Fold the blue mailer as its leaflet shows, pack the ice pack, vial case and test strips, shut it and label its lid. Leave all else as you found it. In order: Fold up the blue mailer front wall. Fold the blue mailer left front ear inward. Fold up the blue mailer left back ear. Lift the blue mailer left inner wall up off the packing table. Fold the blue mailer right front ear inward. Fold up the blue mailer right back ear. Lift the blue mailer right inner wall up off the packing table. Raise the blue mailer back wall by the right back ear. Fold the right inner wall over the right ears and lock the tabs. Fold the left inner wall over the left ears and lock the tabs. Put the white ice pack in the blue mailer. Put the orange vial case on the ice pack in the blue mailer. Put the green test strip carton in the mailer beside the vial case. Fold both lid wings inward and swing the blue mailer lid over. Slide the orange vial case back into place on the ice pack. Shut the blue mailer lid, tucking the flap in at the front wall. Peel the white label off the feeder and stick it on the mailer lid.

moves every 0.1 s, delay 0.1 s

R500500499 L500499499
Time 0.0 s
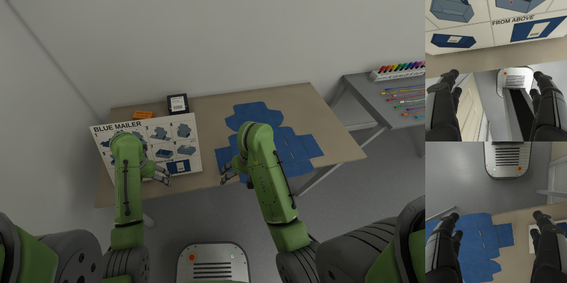C556 R526660319500600500400500497126t518426647i518574647m482574647r482426647e548618249 L436675322500600500600500503126t518574647i518426647m482426647r482574647e449630248

B501498501
B502491502
B504482504
B506472506
L505499500 B508463508
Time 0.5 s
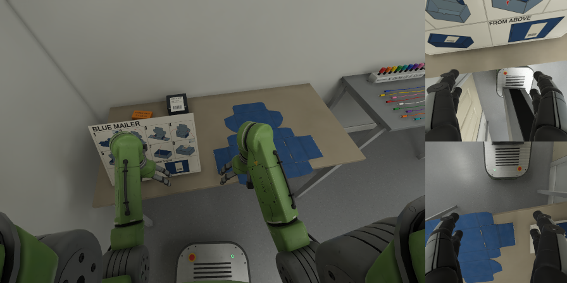C556 R527660320501600500400501497126t518426647i518574647m482574647r482426647e549618249 L437675322500600500600500503126t518574647i518426647m482426647r482574647e450630248

R505500500 B510454510
B511447512
B513442513
B514438514
B515435514
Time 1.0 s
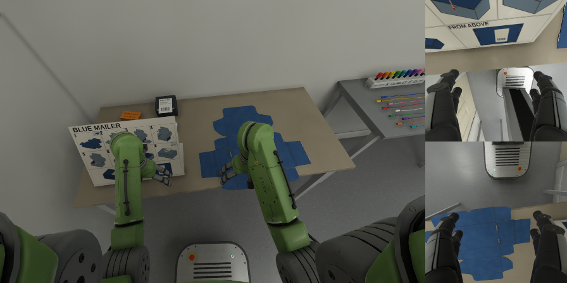C556 R526660320500600500400500497126t518426647i518574647m482574647r482426647e545618248 L436675322500600500600500503126t518574647i518426647m482426647r482574647e446630247

B515433515
B515431515
B515432515
B515434515
B514437514
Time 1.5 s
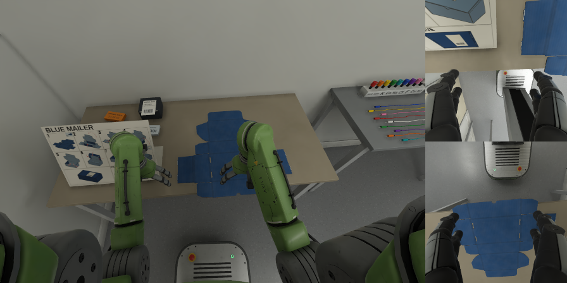C556 R526660319500600500400500497126t518426647i518574647m482574647r482426647e544618248 L436675322500600500600500503126t518574647i518426647m482426647r482574647e445630247

B513441513
B511448512
B510455510
B508462508
B507471506
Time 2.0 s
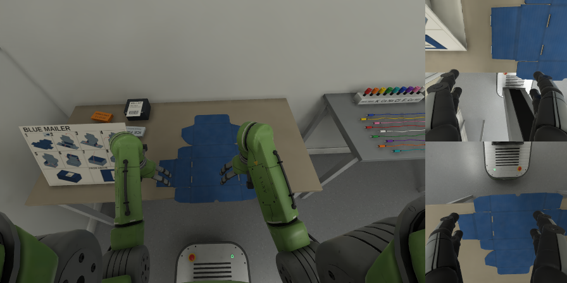C556 R525660319500600500400500497126t518426647i518574647m482574647r482426647e545618248 L436675321500600500600500503126t518574647i518426647m482426647r482574647e446630247

B504480505
B502490503
hold
hold
hold
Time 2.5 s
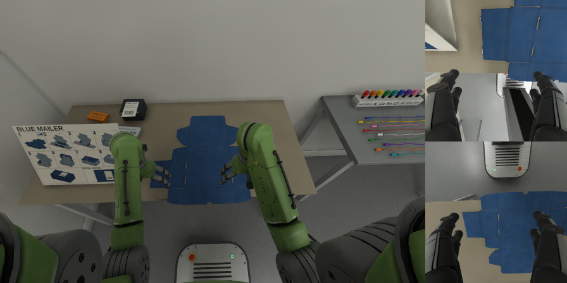C556 R525660319500600500400500497126t518426647i518574647m482574647r482426647e547618248 L436675321500600500600500503126t518574647i518426647m482426647r482574647e448630247

hold
hold
hold
hold
hold
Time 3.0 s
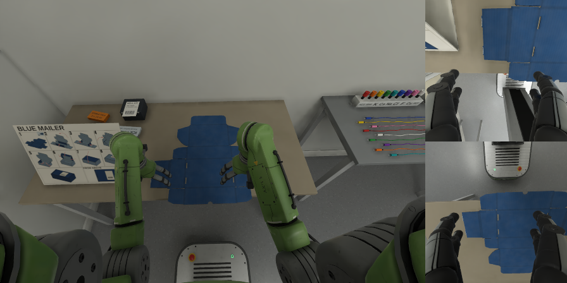C556 R526660319500600500400500497126t518426647i518574647m482574647r482426647e548618248 L436675322500600500600500503126t518574647i518426647m482426647r482574647e449630248

hold
hold
hold
hold
hold
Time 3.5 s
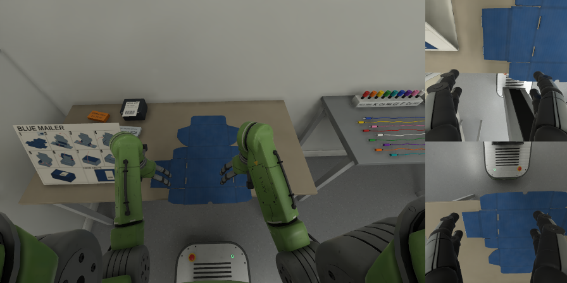C556 R526660319500600500400500497126t518426647i518574647m482574647r482426647e548618249 L436675322500600500600500503126t518574647i518426647m482426647r482574647e449630248

hold
hold
hold
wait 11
R495505513500487500500t500503500i500497500m500497500r500503500e496506514 L507500498497518503500t500497500i500504500m500504500r500496500e500499500
R489511527500473500500t500509500i500491500m500491500r500509500 L514501496493536507500t500491500i500509500m500509500r500491500e501499506
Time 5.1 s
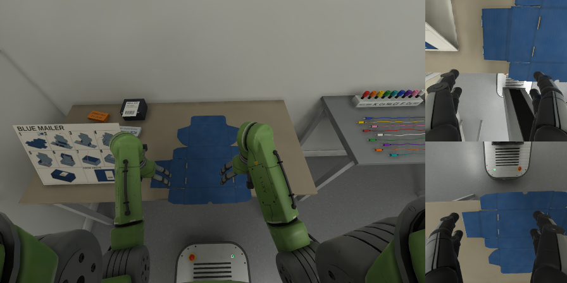C556 R526660320500600500400500496126t518426647i518574647m482574647r482426647e548618249 L436675322500600500600500502126t518574647i518426647m482426647r482574647e449630248

R486513535500466500500t500512500i500488500m500488500r500512500 L518501496491545509500t500488500i500512500m500512500r500488500e502497506
R486513535501465500500i500492500m500492500r500508500 L518501497491545509500t500489500i500511500m500511500r500489500e502496504
R486513535501465501500t500505501i500491502m500491502r500509502 L518501496490545508500t500492500i500511500m500511500r500489500e503495502
R485513534501465501500t500496500i500500499m500500499r500500499 L519502494490545508500t500494500i500511500m500511500r500489500e503498500
R485512534501466501500t500499499i500499499m500499499r500502499 L518501494491545508500t500495500i500511500m500511500r500489500e502498497
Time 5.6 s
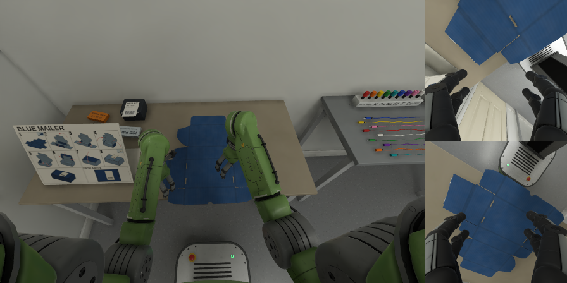C556 R519667337500600499420499441106t518439647i518560648m482560648r482440648e543619263 L445676319480598491571508430101t518559647i518442647m482442647r482558647e450629249

R486513534501465500500t500501499 L518502494491545508500t500495500i500511500m500511500r500489500
R486513535502465501500t500505501i500494501m500494501r500505501 L518501495491545508500t500493500i500511496m500511496r500489496
R486514535502465501500t500516501i500477501m500477501r500522501 L518501495491545508500t500492500i500511492m500511492r500489492
R486513535501466501500t500501500i500501500m500501500r500499500 L517501494491545508500t500491500i500512487m500512487r500488487
R486512533501467500500t500498499i500506499m500506499 L517502493491545509500t500491497i500511487m500511487r500489487
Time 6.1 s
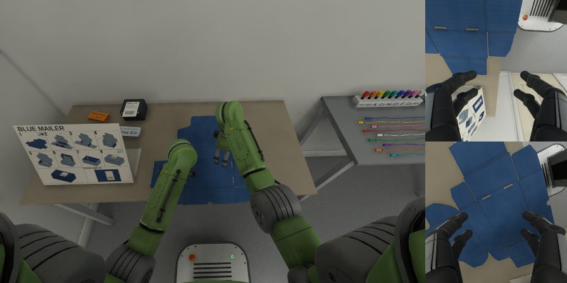C556 R511675355500600499468499405087t518446648i518549648m482549648r482451648e537617280 L453677317461592500498499400073t518549647i518460642m482460642r482540642e451630247

R488509527502473500500 L517502493491545509500t500491493i500504493m500504493r500496493
R492507519502480501500 L517502493490545508500t500492490i500503496m500503496r500497496
R496503509501489501500e498498508 L517501493490545508500t500490487e492513489
L517501493491545508500t500491494i500504498m500504498r500496498
R500499499 L517501494491546509500t500491501i500512495m500512495r500488495
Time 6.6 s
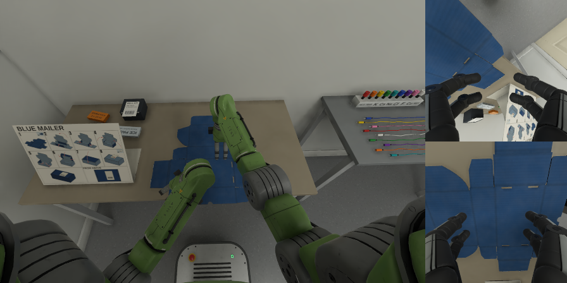C556 R507678365500600499503499400104t518440647i518560647m482560647r482440647e533612292 L462676315455587520428479433049t518534635i518468631m482468631r482531631e448635241

L516501494491545509500t500503503i500500499m500500499r500500499
L516502494490545509500t500500496
L515501494490545508500t500502495i500494502m500494502r500506502
L515501495491546508500t500499496
L516501494491546508500t500500498
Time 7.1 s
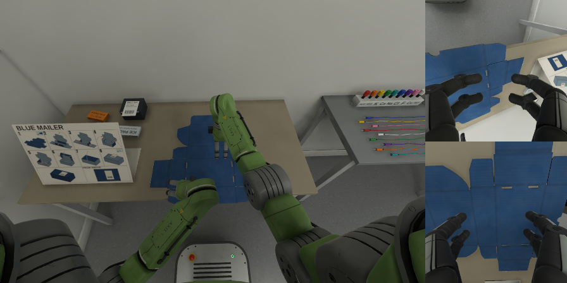C556 R507677365500600500503500400104t518440647i518560647m482560647r482440647e533612292 L470677313466586538409460508045t518531632i518470630m482470630r482530630e441638235

L516501494491546509500
L516501494491546509500
L516501495491546509500
L515501496491545508500
L515501496491544508500
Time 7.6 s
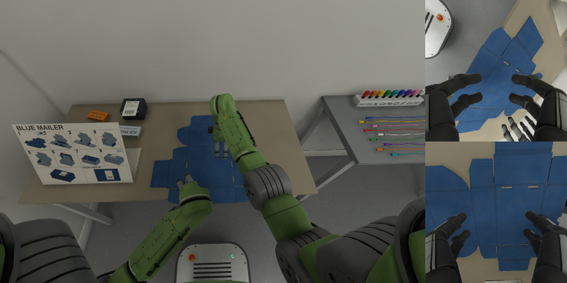C556 R507677365500600500503500400104t518440647i518560647m482560647r482440647e533612292 L479677311487589543451456576046t518531631i518469630m482469630r482531630e436638230

L513501496492540508500
L510499497495527505500
L505499498498513502500
hold
L500500499500501500500
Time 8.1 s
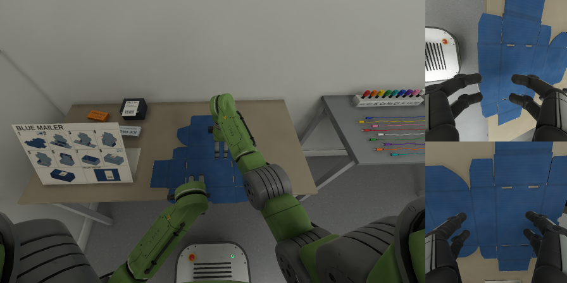C556 R507677365500600500503500400104t518440647i518560647m482560647r482440647e533612292 L484678310499593538497462592046t518531631i518469630m482469630r482531630e437638229

hold
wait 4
L501499498
hold
hold
hold
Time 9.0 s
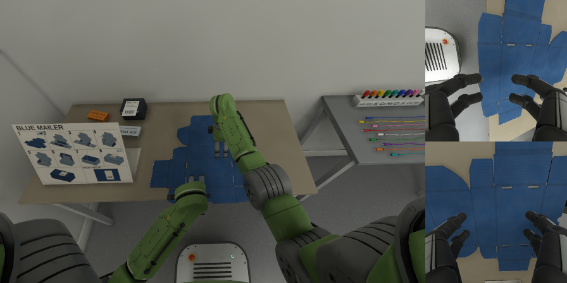C556 R507677365500600500503500400104t518440647i518560647m482560647r482440647e533612292 L484678310499593538497462592046t518531631i518469630m482469630r482531630e437638229

R501501499 L500502499
R501508499e500510500 L500508499e501510501
R501517499e500519500 L500517499e501520501
R500525498e500527500 L500524499e501528501
R500526499e500528500 L500527500e501529501
R500527499e500528500 L501528499e501528501
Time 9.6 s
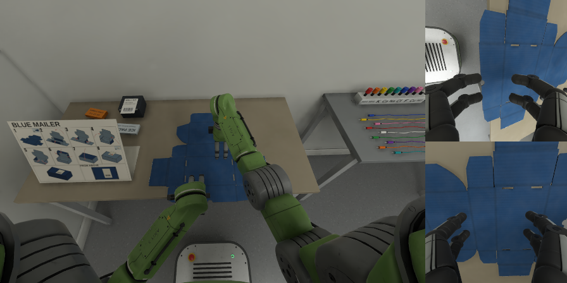C556 R507677365500600500503500400104t518440647i518560647m482560647r482440647e533613292 L484678310499593538497462593046t518531631i518469630m482469630r482531630e437638229

R500525500e500526500 L501525499e501525501
R500518499e500520500 L500518499e501520501
R500509499 L500510499e501511501
hold
hold
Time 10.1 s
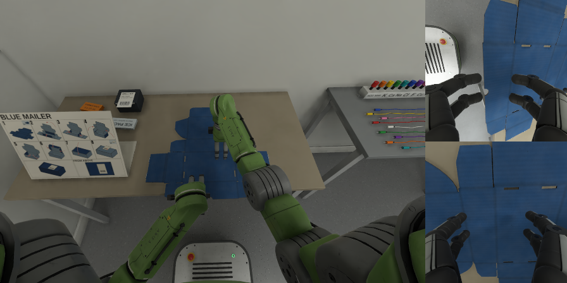C556 R507678365500600500503500400104t518440647i518560647m482560647r482440647e533613292 L484679310499593538497462593046t518531631i518469630m482469630r482531630e437639229

hold
R501500499
hold
R501509499 L500502499
R500522499 L500506499
R500527499 L500509499
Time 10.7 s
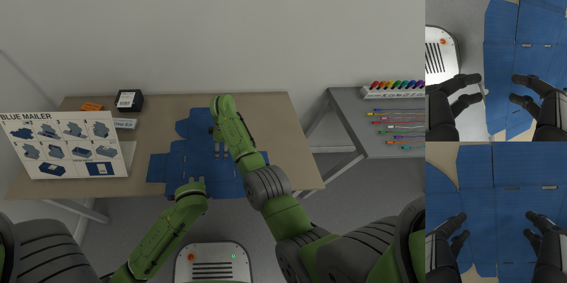C556 R507679365500600500503500400104t518440647i518560647m482560647r482440647e533614292 L484679310499593538497462593046t518531631i518469630m482469630r482531630e437639229

R500522500501500500500 L500510499
R501517499 L500510499499500500500
R501515498 L500509499
R501517497i500498501m500498501 L500507500
R501518497
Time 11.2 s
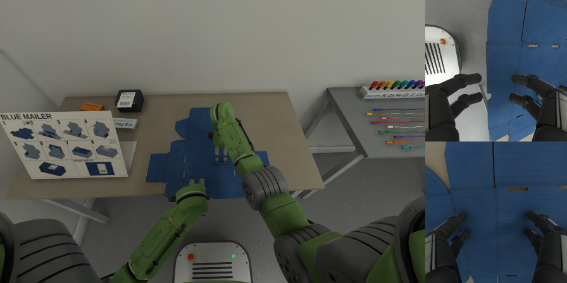C556 R507687367500600501503501400106t518440647i518562646m482562646r482441646e532617294 L484684310499593537497463593046t518531631i518469630m482469630r482531630e436640229

R501518496i500496501m500496501 L500502501
hold
Ri500495502m500495502r500498501
Ri500494502m500494502r500497501
hold
Ri500493503m500493502
L500500503
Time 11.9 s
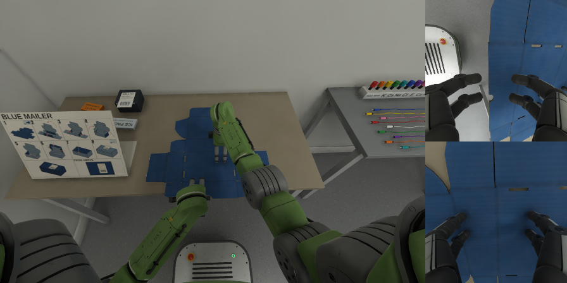C556 R507687368499600501503501400106t518440647i518562646m482562646r482441646e532617296 L484685310499593537497463593046t518531631i518469630m482469630r482531630e436640230

Ri500493503m500493502 L499501504
Ri500492502m500493502r500497500 L499501505
Ri500492502m500492502
hold
Ri500492502r500497500
Ri500491502m500492502r500497501 L500501502
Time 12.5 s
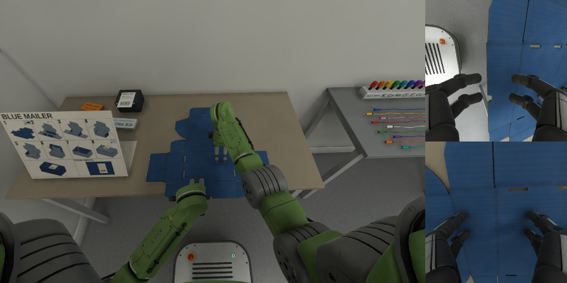C556 R507687367499600500503500400106t518440647i518562646m482561646r482440646e532617296 L484685311499593537497463593046t518531631i518469630m482469630r482531630e437640230

L500507503
Rm500491502 L500515505
L500519508500500501500
Ri500491502r500497500 L500519510
L499514514
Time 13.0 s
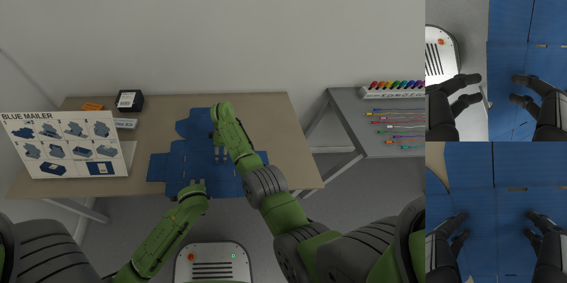C556 R507687367499600500503500400105t518440647i518561646m482561647r482440647e532617296 L484691313498593537497463593046t518531631i518469630m482469630r482531630e437641231

Ri500490503 L500506519
Rm500491502 L500496516499500499500
L500489509498500499500
Rm500490501 L499485505497500500500
L499484507497500500500
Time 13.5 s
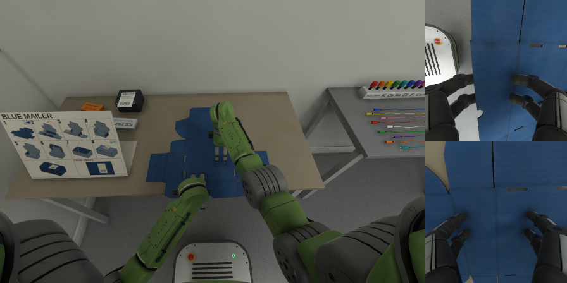C556 R507687367500600500503500400105t518440647i518561647m482561647r482440647e532617296 L484690318499593536497464593047t518531631i518468631m482468631r482531630e441642233

Ri500490502 L499480514496500500500
Ri500490502 L499474522494500500500
Ri500490502 L500472529495500500500i500503499m500503499
Rr500499500 L500475534i500504499m500504499
Rm500494501 L500484538i500505499m500505499
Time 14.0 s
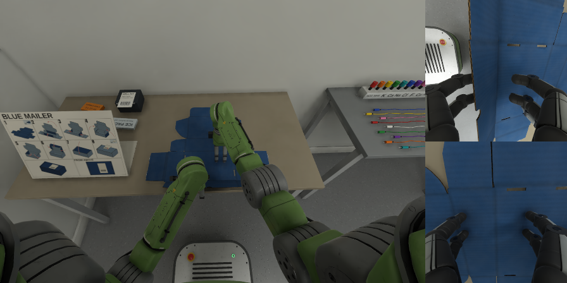C556 R507687367500600500503500400104t518440647i518560647m482558646r482438646e532617296 L483679326499595530497470595049t518531631i518466631m482466631r482531630e448641242

Rr500501500 L500492541i500506499m500506499
Rm500495502 L499503541i500506499m500506499
L499511539i500505499m500505499
R501518498501499500500m500495502r500502501 L499520535m500505499
Rm500495502 L500525529
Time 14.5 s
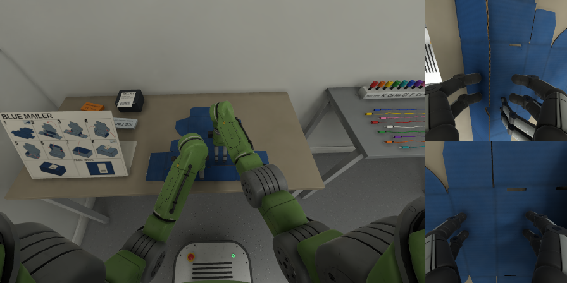C556 R507687367500600499503499400104t518440647i518560647m482558647r482438646e532616296 L483678344499596529497471596046t518531631i518469631m482469631r482531630e455640257

Rr500502501 L500509506
Ri500493502m500499501 L501489482
Ri500494502m500501501r500503501 L502483462i500500502m500502502
Ri500494502m500501501r500503501 L502488451i500498501m500500502
Rm500501501 L501492454i500497501m500499502
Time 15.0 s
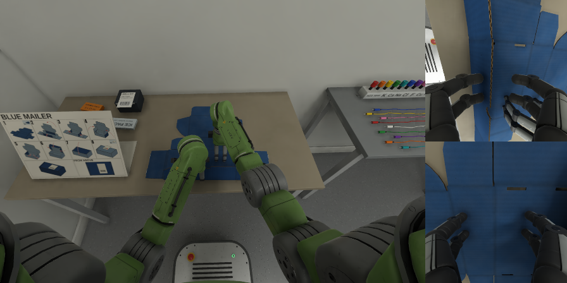C556 R507687367499600499503499400102t519441647i518559647m482556647r482439646e532616296 L483677337499596529497471596043t518531631i518472630m482472630r482531630e454640255

Rm500502501 L500488465m500498501
Ri500494501 L500482477m500497500
Rm500503500 L500478486e498496495
Ri500494501m500504500 L501483493e501498501
L500491497
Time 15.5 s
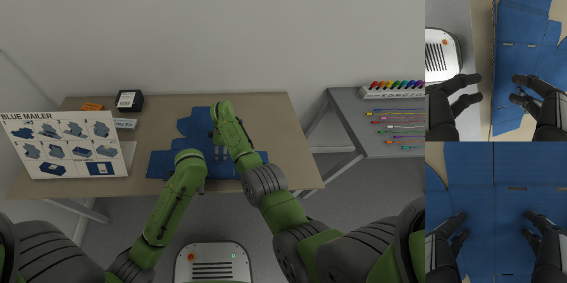C556 R507687368499600499503499400103t518440647i518559647m482557647r482440646e532616296 L484668324499595530497470595046t518531631i518470631m482470631r482531630e449638244

Ri500494501m500505500r500502501
hold
Ri500494501m500506500r500502501 L500501501
Rt500499500
Ri500494501m500507500
hold
Rm500508500
Ri500494502 L500501500
Rm500509500
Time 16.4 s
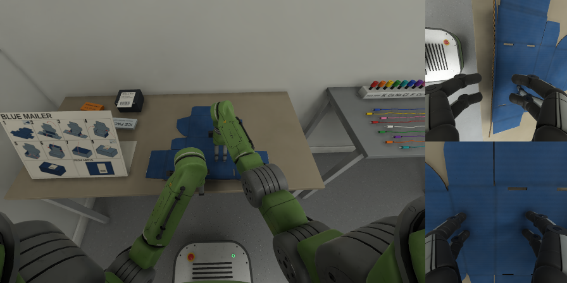C556 R507687368499600500503500400104t518440647i518560646m482558647r482440647e532616296 L484667323499596529497471596046t518531631i518469631m482469631r482531630e449638244

Rm500509499
Rm500509499
Ri500494501m500510499
Rr500501501 L499504503
Rt500501500m500497500 L498514507500501500500
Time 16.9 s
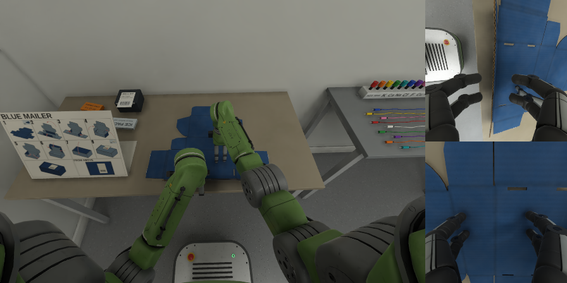C556 R507687368500600500503500400104t518439647i518559646m482566646r482440646e532616296 L484667323499596529497471596046t518531631i518469631m482469631r482531630e449638244

Rm500494500 L498524511499502500500
R502518495m500493500 L497528513499503500500
Rm500494500 L497522517
Ri500496503 L499507525501501499500
Rm500496501 L500497533
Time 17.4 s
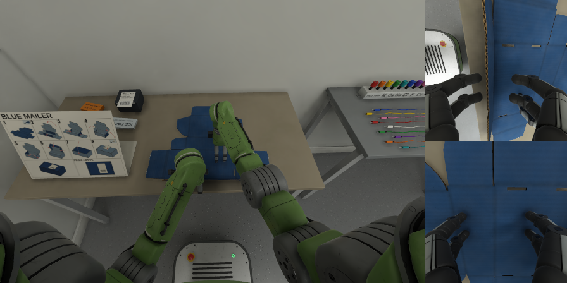C556 R507687367500600500503500400103t518440647i518559646m482562646r482439646e532616296 L482677329499596528500472596046t518531631i518469631m482469631r482531630e450640245

Rm500496501r500503501 L501497538
L501504539
Rm500497501 L501513537
Rr500503501 L501521533
Ri500497502 L500528526
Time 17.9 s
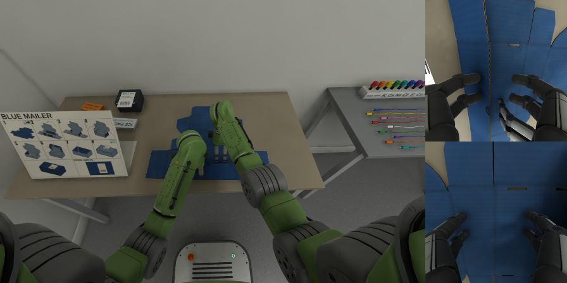C556 R507687368500600500503500400103t518440647i518559646m482560646r482439646e532616296 L483679347500596529500471596048t518531631i518467631m482468631r482531630e455640259

L500523516i500504500m500503500
Ri500500502r500504501 L500506501i500505502m500505502
Rm500503500 L500491488m500504505
Ri500504501m500505500 L500484477i500502504m500502505
Ri500503501 L500483467i500500502
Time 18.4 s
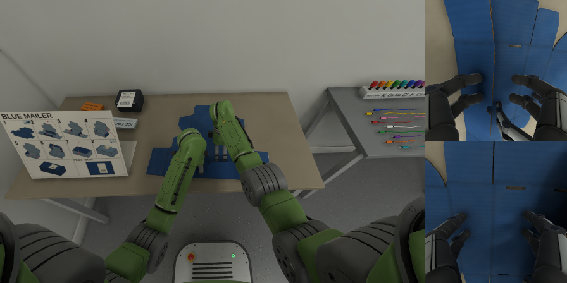C556 R507687368500600500504500400101t518440647i518557647m482558647r482443647e532616296 L482679347500596529500471596045t518531631i518470630m482470630r482531630e456640261

Ri500502501m500502500r500499501 L500491460i500499500m500500502
Rm500502500r500498501 L500495459
Ri500502501r500497501 L500492465m500499500
Ri500503501r500497501 L500485473i500499500m500499499
Rr500496500 L500480482m500499498
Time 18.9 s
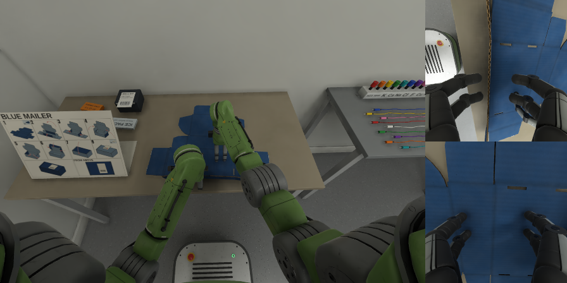C556 R507687368500600500504500400101t518440647i518558647m482560647r482443647e532616296 L483674329500595530500470595045t518531631i518470631m482470632r482531630e451640247

Ri500504500m500500499 L500480490
Ri500505500r500495500 L500486496
L500494499
Ri500506500r500494500
Ri500507500r500494499
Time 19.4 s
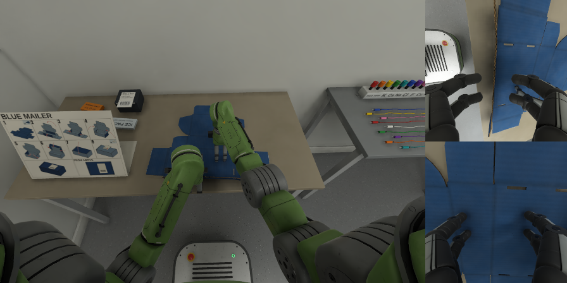C556 R507687368500600500504500400101t518440647i518558647m482560646r482443647e532616296 L483667325500596529500471596046t518531631i518469631m482469630r482531630e449638245

Rr500493499
Ri500508500
Rr500493499 L500502501497501500500t500497500i500505500m500504500r500496500
Ri500508500r500492499 L499504503489502501500t500491500i500510500m500510500r500490500
Ri500509500 L498507505485503501500t500488500i500511500m500511500r500489500
L498511506487503501500t500496499i500504498m500504499r500496499
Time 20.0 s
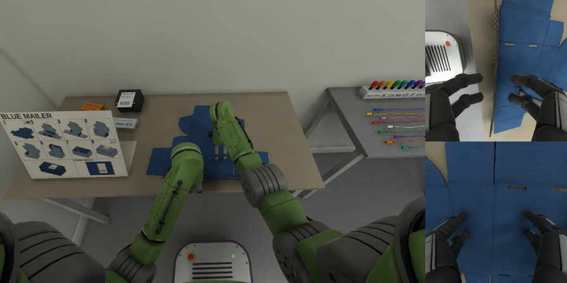C556 R507687368500600500504500400101t518440647i518558647m482560646r482439647e532616296 L482667325500597523501477597039t518528631i518473631m482472630r482527630e451637247

Ri500509500 L499515505492502500500t500503500i500501500m500501500r500499500
Ri500509500r500497500e503509492 L499518504496501500500t500501500i500502500m500502500r500498500e502507506
L499520503t500498501
Rr500498500 L500521503t500495500
Ri500510499r500499500 L501517502t500496498i500506498m500505498r500495498
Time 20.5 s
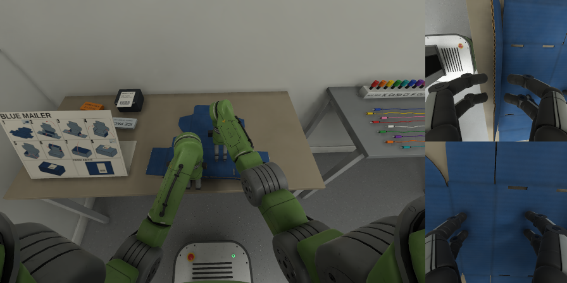C556 R507686368500600500504500400102t518440647i518559647m482560646r482437646e532615296 L482674326500600510504490599028t518523631i518479631m482479630r482521630e453636253

L501510501t500491495i500514493m500513493r500487493
Rr500500499 L501503500500500500500t500501500i500501500m500500501r500500501
Ri500510499r500501500 Lt500500502i500496502m500497502r500503502
L500500500t500501503i500494504m500495504r500505504
Ri500510499 Lt500499500i500501500m500502500r500498500
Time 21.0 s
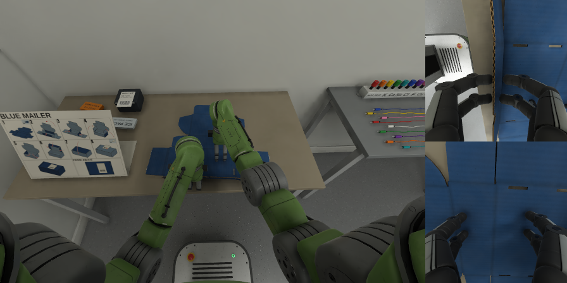C556 R507686368501600500504500400103t518440647i518559647m482560646r482438646e532615296 L482679327500600510504490599017t518519630i518485629m482484629r482516629e453638252

Rt500499500m500499501r500501501 Lt500498500i500501501m500501501r500499501
Rr500502501 Lt500496499i500503499m500503499r500497499
Ri500511499 Lt500492497i500509496m500509496r500491496
Rr500503501 Lt500500501i500501500m500501500r500499500
Lt500498499i500505498m500505498r500495498
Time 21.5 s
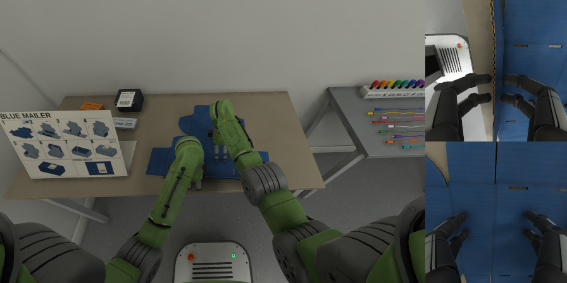C556 R507686368500600500504500400103t518440647i518560647m482561646r482438646e532615296 L482679327500599510504490599012t518514630i518486629m482486629r482514629e453638252

Rr500503501 Lt500502502i500498503m500498503r500502503
Rt500499500r500504501 Lt500499499i500501500m500501500r500499500
Lt500495498i500508497m500508497r500492497
Rm500498500 Lt500496501i500501501m500502501r500499501
Rr500505501 Lt500497500i500503499m500504499r500496499
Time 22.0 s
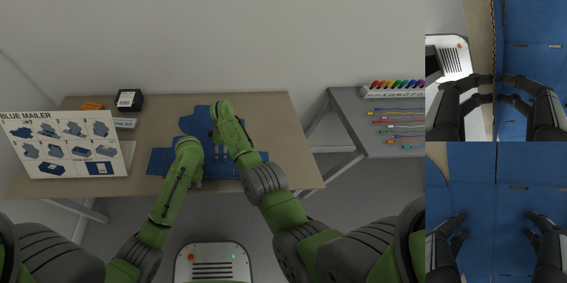C556 R507686368500600500504500400104t518440647i518560647m482561647r482438646e532615296 L482679327500599510504490599004t518511629i518491628m482491628r482509629e453638252

Lt500495498i500508496m500508496r500491496
Rr500505502 Lt500500501i500499501m500498501r500501501
R502515491m500498501 Li500498502m500498502
R502506491r500506502 Lt500497499i500505498m500505498r500494497
R502496492i500506499 Lt500491494i500515491m500515491r500485491
R501487495t500503500i500496501m500498501r500507501 Lt500486490i500522484m500522484r500478485
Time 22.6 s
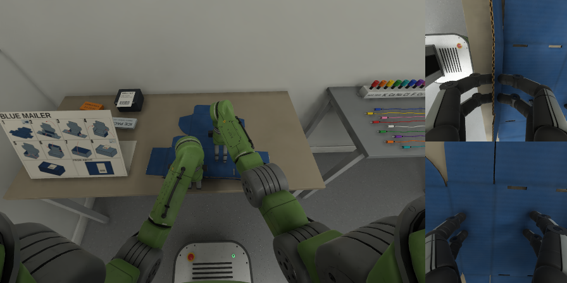C556 R507686367500600499504500400114t518439647i518569646m482557647r482437646e532615295 L482679327500599510504490599002t518509630i518491630m482491630r482509630e453638252

R500482498t500508501i500486503m500491501r500510501 Lr500479485
R500486498t500513501i500477504m500482501r500515501 Li500519486m500519486
Rt500498500i500499500m500504499r500496499
Ri500502499 L500501499
hold
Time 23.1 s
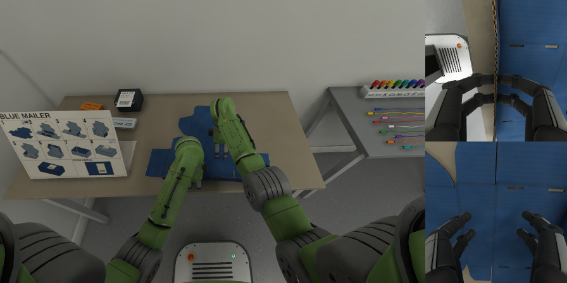C556 R507681365500600500504501400089t518448647i518553649m482547648r482451648e533614292 L482679326500599510504490599000t518508629i518493629m482493629r482508629e453638251

R500500500
Ri500500499
R501500499 L501501499
R505501499 L507501496500499500500
R509503499500501500500 L515501492500497500500
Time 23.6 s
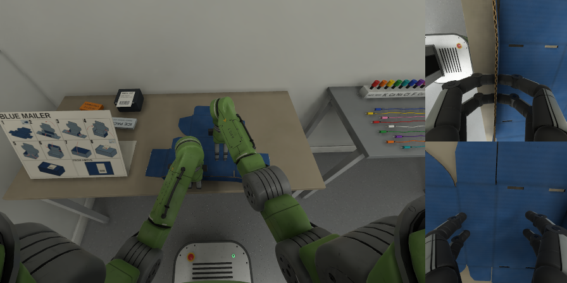C556 R507681365500600500504500400104t518440647i518560647m482559647r482441647e533614292 L482679326500599510504490599000t518508629i518493629m482493629r482508629e453638251

R511504499 L520501490500496500500
R512504499500501500500 L521501490499497500500
R512504499 L515501493499498500500
R512504499500501500500 Lt500490493i500515490m500516490r500483489
R508503499 Lt500496497i500507496m500507496r500493496
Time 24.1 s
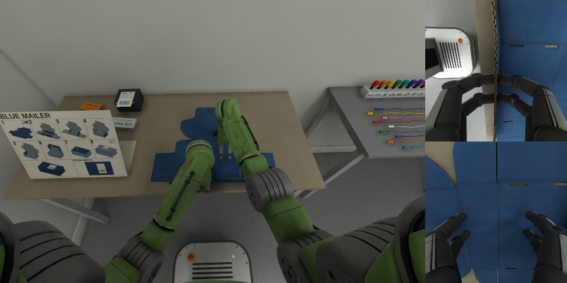C556 R512683365500600500502500400104t518440647i518560647m482559647r482441647e535615291 L489679323499599510499490599000t518508629i518493629m482493629r482508629e454637251

L500501499t500501500i500500501m500500501r500500501
Li500499500m500499500r500501500
L500501499t500502500i500498500m500498500r500502500
Lt500502500i500497500m500497500r500503500
Lt500503500i500497500m500497500r500503500
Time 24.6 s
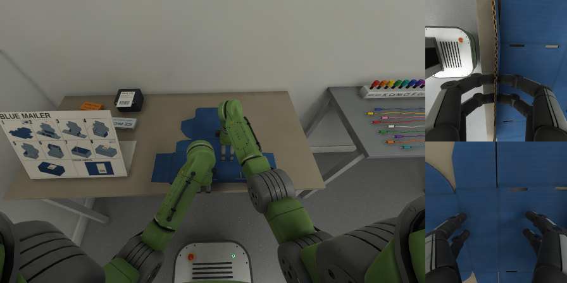C556 R514683365500600500502500400104t518440647i518560647m482559647r482441647e536616291 L490679322500600510499490600001t518509629i518492629m482492629r482509629e454637251

hold
Lr500501500
Lr500499500
Lt500501500i500499500m500499500r500501500
Lt500503501i500496501m500496501r500503501
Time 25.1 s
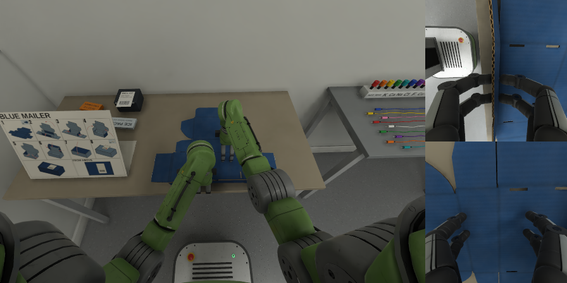C556 R514683365500600500502500400104t518440647i518560647m482559647r482441647e536616291 L490679322499600510499490600007t518512629i518489629m482489629r482512629e454637251

hold
Lt500503501i500496501m500496501r500503501
hold
Lt500503500i500496500m500496500r500504500
Lt500503500i500497500
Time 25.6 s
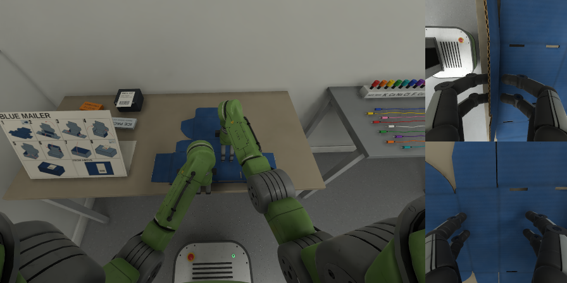C556 R514684365500600500502500400104t518440647i518560647m482559647r482441647e536616291 L490679322499600510499490600014t518515630i518485630m482485630r482515630e454637251

Lm500497500r500503500
Li500498500
Lt500503500i500497500m500497500r500503500
hold
hold
L500498499i500498500m500498500
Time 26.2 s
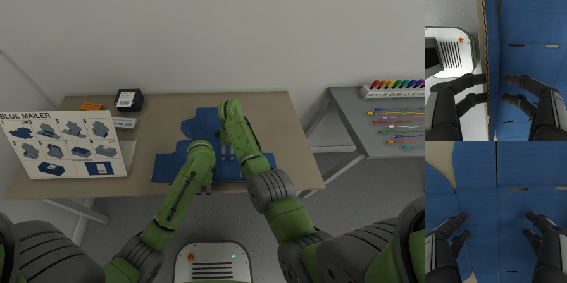C556 R514684365500600500502500400104t518440647i518560647m482559647r482441647e536616291 L490679322500600510499490600024t518520630i518480630m482480630r482520630e454637251

L500487498t500507500i500493500m500493500r500507500
L500474496t500510500i500490500m500490500r500510500
L500467495
L500468495
L500478497t500502501
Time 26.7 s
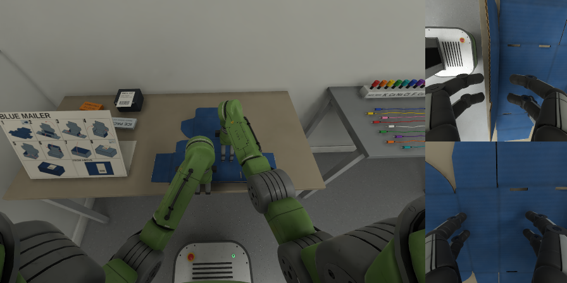C556 R514684365500600500502500400104t518440647i518560647m482559647r482441647e536616291 L490671321500600510499490599042t518529630i518471631m482471630r482529630e454634252

L500488499t500501500
L500497499
hold
hold
hold
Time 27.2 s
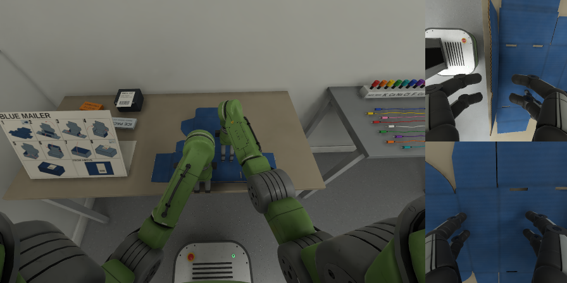C556 R514684365500600500502500400104t518440647i518560647m482559647r482441647e536616291 L490665321500600510499490600046t518531630i518469630m482469630r482531630e455631252

hold
hold
L500499498
L500498497
hold
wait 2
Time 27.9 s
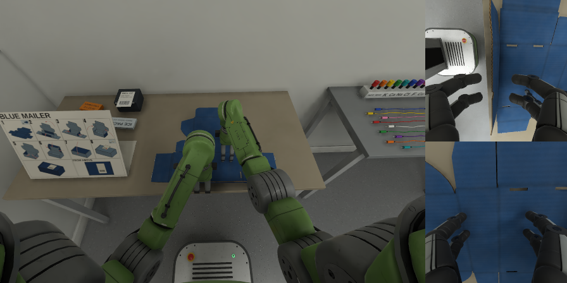C556 R514684365500600500502500400104t518440647i518560647m482559647r482441647e536616291 L490664320499600510499490600046t518531630i518469630m482469630r482531630e454630252

R500500497 L474504497504500500500
R500501494 L448508495508500500500
R499506494 L433510492510500500500
R499510497 L436511493510500500500
R500514499 L452522501508500500500
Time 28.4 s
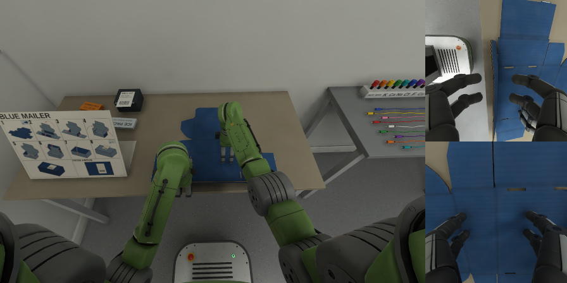C556 R514685364500600500502500400104t518440647i518560647m482559647r482441647e536617290 L470667319500598520499480598046t518531630i518469630m482469630r482531630e449636241

R501514500 L471534509505499501500
R501515499 L488542516
Rr500497500 L496542518501500501500
Ri500497501m500497501 L500528513
Ri500496502 L501512506
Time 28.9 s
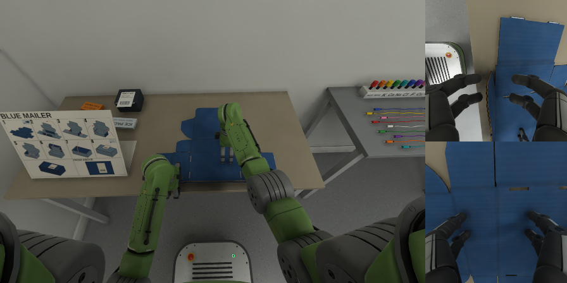C556 R514686366499600501502501400107t518440647i518563645m482562646r482443646e536617292 L459685325500597526499474597046t518531630i518469630m482469630r482531630e448642235

Ri500495502m500496502r500495501 L501502502
Ri500494502m500495502r500494501
Ri500493502
Rm500494502r500493500
Ri500493502 L500501503
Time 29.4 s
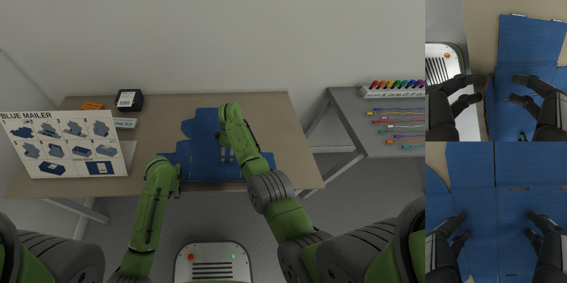C556 R514686366499600501502501400106t518440647i518562646m482562646r482442647e536617292 L459686325500597526499474597046t518531630i518469630m482469630r482531630e448642235

Rr500493499 L501501504
Ri500492502m500494501r500492499 L501501504
hold
Ri500492502m500494501r500492499
Ri500492502r500492499
R501515498i500492502m500494502r500492499 L500500505499500500500
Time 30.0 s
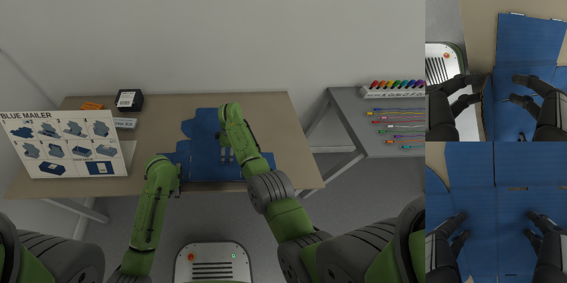C556 R514686366499600500502500400106t518440647i518562646m482561646r482441647e536617292 L459686326500597526499474597046t518531630i518469630m482469630r482531630e448642236

Ri500491502r500492499 L499500518495500500500
Rm500493502 L500499532491500500500
Rr500499500 L504496539486500500500
Ri500491502r500505500 L509494539484500500500
L518495534483500500500
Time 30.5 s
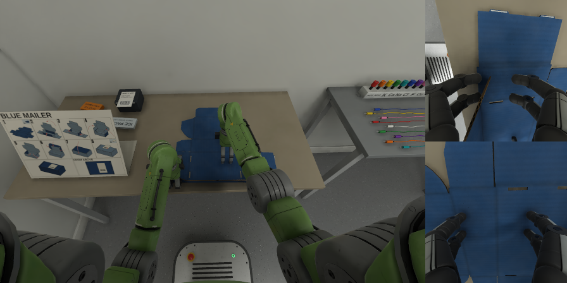C556 R514686365500600499502499400105t518440646i518561646m482561646r482434646e536617293 L460686335500599515499485599046t518531630i518469630m482467631r482531630e451641252

Rr500505501 L528498525483500500500
Ri500490502r500503501 L534504511485500500500m500504499
Ri500489502r500503501 L536509498489499500500
Rm500491501r500503501 L533514485494499500500
Ri500488502r500504501 L524512482
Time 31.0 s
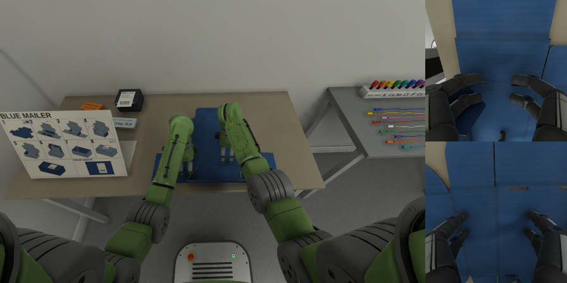C556 R514686365500600500502500400105t518440646i518562646m482562646r482438646e536617292 L473686344500599488499512599046t518531630i518469630m482470630r482531630e457633277

L503503497
Ri500488502r500505501 L483494514501500500500
Rm500491502 L471492519504500500500
Ri500488502r500506501 L467495512508500500500m500499501
Rr500506502 L467498500512500500500m500498501
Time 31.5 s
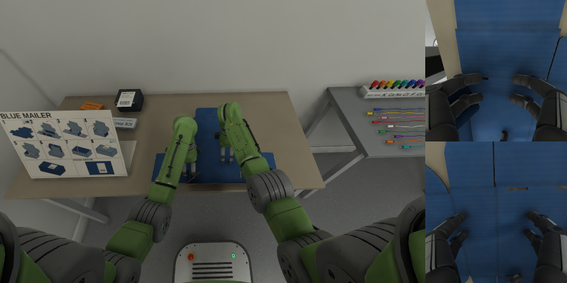C556 R514686365500600500502500400106t518440646i518562646m482561646r482438646e535617292 L473687344500599489499511599046t518531630i518469630m482471630r482531630e456633277

Ri500487503r500507502 L471494491513500500500
Ri500486503 L483473491m500499500
L494451499503498501500
Rm500490502r500508501 L498446507499491500500
Ri500486502r500509502e501508496 L497456512496483499500e501465520
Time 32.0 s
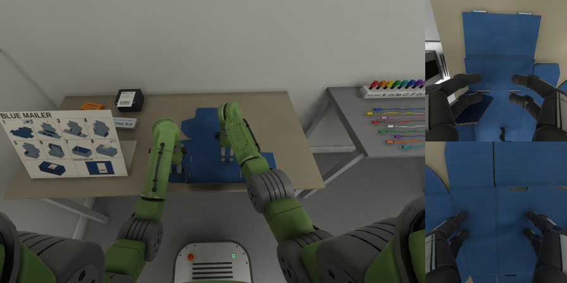C556 R514686366500600500502500400105t518440647i518561647m482561646r482437646e536617293 L461676343500600505498495600046t518531630i518469630m482469631r482531630e453635267

L494475517494474498500
Ri500485502r500510502 L493492519494468497500
L492502519494466497500
Rm500489502 L492502520494466497500
Ri500484502r500511502 L492503520494466497500
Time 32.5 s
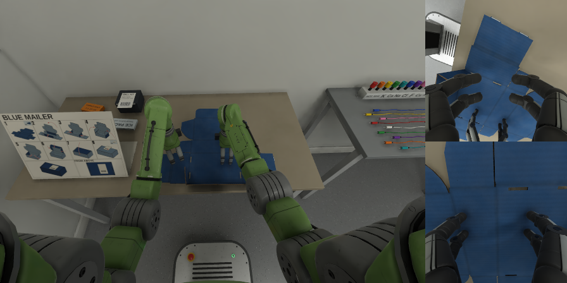C556 R514688365500600500502500400105t518440647i518561646m482561646r482438646e535619292 L458666349504600497454504589046t518531630i518469630m482469631r482531630e452624278

L493505521495465497500
L496511523496465497500
Rr500512502 L498518525498466498500
Ri500483502 L501525527499466499500
Rr500513502 L503530528500466499500
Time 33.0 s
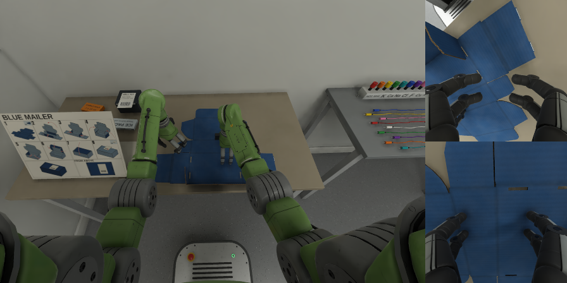C556 R514688365500600500502500400105t518440647i518561646m482561646r482438646e536619292 L456670360513599493412514546046t518531630i518469630m482469631r482531630e449618288

L505533526501469500500
Ri500483502m500488502r500513502 L504534521501475502500
Rr500513502 L504532513502485504500
Ri500482502r500514502 L503527506502494505500
L503518501501499504500
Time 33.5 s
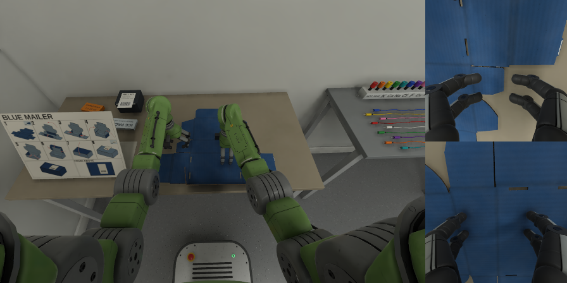C556 R514688365500600500502500400105t518440647i518561646m482561646r482439646e536619292 L457686371513599499401513500046t518531630i518469630m482469631r482531630e449620295

L502508501
L501503501501500501500
Ri500482502m500487502r500514502
hold
hold
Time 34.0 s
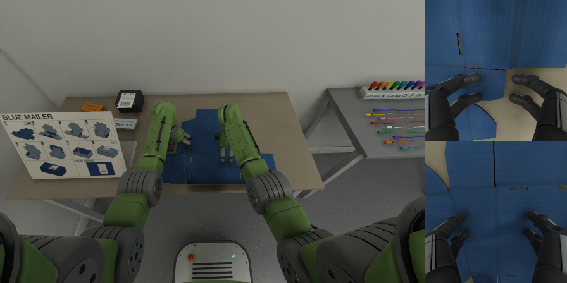C556 R514688365500600500502500400104t518440647i518561646m482561646r482439646e536619292 L457690371509600500400509499046t518531630i518469630m482469631r482531630e451622295

Rt499500500i500482502
hold
Rr500515502 L500501500
Rr500515503
Rm500487502
hold
Rt501500500i500482502m500487502
hold
L502503500499500500500
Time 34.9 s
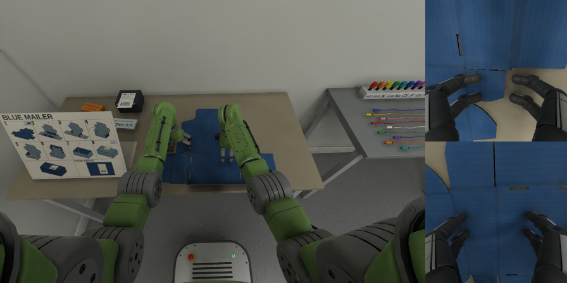C556 R514688365499600500501500400104t518440647i518560646m482560647r482440647e536619292 L457691371509600501400509499046t518531630i518469630m482469631r482531630e451622295

L504508500
L507509500
L511506500
Ri500482503 L510503500
L506503500r500500501
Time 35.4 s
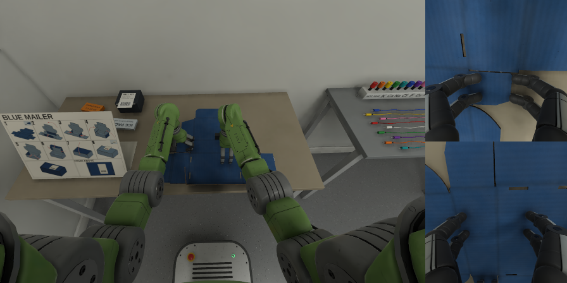C556 R514688365499600500501500400103t519440647i518560646m482560647r482440647e536619292 L460692371508600500400508499047t518532630i518469630m482469631r482532630e452622295

L503502500499500495500t500498501
L502499500499500489500t500497501
L502494500500500484500t500496501r500497501
L502489500500500482500
L503484500500500486500t500494499r500496500
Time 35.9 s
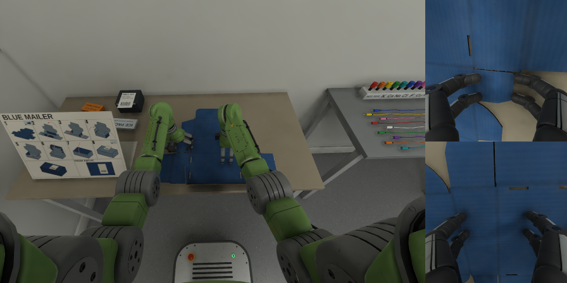C556 R514688365500600500501500400104t519440647i518560647m482559647r482440647e536619292 L461690371523597500403523499049t518535632i518469630m482469631r482534631e449622295

Ri500482502r500514502 L505483500500500492500t500495499i500503499m500503499r500494499
Rm500489502 L511481500500500498500t500493498i500506498m500507498r500492498
Rm500489501 L517479500499500502500t500494498m500506498
Ri500483502 L525480500499500503500
Rm500490501r500514501 L530484500
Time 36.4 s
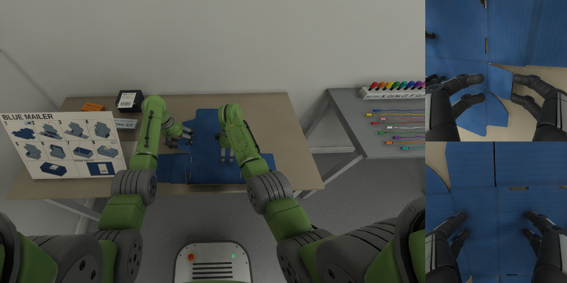C556 R514688366500600500501500400103t519440647i518560647m482559647r482440647e536619292 L465680371529596500404529499042t518533631i518474629m482475629r482532630e448619295

L534490500t500497500r500496500
L535496500499500497500t500498501i500498501m500498501
Rm500492502 L535502500499500496500i500497501m500497501
Rm500493502 L533508500499500494500t500502502m500496501r500502502
Ri500484502r500512502 L530514500499500494500i500497501r500504502
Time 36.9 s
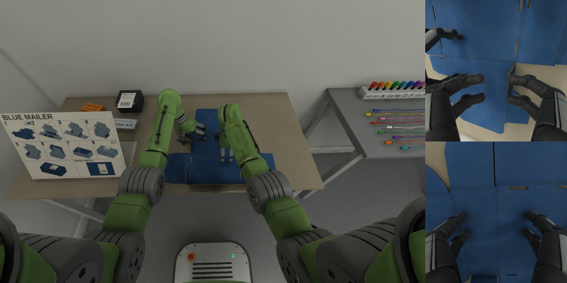C556 R514688366499600500502500400103t519440647i518559647m482558647r482441646e535619293 L480674372531595500405531499037t518526628i518473629m482473629r482525628e453616295

Rm500494501 L528519500500500494500t500504502
Rr500511502 L525521501500500495500i500497501m500497501r500505502
L522524500t500502501r500505502
Ri500485502m500494501r500510502 L508512501500500500500t500501500r500503501
L489493500501500503500r500502501
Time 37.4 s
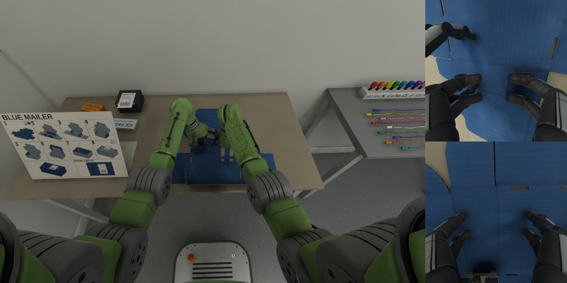C556 R514688365499600500502500400103t519440647i518559647m482558647r482442646e536619292 L493684371537593499407537499045t518531631i518470630m482470630r482531631e457619296

Rm500495501r500509503 L474481501501500503500
L467484500
Rr500508502 L464492501
Ri500486502m500496501 L465501500r500499499
Rr500507502 L474504501
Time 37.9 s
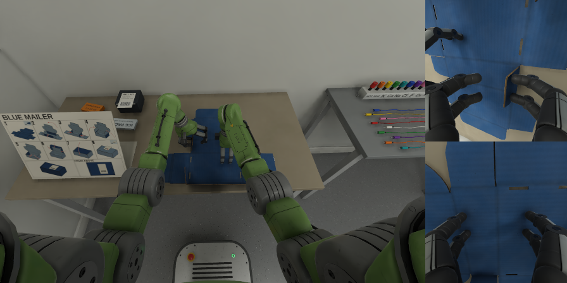C556 R514688366499600500502500400103t519440647i518559647m482558647r482442647e536619292 L478677371535594500406535499045t518531630i518470630m482469631r482532631e453618295

L486503501
Rm500497501r500506502 L495501501
Rr500506501
Rr500505501
Ri500487502m500498501 L501501501
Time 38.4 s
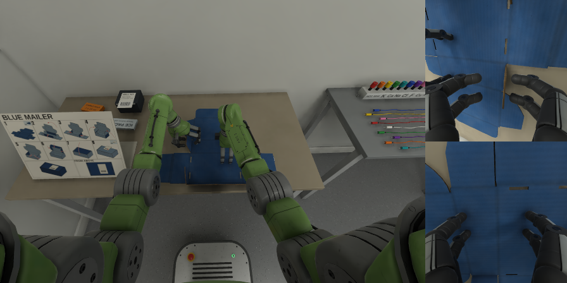C556 R514688366499600500502500400103t519440647i518559647m482558647r482442647e536620292 L473678371535594500406535499045t518531630i518470630m482469631r482531630e450618295

Rr500504501
L498486499500500501500
Rr500503501 L492462496
Rm500498501 L478459487500500503500
Rm500499500r500502500 L460478475499500505500
L448498467499500507500
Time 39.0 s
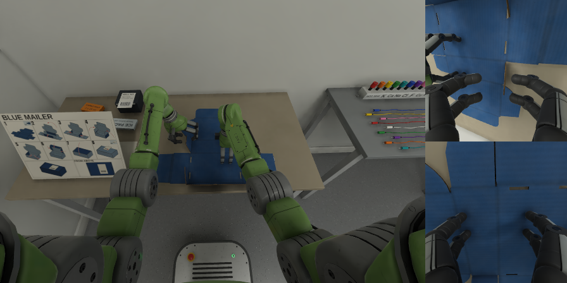C556 R514688365499600500501500400103t519440647i518560647m482559647r482443647e536619292 L469667369533594501406533499045t518531630i518469630m482469631r482531630e449615292

Rr500501500 L443506465499500508500
Rr500501501 L447514465499500508500
Ri500488501 L453525466499500508500
Rm500501500r500500501 L463537470499501509500
L475544476499501509500
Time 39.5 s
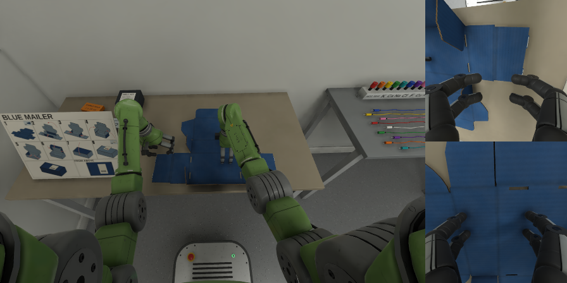C556 R514688366500600500502500400103t519440647i518559647m482558647r482442646e536619293 L443671352521598501402521498045t518531630i518469630m482469631r482531630e444620277

Ri500489502r500500502 L487542485499500508500
Rm500502501 L495536493500500506500
L500524499500500505500
Rr500499501 L501513500
Ri500489502m500503500r500498500 L501504501
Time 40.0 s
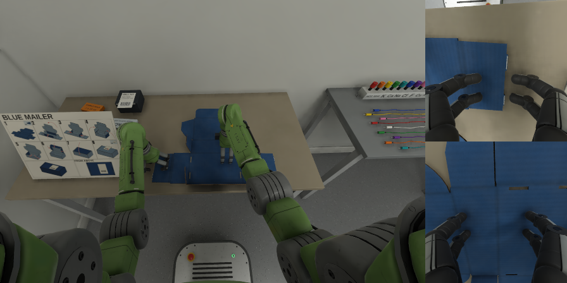C556 R514688366499600500502500400103t519440647i518559646m482558647r482442647e536620292 L435690344509600500400509499045t518531630i518469630m482469631r482531630e445629269

R502516496500500499500
Rr500497500
Ri500490502m500504500
Rr500496500
L502503501
Rr500495500 L504508500
Rm500505500 L508509500500499500500e502507497
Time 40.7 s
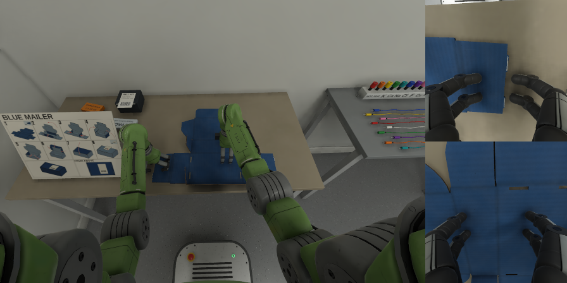C556 R514688366499600500501500400103t519440647i518559646m482558647r482442647e536620292 L436691344508600500400508499045t518531630i518469630m482469631r482531630e445629269

Rr500495499e500503496 L511505500e502507498
Ri500491503r500494499 L511503500r500500501e502505497
Rm500506500 L506503501500500499500e501501498
Rr500494499 L504502501500500495500e498500500
Rm500505499e501508494 L503499500500501488500e494497503
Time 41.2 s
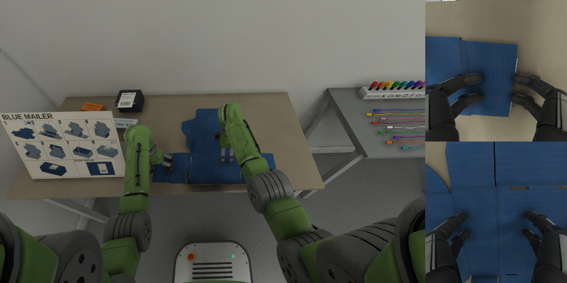C556 R514688366500600500502500400103t519440647i518559647m482560647r482440647e536618293 L439692344508600500400508498047t518533630i518469630m482469631r482532630e446631268

Ri500492502m500499500 L502494500500501483500t500497501r500498501
Ri500493502m500497500r500497500 L502488501500500482500t500496500
Rm500496500 L503483501500500486500t500495500r500496500
Ri500493502 L506480501
Rr500497500 L511479501500500499500t500493498r500495499
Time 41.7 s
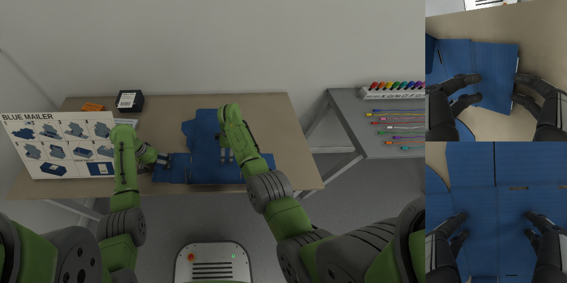C556 R514688365500600500502500400102t519440647i518559647m482562647r482439646e536618292 L440688344531595501405531499049t518535632i518469630m482469631r482534632e443628270

L517477501499500502500t500492498r500494499
Ri500494502 L522477501499500502500
L526480501t500492498r500494499
Rr500498500 L529485501t500493498r500495499
Ri500495502 L531490501
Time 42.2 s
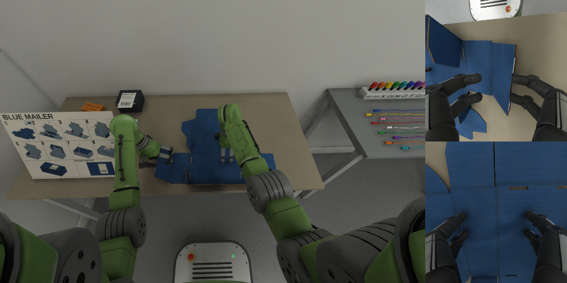C556 R514688366500600500502500400102t519440647i518559647m482560647r482439646e536618293 L446675344528596501404528498045t518531630i518469630m482469631r482530630e445624270

L512495501r500499501
Rr500498501 L483499501t500502501
Ri500496502 L463509501t500504501r500502501
Rr500498501 L462523500500500500500t500505501r500503500
Rr500498500 L473535500r500503500
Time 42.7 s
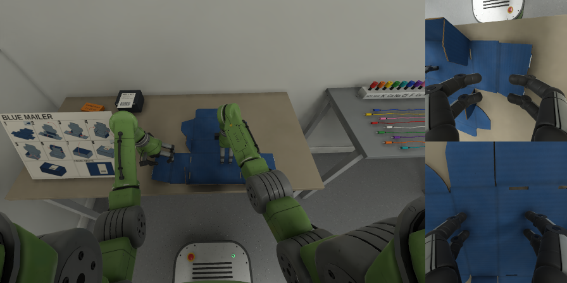C556 R514688365500600500502500400103t519440647i518559647m482560647r482440647e535618292 L445673344530596500405530498042t518528630i518469630m482469631r482528630e444623270

L486540501
L495533501
L499519501
Ri500496501 L500507501
L501502500
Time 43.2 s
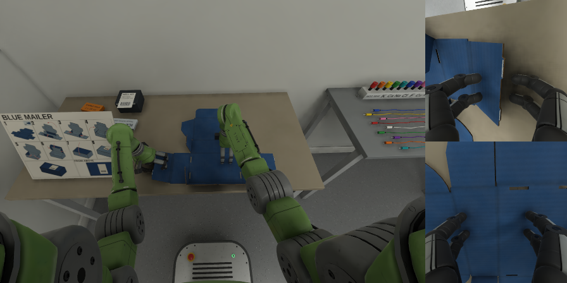C556 R514688365500600500502500400103t519440647i518560647m482560646r482440647e536618292 L437689344530596500405530499045t518531630i518469630m482469631r482531630e442628271

hold
hold
L503500501
R502515496 L515500501
L529499500
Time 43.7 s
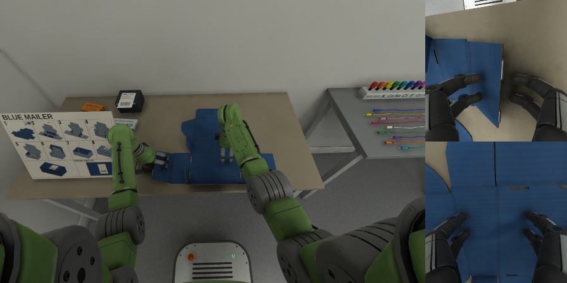C556 R514688366500600500502500400103t519440647i518560646m482560646r482440647e536619292 L437689344529596501404529499045t518531630i518469630m482469631r482531630e442629270

Ri500496502 L534492500
Rm500499501 L531483501
L528476502
L527474501
Ri500496502 L528474501
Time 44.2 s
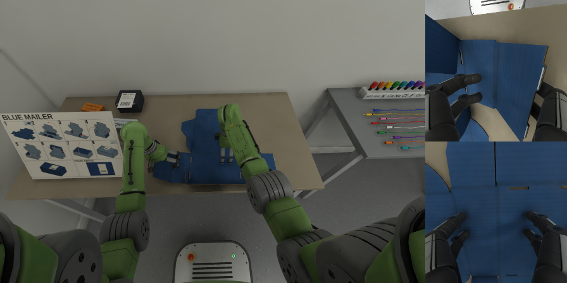C556 R514688366500600500502500400103t519440647i518560646m482561646r482440647e536619292 L451683344529596501404529498046t518531630i518469630m482469631r482531630e446627268

L529475501
L531478501
Ri500497502 L533481501t500498500
Rr500497500 L536485501499500498500
L537489501499500496500
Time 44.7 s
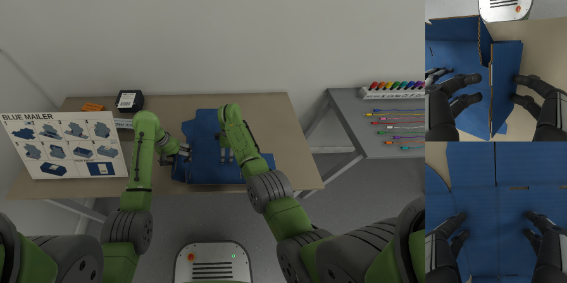C556 R514688366500600500502500400103t519440647i518560647m482560647r482440647e536618293 L466671344528596501404528498047t518532630i518469630m482469631r482532630e450622268

Rm500498500 L537494501500500494500t500498501r500499501
L532498501500500493500
L503502500
L472508500499500500500
L454517500
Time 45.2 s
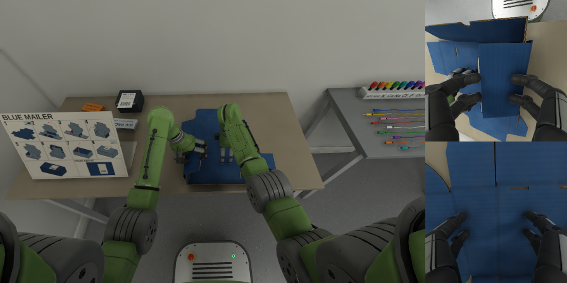C556 R514688366500600500502500400103t519440647i518560647m482559647r482440647e535618293 L479666345535594501406535498045t518530630i518468631m482468631r482530630e451620269

Ri500497501 L453525500m500501500r500501501e489512499
Re502506494 L459534500t500501501e490516499
Re502504494 L466534500500500501500r500502501e492516499
Ri500498501m500500501 L473503500500500503500t500501501r500501500
L478467500500500505500t500501501
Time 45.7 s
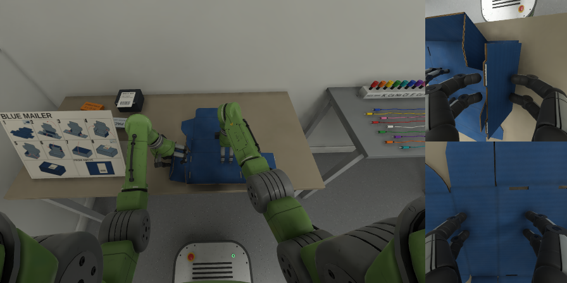C556 R514687366500600500502500400103t519440647i518560647m482559646r482440647e536617292 L459676344534594500406534498045t518530631i518469631m482469631r482531631e447624268

L484444501501500509500t500501500
L490445501500500511500
L495463501499500508500t500500499
L498482501499500504500
Rm500501500r500496499
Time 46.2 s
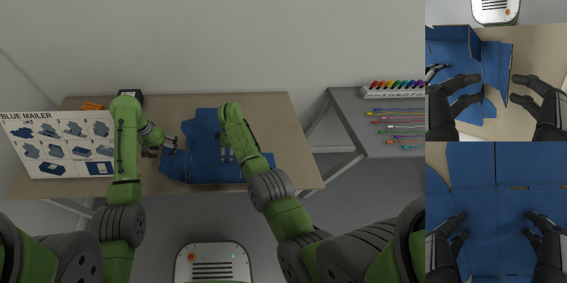C556 R514686366499600500502500400103t519440647i518560647m482559647r482440647e536616293 L451656344522598501402522498046t518531631i518469631m482469631r482531631e447613270

hold
hold
Rr500496500
R502513495 L504501501500500501500
R502502495 L521504504500500507500
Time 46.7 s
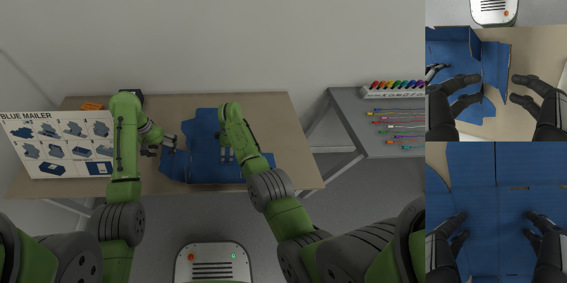C556 R514687366500600500502500400104t519440647i518560646m482560647r482440646e536616292 L451655344521598500402521498046t518531631i518469631m482469631r482531631e447613270

R502488495t500503500i500496501m500497500r500502500 L541508508500501513500
R501471497t500508500i500494500m500491500r500511500 L552511509500501515500
R501457498t500512500i500490499m500488500r500513500 L553513506500500512500
R501453498i500491499m500488500r500513500 L551517502500500507500
R502455496t500506500i500489497m500488496r500513496 L549520500501500503500
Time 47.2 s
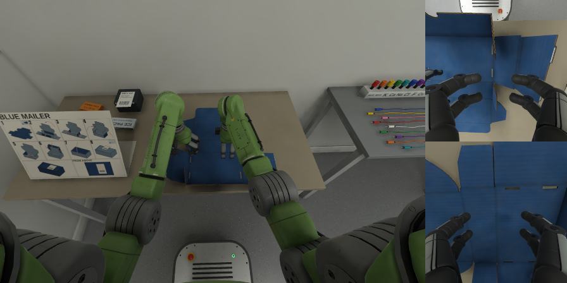C556 R514674363500600501502501400085t519449647i518551647m482551647r482448646e536614288 L471660347501600499400501499046t518531631i518469631m482469631r482531631e454614272

R510465487t500503500i500488491m500488491r500513492 L547523499
R521478476t500504499i500487487m500487486r500513487 L544525500
R532490464t500506496i500489487m500490488r500511488 L529533499
R538496458t500508492i500496493m500496493r500504493 L512540499
R540499455t500509489i500497496m500498497r500503496 L501546498
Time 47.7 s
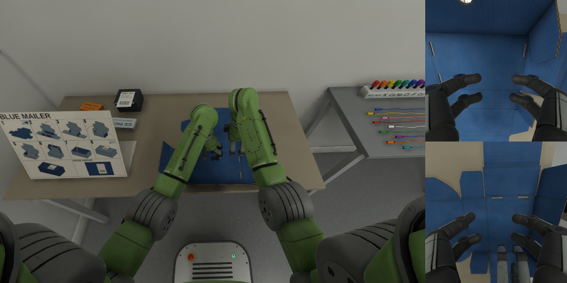C556 R524661353500600501501501400059t519458644i518532633m482532633r482468633e540610280 L491674347499600499400499499046t518531631i518469631m482469631r482531631e463617276

R539499455t500510489i500501500m500501500r500499500 L498544499
R534503455501500499500t500513497i500490496m500489496r500511496e508500476 L497534499e499517500
R528509455505500499500t500498503i500500499m500499499r500501499 L498522500
R518518455511500500500t500498499i500500499 L499515500
R510525456514500500500t500498496 L499513499
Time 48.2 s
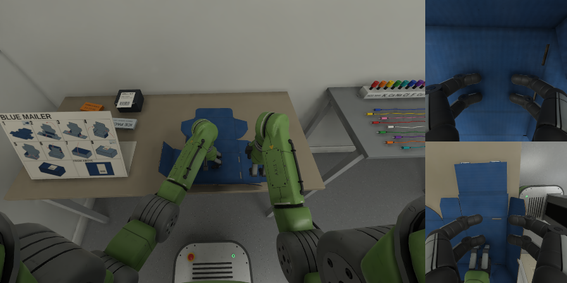C556 R541664331500600507501507400043t519468637i518528630m482527630r482473630e547613255 L491691348500600500400500499045t518531631i518469630m482470630r482531630e463626276

R505528464514500500500 L498513498m500499501
R503531476512500500500t500502497
R502532494507500500500t500501498 Li500499502
R501532508 Lt500499502m500498502r500499502
R500531517 Li500499503
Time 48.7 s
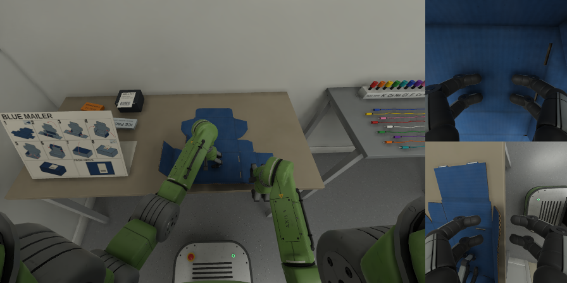C556 R543678321499597526501526403045t519469631i518530630m482530630r482470630e550621228 L491692350500600501400500499046t518531630i518470629m482470629r482531629e462626278

R499529517
R500519512 Li500499503
R500508505501500500500
Li500498503m500498502
Lt500500502i500498504m500498503r500500502
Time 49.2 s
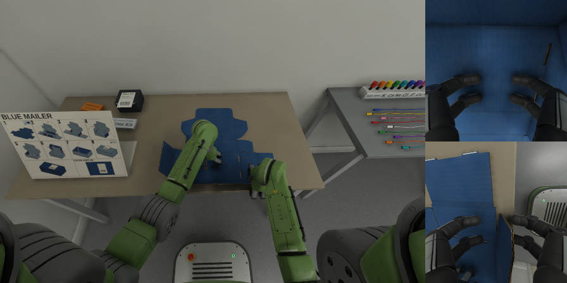C556 R543688326499596526501526404045t519469631i518530630m482530630r482470630e549625233 L491692349500600501400500499045t518531630i518469629m482470630r482531630e463626278

Re500529502 Lr500500503
hold
R500501503 Lm500497503
R500501504
hold
Lt500500502i500497504
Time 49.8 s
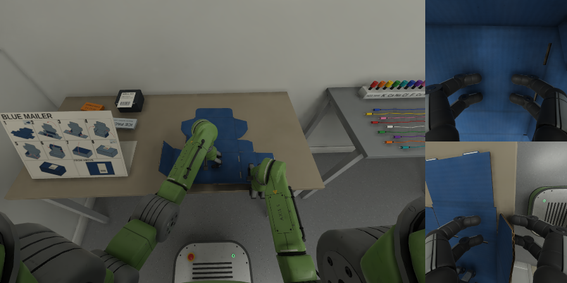C556 R543688327499596527501527404045t519469631i518530630m482530630r482470630e549626234 L491691349500600501400500499045t518531631i518470630m482470630r482531630e462626278

Lm500496502
hold
R500500507498500500500 Lm500496502
R501498520495500500500e498508529 Le499503499
R500495533490500500500
R496492539486500500500 Lm500496502
R489489538483500499500 Li500496503
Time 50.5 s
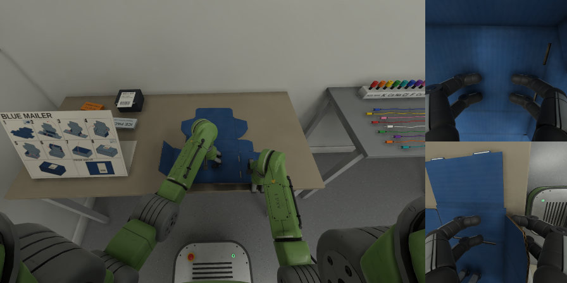C556 R543687333499598520501520402045t519469631i518531630m482531631r482470630e549627244 L491691350500600501400500499045t518531631i518469630m482470631r482531631e463626278

R479491532482500499500 Li500496504m500495502
R470495522483500500500m500496499
R465503508486500500500
R464510495489500500500m500497499 Lt500501501
R468516484
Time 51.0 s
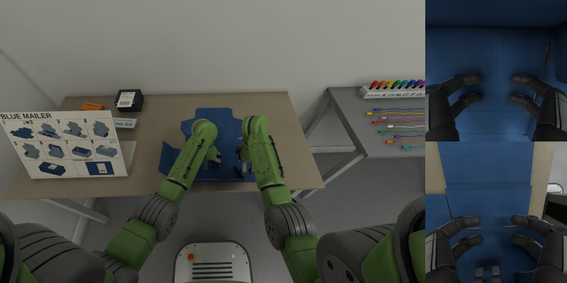C556 R532684344500600492502492400045t519469631i518531630m482531631r482470630e544621274 L491691349500600501400500499045t518531631i518469630m482469631r482531631e462625277

R479513486
R501502501
R519491516502500501500m500501500 Lm500495502
R531489518505500501500 Lt500501501r500501502
R534494509509500500500 Li500496504
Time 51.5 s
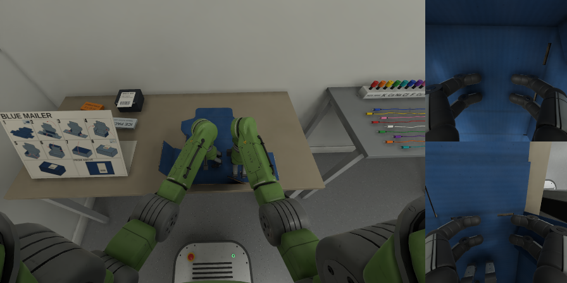C556 R527686342500599488502488401045t519469631i518531630m482529630r482470630e543622275 L491691349500600501400500499045t518530631i518469630m482469631r482531631e463626278

R533499498513500500500m500501500
R525492492512500500500 Li500495504
R514469494507500499500 Lr500502502
R505450501502504499500
R503450509498512501500 Lt500502501
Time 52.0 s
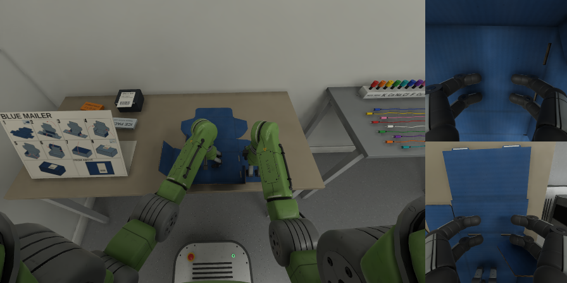C556 R541680343500600505502505400045t519469631i518531630m482530630r482470630e547623264 L491691350500600501400500499045t518531631i518469630m482469631r482531631e462626278

R504464514495521502500
R506481519494529503500e501484529
R507495520493532503500e502489530
R507502521493534503500e503493529
R507504521494534503500e504499528 L498513497e500504499
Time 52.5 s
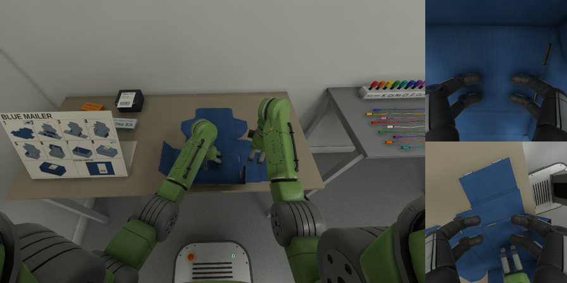C556 R543665349497600499464497407045t519469631i518531630m482530630r482470630e548615274 L491691349500600501400500499045t518531631i518469630m482469631r482531630e462626278

R507503521495534503500 Li500494504
R506506521495534502500
R504512523496534502500
R501520526498534502500
R498526527499534502500
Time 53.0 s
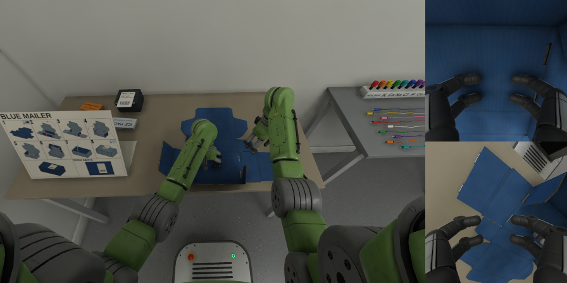C556 R546667359489599493418487444045t519469631i518531630m482530630r482470630e550615288 L491691349500600501400500499045t518531631i518469630m482469631r482531630e462625277

R496530527500533501500
R495533524501530499500 Li500493504
R495534519502523497500 Lm500495502
R496531511502513496500
R496525504502505495500
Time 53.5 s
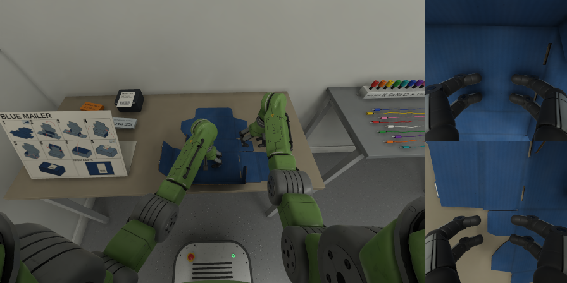C556 R545682371487599498401487494045t519469631i518531630m482530630r482470630e550622296 L491691349500600501400500499045t518531631i518469630m482469631r482531630e462625277

R498515501 Lr500502502
R499507500501500498500
Lt499502502i500493504
hold
Lr500503502
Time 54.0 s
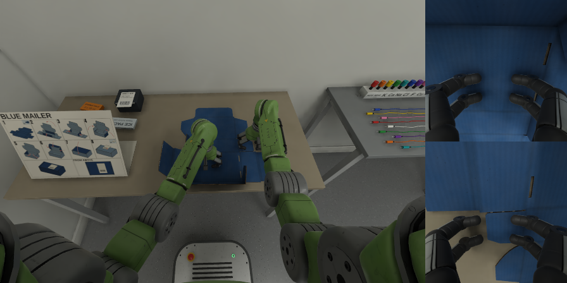C556 R544689373492600500400492498045t519469631i518531630m482530630r482470630e549625296 L491691349500600501400500499045t518531630i518469630m482469630r482531630e462625277

Lt500502502
hold
hold
Li500492504
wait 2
R498506500 Lt501502502
R495510500499500501500
R491509500
R488504501500499500500
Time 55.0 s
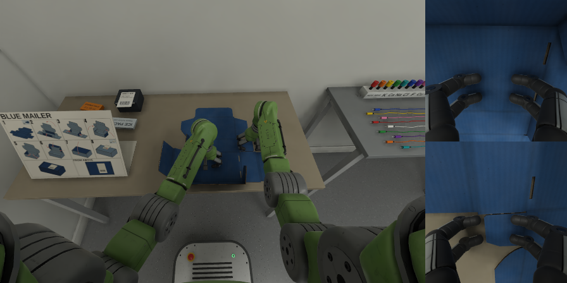C556 R543691372491600500400491498045t519469630i518531630m482530630r482470630e548625296 L491691349500600501400500499046t519531631i518469630m482469630r482531630e462625277

R491504500m500501501r500499501
R494504499499500502500
R496501499499500508500
R497498499499500514500t500504500r500503501
R498493499499500518500t500505500 Lt499501502i500492505
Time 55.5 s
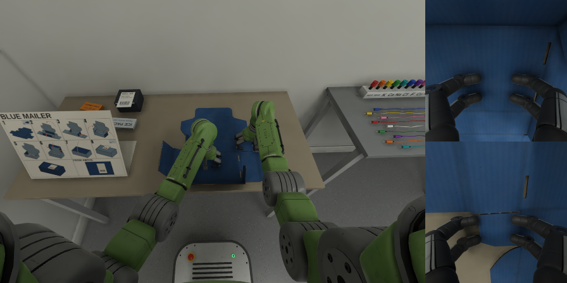C556 R540690373489599500401489498049t519465631i518531630m482531631r482466630e548625297 L491691349500600501400500499046t519531631i518469630m482469630r482531630e462625278

R498487499499500517500t500506500r500505500
R495483500500500512500t500507499r500506500
R492482500500500505500t500508498r500506499
R485480499500500500500t500509498r500507499 Li500491505
R479479499499500497500r500507498
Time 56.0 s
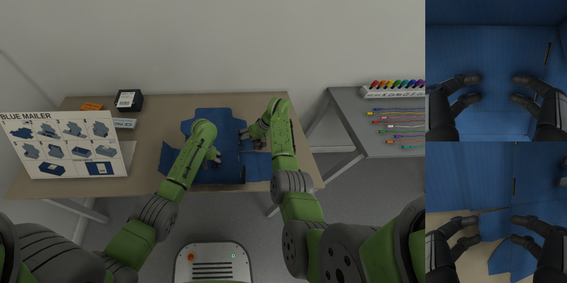C556 R540683373468595500405468498049t519465632i518531630m482531631r482466632e552624297 L490691349500600501400500499045t518531631i518470630m482469630r482531630e462625277

R472481499t500509498r500507498
R467486498t499509498 Lt500501502
R465493498499500502500r500504500
R465499498499500503500r500501502 Li500490505
R466505499499500505500t500499502r500497503 Lt501501502m500496503r500503503
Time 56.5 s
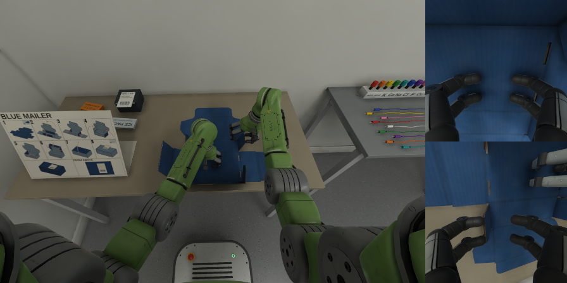C556 R528673373471596500404471498039t518475628i518531630m482531631r482475627e547621297 L491691349500600501400500499045t518531631i518469630m482468631r482531630e462625278

R468509499499500506500t500496503r500495504
R471513499500500506500t500494504r500495501 Lm500497503
R474516500501500505500t500495502 Lm500497502
R477522500500500504500t500496502 Lr500503502
R483521500500500502500t501496501 Lm500498502
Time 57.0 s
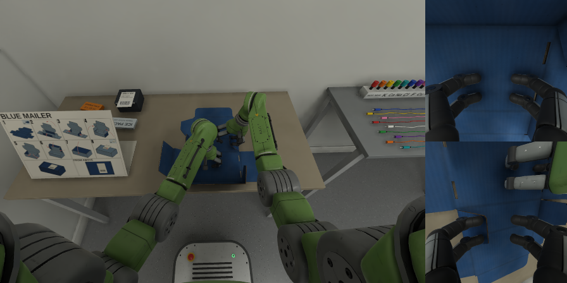C556 R513677372464593499407464498043t518472631i518531630m482531631r482471631e543624296 L491690349500600501400500500045t519530631i518469631m482468631r482531631e462625277

R500506500500500499500r500499500 Lt500502501
R517487501501500497500t501498500
R530481501501500497500
R535486501 Lt499502502
R536495501t500500499
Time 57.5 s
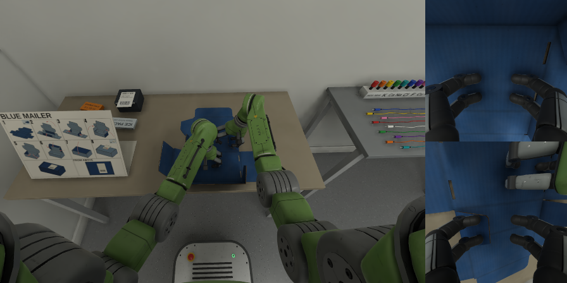C556 R515678372465594499406465498047t519468631i518531630m482531631r482469631e544624296 L491691349500600501400501500045t519530631i518469631m482468631r482531631e463625277

R533502501t500501499
R522505500 Lm500498501
R511503500 Li500490504
hold
hold
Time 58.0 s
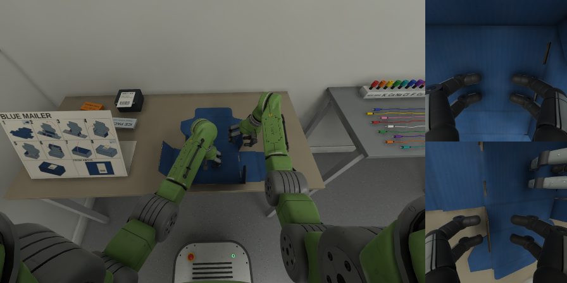C556 R528677372465594499406465498046t519469631i518531630m482531631r482469631e549624296 L491691349500600501400500499045t518531631i518469631m482468631r482531631e462625277

R500500501 Lm500499501
hold
R501496500
R504476498 Lt500502501
R512457493500500498500
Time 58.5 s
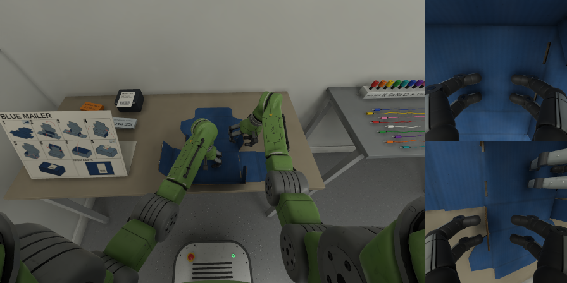C556 R529676372466594499406466498046t519469631i518531630m482531631r482469631e549623296 L491691349500600501400500499045t518531631i518469630m482468631r482531631e462625277

R530464483500500496500
R546487473499500494500 Lt501502502r500502502
R555502468499500493500
R557507467499500492500
R552518467499500492500
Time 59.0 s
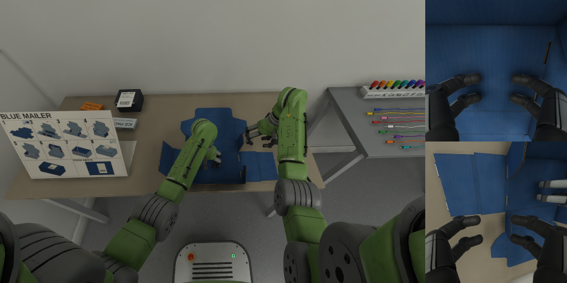C556 R549665361474596500404474498046t519469631i518531630m482531631r482469631e553621288 L491691349500600501400500500045t519531631i518469630m482468631r482531630e462625277

R545529468499500492500 Lm500500502
R533540472499500492500
R522544479499499492500
R510541488500499493500 Lt500501502i500489505
R502532495500500494500 Lt499501502
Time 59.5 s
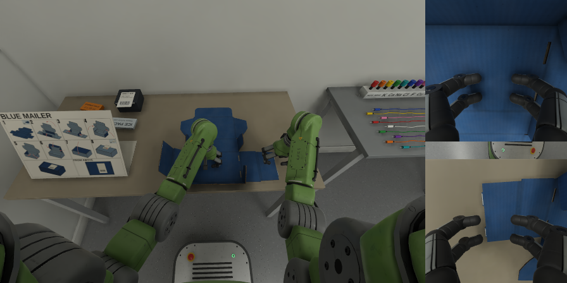C556 R567682347486599499401486498046t519469631i518531630m482531631r482469631e555628275 L491691349500600501400500500046t519531631i518469630m482469631r482532631e462625278

R499519499500500496500 Lm500500501
R499508501500500497500
R500502501 Lr500501502
hold
hold
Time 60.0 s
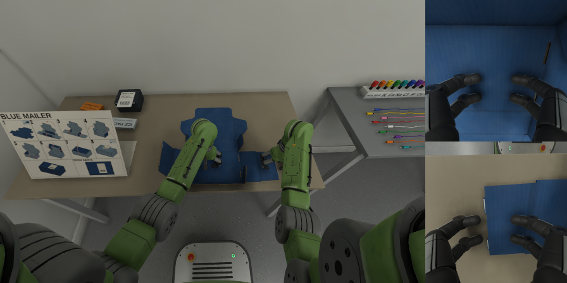C556 R567689347492600500400492498046t519469631i518531630m482531631r482469631e554632273 L491691349500600501400500499045t518531631i518469630m482469631r482531631e462625277

hold
R497505501
R494510501500500501500
R490509501e497500497
R488504500 Le500505499
R490504499 Lt501502502m500501501
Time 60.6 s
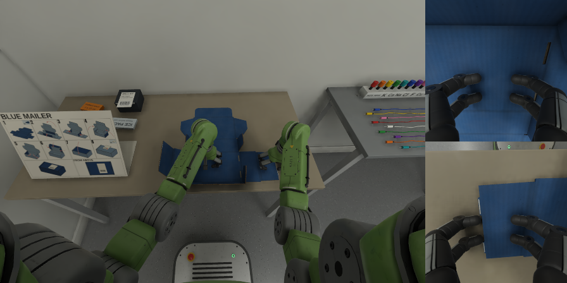C556 R565691347491600500400491498046t519469630i518531630m482531631r482469630e554633273 L491691349500600501400500499045t518530631i518469631m482468631r482531631e462625278

R494503499500500502500t499501501 Li500489504
R496501499499500508500r500502501 Lt501502501r500501501
R497498499499500514500t499504501
R497492500499500518500
R497486500499500517500t500505500r500504500
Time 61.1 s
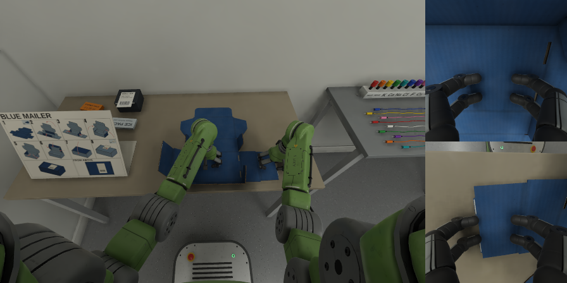C556 R563689347480598500402480498049t518466631i518531630m482531631r482466631e554632273 L491691349500600501400500500046t519531631i518469630m482469631r482532630e462625278

R495481500500500512500t500507499 Lt500501502
R492480500t500508498r500506499 Li500488505m500500501r500500502
R486478500500500500500 Lt499501502r500499502
R480477500499500497500t501509497r500506499
R475478500r500506499 Lt499500502
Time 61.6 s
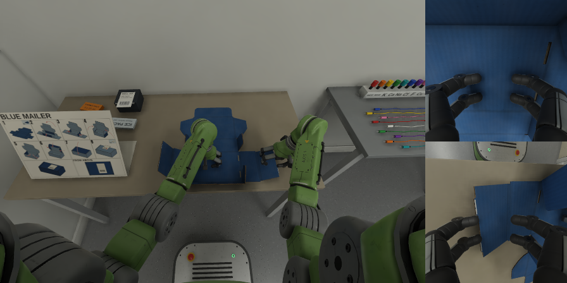C556 R561679347470595500405470498049t518466632i518531630m482531631r482467631e556629275 L490691349500600501400500499046t519531631i518469630m482469631r482532631e462625278

R472482500t501509497r500506499
R469487499 Li500488505
R473492499
R499497500t500497501
R527503501t499495502r500500502
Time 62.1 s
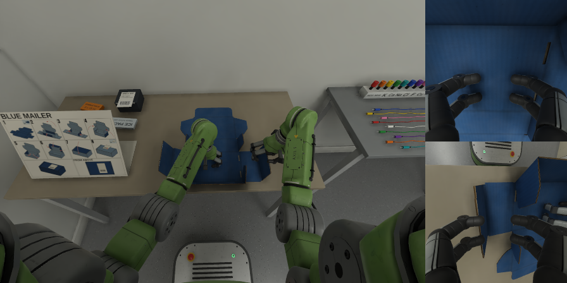C556 R550671346471596499404471498039t519475628i518531630m482531631r482473630e553627273 L491691349500600501400500499046t518530631i518468630m482469631r482531631e463625278

R539514502t499494502r500497501e512496505
R535528501r500496501 Lt500502502
R523537501 Lt501503501r500500501
R511539500r500498500
R503528500 Li500490505r500500501
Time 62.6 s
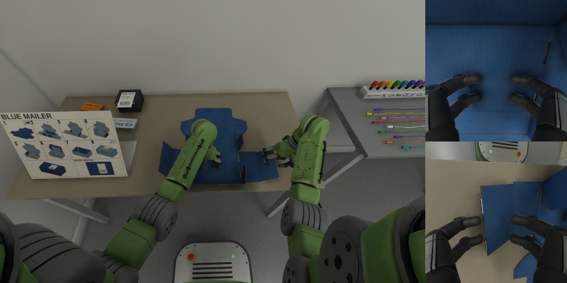C556 R565683347470595499405470498046t518469631i518531630m482531631r482470631e558628276 L491691349500600501400500499046t518530631i518468630m482469631r482531631e462625277

R500514500
R500503501 Lt500502502
hold
hold
R485501500
R471499500501499499500
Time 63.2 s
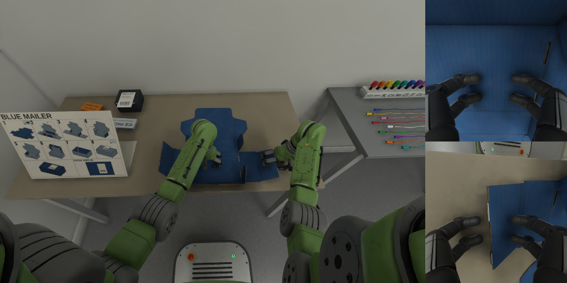C556 R565688347470595499405470498046t518469631i518531630m482531631r482469631e558631275 L491691349500600501400500499046t519531631i518468630m482469631r482531630e462625277

R466492499
R469482500 Lt499502501
R472476500 Li500490505
R474474500
R473475500 Lt500502502
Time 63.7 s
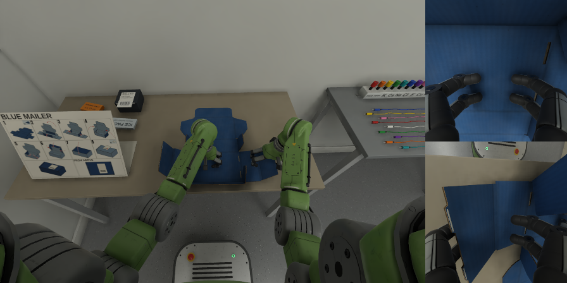C556 R551682346472596500404472497046t518469631i518531630m482531631r482468631e553631272 L491691349500600501400500499046t518531631i518469630m482469631r482531630e462625278

R471476500t501501500 Lt500501502
R468478500
R467480500
R465485499499500502500t500503500r500502500
R463489499499500504500r500502500
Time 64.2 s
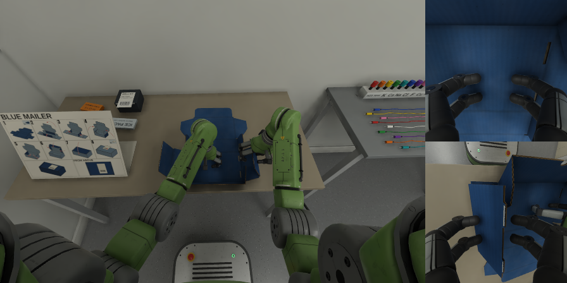C556 R537670346472596500404472497047t519467631i518531630m482531631r482468631e549628272 L491691349500600501400500499046t518531631i518469630m482469631r482531630e462625278

R462494499499500507500r500502500 Lm500499501
R468498499499500508500
R497503500499500504500 Lt501501502
R529509501499500500500
R547517501500500499500m500498499r500499501 Lr500500502
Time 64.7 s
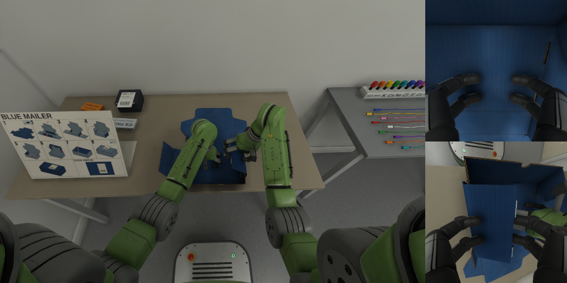C556 R523665346465594500406465497046t519471630i518533631m482532631r482471629e548629273 L491691349500600501400500499046t518531631i518468630m482469631r482531630e463625278

R548526501r500498502
R542534501t500498501r500498501 Li500491506
R535532502
R528501501500500497500
R523464501500500494500 Lt500501501i500491505
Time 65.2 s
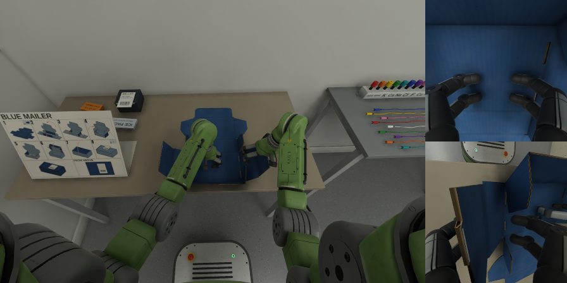C556 R544677346466594499406466497046t519469631i518531631m482531630r482469631e552631272 L491691349500600501400500500046t519531631i518468631m482469631r482531631e462625278

R515443501500500491500 Lt499501501
R509445501500500489500
R504462501500500492500 Li500492505
R502481501500500496500
R500495500499500498500
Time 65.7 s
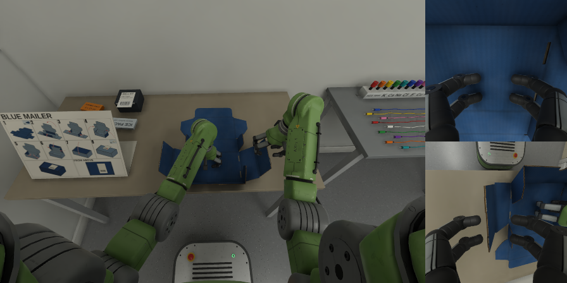C556 R551656346478598501402478497046t519469631i518531631m482531630r482469631e553619275 L491691349500600501400500499046t518531631i518468631m482469631r482531631e463625278

R500499501
hold
Lr500500501
R498500504501500500500e499490498 Le500505498
R490501523506501497500 Lt501501501m500499500
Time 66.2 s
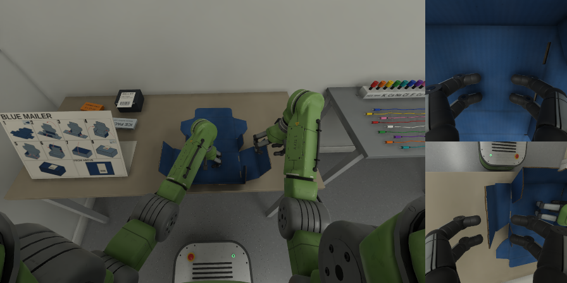C556 R552655346480598500402480497046t519469631i518531631m482531630r482469631e552618275 L491691349500600501400500499046t518531631i518468631m482469631r482531631e462625278

R480501543512502494500
R475502555516502492500 Lm500499500
R474501557517502492500
R474502557518502492500 Lt500501502
R475506554517502493500
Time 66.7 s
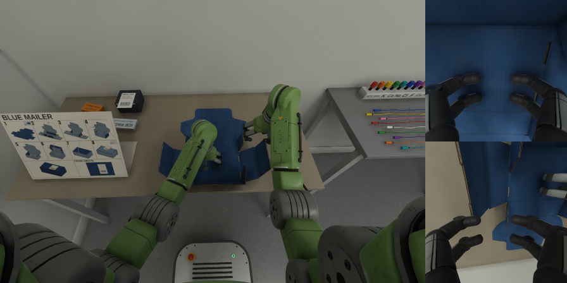C556 R543657366490598518401490496046t519469631i518531631m482531630r482469631e549622283 L491692349500600501400500499046t519531631i518469630m482469630r482531630e462627277

R481521541513501495500
R488534526509501497500
R494530512
R498515505503500499500
R500505501 Lt499501502
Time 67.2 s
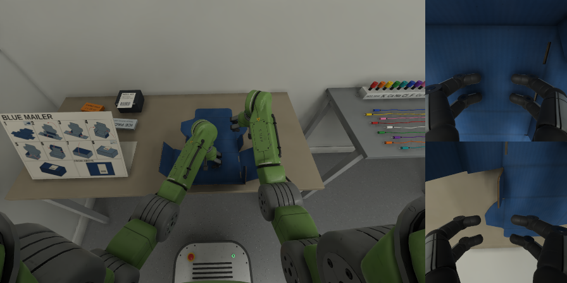C556 R535667385498593536400499497046t519469631i518531631m482531630r482469631e544627288 L491692349500600501400500499046t519531631i518469631m482469630r482531630e463627277

Lm500500501
R500501500
hold
R500503501 Li500492505r500500502
R497513501
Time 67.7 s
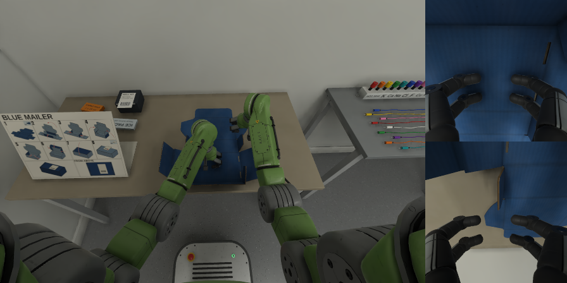C556 R535668385499593537400500497046t519469631i518531631m482531630r482469631e544628287 L491692349500600501400500499046t518530631i518469631m482469631r482531630e463627278

R495524500
R493531499501501500500 Lt500502502
R493529500501501500500
R496519500 Lt501502501
hold
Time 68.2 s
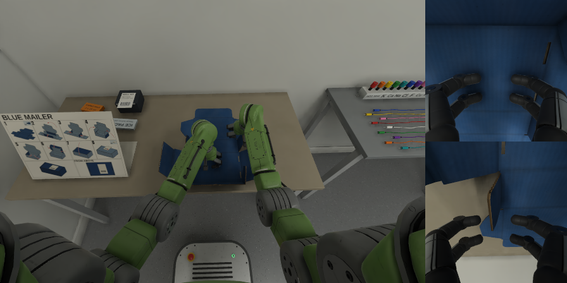C556 R532680385499593538400500498046t519469631i518531631m482531630r482469631e543631286 L491692349500600501400500499046t518530631i518469631m482469631r482531631e463627278

hold
R500500501t500501500i500497500m500498500r500502500
Ri500497499m500497499r500503499
R499500501t500505498i500490497m500490497r500510496
Rt500502499i500499500m500499500r500501499
Rt500503500i500499501m500499501r500501501
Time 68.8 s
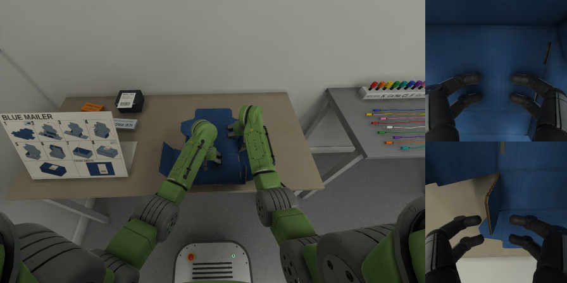C556 R532681385499593538400500498041t519470631i518527630m482527629r482472630e543631286 L491692349500600501400500499046t519531631i518469631m482469631r482531631e463627277

R500501500t500501500i500500501m500500501r500500501 Li500493504
R499501500t500504499i500494498m500494498r500507498 Lt499501501
Rt500501500i500499500m500499500r500501500 Lm500501500r500500501
Ri500501501m500501501r500499501
Rt500501501i500500502m500500502r500499502 Lt500501502
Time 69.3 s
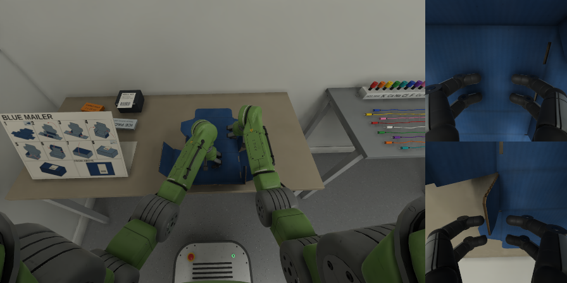C556 R531681385499593538400500498032t519475630i518523629m482523629r482477629e543631286 L491692349500600501400500499046t518531631i518469630m482469631r482531631e462627277

Rt500501500i500498500m500498500r500502500
R499500500t500505498i500491497m500491497r500509497 Lm500500501
Rt500502499i500498499m500498499r500502499
Rt500502501i500499501m500499501r500501501 Lr500499502
Rt500500501i500500501m500500501r500500501
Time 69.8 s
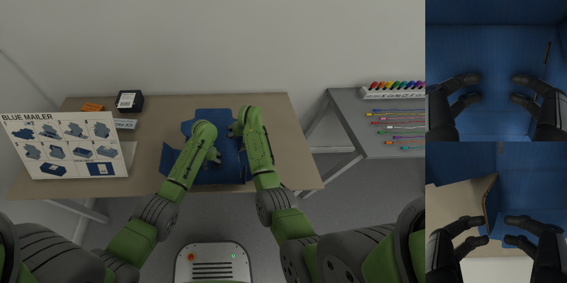C556 R531681385499593538400500498026t519478629i518519629m482519629r482481629e543631286 L491692349500600501400500499046t518531631i518469630m482469630r482531630e463627277

Rt500503499i500494498m500494498r500506498
R499501500t500501500i500499500m500499500r500501500 Lt500501502i500493505
Rt500504499i500494498m500494498r500505498
Rt500501501i500501502m500501502r500499502
Rt500502500i500497500m500498500r500502500
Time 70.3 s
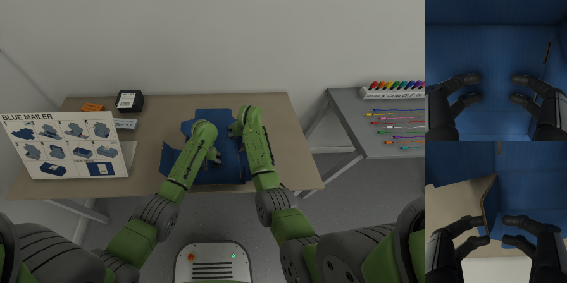C556 R531681385499593538400500498020t519480630i518517629m482517629r482483629e543631286 L491692349500600501400500499046t518531631i518469630m482469631r482531631e463627277

Rt500506498i500492497m500493497r500508497
Rt500502501i500499501m500499501r500501501
R499500501t500501501i500499501m500499501r500500501
Rt500503500i500497500m500496500r500503500
R498501500t500503500i500500501m500499501r500501501
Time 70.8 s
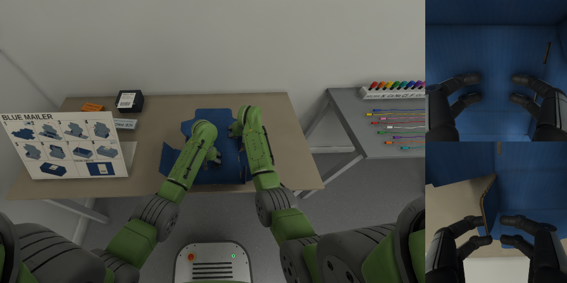C556 R530681385499593538400500498014t519483630i518514630m482514630r482485630e543631286 L491692349500600501400500499046t518531631i518469630m482469631r482531631e463627277

Rt500504498i500494498m500494498r500506498 Lm500499500
Rt500508496i500488494m500489494r500512494
Rt500500501i500502501m500502501r500499501 Lt501501501
Ri500503503m500503503r500497503
R499500501t500500501i500500501m500500502r500500502
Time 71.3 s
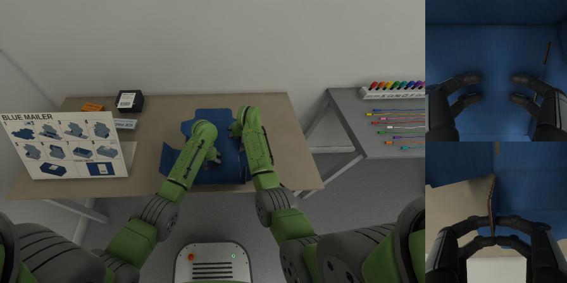C556 R530681385499593538400500498003t519489629i518508628m482508628r482492628e542631286 L491692349500600501400500499046t519531631i518469630m482469630r482531631e463627277

Rt500506497i500491496m500491496r500508496
Rt500508496i500488494m500488494r500512494
Rt500500502i500503502m500503502r500497502
R500500500t500498502i500504503m500498503r500502503
Lt500501502
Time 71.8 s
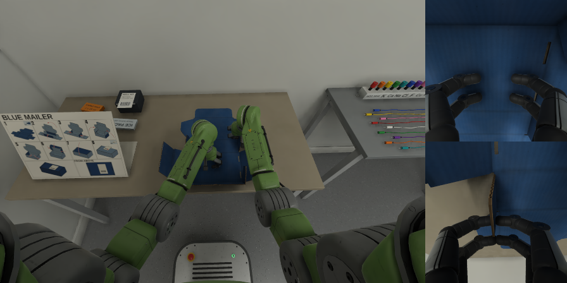C556 R530681385499593538400500498001t519490630i518507629m482507629r482493629e542631286 L491692349500600501400500499046t519530631i518469630m482469630r482531631e463627277

R499501500t499500500i500501501m500499501r500501501 Lm500500501
Rt500507497i500492496m500493495r500507495 Lt499501502r500500501
Rt500512493i500484490m500486489r500514489
Rt500514491i500480486m500481485r500519485
Rt500512492i500482487m500482487r500518487
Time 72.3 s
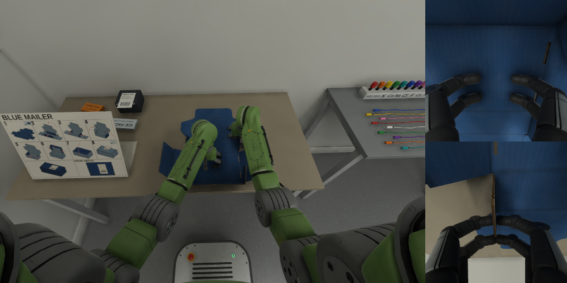C556 R530681385499593538400500498000t519492630i518507629m482506630r482494630e542631286 L491692349500600501400500499046t518530631i518469630m482469631r482531631e463627277

Ri500481487
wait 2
R499492493503500500500t500512492
R498484484507500500500 Lt500502501
R498482477509500500500
R498484474508500500500
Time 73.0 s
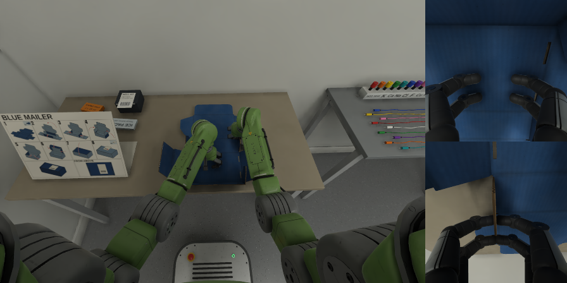C556 R529678382499591542400500498000t518492630i518506630m482505629r482495629e543633280 L491692349500600501400500499046t518530631i518469630m482469631r482531630e463627277

R497488472508500500500 Li500493505
R496491471508500500500
R497496471508500500500 Lt500501502r500499502
R497499473507500500500
R498500481504500501500
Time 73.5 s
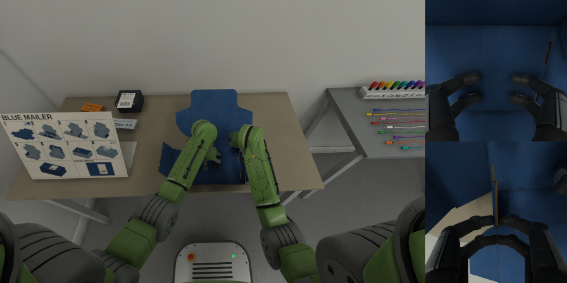C556 R528673369499583556400500498000t518492631i518506631m482505629r482495629e545638261 L491692349500600501400500500046t518531631i518469630m482469630r482532630e462627277

R498500490502500501500 Lr500498502
hold
Lm500499500
hold
Lr500501501
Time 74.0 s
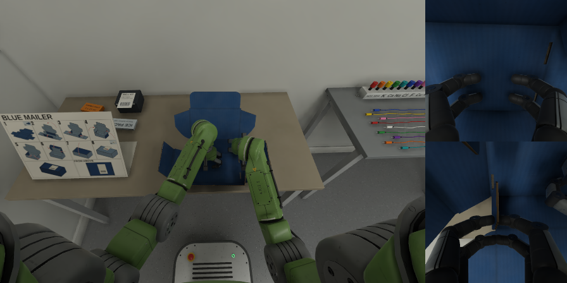C556 R528673364499580560400500498000t518492631i518506631m482505629r482495629e547639254 L491692349500600501400500499046t518531631i518469630m482470631r482529631e462627277

R498500498i500483486m500484489r500516489
R498502492501500500500t500510492i500486489m500487491r500513492
R498504486503500500500t500509493i500488491m500489493r500511494 Lr500502502
R498507483504500500500t500508494i500490492m500490494r500509495 Lm500499501
R498508484503499501500t500507495i500491493m500491495 Lr500503502
R499506489m500492495r500508496
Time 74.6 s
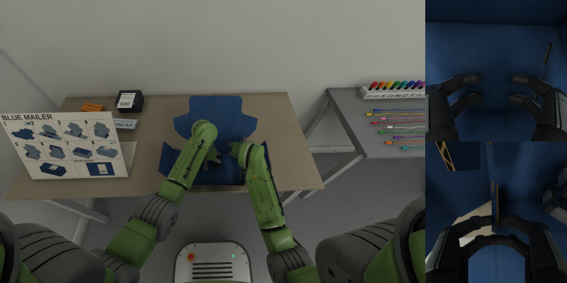C556 R528674361499577564400500498000t518491631i518506631m482505630r482495629e548640248 L491692349500600500400500499046t518531631i518469630m482469630r482529630e462627277

R499504494500500500500t500506495i500492493r500507496
Rt500506496i500492494m500493496 Lr500504502
hold
Ri500493495r500506497
R499502499m500493496 Lr500505502
Rt500507495i500491493m500491495r500508495 Lt500503503i500490506m500497502r500507503
R499504499t500512492i500485488m500485490r500514490 Lt500505507i500487508m500494505r500510506
R499505499t500515489i500480484m500481485r500519486 L497511496t500506507i500486509m500493506r500511507
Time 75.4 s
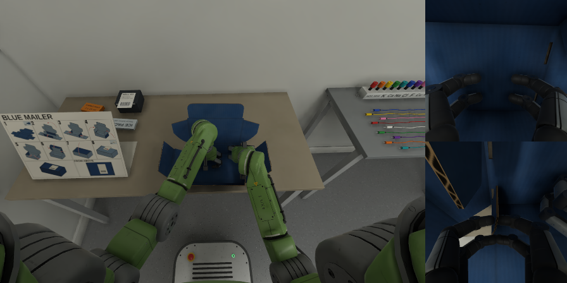C556 R528675358499576565400500498000t518491631i518506631m482505630r482494630e549641244 L491692349500600501400500499046t518531631i518469631m482469631r482530630e462627278

R499505499m500481485 L497502496t500507507i500485509m500493506r500512507
Rt500515489i500479483m500480485r500520486 L497490496t500502499i500496501m500500499r500502499
Ri500479484 L498473497t500495496i500502497m500504496r500496496
L498454499t500493494i500512493m500509495r500488494
Rt501515490 L494447496502500500500i500506495m500505497r500494497
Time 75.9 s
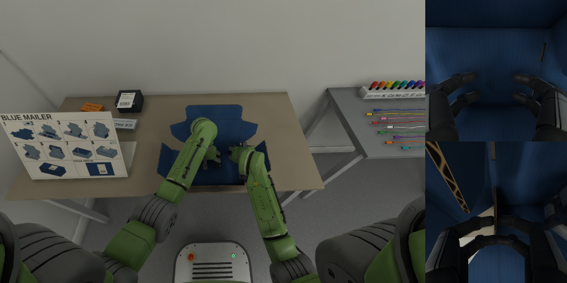C556 R528675357499576565400500498000t518492630i518506630m482505629r482495629e549640243 L491686348500600500400500499052t518532634i518464635m482466634r482536634e462625276

L488448492504499500500t500500499i500504498m500504499r500496499
L475459488507499500500t500502499i500503499m500503499r500497499
L462471486509499500500t500501500m500503500r500497500
L453487489506499501500t500499500
L454498494t500494499i500504499m500504499r500496499
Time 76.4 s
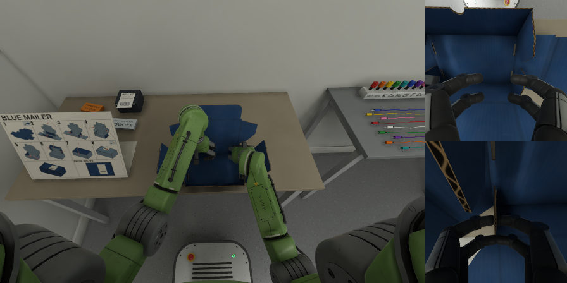C556 R528676357498576565400500498000t519492630i518506630m482505629r482495629e549640243 L482664344500600510400500498041t518530631i518473631m482473631r482527631e457620267

L468503498t500490497i500511496m500511496r500489496
L484503499t500499499i500502499m500502499r500498499
L495501500t500502501i500498501m500497501r500502501
Lt500504502m500494502
hold
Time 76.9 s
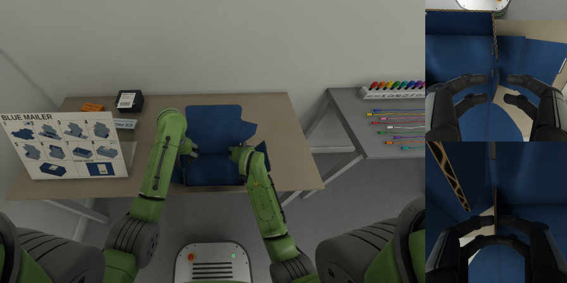C556 R528676357499576565400500498000t519492630i518506630m482505629r482495629e549640244 L468664343499599512400500497031t518525629i518478629m482478629r482522629e453622263

hold
Lr500501500
hold
L500499498
hold
L500499498
hold
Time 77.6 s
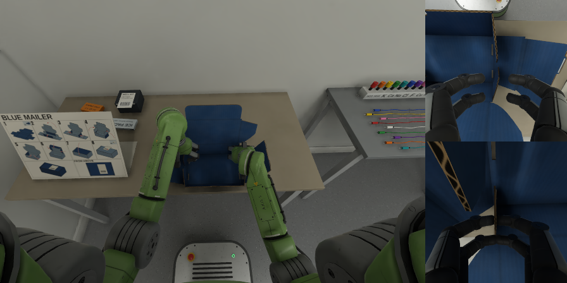C556 R528676358499576565400500498000t519492630i518506630m482505629r482495629e549640244 L468664343499599511400499497036t518526631i518475630m482474630r482526631e453622263

hold
hold
L498515497501500499500
L497530494
L497535494
L499529498501500500500e499515494
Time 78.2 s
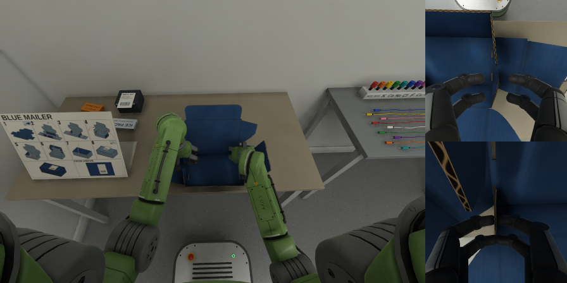C556 R528676358499576565400500498000t519492630i518506630m482505629r482495629e549640244 L468670341500599512400500497036t518526631i518475630m482474630r482526631e453625260

R500504499e500499499 L500526500e499515496
L500524499t500497500i500502500m500502500r500498500
L501515499t500497499i500504499m500504499r500496499
L501507499t500497500i500502500m500502500r500498500
L502500500t500499499i500503499m500502499r500497499
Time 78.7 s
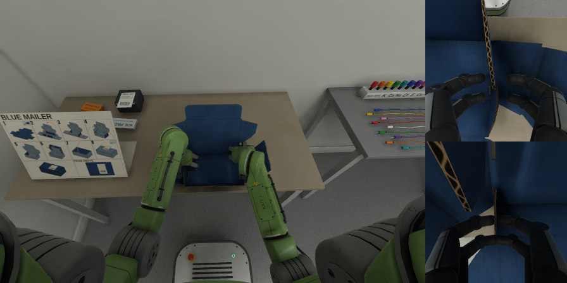C556 R528675357499576565400500498000t519492630i518506630m482505629r482495629e549640244 L468682341500599512400500497032t518524631i518476630m482476630r482525630e452630258

L502499500t500495498i500509497m500508497r500491497
L502499499t500497500i500504500m500504500r500496500
L502500499t500497501i500504501m500503501r500496501
L502500499t500498501i500502502m500502502r500498502
L502500500t500497501i500504501m500504501r500496501
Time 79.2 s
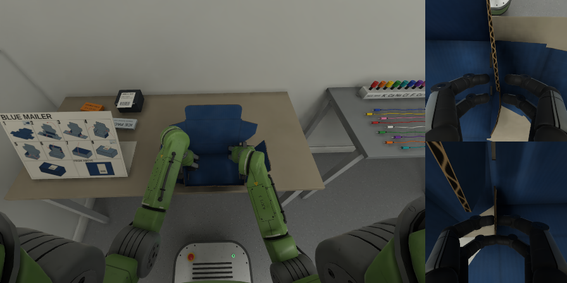C556 R528675358499576565400500498000t519492630i518506630m482505629r482495629e549640244 L469682341500599513400500497022t518520630i518482629m482481629r482518630e453630258

L502499500t500496500i500504500r500495500
Ri501479485 L502500499t500496500i500505500m500505500r500495500
Ri501479485 L502500499t500496500i500504500m500505500r500495500
Ri501479485 L502500499t500496500
Ri501479484 Lt500496500i500502500
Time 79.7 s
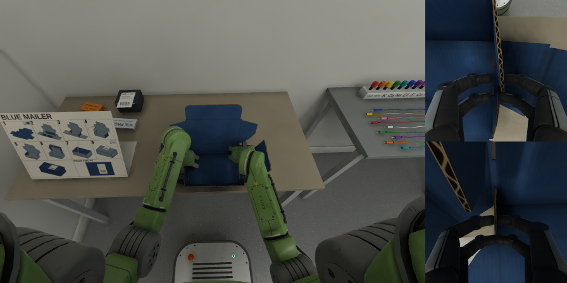C556 R528675357499576565400500498000t519492630i518506630m482505629r482495629e549640244 L470683341500599513400500497011t518515631i518488630m482487630r482513631e453630259

Ri501479484 Lt500498499i500504498m500504498r500496498
Ri502479485 Lt500493495i500513493m500512493r500487493
Ri502479485 Lt500488492i500520487m500519487r500480487
Ri502479485 Lt500488492i500519487m500519487r500480486
Ri502479484 Li500517489r500481487
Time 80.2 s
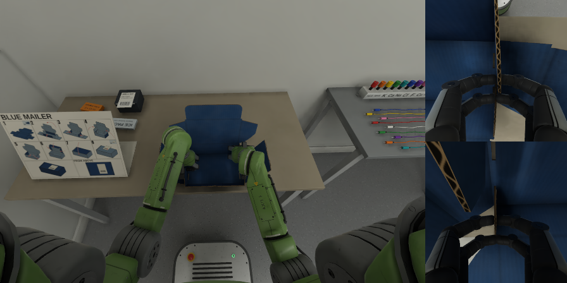C556 R528675357499576565400500498000t519492630i518506630m482505629r482495629e549640244 L470683341500599513400500497000t518510629i518494628m482492628r482507629e453630259

Ri502479485
Ri502479485
Ri502479485 Lm500519487
Ri502479485
Ri502479484
Rt500511493i501484489m500484490r500515490
Rt500504498i501494497m500494497r500506497
Rt500499500i500500501m500500501r500500501
Rt500498500i500501500m500501500r500499500
Rt500498500i500502500m500502499r500498499
Rt500498500i500503500m500502499r500498499
Rt500494500i500507500m500506499r500493500
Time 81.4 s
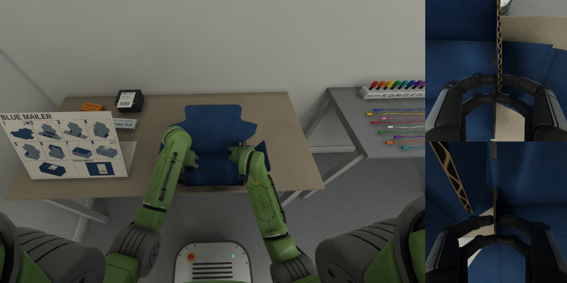C556 R528675357499576565400500498001t519490630i518507630m482507630r482493630e549640243 L470683341500599513400500497000t518509629i518495628m482492629r482507629e453630259

Rt500488500i500512500m500512500r500486501
Rt500487501i500513500m500514501r500480502
Rt500489501m500511501r500480502
Rt500496500r500491501
Rt499500500r500500501
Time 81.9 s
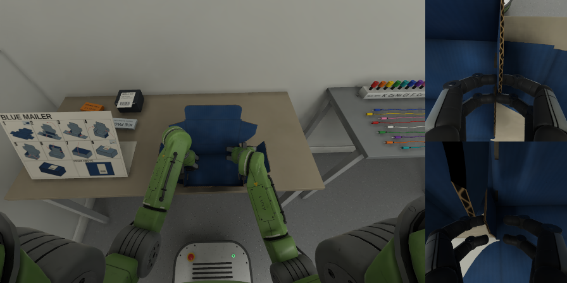C556 R528676357499577564400500498028t519476631i518521630m482520630r482476630e549640243 L470683341500599513400500497000t518509629i518495628m482492629r482507629e453630258

Rr500504500
Rt500502500
Rr500502500
hold
R500496497
R501482486499500501500
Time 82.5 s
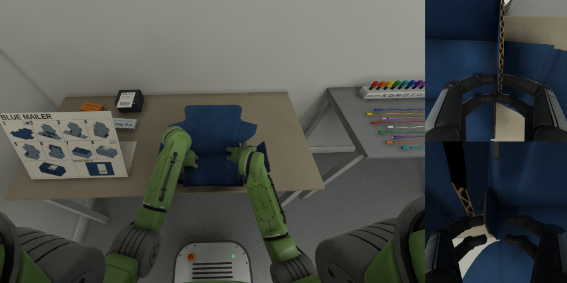C556 R528676357499576564400500498029t519477631i518523630m482523631r482477631e549640243 L470683341500599513400500497000t518509629i518495628m482492629r482507629e453630258

R504467476495500502500 L500500499
R512460478486499504500 L500504499501500500500
R521463487478498507500 L500509500503500500500
R532470496476498510500 L500514500503500500500
R542477500478498511500 L499518500502500500500
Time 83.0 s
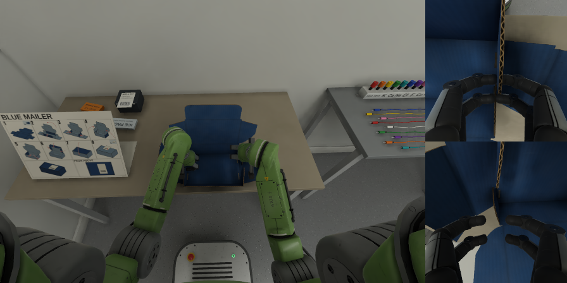C556 R533663350493586551400494497029t519477631i518523630m482523631r482477631e548635247 L470683342500599515400500497000t518509629i518495628m482492628r482507629e453630259

R549484502483498511500 L499521499502500501500
R548490502488498510500 L499521499502500501500
R533495501493499506500 L499517498
R516497500496499503500 L499512497
hold
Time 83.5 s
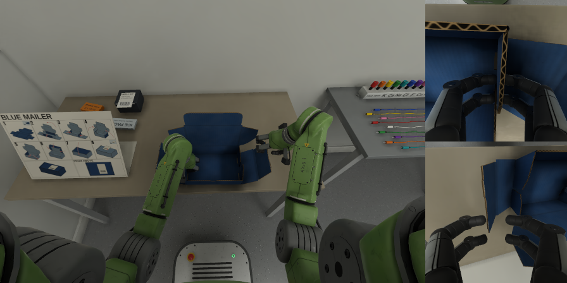C556 R553655349476593527403476497029t519477631i518523630m482523631r482477631e551627263 L470688342499598520400500497000t518509629i518495628m482492628r482507628e452633255

hold
R499500501
hold
L499510497500500500500i500515489m500517490r500483489
L499512497504500500500t500492495i500513491m500515492r500485491
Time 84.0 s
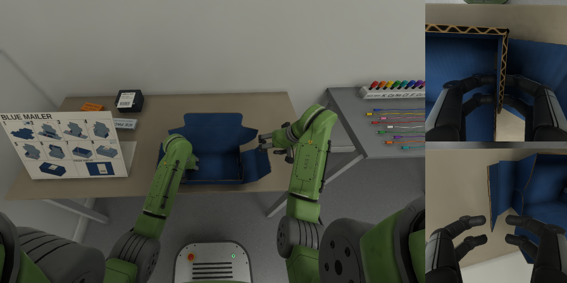C556 R554655349475594525403475497029t519477631i518523630m482523631r482477631e552626265 L470688343500598521400500497000t518509629i518495628m482492628r482507628e452633255

L499514496509500500500t500493495i500512492m500514493r500486492
L499513496507500500500t500494496i500511493m500512494r500487494
Li500510493m500512494r500488494
Lt500494497i500509495m500511495r500489495
Lt500495497
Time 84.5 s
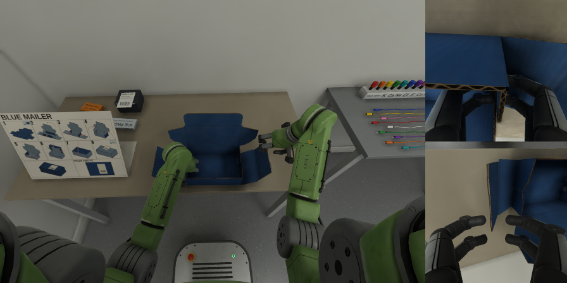C556 R554655349475594525403475497029t519477631i518523630m482523631r482477631e552626264 L470689343500595530400501497000t518510628i518495628m482492628r482507628e451635249

Li500508495r500490495
Lm500510495
R502501499
R517510497498500504500
R531522495495500508500
R531534496491499509500
R521542498488497508500e514497519 Lt500495498i500507496e500502499
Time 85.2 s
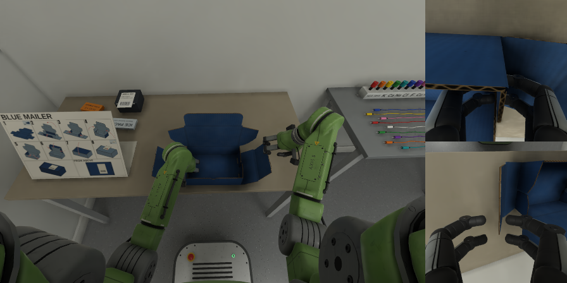C556 R561659348470593522405470498029t519477631i518523630m482523631r482477631e555627266 L470689343500595530400501497000t518510628i518495628m482492628r482507628e451635250

R509547499486495506500
R500544499486495505500
R486521499491496502500
R475494499497499500500t500497500i500503501m500504501r500498500
R472482498500500501500m500505501
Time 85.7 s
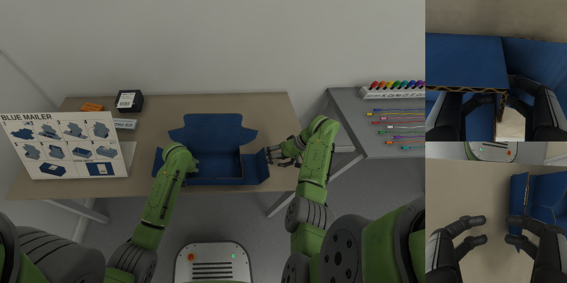C556 R564679347459591500409459499029t519477631i518522630m482522630r482477631e560626276 L470690342500595530400500497000t518510629i518495628m482492628r482507628e450635249

R476485498500500503500i500503500m500506501r500497500
R480490499500500505500t500497500i500504500m500507501r500496500
R481491500500500505500t500499500i500502500r500498500
R481493500500500505500t500495500i500505500m500508500r500495500
R481495500500500505500t500498500i500502500m500504500r500499500
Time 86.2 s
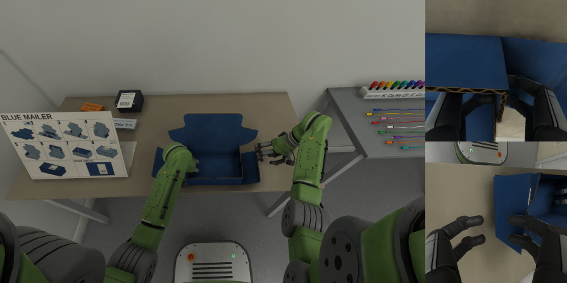C556 R553672346454589500411454499038t519473631i518527631m482529631r482473631e557626274 L470690343500595530400501497000t518509629i518495628m482492628r482507628e451635249

R481498499500500504500t500494501i500506501m500507501r500494501
R481499499500500504500t500499500i500502500m500502500r500498500
R478502499500500504500t500495504i500506504m500506504r500494504
R474503500500500504500m500505504
R469506500m500504505
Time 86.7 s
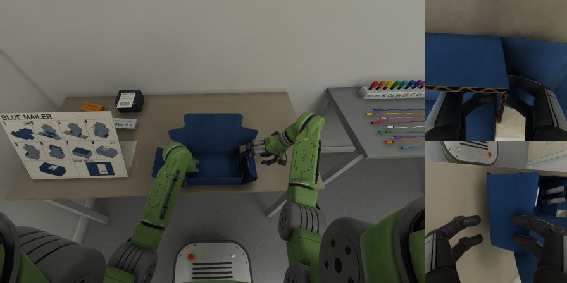C556 R543671346447585500415447499047t519468632i518532632m482535631r482468632e555628273 L470690343500595530400501497000t518509629i518495628m482492628r482507628e451635249

R464509499500500500500
R461513499500500491500m500499502
R463515499501500483500t500502496i500497497m500495497r500503496
R474514499505502480500t500503497i500496499m500493499r500504499
R487512499511503481500t500505497i500493499m500490499r500507499
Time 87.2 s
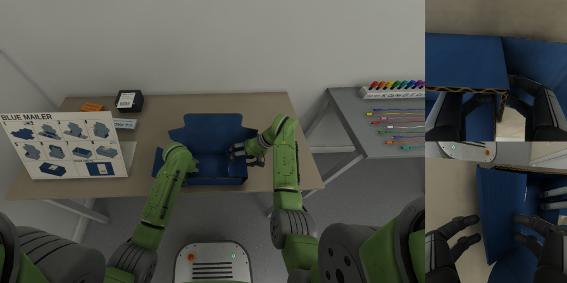C556 R526676346456590500410456499053t519466634i518535634m482538636r482465634e549631270 L470690343500595530400501497000t518509629i518495628m482492628r482507628e450635249

R495510499516504482500
R499509499519505483500t500505499m500494499r500507500
R500508499520504485500t500505500i500497500m500496499r500507499
R502510499519503488500t500503500i500498502m500499500r500504499
R504513499518502490500 L500507497499501501500
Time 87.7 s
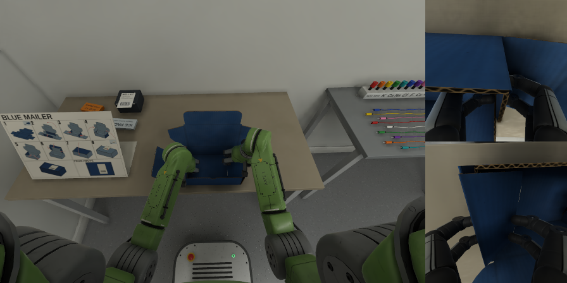C556 R524679347485595527401485498048t519468632i518531630m482528634r482468634e547636257 L470690343500595531400501497000t518509629i518495628m482492628r482507628e451635250

R505516500517502491500
R506519500517501491500
R508521500517501491500
R509522501513501491500
R511524501510500492500
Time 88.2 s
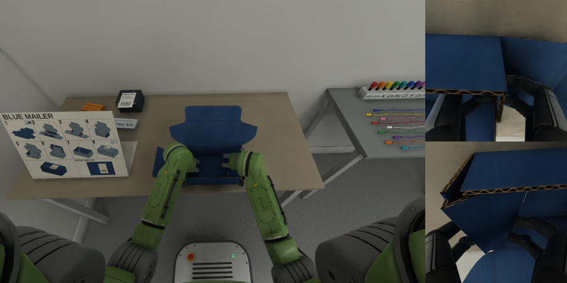C556 R525679349496583555400495499050t519468632i518534624m482528635r482468634e551639243 L470690344500595531400500497000t518509629i518495629m482492628r482507628e451635251

R512526502508500491500
R513527502507500491500m500501500
R513527502
hold
hold
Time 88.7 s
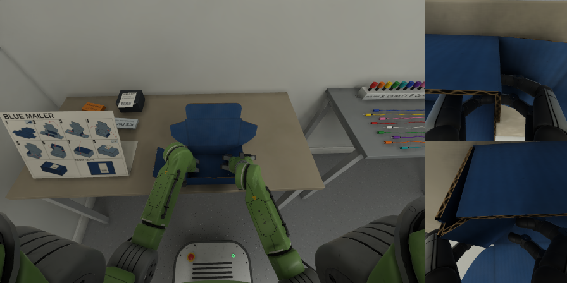C556 R526678350499575566400499499051t519470632i518536622m482528635r482469634e554639238 L471690344500595531400501497000t518509629i518495629m482492628r482507628e452635252

hold
hold
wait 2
R510524501496500497500i500495506r500501500
R508521501491499501500i500498501r500499500
R506517501488499503500t500499500i500499502m500501501r500499501
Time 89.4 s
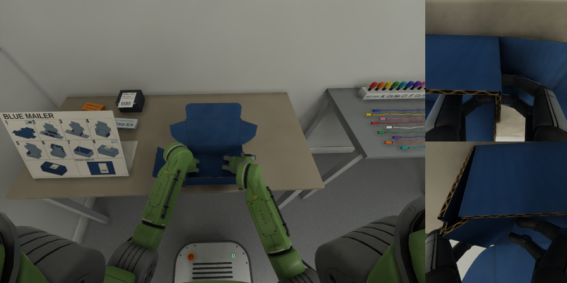C556 R526678349497577564400498498050t519470632i518537623m482529635r482470634e553639238 L471690344500595531400500497000t518509629i518495629m482492628r482507628e452635252

R504512500488499504500t500498500i500500504m500502503r500498503 L500507499499500500500
R502507499489498505500t500497500i500501505 L500507499500500500500
R500502499489498506500m500499500r500501500 L500506499501500500500
R498498499489498507500t500499500i500501504m500497496r500502497 L500506499502500500500
R496495500489498509500i500500503 L500505498503500500500
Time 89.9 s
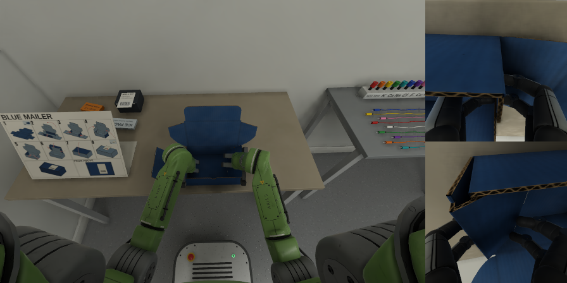C556 R524680347485587546401484498054t519468632i518538626m482531637r482468636e549638244 L470689343499595532400500497000t518509629i518495628m482492628r482507628e451635249

R494492501489498510500i500499500 L500505498503501500500
R494492500489498509500i500499499 L500504498503501500500
R496494500493499506500r500503499e499493514 Le499502496
Rt500503500
Rt500504499r500504499
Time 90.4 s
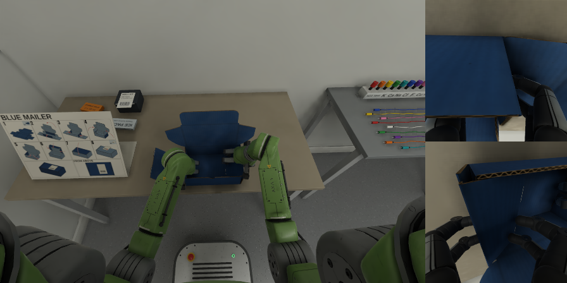C556 R522677347471591530405470499056t519465632i518537627m482528633r482468633e547636253 L470690342500593537400501497000t518509629i518495628m482492628r482508629e449636245

R498500499t500505499
hold
Rr500504500
Rt500505499r500504500 Lt500495497i500508495r500489494
Rt500506498r500505500 L500503499t500493496i500511493m500513493r500486492
L499502499t500493495m500513492r500486491
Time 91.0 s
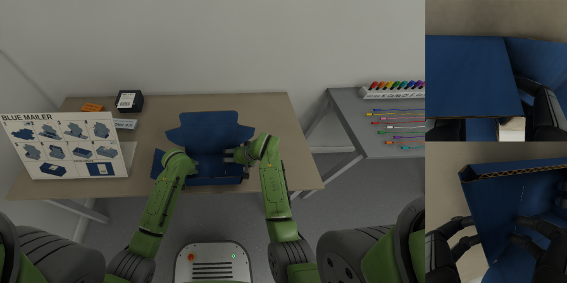C556 R522678346471591529405470499055t519465632i518537627m482529633r482469633e547636253 L470690342500593537400501497000t518509629i518495628m482492628r482508629e449636245

Rm500498499 L499500499
L499499499r500485491
Rt500505499 L499499499
Rr500502500 L500499499
hold
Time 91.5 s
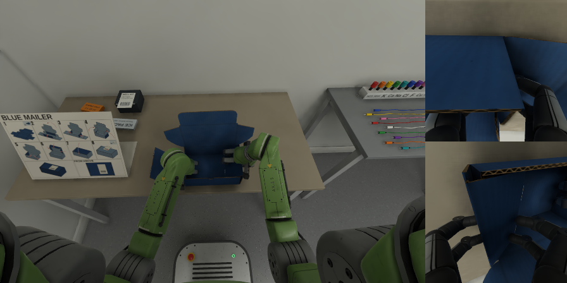C556 R522678346471591529405470499053t519468632i518537627m482528633r482471633e548636253 L469690342500593536400501497000t518509629i518495628m482492629r482508629e450636245

Rt500503499m500497499r500501500
Rt500503500
hold
Rt500503500r500500501
Rm500498500
R500501499500500501500 Li500512493m500515490r500484489
R501505500500500503500t500502500 L501498500t500492495i500512492r500483488
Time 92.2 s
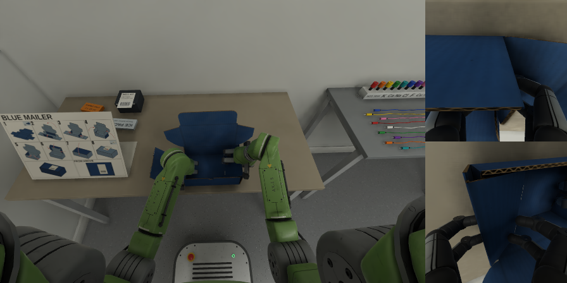C556 R522678346471591529405470499053t519468633i518537627m482527632r482471633e548636253 L469690342500593536400501497000t518509629i518495628m482492629r482508629e450636245

R501508500r500500499
R499506499500500498500
R497503499500500493500
R495503499500500491500m500499500r500499500 L501499499
R496503499500500492500
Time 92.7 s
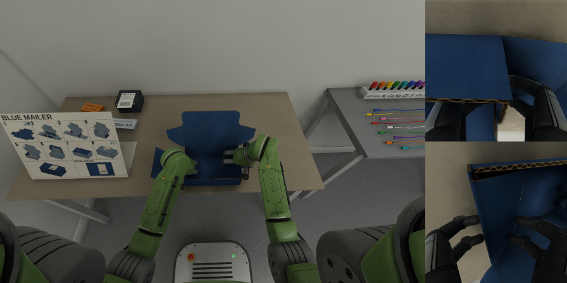C556 R522680346472592529404471499053t519468633i518537627m482527632r482471633e548637253 L469689342499593536400500497000t518509629i518495628m482493629r482508629e450636245

R497502499500500495500t500502500m500500501
Rt500502500
hold
hold
R499503499501500495500t500505500i500497497m500497497r500503497 Lt500492496i500512493m500515489r500483487
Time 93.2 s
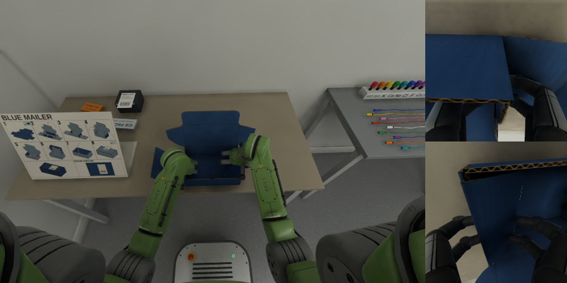C556 R521681347480593529402479499054t519467633i518537627m482527633r482469633e547636254 L469689342499593536400500497000t518509629i518495628m482493629r482508629e450636245

R500505499501499491500t500502499i500492504r500497500
R501507499501499489500t500503498i500491503m500493496r500501499
R502507499502499490500t500508497i500486501m500486495r500510498
R503507499503500492500t500514494i500480493m500480490r500520492
R503506499503500494500t500516493i500478489m500479488r500524489
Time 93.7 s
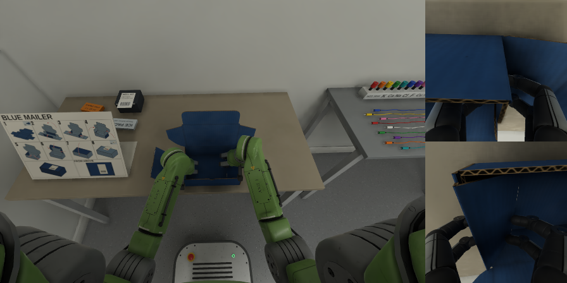C556 R522683347492595531400493497043t519470631i518529629m482521629r482470632e547636254 L469689342500593536400501497000t518509629i518495629m482493629r482508629e450636245

R502506498502500496500t500512496i500484493m500485493r500519492
R501506498502500496500t500513496i500487496m500485494r500518490
R501507498m500486495r500517491 Lr500482486
R502507498501500498500t500509498r500516492
R502508498t500506499i500494498m500489495r500513494
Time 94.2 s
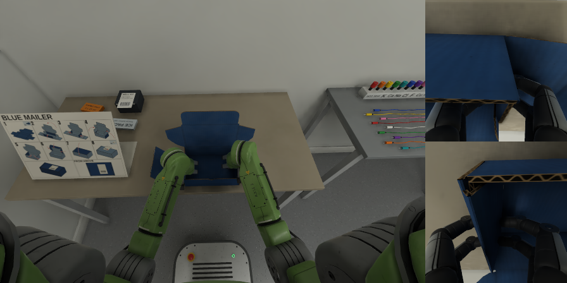C556 R524685347500594535400501497015t519481627i518512624m482509625r482481627e547637252 L469689342499593536400500497000t518509629i518495629m482492629r482508629e450636245

R502508498501501498500i500494498r500512495
R502509498i500495498r500511496
R503509498i500495498m500489495
Rt500505499i500494497m500489494r500512495
R503508498m500488494
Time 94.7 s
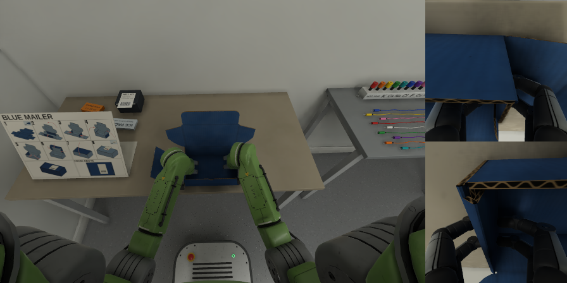C556 R525686347502593537400504497009t519484626i518509623m482507625r482484626e547637252 L469689342500593536400501497000t518509629i518495629m482492629r482508629e450636245

Rt500504500
R503507498i500495497
R503507498r500510496 Lt500493496i500511494r500482485
hold
Ri500495497r500510497
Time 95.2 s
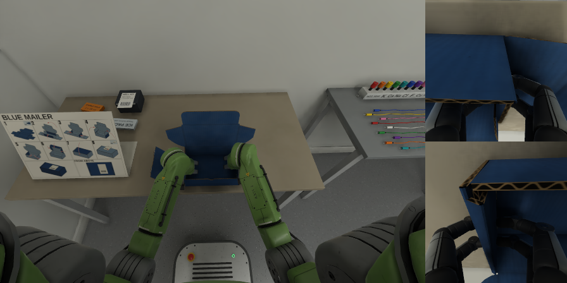C556 R525686347502593537400504497006t519485626i518507623m482507625r482485626e547637252 L469689342500593536400501497000t518509629i518495629m482492629r482508629e450636245

R503507498499500500500t500502500 L502499500
Ri500495496m500489494
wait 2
R502505498504500500500t500500501i500497497m500491496r500507498 L501500500498500500500t500494497i500510495m500514490r500483486
R502503498509500500500t500499502i500499498m500493497r500505499 L501501501496500500500i500509495
R502502498511499500500t500498502i500500499m500494497r500503500 L501501501495500500500t500495497i500508496m500513491r500484487
R502500499512499500500t500498502i500502501m500496498r500503500 L500502500494500500500i500507496r500485488
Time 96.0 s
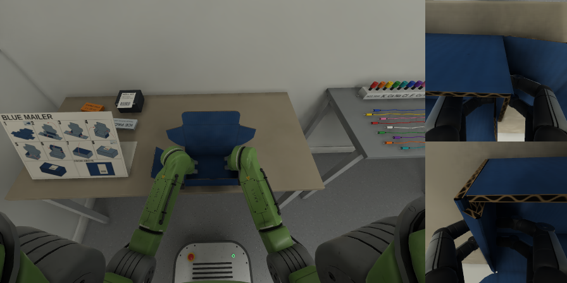C556 R526686347503590542400504498007t519484627i518507621m482506625r482484627e548638248 L469689342500594533400501497000t518510629i518495629m482492629r482508629e451636247

R501499500513499500500i500502502m500497498r500502500 L500503499493501501500t500495497m500512492
R500499500513499500500t500503497i500501504m500495498r500507497 L500504499493501500500m500512493r500486490
R500499500512499500500t500510496i500495502m500489497r500513495 L499505499494500500500
R500498500511500500500 L499505499494500500500m500512494
R500499500508500500500t500507499 Lm500511495r500487492
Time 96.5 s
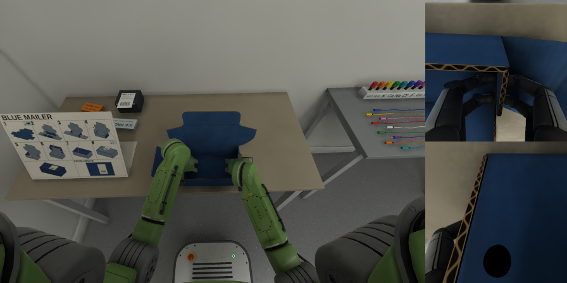C556 R526686348502580560400505497008t519485627i518509624m482506626r482484628e552639238 L469690342500597524400501497000t518510630i518495629m482492627r482507627e451635252

Rm500489494 L499506499r500487493
Rm500488493
hold
Rm500488492
Lr500488494
R499500501503500499500t499504498m500489493r500511494
R500502501504499497500i500497499m500490493r500509494
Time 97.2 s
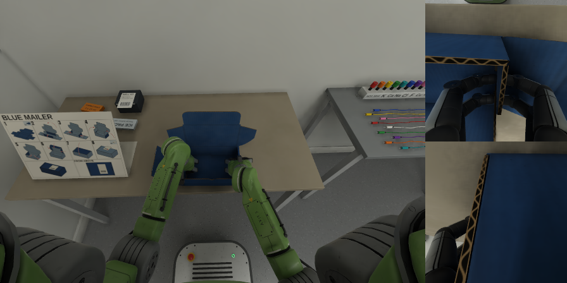C556 R526686348502577564400505497005t519486629i518508626m482506629r482485630e553640236 L469690342500598522400501497000t518510630i518495630m482492627r482507626e451634254

R501505500504497495500t500503499i500498500m500491494r500509495
R503507500504497493500r500509495
R503509499505497493500t500502500i500498500r500509495
R503509499505497495500m500492494r500509495
Rr500509495 L500505499498500501500i500508494r500489495
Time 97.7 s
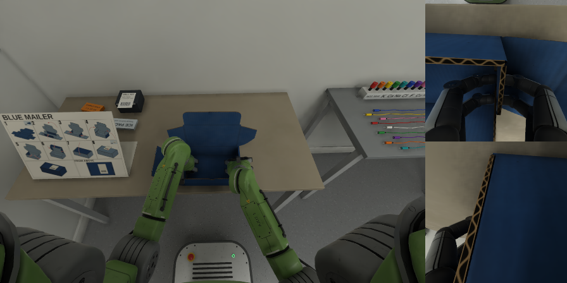C556 R527686348507575566401514495006t519487629i518509627m482505628r482483630e554640237 L469690342500598522400501497000t518509630i518495630m482492627r482507626e452634254

Rt500501501
Rm500493495 L500505499498500500500
hold
hold
R504512499505499500500r500510494
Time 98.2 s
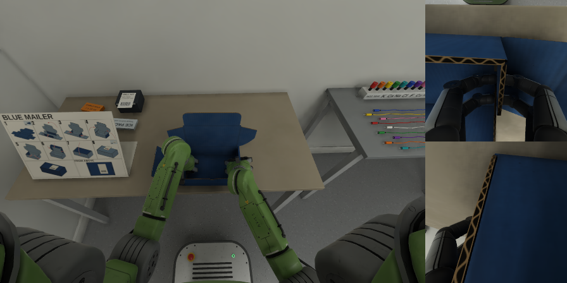C556 R527686348508574567401516494007t518486630i518509627m482504628r482483630e554640237 L469690342500598521400501497000t518509630i518495629m482492627r482507626e452634255

R504516499506498500500t500501499i500496498m500493494r500511494
R504519499507498500500t500503497i500497499m500495497r500510495
R504522498507498500500
Ri500498500
Lt500495496m500511496r500489496
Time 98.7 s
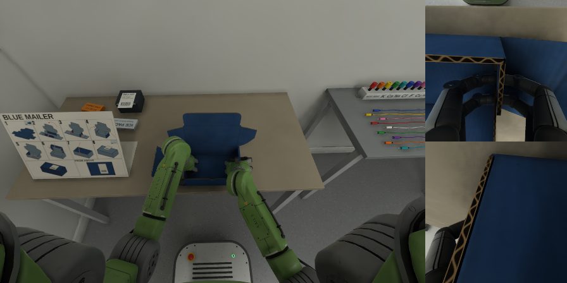C556 R526686349509572569402517495007t518486629i518509626m482504627r482482630e554640237 L469690343500598521400501497000t518509629i518495629m482492628r482507627e452634256

R506522498505498502500
hold
R506522497
hold
hold
R507523497
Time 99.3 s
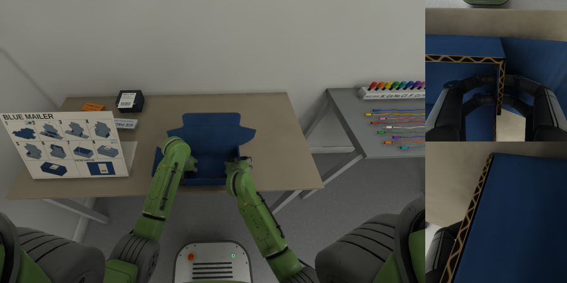C556 R526686350508571570402518494007t518486629i518508627m482503627r482481630e554640238 L469690343500598521400501497000t518509629i518495629m482492628r482507627e452634256

R507525497505499502500
hold
hold
Li499509493
R506523496502497503500
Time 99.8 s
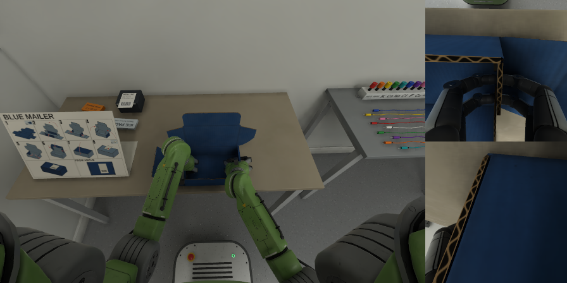C556 R526687350510569572402518496007t518485628i518508627m482503627r482481630e555641238 L469690343500598521400501497000t518509629i518495629m482492628r482507627e452634256

hold
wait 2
R506518496500497504500t500508497i500493496m500491495r500517492 Lr499490496
R506514496499499506500t500513494i500486491m500484490r500524487
R505509497498499508500t500513493i500486490m500483488r500524486
R504504497497499508500
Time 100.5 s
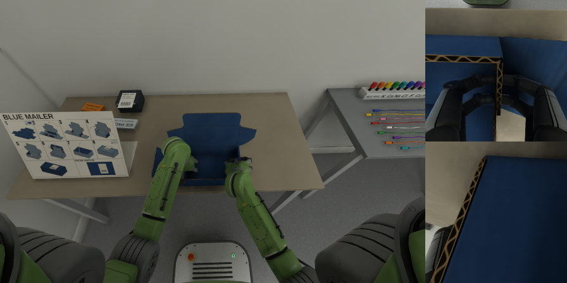C556 R527687349510571570401516498006t518486628i518508627m482504627r482482629e555641237 L469690342500598521400501497000t518509629i518495629m482492628r482507627e452634255

R504500497496499507500
R502497497496499507500r500522487
R501497498497498506500t500514491i500488491
hold
hold
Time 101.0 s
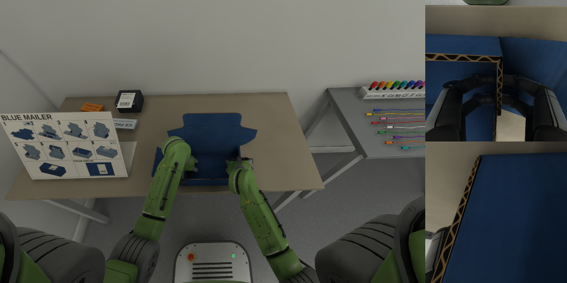C556 R526686348506575566400508501005t518485630i518506627m482505628r482484629e553640236 L469690342500598521400501497000t518509629i518495629m482492628r482507628e452634254

hold
R500502498501496498500t501512492i500493495m500485489r500518490
R501504498502494495500t501510493i500495496m500487491r500515492
R501506498503493494500t501509494i500497498m500489493r500513493
R500508498503494495500t500507495i500497499m500490494r500513494
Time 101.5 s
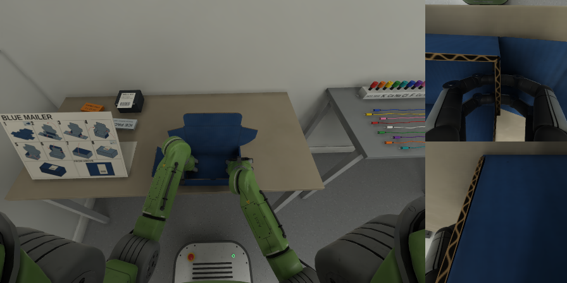C556 R527686348507574567401511499005t518486630i518507626m482504628r482483630e553640236 L469690342500598521400501497000t518510629i518495629m482492628r482507628e452634254

R500511498504495497500i500497499m500492494r500512493
R501514498505496499500t500506496i500498500m500493495r500512494
R501517497505497500500t501505497i500497499m500494496 Lm499511494r499490496
R501520497506497501500i500498499m500495497r500512495
Rt500504497r500512495
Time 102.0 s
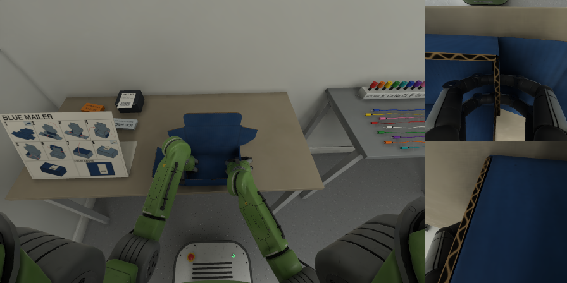C556 R527687349509572569401516495006t518486630i518508627m482503628r482481630e554640237 L469690342500598521400501497000t518510629i518495629m482492629r482507628e452634255

Rr500512495
L499505501
hold
hold
hold
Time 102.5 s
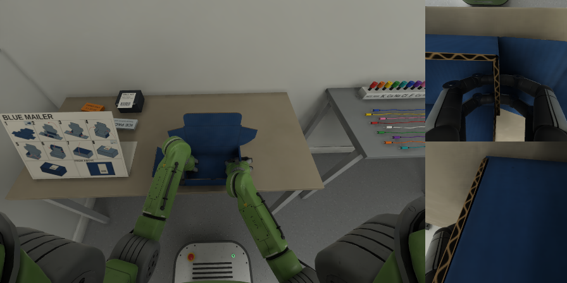C556 R527687349509571570401517496006t518485629i518507626m482502627r482480630e554641237 L469690343500598521400501497000t518510629i518495629m482492629r482507628e452634255

hold
R503520497
R503521497504496501500
hold
hold
Ri500500501m500497499r500512496
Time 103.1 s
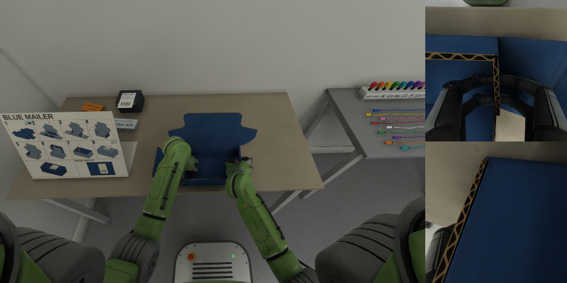C556 R527687350510570571402518496006t518485629i518507626m482502627r482480630e554641237 L469690343500598521400501497000t518510629i518495629m482492629r482507628e452634256

hold
hold
Ri500499500 Li499509494m499512493r499491496
R503521497503497503500
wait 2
R503516497501498504500t500507498i500497498m500495497r500515494
R503512497500499506500t500511495i500491494m500489492r500522489
R502507498499500507500t500514492i500487491m500485488r500525486
R501503498498499507500m500484488
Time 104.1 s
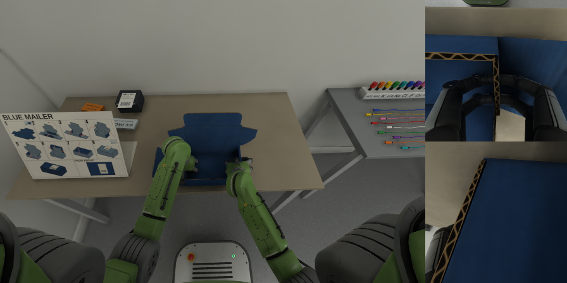C556 R527687349509571570401515498006t518485629i518507627m482503627r482481630e554641237 L469690342500598521400501497000t518509629i518495629m482492628r482507628e452634255

R501498498497499508500
R500495498496499507500
R500495498497498506500t501515491m500483487
R500497498
hold
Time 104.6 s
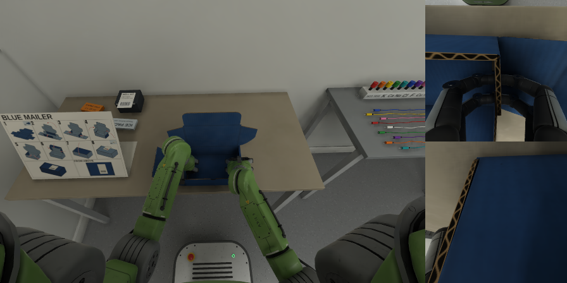C556 R527686348507574566400508501005t518484630i518505626m482504628r482483630e553640236 L469690342500598520400501497000t518510629i518494629m482492628r482507628e452634254

hold
hold
R500502498500495499500t499514491i500492494m500484488r500520489
R500505498501494496500t499512493i500496497m500487491r500516492
R501506497502493495500t500510494i500498498m500490493r500514493
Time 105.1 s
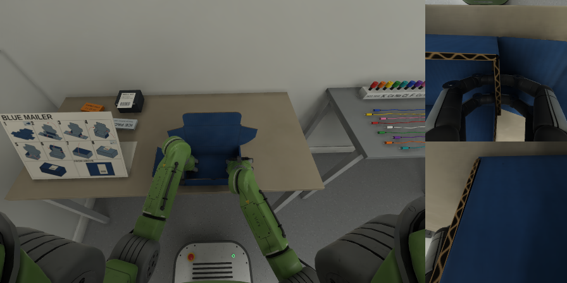C556 R527686348508574567401511500005t518485630i518506626m482504628r482483630e553640236 L469690342500598520400501497000t518510629i518494629m482492628r482507628e452634254

R500507497503493496500t500508495i500498499m500492494r500512494
R500509497503495498500t500506495i500499500m500493495r500511494
R500512497504496500500t500505496
R500515497505496501500i500500501m500495496r500511495
R501518497505496501500t500504497m500497497
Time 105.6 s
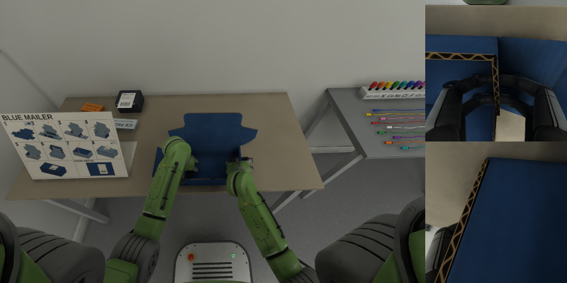C556 R527687349510572569401517496006t518485630i518507626m482503628r482481631e554640236 L469690342500598520400501497000t518510629i518494629m482492628r482507628e452634255

Rt500504498m500498498r500511496
R501517496m500498499r500510496
Ri500501500
hold
hold
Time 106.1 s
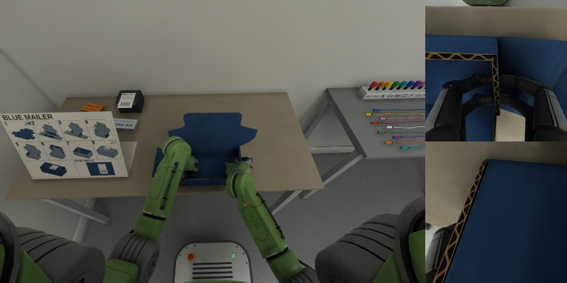C556 R527687349509571570402517496008t518484629i518508627m482502627r482480630e554641237 L469690342500598521400501497000t518510629i518494629m482492628r482507628e452634255

Li499509494m499512493r499491497
hold
Rm500499500
Li499509493m499512492r499491496
Lt501495497i499509494m499512492r499490496
R502517497504497502500
R502518497
R502519497505497502500
hold
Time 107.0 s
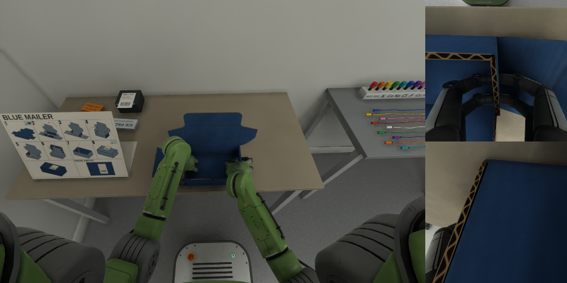C556 R527687349509571570402517496008t518484629i518508627m482502627r482480630e554641237 L469690343500598521400501497000t519509629i518494628m482492628r482507628e452634255

hold
hold
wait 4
R502515497502499504500t500508496i500495497m500494496r500516493
R502511497500500506500t500513493i500488492m500487490r500524487
R501506497500500507500t500515491i500486490m500485488r500526485 Lt499496498i499509494m499512492r499490495
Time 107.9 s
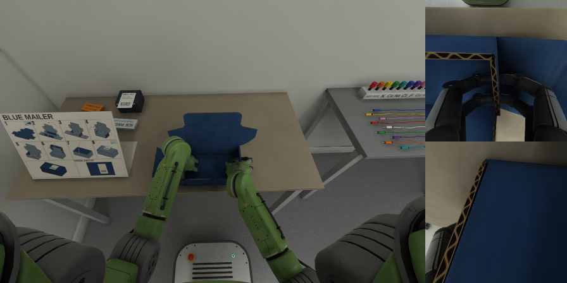C556 R527687349509571570401516496007t518484629i518508627m482502627r482480630e554641237 L469690342500598520400501497000t519509629i518494628m482492628r482507628e452634256

R501501498499500507500i500488492
R500497498498500507500m500484488r500524486
R500494498497499507500
R499494498497498506500m500483487
hold
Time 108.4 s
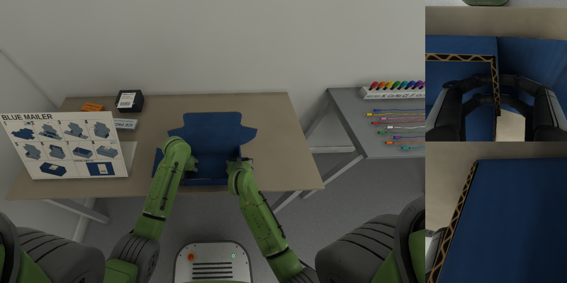C556 R527686348508574567400509501005t518484630i518505626m482504628r482483630e554640236 L469690342500598520400501497000t518510629i518495628m482492628r482507628e452634254

hold
hold
R499498497t500512493i500493495m500486490r500517491
R499497497t500504498i500497499m500495497r500506498
R500497497t500499500i500501500m500501500r500500501
Ri500502500r500499500
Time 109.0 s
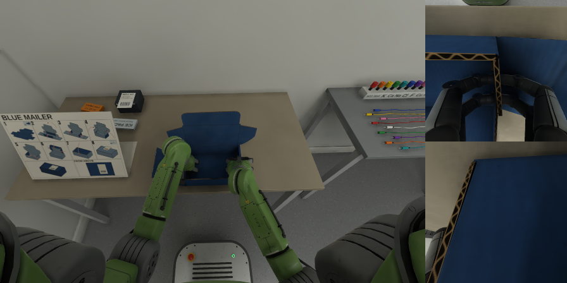C556 R527685348508574567400508502005t518483631i518504626m482504628r482483630e553640236 L469690342500598520400501497000t518510629i518495628m482492628r482507628e452634254

Rt500499499i500503500m500503500r500499499 Li499509495m499512493r499490495
Rt500499499i500503500m500503500r500499499
R501500501t500496499i500507500m500507500r500496498
R502499504500497501500i500511502m500512501r500496499
R502501505500497501500t500499499i500513503
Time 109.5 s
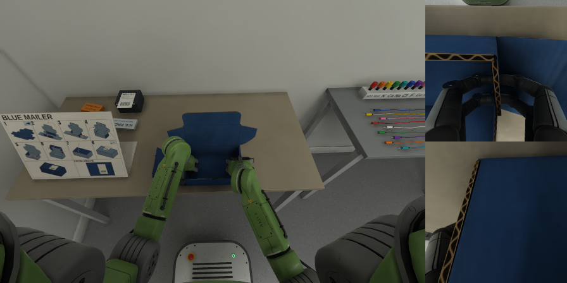C556 R527685348504575566400506499013t518480631i518509627m482508629r482480631e553640236 L469690342500598520400501497000t518510629i518495628m482492628r482507628e452634255

R502503504t500503500i500512504m500508502r500500501
R501503502500499500500i500509504r500503501
Rr500504500
hold
Rt500505500i500500499m500495500r500504500
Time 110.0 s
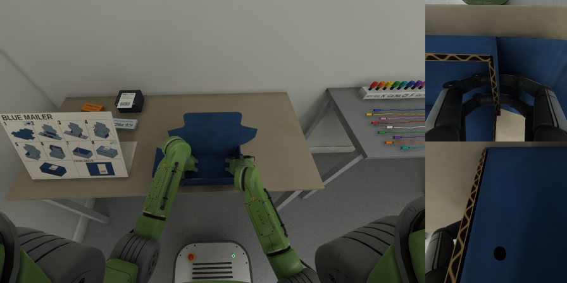C556 R527685350502575566400505497028t518481631i518525631m482519631r482479631e552640236 L469690342500598520400501497000t518510629i518495628m482492628r482507628e452634255

Ri500499499r500505500 L498504499
Rm500495500r500505500
Rt500502500m500500499r500505500
Rt500500498i500495498m500495497r500504498
Rt500506495i500486494m500486492r500512493
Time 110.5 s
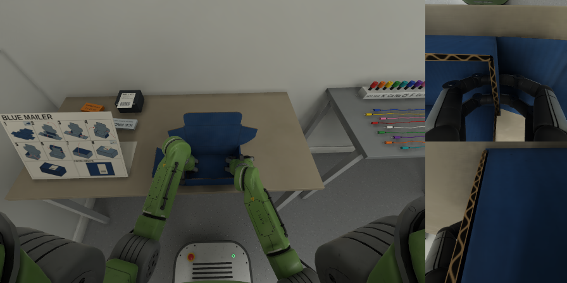C556 R527685350502575566400505497023t518485631i518524631m482515631r482484631e552640236 L469690342500598520400501497000t518510629i518495628m482492628r482507628e452634255

Rt500511491i500478488m500478486r500520486
Rt500513492i500479488m500479487r500522485
Rt501513493i500485493m500484491r500522486
Ri500490496
hold
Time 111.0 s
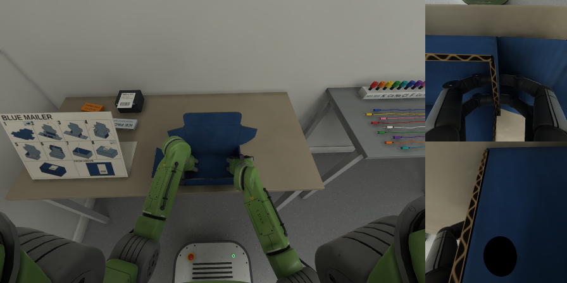C556 R528685350503575566400506497006t518488629i518510624m482508627r482487629e552640237 L469690342500598520400501497000t518510629i518495628m482492628r482507628e452634254

Ri500489494m500483490r500522484 Lt500495497i499508495r499489494
Rt499512492
hold
hold
R499503499502497497500t500509493i500491495m500487493r500519487
R499506499503495493500t501507495i500494497m500489496r500516490
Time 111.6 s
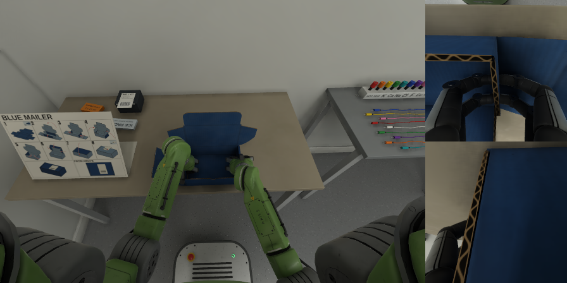C556 R527685350502575566400505497005t518489629i518510625m482508628r482488630e552640236 L469690342500598520400501497000t518510629i518495628m482492628r482507628e452634255

R500509499503495492500t501506496i500495498m500492497r500515491
R500512499504495493500t500504497i500496498m500494498r500514491
R501515498504496496500i500498500m500492495r500513492
R501518498505497498500i500498501m500493496r500513493
R501521498506498499500t500503498m500494496r500513493 Li499508496m499511494r499489494
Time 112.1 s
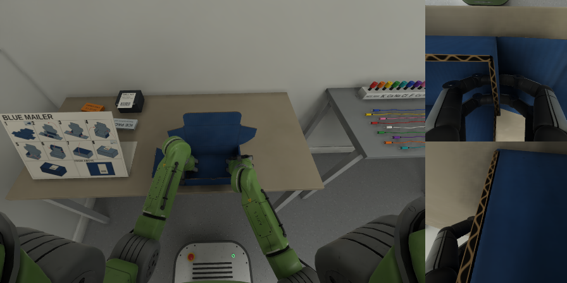C556 R528685351505573568401515492006t518489629i518512625m482507628r482485631e553640237 L469690343500598520400501497000t518510629i518495628m482492628r482507628e452634255

R501524498506498500500i500499501m500495497r500512494
R502524498506498500500
hold
Rm500497498
hold
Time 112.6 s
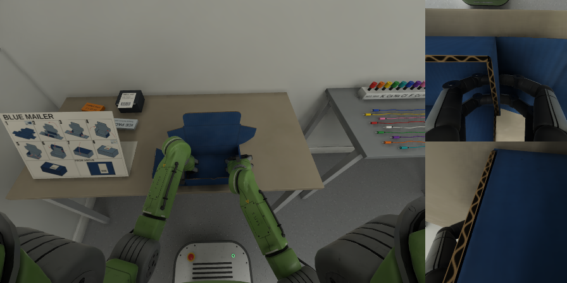C556 R527686352507571570402518492007t518488628i518511626m482506627r482484631e553641238 L469690343500598520400501497000t518510629i518494628m482492628r482507628e452634256

hold
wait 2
R503519497502498504500t500505498i500498499m500495497r500515492
R503514497500499504500i500497499m500494497r500516492
R503509497499499504500
R502504498499498504500m500493496
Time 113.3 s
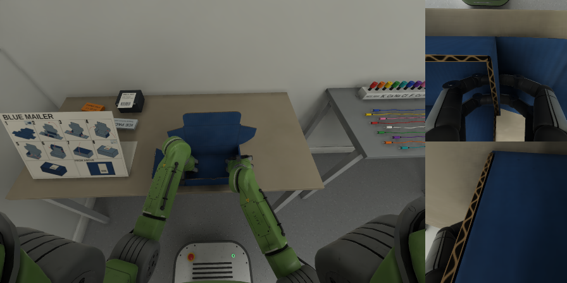C556 R527686351507573567401516494006t518488628i518511626m482506627r482485630e553641238 L469690342500598520400501497000t518510629i518494629m482492628r482507628e452634255

R501500498499499504500
R500496498498499504500t500505497i500497498
R500496499500500505500
R500497500501500507500i500496497m500491495
R501499499502501507500r500512494
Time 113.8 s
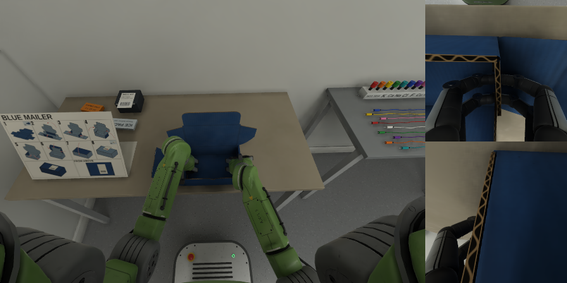C556 R527685349503576565401509495006t518489629i518511627m482508628r482487630e552640237 L469690342500598520400501497000t518510629i518495629m482492628r482507628e452634254

R502499499502501507500m500490494
R501500500502501505500i500497498
Rm500489493r500510494
Rm500488493
R500499500501500500500
hold
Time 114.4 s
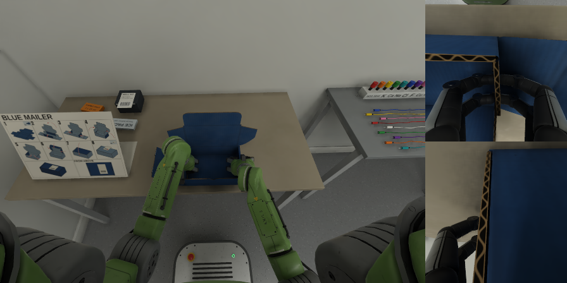C556 R528685349498576565400501496005t518489629i518510626m482509629r482489630e552640235 L469690342500598520400501497000t518510629i518495629m482492628r482507628e452634255

Rr500509495
Ri500498499m500489494
R501503500502499498500t500504497i500499499m500490494r500508496
R501507500504497495500r500507496
R501510500505496493500t500503498m500491494
R501513499504496493500i500499500m500490494
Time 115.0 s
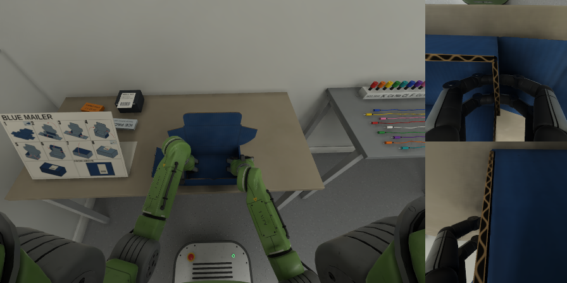C556 R528685349500575566400505494006t518489628i518511627m482509629r482488630e553640235 L469690342500598520400501497000t518510629i518495629m482492628r482507628e452634255

R502513499504498495500t500502499m500493497r500509495
R502513499
Rm500494497
hold
hold
R502516499506500499500t500501499
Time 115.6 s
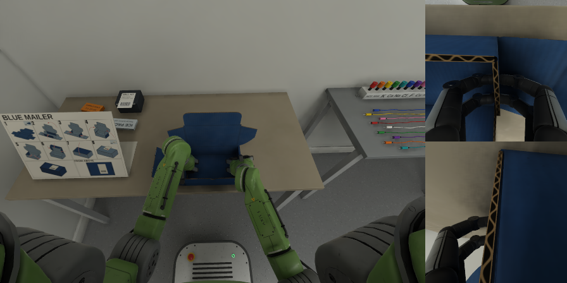C556 R528685350502575567401510491007t518490628i518513627m482508629r482487630e553640236 L469690343500598520400501497000t518510629i518495629m482492628r482507628e452634255

R502519499507500499500
R502521499507500499500 Li499508495m499511494r499489493
R502524498508500499500
hold
Ri500499499
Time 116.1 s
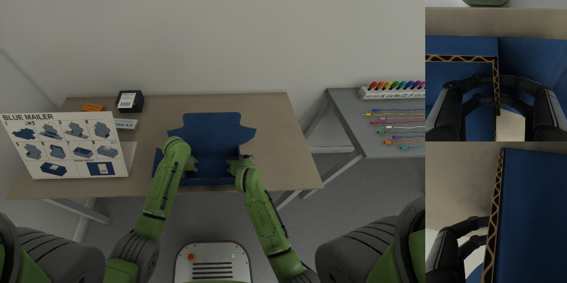C556 R527685351500573568401511488007t518490628i518512627m482507628r482486631e552640237 L469690343500598520400501497000t518510629i518495629m482492628r482507628e452634256

R504526497
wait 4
R504527497506502498500
R504529497507502498500
Ri500499500
hold
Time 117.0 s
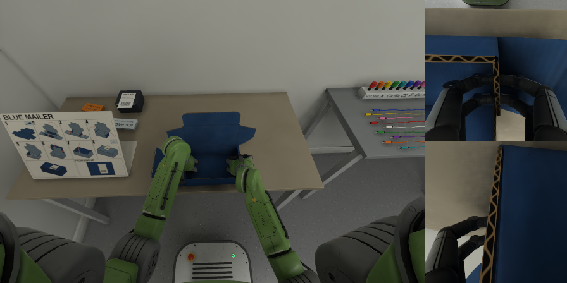C556 R527685352499572569401509489007t518489628i518512627m482507628r482486631e552640237 L469690343500598520400501497000t518510629i518495629m482492628r482507628e451634256

hold
Li499508496m499511495r499488493
hold
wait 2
R506526496504502495500t500507496i500494497m500490493r500517490
R506522496502502495500t500511493i500487492m500483488r500523484
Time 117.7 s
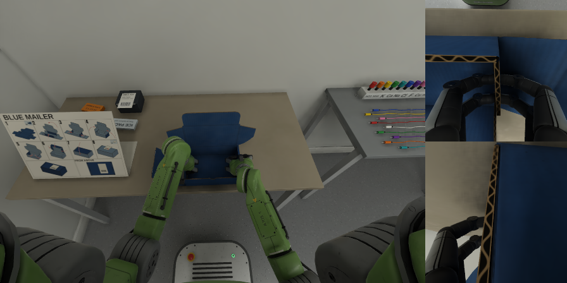C556 R526685352498572569401507489007t518489629i518511627m482507628r482486631e552640237 L468690343500598520400501497000t518510629i518495629m482492628r482507628e451634257

R505517496502502495500t500512492m500483487r500524483
R504512497502503498500t500511493
R504508497501502498500
R504504497500501498500 Li499508495m499511494r499488492
R503504498500501498500i500485491m500481487r500523484 Li499508495m499511494r499488492
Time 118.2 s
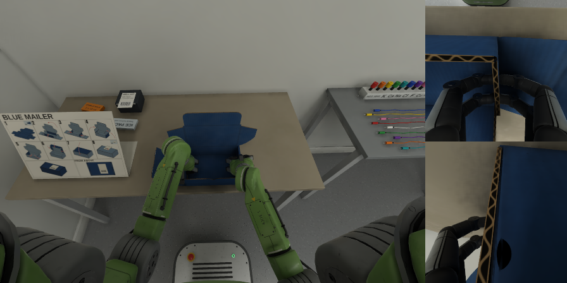C556 R528685350501575567401510491006t518491629i518512627m482508628r482487630e553640236 L469690342500598520400501497000t518510629i518495629m482492628r482507628e452634255

Li499508495m499511494r499488492
Li499508495m499511494r499488492
Li499508495m499511494r499488492
Li499508495m499511494r499488492
Li499508495m499511494r499488492
Li499508495m499511494r499488492
Li499508495m499511494r499488492
Li499508495m499511494r499488492
R502507498502499499500 Li499508495m499511494r499488492
R502511498503499499500 Li499508495m499511494r499488492
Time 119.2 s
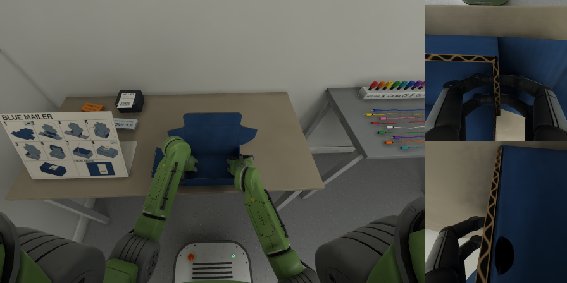C556 R528685350502575567401511491006t518491629i518513627m482508628r482487631e553640236 L469690342500598520400501497000t518510629i518495629m482492628r482507628e452634255

R502515498503499499500 Li499508495m499511494r499488492
R503518498504499499500 Li499508495m499511494r499488492
R503522497505499499500 Li499508495m499511494r499488492
R503525497506499499500 Li499508495m499511494r499488492
R503526497 Li499508495m499511494r499488492
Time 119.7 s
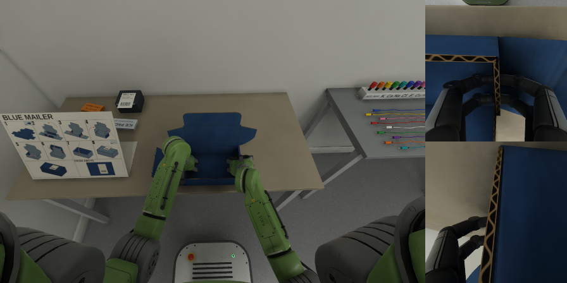C556 R528685351501573568401510491006t518490628i518512627m482508628r482487631e553640236 L469690343500598520400501497000t518510629i518495629m482492628r482507628e452634256

Li499508495m499511494r499488492
Li499508495m499510494r499488492
Li499508495m499510494r499488492
Li499508495m499511494r499488492
Li499508495m499511495r499488492
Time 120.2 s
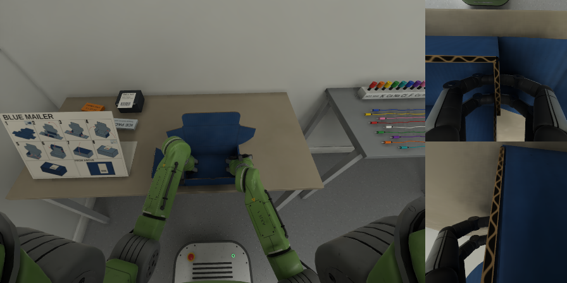C556 R527685352499573569401511488006t518490628i518512627m482508628r482486631e553640237 L469690343500598520400501497000t518510629i518495629m482492628r482507628e452634256

R506526495506503500500t500509494i500488493m500484489r500522485 Li499508495m499511495r499488492
R506527495t500506496i500491496m500487492r500518489 Li499508495m499510495r499488492
R506528495t500504497i500494497m500490494r500515490 Li499508495m499511494r499488492
R506529495t500503498i500496498m500492495r500513492 Li499508495m499511494r499488492
Rt500502498i500498499m500493496r500512493 Li499508495m499511494r499488492
R506529495t500502499i500499500m500495497r500511494 Li499508495m499510494r499488492
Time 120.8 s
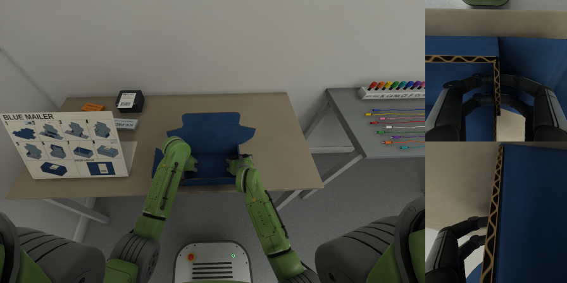C556 R527685352499572569401510488006t518490628i518512627m482507628r482486631e553640237 L469690343500598520400501497000t518510629i518495629m482492628r482507628e452634256

Rt500501499r500510494 Li499508495m499510494r499488492
Ri500500501m500496498r500509495 Li499508495m499510494r499488492
Li499508495m499511495r499488492
Ri500501500m500497498 Li499508495m499510495r499488492
Rt500501500i500501500r500508495 Li499508495m499510495r499488492
Rr500508496 Li499508495m499510495r499488492
Rt501500500i500501501m500498499r500507496 Li499508495m499511495r499488492
Ri500502501 Li499508495m499511495r499488492
Li499508495m499510495r499488492
Rm500499499 Li499508495m499510495r499488492
Rt499500500r500506496 Li499508495m499510495r499488492
Rr500506497 Li499508495m499510495r499488492
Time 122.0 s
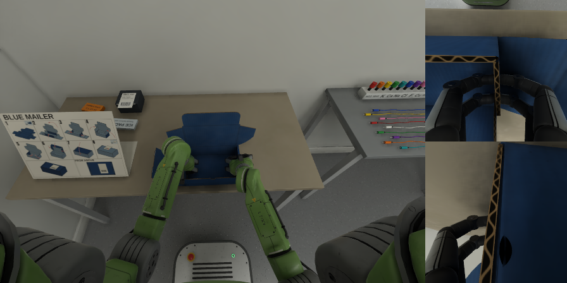C556 R527685352499572570401510488010t519489628i518515628m482508628r482486631e553640237 L469690343500598520400501497000t518510629i518495629m482492628r482507628e452634256

Li499508495m499511495r499488492
Ri500501500m500499500 Li499508495m499511495r499488492
Li499508495m499510495r499488492
Li499508495m499510495r499488492
Rt500499500 Li499508495m499510495r499488492
Ri500501501r500505498 Li499508495m499510495r499488492
Rt500499501m500500501 Li499508495m499510495r499488492
Li499508495m499510495r499488492
Ri500501500r500504498 Li499508495m499510495r499488492
Ri500501500 Li499508495m499510495r499488492
Li499508495m499510495r499488492
Ri500501500 Li499508495m499510495r499488492
Rm500500499 Li499508495m499510495r499488492
R506529494505503498500 Li499508495m499510495r499488492
Li499508495m499510495r499488492
Li499508495m499510495r499488492
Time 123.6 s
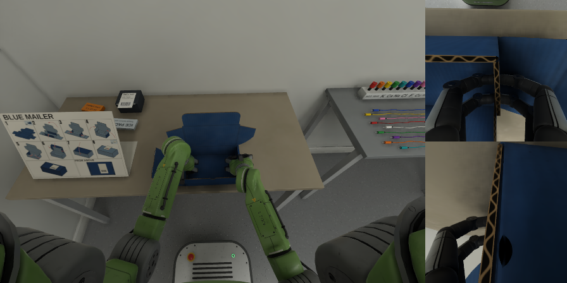C556 R527685352499572570401510488014t518487630i518518629m482509629r482485631e553640237 L469690343500598520400501497000t518510629i518495629m482492628r482507628e452634256

Ri500499500m500499500r500505498 Li499508495m499510495r499488492
Rt500502498i500496498m500496498r500509495 Li499508495m499511495r499488492
Rt500503498i500495498m500495498r500510495 Li499508495m499511495r499488492
Rt500505498i500494498m500494497r500511495 Lt500495498i499508495m499510495r499488492
Li499508495m499510495r499488492
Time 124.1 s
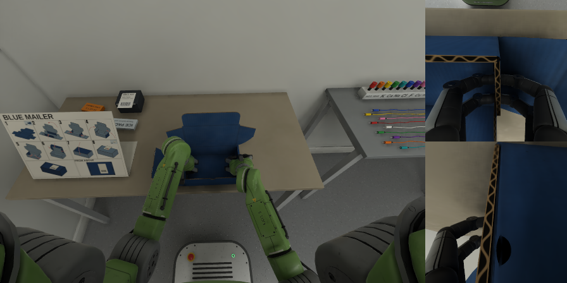C556 R526685352498572569401508489011t518488629i518515628m482508629r482486631e552640237 L469690343500598520400501497000t518510629i518495629m482492628r482507628e452634256

Li499508495m499510495r499488492
Li499508495m499510495r499488492
Li499508495m499510495r499488492
Li499508495m499510495r499488492
Li499508495m499510495r499488492
Li499508495m499510495r499488492
Li499508495m499510495r499488492
L500502503i499508495m499510495r499488492
L500500503i499508495m499510495r499488492
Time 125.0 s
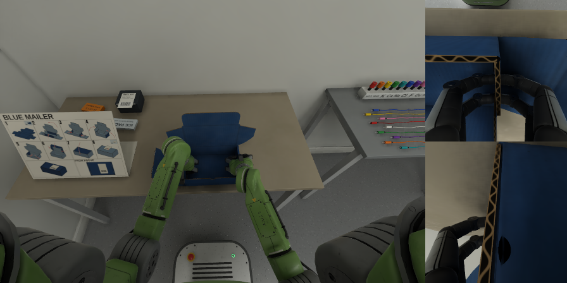C556 R526685352498572570401509489006t518489629i518512627m482508629r482486631e552640237 L469690343500598520400501497000t518510629i518495629m482492628r482507628e452634256

L500499503i499508495m499510495r499488492
L500498502i499508495m499510495r499488492
L500498502i499508494m499510494r499488491
R506527494 Li499508494m499510494r499488492
L500500503i499508494m499510494r499488492
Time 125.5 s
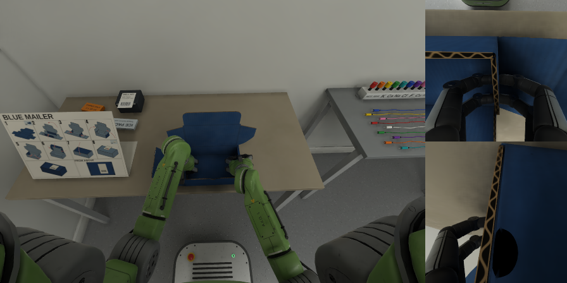C556 R527685352500571570401512488007t518490629i518512628m482508629r482486631e553640236 L469689342500598520400501497000t518509629i518495629m482492628r482507628e452634256

Li499508494m499510494r499488492
Li499508494m499510494r499488492
Li499508494m499510494r499488492
R506526494504503501500t500501500m500496498r500508497 Lt500497498i499507496m499508496r499491494
R504520494502504503500i500499500m500498499r500503499 Lt500499499i500502499m500503499r500497498
R503513494500505504500t500499500i500501500m500501500r500499500 Lt500501500i500499500m500499500r500501500
R502505495499506505500i500502500 Lt500501500
R500497496500505504500t500498499i500503500m500502500r500498500 Lt500502500i500498500m500498500r500502500
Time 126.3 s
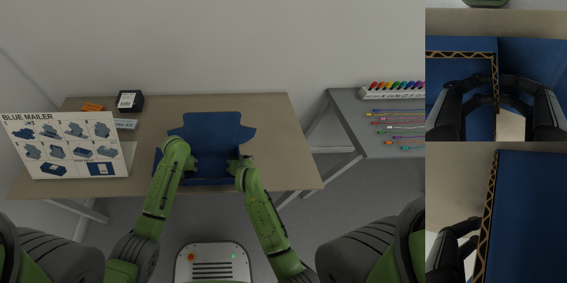C556 R527686350500575566401508492007t518489629i518512628m482508629r482486631e553640236 L469689342500598520400501497000t518510630i518494630m482492629r482508628e452634255

R499495497502503503500t500498499i500503500m500503500r500497500 Lt500503500i500498500m500497500r500502500
Rt500494500i500506501m500508500r500494500 L500495498t500506500i500492500m500494500r500506500
R500499498t500490502i500508502m500512501r500494500 L500475498t500511502i500486501m500488501r500512501
R500499498499500500500t500496501i500503502m500506501r500499500 L499453499i500486501r500512502
R501496495489501500500t500498501i500502502m500504501r500499500 L495440501500500499500m500492502
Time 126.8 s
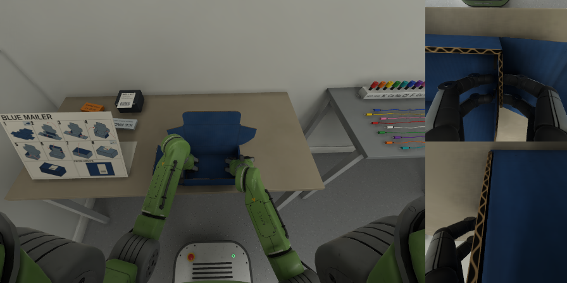C556 R527685349500576565400504496020t518482629i518518628m482516629r482480631e553640235 L469685342500598520400501497014t518517630i518487630m482486629r482514629e452633255

R501493490477501501500i500499501 L487441502500500496500t500502500m500496501
R500491486470501501500i500500501 L470451504502499492500
R499491486470500501500t501504500i500498500m500498500r500503500 L454464505503499488500t500500499r500501500
R499493491480500501500t501505500i500495500m500495500r500505500 L443477502504499486500m500499500
R499496496i500495500r500505500 L442485499505499486500
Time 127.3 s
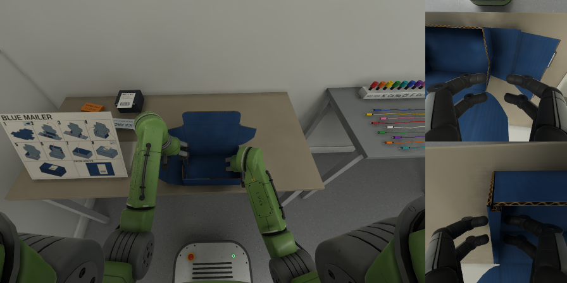C556 R527682343500594535400501496023t518481630i518520630m482519630r482480631e548637248 L458659343510597523401511496030t518523631i518477631m482478630r482522631e450625257

Rt500503500i500495500m500495500r500505500 L461492497504499491500
Rt500502500i500495500m500495500r500505500
Rt500502500i500495500m500495500r500505500
Rt500503500i500495500m500495500r500505500 L502500500
R501503500t500503500i500498500m500495500r500501499
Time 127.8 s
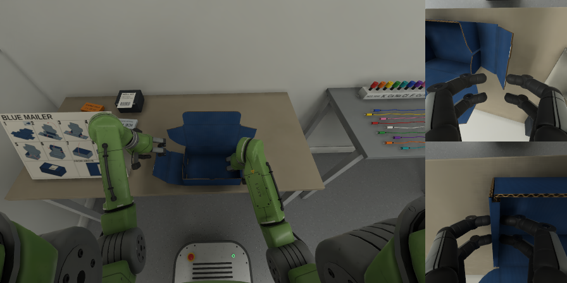C556 R527681342500596528400501496010t519486630i518513630m482512630r482487631e548636251 L443655343523593528403525496030t518523631i518477631m482477631r482523631e447624256

R500505499t500504500i500501500m500501500r500500499
Rt500501499i500496498m500497498r500505498
Rt500504497i500490495m500491495r500511495
Rt500508494i500484490m500484490r500516491
Ri500484490m500484490r500516490
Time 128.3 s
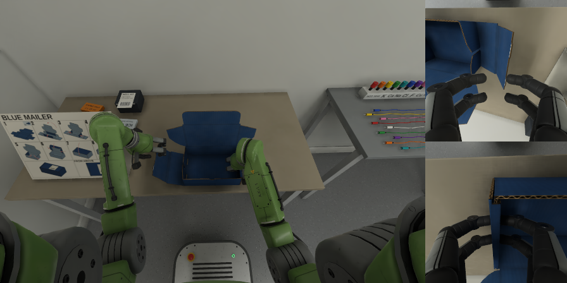C556 R527682342499596528400501496006t519489630i518511630m482510630r482489630e547636251 L443655343522593528403524496030t518523631i518477631m482477631r482523631e447624256

Rm500485491 L497501499499500500500
Ri500485491 L479509500497501500500
L462520501495502500500
Rr500516491 L460534501492503498500
L470544501489504497500
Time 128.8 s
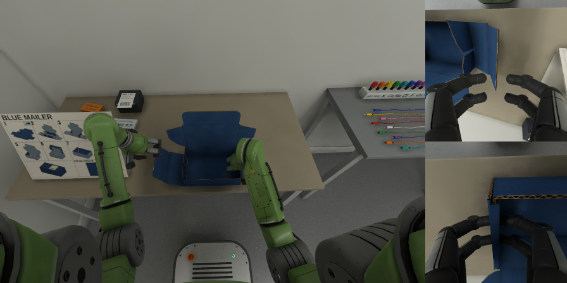C556 R527682342499596528400500496005t519489629i518510630m482510630r482489630e547637251 L435659344523594523403524497030t518523631i518477631m482477631r482523631e444624260

L484552500485505496500
L497550499485505496500
L513526499490503497500
L526498499t500502500i500498500m500498500r500503500
L530483499500500498500
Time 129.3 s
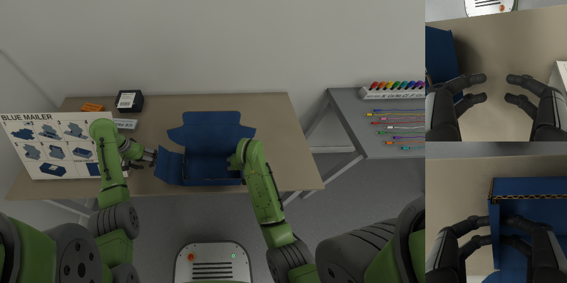C556 R527682342500596528400501496004t519489629i518510630m482510630r482489630e548636251 L429681343532595501405532498030t518523631i518477631m482477630r482523631e439625271

L526483499500500495500t500502500i500498500m500497500
L522486500500500492500t500504500i500496500m500496500r500503500
L519488500500500491500t500502500i500498500m500498500r500501500
L519491500500500491500t500505500i500495500m500495500r500505500
L520493500501500491500t500501500i500498500m500499500r500502500
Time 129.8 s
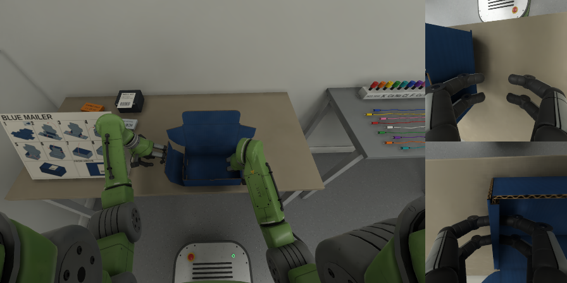C556 R527682342499596528400501496004t519489629i518510630m482510630r482489630e547636251 L442673343540592500408540498037t518527631i518474631m482473631r482526631e441622270

L521495500501500492500t500506501i500494501m500493501r500506501
L521498500500500492500t500501500i500499500m500497500r500501500
L523500500500500493500t500505503i500494504m500492504r500506504
L527502499500500493500t500504503m500493504
L533505499t500504503i500496503m500493505
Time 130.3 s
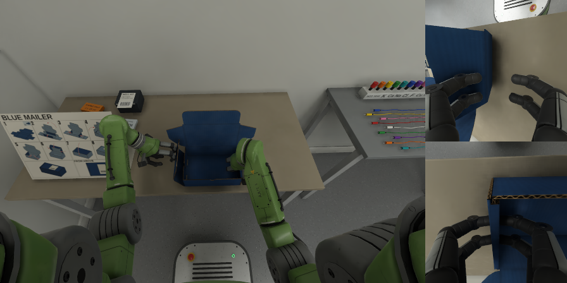C556 R527682342499596528400501496004t519489629i518510630m482510630r482489630e547636251 L453671344552585501415552498046t518531631i518469632m482469631r482531632e442621270

L537509500500500500500
L537512500500500508500
L534513500500500514500
L524511499500500513500
L512506499500500508500m500502499
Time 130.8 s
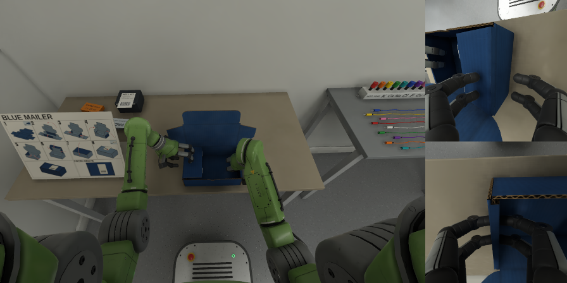C556 R527682342500596528400501496004t519489629i518510630m482510630r482489630e548637251 L470676345547588501412547498054t518535634i518465634m482462636r482535635e448624267

L503502499
Lm500503499
Lm500502499
hold
hold
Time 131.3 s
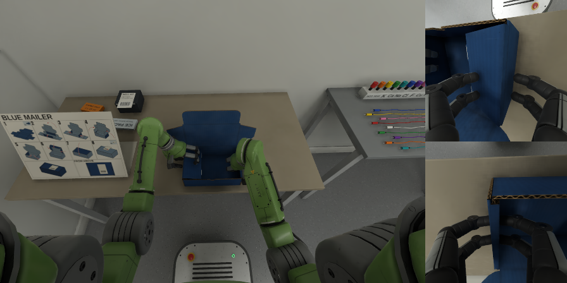C556 R527682342499596528400501496004t519489629i518510630m482510630r482489630e547636251 L473677344541591501409541498054t518535634i518465634m482464635r482535635e449624267

L500501499501499501500r500500499
L502505498505498508500t500497498i500502500m500502500r500499500
L505508496510496514500t500495499i500508498m500508498r500493498e506513477
Re500499500 L504508496515495518500r500493499e506517468
L501507497519495518500
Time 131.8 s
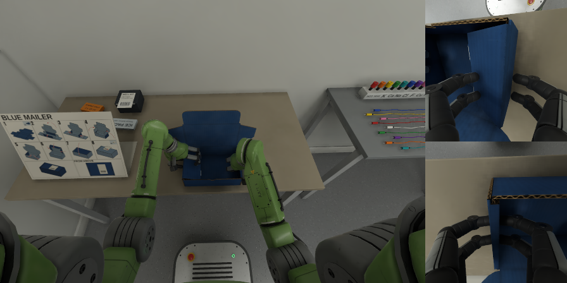C556 R527682342499596528400501496004t519489629i518510630m482510630r482489630e547636251 L473679344532595508405532498051t518533633i518466634m482466634r482534634e450626262

L498505499520496516500r500497499
L498507499519497512500
L497506500518498509500t500497496i500504496m500503496r500496495
L497506499517498508500
L496506499517499507500t500496497i500505497m500504497r500496497
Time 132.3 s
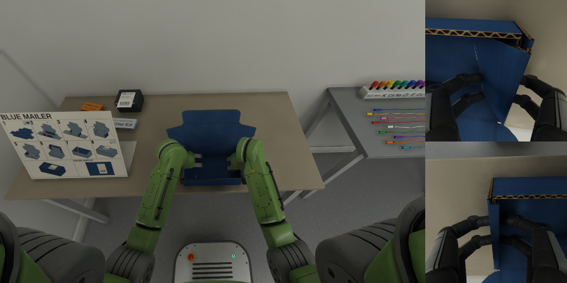C556 R527681342499596528400501496004t519489629i518510630m482510630r482489630e547635251 L472681345507592539400508497042t518530633i518472632m482473632r482527632e450633246

L496506499516499507500t500495499i500507499m500505499r500495499
L495506500513499505500
L495504500510500504500
L494505500508500503500t500497499i500506498m500503499r500497499
L494505500507500503500t500497499i500507498m500504499r500497499
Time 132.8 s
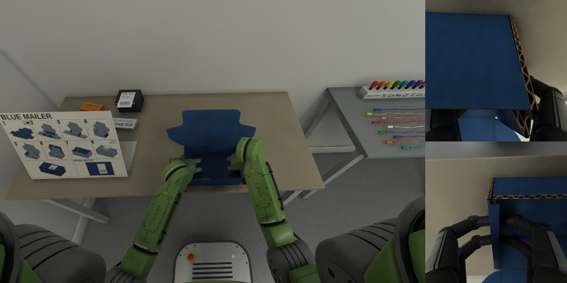C556 R527681342499596528400500496005t519489629i518510630m482510630r482489630e547635251 L470683345497580560400499496032t518523630i518475630m482479629r482521629e446635235

Lt500497499i500508498r500496499
L497503500502500501500i500509498m500504499
Lt500495499i500512497m500506498r500494498
Lt500495499i500512497m500506498r500494498
Lt500494499i500513496m500506498r500493498
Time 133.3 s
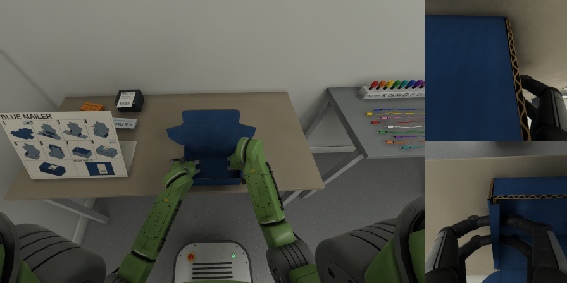C556 R527681342499596528400500496005t519489629i518510630m482510630r482489630e547635251 L469684346495575565400497496026t518519628i518478629m482484628r482516627e445636232

Lt500496499i500513495m500506498r500494498
Lt500497499i500513495m500507498r500493498
Lt500497499i500513494m500507497r500493497
Lt500497499i500513494m500508496r500492497
Lt500496498i500514493r500491496
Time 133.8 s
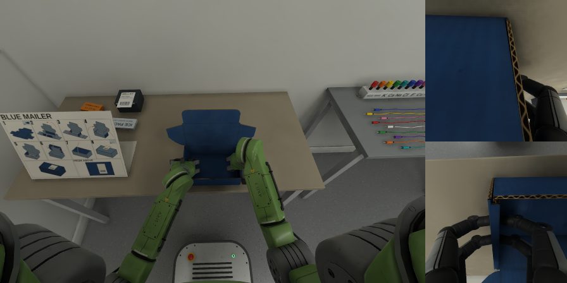C556 R527681342499596528400500496005t519489629i518510630m482510630r482489630e547635251 L469684346495576565400497496017t518514628i518482629m482486628r482514627e445636233

Lm500509495
Ri500485490m500484490r500516492 Li500515492m500510494r500490495
Lt500496498r500489495
Lt500495498i500515492m500511494
Lt500495497i500516491m500511493r500488494
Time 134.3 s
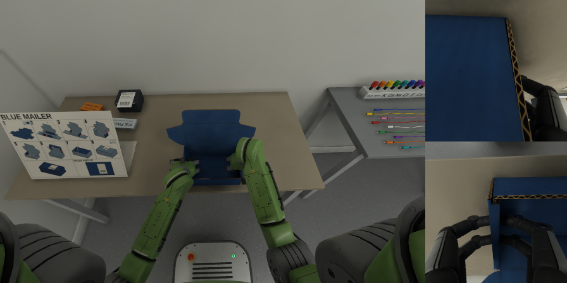C556 R527681342499596528400500496005t519489629i518510630m482510630r482489630e547635251 L469684346495576565400497496014t518514627i518483629m482487628r482514627e445636233

Lt500495497m500512492r500487493
Lt500494497i500517490m500513492
L498501500r500486493
L497501501500502500500t500493496i500517489m500514491r500486492
L497500501i500518488r500485491
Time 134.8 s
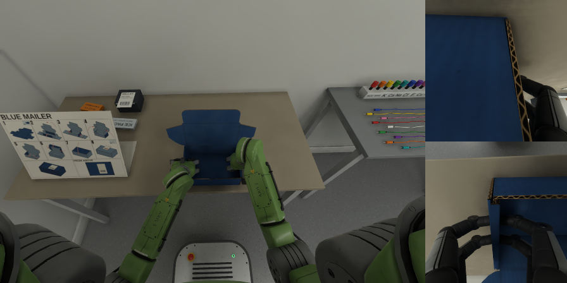C556 R527681342499596528400500496005t519489629i518510630m482510630r482489630e547635251 L469684346494576565400497495012t518513627i518485629m482488627r482513627e445636233

L497500501m500515490r500485491
Lm500516490
Li500518488r500485491
hold
hold
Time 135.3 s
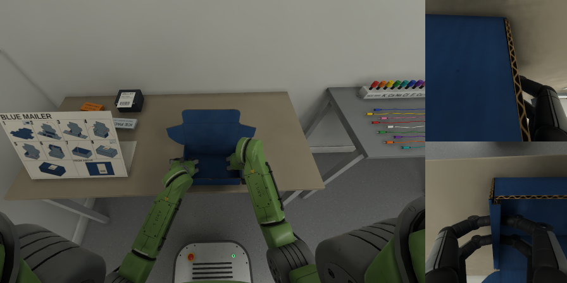C556 R527681342499596528400500497005t519490629i518510630m482510630r482489630e547635251 L468684346495576565400496496011t518512627i518485629m482488627r482512627e445636233

hold
hold
hold
hold
Lm500515489
hold
Rt500507496i500484489r500515492
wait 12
L498499499500501498500
L497498499501501497500
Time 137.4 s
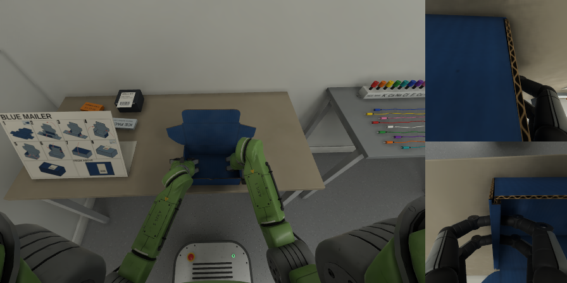C556 R527681342499596528400500497005t519490629i518510630m482510630r482489630e547635251 L468684346495576565400496496010t518512627i518486629m482488627r482512627e445636233

L497500499501503500500m500516489
L497504499502504503500i500514490
L497507499502504505500m500514490
L498509499502504505500t501495497i500513491
hold
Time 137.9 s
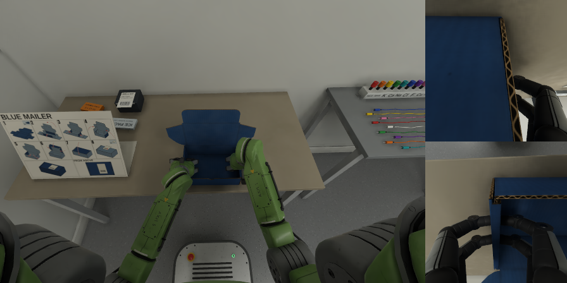C556 R527682342499596528400500497005t519490629i518510630m482510630r482489630e547635252 L468684347494575566400493498006t518510626i518489627m482490627r482512626e445636233

Lt500496498
L497509499r500485491
Li500513492
Lt500495496i500514490m500512492r500486492
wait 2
L497513499504503501500t500498498i500511493m500508495r500489495
L496516498505503502500t500500499i500508495m500506496r500492496
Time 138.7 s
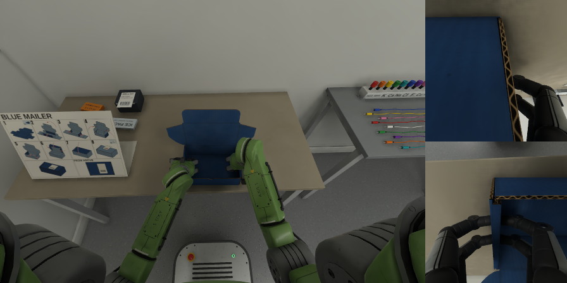C556 R527681342499596528400500497005t519490629i518510630m482510630r482489630e547635252 L468684347494575566400493499006t518510626i518489627m482490626r482512626e445636234

L496520498506503502500t500501500i500506496m500503497r500494497
Rt499506497m500484489r500515493 L495524498507503502500t500502500i500504497m500502498r500496498
L495524498507503501500t500502501i500503498m500500499r500496499
Lt500502501m500499500r500496499
Li500500499m500498501
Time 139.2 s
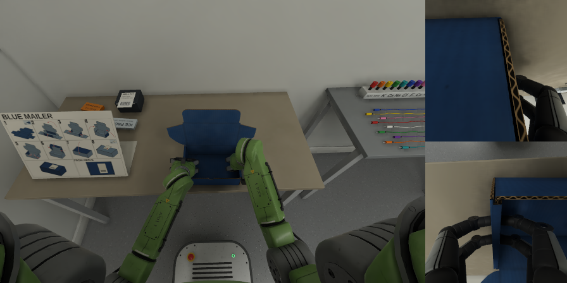C556 R527682342499596528400500497005t518490629i518511630m482510630r482489630e547635252 L468685348495573568400492501007t518513627i518490626m482491625r482514627e445637234

Lt500501501i500499500r500496499
Lm500498501
Lr500496500
Lt500496500i500505500m500504500r500491499
hold
Li500504500
Lr500492498
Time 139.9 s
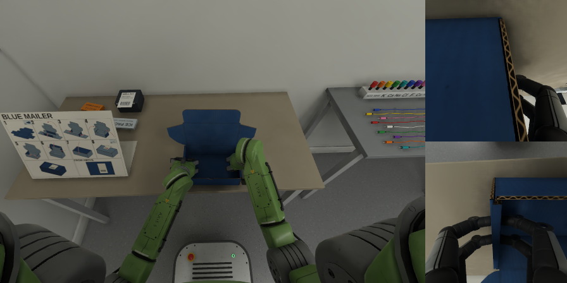C556 R527682342499596528400500497005t518490629i518511630m482510630r482489630e547635252 L468685348495573568400492502006t518512628i518490627m482492626r482514628e445637234

Rt500505498i500487492m500487492r500512495 L493521497i500503499m500501500r500494498
R500499502499500500500t500502499i500495497m500495497r500504498 L494516498503500500500t500499500i500501500m500501500r500498500
R499497502t500499500i500501500m500501500r500500501 L495510498501498498500t500501500i500499500m500499500r500501500
R499497502500500500500t500498500r500499500 L497504499500497496500t500502500m500499500
Rt500498500i500502500m500502500r500498500 L499498500500497496500t500503500i500498500m500498500r500503500
Rt500497500i500502500m500502500r500497500 L499496500501498497500t500503500i500497500m500497500r500503500
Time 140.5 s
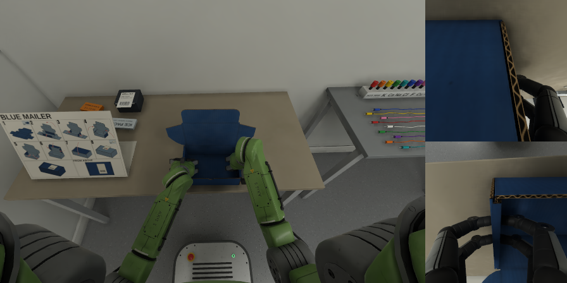C556 R526681342499596528400500498008t518488630i518512631m482512630r482488631e547635251 L468685346494576565400494499008t518513629i518489628m482491627r482515628e445636233

Rt500495500i500505500m500506500r500494500 L500497500502500498500t500506500i500493500m500492500r500506500
Rt500490501i500510500m500511500r500490500 Lt500507502i500491502m500488502r500507502
Rm500509500 Lr500505502
Lt500504501i500494502m500493503
R500500499 L500500499
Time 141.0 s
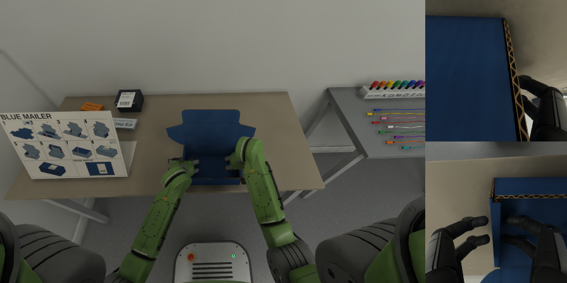C556 R527680342499596528400500497025t518479631i518520631m482520631r482480631e547635251 L468684346496576565400497497024t518521630i518481629m482480629r482522630e446636233

Rm500501500 Lt500501500i500498501
hold
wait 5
R500499498
hold
hold
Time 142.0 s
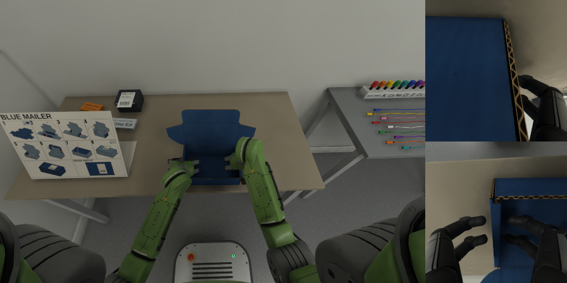C556 R526680341499596528400500497030t518477631i518523631m482523631r482477631e547635251 L468684346496576565400497497029t518523630i518477630m482477630r482523630e445636232

hold
R500486501502500500500t500495500i500505500m500505500r500495500 L500482498495500498500t500505500i500494500m500495500r500506500
R501472502504500500500t500498500i500502500m500503500r500498500 L499465496489500497500t500508500i500492500m500492500r500508500
R501463502t500493500i500507500m500508500r500493500 L499456492479499497500
R503464501500500500500t500491504i500511506m500511506r500489506 L499458488471499498500t500501500i500499500m500499500r500501500
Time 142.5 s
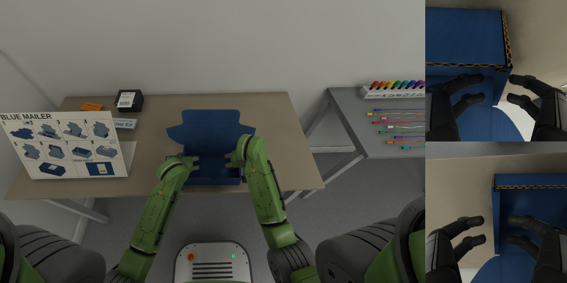C556 R527673342499595531400500497036t518474631i518526631m482526631r482474631e547634251 L468676345498582557400499497040t518528630i518472631m482472630r482528630e447634234

R506466500493500499500t500488508i500512508m500512508r500488508 L495458489469500499500t500503501i500496501m500496501r500504501
R509471498487500499500m500508507 L491462492472501499500t500506506i500492508m500492508r500508508
R507480498488500500500 L491474495481501500500t500508508i500491508m500491508r500509508
R503490498t501498502 L494486497490500500500
R501496498498500500500t501498501
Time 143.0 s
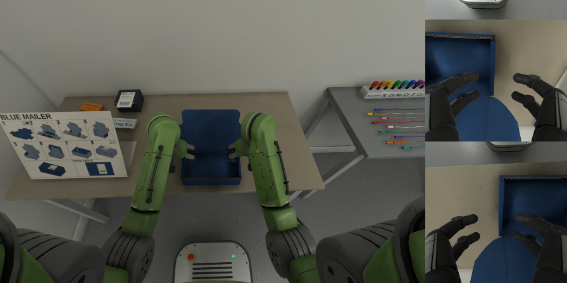C556 R529660341500598518400500497060t518462639i518538639m482538639r482462639e546626259 L465660339500598519400500497057t518536637i518463638m482463638r482537637e452622254

Rt500500499 L500497498499500500500t500503502
Rt500501499 Lt500501500
Lt500500499
Lt500498498
Lt500504502i500495503m500495503r500505503
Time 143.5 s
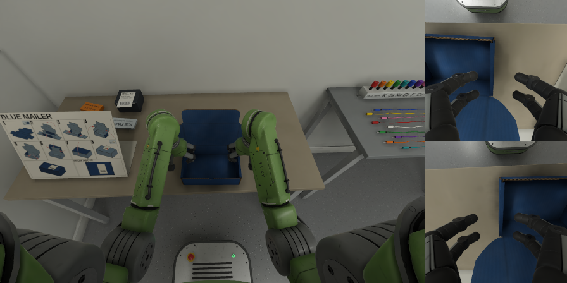C556 R530659341500598518400500497060t518462639i518538639m482538639r482462639e545625260 L465659339500599517400500497060t518538639i518462639m482462639r482538638e452621256

Lt500516508i500484508m500484508r500516508
Lt500529509i500473508m500473508r500527508
Lt500530506i500475506m500475506r500525506
L500500499i500479501m500479501r500521501
hold
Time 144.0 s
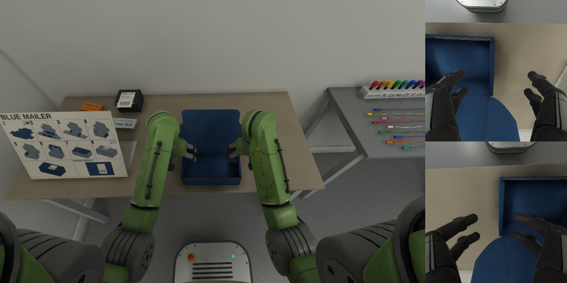C556 R530659341500598518400500497060t519462639i518538639m482538639r482462639e545625260 L465659339500599517400500497118t518568648i518434647m482434647r482566647e452621256

Lt500503499
hold
hold
Rt500495503i500505503m500505503r500495503
Rt500483508i500516508m500516508r500484508
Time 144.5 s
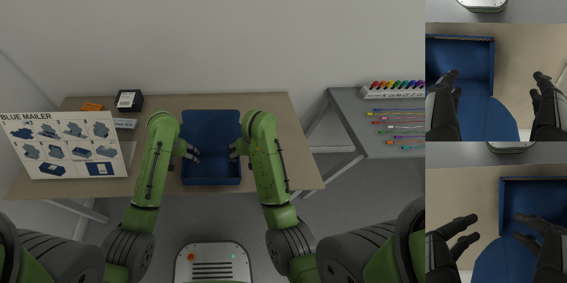C556 R530659341500598518400500497060t519462639i518538639m482538639r482462639e545625260 L465659339500599517400500497126t518574646i518426647m482426647r482574646e452621256

Rt500472508i500527508m500528508r500473508
Rt500471505i500525506m500525506r500475506
Ri500520501m500521501r500479501
Ri500511499
Rt500496499
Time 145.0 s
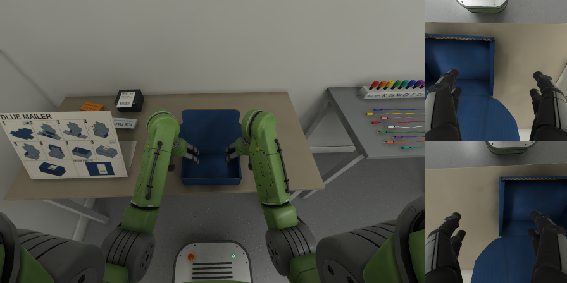C556 R530659341500598518400500497126t519428647i518571647m482571647r482429647e545625260 L465659339500599517400500497126t518574646i518426647m482426647r482574646e452621256

hold
Rt500499500
R510500499499500500500t500510500i500495500m500495500r500505500 L493499499499495500500t500494500i500505500m500505500r500495500
R531500498498500500500t500513500i500489500m500489500r500511500 L478497500498485500500t500489500i500511500m500511500r500489500
R549501497497500500500i500488500m500489500r500511500 L466495500497476499500t500488500i500512500m500512500r500488500
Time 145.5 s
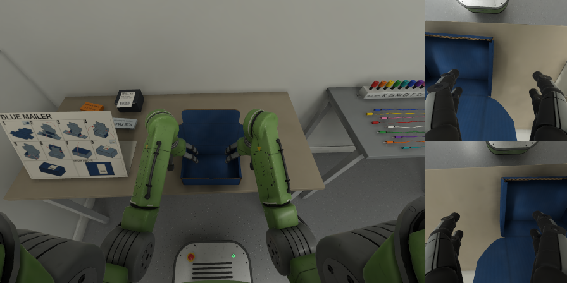C556 R532659341500599517400500497124t519431647i518571647m482571647r482429647e546625260 L463659339499599516400500493126t518571647i518428647m482429647r482571647e452621256

R557501496497500500500t500508499i500489499m500490499r500510499 L462494500496472499500t500490500i500511500m500511500r500489500
R558501496497500499500t500506500i500489500m500490500r500510500 L461494500496472499500t500493500i500511500m500511500r500489500e495495511
R557501496497500499500t500505500i500488500m500489500r500511500 L461494501496472499500t500495500i500510500m500510500r500490500e494498514
R556501497497500499500t500505500i500487500m500488500r500511500e505496503 L468496501497477499500t500495500i500504500m500504500r500496500e495496511
R553501497497500499500t500506500i500488500m500489500r500511500 L482497500498488500500t500495500i500504500m500504500r500496500
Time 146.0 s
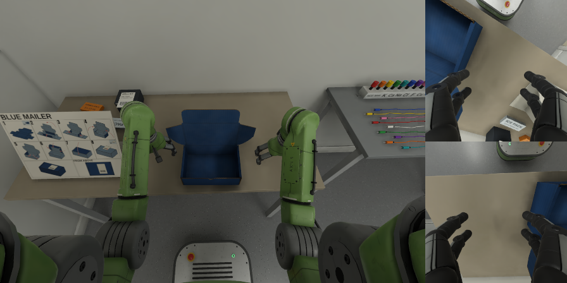C556 R561660340499599512400499497093t519444647i518553647m482554647r482446647e550623260 L443657340496600508415501447095t518557647i518446647m482446647r482554647e449618261

R544501497497500499500t500507500i500488500m500489500r500511500 Lt500499501i500509500m500509500r500491500
R527499497t500508500i500488500m500488500r500511500 Lt500503500i500501500m500501500r500499500
R511499498t500508500i500488500m500488500r500511500 Lt500498500i500500499m500500499r500500499
Rt500509500i500488500m500488500r500512500 Li500497500m500497500r500503500
Rt500509500i500495500m500489500r500512500
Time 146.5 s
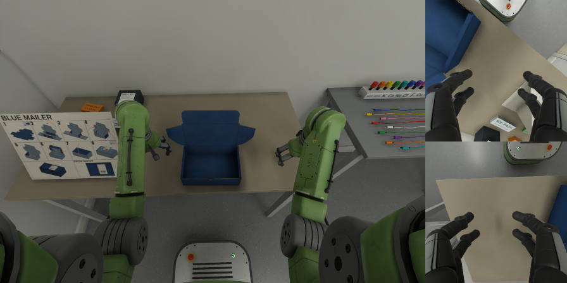C556 R576661339500600509400500497065t519454647i518535647m482537647r482462647e553622263 L440657340495600506418500442089t518554647i518449647m482449647r482551646e448617262

Rt500509500i500495500m500495500r500505500
Rt500512500i500497500m500495500r500505500
R500499499t500501500m500497499r500503499
R500495499t500508498i500486496m500485496r500516496e500492500 L500496499
R500489499t500503500i500499500m500499500r500501500e500486500 L500489499
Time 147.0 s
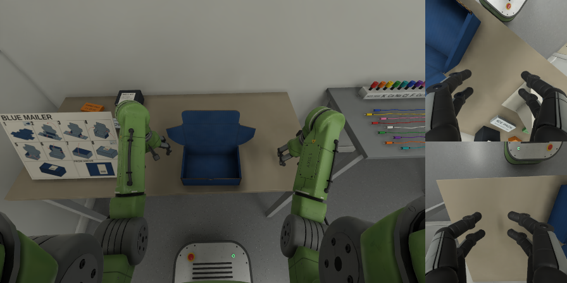C556 R576661339500600509400500497046t519466647i518528647m482528646r482471647e553622263 L441657340495600506418500442087t518552647i518448647m482448647r482552647e448617262

R500481499t500505500 L500481499
R500476499i500501501m500501501r500499501e500479501 L500476499e500480501
R500473499t500502501i500503501m500503501r500497501e500474501 L500473499e500475501
R500472499t500501500m500502500r500498500e500472501 L500472499e500473500
R500475499e500476501 L500476498e500476500
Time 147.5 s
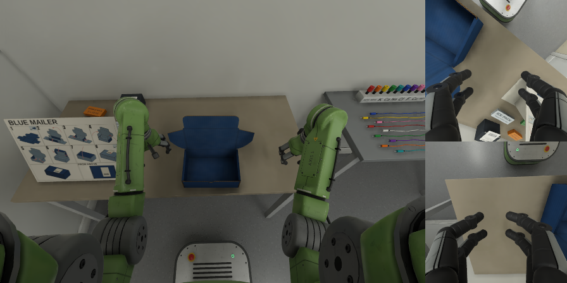C556 R576659339500600509400500497038t519472647i518526646m482525646r482474647e553621263 L441655340495600507418500442087t518552647i518448647m482448647r482552647e448616262

R500477499e500477501 L499477499e500477500
R500477499i500501500e500477501 L499477499e500477500
R499478499e500478500 L500478499e500478500
R500477499e500478501 L500477499e500478500
R500477499e500478501 L500477499e500478501
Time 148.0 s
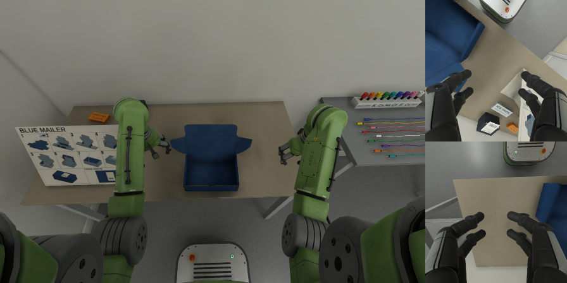C556 R576659339500600509400500497040t519472646i518528647m482528646r482472647e553620263 L441655340495600507418500442087t518552647i518448647m482448647r482552647e448616262

R500478499e500478501 L500478499e500478500
R499479499e500479500 L500480499e500479500
R499483499e500481500 L500484499e500482500
R500490499e500487500 L500490499e500488500
hold
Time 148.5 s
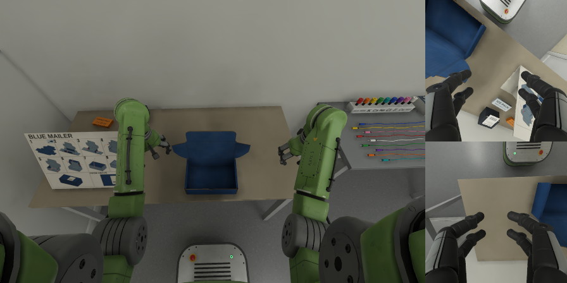C556 R576659339500600509400500497040t519472646i518528647m482528646r482472647e553620263 L441656340495600506418500442087t518552647i518448647m482448647r482552647e448616262

hold
hold
hold
hold
B500503497
B502511490
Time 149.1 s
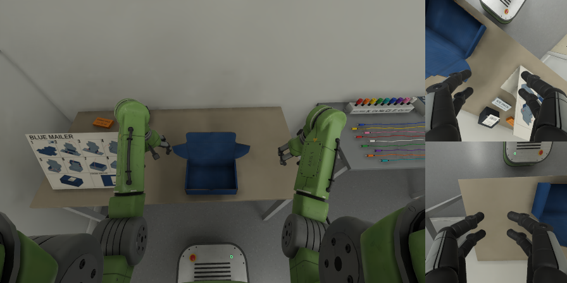C556 R576660339500600509400500497040t519472646i518528647m482528646r482472647e553619263 L441656340495600506418500442087t518552647i518448647m482448647r482552647e448615262

B505523479
B508536468
B510546458
L493501500 B512554451
B514560446
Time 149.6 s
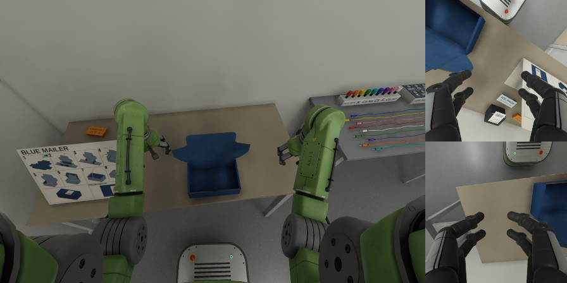C556 R575660339500600509400500497040t519472646i518528647m482528646r482472647e554619264 L439656340495600507418500442087t518552647i518448647m482448647r482552647e449616261

R500499499 B515562444
B515562444
B513558447
B512552452
B510543460
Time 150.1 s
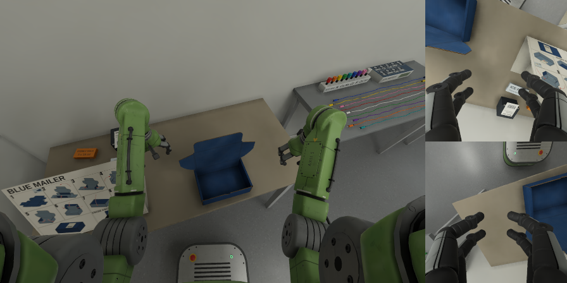C556 R576659339500600509400501497040t519472646i518528647m482528646r482472647e556619264 L441656340495600506418500442087t518552647i518448647m482448647r482552647e451615261

B508534469
B504522480
hold
hold
hold
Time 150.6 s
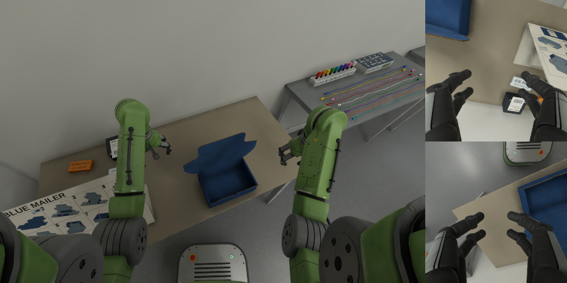C556 R577659339500600509400501497040t519472646i518528647m482528646r482472647e556619262 L442656339496600506418500442087t518552647i518448647m482448647r482552647e451615261

hold
hold
hold
hold
hold
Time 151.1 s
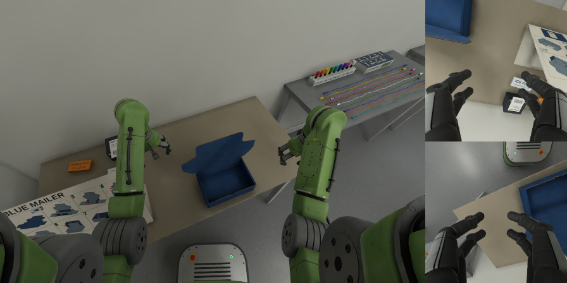C556 R576660339500600509400500497040t519472646i518528647m482528646r482472647e553619263 L440656340495600506418500442087t518552647i518448647m482448647r482552647e448615262

hold
hold
L485509507499486499500
L468520516499472498500
L457526521498464497500
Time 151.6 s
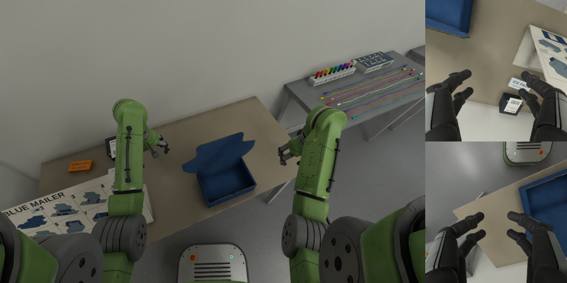C556 R576660339500600509400500497040t519472646i518528647m482528646r482472647e553619264 L436658342495600505426500433087t518552647i518448647m482448647r482552647e447615263

L456527520499463497500
L453529518499463497500
L451532514500465498500
L449536508500467499500
L448539502500470500500
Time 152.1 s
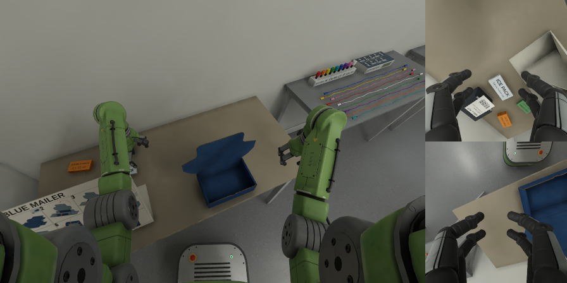C556 R576660339500600509400500497040t519472646i518528647m482528646r482472647e554619263 L414674350500600500479500402087t518552647i518448647m482448647r482552647e440616276

L447541498501474500500
L448541496501477501500
L450541495501479501500
L454537495501481501500
L469524496501487501500
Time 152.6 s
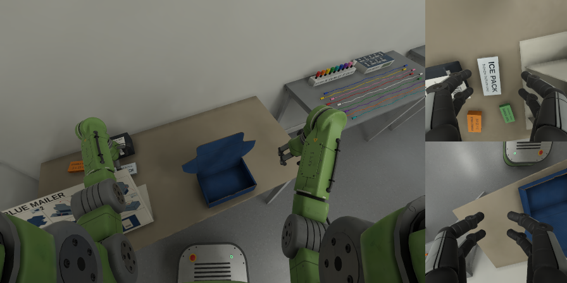C556 R576660339500600509400500497040t519472646i518528647m482528646r482472647e554619263 L388695349501600499522499402087t518552647i518448647m482448647r482552647e428619283

L484511497501493502500
hold
L500499499501500501500
hold
hold
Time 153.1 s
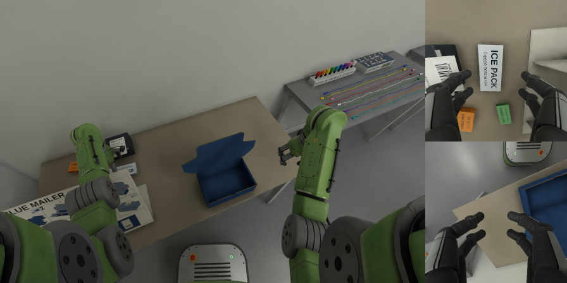C556 R576659339500600509400500497040t519472646i518528647m482528646r482472647e553619263 L382700348500600500530500405087t518552647i518448647m482448647r482552647e423620285

B499500500
B493496500
B483489500
B477485500
B480487500
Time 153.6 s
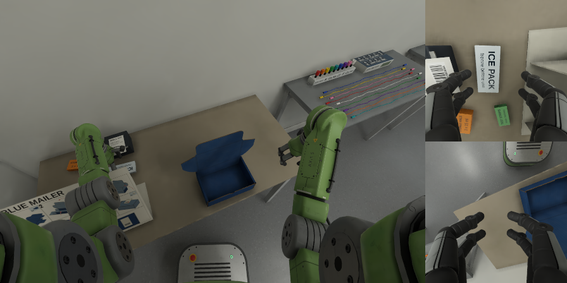C557 R577660337501600508400501497040t519472646i518528647m482528646r482472647e555619261 L383701347500600499530499405087t518552647i518448647m482448647r482552647e424619284

hold
L500501500
hold
hold
hold
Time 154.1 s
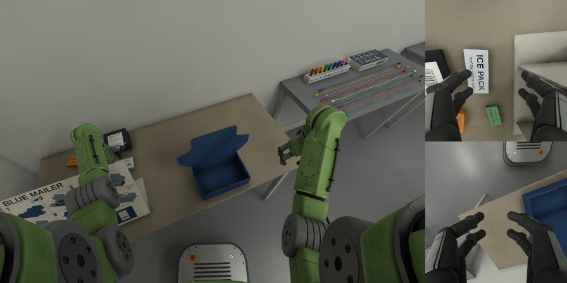C556 R576660339500600509400500497040t519472646i518528647m482528646r482472647e553619264 L382699349500600500530500405087t518552647i518448647m482448647r482552647e422620286

hold
hold
hold
hold
hold
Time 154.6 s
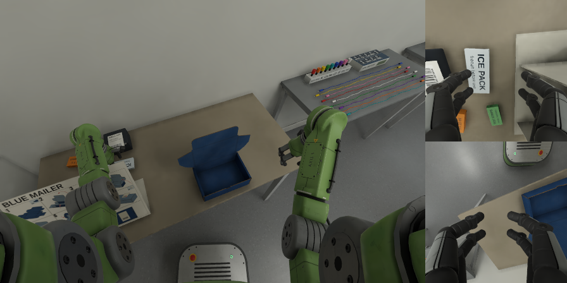C556 R576659339500600509400500497040t519472646i518528647m482528646r482472647e553619264 L382699349500600500530500405087t518552647i518448647m482448647r482552647e423620286

L497504503t500501500i500498500m500498500r500502500
R499500500 L496505503t500507500i500493500m500493500r500507500
L496505501t500513500i500487500m500487500r500513500
L497504501t500517500i500484500m500483500r500517500
L498505500t500515499i500486499m500486499r500514499
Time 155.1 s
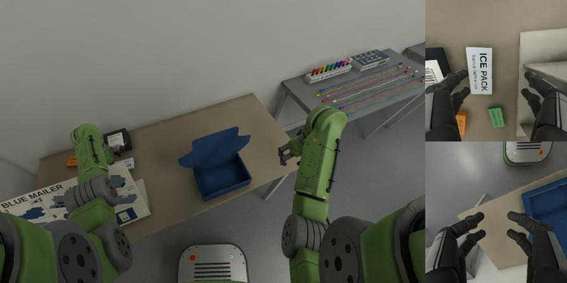C556 R576660338500600509400500497040t519472646i518528647m482528646r482472647e554619262 L381702349500600500530500405105t518561647i518440647m482440647r482560647e422619286

L498505502t500508499
L498506502r500503500
L497506503i500498500m500498500
L498507501
L498506500
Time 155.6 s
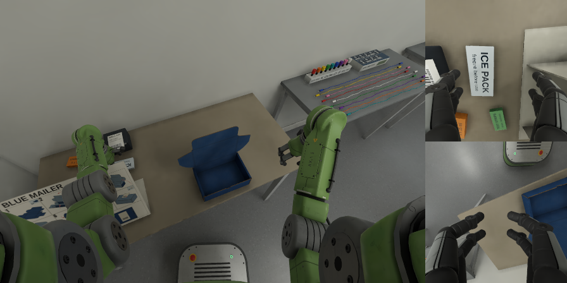C556 R576660339500600509400500497040t519472646i518528647m482528646r482472647e554619263 L379705351500600500530500405126t518572646i518428646m482428646r482572647e420619289

L499506500
L498506501
L499507500
L500506500
L501507500
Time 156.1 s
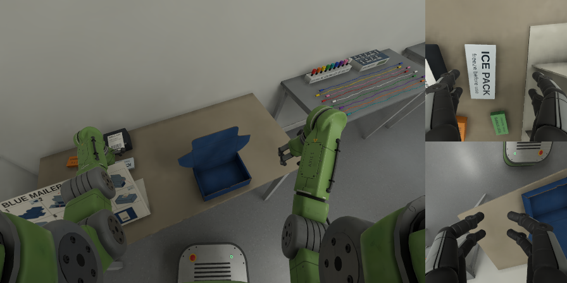C556 R576660339500600509400500497040t519472646i518528647m482528646r482472647e554619263 L378709352500600500530500405126t518572646i518428646m482428646r482572647e418619291

L500506500
L500504499
hold
hold
hold
hold
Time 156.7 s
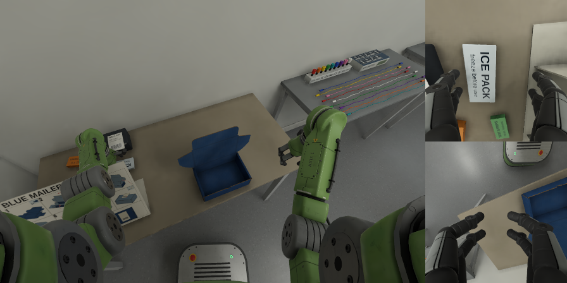C556 R576660339500600509400500497040t519472646i518528647m482528646r482472647e554619263 L378711352500600500530500405126t518572646i518428647m482428646r482572647e418619292

hold
L501498500
hold
L501498499
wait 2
L500504500
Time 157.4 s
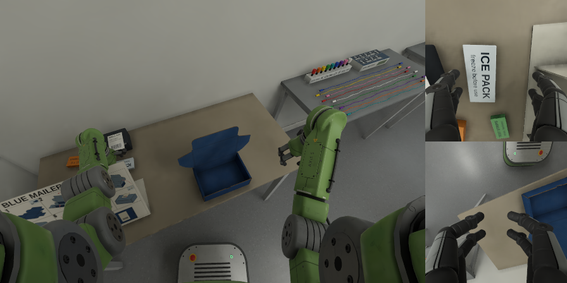C556 R576660339500600509400500497040t519472646i518528647m482528646r482472647e554619263 L378711352500600500530500405126t518572646i518428647m482428646r482572647e418619292

L500510502
L500513502
L500513501
L500513500
L501512499
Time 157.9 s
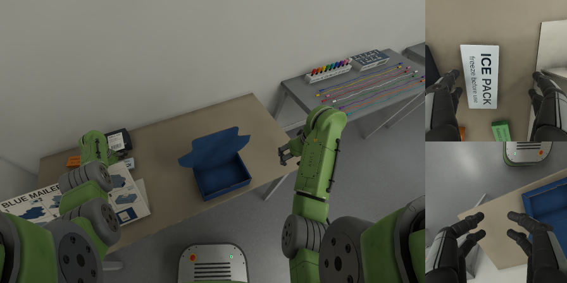C556 R576660339500600509400500497040t519472646i518528647m482528646r482472647e554619262 L378717353500600500530500405126t518572646i518428647m482428646r482572647e416618295

L501507499
hold
hold
Lt500496500i500503500m500503500r500497500
Lt500494500i500505500m500505500r500495500
Lt500494500i500505500m500505500
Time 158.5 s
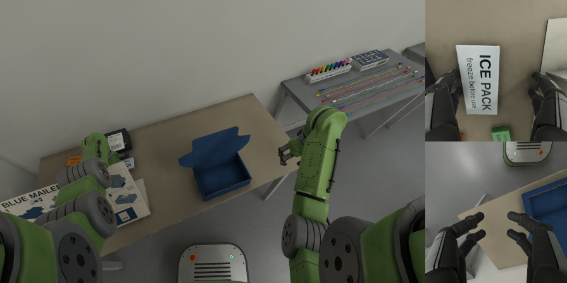C556 R576660338500600509400500497040t519472646i518528647m482528646r482472647e554619263 L378720353500600500530500405124t518570646i518429647m482429647r482570647e414617298

Li500505500m500505500r500496500
Lt500498500i500505500m500505500r500496500
Lt500498500i500505500m500505500r500496500
Lt500498501i500505500m500505500r500496500
Lt500497501i500505500m500505500r500496500
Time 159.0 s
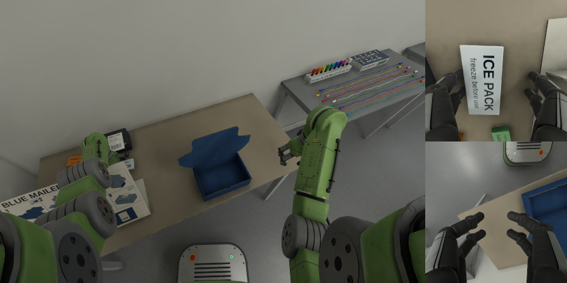C556 R576660338500600509400500497040t519472646i518528647m482528646r482472647e554619262 L378720353500600500530500405111t518564646i518437647m482437647r482563647e414617298

Lt500497500i500505500m500505500r500496500
Lt500497500i500505500m500505500r500496500
Lt500497500i500505500m500505500r500496500
Lt500497500i500505500m500505500r500496500
Lt500496500i500505500m500505500r500496500
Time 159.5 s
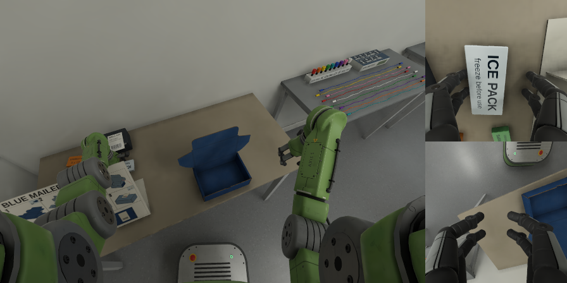C556 R576660338500600509400500497040t519472646i518528647m482528646r482472647e554619262 L378720353500600500530500405100t518560647i518444647m482444646r482557647e414617298

Lt500496500i500505500m500505500r500496500
Lt500496500i500505500m500505500r500496500
Lt500496500i500505500m500505500r500496500
Lt500496500i500505500m500505500r500496500
Lt500496500i500505500m500506500r500496500
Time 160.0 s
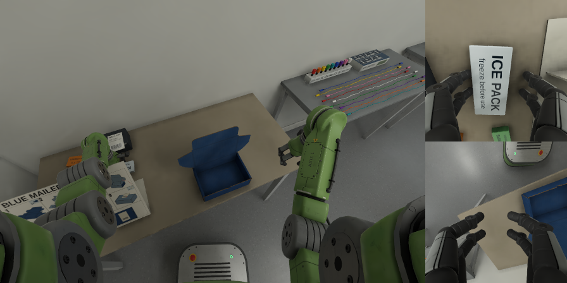C556 R576660338500600509400500497040t519472646i518528647m482528646r482472647e554619262 L378720353500600500530500405087t518554647i518451646m482450646r482552647e414617298

Lt500496500i500505500m500505500r500496500
Lt500496500i500505500m500505500r500495500
Lt500496500i500505500m500505500r500495500
Lt500496500i500505500m500505500r500495500
Lt500496500i500505500m500505500r500495500
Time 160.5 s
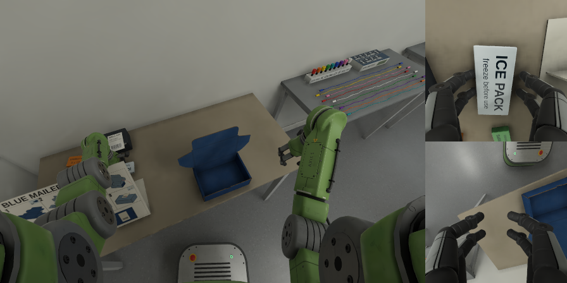C556 R576660338500600509400500497040t519472646i518528647m482528646r482472647e554619262 L378720353500600500530500405074t518548647i518457646m482457646r482546647e414617298

Lt500497500i500505500m500505500r500495500
Lt500496500i500505500m500505500r500495500
Lt500496500i500505500m500505500r500495500
Lt500495500i500505500m500505500r500495500
Lt500495500i500499500m500499500r500500499
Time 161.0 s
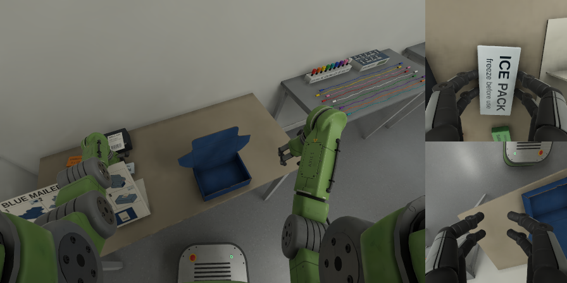C556 R576660338500600509400500497040t519472646i518528647m482528646r482472647e554619262 L378720353500600500530500405063t518542647i518463647m482462647r482541647e414617298

Lt500498500i500503500m500503500r500497500
Lt500493499i500512498m500512498r500488498
Lt500488498i500521496m500521496r500480497
Lt500486497i500523495m500523495r500478496
hold
hold
Li500521495m500521496
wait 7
L501498498
hold
L501498498
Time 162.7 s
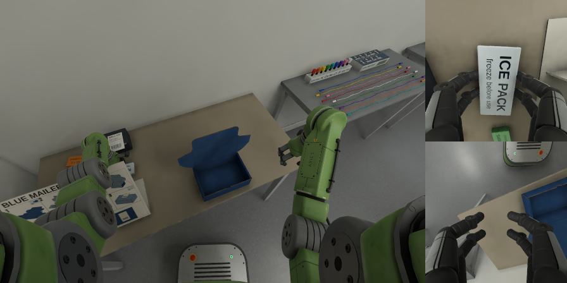C556 R576660338500600509400500497040t519472646i518528647m482528646r482472647e554619262 L378720353500600500530500405059t518540646i518465646m482464646r482539646e415617297

hold
hold
L500484500
L500470501
L502463501
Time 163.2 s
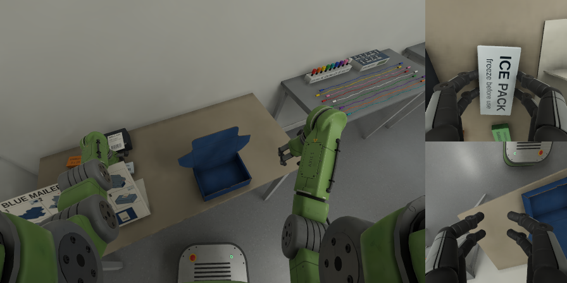C556 R576660338500600509400500497040t519472646i518528647m482528646r482472647e554619262 L378716353500600500530500405059t518540646i518465646m482464646r482539646e415617296

L505463501
L512464503
L519465504500499500500
L529469503
L535472503
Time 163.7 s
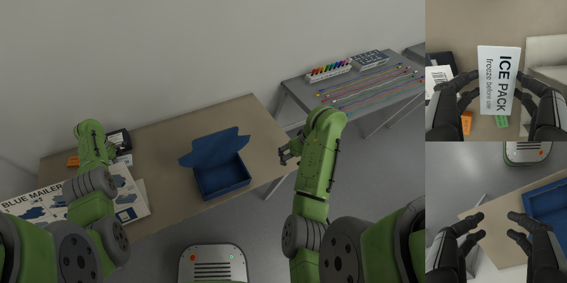C556 R576660339500600509400500497040t519472646i518528647m482528646r482472647e554619263 L383698355500600500531500405059t518540646i518465646m482464646r482539646e421616291

L542477502
L548480500499499499500
L554484498499498499500
L556488495500498499500e525504485
L557491488500498499500
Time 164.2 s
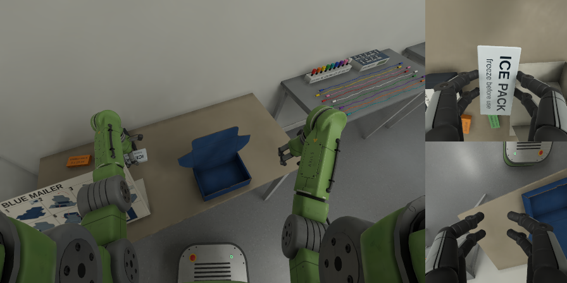C556 R576660339500600509400500497040t519472646i518528647m482528646r482472647e553619263 L406688355500600500533500405059t518540646i518465646m482464646r482539646e433615285

L555492481500498500500
L551494472500498500500
L546497464499497499500
L542500457
L540501456499498499500e513505456
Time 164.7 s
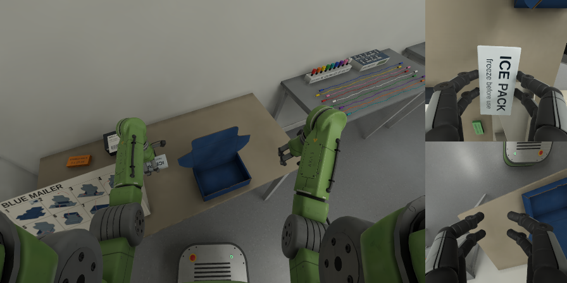C556 R576660339500600509400500497040t519472646i518528647m482528646r482472647e553619263 L432685343499600500536500407059t518540646i518465646m482464646r482539646e445617269

L538503454e510508454
Re500500501 L538504454e507510455
Re500498500 L540505456e503508458
L543507461
L548508478
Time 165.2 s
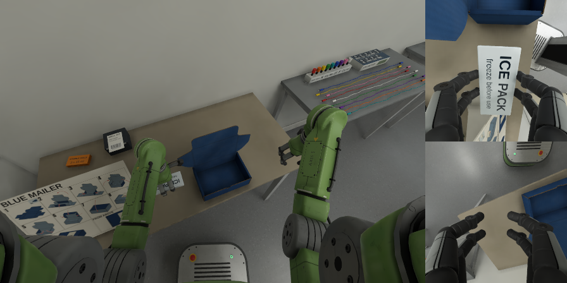C556 R576659339500600509400500497040t519472646i518528647m482528646r482472647e553618263 L452685322499600500537501407059t518540646i518465646m482464646r482539646e449620246

L553508497
L554507513
L554507521
L554507525
L554506525
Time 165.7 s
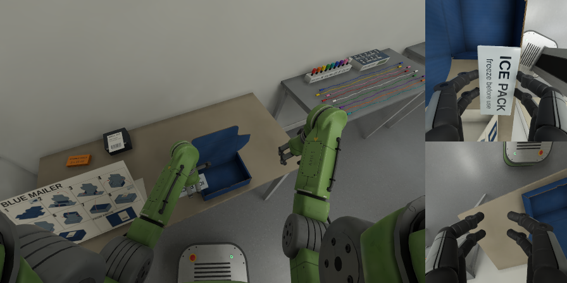C556 R576659339500600509400500497040t519472646i518528647m482528646r482472647e553618263 L478689324499600499537500407059t518540646i518465646m482464646r482539646e452620250

L553505525
L552505526
L549505528
L544504527
L529502519
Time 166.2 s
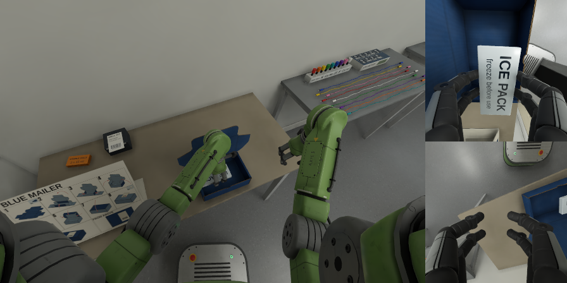C556 R576659339500600509400500497040t519472646i518528647m482528646r482472647e553618263 L504692338499600499538499407059t518540646i518465646m482464646r482539646e464619270

L514500509
L503500502
hold
hold
hold
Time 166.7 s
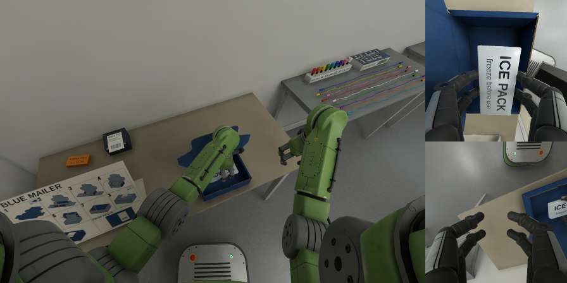C556 R576659339500600509400500497040t519472646i518528647m482528646r482472647e553618263 L510693342500600499537499407059t518540646i518465646m482464646r482539646e470617277

hold
L500499500
L499499500
L498500500
hold
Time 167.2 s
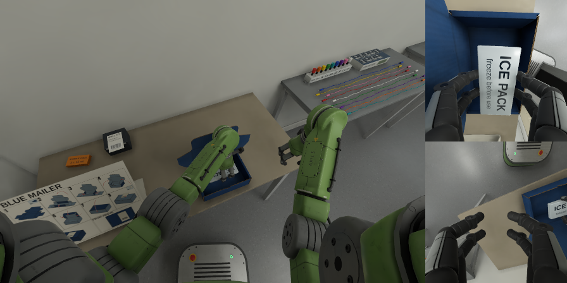C556 R576659339500600509400500497040t519472646i518528647m482528646r482472647e553618262 L509693342500600499537499407059t518540646i518465646m482464646r482539646e469617277

hold
hold
L498518499501500500500e501501502
L497536500
L497545499
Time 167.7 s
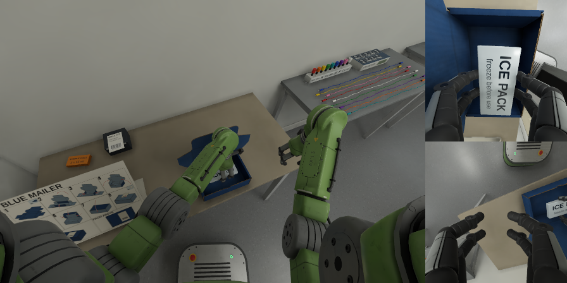C556 R576659339500600509400500497040t519472646i518528647m482528646r482472647e553618263 L509698342500600500538500407059t518540646i518465646m482464646r482539646e470618278

L499539500
L499532499
L499526498
L499518498
L499513498t500490499i500516497m500516497r500483498
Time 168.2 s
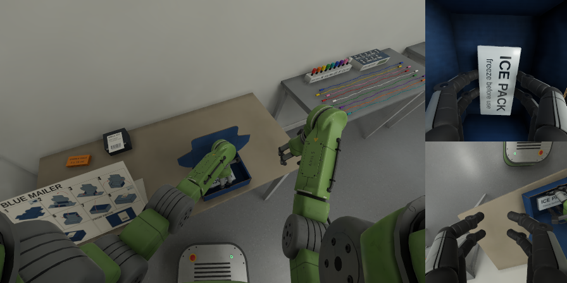C556 R576659339500600509400500497040t519472646i518528647m482528646r482472647e553618262 L509716342500600500537500407059t518540646i518465646m482464646r482539646e472623281

L499506499t500497500i500505500m500505500r500494500
Lt500501500i500499500m500499500r500501500
Lt500501500i500499500m500499500r500501500
Lt500502500i500498500m500498500r500502500
Lt500502500i500498500m500498500r500502500
Lt500505500i500494500m500494500r500505500
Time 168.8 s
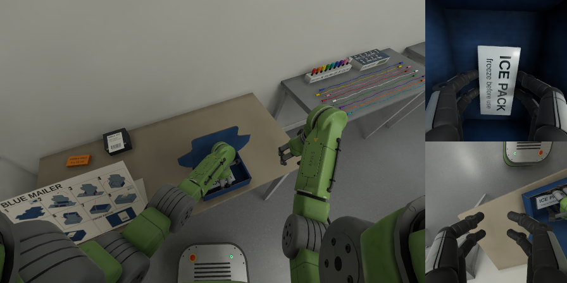C556 R576659339500600509400500497040t519472646i518528647m482528646r482472647e553618263 L509718342500600500538500407064t518543646i518462647m482461647r482542647e472624282

Lt500503500i500493500m500494500r500504500
Lt500501500r500502500
L499500499
hold
hold
hold
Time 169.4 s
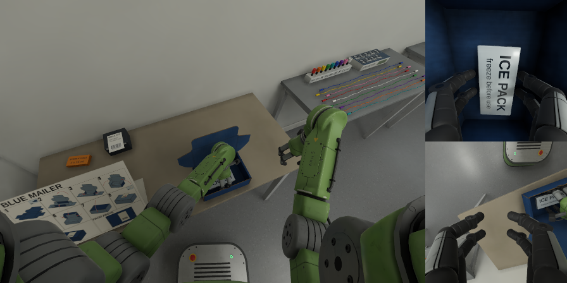C556 R576659339500600509400500497040t519472646i518528647m482528646r482472647e553618263 L509718342500600500537500407074t518545646i518455647m482456647r482545647e472624282

hold
hold
L499499498
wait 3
L499479499
L499458499
L499445499
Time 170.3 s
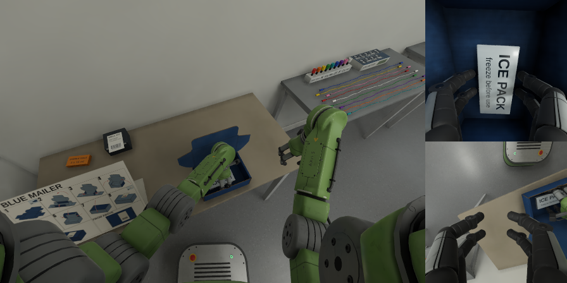C556 R576659339500600509400500497040t519472646i518528647m482528646r482472647e553618262 L508716342500600500537500407074t518545646i518455647m482456647r482545647e471623280

L495448496
L478460486
L458473475
L445483467
L441486467e468502456
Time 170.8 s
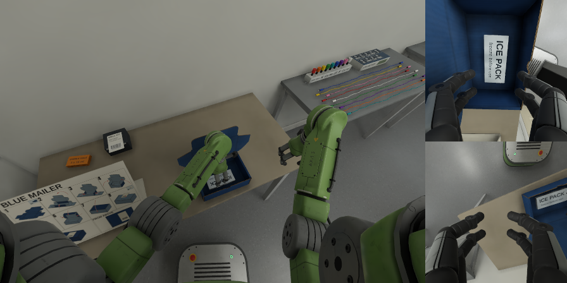C556 R576659339500600509400500497040t519472646i518528647m482528646r482472647e553618263 L500694337500600501537501407074t518545646i518455647m482455647r482545647e463618269

L440490468e472506457
Re500500501 L440492470e477509458
L440494471
L440493475t500503500i500497500m500497500r500502500
L440491490r500503500
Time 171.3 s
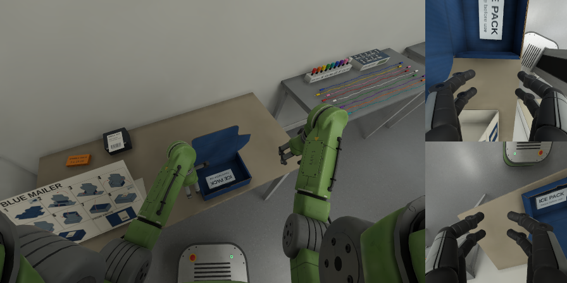C556 R576658339500600509400500497040t519472646i518528647m482528646r482472647e553618263 L472688322501600501537501407074t518545646i518455647m482455647r482545647e450619247

L441489508500501501500m500497500
L447488529500502501500
L454488542
L456488549499502502500
L455488548499502503500
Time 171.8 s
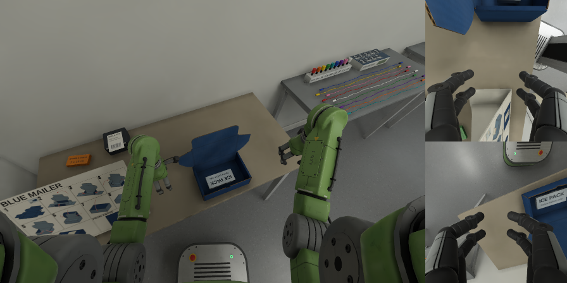C556 R576658339500600509400500497040t519472646i518528647m482528646r482472647e553618264 L444683329501600500536500407079t518548646i518453647m482453647r482548647e449619252

L452488546500502503500
L451487543500502503500
L447488537500502503500
L443489530500502504500
L439493517
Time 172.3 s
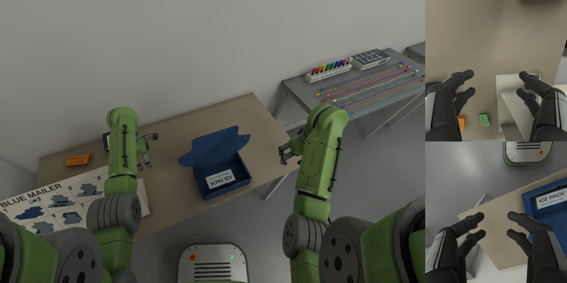C556 R576658339500600509400500497040t519472646i518528647m482528646r482472647e553618263 L420677351497600498532499405079t518548646i518453647m482452647r482548647e441615277

L436495504500500503500
L434497494500500503500
L434497490500500504500
L434498488500500504500
L434498488
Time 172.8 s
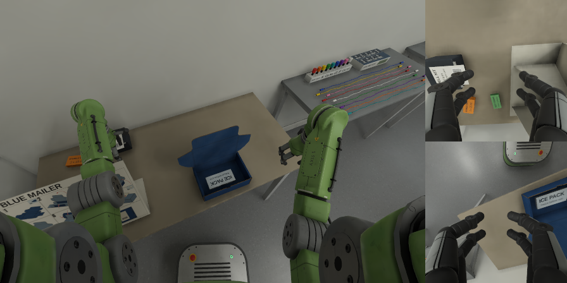C556 R576658338500600509400500497040t519472646i518528647m482528646r482472647e553618262 L388675353493600497532499405079t518548646i518453647m482452647r482548647e428611286

L434498488500500503500
L435499488500500503500
L437499488500500503500
L442498489500500503500
L461497492500500503500
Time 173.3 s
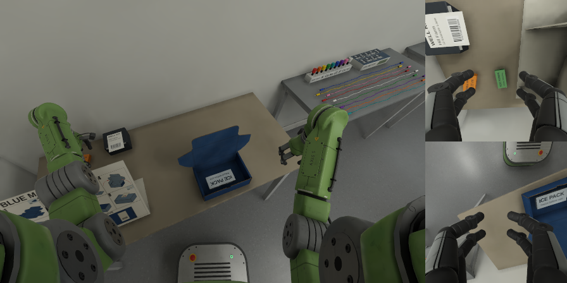C556 R576658339500600509400500497040t519472646i518528647m482528646r482472647e554618262 L355675347490599496532500405079t518548646i518453647m482452647r482548647e411607290

L482497496
L495498498
hold
hold
L501499499
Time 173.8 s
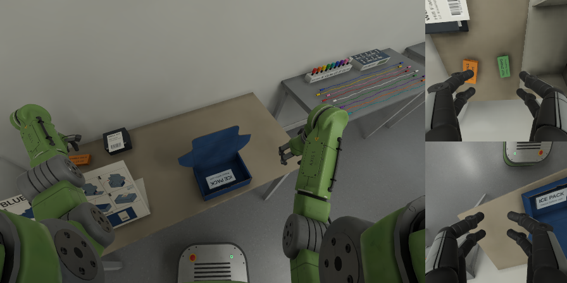C556 R576658339500600509400500497040t519472646i518528647m482528646r482472647e554618263 L345675345487599496532500405079t518548646i518453647m482452647r482548647e405604292

hold
hold
L502499499
hold
hold
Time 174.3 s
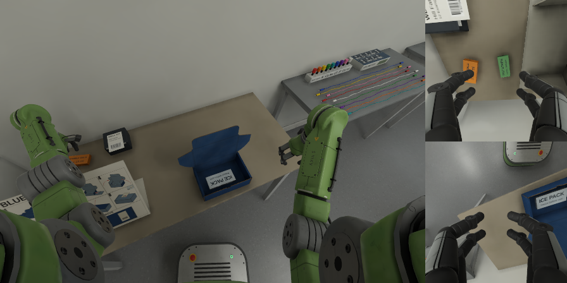C556 R576658339500600509400500497040t519472646i518528647m482528646r482472647e554618262 L345675345487599496532500405079t518548646i518453647m482452647r482548647e405604291

hold
hold
B499506497
B497517491
B494530484
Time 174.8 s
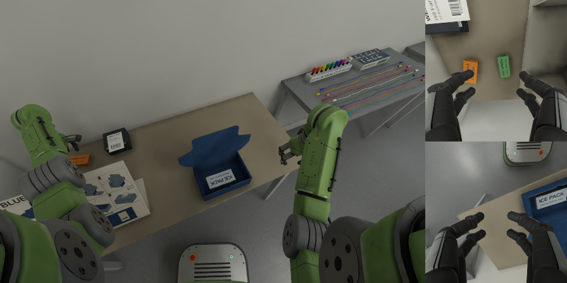C556 R576658338500600509400500497040t519472646i518528647m482528646r482472647e553618263 L344675345487599496532500405079t518548646i518453647m482452647r482548647e405604291

B492540478
B490549474
B490555471
L499500499 B489558470
B490556470
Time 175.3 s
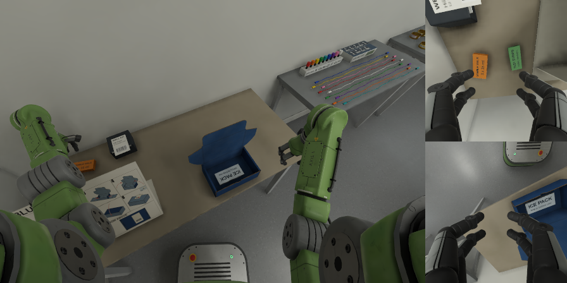C556 R576658339500600509400500497040t519472646i518528647m482528646r482472647e556618264 L345675345487599496532501405079t518548646i518453647m482452647r482548647e407604292

B491552472
B492546475
B493537480
B495526485
B497514492
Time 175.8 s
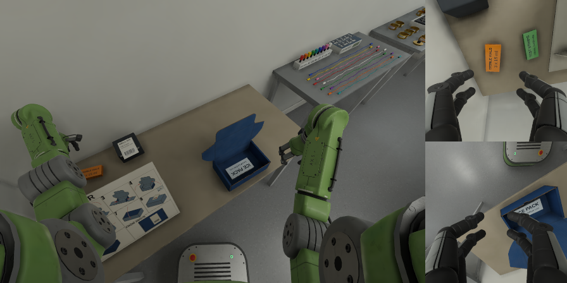C556 R577658339500600509400501497040t519472646i518528647m482528646r482472647e557618263 L346675346487599496532500405079t518548646i518453647m482452647r482548647e408604291

hold
hold
hold
hold
hold
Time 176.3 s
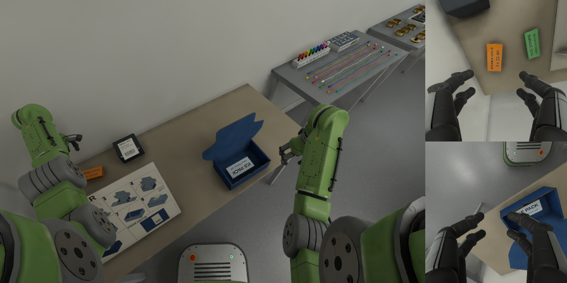C556 R576658339500600509400500497040t519472646i518528647m482528646r482472647e553618263 L345674345487599496532500405079t518548646i518453647m482452647r482548647e405604291

hold
R499501498 L499502499
R501508499e500509501 L501507499e500508501
R503517499e500517501 L503515499e500517501
R503525499e500523501 L503523499e500523501
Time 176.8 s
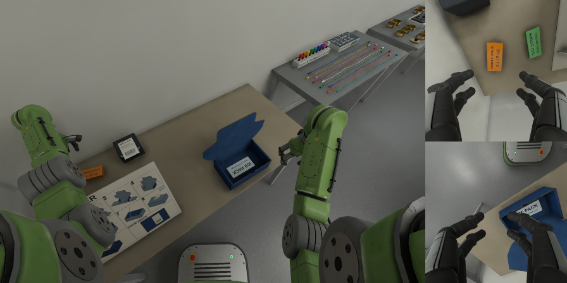C556 R576658339500600509400501497040t519472646i518528647m482528646r482472647e554617263 L345676345487599496532500405079t518548646i518453647m482452647r482548647e406603292

R502527500e500525500 L502525500e500523501
R500526499e500525501 L501525499e500524501
R500524499e500525501 L500524499e500524501
R500523498e500524501 L500523499e500524501
R501524499e500524501 L501523499e500524501
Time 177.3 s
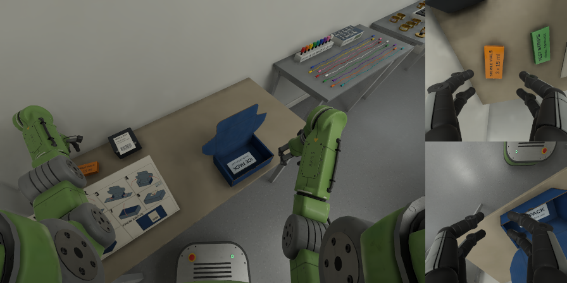C556 R576660339500600509400500497040t519472646i518528647m482528646r482472647e554617262 L345676345487599496532500405079t518548646i518453647m482452647r482548647e406603291

R501521499e500522501 L501519499e500523501
R501515499e501518502 L501513499e500519500
L501505499
hold
hold
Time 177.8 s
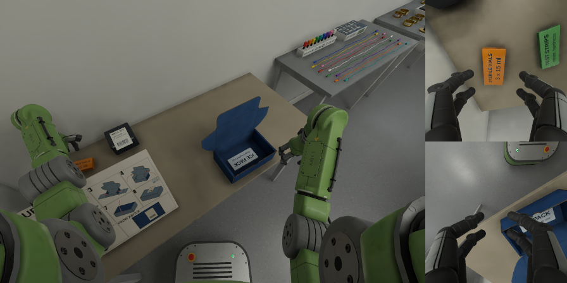C556 R576658338500600509400500497040t519472646i518528647m482528646r482472647e554618262 L345675345487599496532500405079t518548646i518453647m482452647r482548647e406604291

hold
hold
L501507500
L500515500
L500520500500501501500
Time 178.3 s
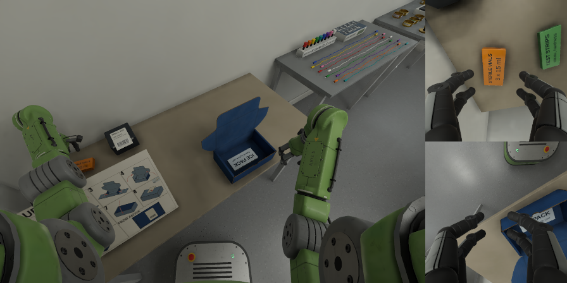C556 R576658339500600509400500497040t519472646i518528647m482528646r482472647e554618263 L345677346487599496532500405079t518548646i518453647m482452647r482548647e405605292

L500517500500501501500
L501511500
L501504500
hold
hold
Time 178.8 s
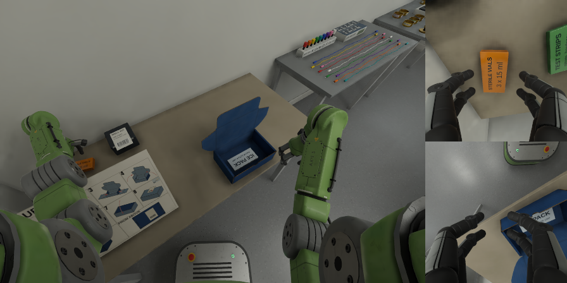C556 R576658339500600509400500497040t519472646i518528647m482528646r482472647e554618262 L345684346487599496531500405079t518548646i518453647m482452647r482548647e405606293

hold
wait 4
L499510500
L496522501
L497527501
L499523500500499500500
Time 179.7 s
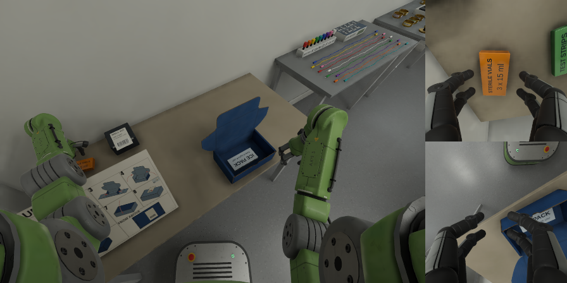C556 R576658339500600509400500497040t519472646i518528647m482528646r482472647e553618263 L344688346487599496531500405079t518548646i518453647m482452647r482548647e403606294

L501514499
hold
hold
Lt500496500i500503500m500503500r500497500
Lt500494500i500505500m500505500r500495500
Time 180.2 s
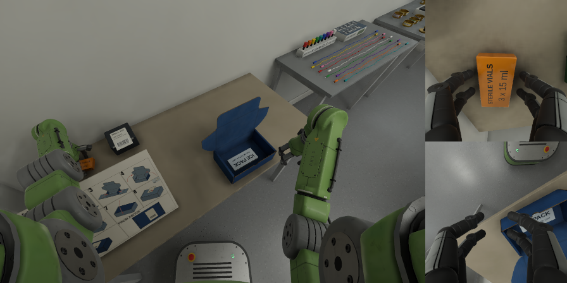C556 R576658338500600509400500497040t519472646i518528647m482528646r482472647e554618262 L343695347487599495532500405079t518548646i518452647m482452647r482548647e401605296

hold
Lt500496500i500505500m500505500r500495500
Lt500496500i500505500m500505500r500495500
Lt500496500i500505500m500505500r500495500
Lt500495500i500505500m500505500r500495500
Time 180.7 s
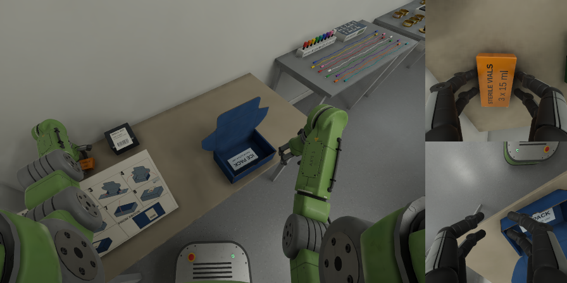C556 R576658339500600509400500497040t519472646i518528647m482528646r482472647e554618262 L343695347487599495532500405067t518541646i518458647m482458647r482542647e401605296

Lt500495500i500505500m500505500r500495500
Lt500495500i500505500m500505500r500495500
Lt500495500i500505500m500505500r500495500
Lt501500500i500501500m500501500r500495500
Lt500497499i500504499m500504499
Lt500493499i500512498m500511498r500490498
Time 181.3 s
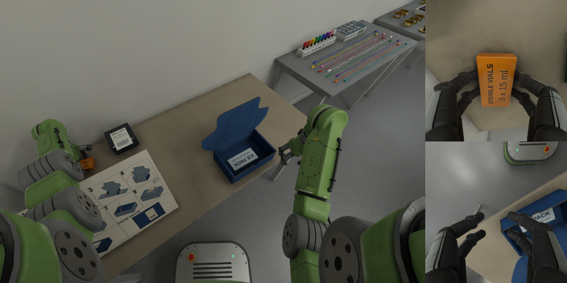C556 R576658339500600509400500497040t519472646i518528647m482528646r482472647e554618262 L343695347487599495532500405056t519536647i518464647m482464647r482535647e401605296

Lt500488497i500518496m500518496r500484496
Lt500488498i500518496m500518496r500483496
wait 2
R501498499 L501497499
R501492499e500493501 L501491499e500494500
R501485499e500485501 L501483499e500485500
R501477499e500478501 L501475499e500478500
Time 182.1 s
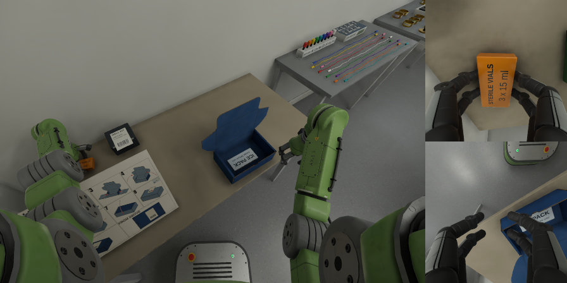C556 R576658338500600509400501497040t519472646i518528647m482528646r482472647e554618262 L343694347487599495532500405053t518534646i518465646m482465646r482534646e401606296

R501472498e501474502 L502470498e501476499
R501470499e501473502 L502469498e501475499
R501474499e500475502 L501472499e500475500
R501477499e500477501 L501476499e499476501
R501479499e500478501 L501477499e499477501
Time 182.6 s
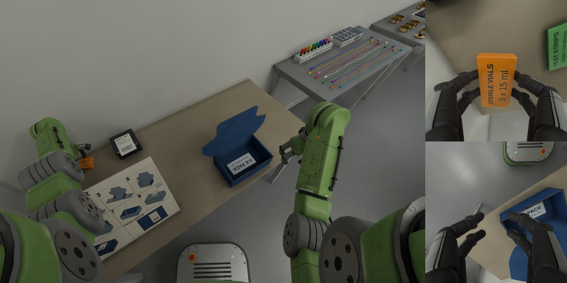C556 R576656339500600509400500497040t519472646i518528647m482528646r482472647e554618263 L343693347487599496532500405053t518534646i518465646m482465646r482534646e402607296

R501478499e500478501 L501476499e500477500
R501478499e500479501 L502477498e500477501
R502482499e500480501 L502481498e498476502
R502491499e500487500 L502489498e498483503
R501498498 L501496499
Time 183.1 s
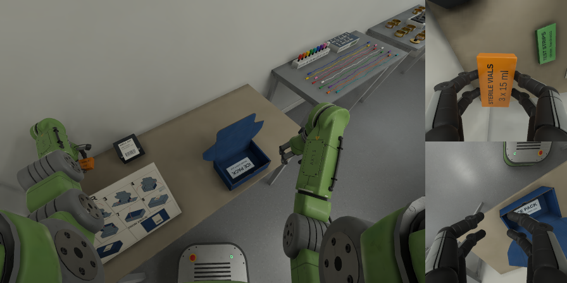C556 R577657339500600509400501497040t519472646i518528647m482528646r482472647e554618263 L344694346487599495532500405053t518534646i518465646m482465646r482534646e402606296

hold
hold
hold
hold
B503495501
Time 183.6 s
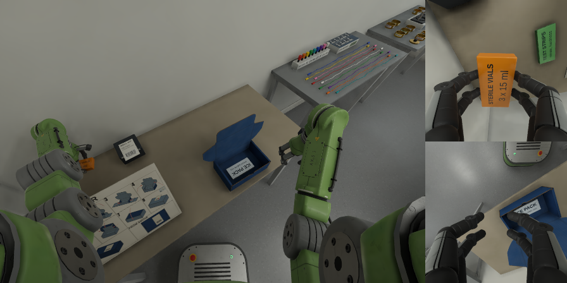C556 R576658338500600509400500497040t519472646i518528647m482528646r482472647e554617262 L343694346487599495532500405053t518534646i518465646m482465646r482534646e401605296

B508484503
B516469506
B522457508
B527450509
B528447509
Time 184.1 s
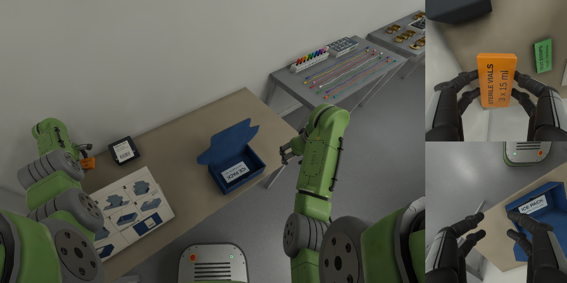C556 R578657339501600509400501497040t519472646i518528647m482528646r482472647e555617263 L345694348487599496532500405053t518534646i518465646m482465646r482534646e402605297

B527450509
B522458508
B516471505
B508485503
hold
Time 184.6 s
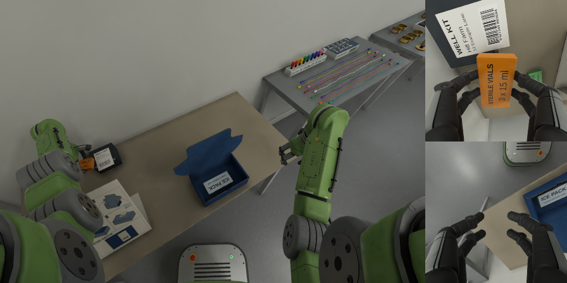C556 R575658337499600508400500497040t519472646i518528647m482528646r482472647e550617260 L342693345486599495532500405053t518534646i518465646m482465646r482534646e397605294

hold
hold
hold
hold
hold
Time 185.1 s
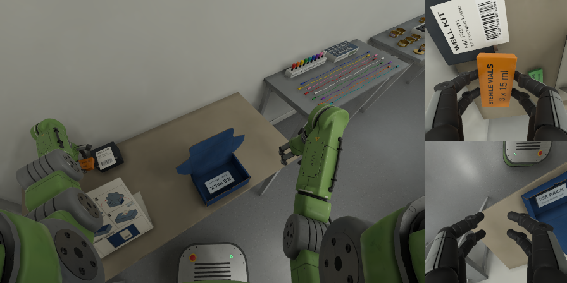C556 R577657339500600509400501497040t519472646i518528647m482528646r482472647e555617263 L344694347487599496532500405053t518534646i518465646m482465646r482534646e403605297

hold
hold
hold
hold
hold
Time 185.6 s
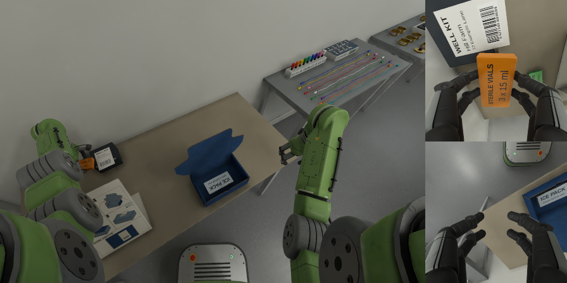C556 R576658338500600509400500497040t519472646i518528647m482528646r482472647e554617262 L343694346487599495532500405053t518534646i518465646m482465646r482534646e401605296

Le501503500
hold
L503498499
L516497498500503500500
L534495496500506500500
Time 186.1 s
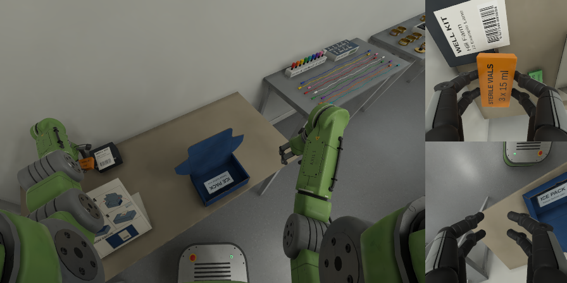C556 R576657338500600509400500497040t519472646i518528647m482528646r482472647e554617262 L344693346487599495531500405053t518534646i518465646m482465646r482534646e401605296

L549493494500509500500
L558491494500511500500
L565491494500512500500
L568491494500513500500
L568491494500513499500
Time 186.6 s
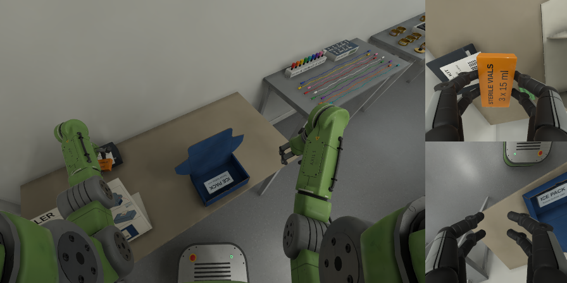C556 R576657338500600509400500497040t519472646i518528647m482528646r482472647e554617263 L370690345485599498514501401053t518534646i518465646m482465646r482534646e421617284

L567492493499514499500
L567493491499514499500
L566495485499515499500
L564497479499517498500
L562500471499519498500
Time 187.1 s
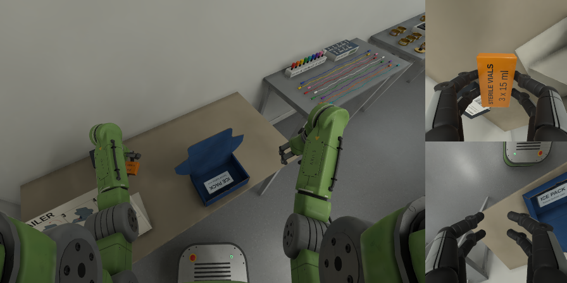C556 R576657339500600509400500497040t519472646i518528647m482528646r482472647e553617263 L404687340486599501489500401053t518534646i518465646m482465646r482534646e439622269

L559503466499520497500
L557505463499521497500
L557505463499521497500
L556505462499521498500
L498499500500500500500
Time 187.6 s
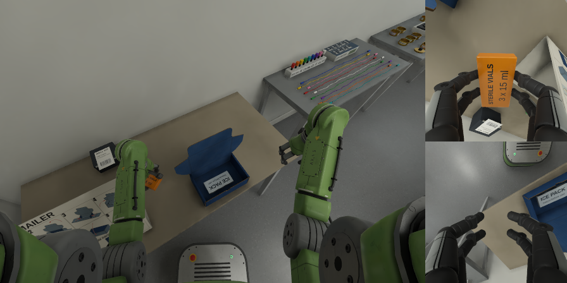C556 R576657339500600509400500497040t519472646i518528647m482528646r482472647e553617264 L427688328489599504462500408053t518534646i518465646m482465646r482534646e448623250

L498498501
hold
hold
hold
hold
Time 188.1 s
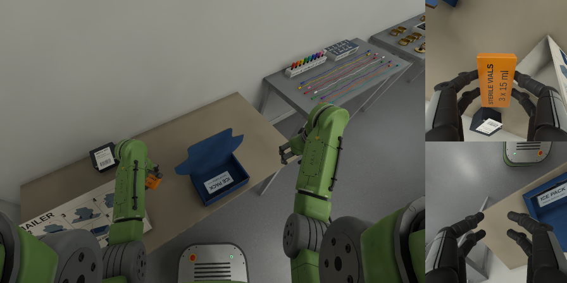C556 R576657339500600509400500497040t519472646i518528647m482528646r482472647e553617263 L427687328489599505462500408053t518534646i518465646m482465646r482534646e449623249

hold
hold
hold
hold
hold
Li501517497m501517497r501483496
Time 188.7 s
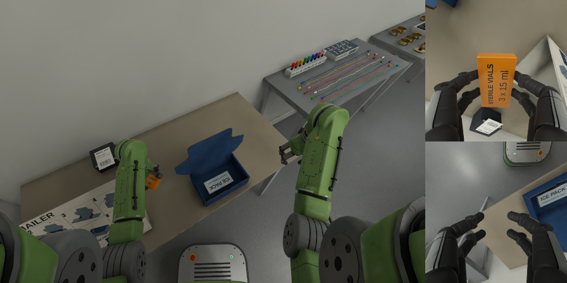C556 R576657339500600509400500497040t519472646i518528647m482528646r482472647e553617263 L427688328489599505462500408053t518534646i518465646m482465646r482534646e449623249

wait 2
L500500499
L501500499 B501500502
L503500500500501500500 B502499505
L506500501500502500500 B503499509
L508499502500503500500 B504499512
L510499502500503500500 B505498515
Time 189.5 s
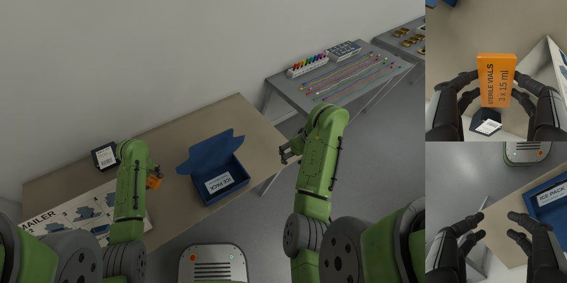C556 R576657339500600509400500497040t519472646i518528647m482528646r482472647e553617263 L429688329489599505460500408053t518534646i518465646m482465646r482534646e449623250

L511499502500504500500 B505498517
L513500501500504500500 B506498519
L513499501500505499500 B507497520
L513499501500505499500 B507497521
L514499502500505500500 B507498521
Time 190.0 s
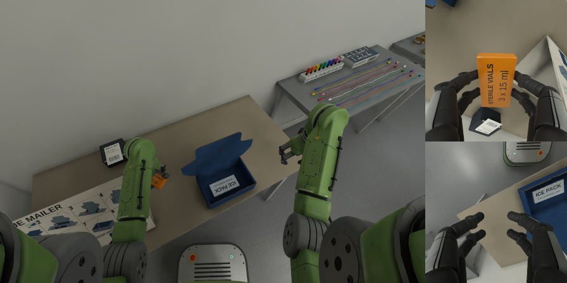C556 R576657339500600509400500497040t519472646i518528647m482528646r482472647e553617263 L435688330489599505454500411053t518534646i518465646m482465646r482534646e449623250

L514500502501504500500t500488497i501517496m501517497r501483496 B507498521
L513500501501504500500i501517496m501517497r501483496 B506498520
L512499500500504499500i501517496m501517497r501483496 B505498518
L511499499500504500500i501517497m501517497r501483497 B505498515
L508499500500503500500i501517497m501517497r501484497 B504498513
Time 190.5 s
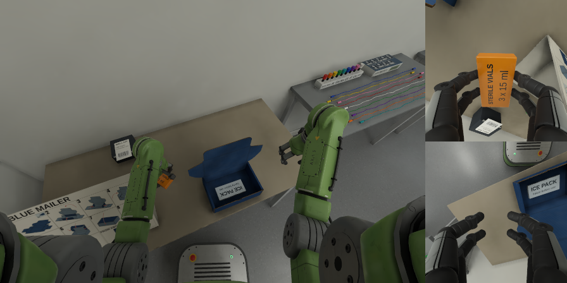C556 R576657339500600509400500497040t519472646i518528647m482528646r482472647e553617263 L442688331490599506447500415053t518534646i518465646m482465646r482534646e449623249

L507499500500502500500i501517497m501517497r501484497 B503499510
L504499500i501518497m501517497r501483497 B502499506
L502499499i501518497m501517497r501483497 B501500503
Li501518497m501517497r501483497
Li501518496m501517497r501484496
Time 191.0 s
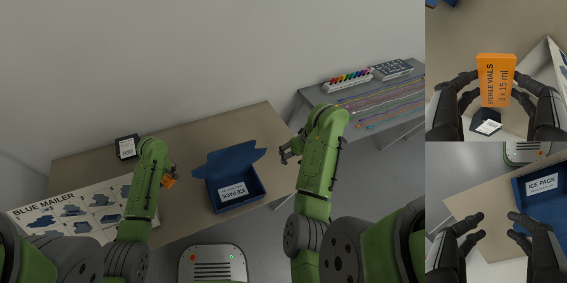C556 R576657339500600509400500497040t519472646i518528647m482528646r482472647e553617263 L444688331490599507445500417053t518534646i518465647m482465646r482534646e449623250

Li501518496m501517497r501484496
Li501518496m501517497r501484496
Li501518497m501517497r501484497
Li501518497m501517497r501484497
Li501518497m501517497r501484497
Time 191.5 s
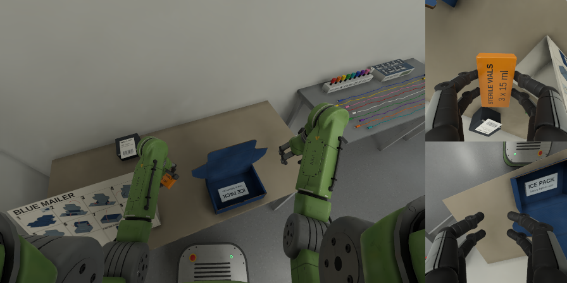C556 R576657339500600509400500497040t519472646i518528647m482528646r482472647e553617263 L445688331490599507445500417053t518534646i518465647m482465646r482534646e450623250

Li501518496m501517497r501484497
Li501518496m501517497r501484497
Lt500489498i501518496m501517497r501484497
L502503497499501499500i502518496m502517497r502484496
L509515491498503497500i502518496m502517497r502483496
L517524483496506495500i502517496m502517496r502483496
L523523475496512494500i502517496m502517496r502483496
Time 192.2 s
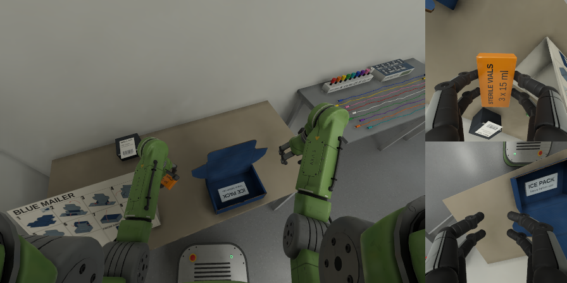C556 R576657339500600509400500497040t519472646i518528647m482528646r482472647e553617263 L446690330492600506443500418053t518534646i518465647m482465647r482534646e450623250

L526515471496516495500i502517496m502517496r502484496
L529509469497518496500i502517497m502517497r502483497
L530504470497518497500i502517497m502517497r502483497
L531499471496517497500i502517497m502517497r502483497
L533496475496515497500i502517496m502517497r502483496
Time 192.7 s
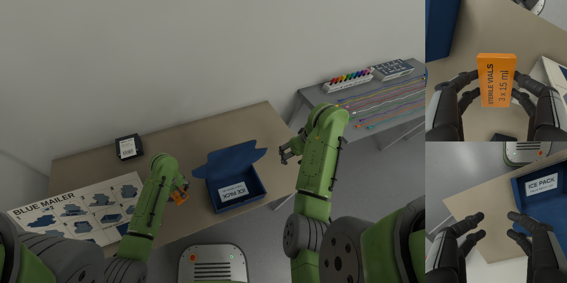C556 R576657339500600509400500497040t519472646i518528647m482528646r482472647e553617263 L460698316500600500424500435053t518534646i518465647m482465646r482534646e449624241

L537494482497514497500i502517496m502517497r502483496
L540492491498513498500i502517496m502517497r502483496
L540491501500511499500i502517496m502517496r502483496
L541492509502509500500i502517496m502517496r502483496
L541493514504506501500i502517497m502517497r502483497
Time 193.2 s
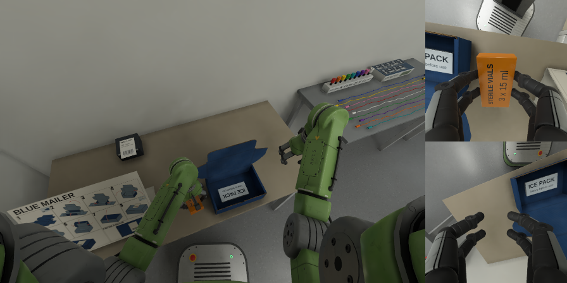C556 R576657339500600509400500497040t519472646i518528647m482528646r482472647e553617263 L479695309502600496410500456053t518534646i518465647m482465646r482534646e448623241

L541495514504505501500i502517497m502517497r502483497
L540497514505504502500i502517496m502517497r502483496
L540499513506503502500i502517496m502517497r502483496
L540499513507502502500i502517496m502517497r502483496
L540499513506502501500i502517496m502517496r502483496
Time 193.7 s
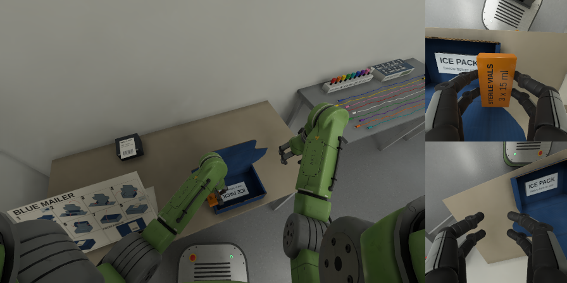C556 R576657339500600509400500497040t519472646i518528647m482528646r482472647e553617263 L500693317498600503407499464053t518534646i518465647m482465647r482534646e456623253

L540499514506502501500i502517496m502517496r502483496
L540499514505502501500i502517496m502517496r502483496
L540499515i502517497m502517497r502483497
L538499516502501500500i502517497m502517497r502483497
L536500516i502517496m502517497r502483496
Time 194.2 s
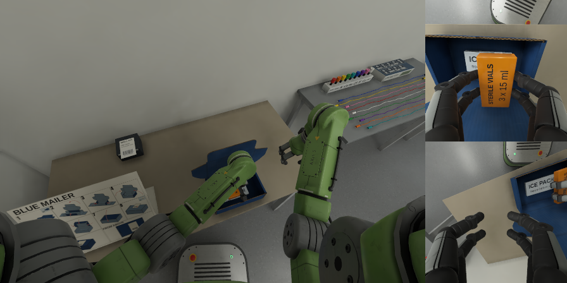C556 R576657339500600509400500497040t519472646i518528647m482528646r482472647e553617263 L520693325495599512406499467053t518534646i518465647m482466646r482534646e469623263

L531500513i502517496m502517497r502483496
L520499508i502517496m502517497r502483496
L508499503i502517496m502517496r502483496
Li502517496m502517496r502483496
Li502517496m502517496r502483496
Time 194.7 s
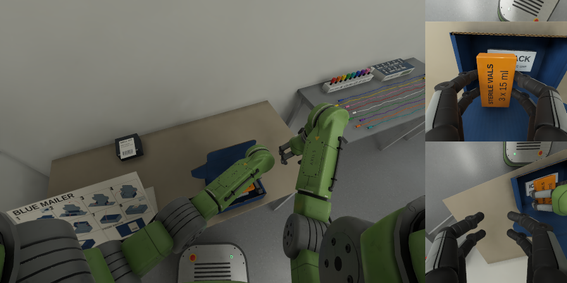C556 R576657338500600509400500497040t519472646i518528647m482528646r482472647e552617262 L533694331495599513406499467053t518534646i518465647m482465647r482534646e479619271

Li502517497m502517497r502483497
L499499499i502517497m502517497r502483497
Li502517496m502517497r502483496
Li502517496m502517497r502483496
L498499499i502517496m502517497r502483496
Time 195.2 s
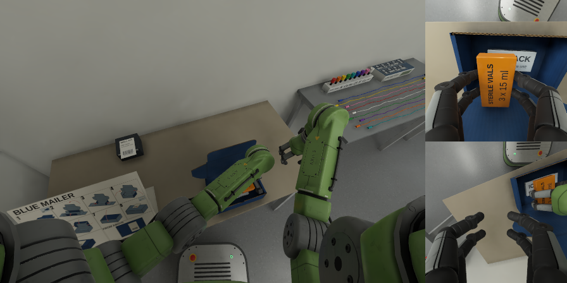C556 R576657339500600509400500497040t519472646i518528647m482528646r482472647e553617263 L533694331495599513406500467053t518534646i518465647m482465647r482534646e480620271

L497499499i502517496m502517496r502483496
Li502517496m502517496r502483496
Li502517496m502517496r502483496
Li502517497m502517497r502483497
L499500499i502517496m502517497r502483496
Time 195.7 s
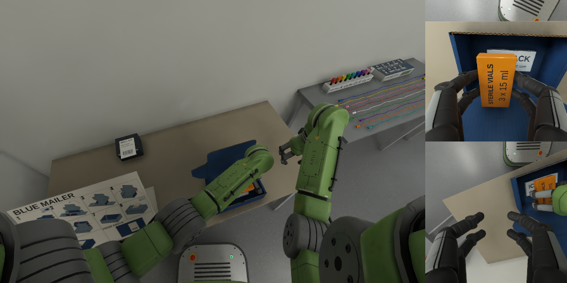C556 R576657339500600509400500497040t519472646i518528647m482528646r482472647e553617263 L533694331495599513406500467053t518534646i518465646m482466646r482534646e479620271

L500515499i502517496m502517497r502483496
L501536499i502517496m502517497r502483496
L500545499i502517497m502517497r502483497
L500540499i502517496m502517496r502483496
L499529499i502517496m502517496r502483496
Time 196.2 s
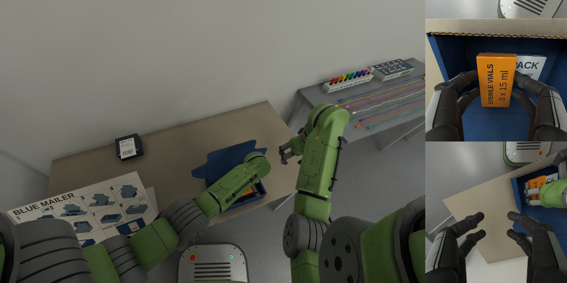C556 R576657339500600509400500497040t519472646i518528647m482528646r482472647e553617263 L533707331495599513406499467053t518534646i518465647m482465647r482534646e481622273

L499519499t500489498i502516497m502515497r502485497
L499510499t500495499i501507499m501507499r501493499
Lt500501500i500499500m500499500r500500501
Lm500499500r500501500
L499500499500500499500t500502500i500498500m500498500r500501500
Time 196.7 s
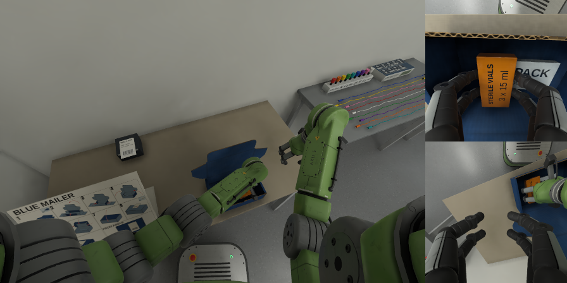C556 R576657339500600509400500497040t519472646i518528647m482528646r482472647e553617263 L533715331495599513406500467055t518535646i518464647m482464646r482536647e483624275

Lt500502500i500498500m500498500r500502500
Lt500504500i500496500m500496500r500504500
Lt500505500i500495500m500495500r500505500
Li500496500m500496500
hold
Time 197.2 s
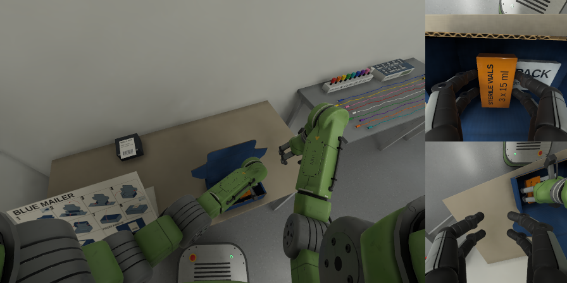C556 R576657339500600509400500497040t519472646i518528647m482528646r482472647e553617263 L533715331496599513406500467064t518540646i518460647m482460646r482540647e482625274

hold
hold
L499483499
L499467499
L500457499
L495459497
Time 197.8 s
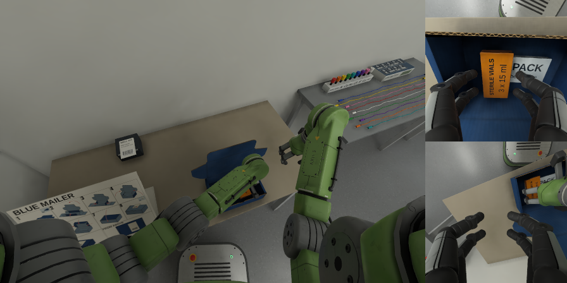C556 R576657339500600509400500497040t519472646i518528647m482528646r482472647e553617263 L533707331496599513406501467067t518542646i518459647m482459646r482541647e481623273

L475469489497500499500
L453481480494500499500
L439489474492499498500e455507471
L436492474493498498500
L435497475493497498500
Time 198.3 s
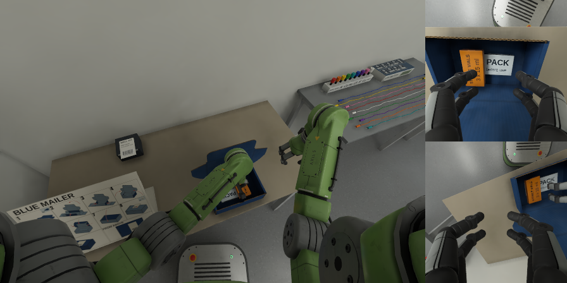C556 R576658339500600509400500497040t519472646i518528647m482528646r482472647e553617263 L515695323499600506406501466067t518542646i518458647m482459646r482541647e467623263

L436500476494496499500
L438502477494495499500
L441504478494494499500
L446506481494492499500
L450507485495491499500
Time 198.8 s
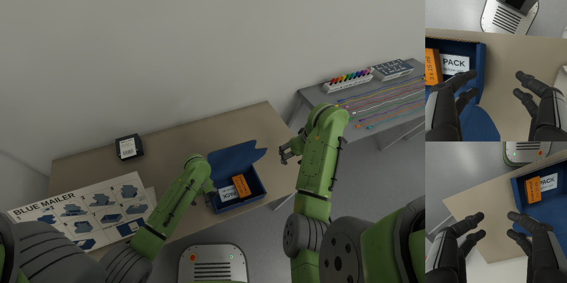C556 R576658339500600509400500497040t519472646i518528647m482528646r482472647e553617263 L485695311503600496409501459067t518542646i518458647m482459646r482541647e451623246

L453507496497489499500
L455506507499486500500
L458504519501484502500
L462502527502484503500
L466499533503484504500
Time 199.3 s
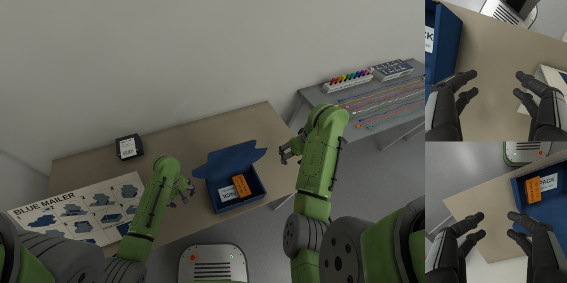C556 R576657339500600509400500497040t519472646i518528647m482528646r482472647e553617263 L462698314505600494421501439067t518542646i518458647m482459646r482541647e449623242

L469497535503483504500
L471495537503482503500
L470494537503481503500
L465492536502478503500
L459490536502474502500
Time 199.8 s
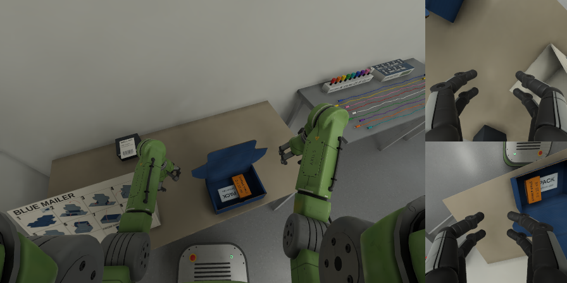C556 R576658339500600509400500497040t519472646i518528647m482528646r482472647e553617263 L446696332501600499443500418067t518542646i518458647m482459646r482541647e449624255

L455489535501472501500
L452490533501471501500
L449490529501472501500
L447493522501473501500
L445497508500476501500
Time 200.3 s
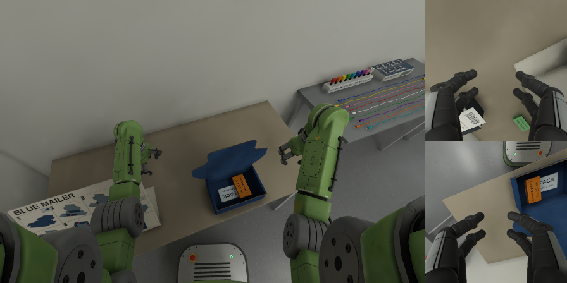C556 R576658339500600509400500497040t519472646i518528647m482528646r482472647e553617262 L422692349501600500489500401067t518542646i518458647m482459646r482541647e442620273

L443501494500479501500
L443504485501481500500
L443504482501483501500
L444506480500484501500e478502501
L444506481500484501500
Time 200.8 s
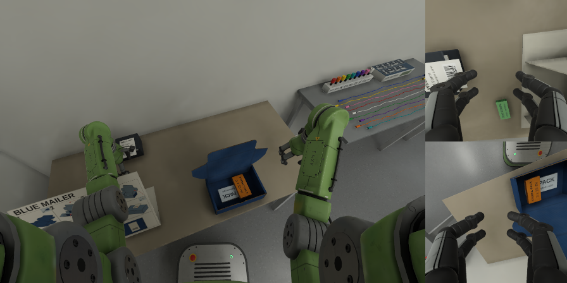C556 R576657339500600509400500497040t519472646i518528647m482528646r482472647e553617263 L393693345500600500524500403067t518542646i518458647m482459646r482541647e431618278

L445507481500485501500
L446511479500488501500
L449517477500492501500
L451522476500495501500
L455524475
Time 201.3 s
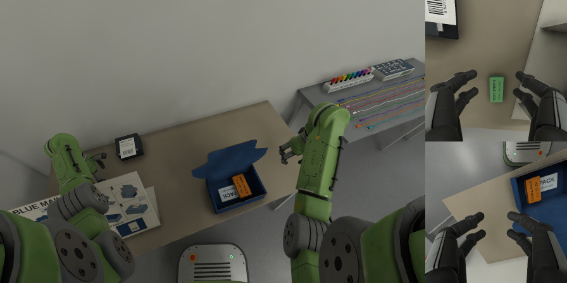C556 R576657338500600509400500497040t519472646i518528647m482528646r482472647e554616263 L366699334501600500545500410067t518542646i518458647m482459646r482541647e418617279

L460522477
L474515484
L488507493501500501500
L498502498
hold
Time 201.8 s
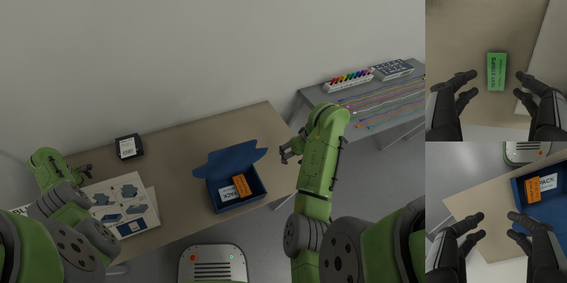C556 R576657339500600509400500497040t519472646i518528647m482528646r482472647e554616263 L351707327501600500546500411067t518542646i518458647m482459646r482541647e407617280

hold
hold
hold
hold
hold
L502499499
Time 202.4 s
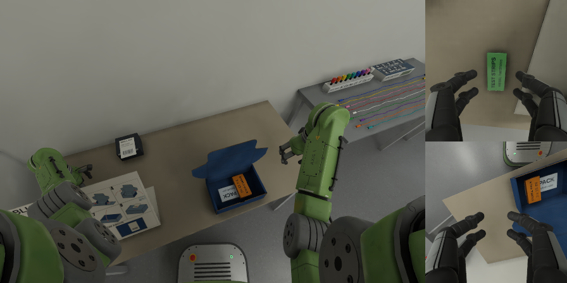C556 R576657339500600509400500497040t519472646i518528647m482528646r482472647e554616263 L351707327500600501546501411067t518542646i518458647m482459646r482541647e407617280

hold
hold
hold
L502511500498500499500
L503524500496500498500
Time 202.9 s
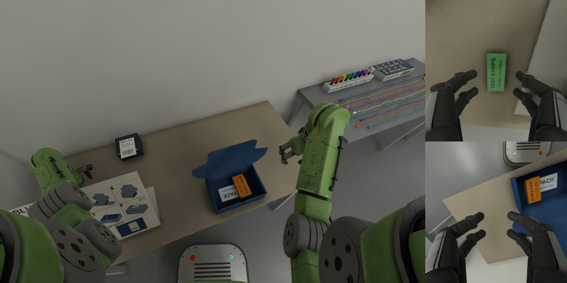C556 R576657339500600509400500497040t519472646i518528647m482528646r482472647e554616263 L351707327500600501546501411067t518542646i518458647m482459646r482541647e407617280

L502529500
L501525500
L501515499500500500500
Le499503502
hold
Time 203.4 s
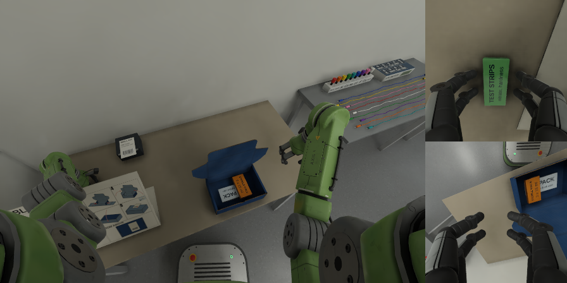C556 R576657338500600509400500497040t519472646i518528647m482528646r482472647e554616262 L352719326502600496546496411067t518542646i518459647m482459646r482541647e401615286

Lt500497500i500503500m500503500r500497500
Lt500495500i500505500m500505500r500495500
hold
Lt500495500i500505500m500505500r500495500
Lt500495500i500505500m500505500r500495500
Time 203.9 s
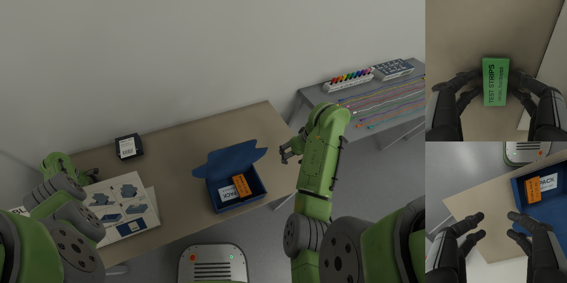C556 R576656339500600509400500497040t519472646i518528647m482528646r482472647e554616263 L352719327502600497546496411059t518538646i518462647m482462646r482538647e401616286

Li500505500m500505500r500495500
Lt500496500i500505500m500505500r500495500
Lt500496500i500505500m500505500r500495500
Lt500496500i500505500m500505500r500495500
Lt500496500i500505500m500505500r500495500
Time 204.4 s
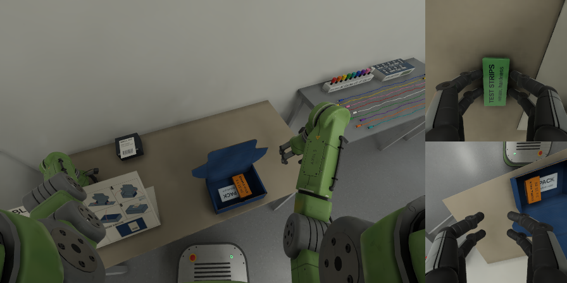C556 R576656339500600509400500497040t519472646i518528647m482528646r482472647e554616263 L352719327502600497546496411047t518531646i518468647m482469647r482531647e401616286

Lt500496500i500505500m500505500r500494500
Lt500499500i500503499m500503499r500496499
Lt500495499i500508498m500508498r500491498
Lt500492498i500513497m500513497r500486496
Lt500491498i500514497m500514497r500486496
hold
Li500512497
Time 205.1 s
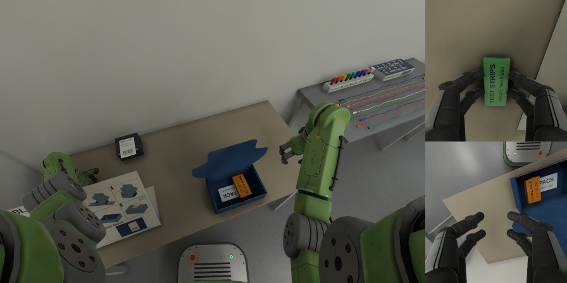C556 R576656339500600509400500497040t519472646i518528647m482528646r482472647e554616263 L352719327502600497546496411040t518528646i518472646m482472646r482528647e401616286

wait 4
L501498499
hold
hold
hold
L501483500e507504495
L502467502
L508460506
L517461509500501500500
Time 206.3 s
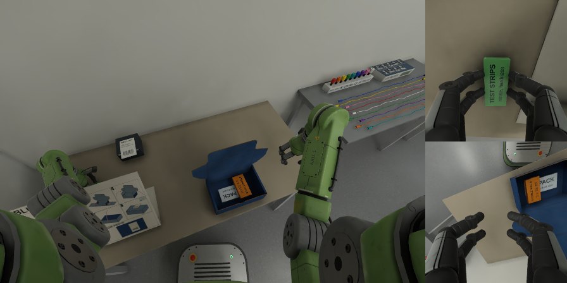C556 R576657338500600509400501497040t519472646i518528647m482528646r482472647e554617262 L352714327502600497546496411040t518528646i518472646m482472646r482528647e404619283

L530465515501501501500
L542470520502501501500
L550476523502503501500
L553480523501506500500
L556486520501509499500
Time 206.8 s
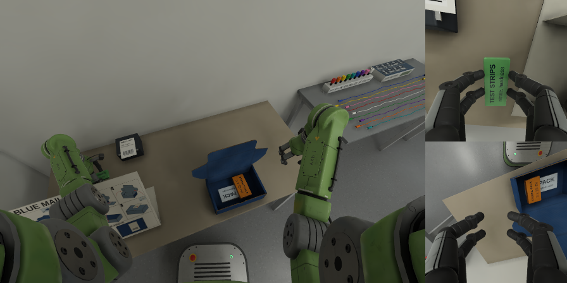C556 R576657339500600509400501497040t519472646i518528647m482528646r482472647e554617263 L367697336500600499544499410040t518528646i518472646m482472646r482528647e418620280

L557490519500513499500
L557493518500515499500
L557493518500516499500
L557494518500517499500
L557494516500517500500
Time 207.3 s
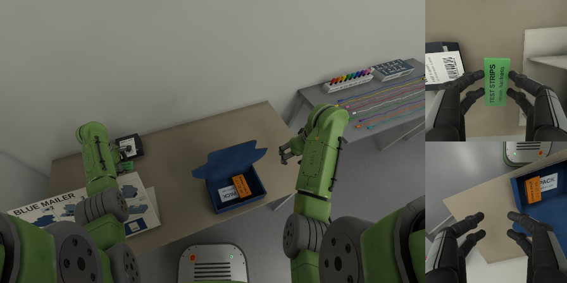C556 R576657339500600509400500497040t519472646i518528647m482528646r482472647e553617263 L395692346500600500523500403040t518528646i518472646m482472646r482528647e431621278

L558496510500519500500
L558498501500522499500
L555503487500525499500
L551506475500527499500
L549508467500528499500
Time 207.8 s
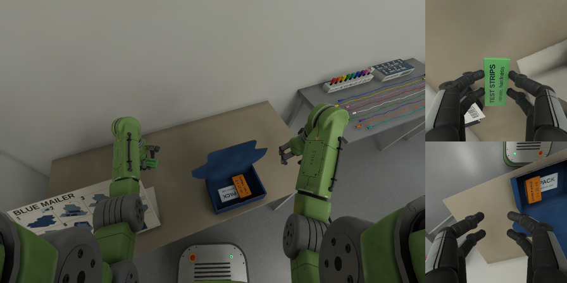C556 R576658338500600509400500497040t519472646i518528647m482528646r482472647e553617262 L424691349499600500487500401039t518528646i518472646m482472646r482528647e442623274

L547508465500528499500
L543509463499527498500
L538509462499525498500
L533507462498523497500
L528505461497521497500
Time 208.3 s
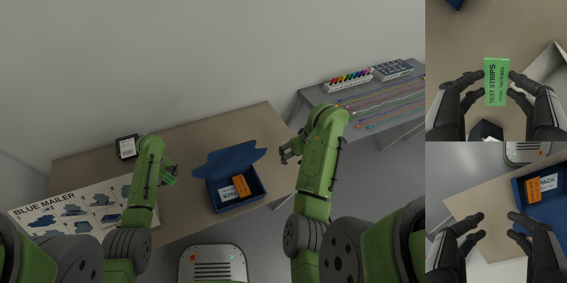C556 R576657339500600509400500497040t519472646i518528647m482528646r482472647e553617263 L447695333500600500442500418039t518528646i518472646m482472646r482528647e449627256

L527503462497519497500
L529502463496518497500
L533500466496517497500
L537498472496516497500
L541496482498515498500
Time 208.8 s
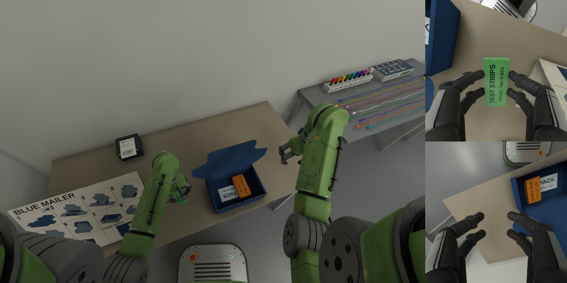C556 R576657339500600509400500497040t519472646i518528647m482528646r482472647e553617263 L463697314503600494418499443039t518528646i518472646m482472646r482528647e449626242

L544494492499513499500
L545493504501510500500e505502516
L545493512503507500500e510503522
L544494516504505500500
L544497517503504501500
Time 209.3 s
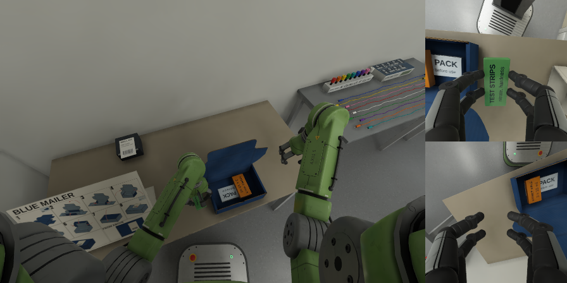C556 R576657339500600509400500497040t519472646i518528647m482528646r482472647e553616263 L485694312502600494408499461039t518528646i518472646m482472646r482528647e451625246

L543499518503503501500
L542499519503502500500
L541500518503502500500
L537499517
L524499511
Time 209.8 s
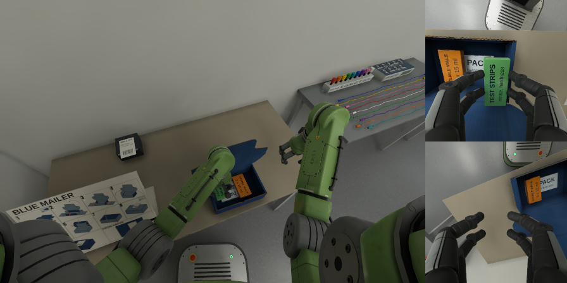C556 R576657339500600509400500497040t519472646i518528647m482528646r482472647e553616263 L507693321499600498406499466039t518528646i518472646m482472646r482528647e461625260

L511499505501500499500
hold
hold
hold
hold
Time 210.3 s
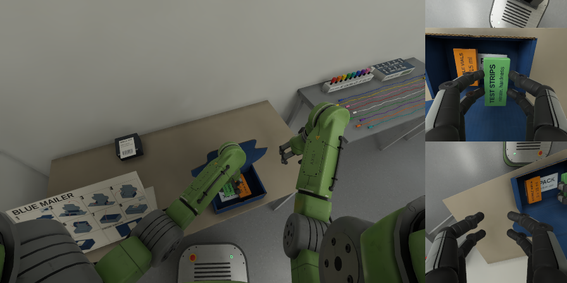C556 R576657339500600509400500497040t519472646i518528647m482528646r482472647e553616263 L514693325500600500406500467039t518528646i518472646m482472646r482528647e466624265

hold
hold
L499500500
L498500500
L498500499
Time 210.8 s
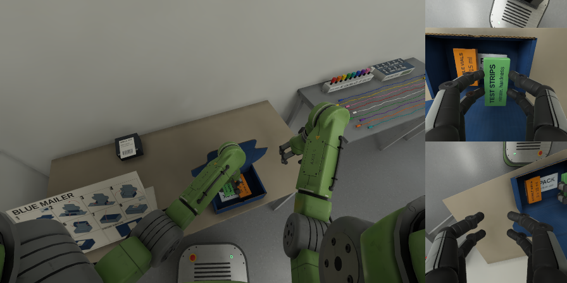C556 R576657339500600509400500497040t519472646i518528647m482528646r482472647e553616263 L514693325500600500406500467039t518528646i518472646m482472646r482528647e466624265

hold
hold
hold
L499521500501501500500e501502502
L498542500
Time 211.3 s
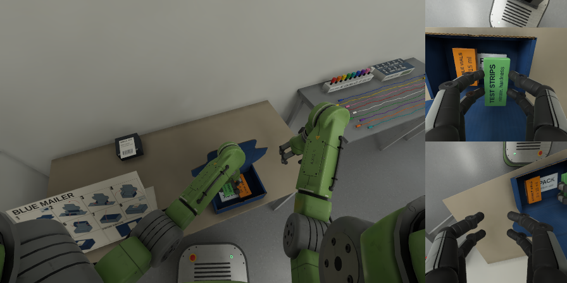C556 R576657339500600509400500497040t519472646i518528647m482528646r482472647e553616263 L513694325500600500406500467039t518528646i518472646m482472646r482528647e466624265

L498548499
L499538500
L499527499
L499517499t500493498i500509498m500509498r500490498
L500507499t500498499i500503499m500503499r500497499
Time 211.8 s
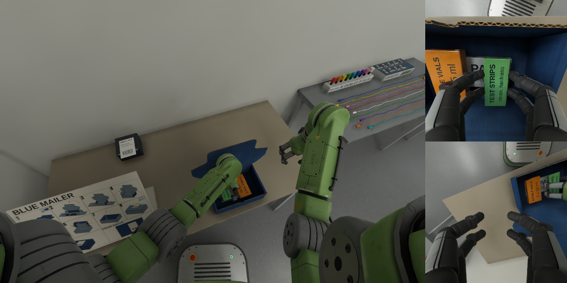C556 R576657339500600509400500497040t519472646i518528647m482528646r482472647e553616263 L513714325499600500405499467040t518528646i518472646m482472646r482528647e467628267

Lt500501500i500499500m500499500r500501500
Lt500502500i500499500m500499500r500501500
L499501499t500502500i500498500m500498500r500502500
Lt500502500i500498500m500498500r500502500
Lt500505500i500494500m500495500r500506500
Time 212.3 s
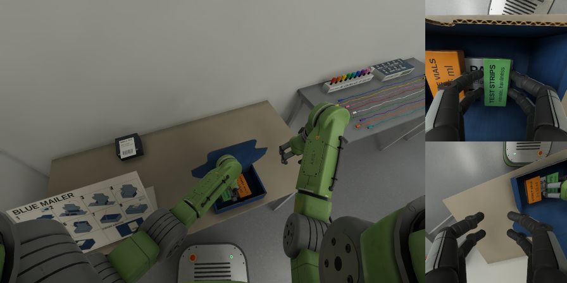C556 R576657339500600509400500497040t519472646i518528647m482528646r482472647e553617263 L513715325500600500405500467044t518531646i518470647m482470647r482530647e467629267

L499499499t500504500i500495500r500505500
Li500495500
Li500498500
hold
hold
L499482499
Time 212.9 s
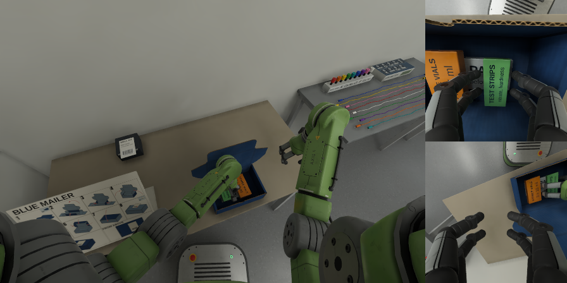C556 R576657339500600509400500497040t519472646i518528647m482528646r482472647e553617263 L513715325500600500405500467054t518535646i518465646m482465647r482535647e467629267

L499465499
L500456500
L497456499500501500500
L482453497500504500500
L466450495501506500500
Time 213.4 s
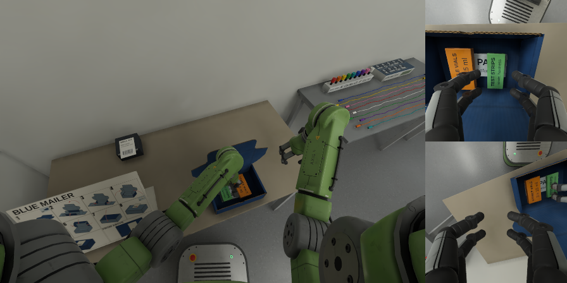C556 R576657339500600509400500497040t519472646i518528647m482528646r482472647e553616263 L512697325500600501405501468054t518535646i518465646m482465647r482535647e465625265

L457449494502508501500
L455450494502508501500
L452453494502509501500e481492479
L448460493502509501500
L442480492502509501500
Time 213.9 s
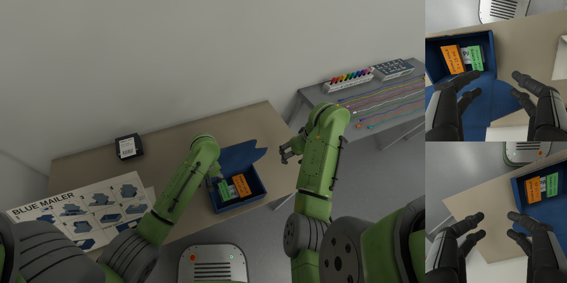C556 R576656339500600509400500497040t519472646i518528647m482528646r482472647e553616263 L491672323501600505402502482054t518535646i518465646m482465647r482535647e455619253

L438501492502508502500
L438515492502508502500
L444518493502507502500
L462513494501505501500
L481507496
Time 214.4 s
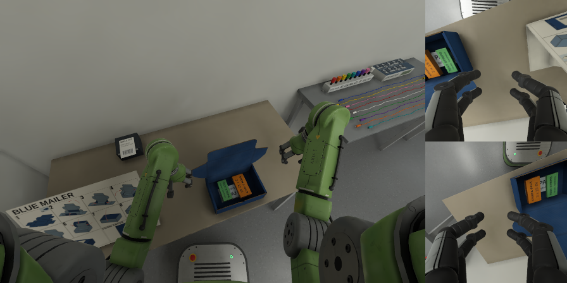C556 R576656339500600509400500497040t519472646i518528647m482528646r482472647e553616263 L462674319501600509400501495054t518535646i518465646m482465647r482535647e449621239

L494502498
hold
hold
hold
hold
B496495502
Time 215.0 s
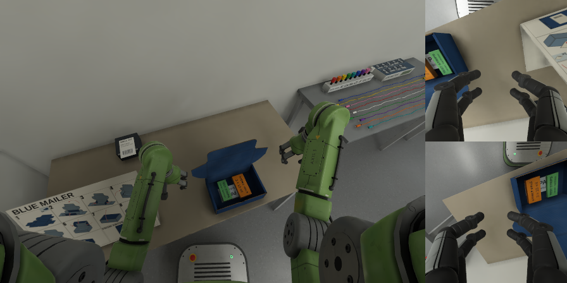C556 R576656339500600509400500497040t519472646i518528647m482528646r482472647e553616263 L459675319500600509400500497054t518535646i518465646m482465647r482535647e448622237

B488487504
B479478508
B472471510
B466464512
B462459514
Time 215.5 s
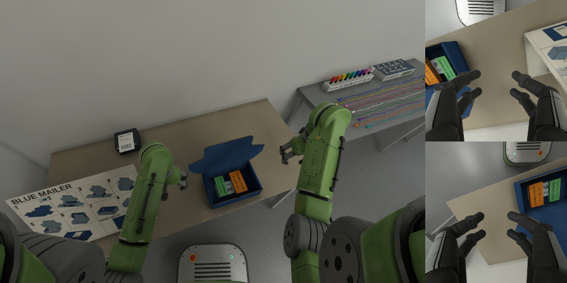C556 R577656337501600508400501497040t519472646i518528647m482528646r482472647e555616261 L460676317500600508400501496054t518535646i518465646m482465647r482535647e451622235

B459455516
B458455516
B459456516
B462458515
B465462513
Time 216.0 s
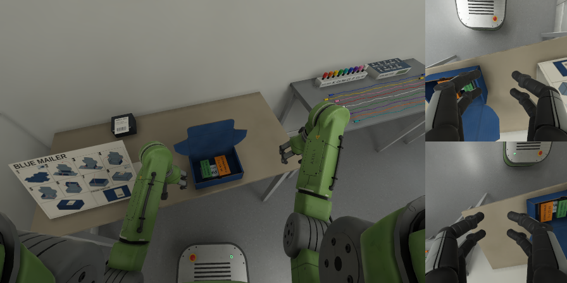C556 R576656339500600509400500497040t519472646i518528647m482528646r482472647e553616264 L459675319500600509400500497054t518535646i518465646m482465647r482535647e448622238

B470468511
B477475509
B485483506
B493493503
hold
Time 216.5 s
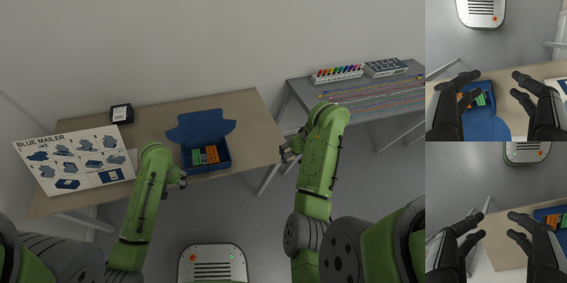C556 R575656340500600509400500497040t519472646i518528647m482528646r482472647e551616265 L458675320500600509400500497054t518535646i518465646m482465647r482535647e447622239

hold
hold
hold
hold
hold
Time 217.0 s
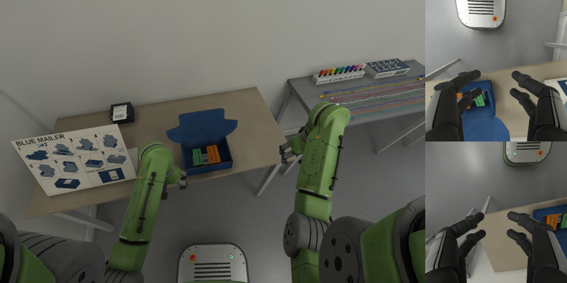C556 R577656338500600508400501497040t519472646i518528647m482528646r482472647e555616262 L460676318500600509400501496054t518535646i518465646m482465647r482535647e450622237

hold
hold
hold
hold
R499500499
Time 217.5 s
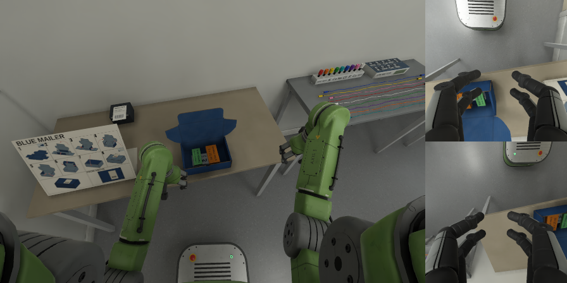C556 R576656339500600509400500497040t519472646i518528647m482528646r482472647e553616263 L459675319500600509400500497054t518535646i518465646m482465647r482535647e448622238

R500504498e500505500 L500504498e500505500
R501511498e500512500 L500511498e500512500
R500519499e500519500 L500519499e500519500
R500524500e500523500 L500524500e500523500
R499527500e500526499 L500528500e500525500
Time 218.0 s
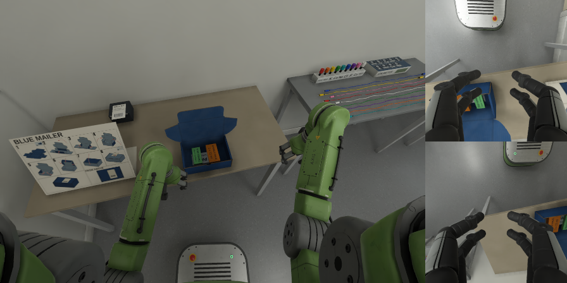C556 R576657339500600509400500497040t519472646i518528647m482528646r482472647e553617264 L459676319500600509400500497054t518535646i518465646m482465647r482535647e448622238

R500526499e500526499 L500527499e500525500
R500524499e500525500 L500524499e500524500
R500524498e500525500 L499523499e500524500
R500524498e500525500 L499524499e500525500
R500523499e500524500 L500523499e500524500
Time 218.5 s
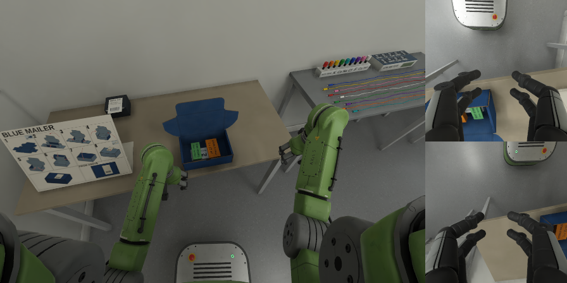C556 R576658339500600509400500497040t519472646i518528647m482528646r482472647e553617263 L459677319500600509400500497054t518535646i518465646m482465647r482535647e449622237

R500522499e500523500 L500522499e500523500
R499522499e500522500 L500522499e500523500
R499521499e500522500 L499521499e500523500
R500515499e500519501 L500515499e500520501
R500508499e500511501 L500508499e500512500
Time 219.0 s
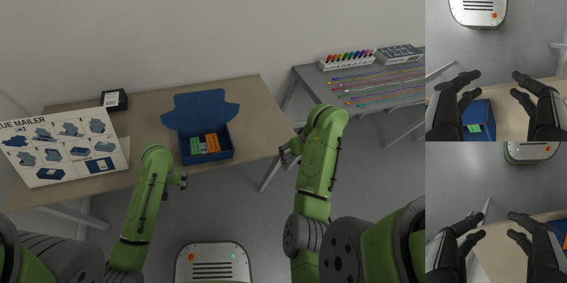C556 R576658339500600509400500497040t519472646i518528647m482528646r482472647e553617263 L459677319500600509400500497054t518535646i518465646m482465647r482535647e449623237

hold
hold
hold
hold
R485492515501487500500t500503500i500496500m500497500r500503500e501501514 L499481516501513500500t500497500i500503500m500503500r500497500
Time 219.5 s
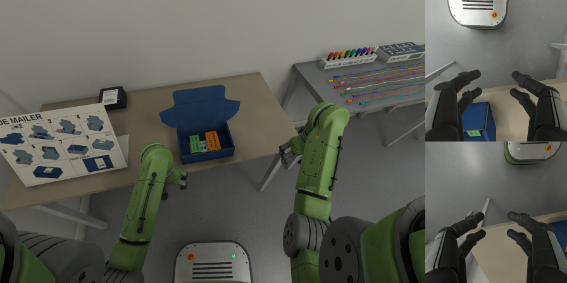C556 R576657339500600509400500497040t519472646i518528647m482528646r482472647e553617263 L459676319500600509400500497054t518535646i518465646m482465647r482535647e449623237

R470485531501473500500t500505500i500495500m500495500r500505500 L498461533502526500500t500492500i500509500m500509500r500491500
R463481540502466500500 L497451544502532500500t500494500i500505500m500505500r500495500e505492548
R462482541502465501500t500506499i500490498m500491498r500510498 L496453545501532500500i500507499m500507499r500493499e504490553
R462482540502466501500t500501500i500499500m500499500r500502500 L495454545502532501500t500499500i500502500m500502500r500498500
R463481539502466501500 L494455546502533501500t500496500i500505500m500505500r500495500
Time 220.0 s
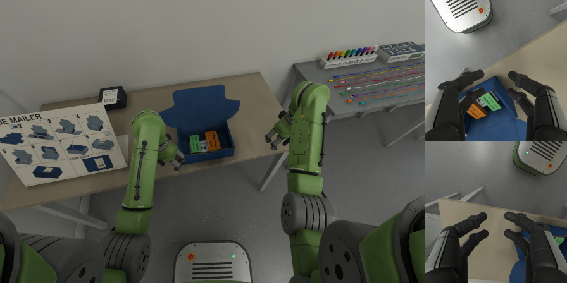C556 R561650355495599509413500451026t519478646i518520646m482521646r482479646e553613275 L458656336505599510409500541041t518529646i518472646m482472646r482528646e450620254

R463481538502466501500r500497501 L493458546502532500500r500496500
R463481539503465501500 L492459549503532500500t500496500i500504500m500504500r500496500
R462481540503465501500 L490465552503532500500i500504499m500504499r500496499
R463481540503466501500 L487470556503532500500t500494499i500509498m500509498r500491498
R463481539503466501500 L485478558503532500500t500499500i500501500m500501500r500498500
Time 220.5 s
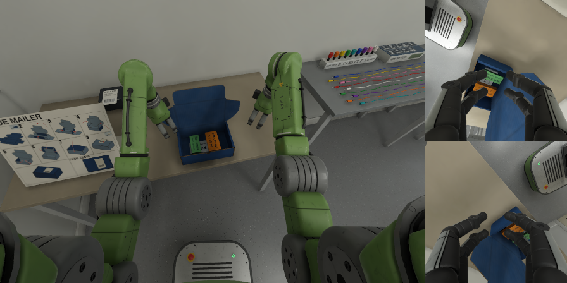C556 R541641375489599507457501410029t519477646i518523647m482523646r482477647e549601294 L454637362510599509446498584031t518524646i518477646m482478646r482523646e449607283

R463481539503466501500 L484483555503530500500t500496499i500505499m500505499r500495499
R464481538503467500500 L490490535503519500500t500502500i500496501m500496501r500504501
R468482534502470500500 L496496513502507500500t500502501i500497501
R479487521502480501500e490487529 Lt500502501r500504501e501491496
R490492508502490501500e495502515
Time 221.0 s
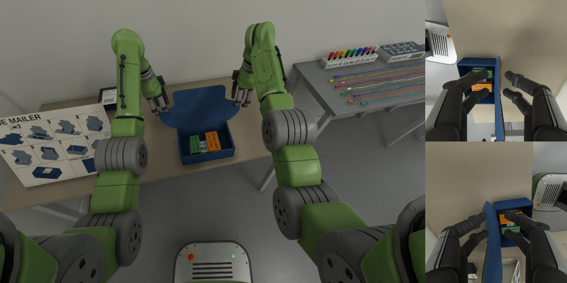C556 R523632393486599501512503401029t519477646i518523647m482523646r482477647e542584314 L449631380513599507478496598028t518523646i518478646m482479646r482522646e446597303

L501499497
hold
Le500491497
Le501491497
R500500499
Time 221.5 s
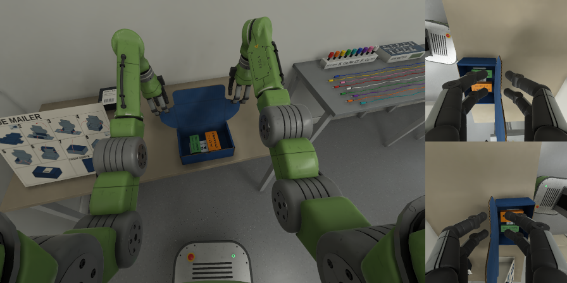C556 R522631395485599502516505401029t519477646i518523647m482523646r482477647e540584318 L449631380513599507478496597029t518523647i518477646m482478646r482523646e446596303

hold
R500500499t500502500i500497500m500498500r500503500 L501501499t500497500i500502500m500502500r500498500
R498505505496497499500i500496499m500496499r500504499 L501509505495501499500t500495500i500505500m500504500r500496500
R497511510493495499500t500507498i500489497m500490497r500511497 L501518511491502499500t500495500
R496515510493495499500t500504500i500496500m500496500r500504500e495484525 L502525510492501499500t500495500i500505500m500504500r500496500e499491519
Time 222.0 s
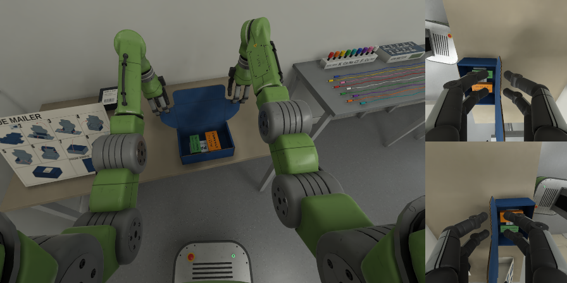C556 R521632397486599498519501402025t519479646i518520646m482521646r482480646e540583321 L449633382514599503479500598023t518519647i518480647m482480646r482520646e445594305

R496519505495497499500t500504501i500497501m500497501r500503501 L503527503t500495500i500505500m500504500r500496500
R497518500t500502501i500499502m500499502r500501502 L503517498t500495500i500505500m500504500r500496500
R498515495i500500501m500500501r500500501 Lt500495500i500505500m500504500r500496500
R499510494t500506498i500491497m500491497r500509497 Lt500495500i500505500m500504500r500496500
Rt500502500i500499500m500498500r500502500 Lt500495500i500505500m500504500r500496500
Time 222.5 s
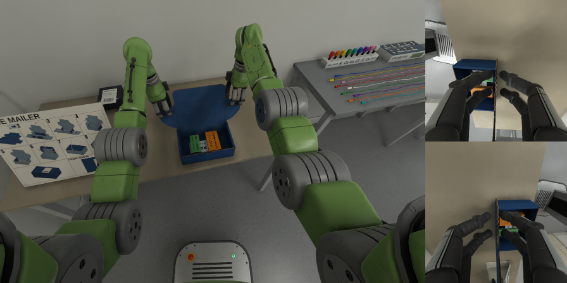C556 R520641398487599492522494403015t519484647i518515647m482516647r482485647e538579326 L450641383514599498479505598009t518512647i518487647m482485646r482515646e446593308

Rt500504499i500493498m500493498r500507498 Lt500495500i500505500m500504500r500496500
R501501499t500500501i500501501m500501501r500499501 Lt500495500i500505500m500504500r500495500
Rt500504501i500497501m500497501r500503501 Lt500495500i500505500m500504500r500495500
Rt500503501i500497501r500503501 Lt500500499i500500499m500504500r500495500
Rt500505500i500496500m500497500 Lt500501499i500500499m500504500r500495500
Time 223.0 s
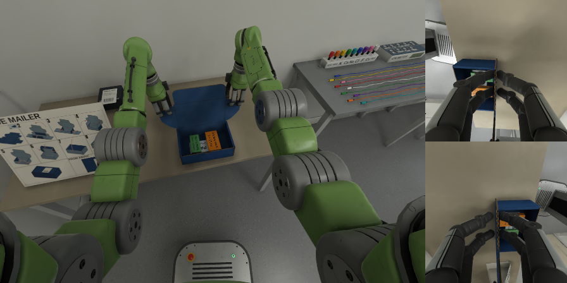C556 R520641398487599492522495403006t519489647i518511647m482511646r482489647e538580326 L450641383514599498479505598000t518507648i518491647m482490646r482509647e446593308

Rt500506500i500499500m500495500r500505500 Lm500505500r500499500
Rm500495500r500504500 Lt500494498i500507498m500504498r500495498
Rt500502499i500495499m500497499r500504499 L500500498t500488495i500516493m500513493r500486493
Rt500507496i500485494m500488494r500512494 Lt500483492i500523489m500520488r500478488
Rt500512493i500477488m500479489r500519489 Lt500484492i500523488m500521488r500477487
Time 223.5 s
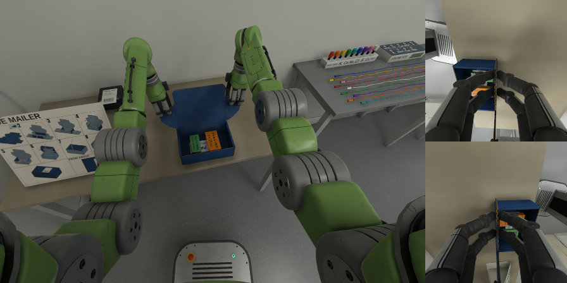C556 R520641399487599492522495403000t519493647i518509647m482509647r482493647e538580326 L450641383514599498479505598000t518506646i518492646m482493646r482507646e446593308

Rt500515492i500476487m500477487r500522487
Rm500478488r500521488 Li500523488
Ri500478488m500479488 Lr500479488
R501498497
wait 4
L501498498
hold
hold
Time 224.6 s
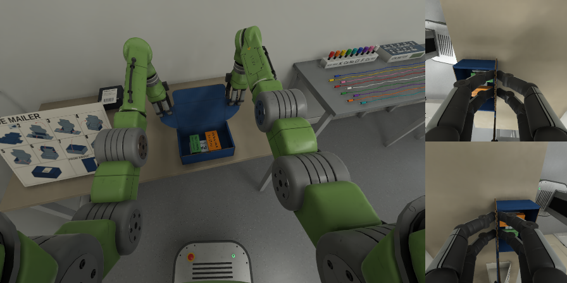C556 R520641398487599492522495403000t519494646i518507646m482508646r482494646e538580326 L450641383514599498479505598000t518506646i518493646m482493646r482507646e446594308

L501499498
hold
hold
R501499492502510500500e502521491 L502498492502490500500
R502499486504521500500 L504498487504479501500e503515481
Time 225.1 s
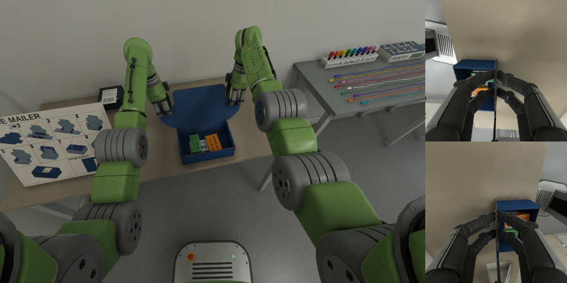C556 R520641398487599492521495402000t519494646i518507646m482508646r482495646e538580326 L450641383514599498478505597000t518506646i518493646m482493646r482507646e446594307

R502499482504527501500 L505499485504473501500e504517479
R501498484503528501500 L505498487503473501500
R499499487501528500500 L506499490501473500500t500484491i500523487m500520489r500480489
R497500490500528500500 L506500493500473500500
R496500492499528500500 L506500494500472500500
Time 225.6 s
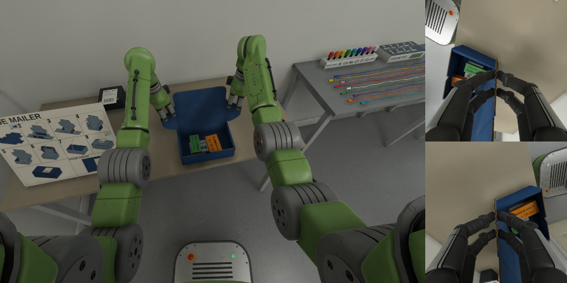C556 R520641393487599504475501403000t519494646i518507646m482508646r482495646e539598317 L452641378510599509437499578000t518506646i518493646m482493646r482506646e448600298

R495500491499528500500 L507500494500472500500
R495499490500527500500 L507499494500473499500
R494499490500527500500 L508499494500473499500
R493499491500528501500 L509499495500472500500
R493499492500528501500 L509499495501472500500
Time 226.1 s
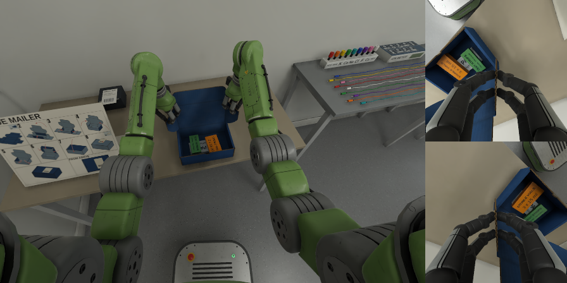C556 R518641389490599510432501426000t519494646i518507646m482508646r482495646e537605311 L455641375505599513408499539000t518506646i518493646m482493646r482506646e450600293

R492500492501528501500 L510500496502473500500
R492500492502527501500 L510500495502473500500
R492501490503527502500 L510501494504473500500
R493501489506526503500 L510502492507475500500t500483491m500519490
R495505484511522504500 L510505487512479500500
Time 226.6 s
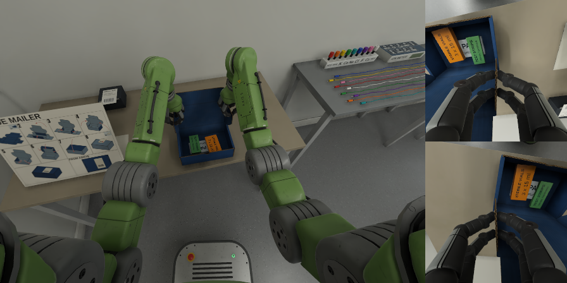C556 R515642386494598518406501467000t519494646i518507646m482508646r482494646e535611306 L459642373497598518400499492000t518506646i518493646m482493646r482507646e454600288

R498508479517516505500e500521481 L510509481518484501500e503534459
R501513474522509506500e503516475 L509513476523491503500e500547445
R504517472526503507500 L507516473526497505500
R505520471530500507500 L506520473527500506500
R505523474529500506500 L505522476527501506500
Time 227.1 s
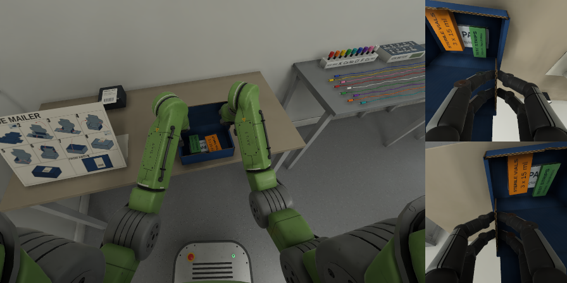C556 R516647377491586550401498486000t519494646i518507646m482508646r482494646e538627284 L463647365488586550404502472000t518506646i518493646m482493646r482507646e455616266

R503524479527500505500 L504522479526501506500
R502524483524499505500 L503522483524501505500
R501517488517499504500 L503515489517501504500
R500509493509500502500 L502507494509500502500
R499503497503500501500
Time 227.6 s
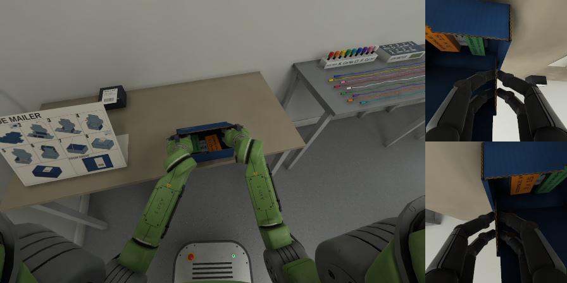C556 R517655370485560579401495485000t519494646i518507646m482507646r482494646e547643252 L465656358482560578403504475000t518506646i518493646m482493646r482507646e448629239

R499502499e501509499 L501500500501500500500m500518491r500480490
hold
hold
hold
R500501497501499499500t500511494i500484492m500485493r500516492
R500501495t500504498i500494498m500495498r500506498
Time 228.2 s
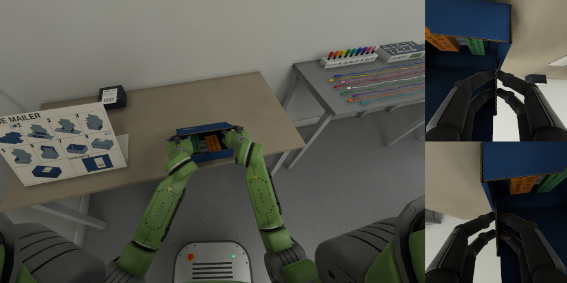C556 R517656369485559579401495485000t519494646i518507646m482507646r482494646e548644250 L465656357482559578403504474000t518506646i518493646m482493646r482507646e447629238

Rt500499500i500501500m500501500r500499500
R500501497500500499500t500499500m500501500r500499500
Rt500499500i500502500m500502500r500499500
Rt500498500i500502500m500502500r500499500
R499501499t500495499i500506500m500506500r500494499
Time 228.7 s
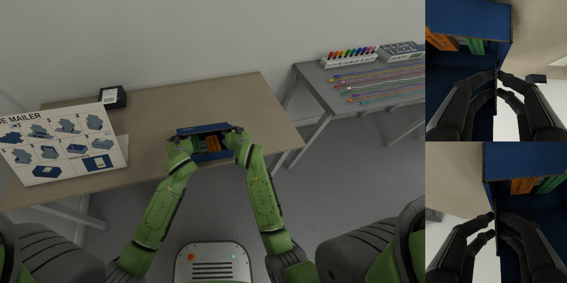C556 R517656368485559580401496484002t518491647i518508646m482509646r482491647e548644248 L465656357482559578403504474000t518506646i518493646m482493646r482507646e447629238

Rt500488499i500511500m500512500r500487499
Rt500486499i500512500r500484499
R501498498t500496500i500502500m500501500r500497500
R503490489500498498500t500504500r500503500
R505482479499497497500t500502500i500498500m500499500r500502500
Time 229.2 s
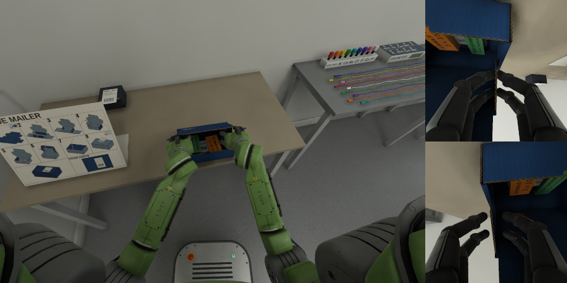C556 R517656368485559580401496484026t518477646i518519646m482520646r482478646e548644248 L465656357482559578403504474000t518506646i518493646m482493646r482507646e447629238

R502479474497497497500t500504500i500495500m500496500r500504500
R496482476495498497500t500504500m500496500r500504500 L500499499500500500500
R484495485493499497500t500504500i500496500 L499495501496500499500
R475508494491500498500t500504500i500496500m500496500r500504500 L498490504491501498500
R469516500491500498500t500504500m500496500r500504500 L498487506489501498500
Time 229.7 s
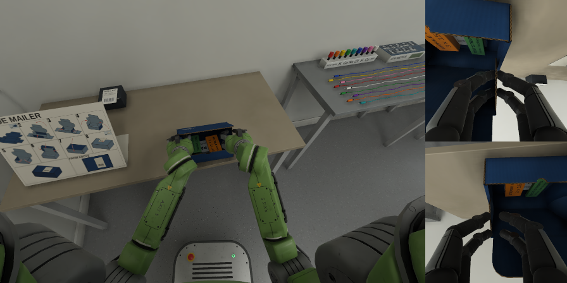C556 R516649358485564575402500481012t518485646i518513646m482513646r482485646e549643246 L465655358482561577403504475000t518506646i518493646m482493646r482506646e447629239

R470518502491500498500r500504500 L499488507489500498500
R473521505492499499500t500500501m500499500r500501500 L499492504493500498500
R479523509494499500500t500504498i500492497m500493497r500507497
R487526514497500500500t500501500i500499500m500500501r500501500
R492526517t500504498i500495498m500495498r500505498
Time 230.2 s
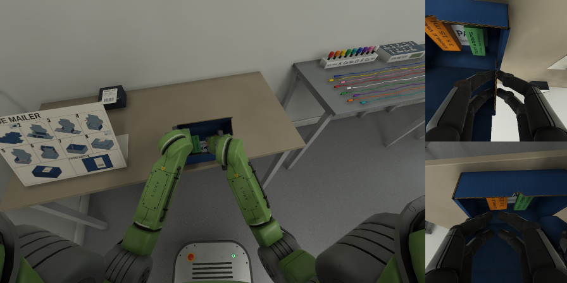C556 R502659359487575565402500480005t518488646i518509646m482509646r482490646e544642256 L464651360486573567403504475000t518506646i518493646m482493646r482506646e450625246

R496522515t500507497i500490495m500490496r500510496
R498516511t500500501i500503501m500502501r500498501 Lt500482490i500524486r500481490
R499512508t500501500i500499499m500498499r500502499
R499511507500500500500t500500501i500500501m500499499r500501500
R499511506t500499501i500503501m500503501r500498501
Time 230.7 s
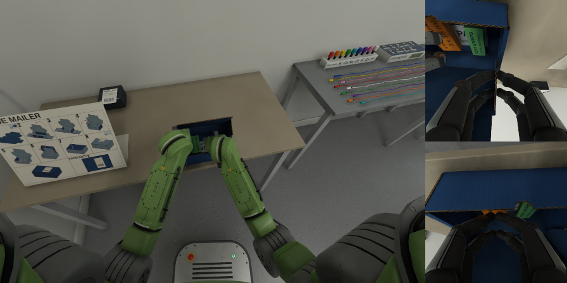C556 R499670366487575565402500480000t518491646i518507645m482507646r482492645e542643260 L464651360485572567403504475000t518506646i518493646m482493646r482506646e450626246

R499510506i500504502
R500506504
hold
R500502499
Ri500502501
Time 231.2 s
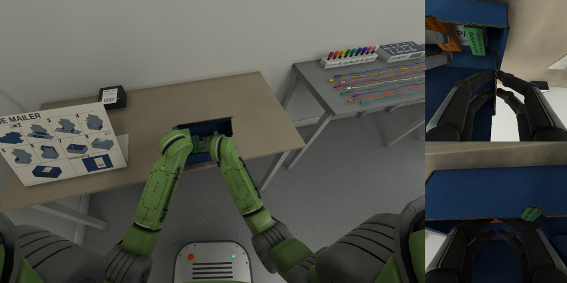C556 R499674369487575565402500480001t518491646i518509646m482510646r482491646e541643262 L464651360485572567403504475000t518506646i518493646m482493646r482506646e450626247

Rt500498501
Ri500503501
hold
hold
Rt501498501
Ri500504502 L500500500
hold
Rt501497501
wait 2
R500502503i500504502
R500502507
R499502510
R499502509i500503501
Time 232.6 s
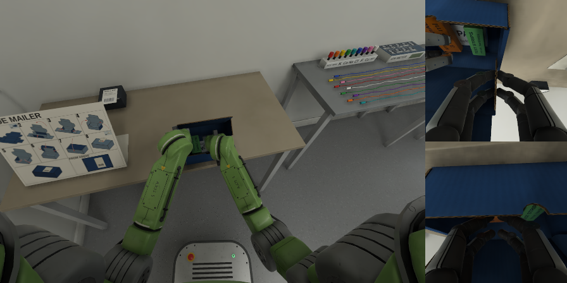C556 R499673371487575565402500480004t519490647i518510647m482510646r482491646e540643264 L464651360485572567403504475000t518506646i518493646m482493646r482506646e450626247

R499502509
R499502508
R499502505
R500502502i500501500
Rt499500500
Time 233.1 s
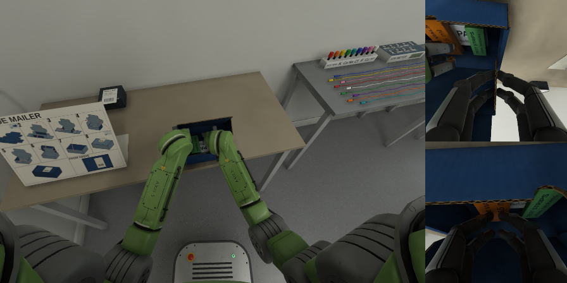C556 R498673376487575564402500480007t519489647i518512647m482510646r482491646e539642267 L464651360485572567403504475000t518506646i518493646m482493646r482506646e450626247

hold
hold
R500502502i500499500
R500502504t500501500
R499502505
R500501504t501501500
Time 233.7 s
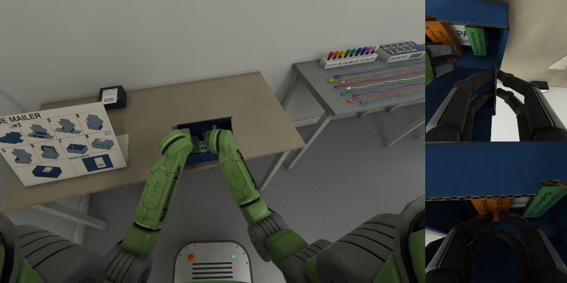C556 R498673377487575565402500480006t518489647i518511646m482510646r482491646e538642268 L464651360485572567403504475000t518506646i518493646m482493646r482506646e450626247

R501498499t501501500
R502494492501500500500 Lt500481490m500518492r500482491
R503489481503500500500
R505484474503500500500
R506480471503500501500i500499500
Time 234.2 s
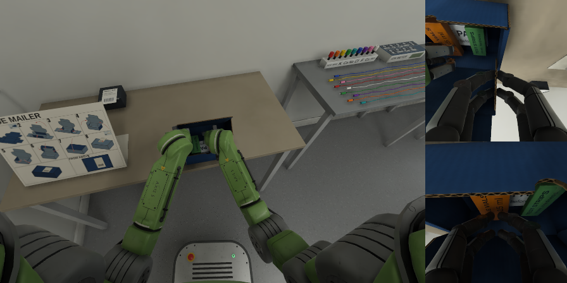C556 R498671374487574566402500480004t519491647i518511647m482510646r482491646e539642265 L464651360485572567403504475000t518506646i518493646m482493646r482506646e450626246

R507477473t500497500i500502500m500503500r500497501
R508476476502500500500t500491500i500508500m500508500r500491501
R511475480503500500500t500488500i500512500m500512500r500488500 L500500499501499500500
R515474483504500501500i500510500r500490500 L501504496505499501500
R519475486505500501500m500506500 L502509493509500502500
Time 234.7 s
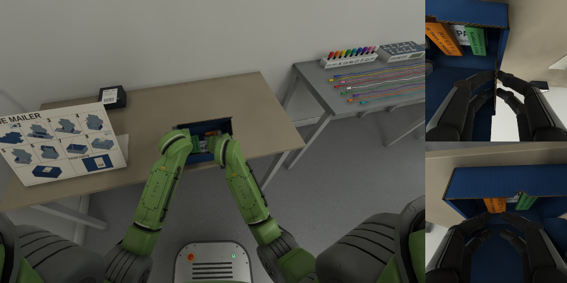C556 R502660362486571569402500480017t519483647i518516647m482516646r482484647e544643255 L464651360485572568403504475000t518506646i518493646m482492647r482506646e450626246

R524479490506500501500 L502512491512500502500
R528484494508499501500 L501512492512500502500
R531487497508499501500 L501508495508500502500
R529490498508500500500
R519494499505500500500
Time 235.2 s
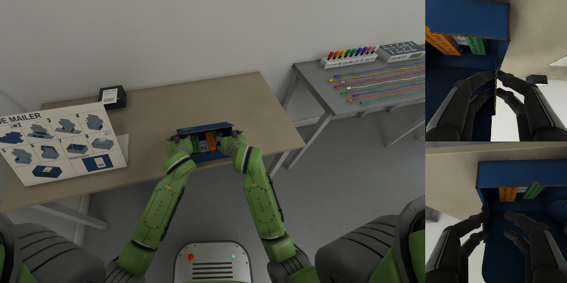C556 R515650358484563576402500479028t519478647i518522647m482522646r482478647e549643245 L465656357483560578403504475000t518506646i518493646m482493647r482506646e447629238

R509497500503500500500
hold
L500500499
hold
hold
R500505506t500501500i500498500m500499500r500501500
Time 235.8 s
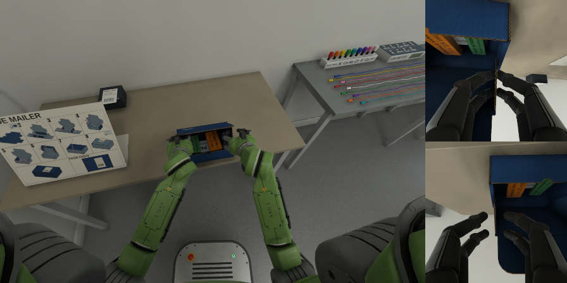C556 R520648358484559579402501479028t519478647i518522647m482522646r482478647e550643241 L465656357483559579403504475000t518506646i518493646m482493647r482506646e447629237

R499510512500501501500t500505498i500493498m500494498r500507498
R498512515t500503500i500497500m500498500r500502500
R497512515500501501500t500505500i500495500m500496500r500505500
R497512515500501501500i500497501m500497501r500503501
R497511515500501501500t500504500i500496500r500504500
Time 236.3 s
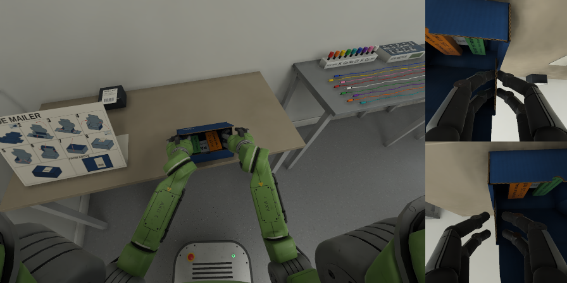C556 R519653364484559579402500480020t519482646i518518646m482519646r482482646e549644245 L465656357482559579403504475000t518506646i518493646m482493647r482506646e447629237

R498507509500502502500t500505500i500495500m500496500r500505500
Ri500495500m500495500r500505500
R499499499500501501500t500504500i500495500m500495500r500505500
Rt500505500i500495500m500495500r500505500
Rt500502500i500495500m500495500r500505500
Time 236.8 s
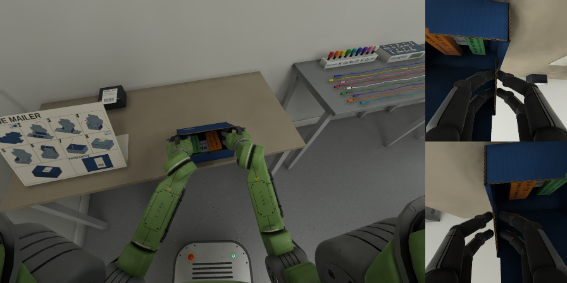C556 R518656368485558580402498483007t519488646i518511647m482513647r482488647e548644248 L465656357483559579403504475000t518506646i518493646m482493647r482506646e447629237

Rt499500500i500495500m500495500r500505500
Ri500495500m500495500r500505500
Rt500502499i500498499r500502499
Rt500509497i500491496m500492496r500510495 Lt500485492i500518490m500514493r500486493
Rt500515494i500484491m500484491r500519490 L501500499500501500500t500495498i500507497m500505498r500495498
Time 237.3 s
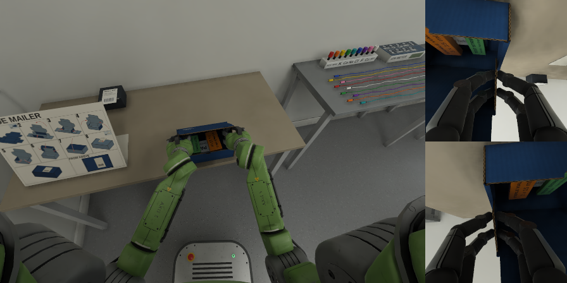C556 R518656368485558580402498483001t518489647i518506647m482508647r482492647e548644248 L465656357482559579403504475000t518506646i518493646m482493647r482506646e447629237

Rt500517492i500479488m500479488r500524487 L502500498500501501500t500501500i500499500m500499500r500501500
Rm500479488 Lt500501500i500499500r500501500
Lt500502500i500499500m500498500r500501500
Lt500502500i500498500m500497500r500501500
Lt500505499i500495500m500494500r500505499
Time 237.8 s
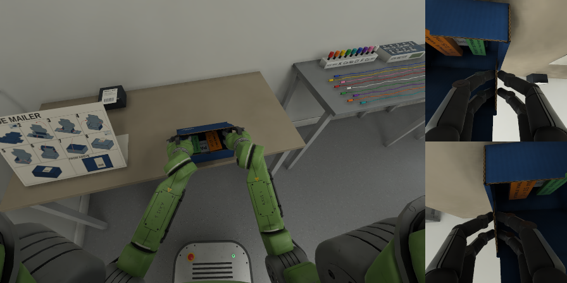C556 R518656368485559580402498483000t518491646i518505646m482507646r482493646e548644248 L465656357483559579403503476002t518509647i518491646m482491647r482509647e447629237

Lt500512499i500489500m500489500r500512499
Lt500515499i500489500m500489500r500515499
Lt500512499i500491500r500510500
L500498498t500504500r500504500
L501493492500502501500t500498501
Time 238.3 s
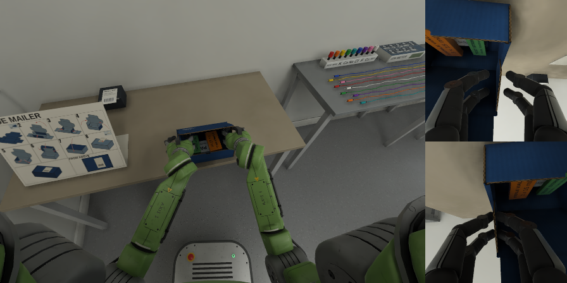C556 R518656368485559580402498483000t518491646i518505646m482507646r482493646e548644248 L465656357483559579403503476029t518525646i518480646m482479647r482523646e446629237

L499488483499503502500t500502501i500494500m500494500r500505500
L487484474494503501500t500507501i500491500m500491500r500508500e493494481
L472483469488503499500m500491500e499496480
Re500501500 L456487475482503496500e510501494
L449492488477503493500e518501519
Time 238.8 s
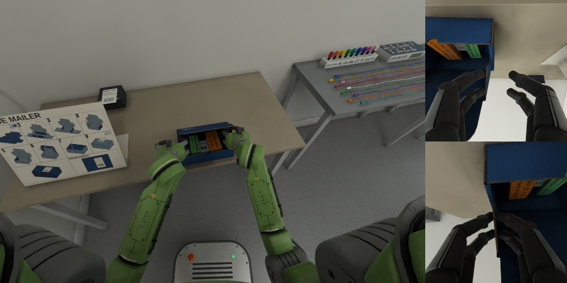C556 R518655368485559580402498483000t518491646i518505646m482507646r482493646e548644248 L459649346487568572402501481043t518530647i518471646m482470647r482529646e445627230

L461491511474503492500i500499500
L479488530473504492500
Re500501499 L490485539474504492500e497470591
L495485539476503493500
L497486538477502494500
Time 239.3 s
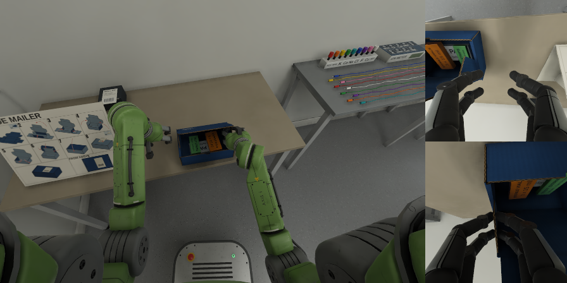C556 R518656368485559579402498483000t518491646i518505646m482507646r482494646e548644248 L445646355502593537401508485045t518531647i518470646m482469647r482531646e449621257

L507491538479502494500
L523497541482502494500
Rt500508497i500490495m500489495r500512495 L539506539486502495500
R500500499500501501500t500499500i500499500m500499500r500501500 L549513534491501497500
R500500499500501502500i500501500m500501500r500499500 L544519519495501499500
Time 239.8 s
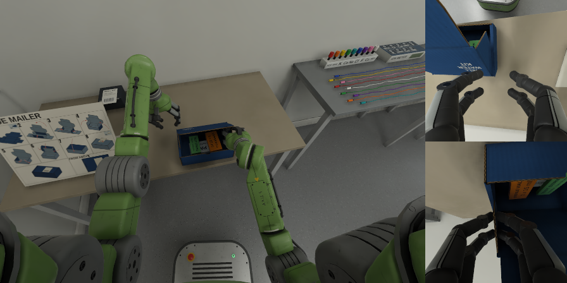C556 R518656367485559580402498483000t518491646i518505646m482507646r482493646e548644247 L456645374513599505402513486045t518531647i518470646m482469647r482531646e448601293

Rt500499500i500501500m500501500r500498500 L528523499
Rt500499499i500502499m500502499r500498499 L512520488500500499500
Rt500498500i500503500m500502500r500497500 L504511489
Rt500491500i500512500m500509500r500490500 L501503496
Rt500487500i500515501m500512500r500487500
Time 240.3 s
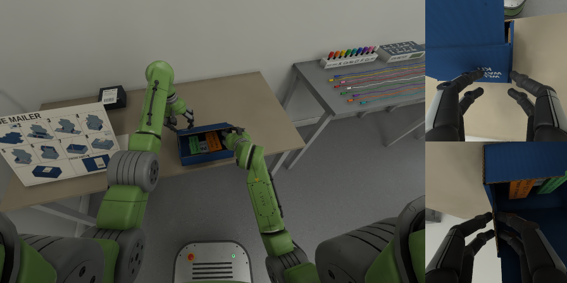C556 R518656367485559580401496484004t518488646i518508646m482510646r482490646e548644247 L466652375514599502402514485045t518531647i518470646m482469647r482531646e453602297

Rt500490500 Li500499501
Rt500496500m500506500 Li500498501
hold
Rt500501500
hold
R500499499
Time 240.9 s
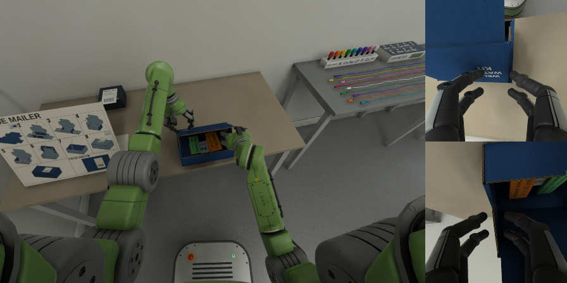C556 R518656367485559580401496484028t518478647i518522647m482521646r482478646e548644247 L466652375514599502402514485045t518531647i518470646m482469647r482531646e453602297

R500499499 Li500497501
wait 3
R500499499
Li500497501
R501498497
R502493491500499498500
R505487482500498497500t500497500i500503500m500504500r500497500
R508477466501498498500 Li500497501
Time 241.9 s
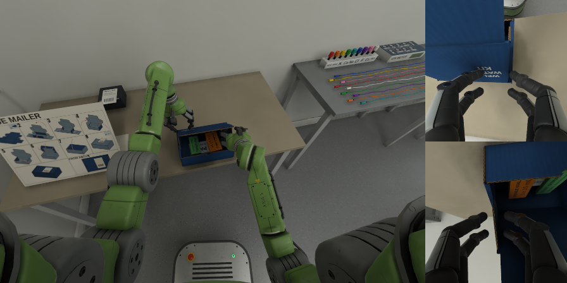C556 R518654365485559579402498483028t518478647i518522647m482521646r482478646e549644246 L466652374514599502402514485046t518531647i518469647m482469647r482531646e453602297

R510470452501498498500
R509464444501498497500
R506464446501496494500
R493471462504490486500
R479479480506485477500 L500502498
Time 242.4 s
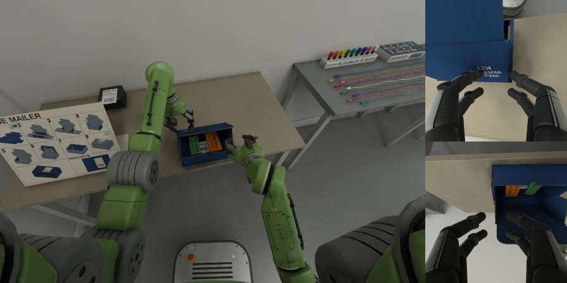C556 R522638342485558580403505477034t518475647i518525647m482525646r482475646e554640230 L466652375514599502402514486046t518531647i518468647m482469647r482531646e452602297

R471484492508482471500 L501510492i500498500
R469486496508481470500 L503518485
R469487497508480471500 L503525482
R469487496508480471500 L501523484t500503500i500496500m500498500r500503500
R470487496509481471500 L492506494t500508500i500490500m500492500r500509500
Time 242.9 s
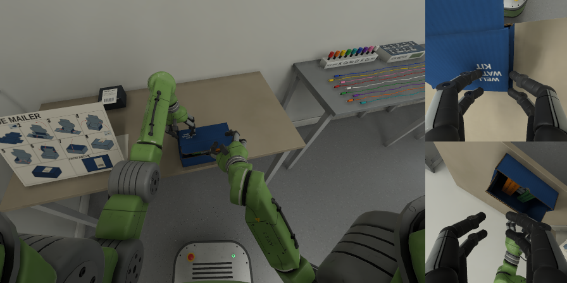C556 R508631338486554583430554453034t518475647i518525647m482525646r482475646e558639235 L467659369514599502402514485048t518531647i518467647m482469647r482531646e453606293

R469488497509481471500 L483486507t500513500i500483500m500487500r500514501
R469488498508481471500 L483474520t500515500i500479499m500484500r500516500
R469487498508480470500 L488474527i500482498
R470487497508480470500 L490480533i500495499
R473488497508482473500 L489488535i500504501
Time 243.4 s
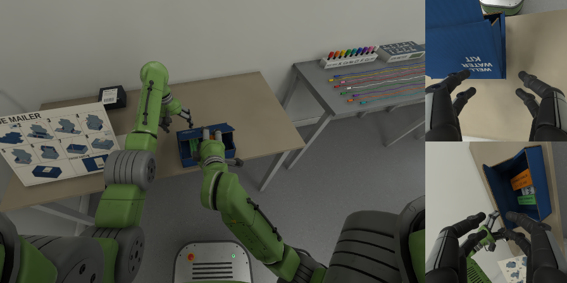C556 R492624337484549586485585449034t518475647i518525647m482525646r482475646e553637243 L461652377514599501402514486087t518548647i518445646m482453647r482547647e451602298

R483492497506488483500 L488495535i500507501
R493496498 L488499532
L491500521
L496500510
R501500498500500500500
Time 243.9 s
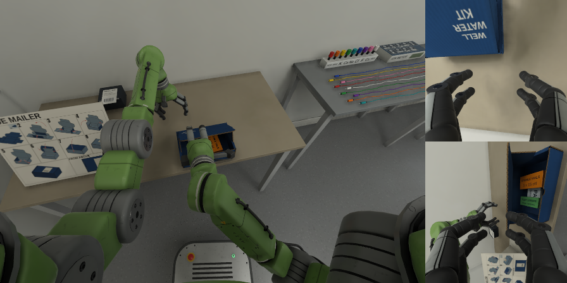C556 R486622336482547587509589454034t518475647i518525647m482525646r482475646e550636246 L455650392514599501402514486082t518549647i518450647m482451647r482549646e448592313

hold
hold
L500499499
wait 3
R501500500
hold
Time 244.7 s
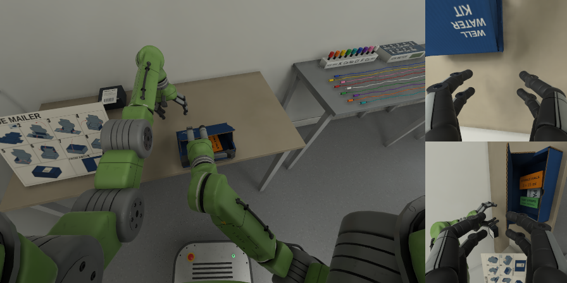C556 R486622336482547587509588454034t518475647i518525647m482525646r482475646e550636246 L455651392514599502402514486082t518549647i518451647m482451647r482549646e448592314

hold
hold
R499513504502498501500t500505500i500495500m500495500r500505500e499499500 L497514494500498500500e499515496
R498526510504497501500 L495529490500496500500
R498529513t500505500i500495500 L496540490
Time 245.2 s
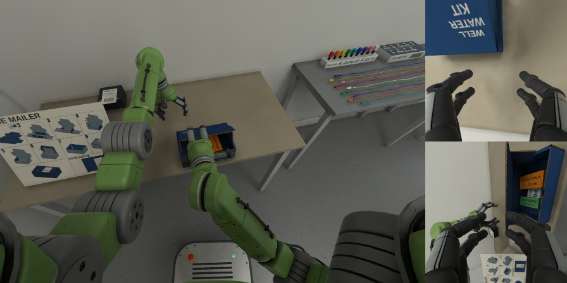C556 R486625338481546587510589455030t518477647i518523647m482524646r482477646e551635246 L454654391514599502402514484082t518549647i518451647m482451647r482549646e448593313

R497520513t500502499i500496499m500497499r500503499 L498537496
R497515513501499500500t500509497i500486495m500487496r500513496 L500536496
R497514513t500504500i500496500m500496500r500504500 L501530495501500501500
R498509508i500497501m500498501r500502501 L502520493
Rt500501501i500500502m500500502r500500502 L503510491
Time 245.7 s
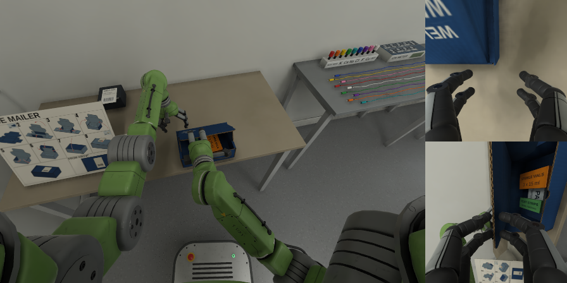C556 R484634345479543588510590458012t518485645i518513645m482514645r482486645e552638244 L454671389513599502403513482082t518549647i518451647m482451647r482549646e448603310

Rt500503501i500497501m500498501r500502501 L502504493
Rt500504500i500496500m500496500r500504500
Rt500504500i500496500m500496500r500504500
Rt500505500i500495500m500495500r500505500
Ri500495500m500496500r500504500
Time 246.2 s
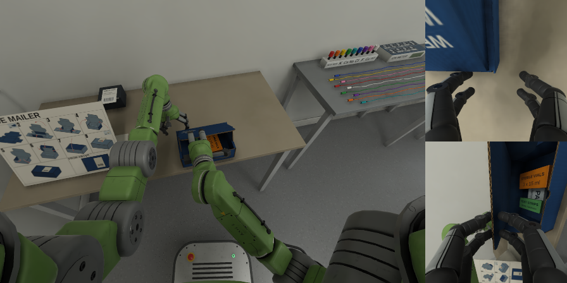C556 R484635345479543588510590458006t518489646i518510646m482512646r482488646e551638245 L454673387513599503402513482082t518549647i518451647m482451647r482549646e448606308

Rt500504500i500495500m500495500r500505500
Rt500499500i500499500m500495500r500505500 L500499498
Rm500495500r500500499
R501501499504500501500t500508497i500489495m500491496r500510495
R501503498511500503500t500518491i500475486m500478486r500524486 L500499499
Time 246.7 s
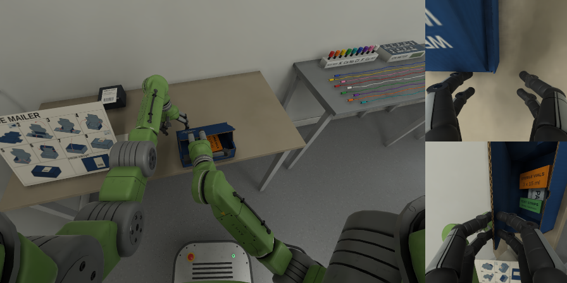C556 R484635345479543588510590459003t518489647i518508647m482507647r482490647e551638245 L454673387513599503402513482082t518549647i518451647m482451647r482549646e448606308

R501504497518501504500t500527484i500465476m500467476r500536476
R501503498522501505500t500526484i500465476m500466476r500537476
R500503500523500506500m500467478r500536476
R500503501523499506500i500466477m500468478
R499504502524499505500t500526484
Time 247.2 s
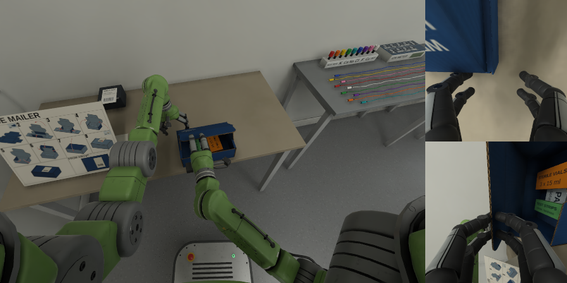C556 R484636346478511597502599489000t518492646i518505646m482506645r482492646e558642240 L454673387513599503402513482082t518549647i518451647m482451647r482549646e448606308

R499508502524500505500
R499514502521500505500
R499520501515500504500
R499524502508499502500
R499526506500500500500
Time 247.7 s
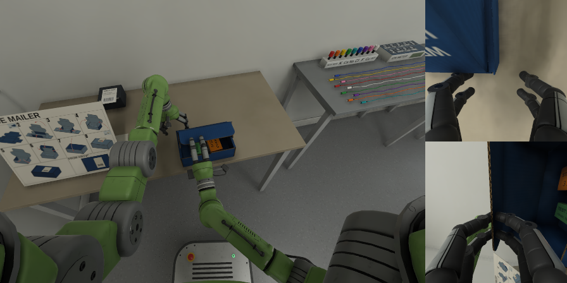C556 R484642346477478595495598521000t518492646i518505645m482505645r482492646e558646239 L454673387513599503403513482080t518549647i518452647m482451647r482549646e448606308

R499522508495500499500t500513493i500482490m500483491r500520490
R499515506494500499500t500499501i500499500m500499500r500499501
R499511504494500499500t500497501i500500499m500500499r500498501 Li500497499
R500509502494500499500t500496501i500500499m500500499r500497501
R501507502493501498500t500499500i500498498m500498498
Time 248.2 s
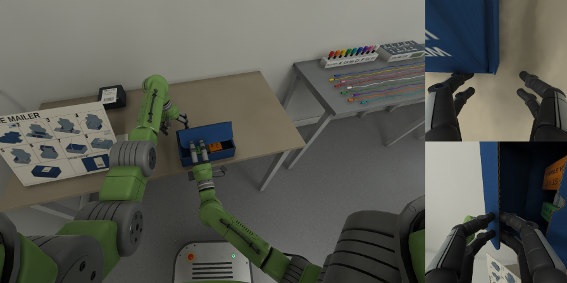C556 R483650349476485596496599515001t518491646i518508647m482508647r482491646e556647240 L454673387513599503403513482080t518549647i518453647m482451647r482549646e448606308

R501506503491501498500t500499500i500499499m500499499 Li500496500
R501506503489501498500t500495500i500506499m500505499r500496500
R501507503488500498500t500491500i500511499m500510499r500493500
R501506502486501497500t500494500i500509499m500508499r500496500
R502502500484501496500t500491499i500510500m500510500r500493499
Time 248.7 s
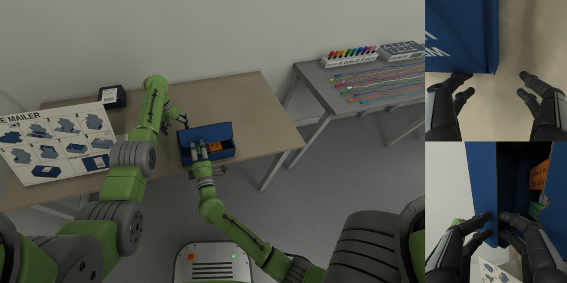C556 R483654350476501597500600499016t518482646i518514646m482514645r482482647e557646240 L454673387513599503403513482081t518549647i518451647m482451647r482549646e448606308

R503497495479501495500t500495500i500506501m500506501r500495499
R504492491474501494500i500505501m500506501r500493499
R502488488472500494500t500497501i500506501m500506501r500493500
R501487488473499494500r500494500
R501488489475499494500t500495500i500506500m500506500r500493500
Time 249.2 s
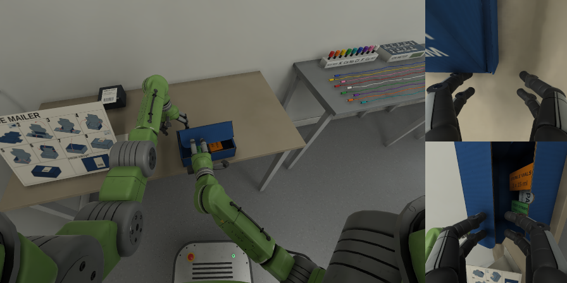C556 R484652347479539590509592462033t518475647i518524647m482524646r482473646e556642241 L454673387513599503403513482082t518549647i518450647m482451647r482549646e448606308

R500488489477499495500t500495500r500497501
R500487490476500495500t500493500i500505500m500506500r500498501
R500485491475500495500t500494500
R501482492473499494500t500493500i500505500m500505500r500498500
R500480492471499493500t500497500i500504500m500504500r500498500 Li500499499
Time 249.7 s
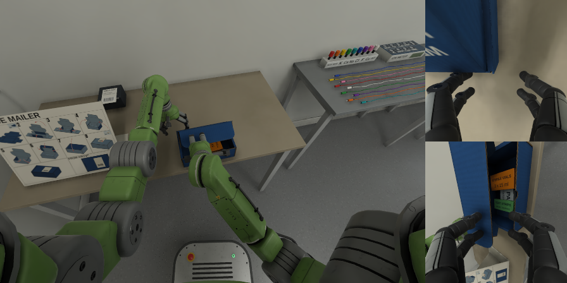C556 R485647342485573567516569429047t518467647i518530647m482531646r482467647e545636250 L454673387513599503403513482082t518549647i518450647m482451647r482549646e448606308

R499473493476499495500t500499500
R499465495t500502500
R501464502492499499500
R503468513489500498500t500501500 Li500501501
R504476526483500496500
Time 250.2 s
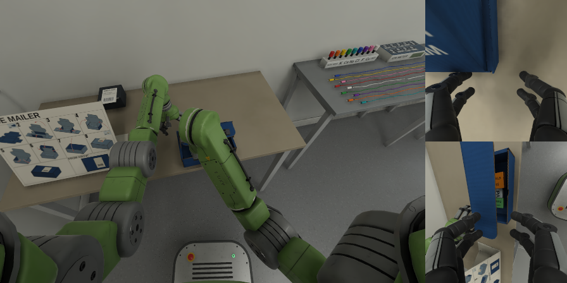C556 R486633341490590543521544413052t518466647i518534647m482534646r482466647e533623264 L454673387513599503402513482083t518549647i518450646m482451647r482549646e448606308

R505487535479500495500
R506498535478500495500 Li500501500
R506509529481500496500
R505511519488500497500e495478529
R504508508494500499500
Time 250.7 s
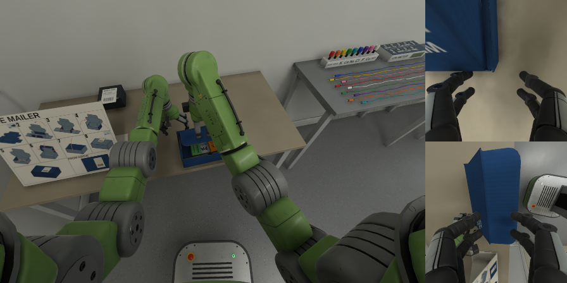C556 R488630356498599510523510403052t518466647i518534647m482534646r482466647e525601286 L454674386513599503403513482081t518549647i518451647m482451647r482549646e448607307

hold
R501502498
hold
hold
hold
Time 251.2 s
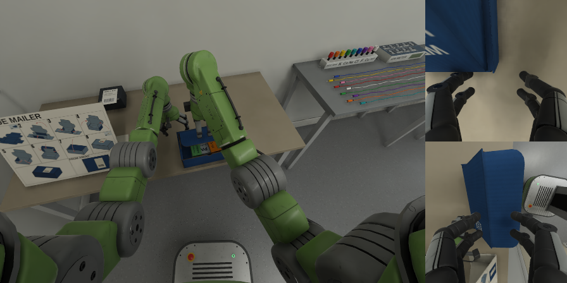C556 R489633358498600507523507403052t518466647i518534647m482534646r482466647e524599290 L454675387513599503402513482081t518549647i518451647m482451647r482549646e448607308

R502511499500498500500
R504522498500497500500
R504529498503498500500e505523492
R502528500507499501500
R499528504506500502500
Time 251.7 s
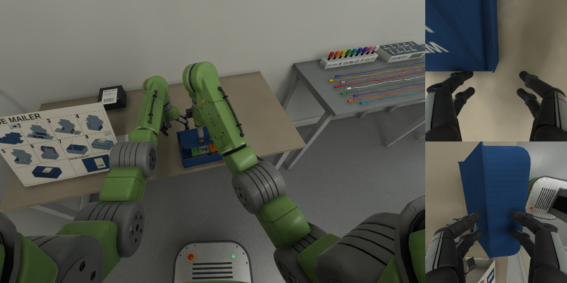C556 R490641358498600509526510404052t518466647i518534647m482534646r482466647e525604289 L454674387513599503403513482081t518549647i518451647m482451647r482549646e448606307

R498526509504500502500
R499526506507500502500
R501526500512500503500i500498500
R502524492517500504500m500497500
R503521489519500505500i500497500 Li500499500
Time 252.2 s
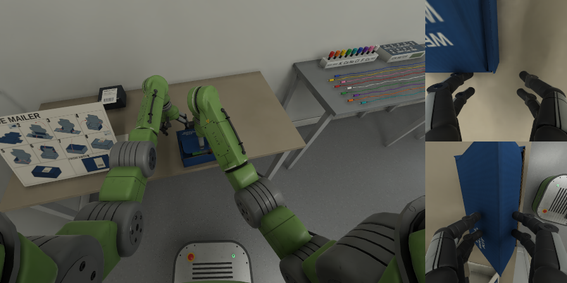C556 R489654360494597523525524406054t518466647i518536647m482536646r482466647e528617283 L454674387513599503403513482081t518549647i518452647m482451647r482549646e448607307

R503518488519500505500i500496500
R503516489517500504500m500496501
R502510493512500503500 Li500498500
R501505497506500502500i500497500
hold
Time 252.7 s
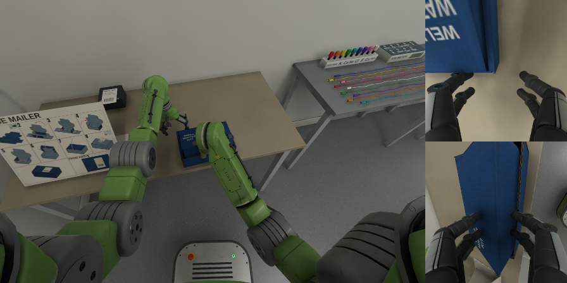C556 R490661357488587547523549416052t518466647i518534647m482534647r482466647e537631266 L454674387513599503403513482081t518549647i518452647m482451647r482549646e448607308

R500501500501500500500
Li500498500
Rm500498500
R500500499500500500500 Li500497500
R501502497494500498500
R502504495487500497500i500499500m500498499
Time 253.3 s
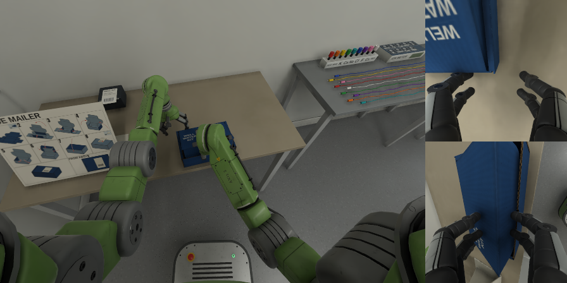C556 R490662356487587548523549416051t518466647i518533647m482534647r482466647e537632265 L454674387513599503403513482081t518549647i518452647m482451647r482549646e448607308

R502504495483500496500
R501504495482500495500i500501500m500500499r500501500
R501504496482500495500t500502500m500502500r500502500
R501505496482500495500r500503500
R501509497484500496500i500501500r500504500
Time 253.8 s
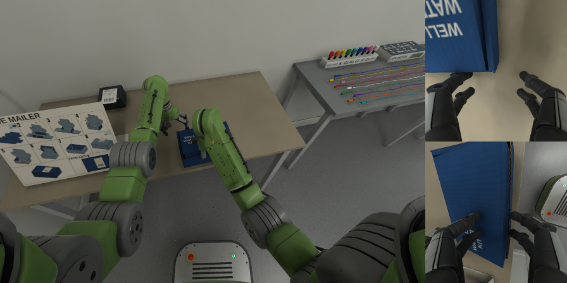C556 R491664354494597523525524406052t518465647i518533647m482532646r482463647e532625275 L454674387513599503403513482082t518549647i518450647m482451647r482549646e448607308

R501511497487500497500r500505500 Li500501500
R501509498492500498500
Rt500499500r500505500
Rr500504500
hold
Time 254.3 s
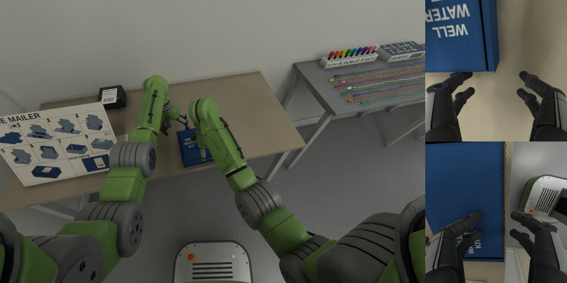C556 R491668353499600505526505404051t518466647i518534647m482533646r482465646e528620283 L454674387513599503403513482082t518549647i518450647m482451647r482549646e448607307

Rr500505500 Li500501500
hold
R501499498 L500497499
R501488498 L496484502500499500500
R501474499 L491470504500498500500
R500464500r500499500 L489461502
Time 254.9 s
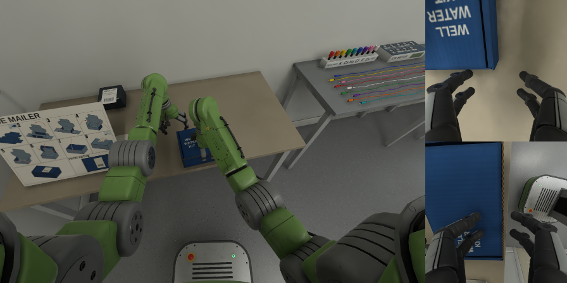C556 R491665352499600505526505404052t518466647i518534647m482533646r482469647e528619283 L453670387513599503403513481082t518549647i518451647m482451647r482549646e448606308

R500467499r500497500 L490464497
R500478499 L494476496
R501489499 L497488497
R501496500
hold
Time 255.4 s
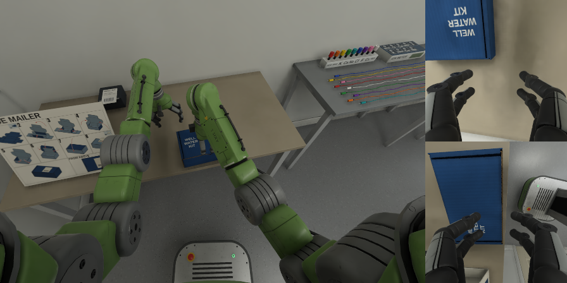C556 R491653353499600505526505404052t518466647i518534647m482534646r482467647e528613285 L449658387513599503403513480082t518549647i518451647m482451647r482549646e446600308

L501499499
hold
hold
hold
hold
R501499498 L501499498
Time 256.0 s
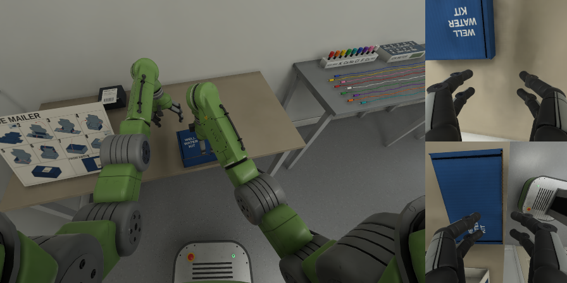C556 R491653353499600505526505404052t518466647i518534647m482534646r482466647e528613285 L449658387513599503403513480082t518549647i518451647m482451647r482549646e446600308

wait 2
L501499499
hold
Rt500505500i500495500m500495500r500505500
hold
Rt500505500i500495500r500505500
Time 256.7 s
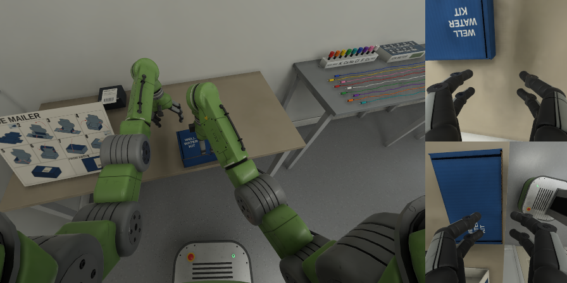C556 R491653352499600505526505404048t518468647i518532647m482532646r482468647e528613284 L449658387513599503403513480082t518549647i518451647m482451647r482549646e446600308

Rt500505500i500495500m500495500r500505500
Rt500505500i500495500m500495500r500505500
Rt500505500i500495500r500505500
Rt500505500i500495500m500496500r500505500
Rt500505500i500495500m500496500r500505500
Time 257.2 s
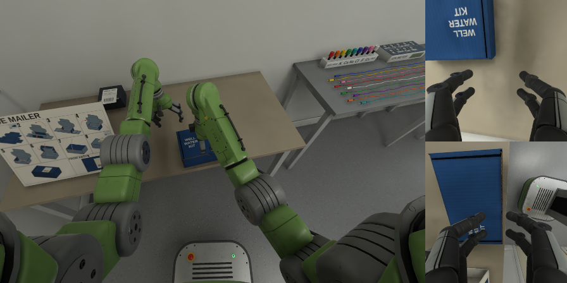C556 R491653352499600505526505404033t518475647i518525647m482525646r482475647e528613284 L449658387513599503403513480082t518549647i518451647m482451647r482549646e446600308

Rt500505500i500495500m500496500r500505500
Rt500505500i500495500m500496500r500505500
Rt500505500i500495500m500496500r500505500
Rt500505500i500495500m500496500r500505500
Rt500505500i500495500m500496500r500505500
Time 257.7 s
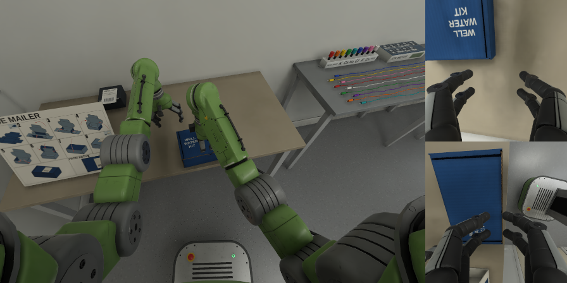C556 R491653352499600505526505404019t518483647i518518647m482520646r482482647e528613284 L449658387513599503403513480082t518549647i518451647m482451647r482549646e446600308

Rt500505500i500495500m500496500r500505500
Rt500505500i500495500m500496500r500505500
Rt500505500i500495500m500496500r500505500
Rt500505500i500495500m500496500r500505500
Rt500505500i500495500m500496500r500505500
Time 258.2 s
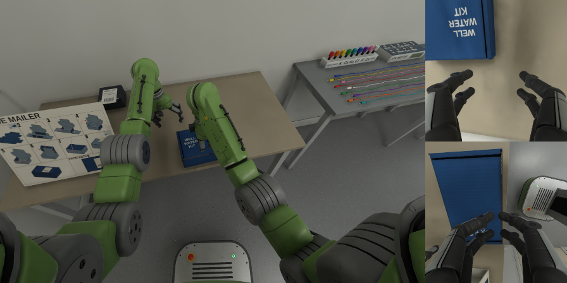C556 R491653352499600505526505404004t518491647i518511647m482514646r482489647e528613284 L449658387513599503403513480082t518549647i518451647m482451647r482549646e446600308

Rt500505500i500495500m500496500r500505500
Rt500503500i500495500m500496500r500505500
Rm500495501
Rm500495500
Rm500495500
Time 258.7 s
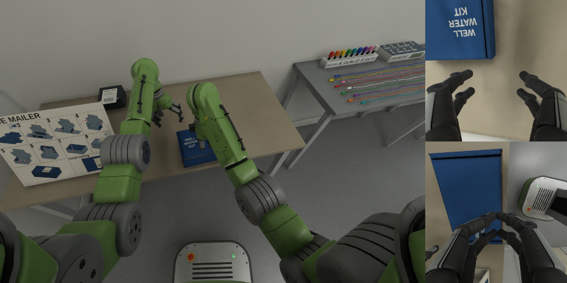C556 R491653352499600505526505404000t518494647i518507648m482509647r482495647e528613284 L449658387513599503403513480082t518549647i518451647m482451647r482549646e446600308

Rt500504498i500493497m500496498r500505498
hold
L501498499
R501495499t500505498i500493497m500496498r500506497e500493501 L501494499e500497502
R501488499m500495498e500486501 L500488499e500490502
R501480499e500480502 L500481498e499482502
R501476499t500504498e499477502 L500476497e500477502
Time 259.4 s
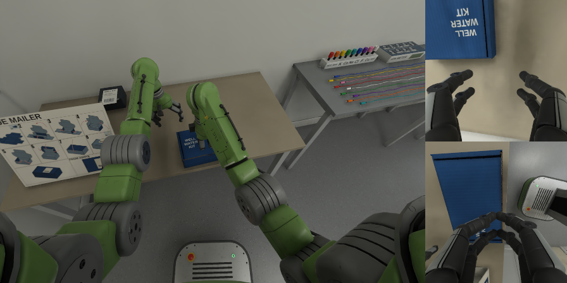C556 R491653352499600505526505404000t518494647i518507647m482508647r482496647e528612284 L449657387513599503403513480082t518549647i518451647m482451647r482549646e446600308

R501471499e499474503 L501470498e500473502
R500471499e499474502 L501471499e500473502
R500473499e499474502 L501473499e500474502
R501476499e499476502 L501477499e500476502
R501478499e500478502 L501477499e500477502
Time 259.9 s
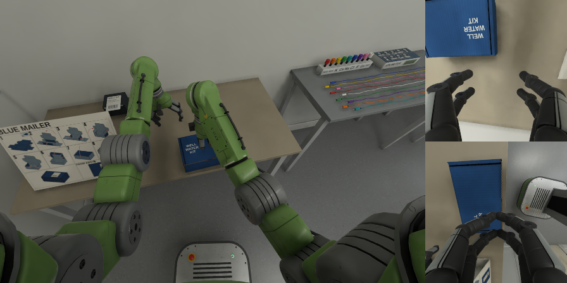C556 R491652352499600505526505404000t518494647i518506647m482508647r482496647e528611284 L449656387513599503403513480082t518549647i518451647m482451647r482549646e446600308

R501479498t500504498i500494497e500479501 L501478498e500478502
R500478498m500496498e499478501 L500477498e500477502
R500477499t500503498e499477502 L500477498e500477502
R501477499r500505498e499477502 L500477499e500477502
R501477499e500478502 L501477499e500477502
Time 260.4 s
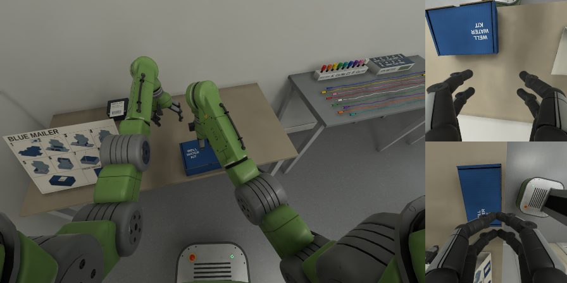C556 R491652352499600505526505404000t518494647i518506647m482508647r482496647e528611284 L449656387513599503403513480082t518549647i518451647m482451647r482549646e446600308

R501480499i500495498m500496498r500504498e500480501 L501480499e500478502
R501486499e500483501 L501485498e500482502
R501493498 L501493498
Rt500503498
hold
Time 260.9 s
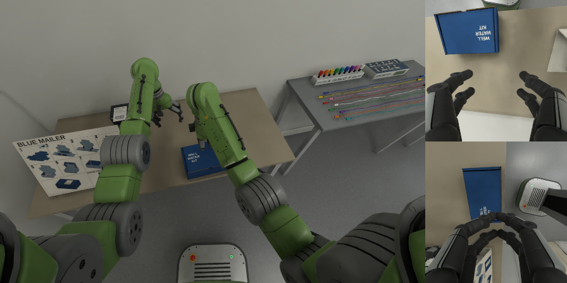C556 R491653352499600505526505404000t518494647i518506647m482508646r482496647e528612284 L449657387513599503403513481082t518549647i518451647m482451647r482549646e446600308

hold
Ri500496498
R501499499
B502504499
B505512498
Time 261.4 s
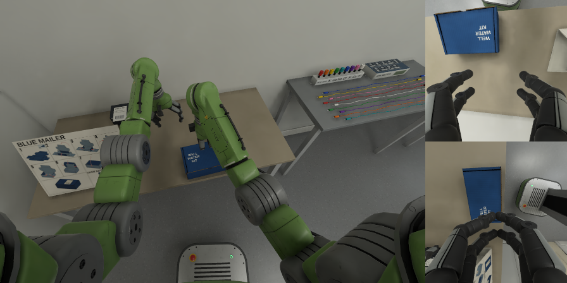C556 R491653352499600505526505404000t518494646i518506647m482508646r482496647e528611284 L449657387513599503403513480082t518549647i518451647m482451647r482549646e446600308

B509522496
Rt500503499 B513532495
B517541494
B520549493
Rt500502498m500497498 B522555491
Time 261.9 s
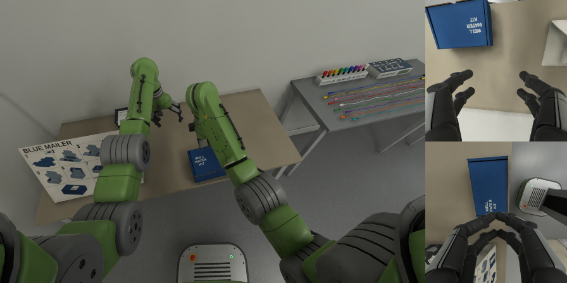C556 R490653353498600505526505404000t518493646i518506647m482508646r482496647e528611284 L448657387513599503403513480082t518549647i518451647m482451647r482549646e446600308

Rr500503498 B524559490
B526561490
Rr500503498 B526562490
Rt500503499 B526562490
B525560490
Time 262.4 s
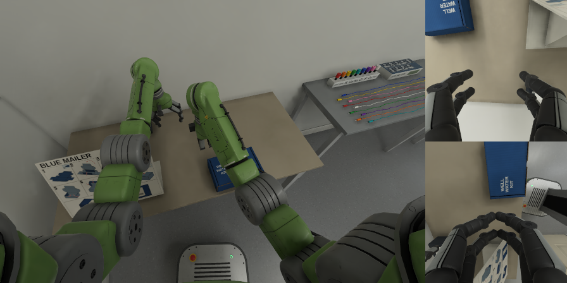C556 R491653352499600505526505404000t518493646i518506646m482509646r482496646e531611283 L449657387513599503403513480082t518549647i518451647m482451647r482549646e449600307

B524557490
B522552491
B519546493
B515537494
B511528495
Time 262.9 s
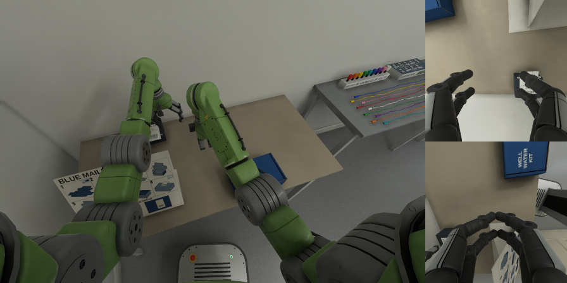C556 R492653352499600505526505404000t518493646i518506646m482509646r482496646e531611283 L450658387513599503403514480082t518549647i518451647m482451647r482549646e450600306

B508519497
hold
hold
hold
hold
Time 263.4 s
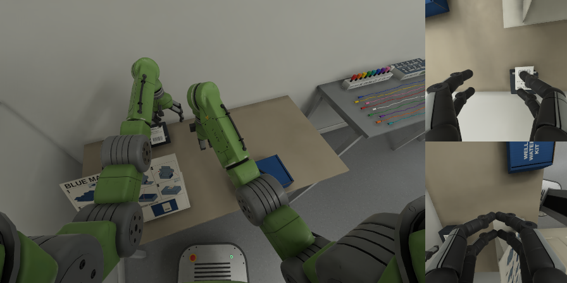C556 R492653352499600505526505404000t518493646i518506646m482509646r482496646e529612283 L450657387513599503403513481082t518549647i518451647m482451647r482549646e447600307

hold
hold
hold
Ri500497499
hold
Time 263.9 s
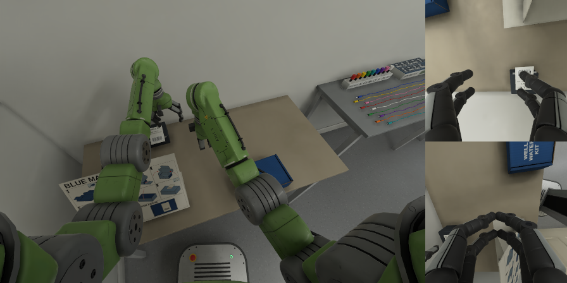C556 R491653352499600505526505404000t518493646i518506646m482509646r482496646e528611284 L449657387513599503403513480082t518549647i518451647m482451647r482549646e446600308

hold
Rt500502499i500497498 L494511498503513504500t500499500i500501500m500501500r500498500
L486523499505526509500t500493500i500507500m500507500r500492500
L481531499506533511500t500489500i500512500m500511500r500488500
L481529500507534511500t500490500i500512500m500512500r500488500
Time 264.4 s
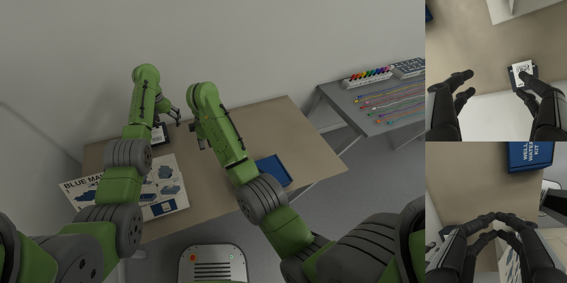C556 R491653352499600505526505404000t518493646i518506646m482509646r482496646e527611284 L445663387506600504400506504075t518545647i518454647m482454647r482545646e446604307

L480531499507534511500t500492500i500512500m500512500r500488500
L481530499507533511500t500490500i500512500m500512500r500489500
L482530498507533511500t500496499i500505499m500505499r500495499
L482530498507533511500t500486497i500518496m500518496r500482496
L481531498507534511500t500496500i500503500m500503500r500498500
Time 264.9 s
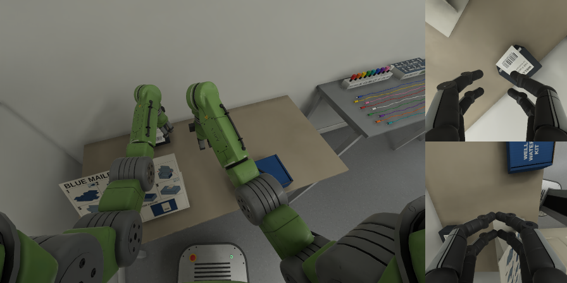C556 R491653352499600505526505404000t518493646i518506646m482509646r482496646e528611284 L435679387494599516420486559046t518532647i518470646m482470646r482530646e445617301

L481530499507534511500t500492499i500510498m500510498r500490498
L480530499507534511500t500502501i500495502m500495502r500506502
L482528499507531510500m500496501
L488518499505520507500
hold
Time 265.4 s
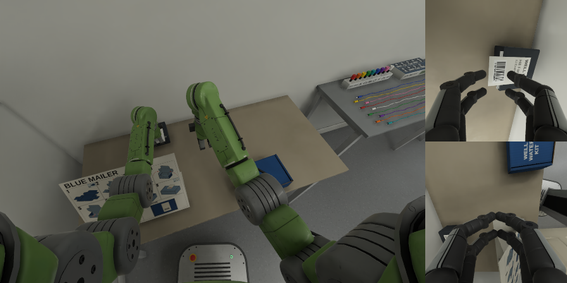C556 R491653352499600505526505404000t518493646i518506646m482509646r482496646e528611284 L425695388490595531468468589037t518527646i518474646m482474646r482527646e443627293

hold
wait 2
Rt500503499
hold
hold
L499516503
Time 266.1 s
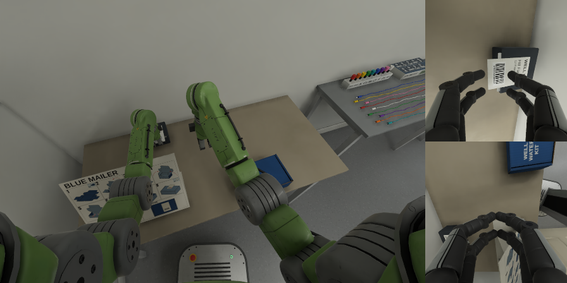C556 R491653352499600505526505404000t518493646i518506646m482509646r482496646e528611284 L425695388489594532471466589039t518527646i518472647m482473647r482528646e443629291

Rt500502499 L497531507
L496527511500499500500
L496510513t500498500i500502500m500502500r500497500
L498500509t500496500i500506499m500506499r500494499
L500498501t500499500i500502500m500502500r500498500
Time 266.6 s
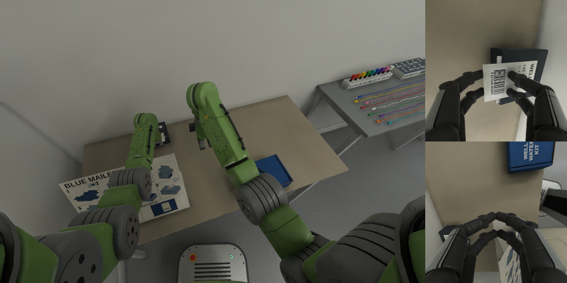C556 R491653352499600505526505404000t518493646i518506646m482509646r482496646e528611284 L423704392489594532470466589039t518527646i518472647m482473647r482528646e441625298

Lt500499500i500502500m500501500r500499500
L501498496t500495499i500508498m500507498r500492498
L501498497t500489497i500516495m500515495r500484495
Lt500489497i500516495m500516495r500483495
L501498498t500500501i500499502m500499502r500501502
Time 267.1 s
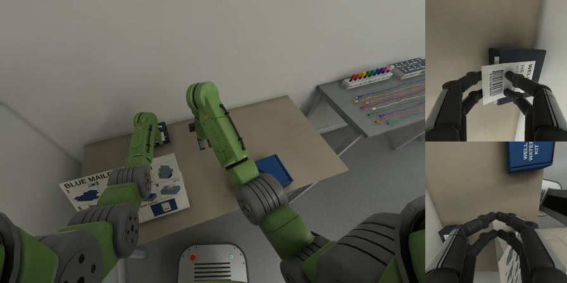C556 R491653352499600505526505404000t518493646i518506646m482509646r482496646e528611284 L423704393489594532470466589023t518520645i518482645m482481645r482519645e441625298

Lt500504502i500495503m500495503r500505503
L502498497t500500501i500499502m500499502r500500502
L501497497t500496499i500505499m500505499r500497500
L501497497t500494499i500508498m500507498r500493498
L501498497t500494499i500508498m500508498r500493498
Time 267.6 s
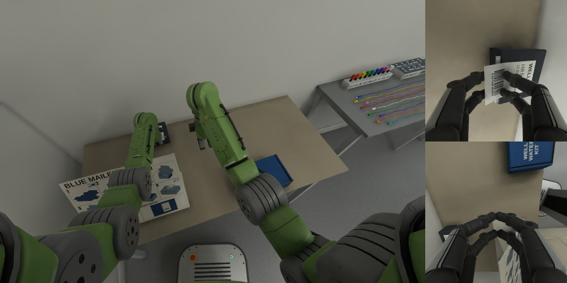C556 R491653352499600505526505404000t518493646i518506646m482509646r482496646e528611284 L423703392489594532470466589014t518517645i518486645m482486645r482514645e442626297

L501498497t500502502i500498502m500497502r500505502
L502498497t500499502i500500503m500499503
L502498497i500500502m500499502
L501497497t500496500i500498501m500503501r500502501
Lt500501500m500505500
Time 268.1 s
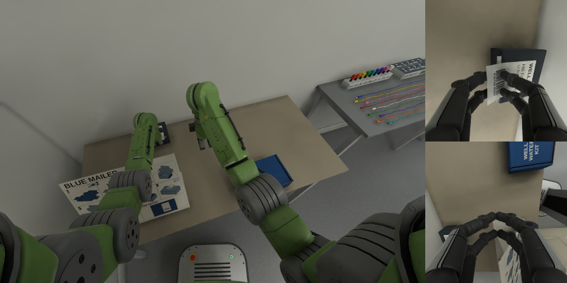C556 R491653352499600505526505404000t518493646i518506646m482509646r482496646e528611284 L423703391489594532470466589008t518514647i518490647m482488646r482516646e442627296

Lr500501500
L501499498m500505500
Lt500498499i500503499m500502499r500498499
Lt500491497i500512495m500510495r500488496
Ri500496499 Lt500498500i500502500m500502500r500499500
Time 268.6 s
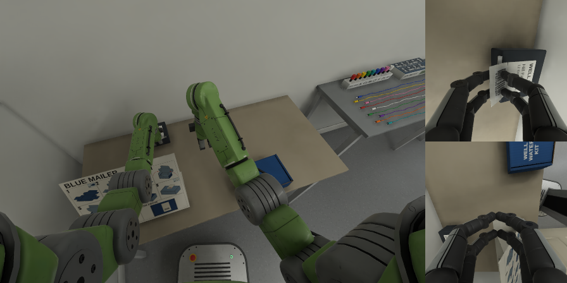C556 R491653352499600505526505404000t518493646i518506646m482509646r482496646e528611284 L423703391489594532470466589010t518514647i518488647m482493646r482517646e442627296

L501498498t500501501i500503501m500499501r500501501
L502496495t500498499i500500501m500501499r500499500
L503491494t500491496i500511495m500511494r500488496
L503488493t500484493i500519489m500519489r500479491
L503485493t500485493i500519488m500519489r500479490
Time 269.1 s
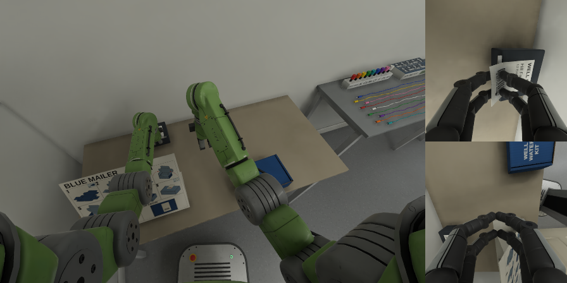C556 R491653352499600505526505404000t518493646i518506646m482509646r482496646e528611284 L424701390489594532470466589000t518511646i518494645m482497645r482512645e442628294

L502479493t500488494i500516490
L503472493i500516491r500482491
L502465494
L502461496
L501456498
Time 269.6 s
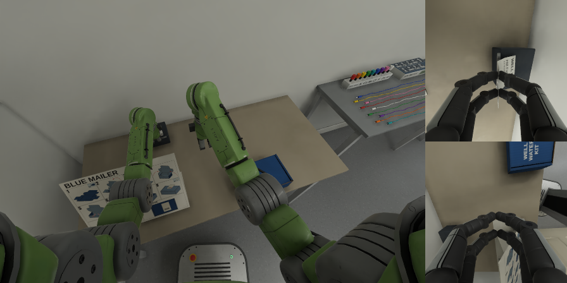C556 R491653352499600505526505404000t518493646i518506646m482509646r482496646e528611284 L425690387489594533470466589000t518508645i518497644m482499644r482510644e443629290

L501457498
L501469499
L501486499
L500496500
L500498500
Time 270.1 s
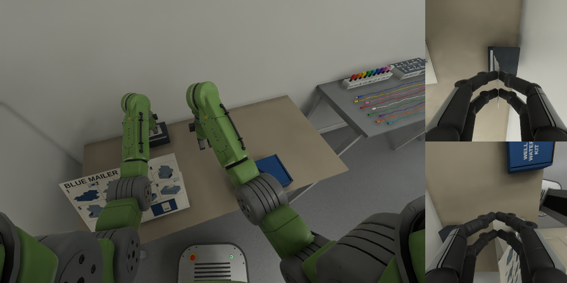C556 R491653353499600505526505404000t518493646i518506646m482509646r482496646e528611284 L425673386489594532470466589000t518508645i518497644m482499644r482510644e443625290

hold
hold
hold
B499495502
B498487506
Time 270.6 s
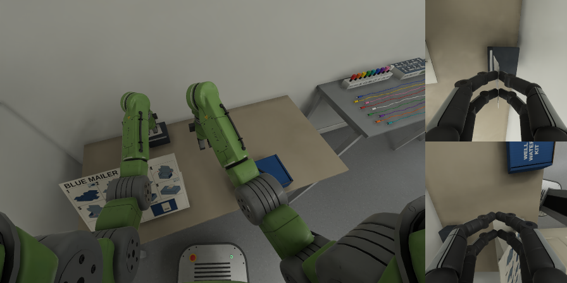C556 R491653352499600505526505404000t518493646i518506646m482509646r482496646e528611284 L425673387489594532470466589000t518508645i518497644m482499644r482510644e443625290

Li500515492 B497476510
B495466514
B494456517
B493448521
B492442524
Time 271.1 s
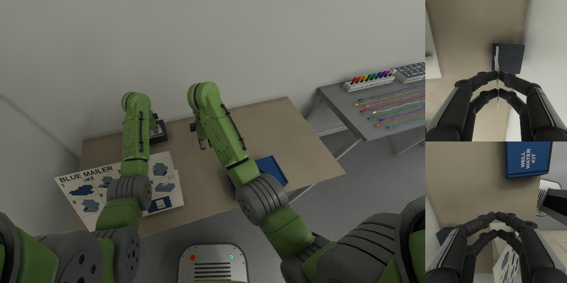C556 R493653352499600505526505404000t518493646i518506646m482509646r482496646e530612284 L426673386490594532470466589000t518508645i518497644m482499644r482510644e445625290

B491437526
B491433528
B491431529
B491430529
B491431528
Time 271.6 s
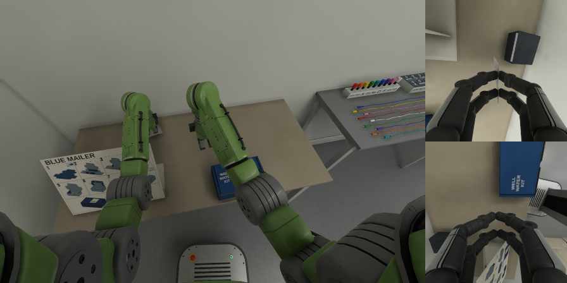C556 R491653353499600505526505404000t518493646i518506646m482509646r482496646e528611284 L425673387489594532470466589000t518508645i518497644m482499644r482510644e443625291

B492433527
B492437526
B492443524
Li500514493r500481490 B493450521
B494458517
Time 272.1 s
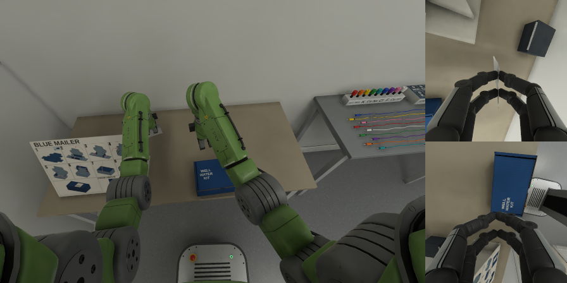C556 R490653353499600505526505404000t518493646i518506646m482509646r482496646e527611284 L424673387489594532470466589000t518508645i518497644m482499644r482510644e442625291

B495467514
B496476510
B498486506
hold
hold
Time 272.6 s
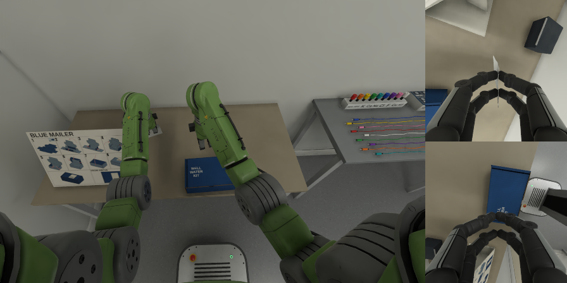C556 R490653353498600505526505404000t518493646i518506646m482509646r482496646e526611285 L424673387489594532470466589000t518508645i518497644m482499644r482510644e441625291

hold
hold
hold
hold
R507510501498514501500 L509498474504501501500
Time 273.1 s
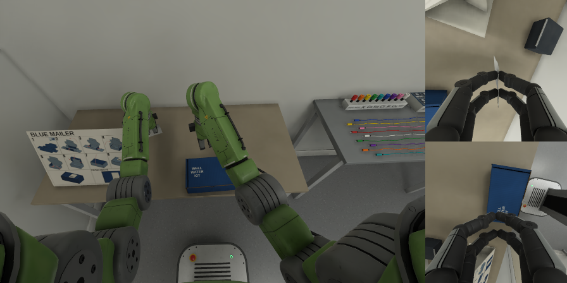C556 R491653352499600505526505404000t518493646i518506646m482509646r482496646e529611284 L425673386489594532470466589000t518508645i518497644m482499644r482510644e444625290

R509521504496528502500 L513499450508503502500
R510528505495535502500 L515502435510504502500
R510526504495536502500 L515499436511504502500
R510527504495536502500 L516500436511504502500
R511527506496536503500 L516501437511504502500
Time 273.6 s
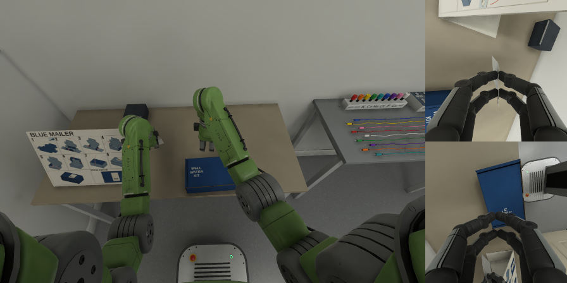C556 R494663355497600499483498402000t518493646i518506646m482509646r482496646e529617287 L430673365489589545475454585000t518508645i518497644m482499644r482510644e447636263

R511528506496535503500 L519502439511504502500
R511528506495536502500 L525502443511504502500
R511527505495536502500 L538504458511504503500
R510525505496533502500 L551506475512504503500
R506516503498521502500 L559507491512504502500
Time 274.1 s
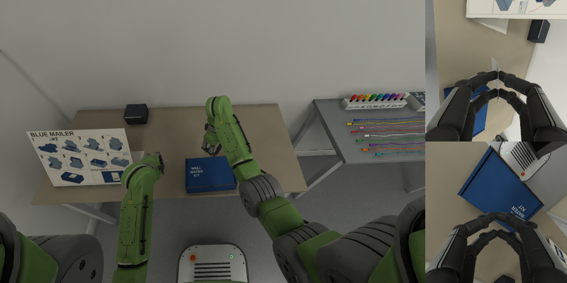C556 R499677358491599493428489432000t518493646i518506646m482509646r482496646e532624291 L442673338488578562482437576000t518508645i518497644m482499644r482510644e450637223

R502506501499509501500 L562508499511504501500
L563508503510504501500
L563508503510504502500
R501499499 L563507502511504502500
L563507502511504502500
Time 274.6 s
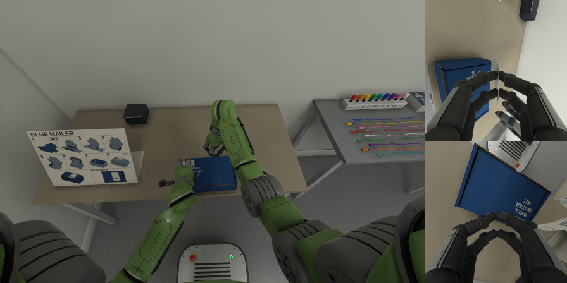C556 R501681359488599492416486447000t518493646i518506646m482509646r482496646e533626291 L473677338489564576490423563000t518508645i518497644m482499644r482510644e438639225

L560507502510504501500
L555507502509504501500
L537505501506503501500
L518501500503502500500
L504500499
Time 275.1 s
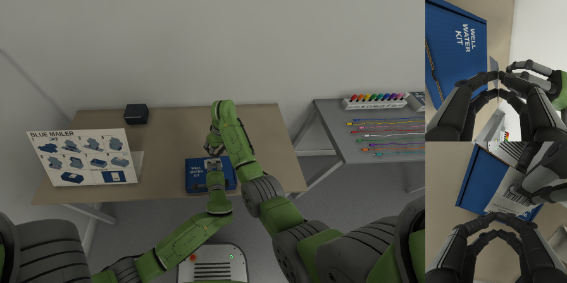C556 R501681359488599493417486447000t518493646i518506646m482509646r482496646e533626291 L500680340492550586496413550000t518508645i518497644m482499644r482510644e444643240

hold
hold
hold
Ri500497499 Li500513493r500481489
hold
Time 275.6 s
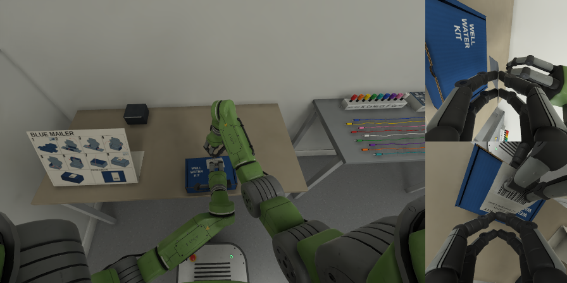C556 R501681359488599493417486447000t518493646i518506646m482509646r482496646e533626291 L502680340493550587496413549000t518508645i518497644m482499644r482510644e444643240

L500500499
R499500500 L499500499
hold
hold
hold
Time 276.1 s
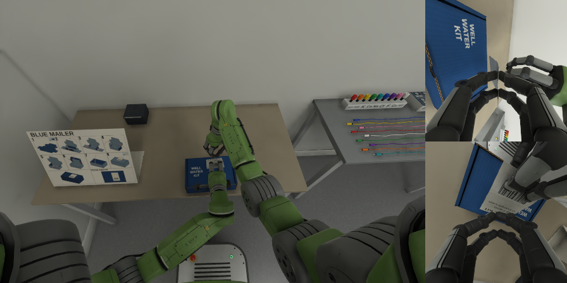C556 R500682359488599492417486447000t518493646i518506646m482509646r482496646e533626291 L501681340493550586496413550000t518508644i518497644m482499644r482509644e444643240

R500505497 L498510504500499500500
R500512494 L497519507
R500516492 L498523503499499500500
R500516493 L500521497497500500500
R499516493 L500520492495500500500
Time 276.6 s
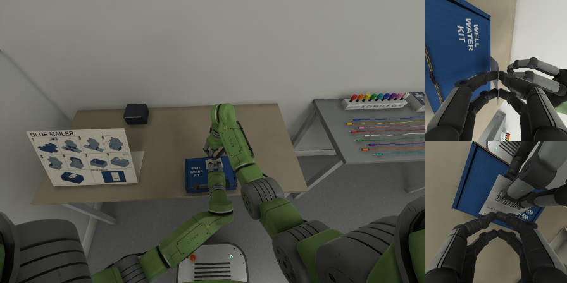C556 R500686358488599493417486447000t518493646i518506646m482509646r482496646e533628289 L500687342492550586495414550000t518508644i518497644m482499644r482509644e445644241

R499516493501499500500 L500518490494500499500
R499516493 L501519490492500499500
R499516493 L501518492491500499500
R500516495 L501511495
R500517497 Li500511496m500516492r500483491
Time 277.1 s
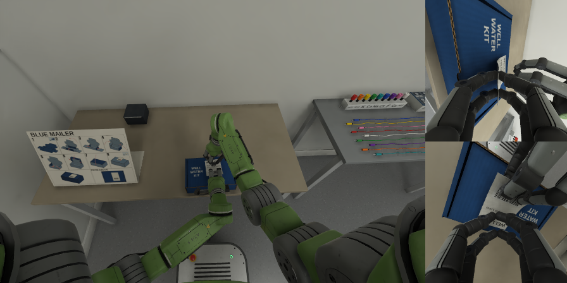C556 R500694355488599493417486446000t518493646i518506646m482509646r482496646e534631287 L501697338493560580495420560000t518508644i518497644m482499644r482509644e446644241

R501517498 Lt500492496i500508497m500513493r500485493
R500516498500500500500 L500498500t500494497i500505498m500509495r500490495
R500509498 Lt500498499i500502499m500503499r500496499
R501506497t500507497i500491496m500491496r500509496 L500497500500500500500t500500499i500500499m500501500r500501500
Rt500517491i500477487m500477487r500523486 Lt500501500i500499500m500500499r500501500
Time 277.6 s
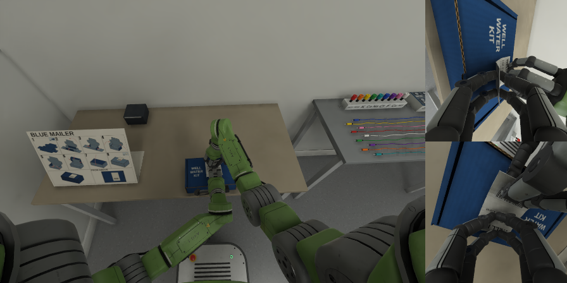C556 R500701355488599493417486446000t518493646i518505646m482509646r482496646e534632287 L501698337493561579494421561000t518508645i518496645m482498644r482509644e446644241

Rt500526485i500466476m500465477r500534476 L500497500t500499499i500501499m500501499r500500499
Rt500526485i500465476r500534476 Lt500500499i500501499m500501499r500500499
Lt500502500i500499499m500499499r500502500
L500498499t500509501i500489500m500488500r500509501
Rt500525485i500464476m500466478 L500497499t500511502i500486501m500485501r500510502
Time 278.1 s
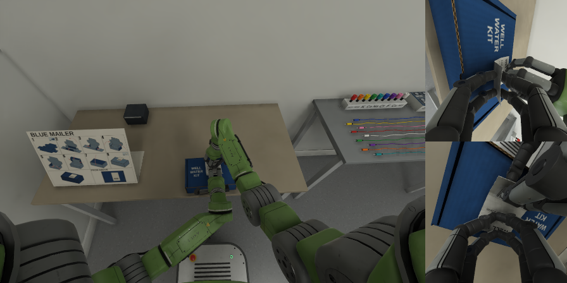C556 R500701355488599493417486446000t518496645i518505645m482507645r482497645e534632287 L501698338493562578494421561000t518510644i518494645m482495645r482511644e446644241

Lt500507502i500488502m500484501r500507502
Rr500534476 Li500494502m500489500r500502501
Rt500525485i500463475 Lm500493500
hold
Li500501500m500501500
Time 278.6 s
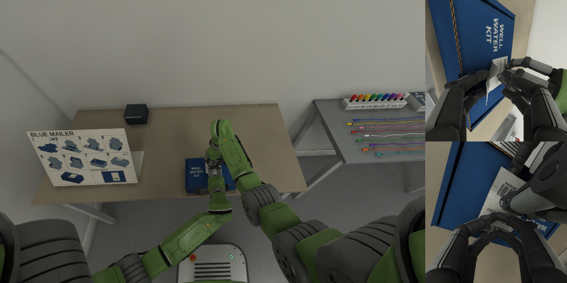C556 R500701354488599493417486446000t518497645i518506646m482507645r482498645e534633287 L501697338492561579494421561023t518519647i518480647m482476646r482519646e446644241

hold
Lm500503501
L501499492m500504501
L502498485i500502499m500504500
Rm500465477 L502498481
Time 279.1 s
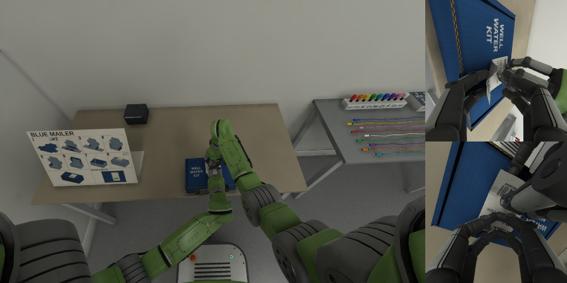C556 R500701354488599493417486446000t519497645i518506646m482507645r482498645e534633287 L501697337493562579494421561024t518519647i518479648m482478647r482519646e446644241

L501497480t500503500i500501498m500499500r500503501
L501495479t500508500i500495498m500493500r500509501
L501492477t500511500i500491497m500490500r500511500
L502486473i500492497m500491500r500509500
R501503499 L502480470i500495497
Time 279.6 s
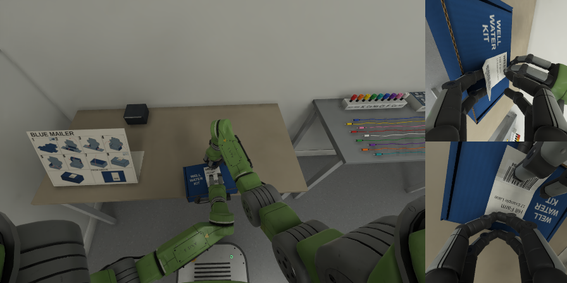C556 R500701354488599492417486446000t519497645i518506646m482507645r482497645e534633287 L502696328493561579494421561038t518526647i518472648m482475647r482525647e441643239

R501495499 L502476469i500499497
R501488496 L501478472
R502484484 L501486482
R503488469 L501495492
R504497460 Li500501501
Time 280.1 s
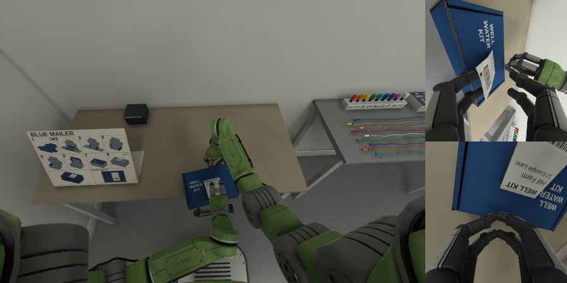C556 R500697352488599493417486446000t518497645i518506646m482507645r482497645e535633284 L503686315493561579494421561047t518531647i518467645m482470647r482530647e436641239

R503504461
R502513475 L500499499i500502502
R501518490
R500514499t500522486i500466477m500469480r500531479 Li500502501
Rt500516491i500474485m500478487r500522486
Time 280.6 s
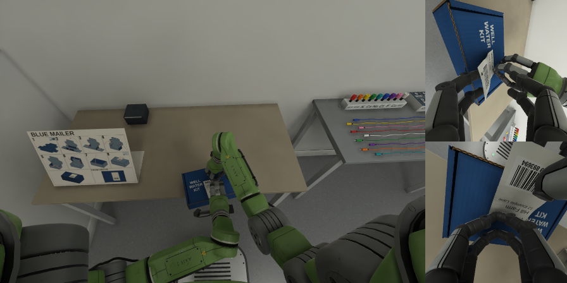C556 R501701339488599493417486446000t518497645i518506646m482507645r482497645e538638272 L503686315493561579494421561046t518531647i518468646m482469647r482530647e435641240

Rt500522486i500465476m500468479r500532478 Li500503500
Rt500524485i500463474m500466477r500533476
hold
hold
R501493498t500525485i500462474m500465477r500534476 Li500502499
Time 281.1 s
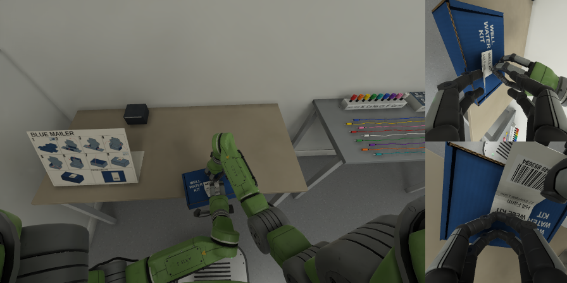C556 R501701339488599493417486446000t519497645i518506646m482507645r482497645e538638272 L503686315493561579494421561045t518531647i518469647m482469647r482530647e435641239

R501482499t500524486i500463475m500466478
R499469505t500513492i500475485m500478487r500521486
R499463510t500491499i500502497m500503498r500494498
R498462518t500477501i500522500m500521501r500475501
R498466523i500525501m500523502r500473502 Li500499500
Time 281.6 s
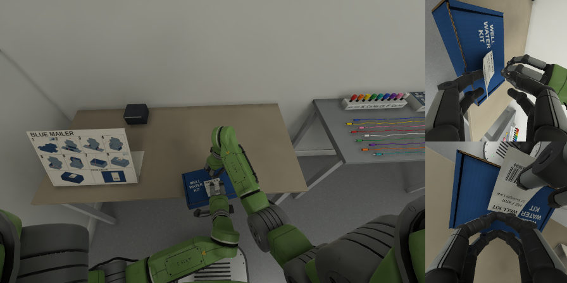C556 R501691340488599493417486446000t519494646i518505646m482507645r482496645e538636273 L503686315493562579494421561043t518531647i518471646m482469647r482530647e435641239

R498470526t500481501
R498473524t500491500 Li500498500
R499481516m500504500
R500490506
R500497500
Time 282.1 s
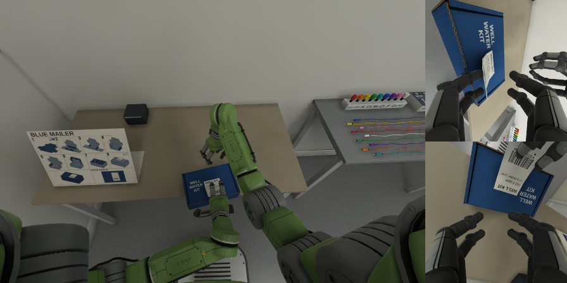C556 R500677351488599493417486446043t519470646i518530647m482529647r482470647e534628285 L503686315493562578494421561044t518531647i518470646m482469647r482530647e436641239

hold
hold
hold
R495516490502500496500t500502500i500497500m500497500r500503500 L500501500501494500500t500499500m500501500r500499500
R491528482504500493500t500505500i500495500m500495500r500505500 L500502500502490500500t500495499i500505499m500506499r500494499
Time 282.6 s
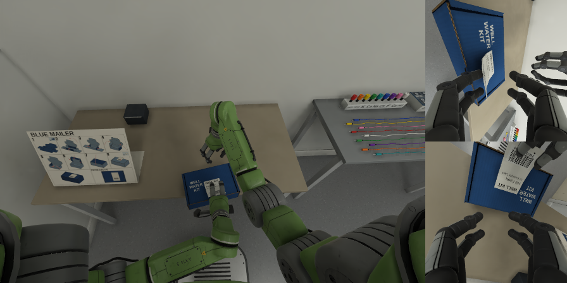C556 R500676352488599493417486446044t519470646i518530647m482530647r482470647e534628286 L503686315493561579494421561045t518531647i518469646m482469647r482530647e435641239

R493524483i500495500r500505500e498505482 L501501499502492500500t500492498i500511498m500511497r500489497e511503504
R497508493t500505500i500495500m500495500r500505500e500493492 Lt500491497i500514497m500514496r500486496e505502502
R500500498501500500500t500502499i500497499m500497499r500504499 Lt500502501i500498501m500497501r500503501
R500500499t500500501i500499500m500499500r500501500 Lt500503501i500495502m500495502r500505502
R497510494502500498500t500501500i500498500m500498500r500503500 L500500500500497501500t500504502i500492503
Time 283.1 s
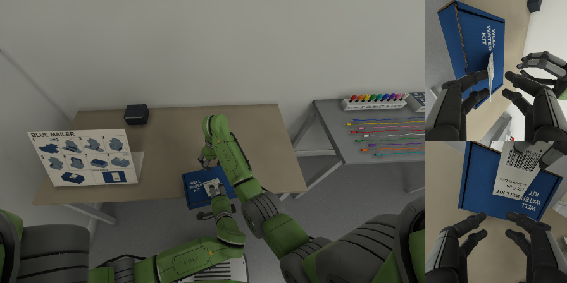C556 R498685347495600496416494446032t519476646i518524647m482524646r482476647e533630280 L503687315485560579489420559027t518523645i518480644m482480644r482519644e439643241

R492525486503500495500t500505499i500493498m500493498r500507498 L500500500501496501500i500495502
R493525485503500495500t500501500i500500501m500500501r500501500 L500500499
R497512492i500501500m500501500
Rt500498501i500503501m500503501 L501498500500500499500i500499500
Li500501499
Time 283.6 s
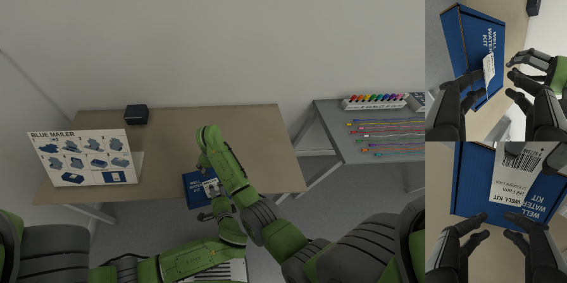C556 R496693344500600500416500445028t519477646i518522646m482522646r482479646e533633276 L502688315482559579488419558039t518527647i518471648m482474646r482526646e441643241

hold
L503497500i500502499
hold
R500504497 Lt500499500i500501500m500501500r500499500
R499514497 L503498499501500499500t500495499i500507499m500506499r500494499
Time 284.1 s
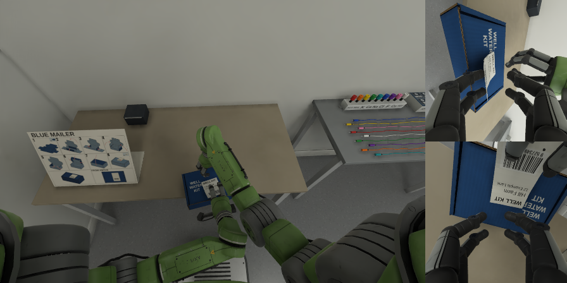C556 R496693343500600500416500445030t519477647i518523646m482523646r482478646e533633275 L502688315482559578488420558038t518527647i518472647m482474646r482526646e441643241

R500521497 L503499499t500492498i500512497m500511497r500489497
R500521498 L504500499501500499500t500491497i500513496m500512496r500488496
R501516498 L504500499501500499500t500496499i500507498m500506498r500494498
R500513499 L503500498t500497499i500504499m500504499r500496499
R500509500 L503500498t500501501i500499501m500499501r500501501
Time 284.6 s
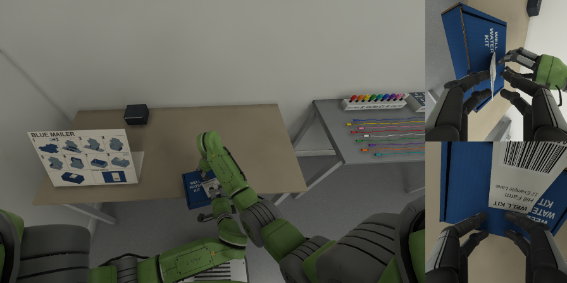C556 R496701343500600500416500445030t519477647i518523646m482523646r482478646e533635275 L502689314482559579488419557017t518518644i518485643m482485643r482515643e441644241

L502501498t500499500i500501500m500502500r500498500
Rr500499501 L501502498t500501500i500499500m500499500r500501500
L500503499t500499499i500501499m500502499r500498499
Rt500501500 L500503499t500501500i500499500m500499500r500501500
Rm500500501r500498501 L500503499t500499500i500501500m500501500r500499500
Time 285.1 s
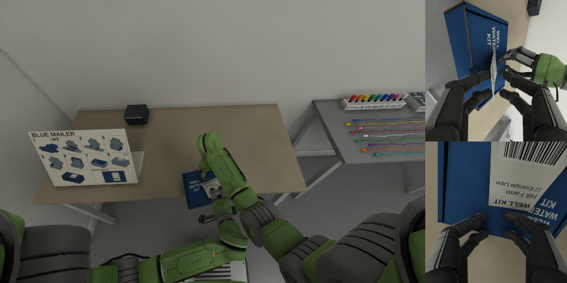C556 R495702344500600501416501445030t519477647i518523646m482523646r482478646e533635276 L503690314482558579487419557017t518518644i518485644m482485643r482514643e441644242

Rr500498502 L501502498t500501501i500499501m500499501r500501501
L500502498t500499500i500501500m500501500r500499500
L500502499
Rm500501501 Lt500494499i500507499m500507499r500493499
Rr500497502 Lt500494499i500507499
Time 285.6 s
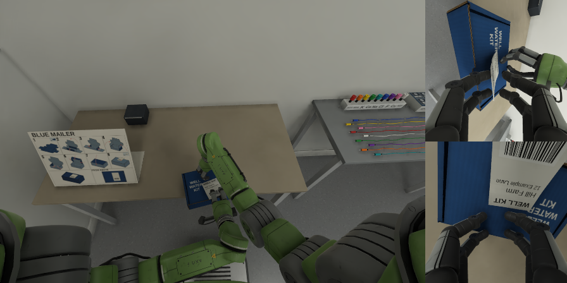C556 R495702344500600502416501445030t519477647i518523646m482523646r482478646e533635276 L503691313482558579487419557016t518517645i518485644m482486643r482514643e441644243

Rm500501502 Lt500494499i500506499m500506499r500494499
Lt500495499i500505499m500505499r500495499
Lt500496500i500505499m500505499r500495499
Rm500502501 Lt500497500
Lt500497500i500504499m500505499r500495499
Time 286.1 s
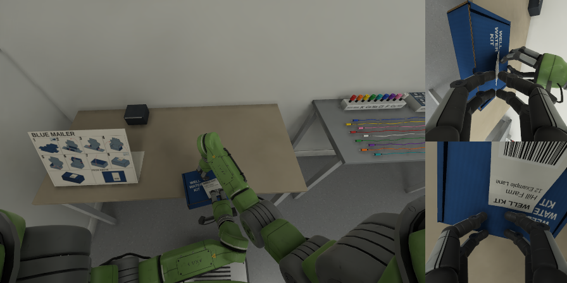C556 R495702344499600502416500445029t519477647i518523646m482522647r482477646e533635276 L503691313482558579487419557000t518509643i518493642m482493643r482507643e441644243

Rm500503501 Lt500496499i500504499m500506498r500494498
Rr500497502
Li500505499m500506498r500494498
Rm500503501 L499500502
hold
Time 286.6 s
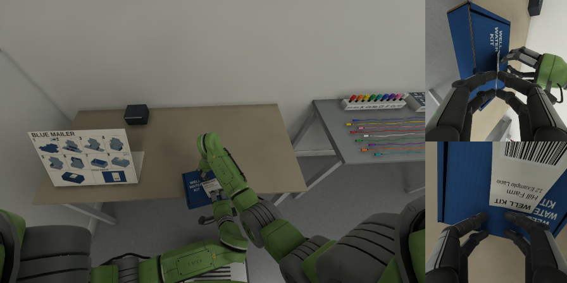C556 R495702344499600502416500445029t519477647i518523646m482522647r482478646e533635276 L503691313482558579487419557000t518508644i518494643m482493643r482506643e441644243

Rr500496502
Rm500503501 Li500504498
hold
hold
R501507500m500504501r500495502 L500498502501502500500
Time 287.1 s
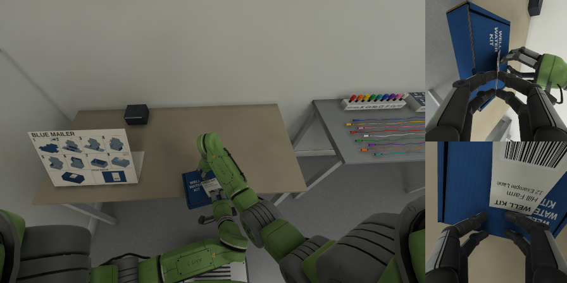C556 R495702344499600502416501445029t519477647i518523646m482522646r482478646e533635276 L503691313482558579487419557000t518508644i518495643m482493644r482506644e441644242

R501507502498501499500 L500494503502504501500
R501507507 L499492507502506501500r500493497
R502507511499502499500 L499492510502508500500
R503507515499503500500t500499500r500494502 L498493514503508500500
R504507516499504500500r500493502 L499492517503509500500m500507497
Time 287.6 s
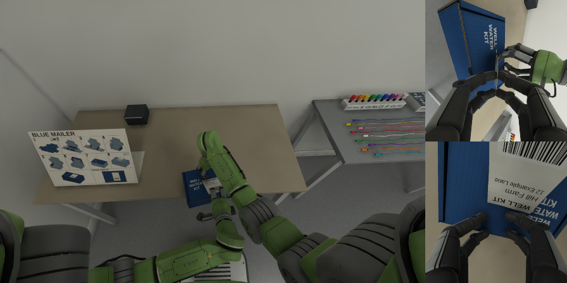C556 R495702347500600502415501447029t519478647i518523646m482524646r482479646e532635279 L503689316488556582492417556000t518508644i518495643m482493644r482506644e438643242

R505506518499504499500 L500494518502509500500
R505506520499504499500m500501502r500492503 L500497519501509500500
R505506520499504499500r500491503 L499499520500509500500
R505506520499504499500m500500502 L499500520500509500500
R505507519499504499500r500491502 L499500520501508500500
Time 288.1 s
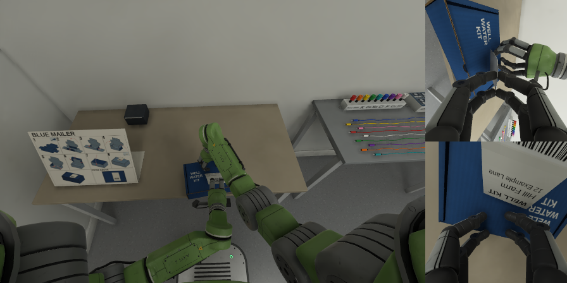C556 R496702356499600501412500452030t519477647i518523646m482524647r482479646e530632286 L503686325501554584501416554000t518508644i518495643m482493644r482506644e435643237

R505507519499504499500m500500501r500490502 L500500518501505500500
R505507516499504499500 L500500516500503500500
R505507513499503499500 L501500514500503500500
R504507509499503499500 L500501511
R503507506 L500501507
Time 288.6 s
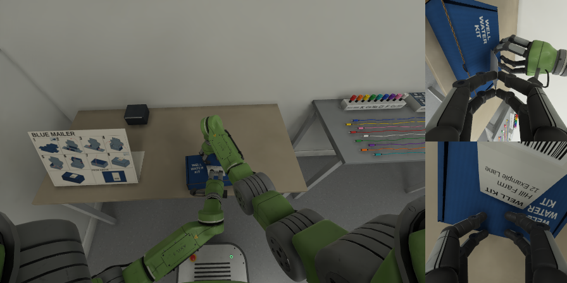C556 R497702365499600501409500458030t519477647i518523646m482523647r482477646e528627294 L503686333508554584506416553000t518508644i518495643m482493644r482506644e437643235

L500500503500501500500t500497499
R503507500
hold
hold
hold
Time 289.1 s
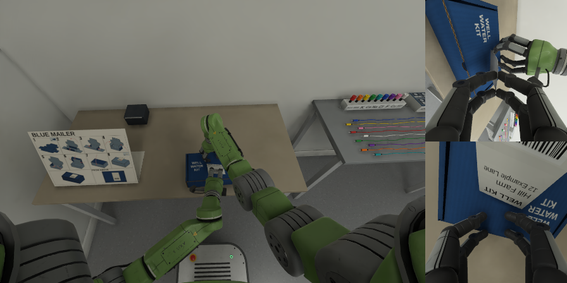C556 R498702367500600502409500459030t519477647i518523646m482523647r482477646e528626296 L503686335510554584507416553000t518508644i518495643m482493644r482506644e437643235

hold
L502501500
hold
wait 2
R502494498499501499500
R501481498t500503500i500498500m500497500r500499501 L500499502500499499500
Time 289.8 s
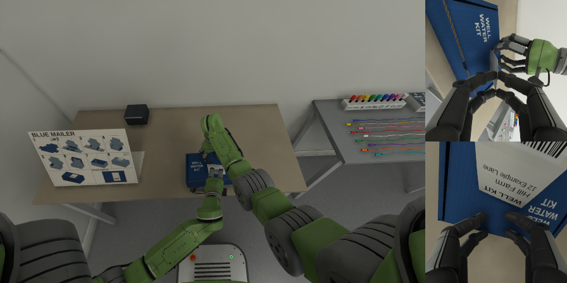C556 R498702367500600502409500459030t519477647i518523646m482523647r482476647e528626296 L503686335510553584507416553000t518508644i518495643m482493644r482506644e437643235

R500470502499497500500t500505500i500495500m500494499r500506499 L498495507501498495500
R501467504499493500500r500509499 L496491513503496492500
R502467506500489500500r500508499 L495493517503496493500
R502470507500488499500t500502499i500497499m500495499r500505498 L496497519502498495500
R501481505t500506498i500492497m500491497r500509497 L498501521501499498500
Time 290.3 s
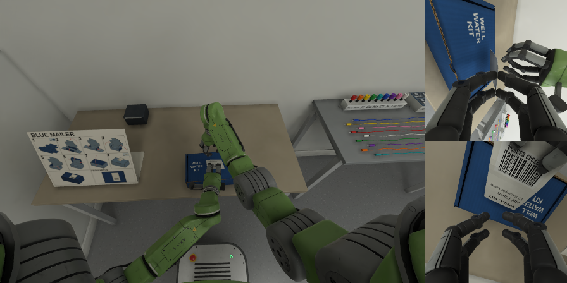C556 R498687368500600501414500450021t519482646i518518646m482518647r482480647e528624296 L501684340510550586497414551000t518508644i518495643m482493644r482506644e439643234

R501493502499497500500t500500501i500500501m500501500r500501500 L499504521
Rt500499501i500502501m500503501 L500508513
L499512503
L500513496
R500500498 L500513494500500500500
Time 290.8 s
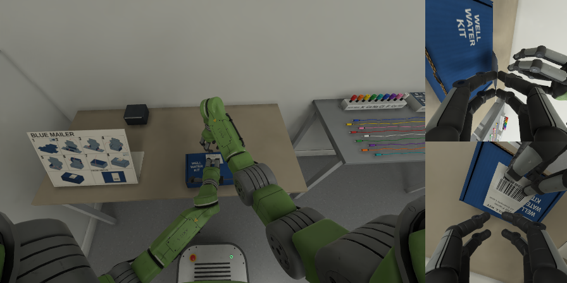C556 R498684369500600500416500446019t519482647i518518647m482518647r482482647e528621297 L500688347510550586496414551000t518508644i518495643m482493644r482506644e443644236

R499507495 L501513493499500500500
R498516491 L501513493498500500500
R498522489 L501513494497500500500
R499522489 L501512494496500499500
R500521489 L501512494497500499500
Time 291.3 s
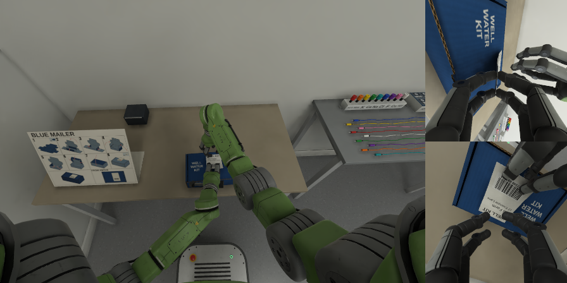C556 R498691366500600500416500446020t519482647i518518647m482518647r482482647e528624295 L501695344510552584495415553000t518508644i518495643m482493644r482506644e443644237

R501519489 L500511494497500500500
R501512492 L500507495
R501505496 L501503497
hold
hold
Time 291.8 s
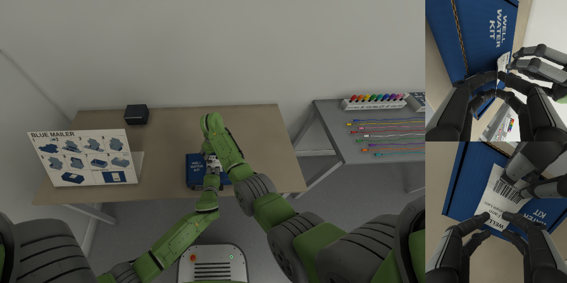C556 R498698363500600500416500446020t519482647i518518647m482518647r482482647e529627292 L501699343511555583495417556000t518508644i518495643m482493644r482506644e443645237

L500499500
hold
R500500499
R500506499500497500500
R501513500500495500500
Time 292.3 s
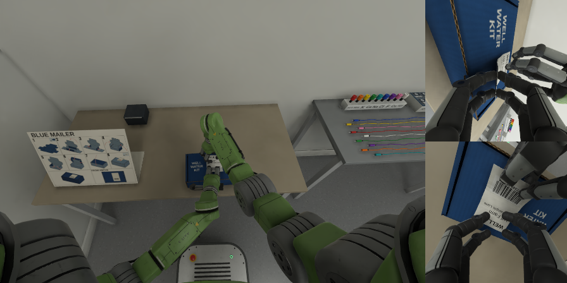C556 R498698363500600500416500445020t519482647i518518647m482518647r482482647e529627292 L501699343511555583495417556000t518508644i518495643m482493644r482506644e443645237

R501514500501496500500
R501510500501498500500
R501507498
Lt500498499i500504498m500505498r500495498
Lt500499499i500501499m500502499r500498499
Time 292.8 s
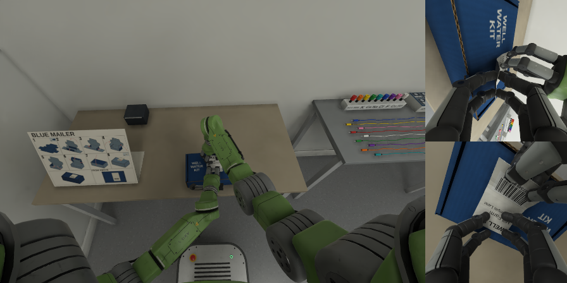C556 R498702364500600501419500441019t519482647i518517645m482518646r482482646e528628293 L501699343511555583495417556000t518508644i518494643m482493644r482506644e443645237

Ri500502502 Lt500501500i500499500m500499500r500501500
L501498500i500499500
Rt500499500 L501497501
L500496501t500501500m500500499r500501500
Ri500503502 L500496501t500503500i500498500m500498500r500503500
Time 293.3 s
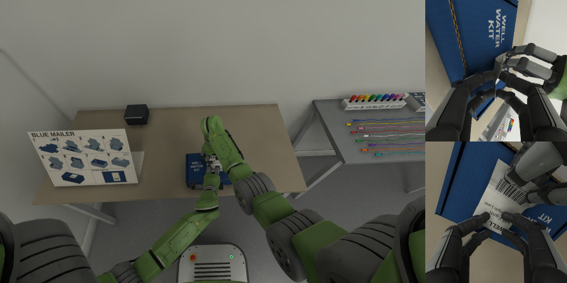C556 R498702364500600501419500441019t519482646i518517646m482518646r482482646e528627294 L501698344511555583495417556001t518509644i518492644m482491644r482507644e443645238

Rr500500501 L500496501t500508501i500490501m500491500r500509501
L501496502t500505502i500493502m500494501r500506502
Rm500501501 L501496502t500509502i500489502m500489501r500511502
Ri500503502 L500496501t500507501i500492502m500489501r500509502
Li500493501m500489501r500508501
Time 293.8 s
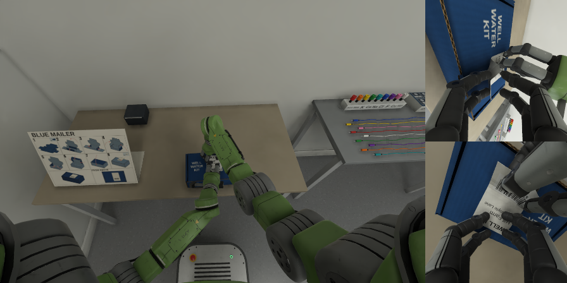C556 R498702364500600501419500441019t519482646i518517647m482518646r482482646e528628294 L501697345511555583495417556019t518518646i518483646m482481646r482516646e443645238

Ri500504502 L501499500t500503500i500495500
Lt500502500i500496500
Ri500504501
Lm500499500r500501500
Lm500501500
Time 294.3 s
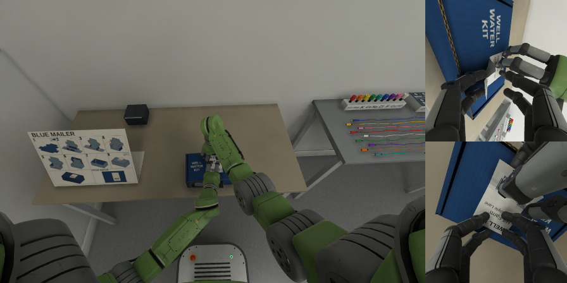C556 R498702364500600501419500441020t519482647i518517647m482518647r482482647e528628294 L501696345511555583495417556031t518523646i518475646m482472647r482522646e443645238

hold
Ri500504501r500499501 L500500498m500504500
L500500495i500501501m500504500
L501499493m500504500
Rr500498501 L501499493i500503500m500504500
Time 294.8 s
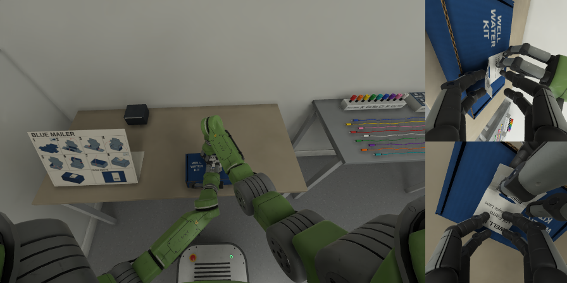C556 R498702364500600501419500441020t519482646i518518647m482518647r482483647e528628293 L501696344511555583495417556033t518523646i518474648m482475647r482523646e443644237

L501498493
L501498492i500504498
L501498493i500505497
Rt500501500
Rr500497501 Li500506496m500500499
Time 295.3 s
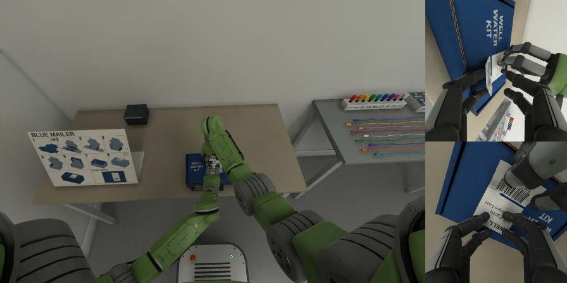C556 R498702363500600501419500441021t519482646i518519647m482518646r482483646e529628293 L501696341511555583495417556032t518523646i518474649m482478647r482523646e442644236

Lm500499500
L500498497499500500500i500504497m500499500
Ri500502500 L499499499496500500500i500499500
Rr500497501 L499501502492500499500
Rt499499500r500497501 L500501503490499499500
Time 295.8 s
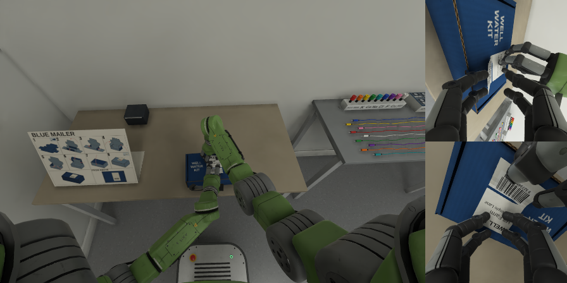C556 R498702364500600501419500441020t519483646i518519647m482518646r482482646e528628294 L501696341511558581495419558028t518523646i518479645m482477647r482523646e441644236

L500501502490500499500t500499500i500500501m500501500r500499500
L500501501490500500500t500497500i500504500m500505499r500495499
Rr500497501 L500501501490500500500t500499500i500501500m500501500r500499500
Ri500500501 L500501501490500499500t500498499i500503499m500504499r500496499
Rt501499501 L500501502490500499500t500501500i500499500m500499500r500501500
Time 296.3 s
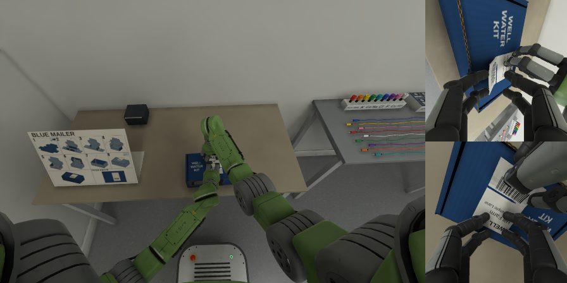C556 R498702364499600501419500441021t518482646i518520647m482518646r482482646e528628293 L501697342512571570494431572026t518521646i518479646m482480646r482521646e445643239

L500501502490500499500
Ri500500501 L501501502491500499500t500501501r500502501
Ri500499500r500497501 L501501501494500500500
L500500500497500500500
hold
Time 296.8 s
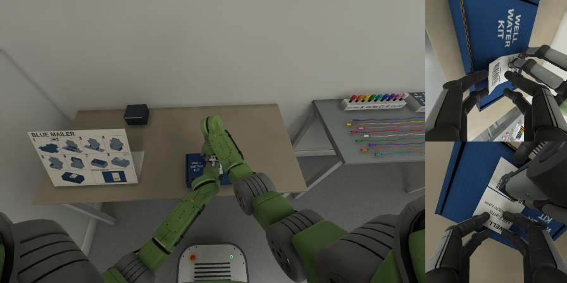C556 R498702364500600501419500441021t518482647i518519647m482517646r482482646e528628294 L501698342513580559493441581027t518522647i518479646m482479646r482522647e448643242

Rm500502502
hold
Ri500498500
hold
Ri500499499m500503501r500497501 L501499497
L501499493
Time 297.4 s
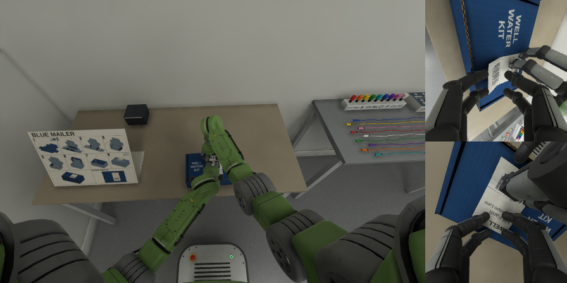C556 R498702364500600501419500441020t518482647i518518647m482517647r482481647e528628294 L501698342513580559493442581027t518522647i518479646m482479646r482522647e448643243

Ri500501500r500498501 L501499491
Rm500503501 L501500492
L501500495
hold
L500500499
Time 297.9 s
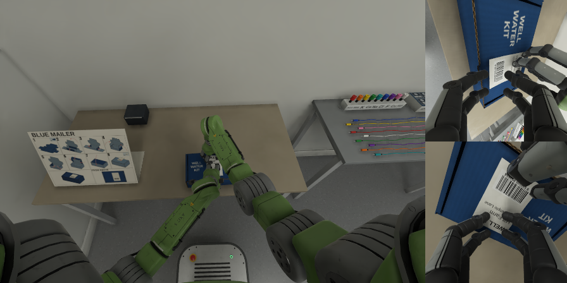C556 R498702364500600501419501441020t518482647i518518647m482518646r482482646e528628293 L501697339513580559493442581027t518522647i518479646m482479646r482522647e447642241

hold
Rm500503502
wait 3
Rr500498502
Rt500498500 L500499499
hold
Rm500504501
Rt500501500r500497501
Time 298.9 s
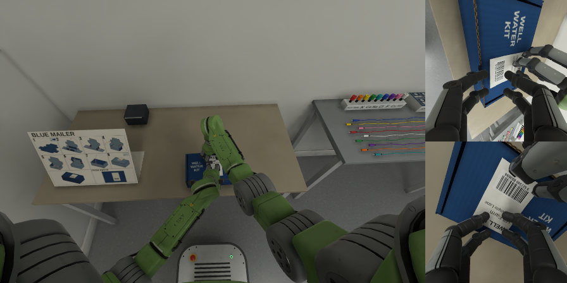C556 R498702364500600502419501441021t518481647i518518647m482518647r482482647e528628293 L501697338513580559493442581027t518522647i518479646m482479646r482522647e446642240

hold
L499493495502500501500t500506500i500494501m500494501r500505500
L497481486504499502500t500509500i500491501m500491501r500509500
Rt500501500m500502501r500496501 L492475478506497504500m500491500r500508500
L484477474507495507500i500495500
L479481473507493508500
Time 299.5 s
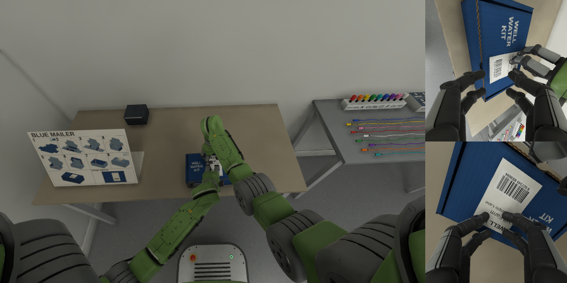C556 R498702364500600502419501441021t518481647i518518647m482519646r482483647e528628293 L500691333510577563493438578041t518529647i518472647m482472647r482529647e442641236

Rr500495501 L478483474506492508500m500499500
Rt500502500 L482487480505494507500
Rm500502502 L490493489503497505500
L496497496
L499499499500499501500
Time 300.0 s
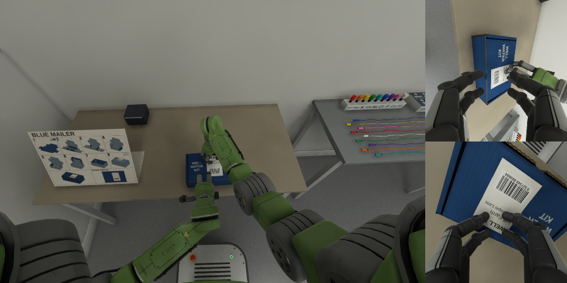C556 R498702364500600502419501441021t518481647i518518647m482518646r482481647e529628294 L491683323495571570494430571045t518531647i518470647m482469646r482530647e433638232

Rr500497501 L500500500
Rt500501499
Rr500498501
R501504497
R501499497t500499500
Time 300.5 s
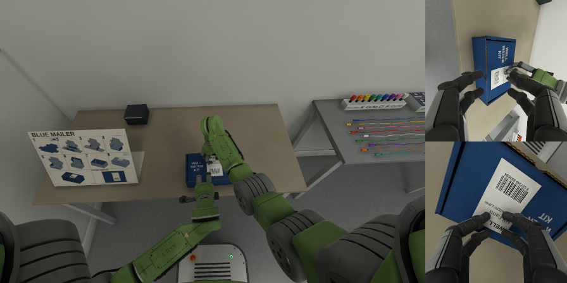C556 R498702364500600501419500441019t518483646i518518647m482517647r482481647e529628293 L490683322494571570494430571045t518531647i518470647m482469647r482530647e433638232

R502493496t500496501i500503500m500507501r500495501
R502486493m500508501
R503485486m500503500r500499500
R505491474m500499499r500501499
R506498467t500499500r500502499
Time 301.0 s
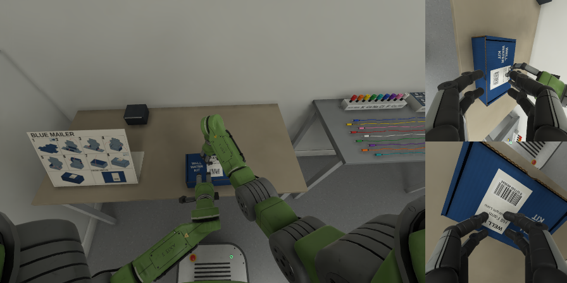C556 R499697359500600501419500441025t518480647i518521647m482524648r482477648e530629289 L490683322494571570494430571045t518531647i518470647m482469647r482530647e433638231

R506502467r500502499
R505506475
R503511487
R501513496
R500513499
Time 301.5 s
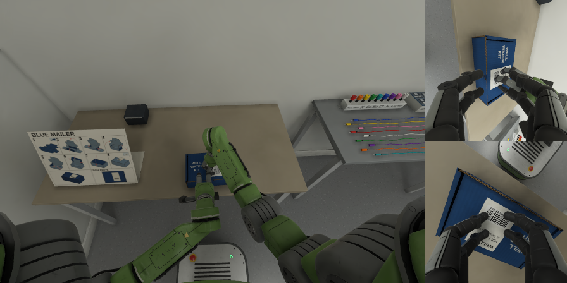C556 R501700348500600501419501441026t518479647i518521647m482522647r482479647e534634278 L490683322494571570494430571045t518531647i518470647m482469647r482530647e433638232

R500508500
hold
R501503498
hold
Rr500499501
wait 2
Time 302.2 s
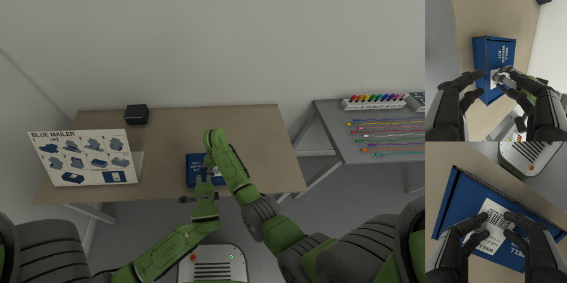C556 R501702348500600501419501441026t518479647i518521647m482521646r482480646e534635278 L490683322494571570494430571045t518531647i518470647m482469646r482530647e433638232

R501498498
R501492499t500497500i500503500m500503500r500496501
R502483501t500492500i500508500m500508500r500489501
R503475502t500489500i500512500m500511500r500488500
R509472504t500491500
R514473508i500506500
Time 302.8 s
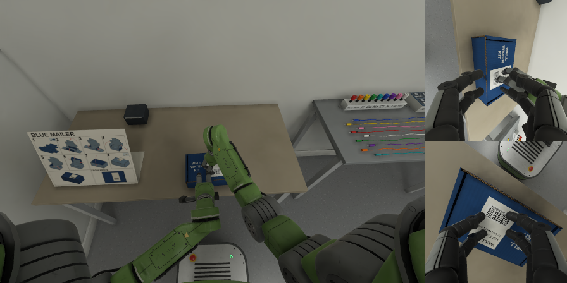C556 R501697348500600501419500441039t518472647i518527647m482527647r482472647e534634278 L490683322494571570494430571045t518531647i518470647m482469647r482530647e433638231

R518475512
R521477514
R523477515
R522478515
R522479514
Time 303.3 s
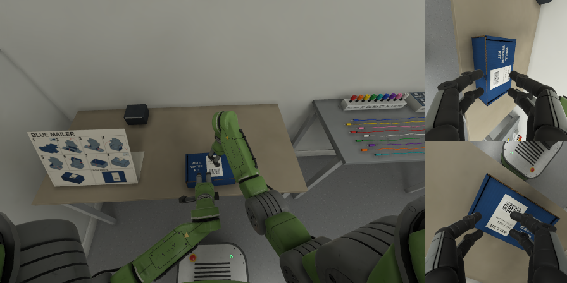C556 R510684355500600501419500441050t518467647i518533647m482532647r482467647e536630282 L490683322494571570494430571045t518531647i518470647m482469647r482530647e433638231

R520481512
R513487507
R506493503
hold
hold
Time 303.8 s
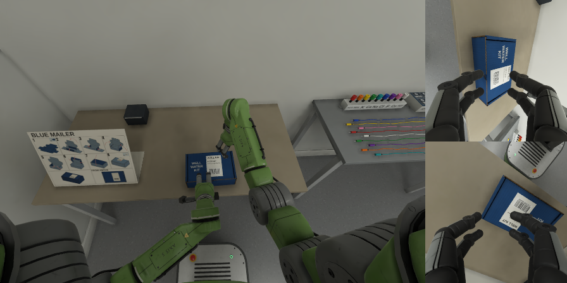C556 R518676360500600500419500441050t518467647i518533647m482532647r482467647e538626286 L490683322494571570494430571045t518531647i518470647m482469647r482530647e433638231

hold
hold
hold
hold
hold
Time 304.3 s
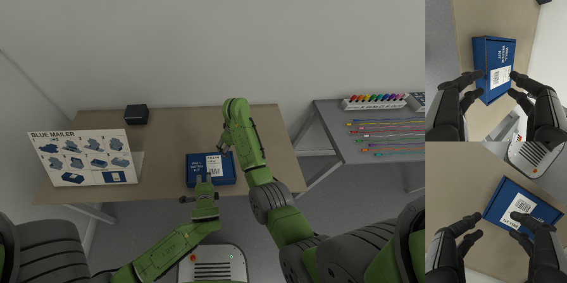C556 R518676360500600500419500441050t518467647i518533647m482532647r482467647e538626286 L490683322494571570494430571045t518531647i518470647m482469647r482530647e433638231

hold
hold
hold
hold
hold
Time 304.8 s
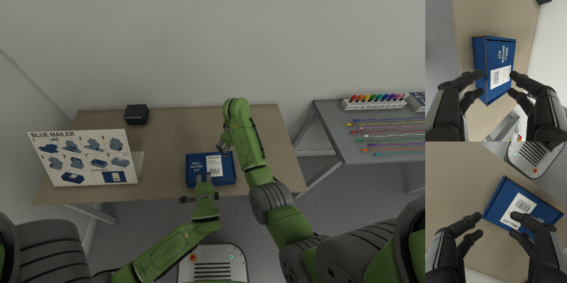C556 R518676360500600500419500441050t518467647i518533647m482532647r482467647e538626286 L490683322494571570494430571045t518531647i518470647m482469646r482530647e433638231

done
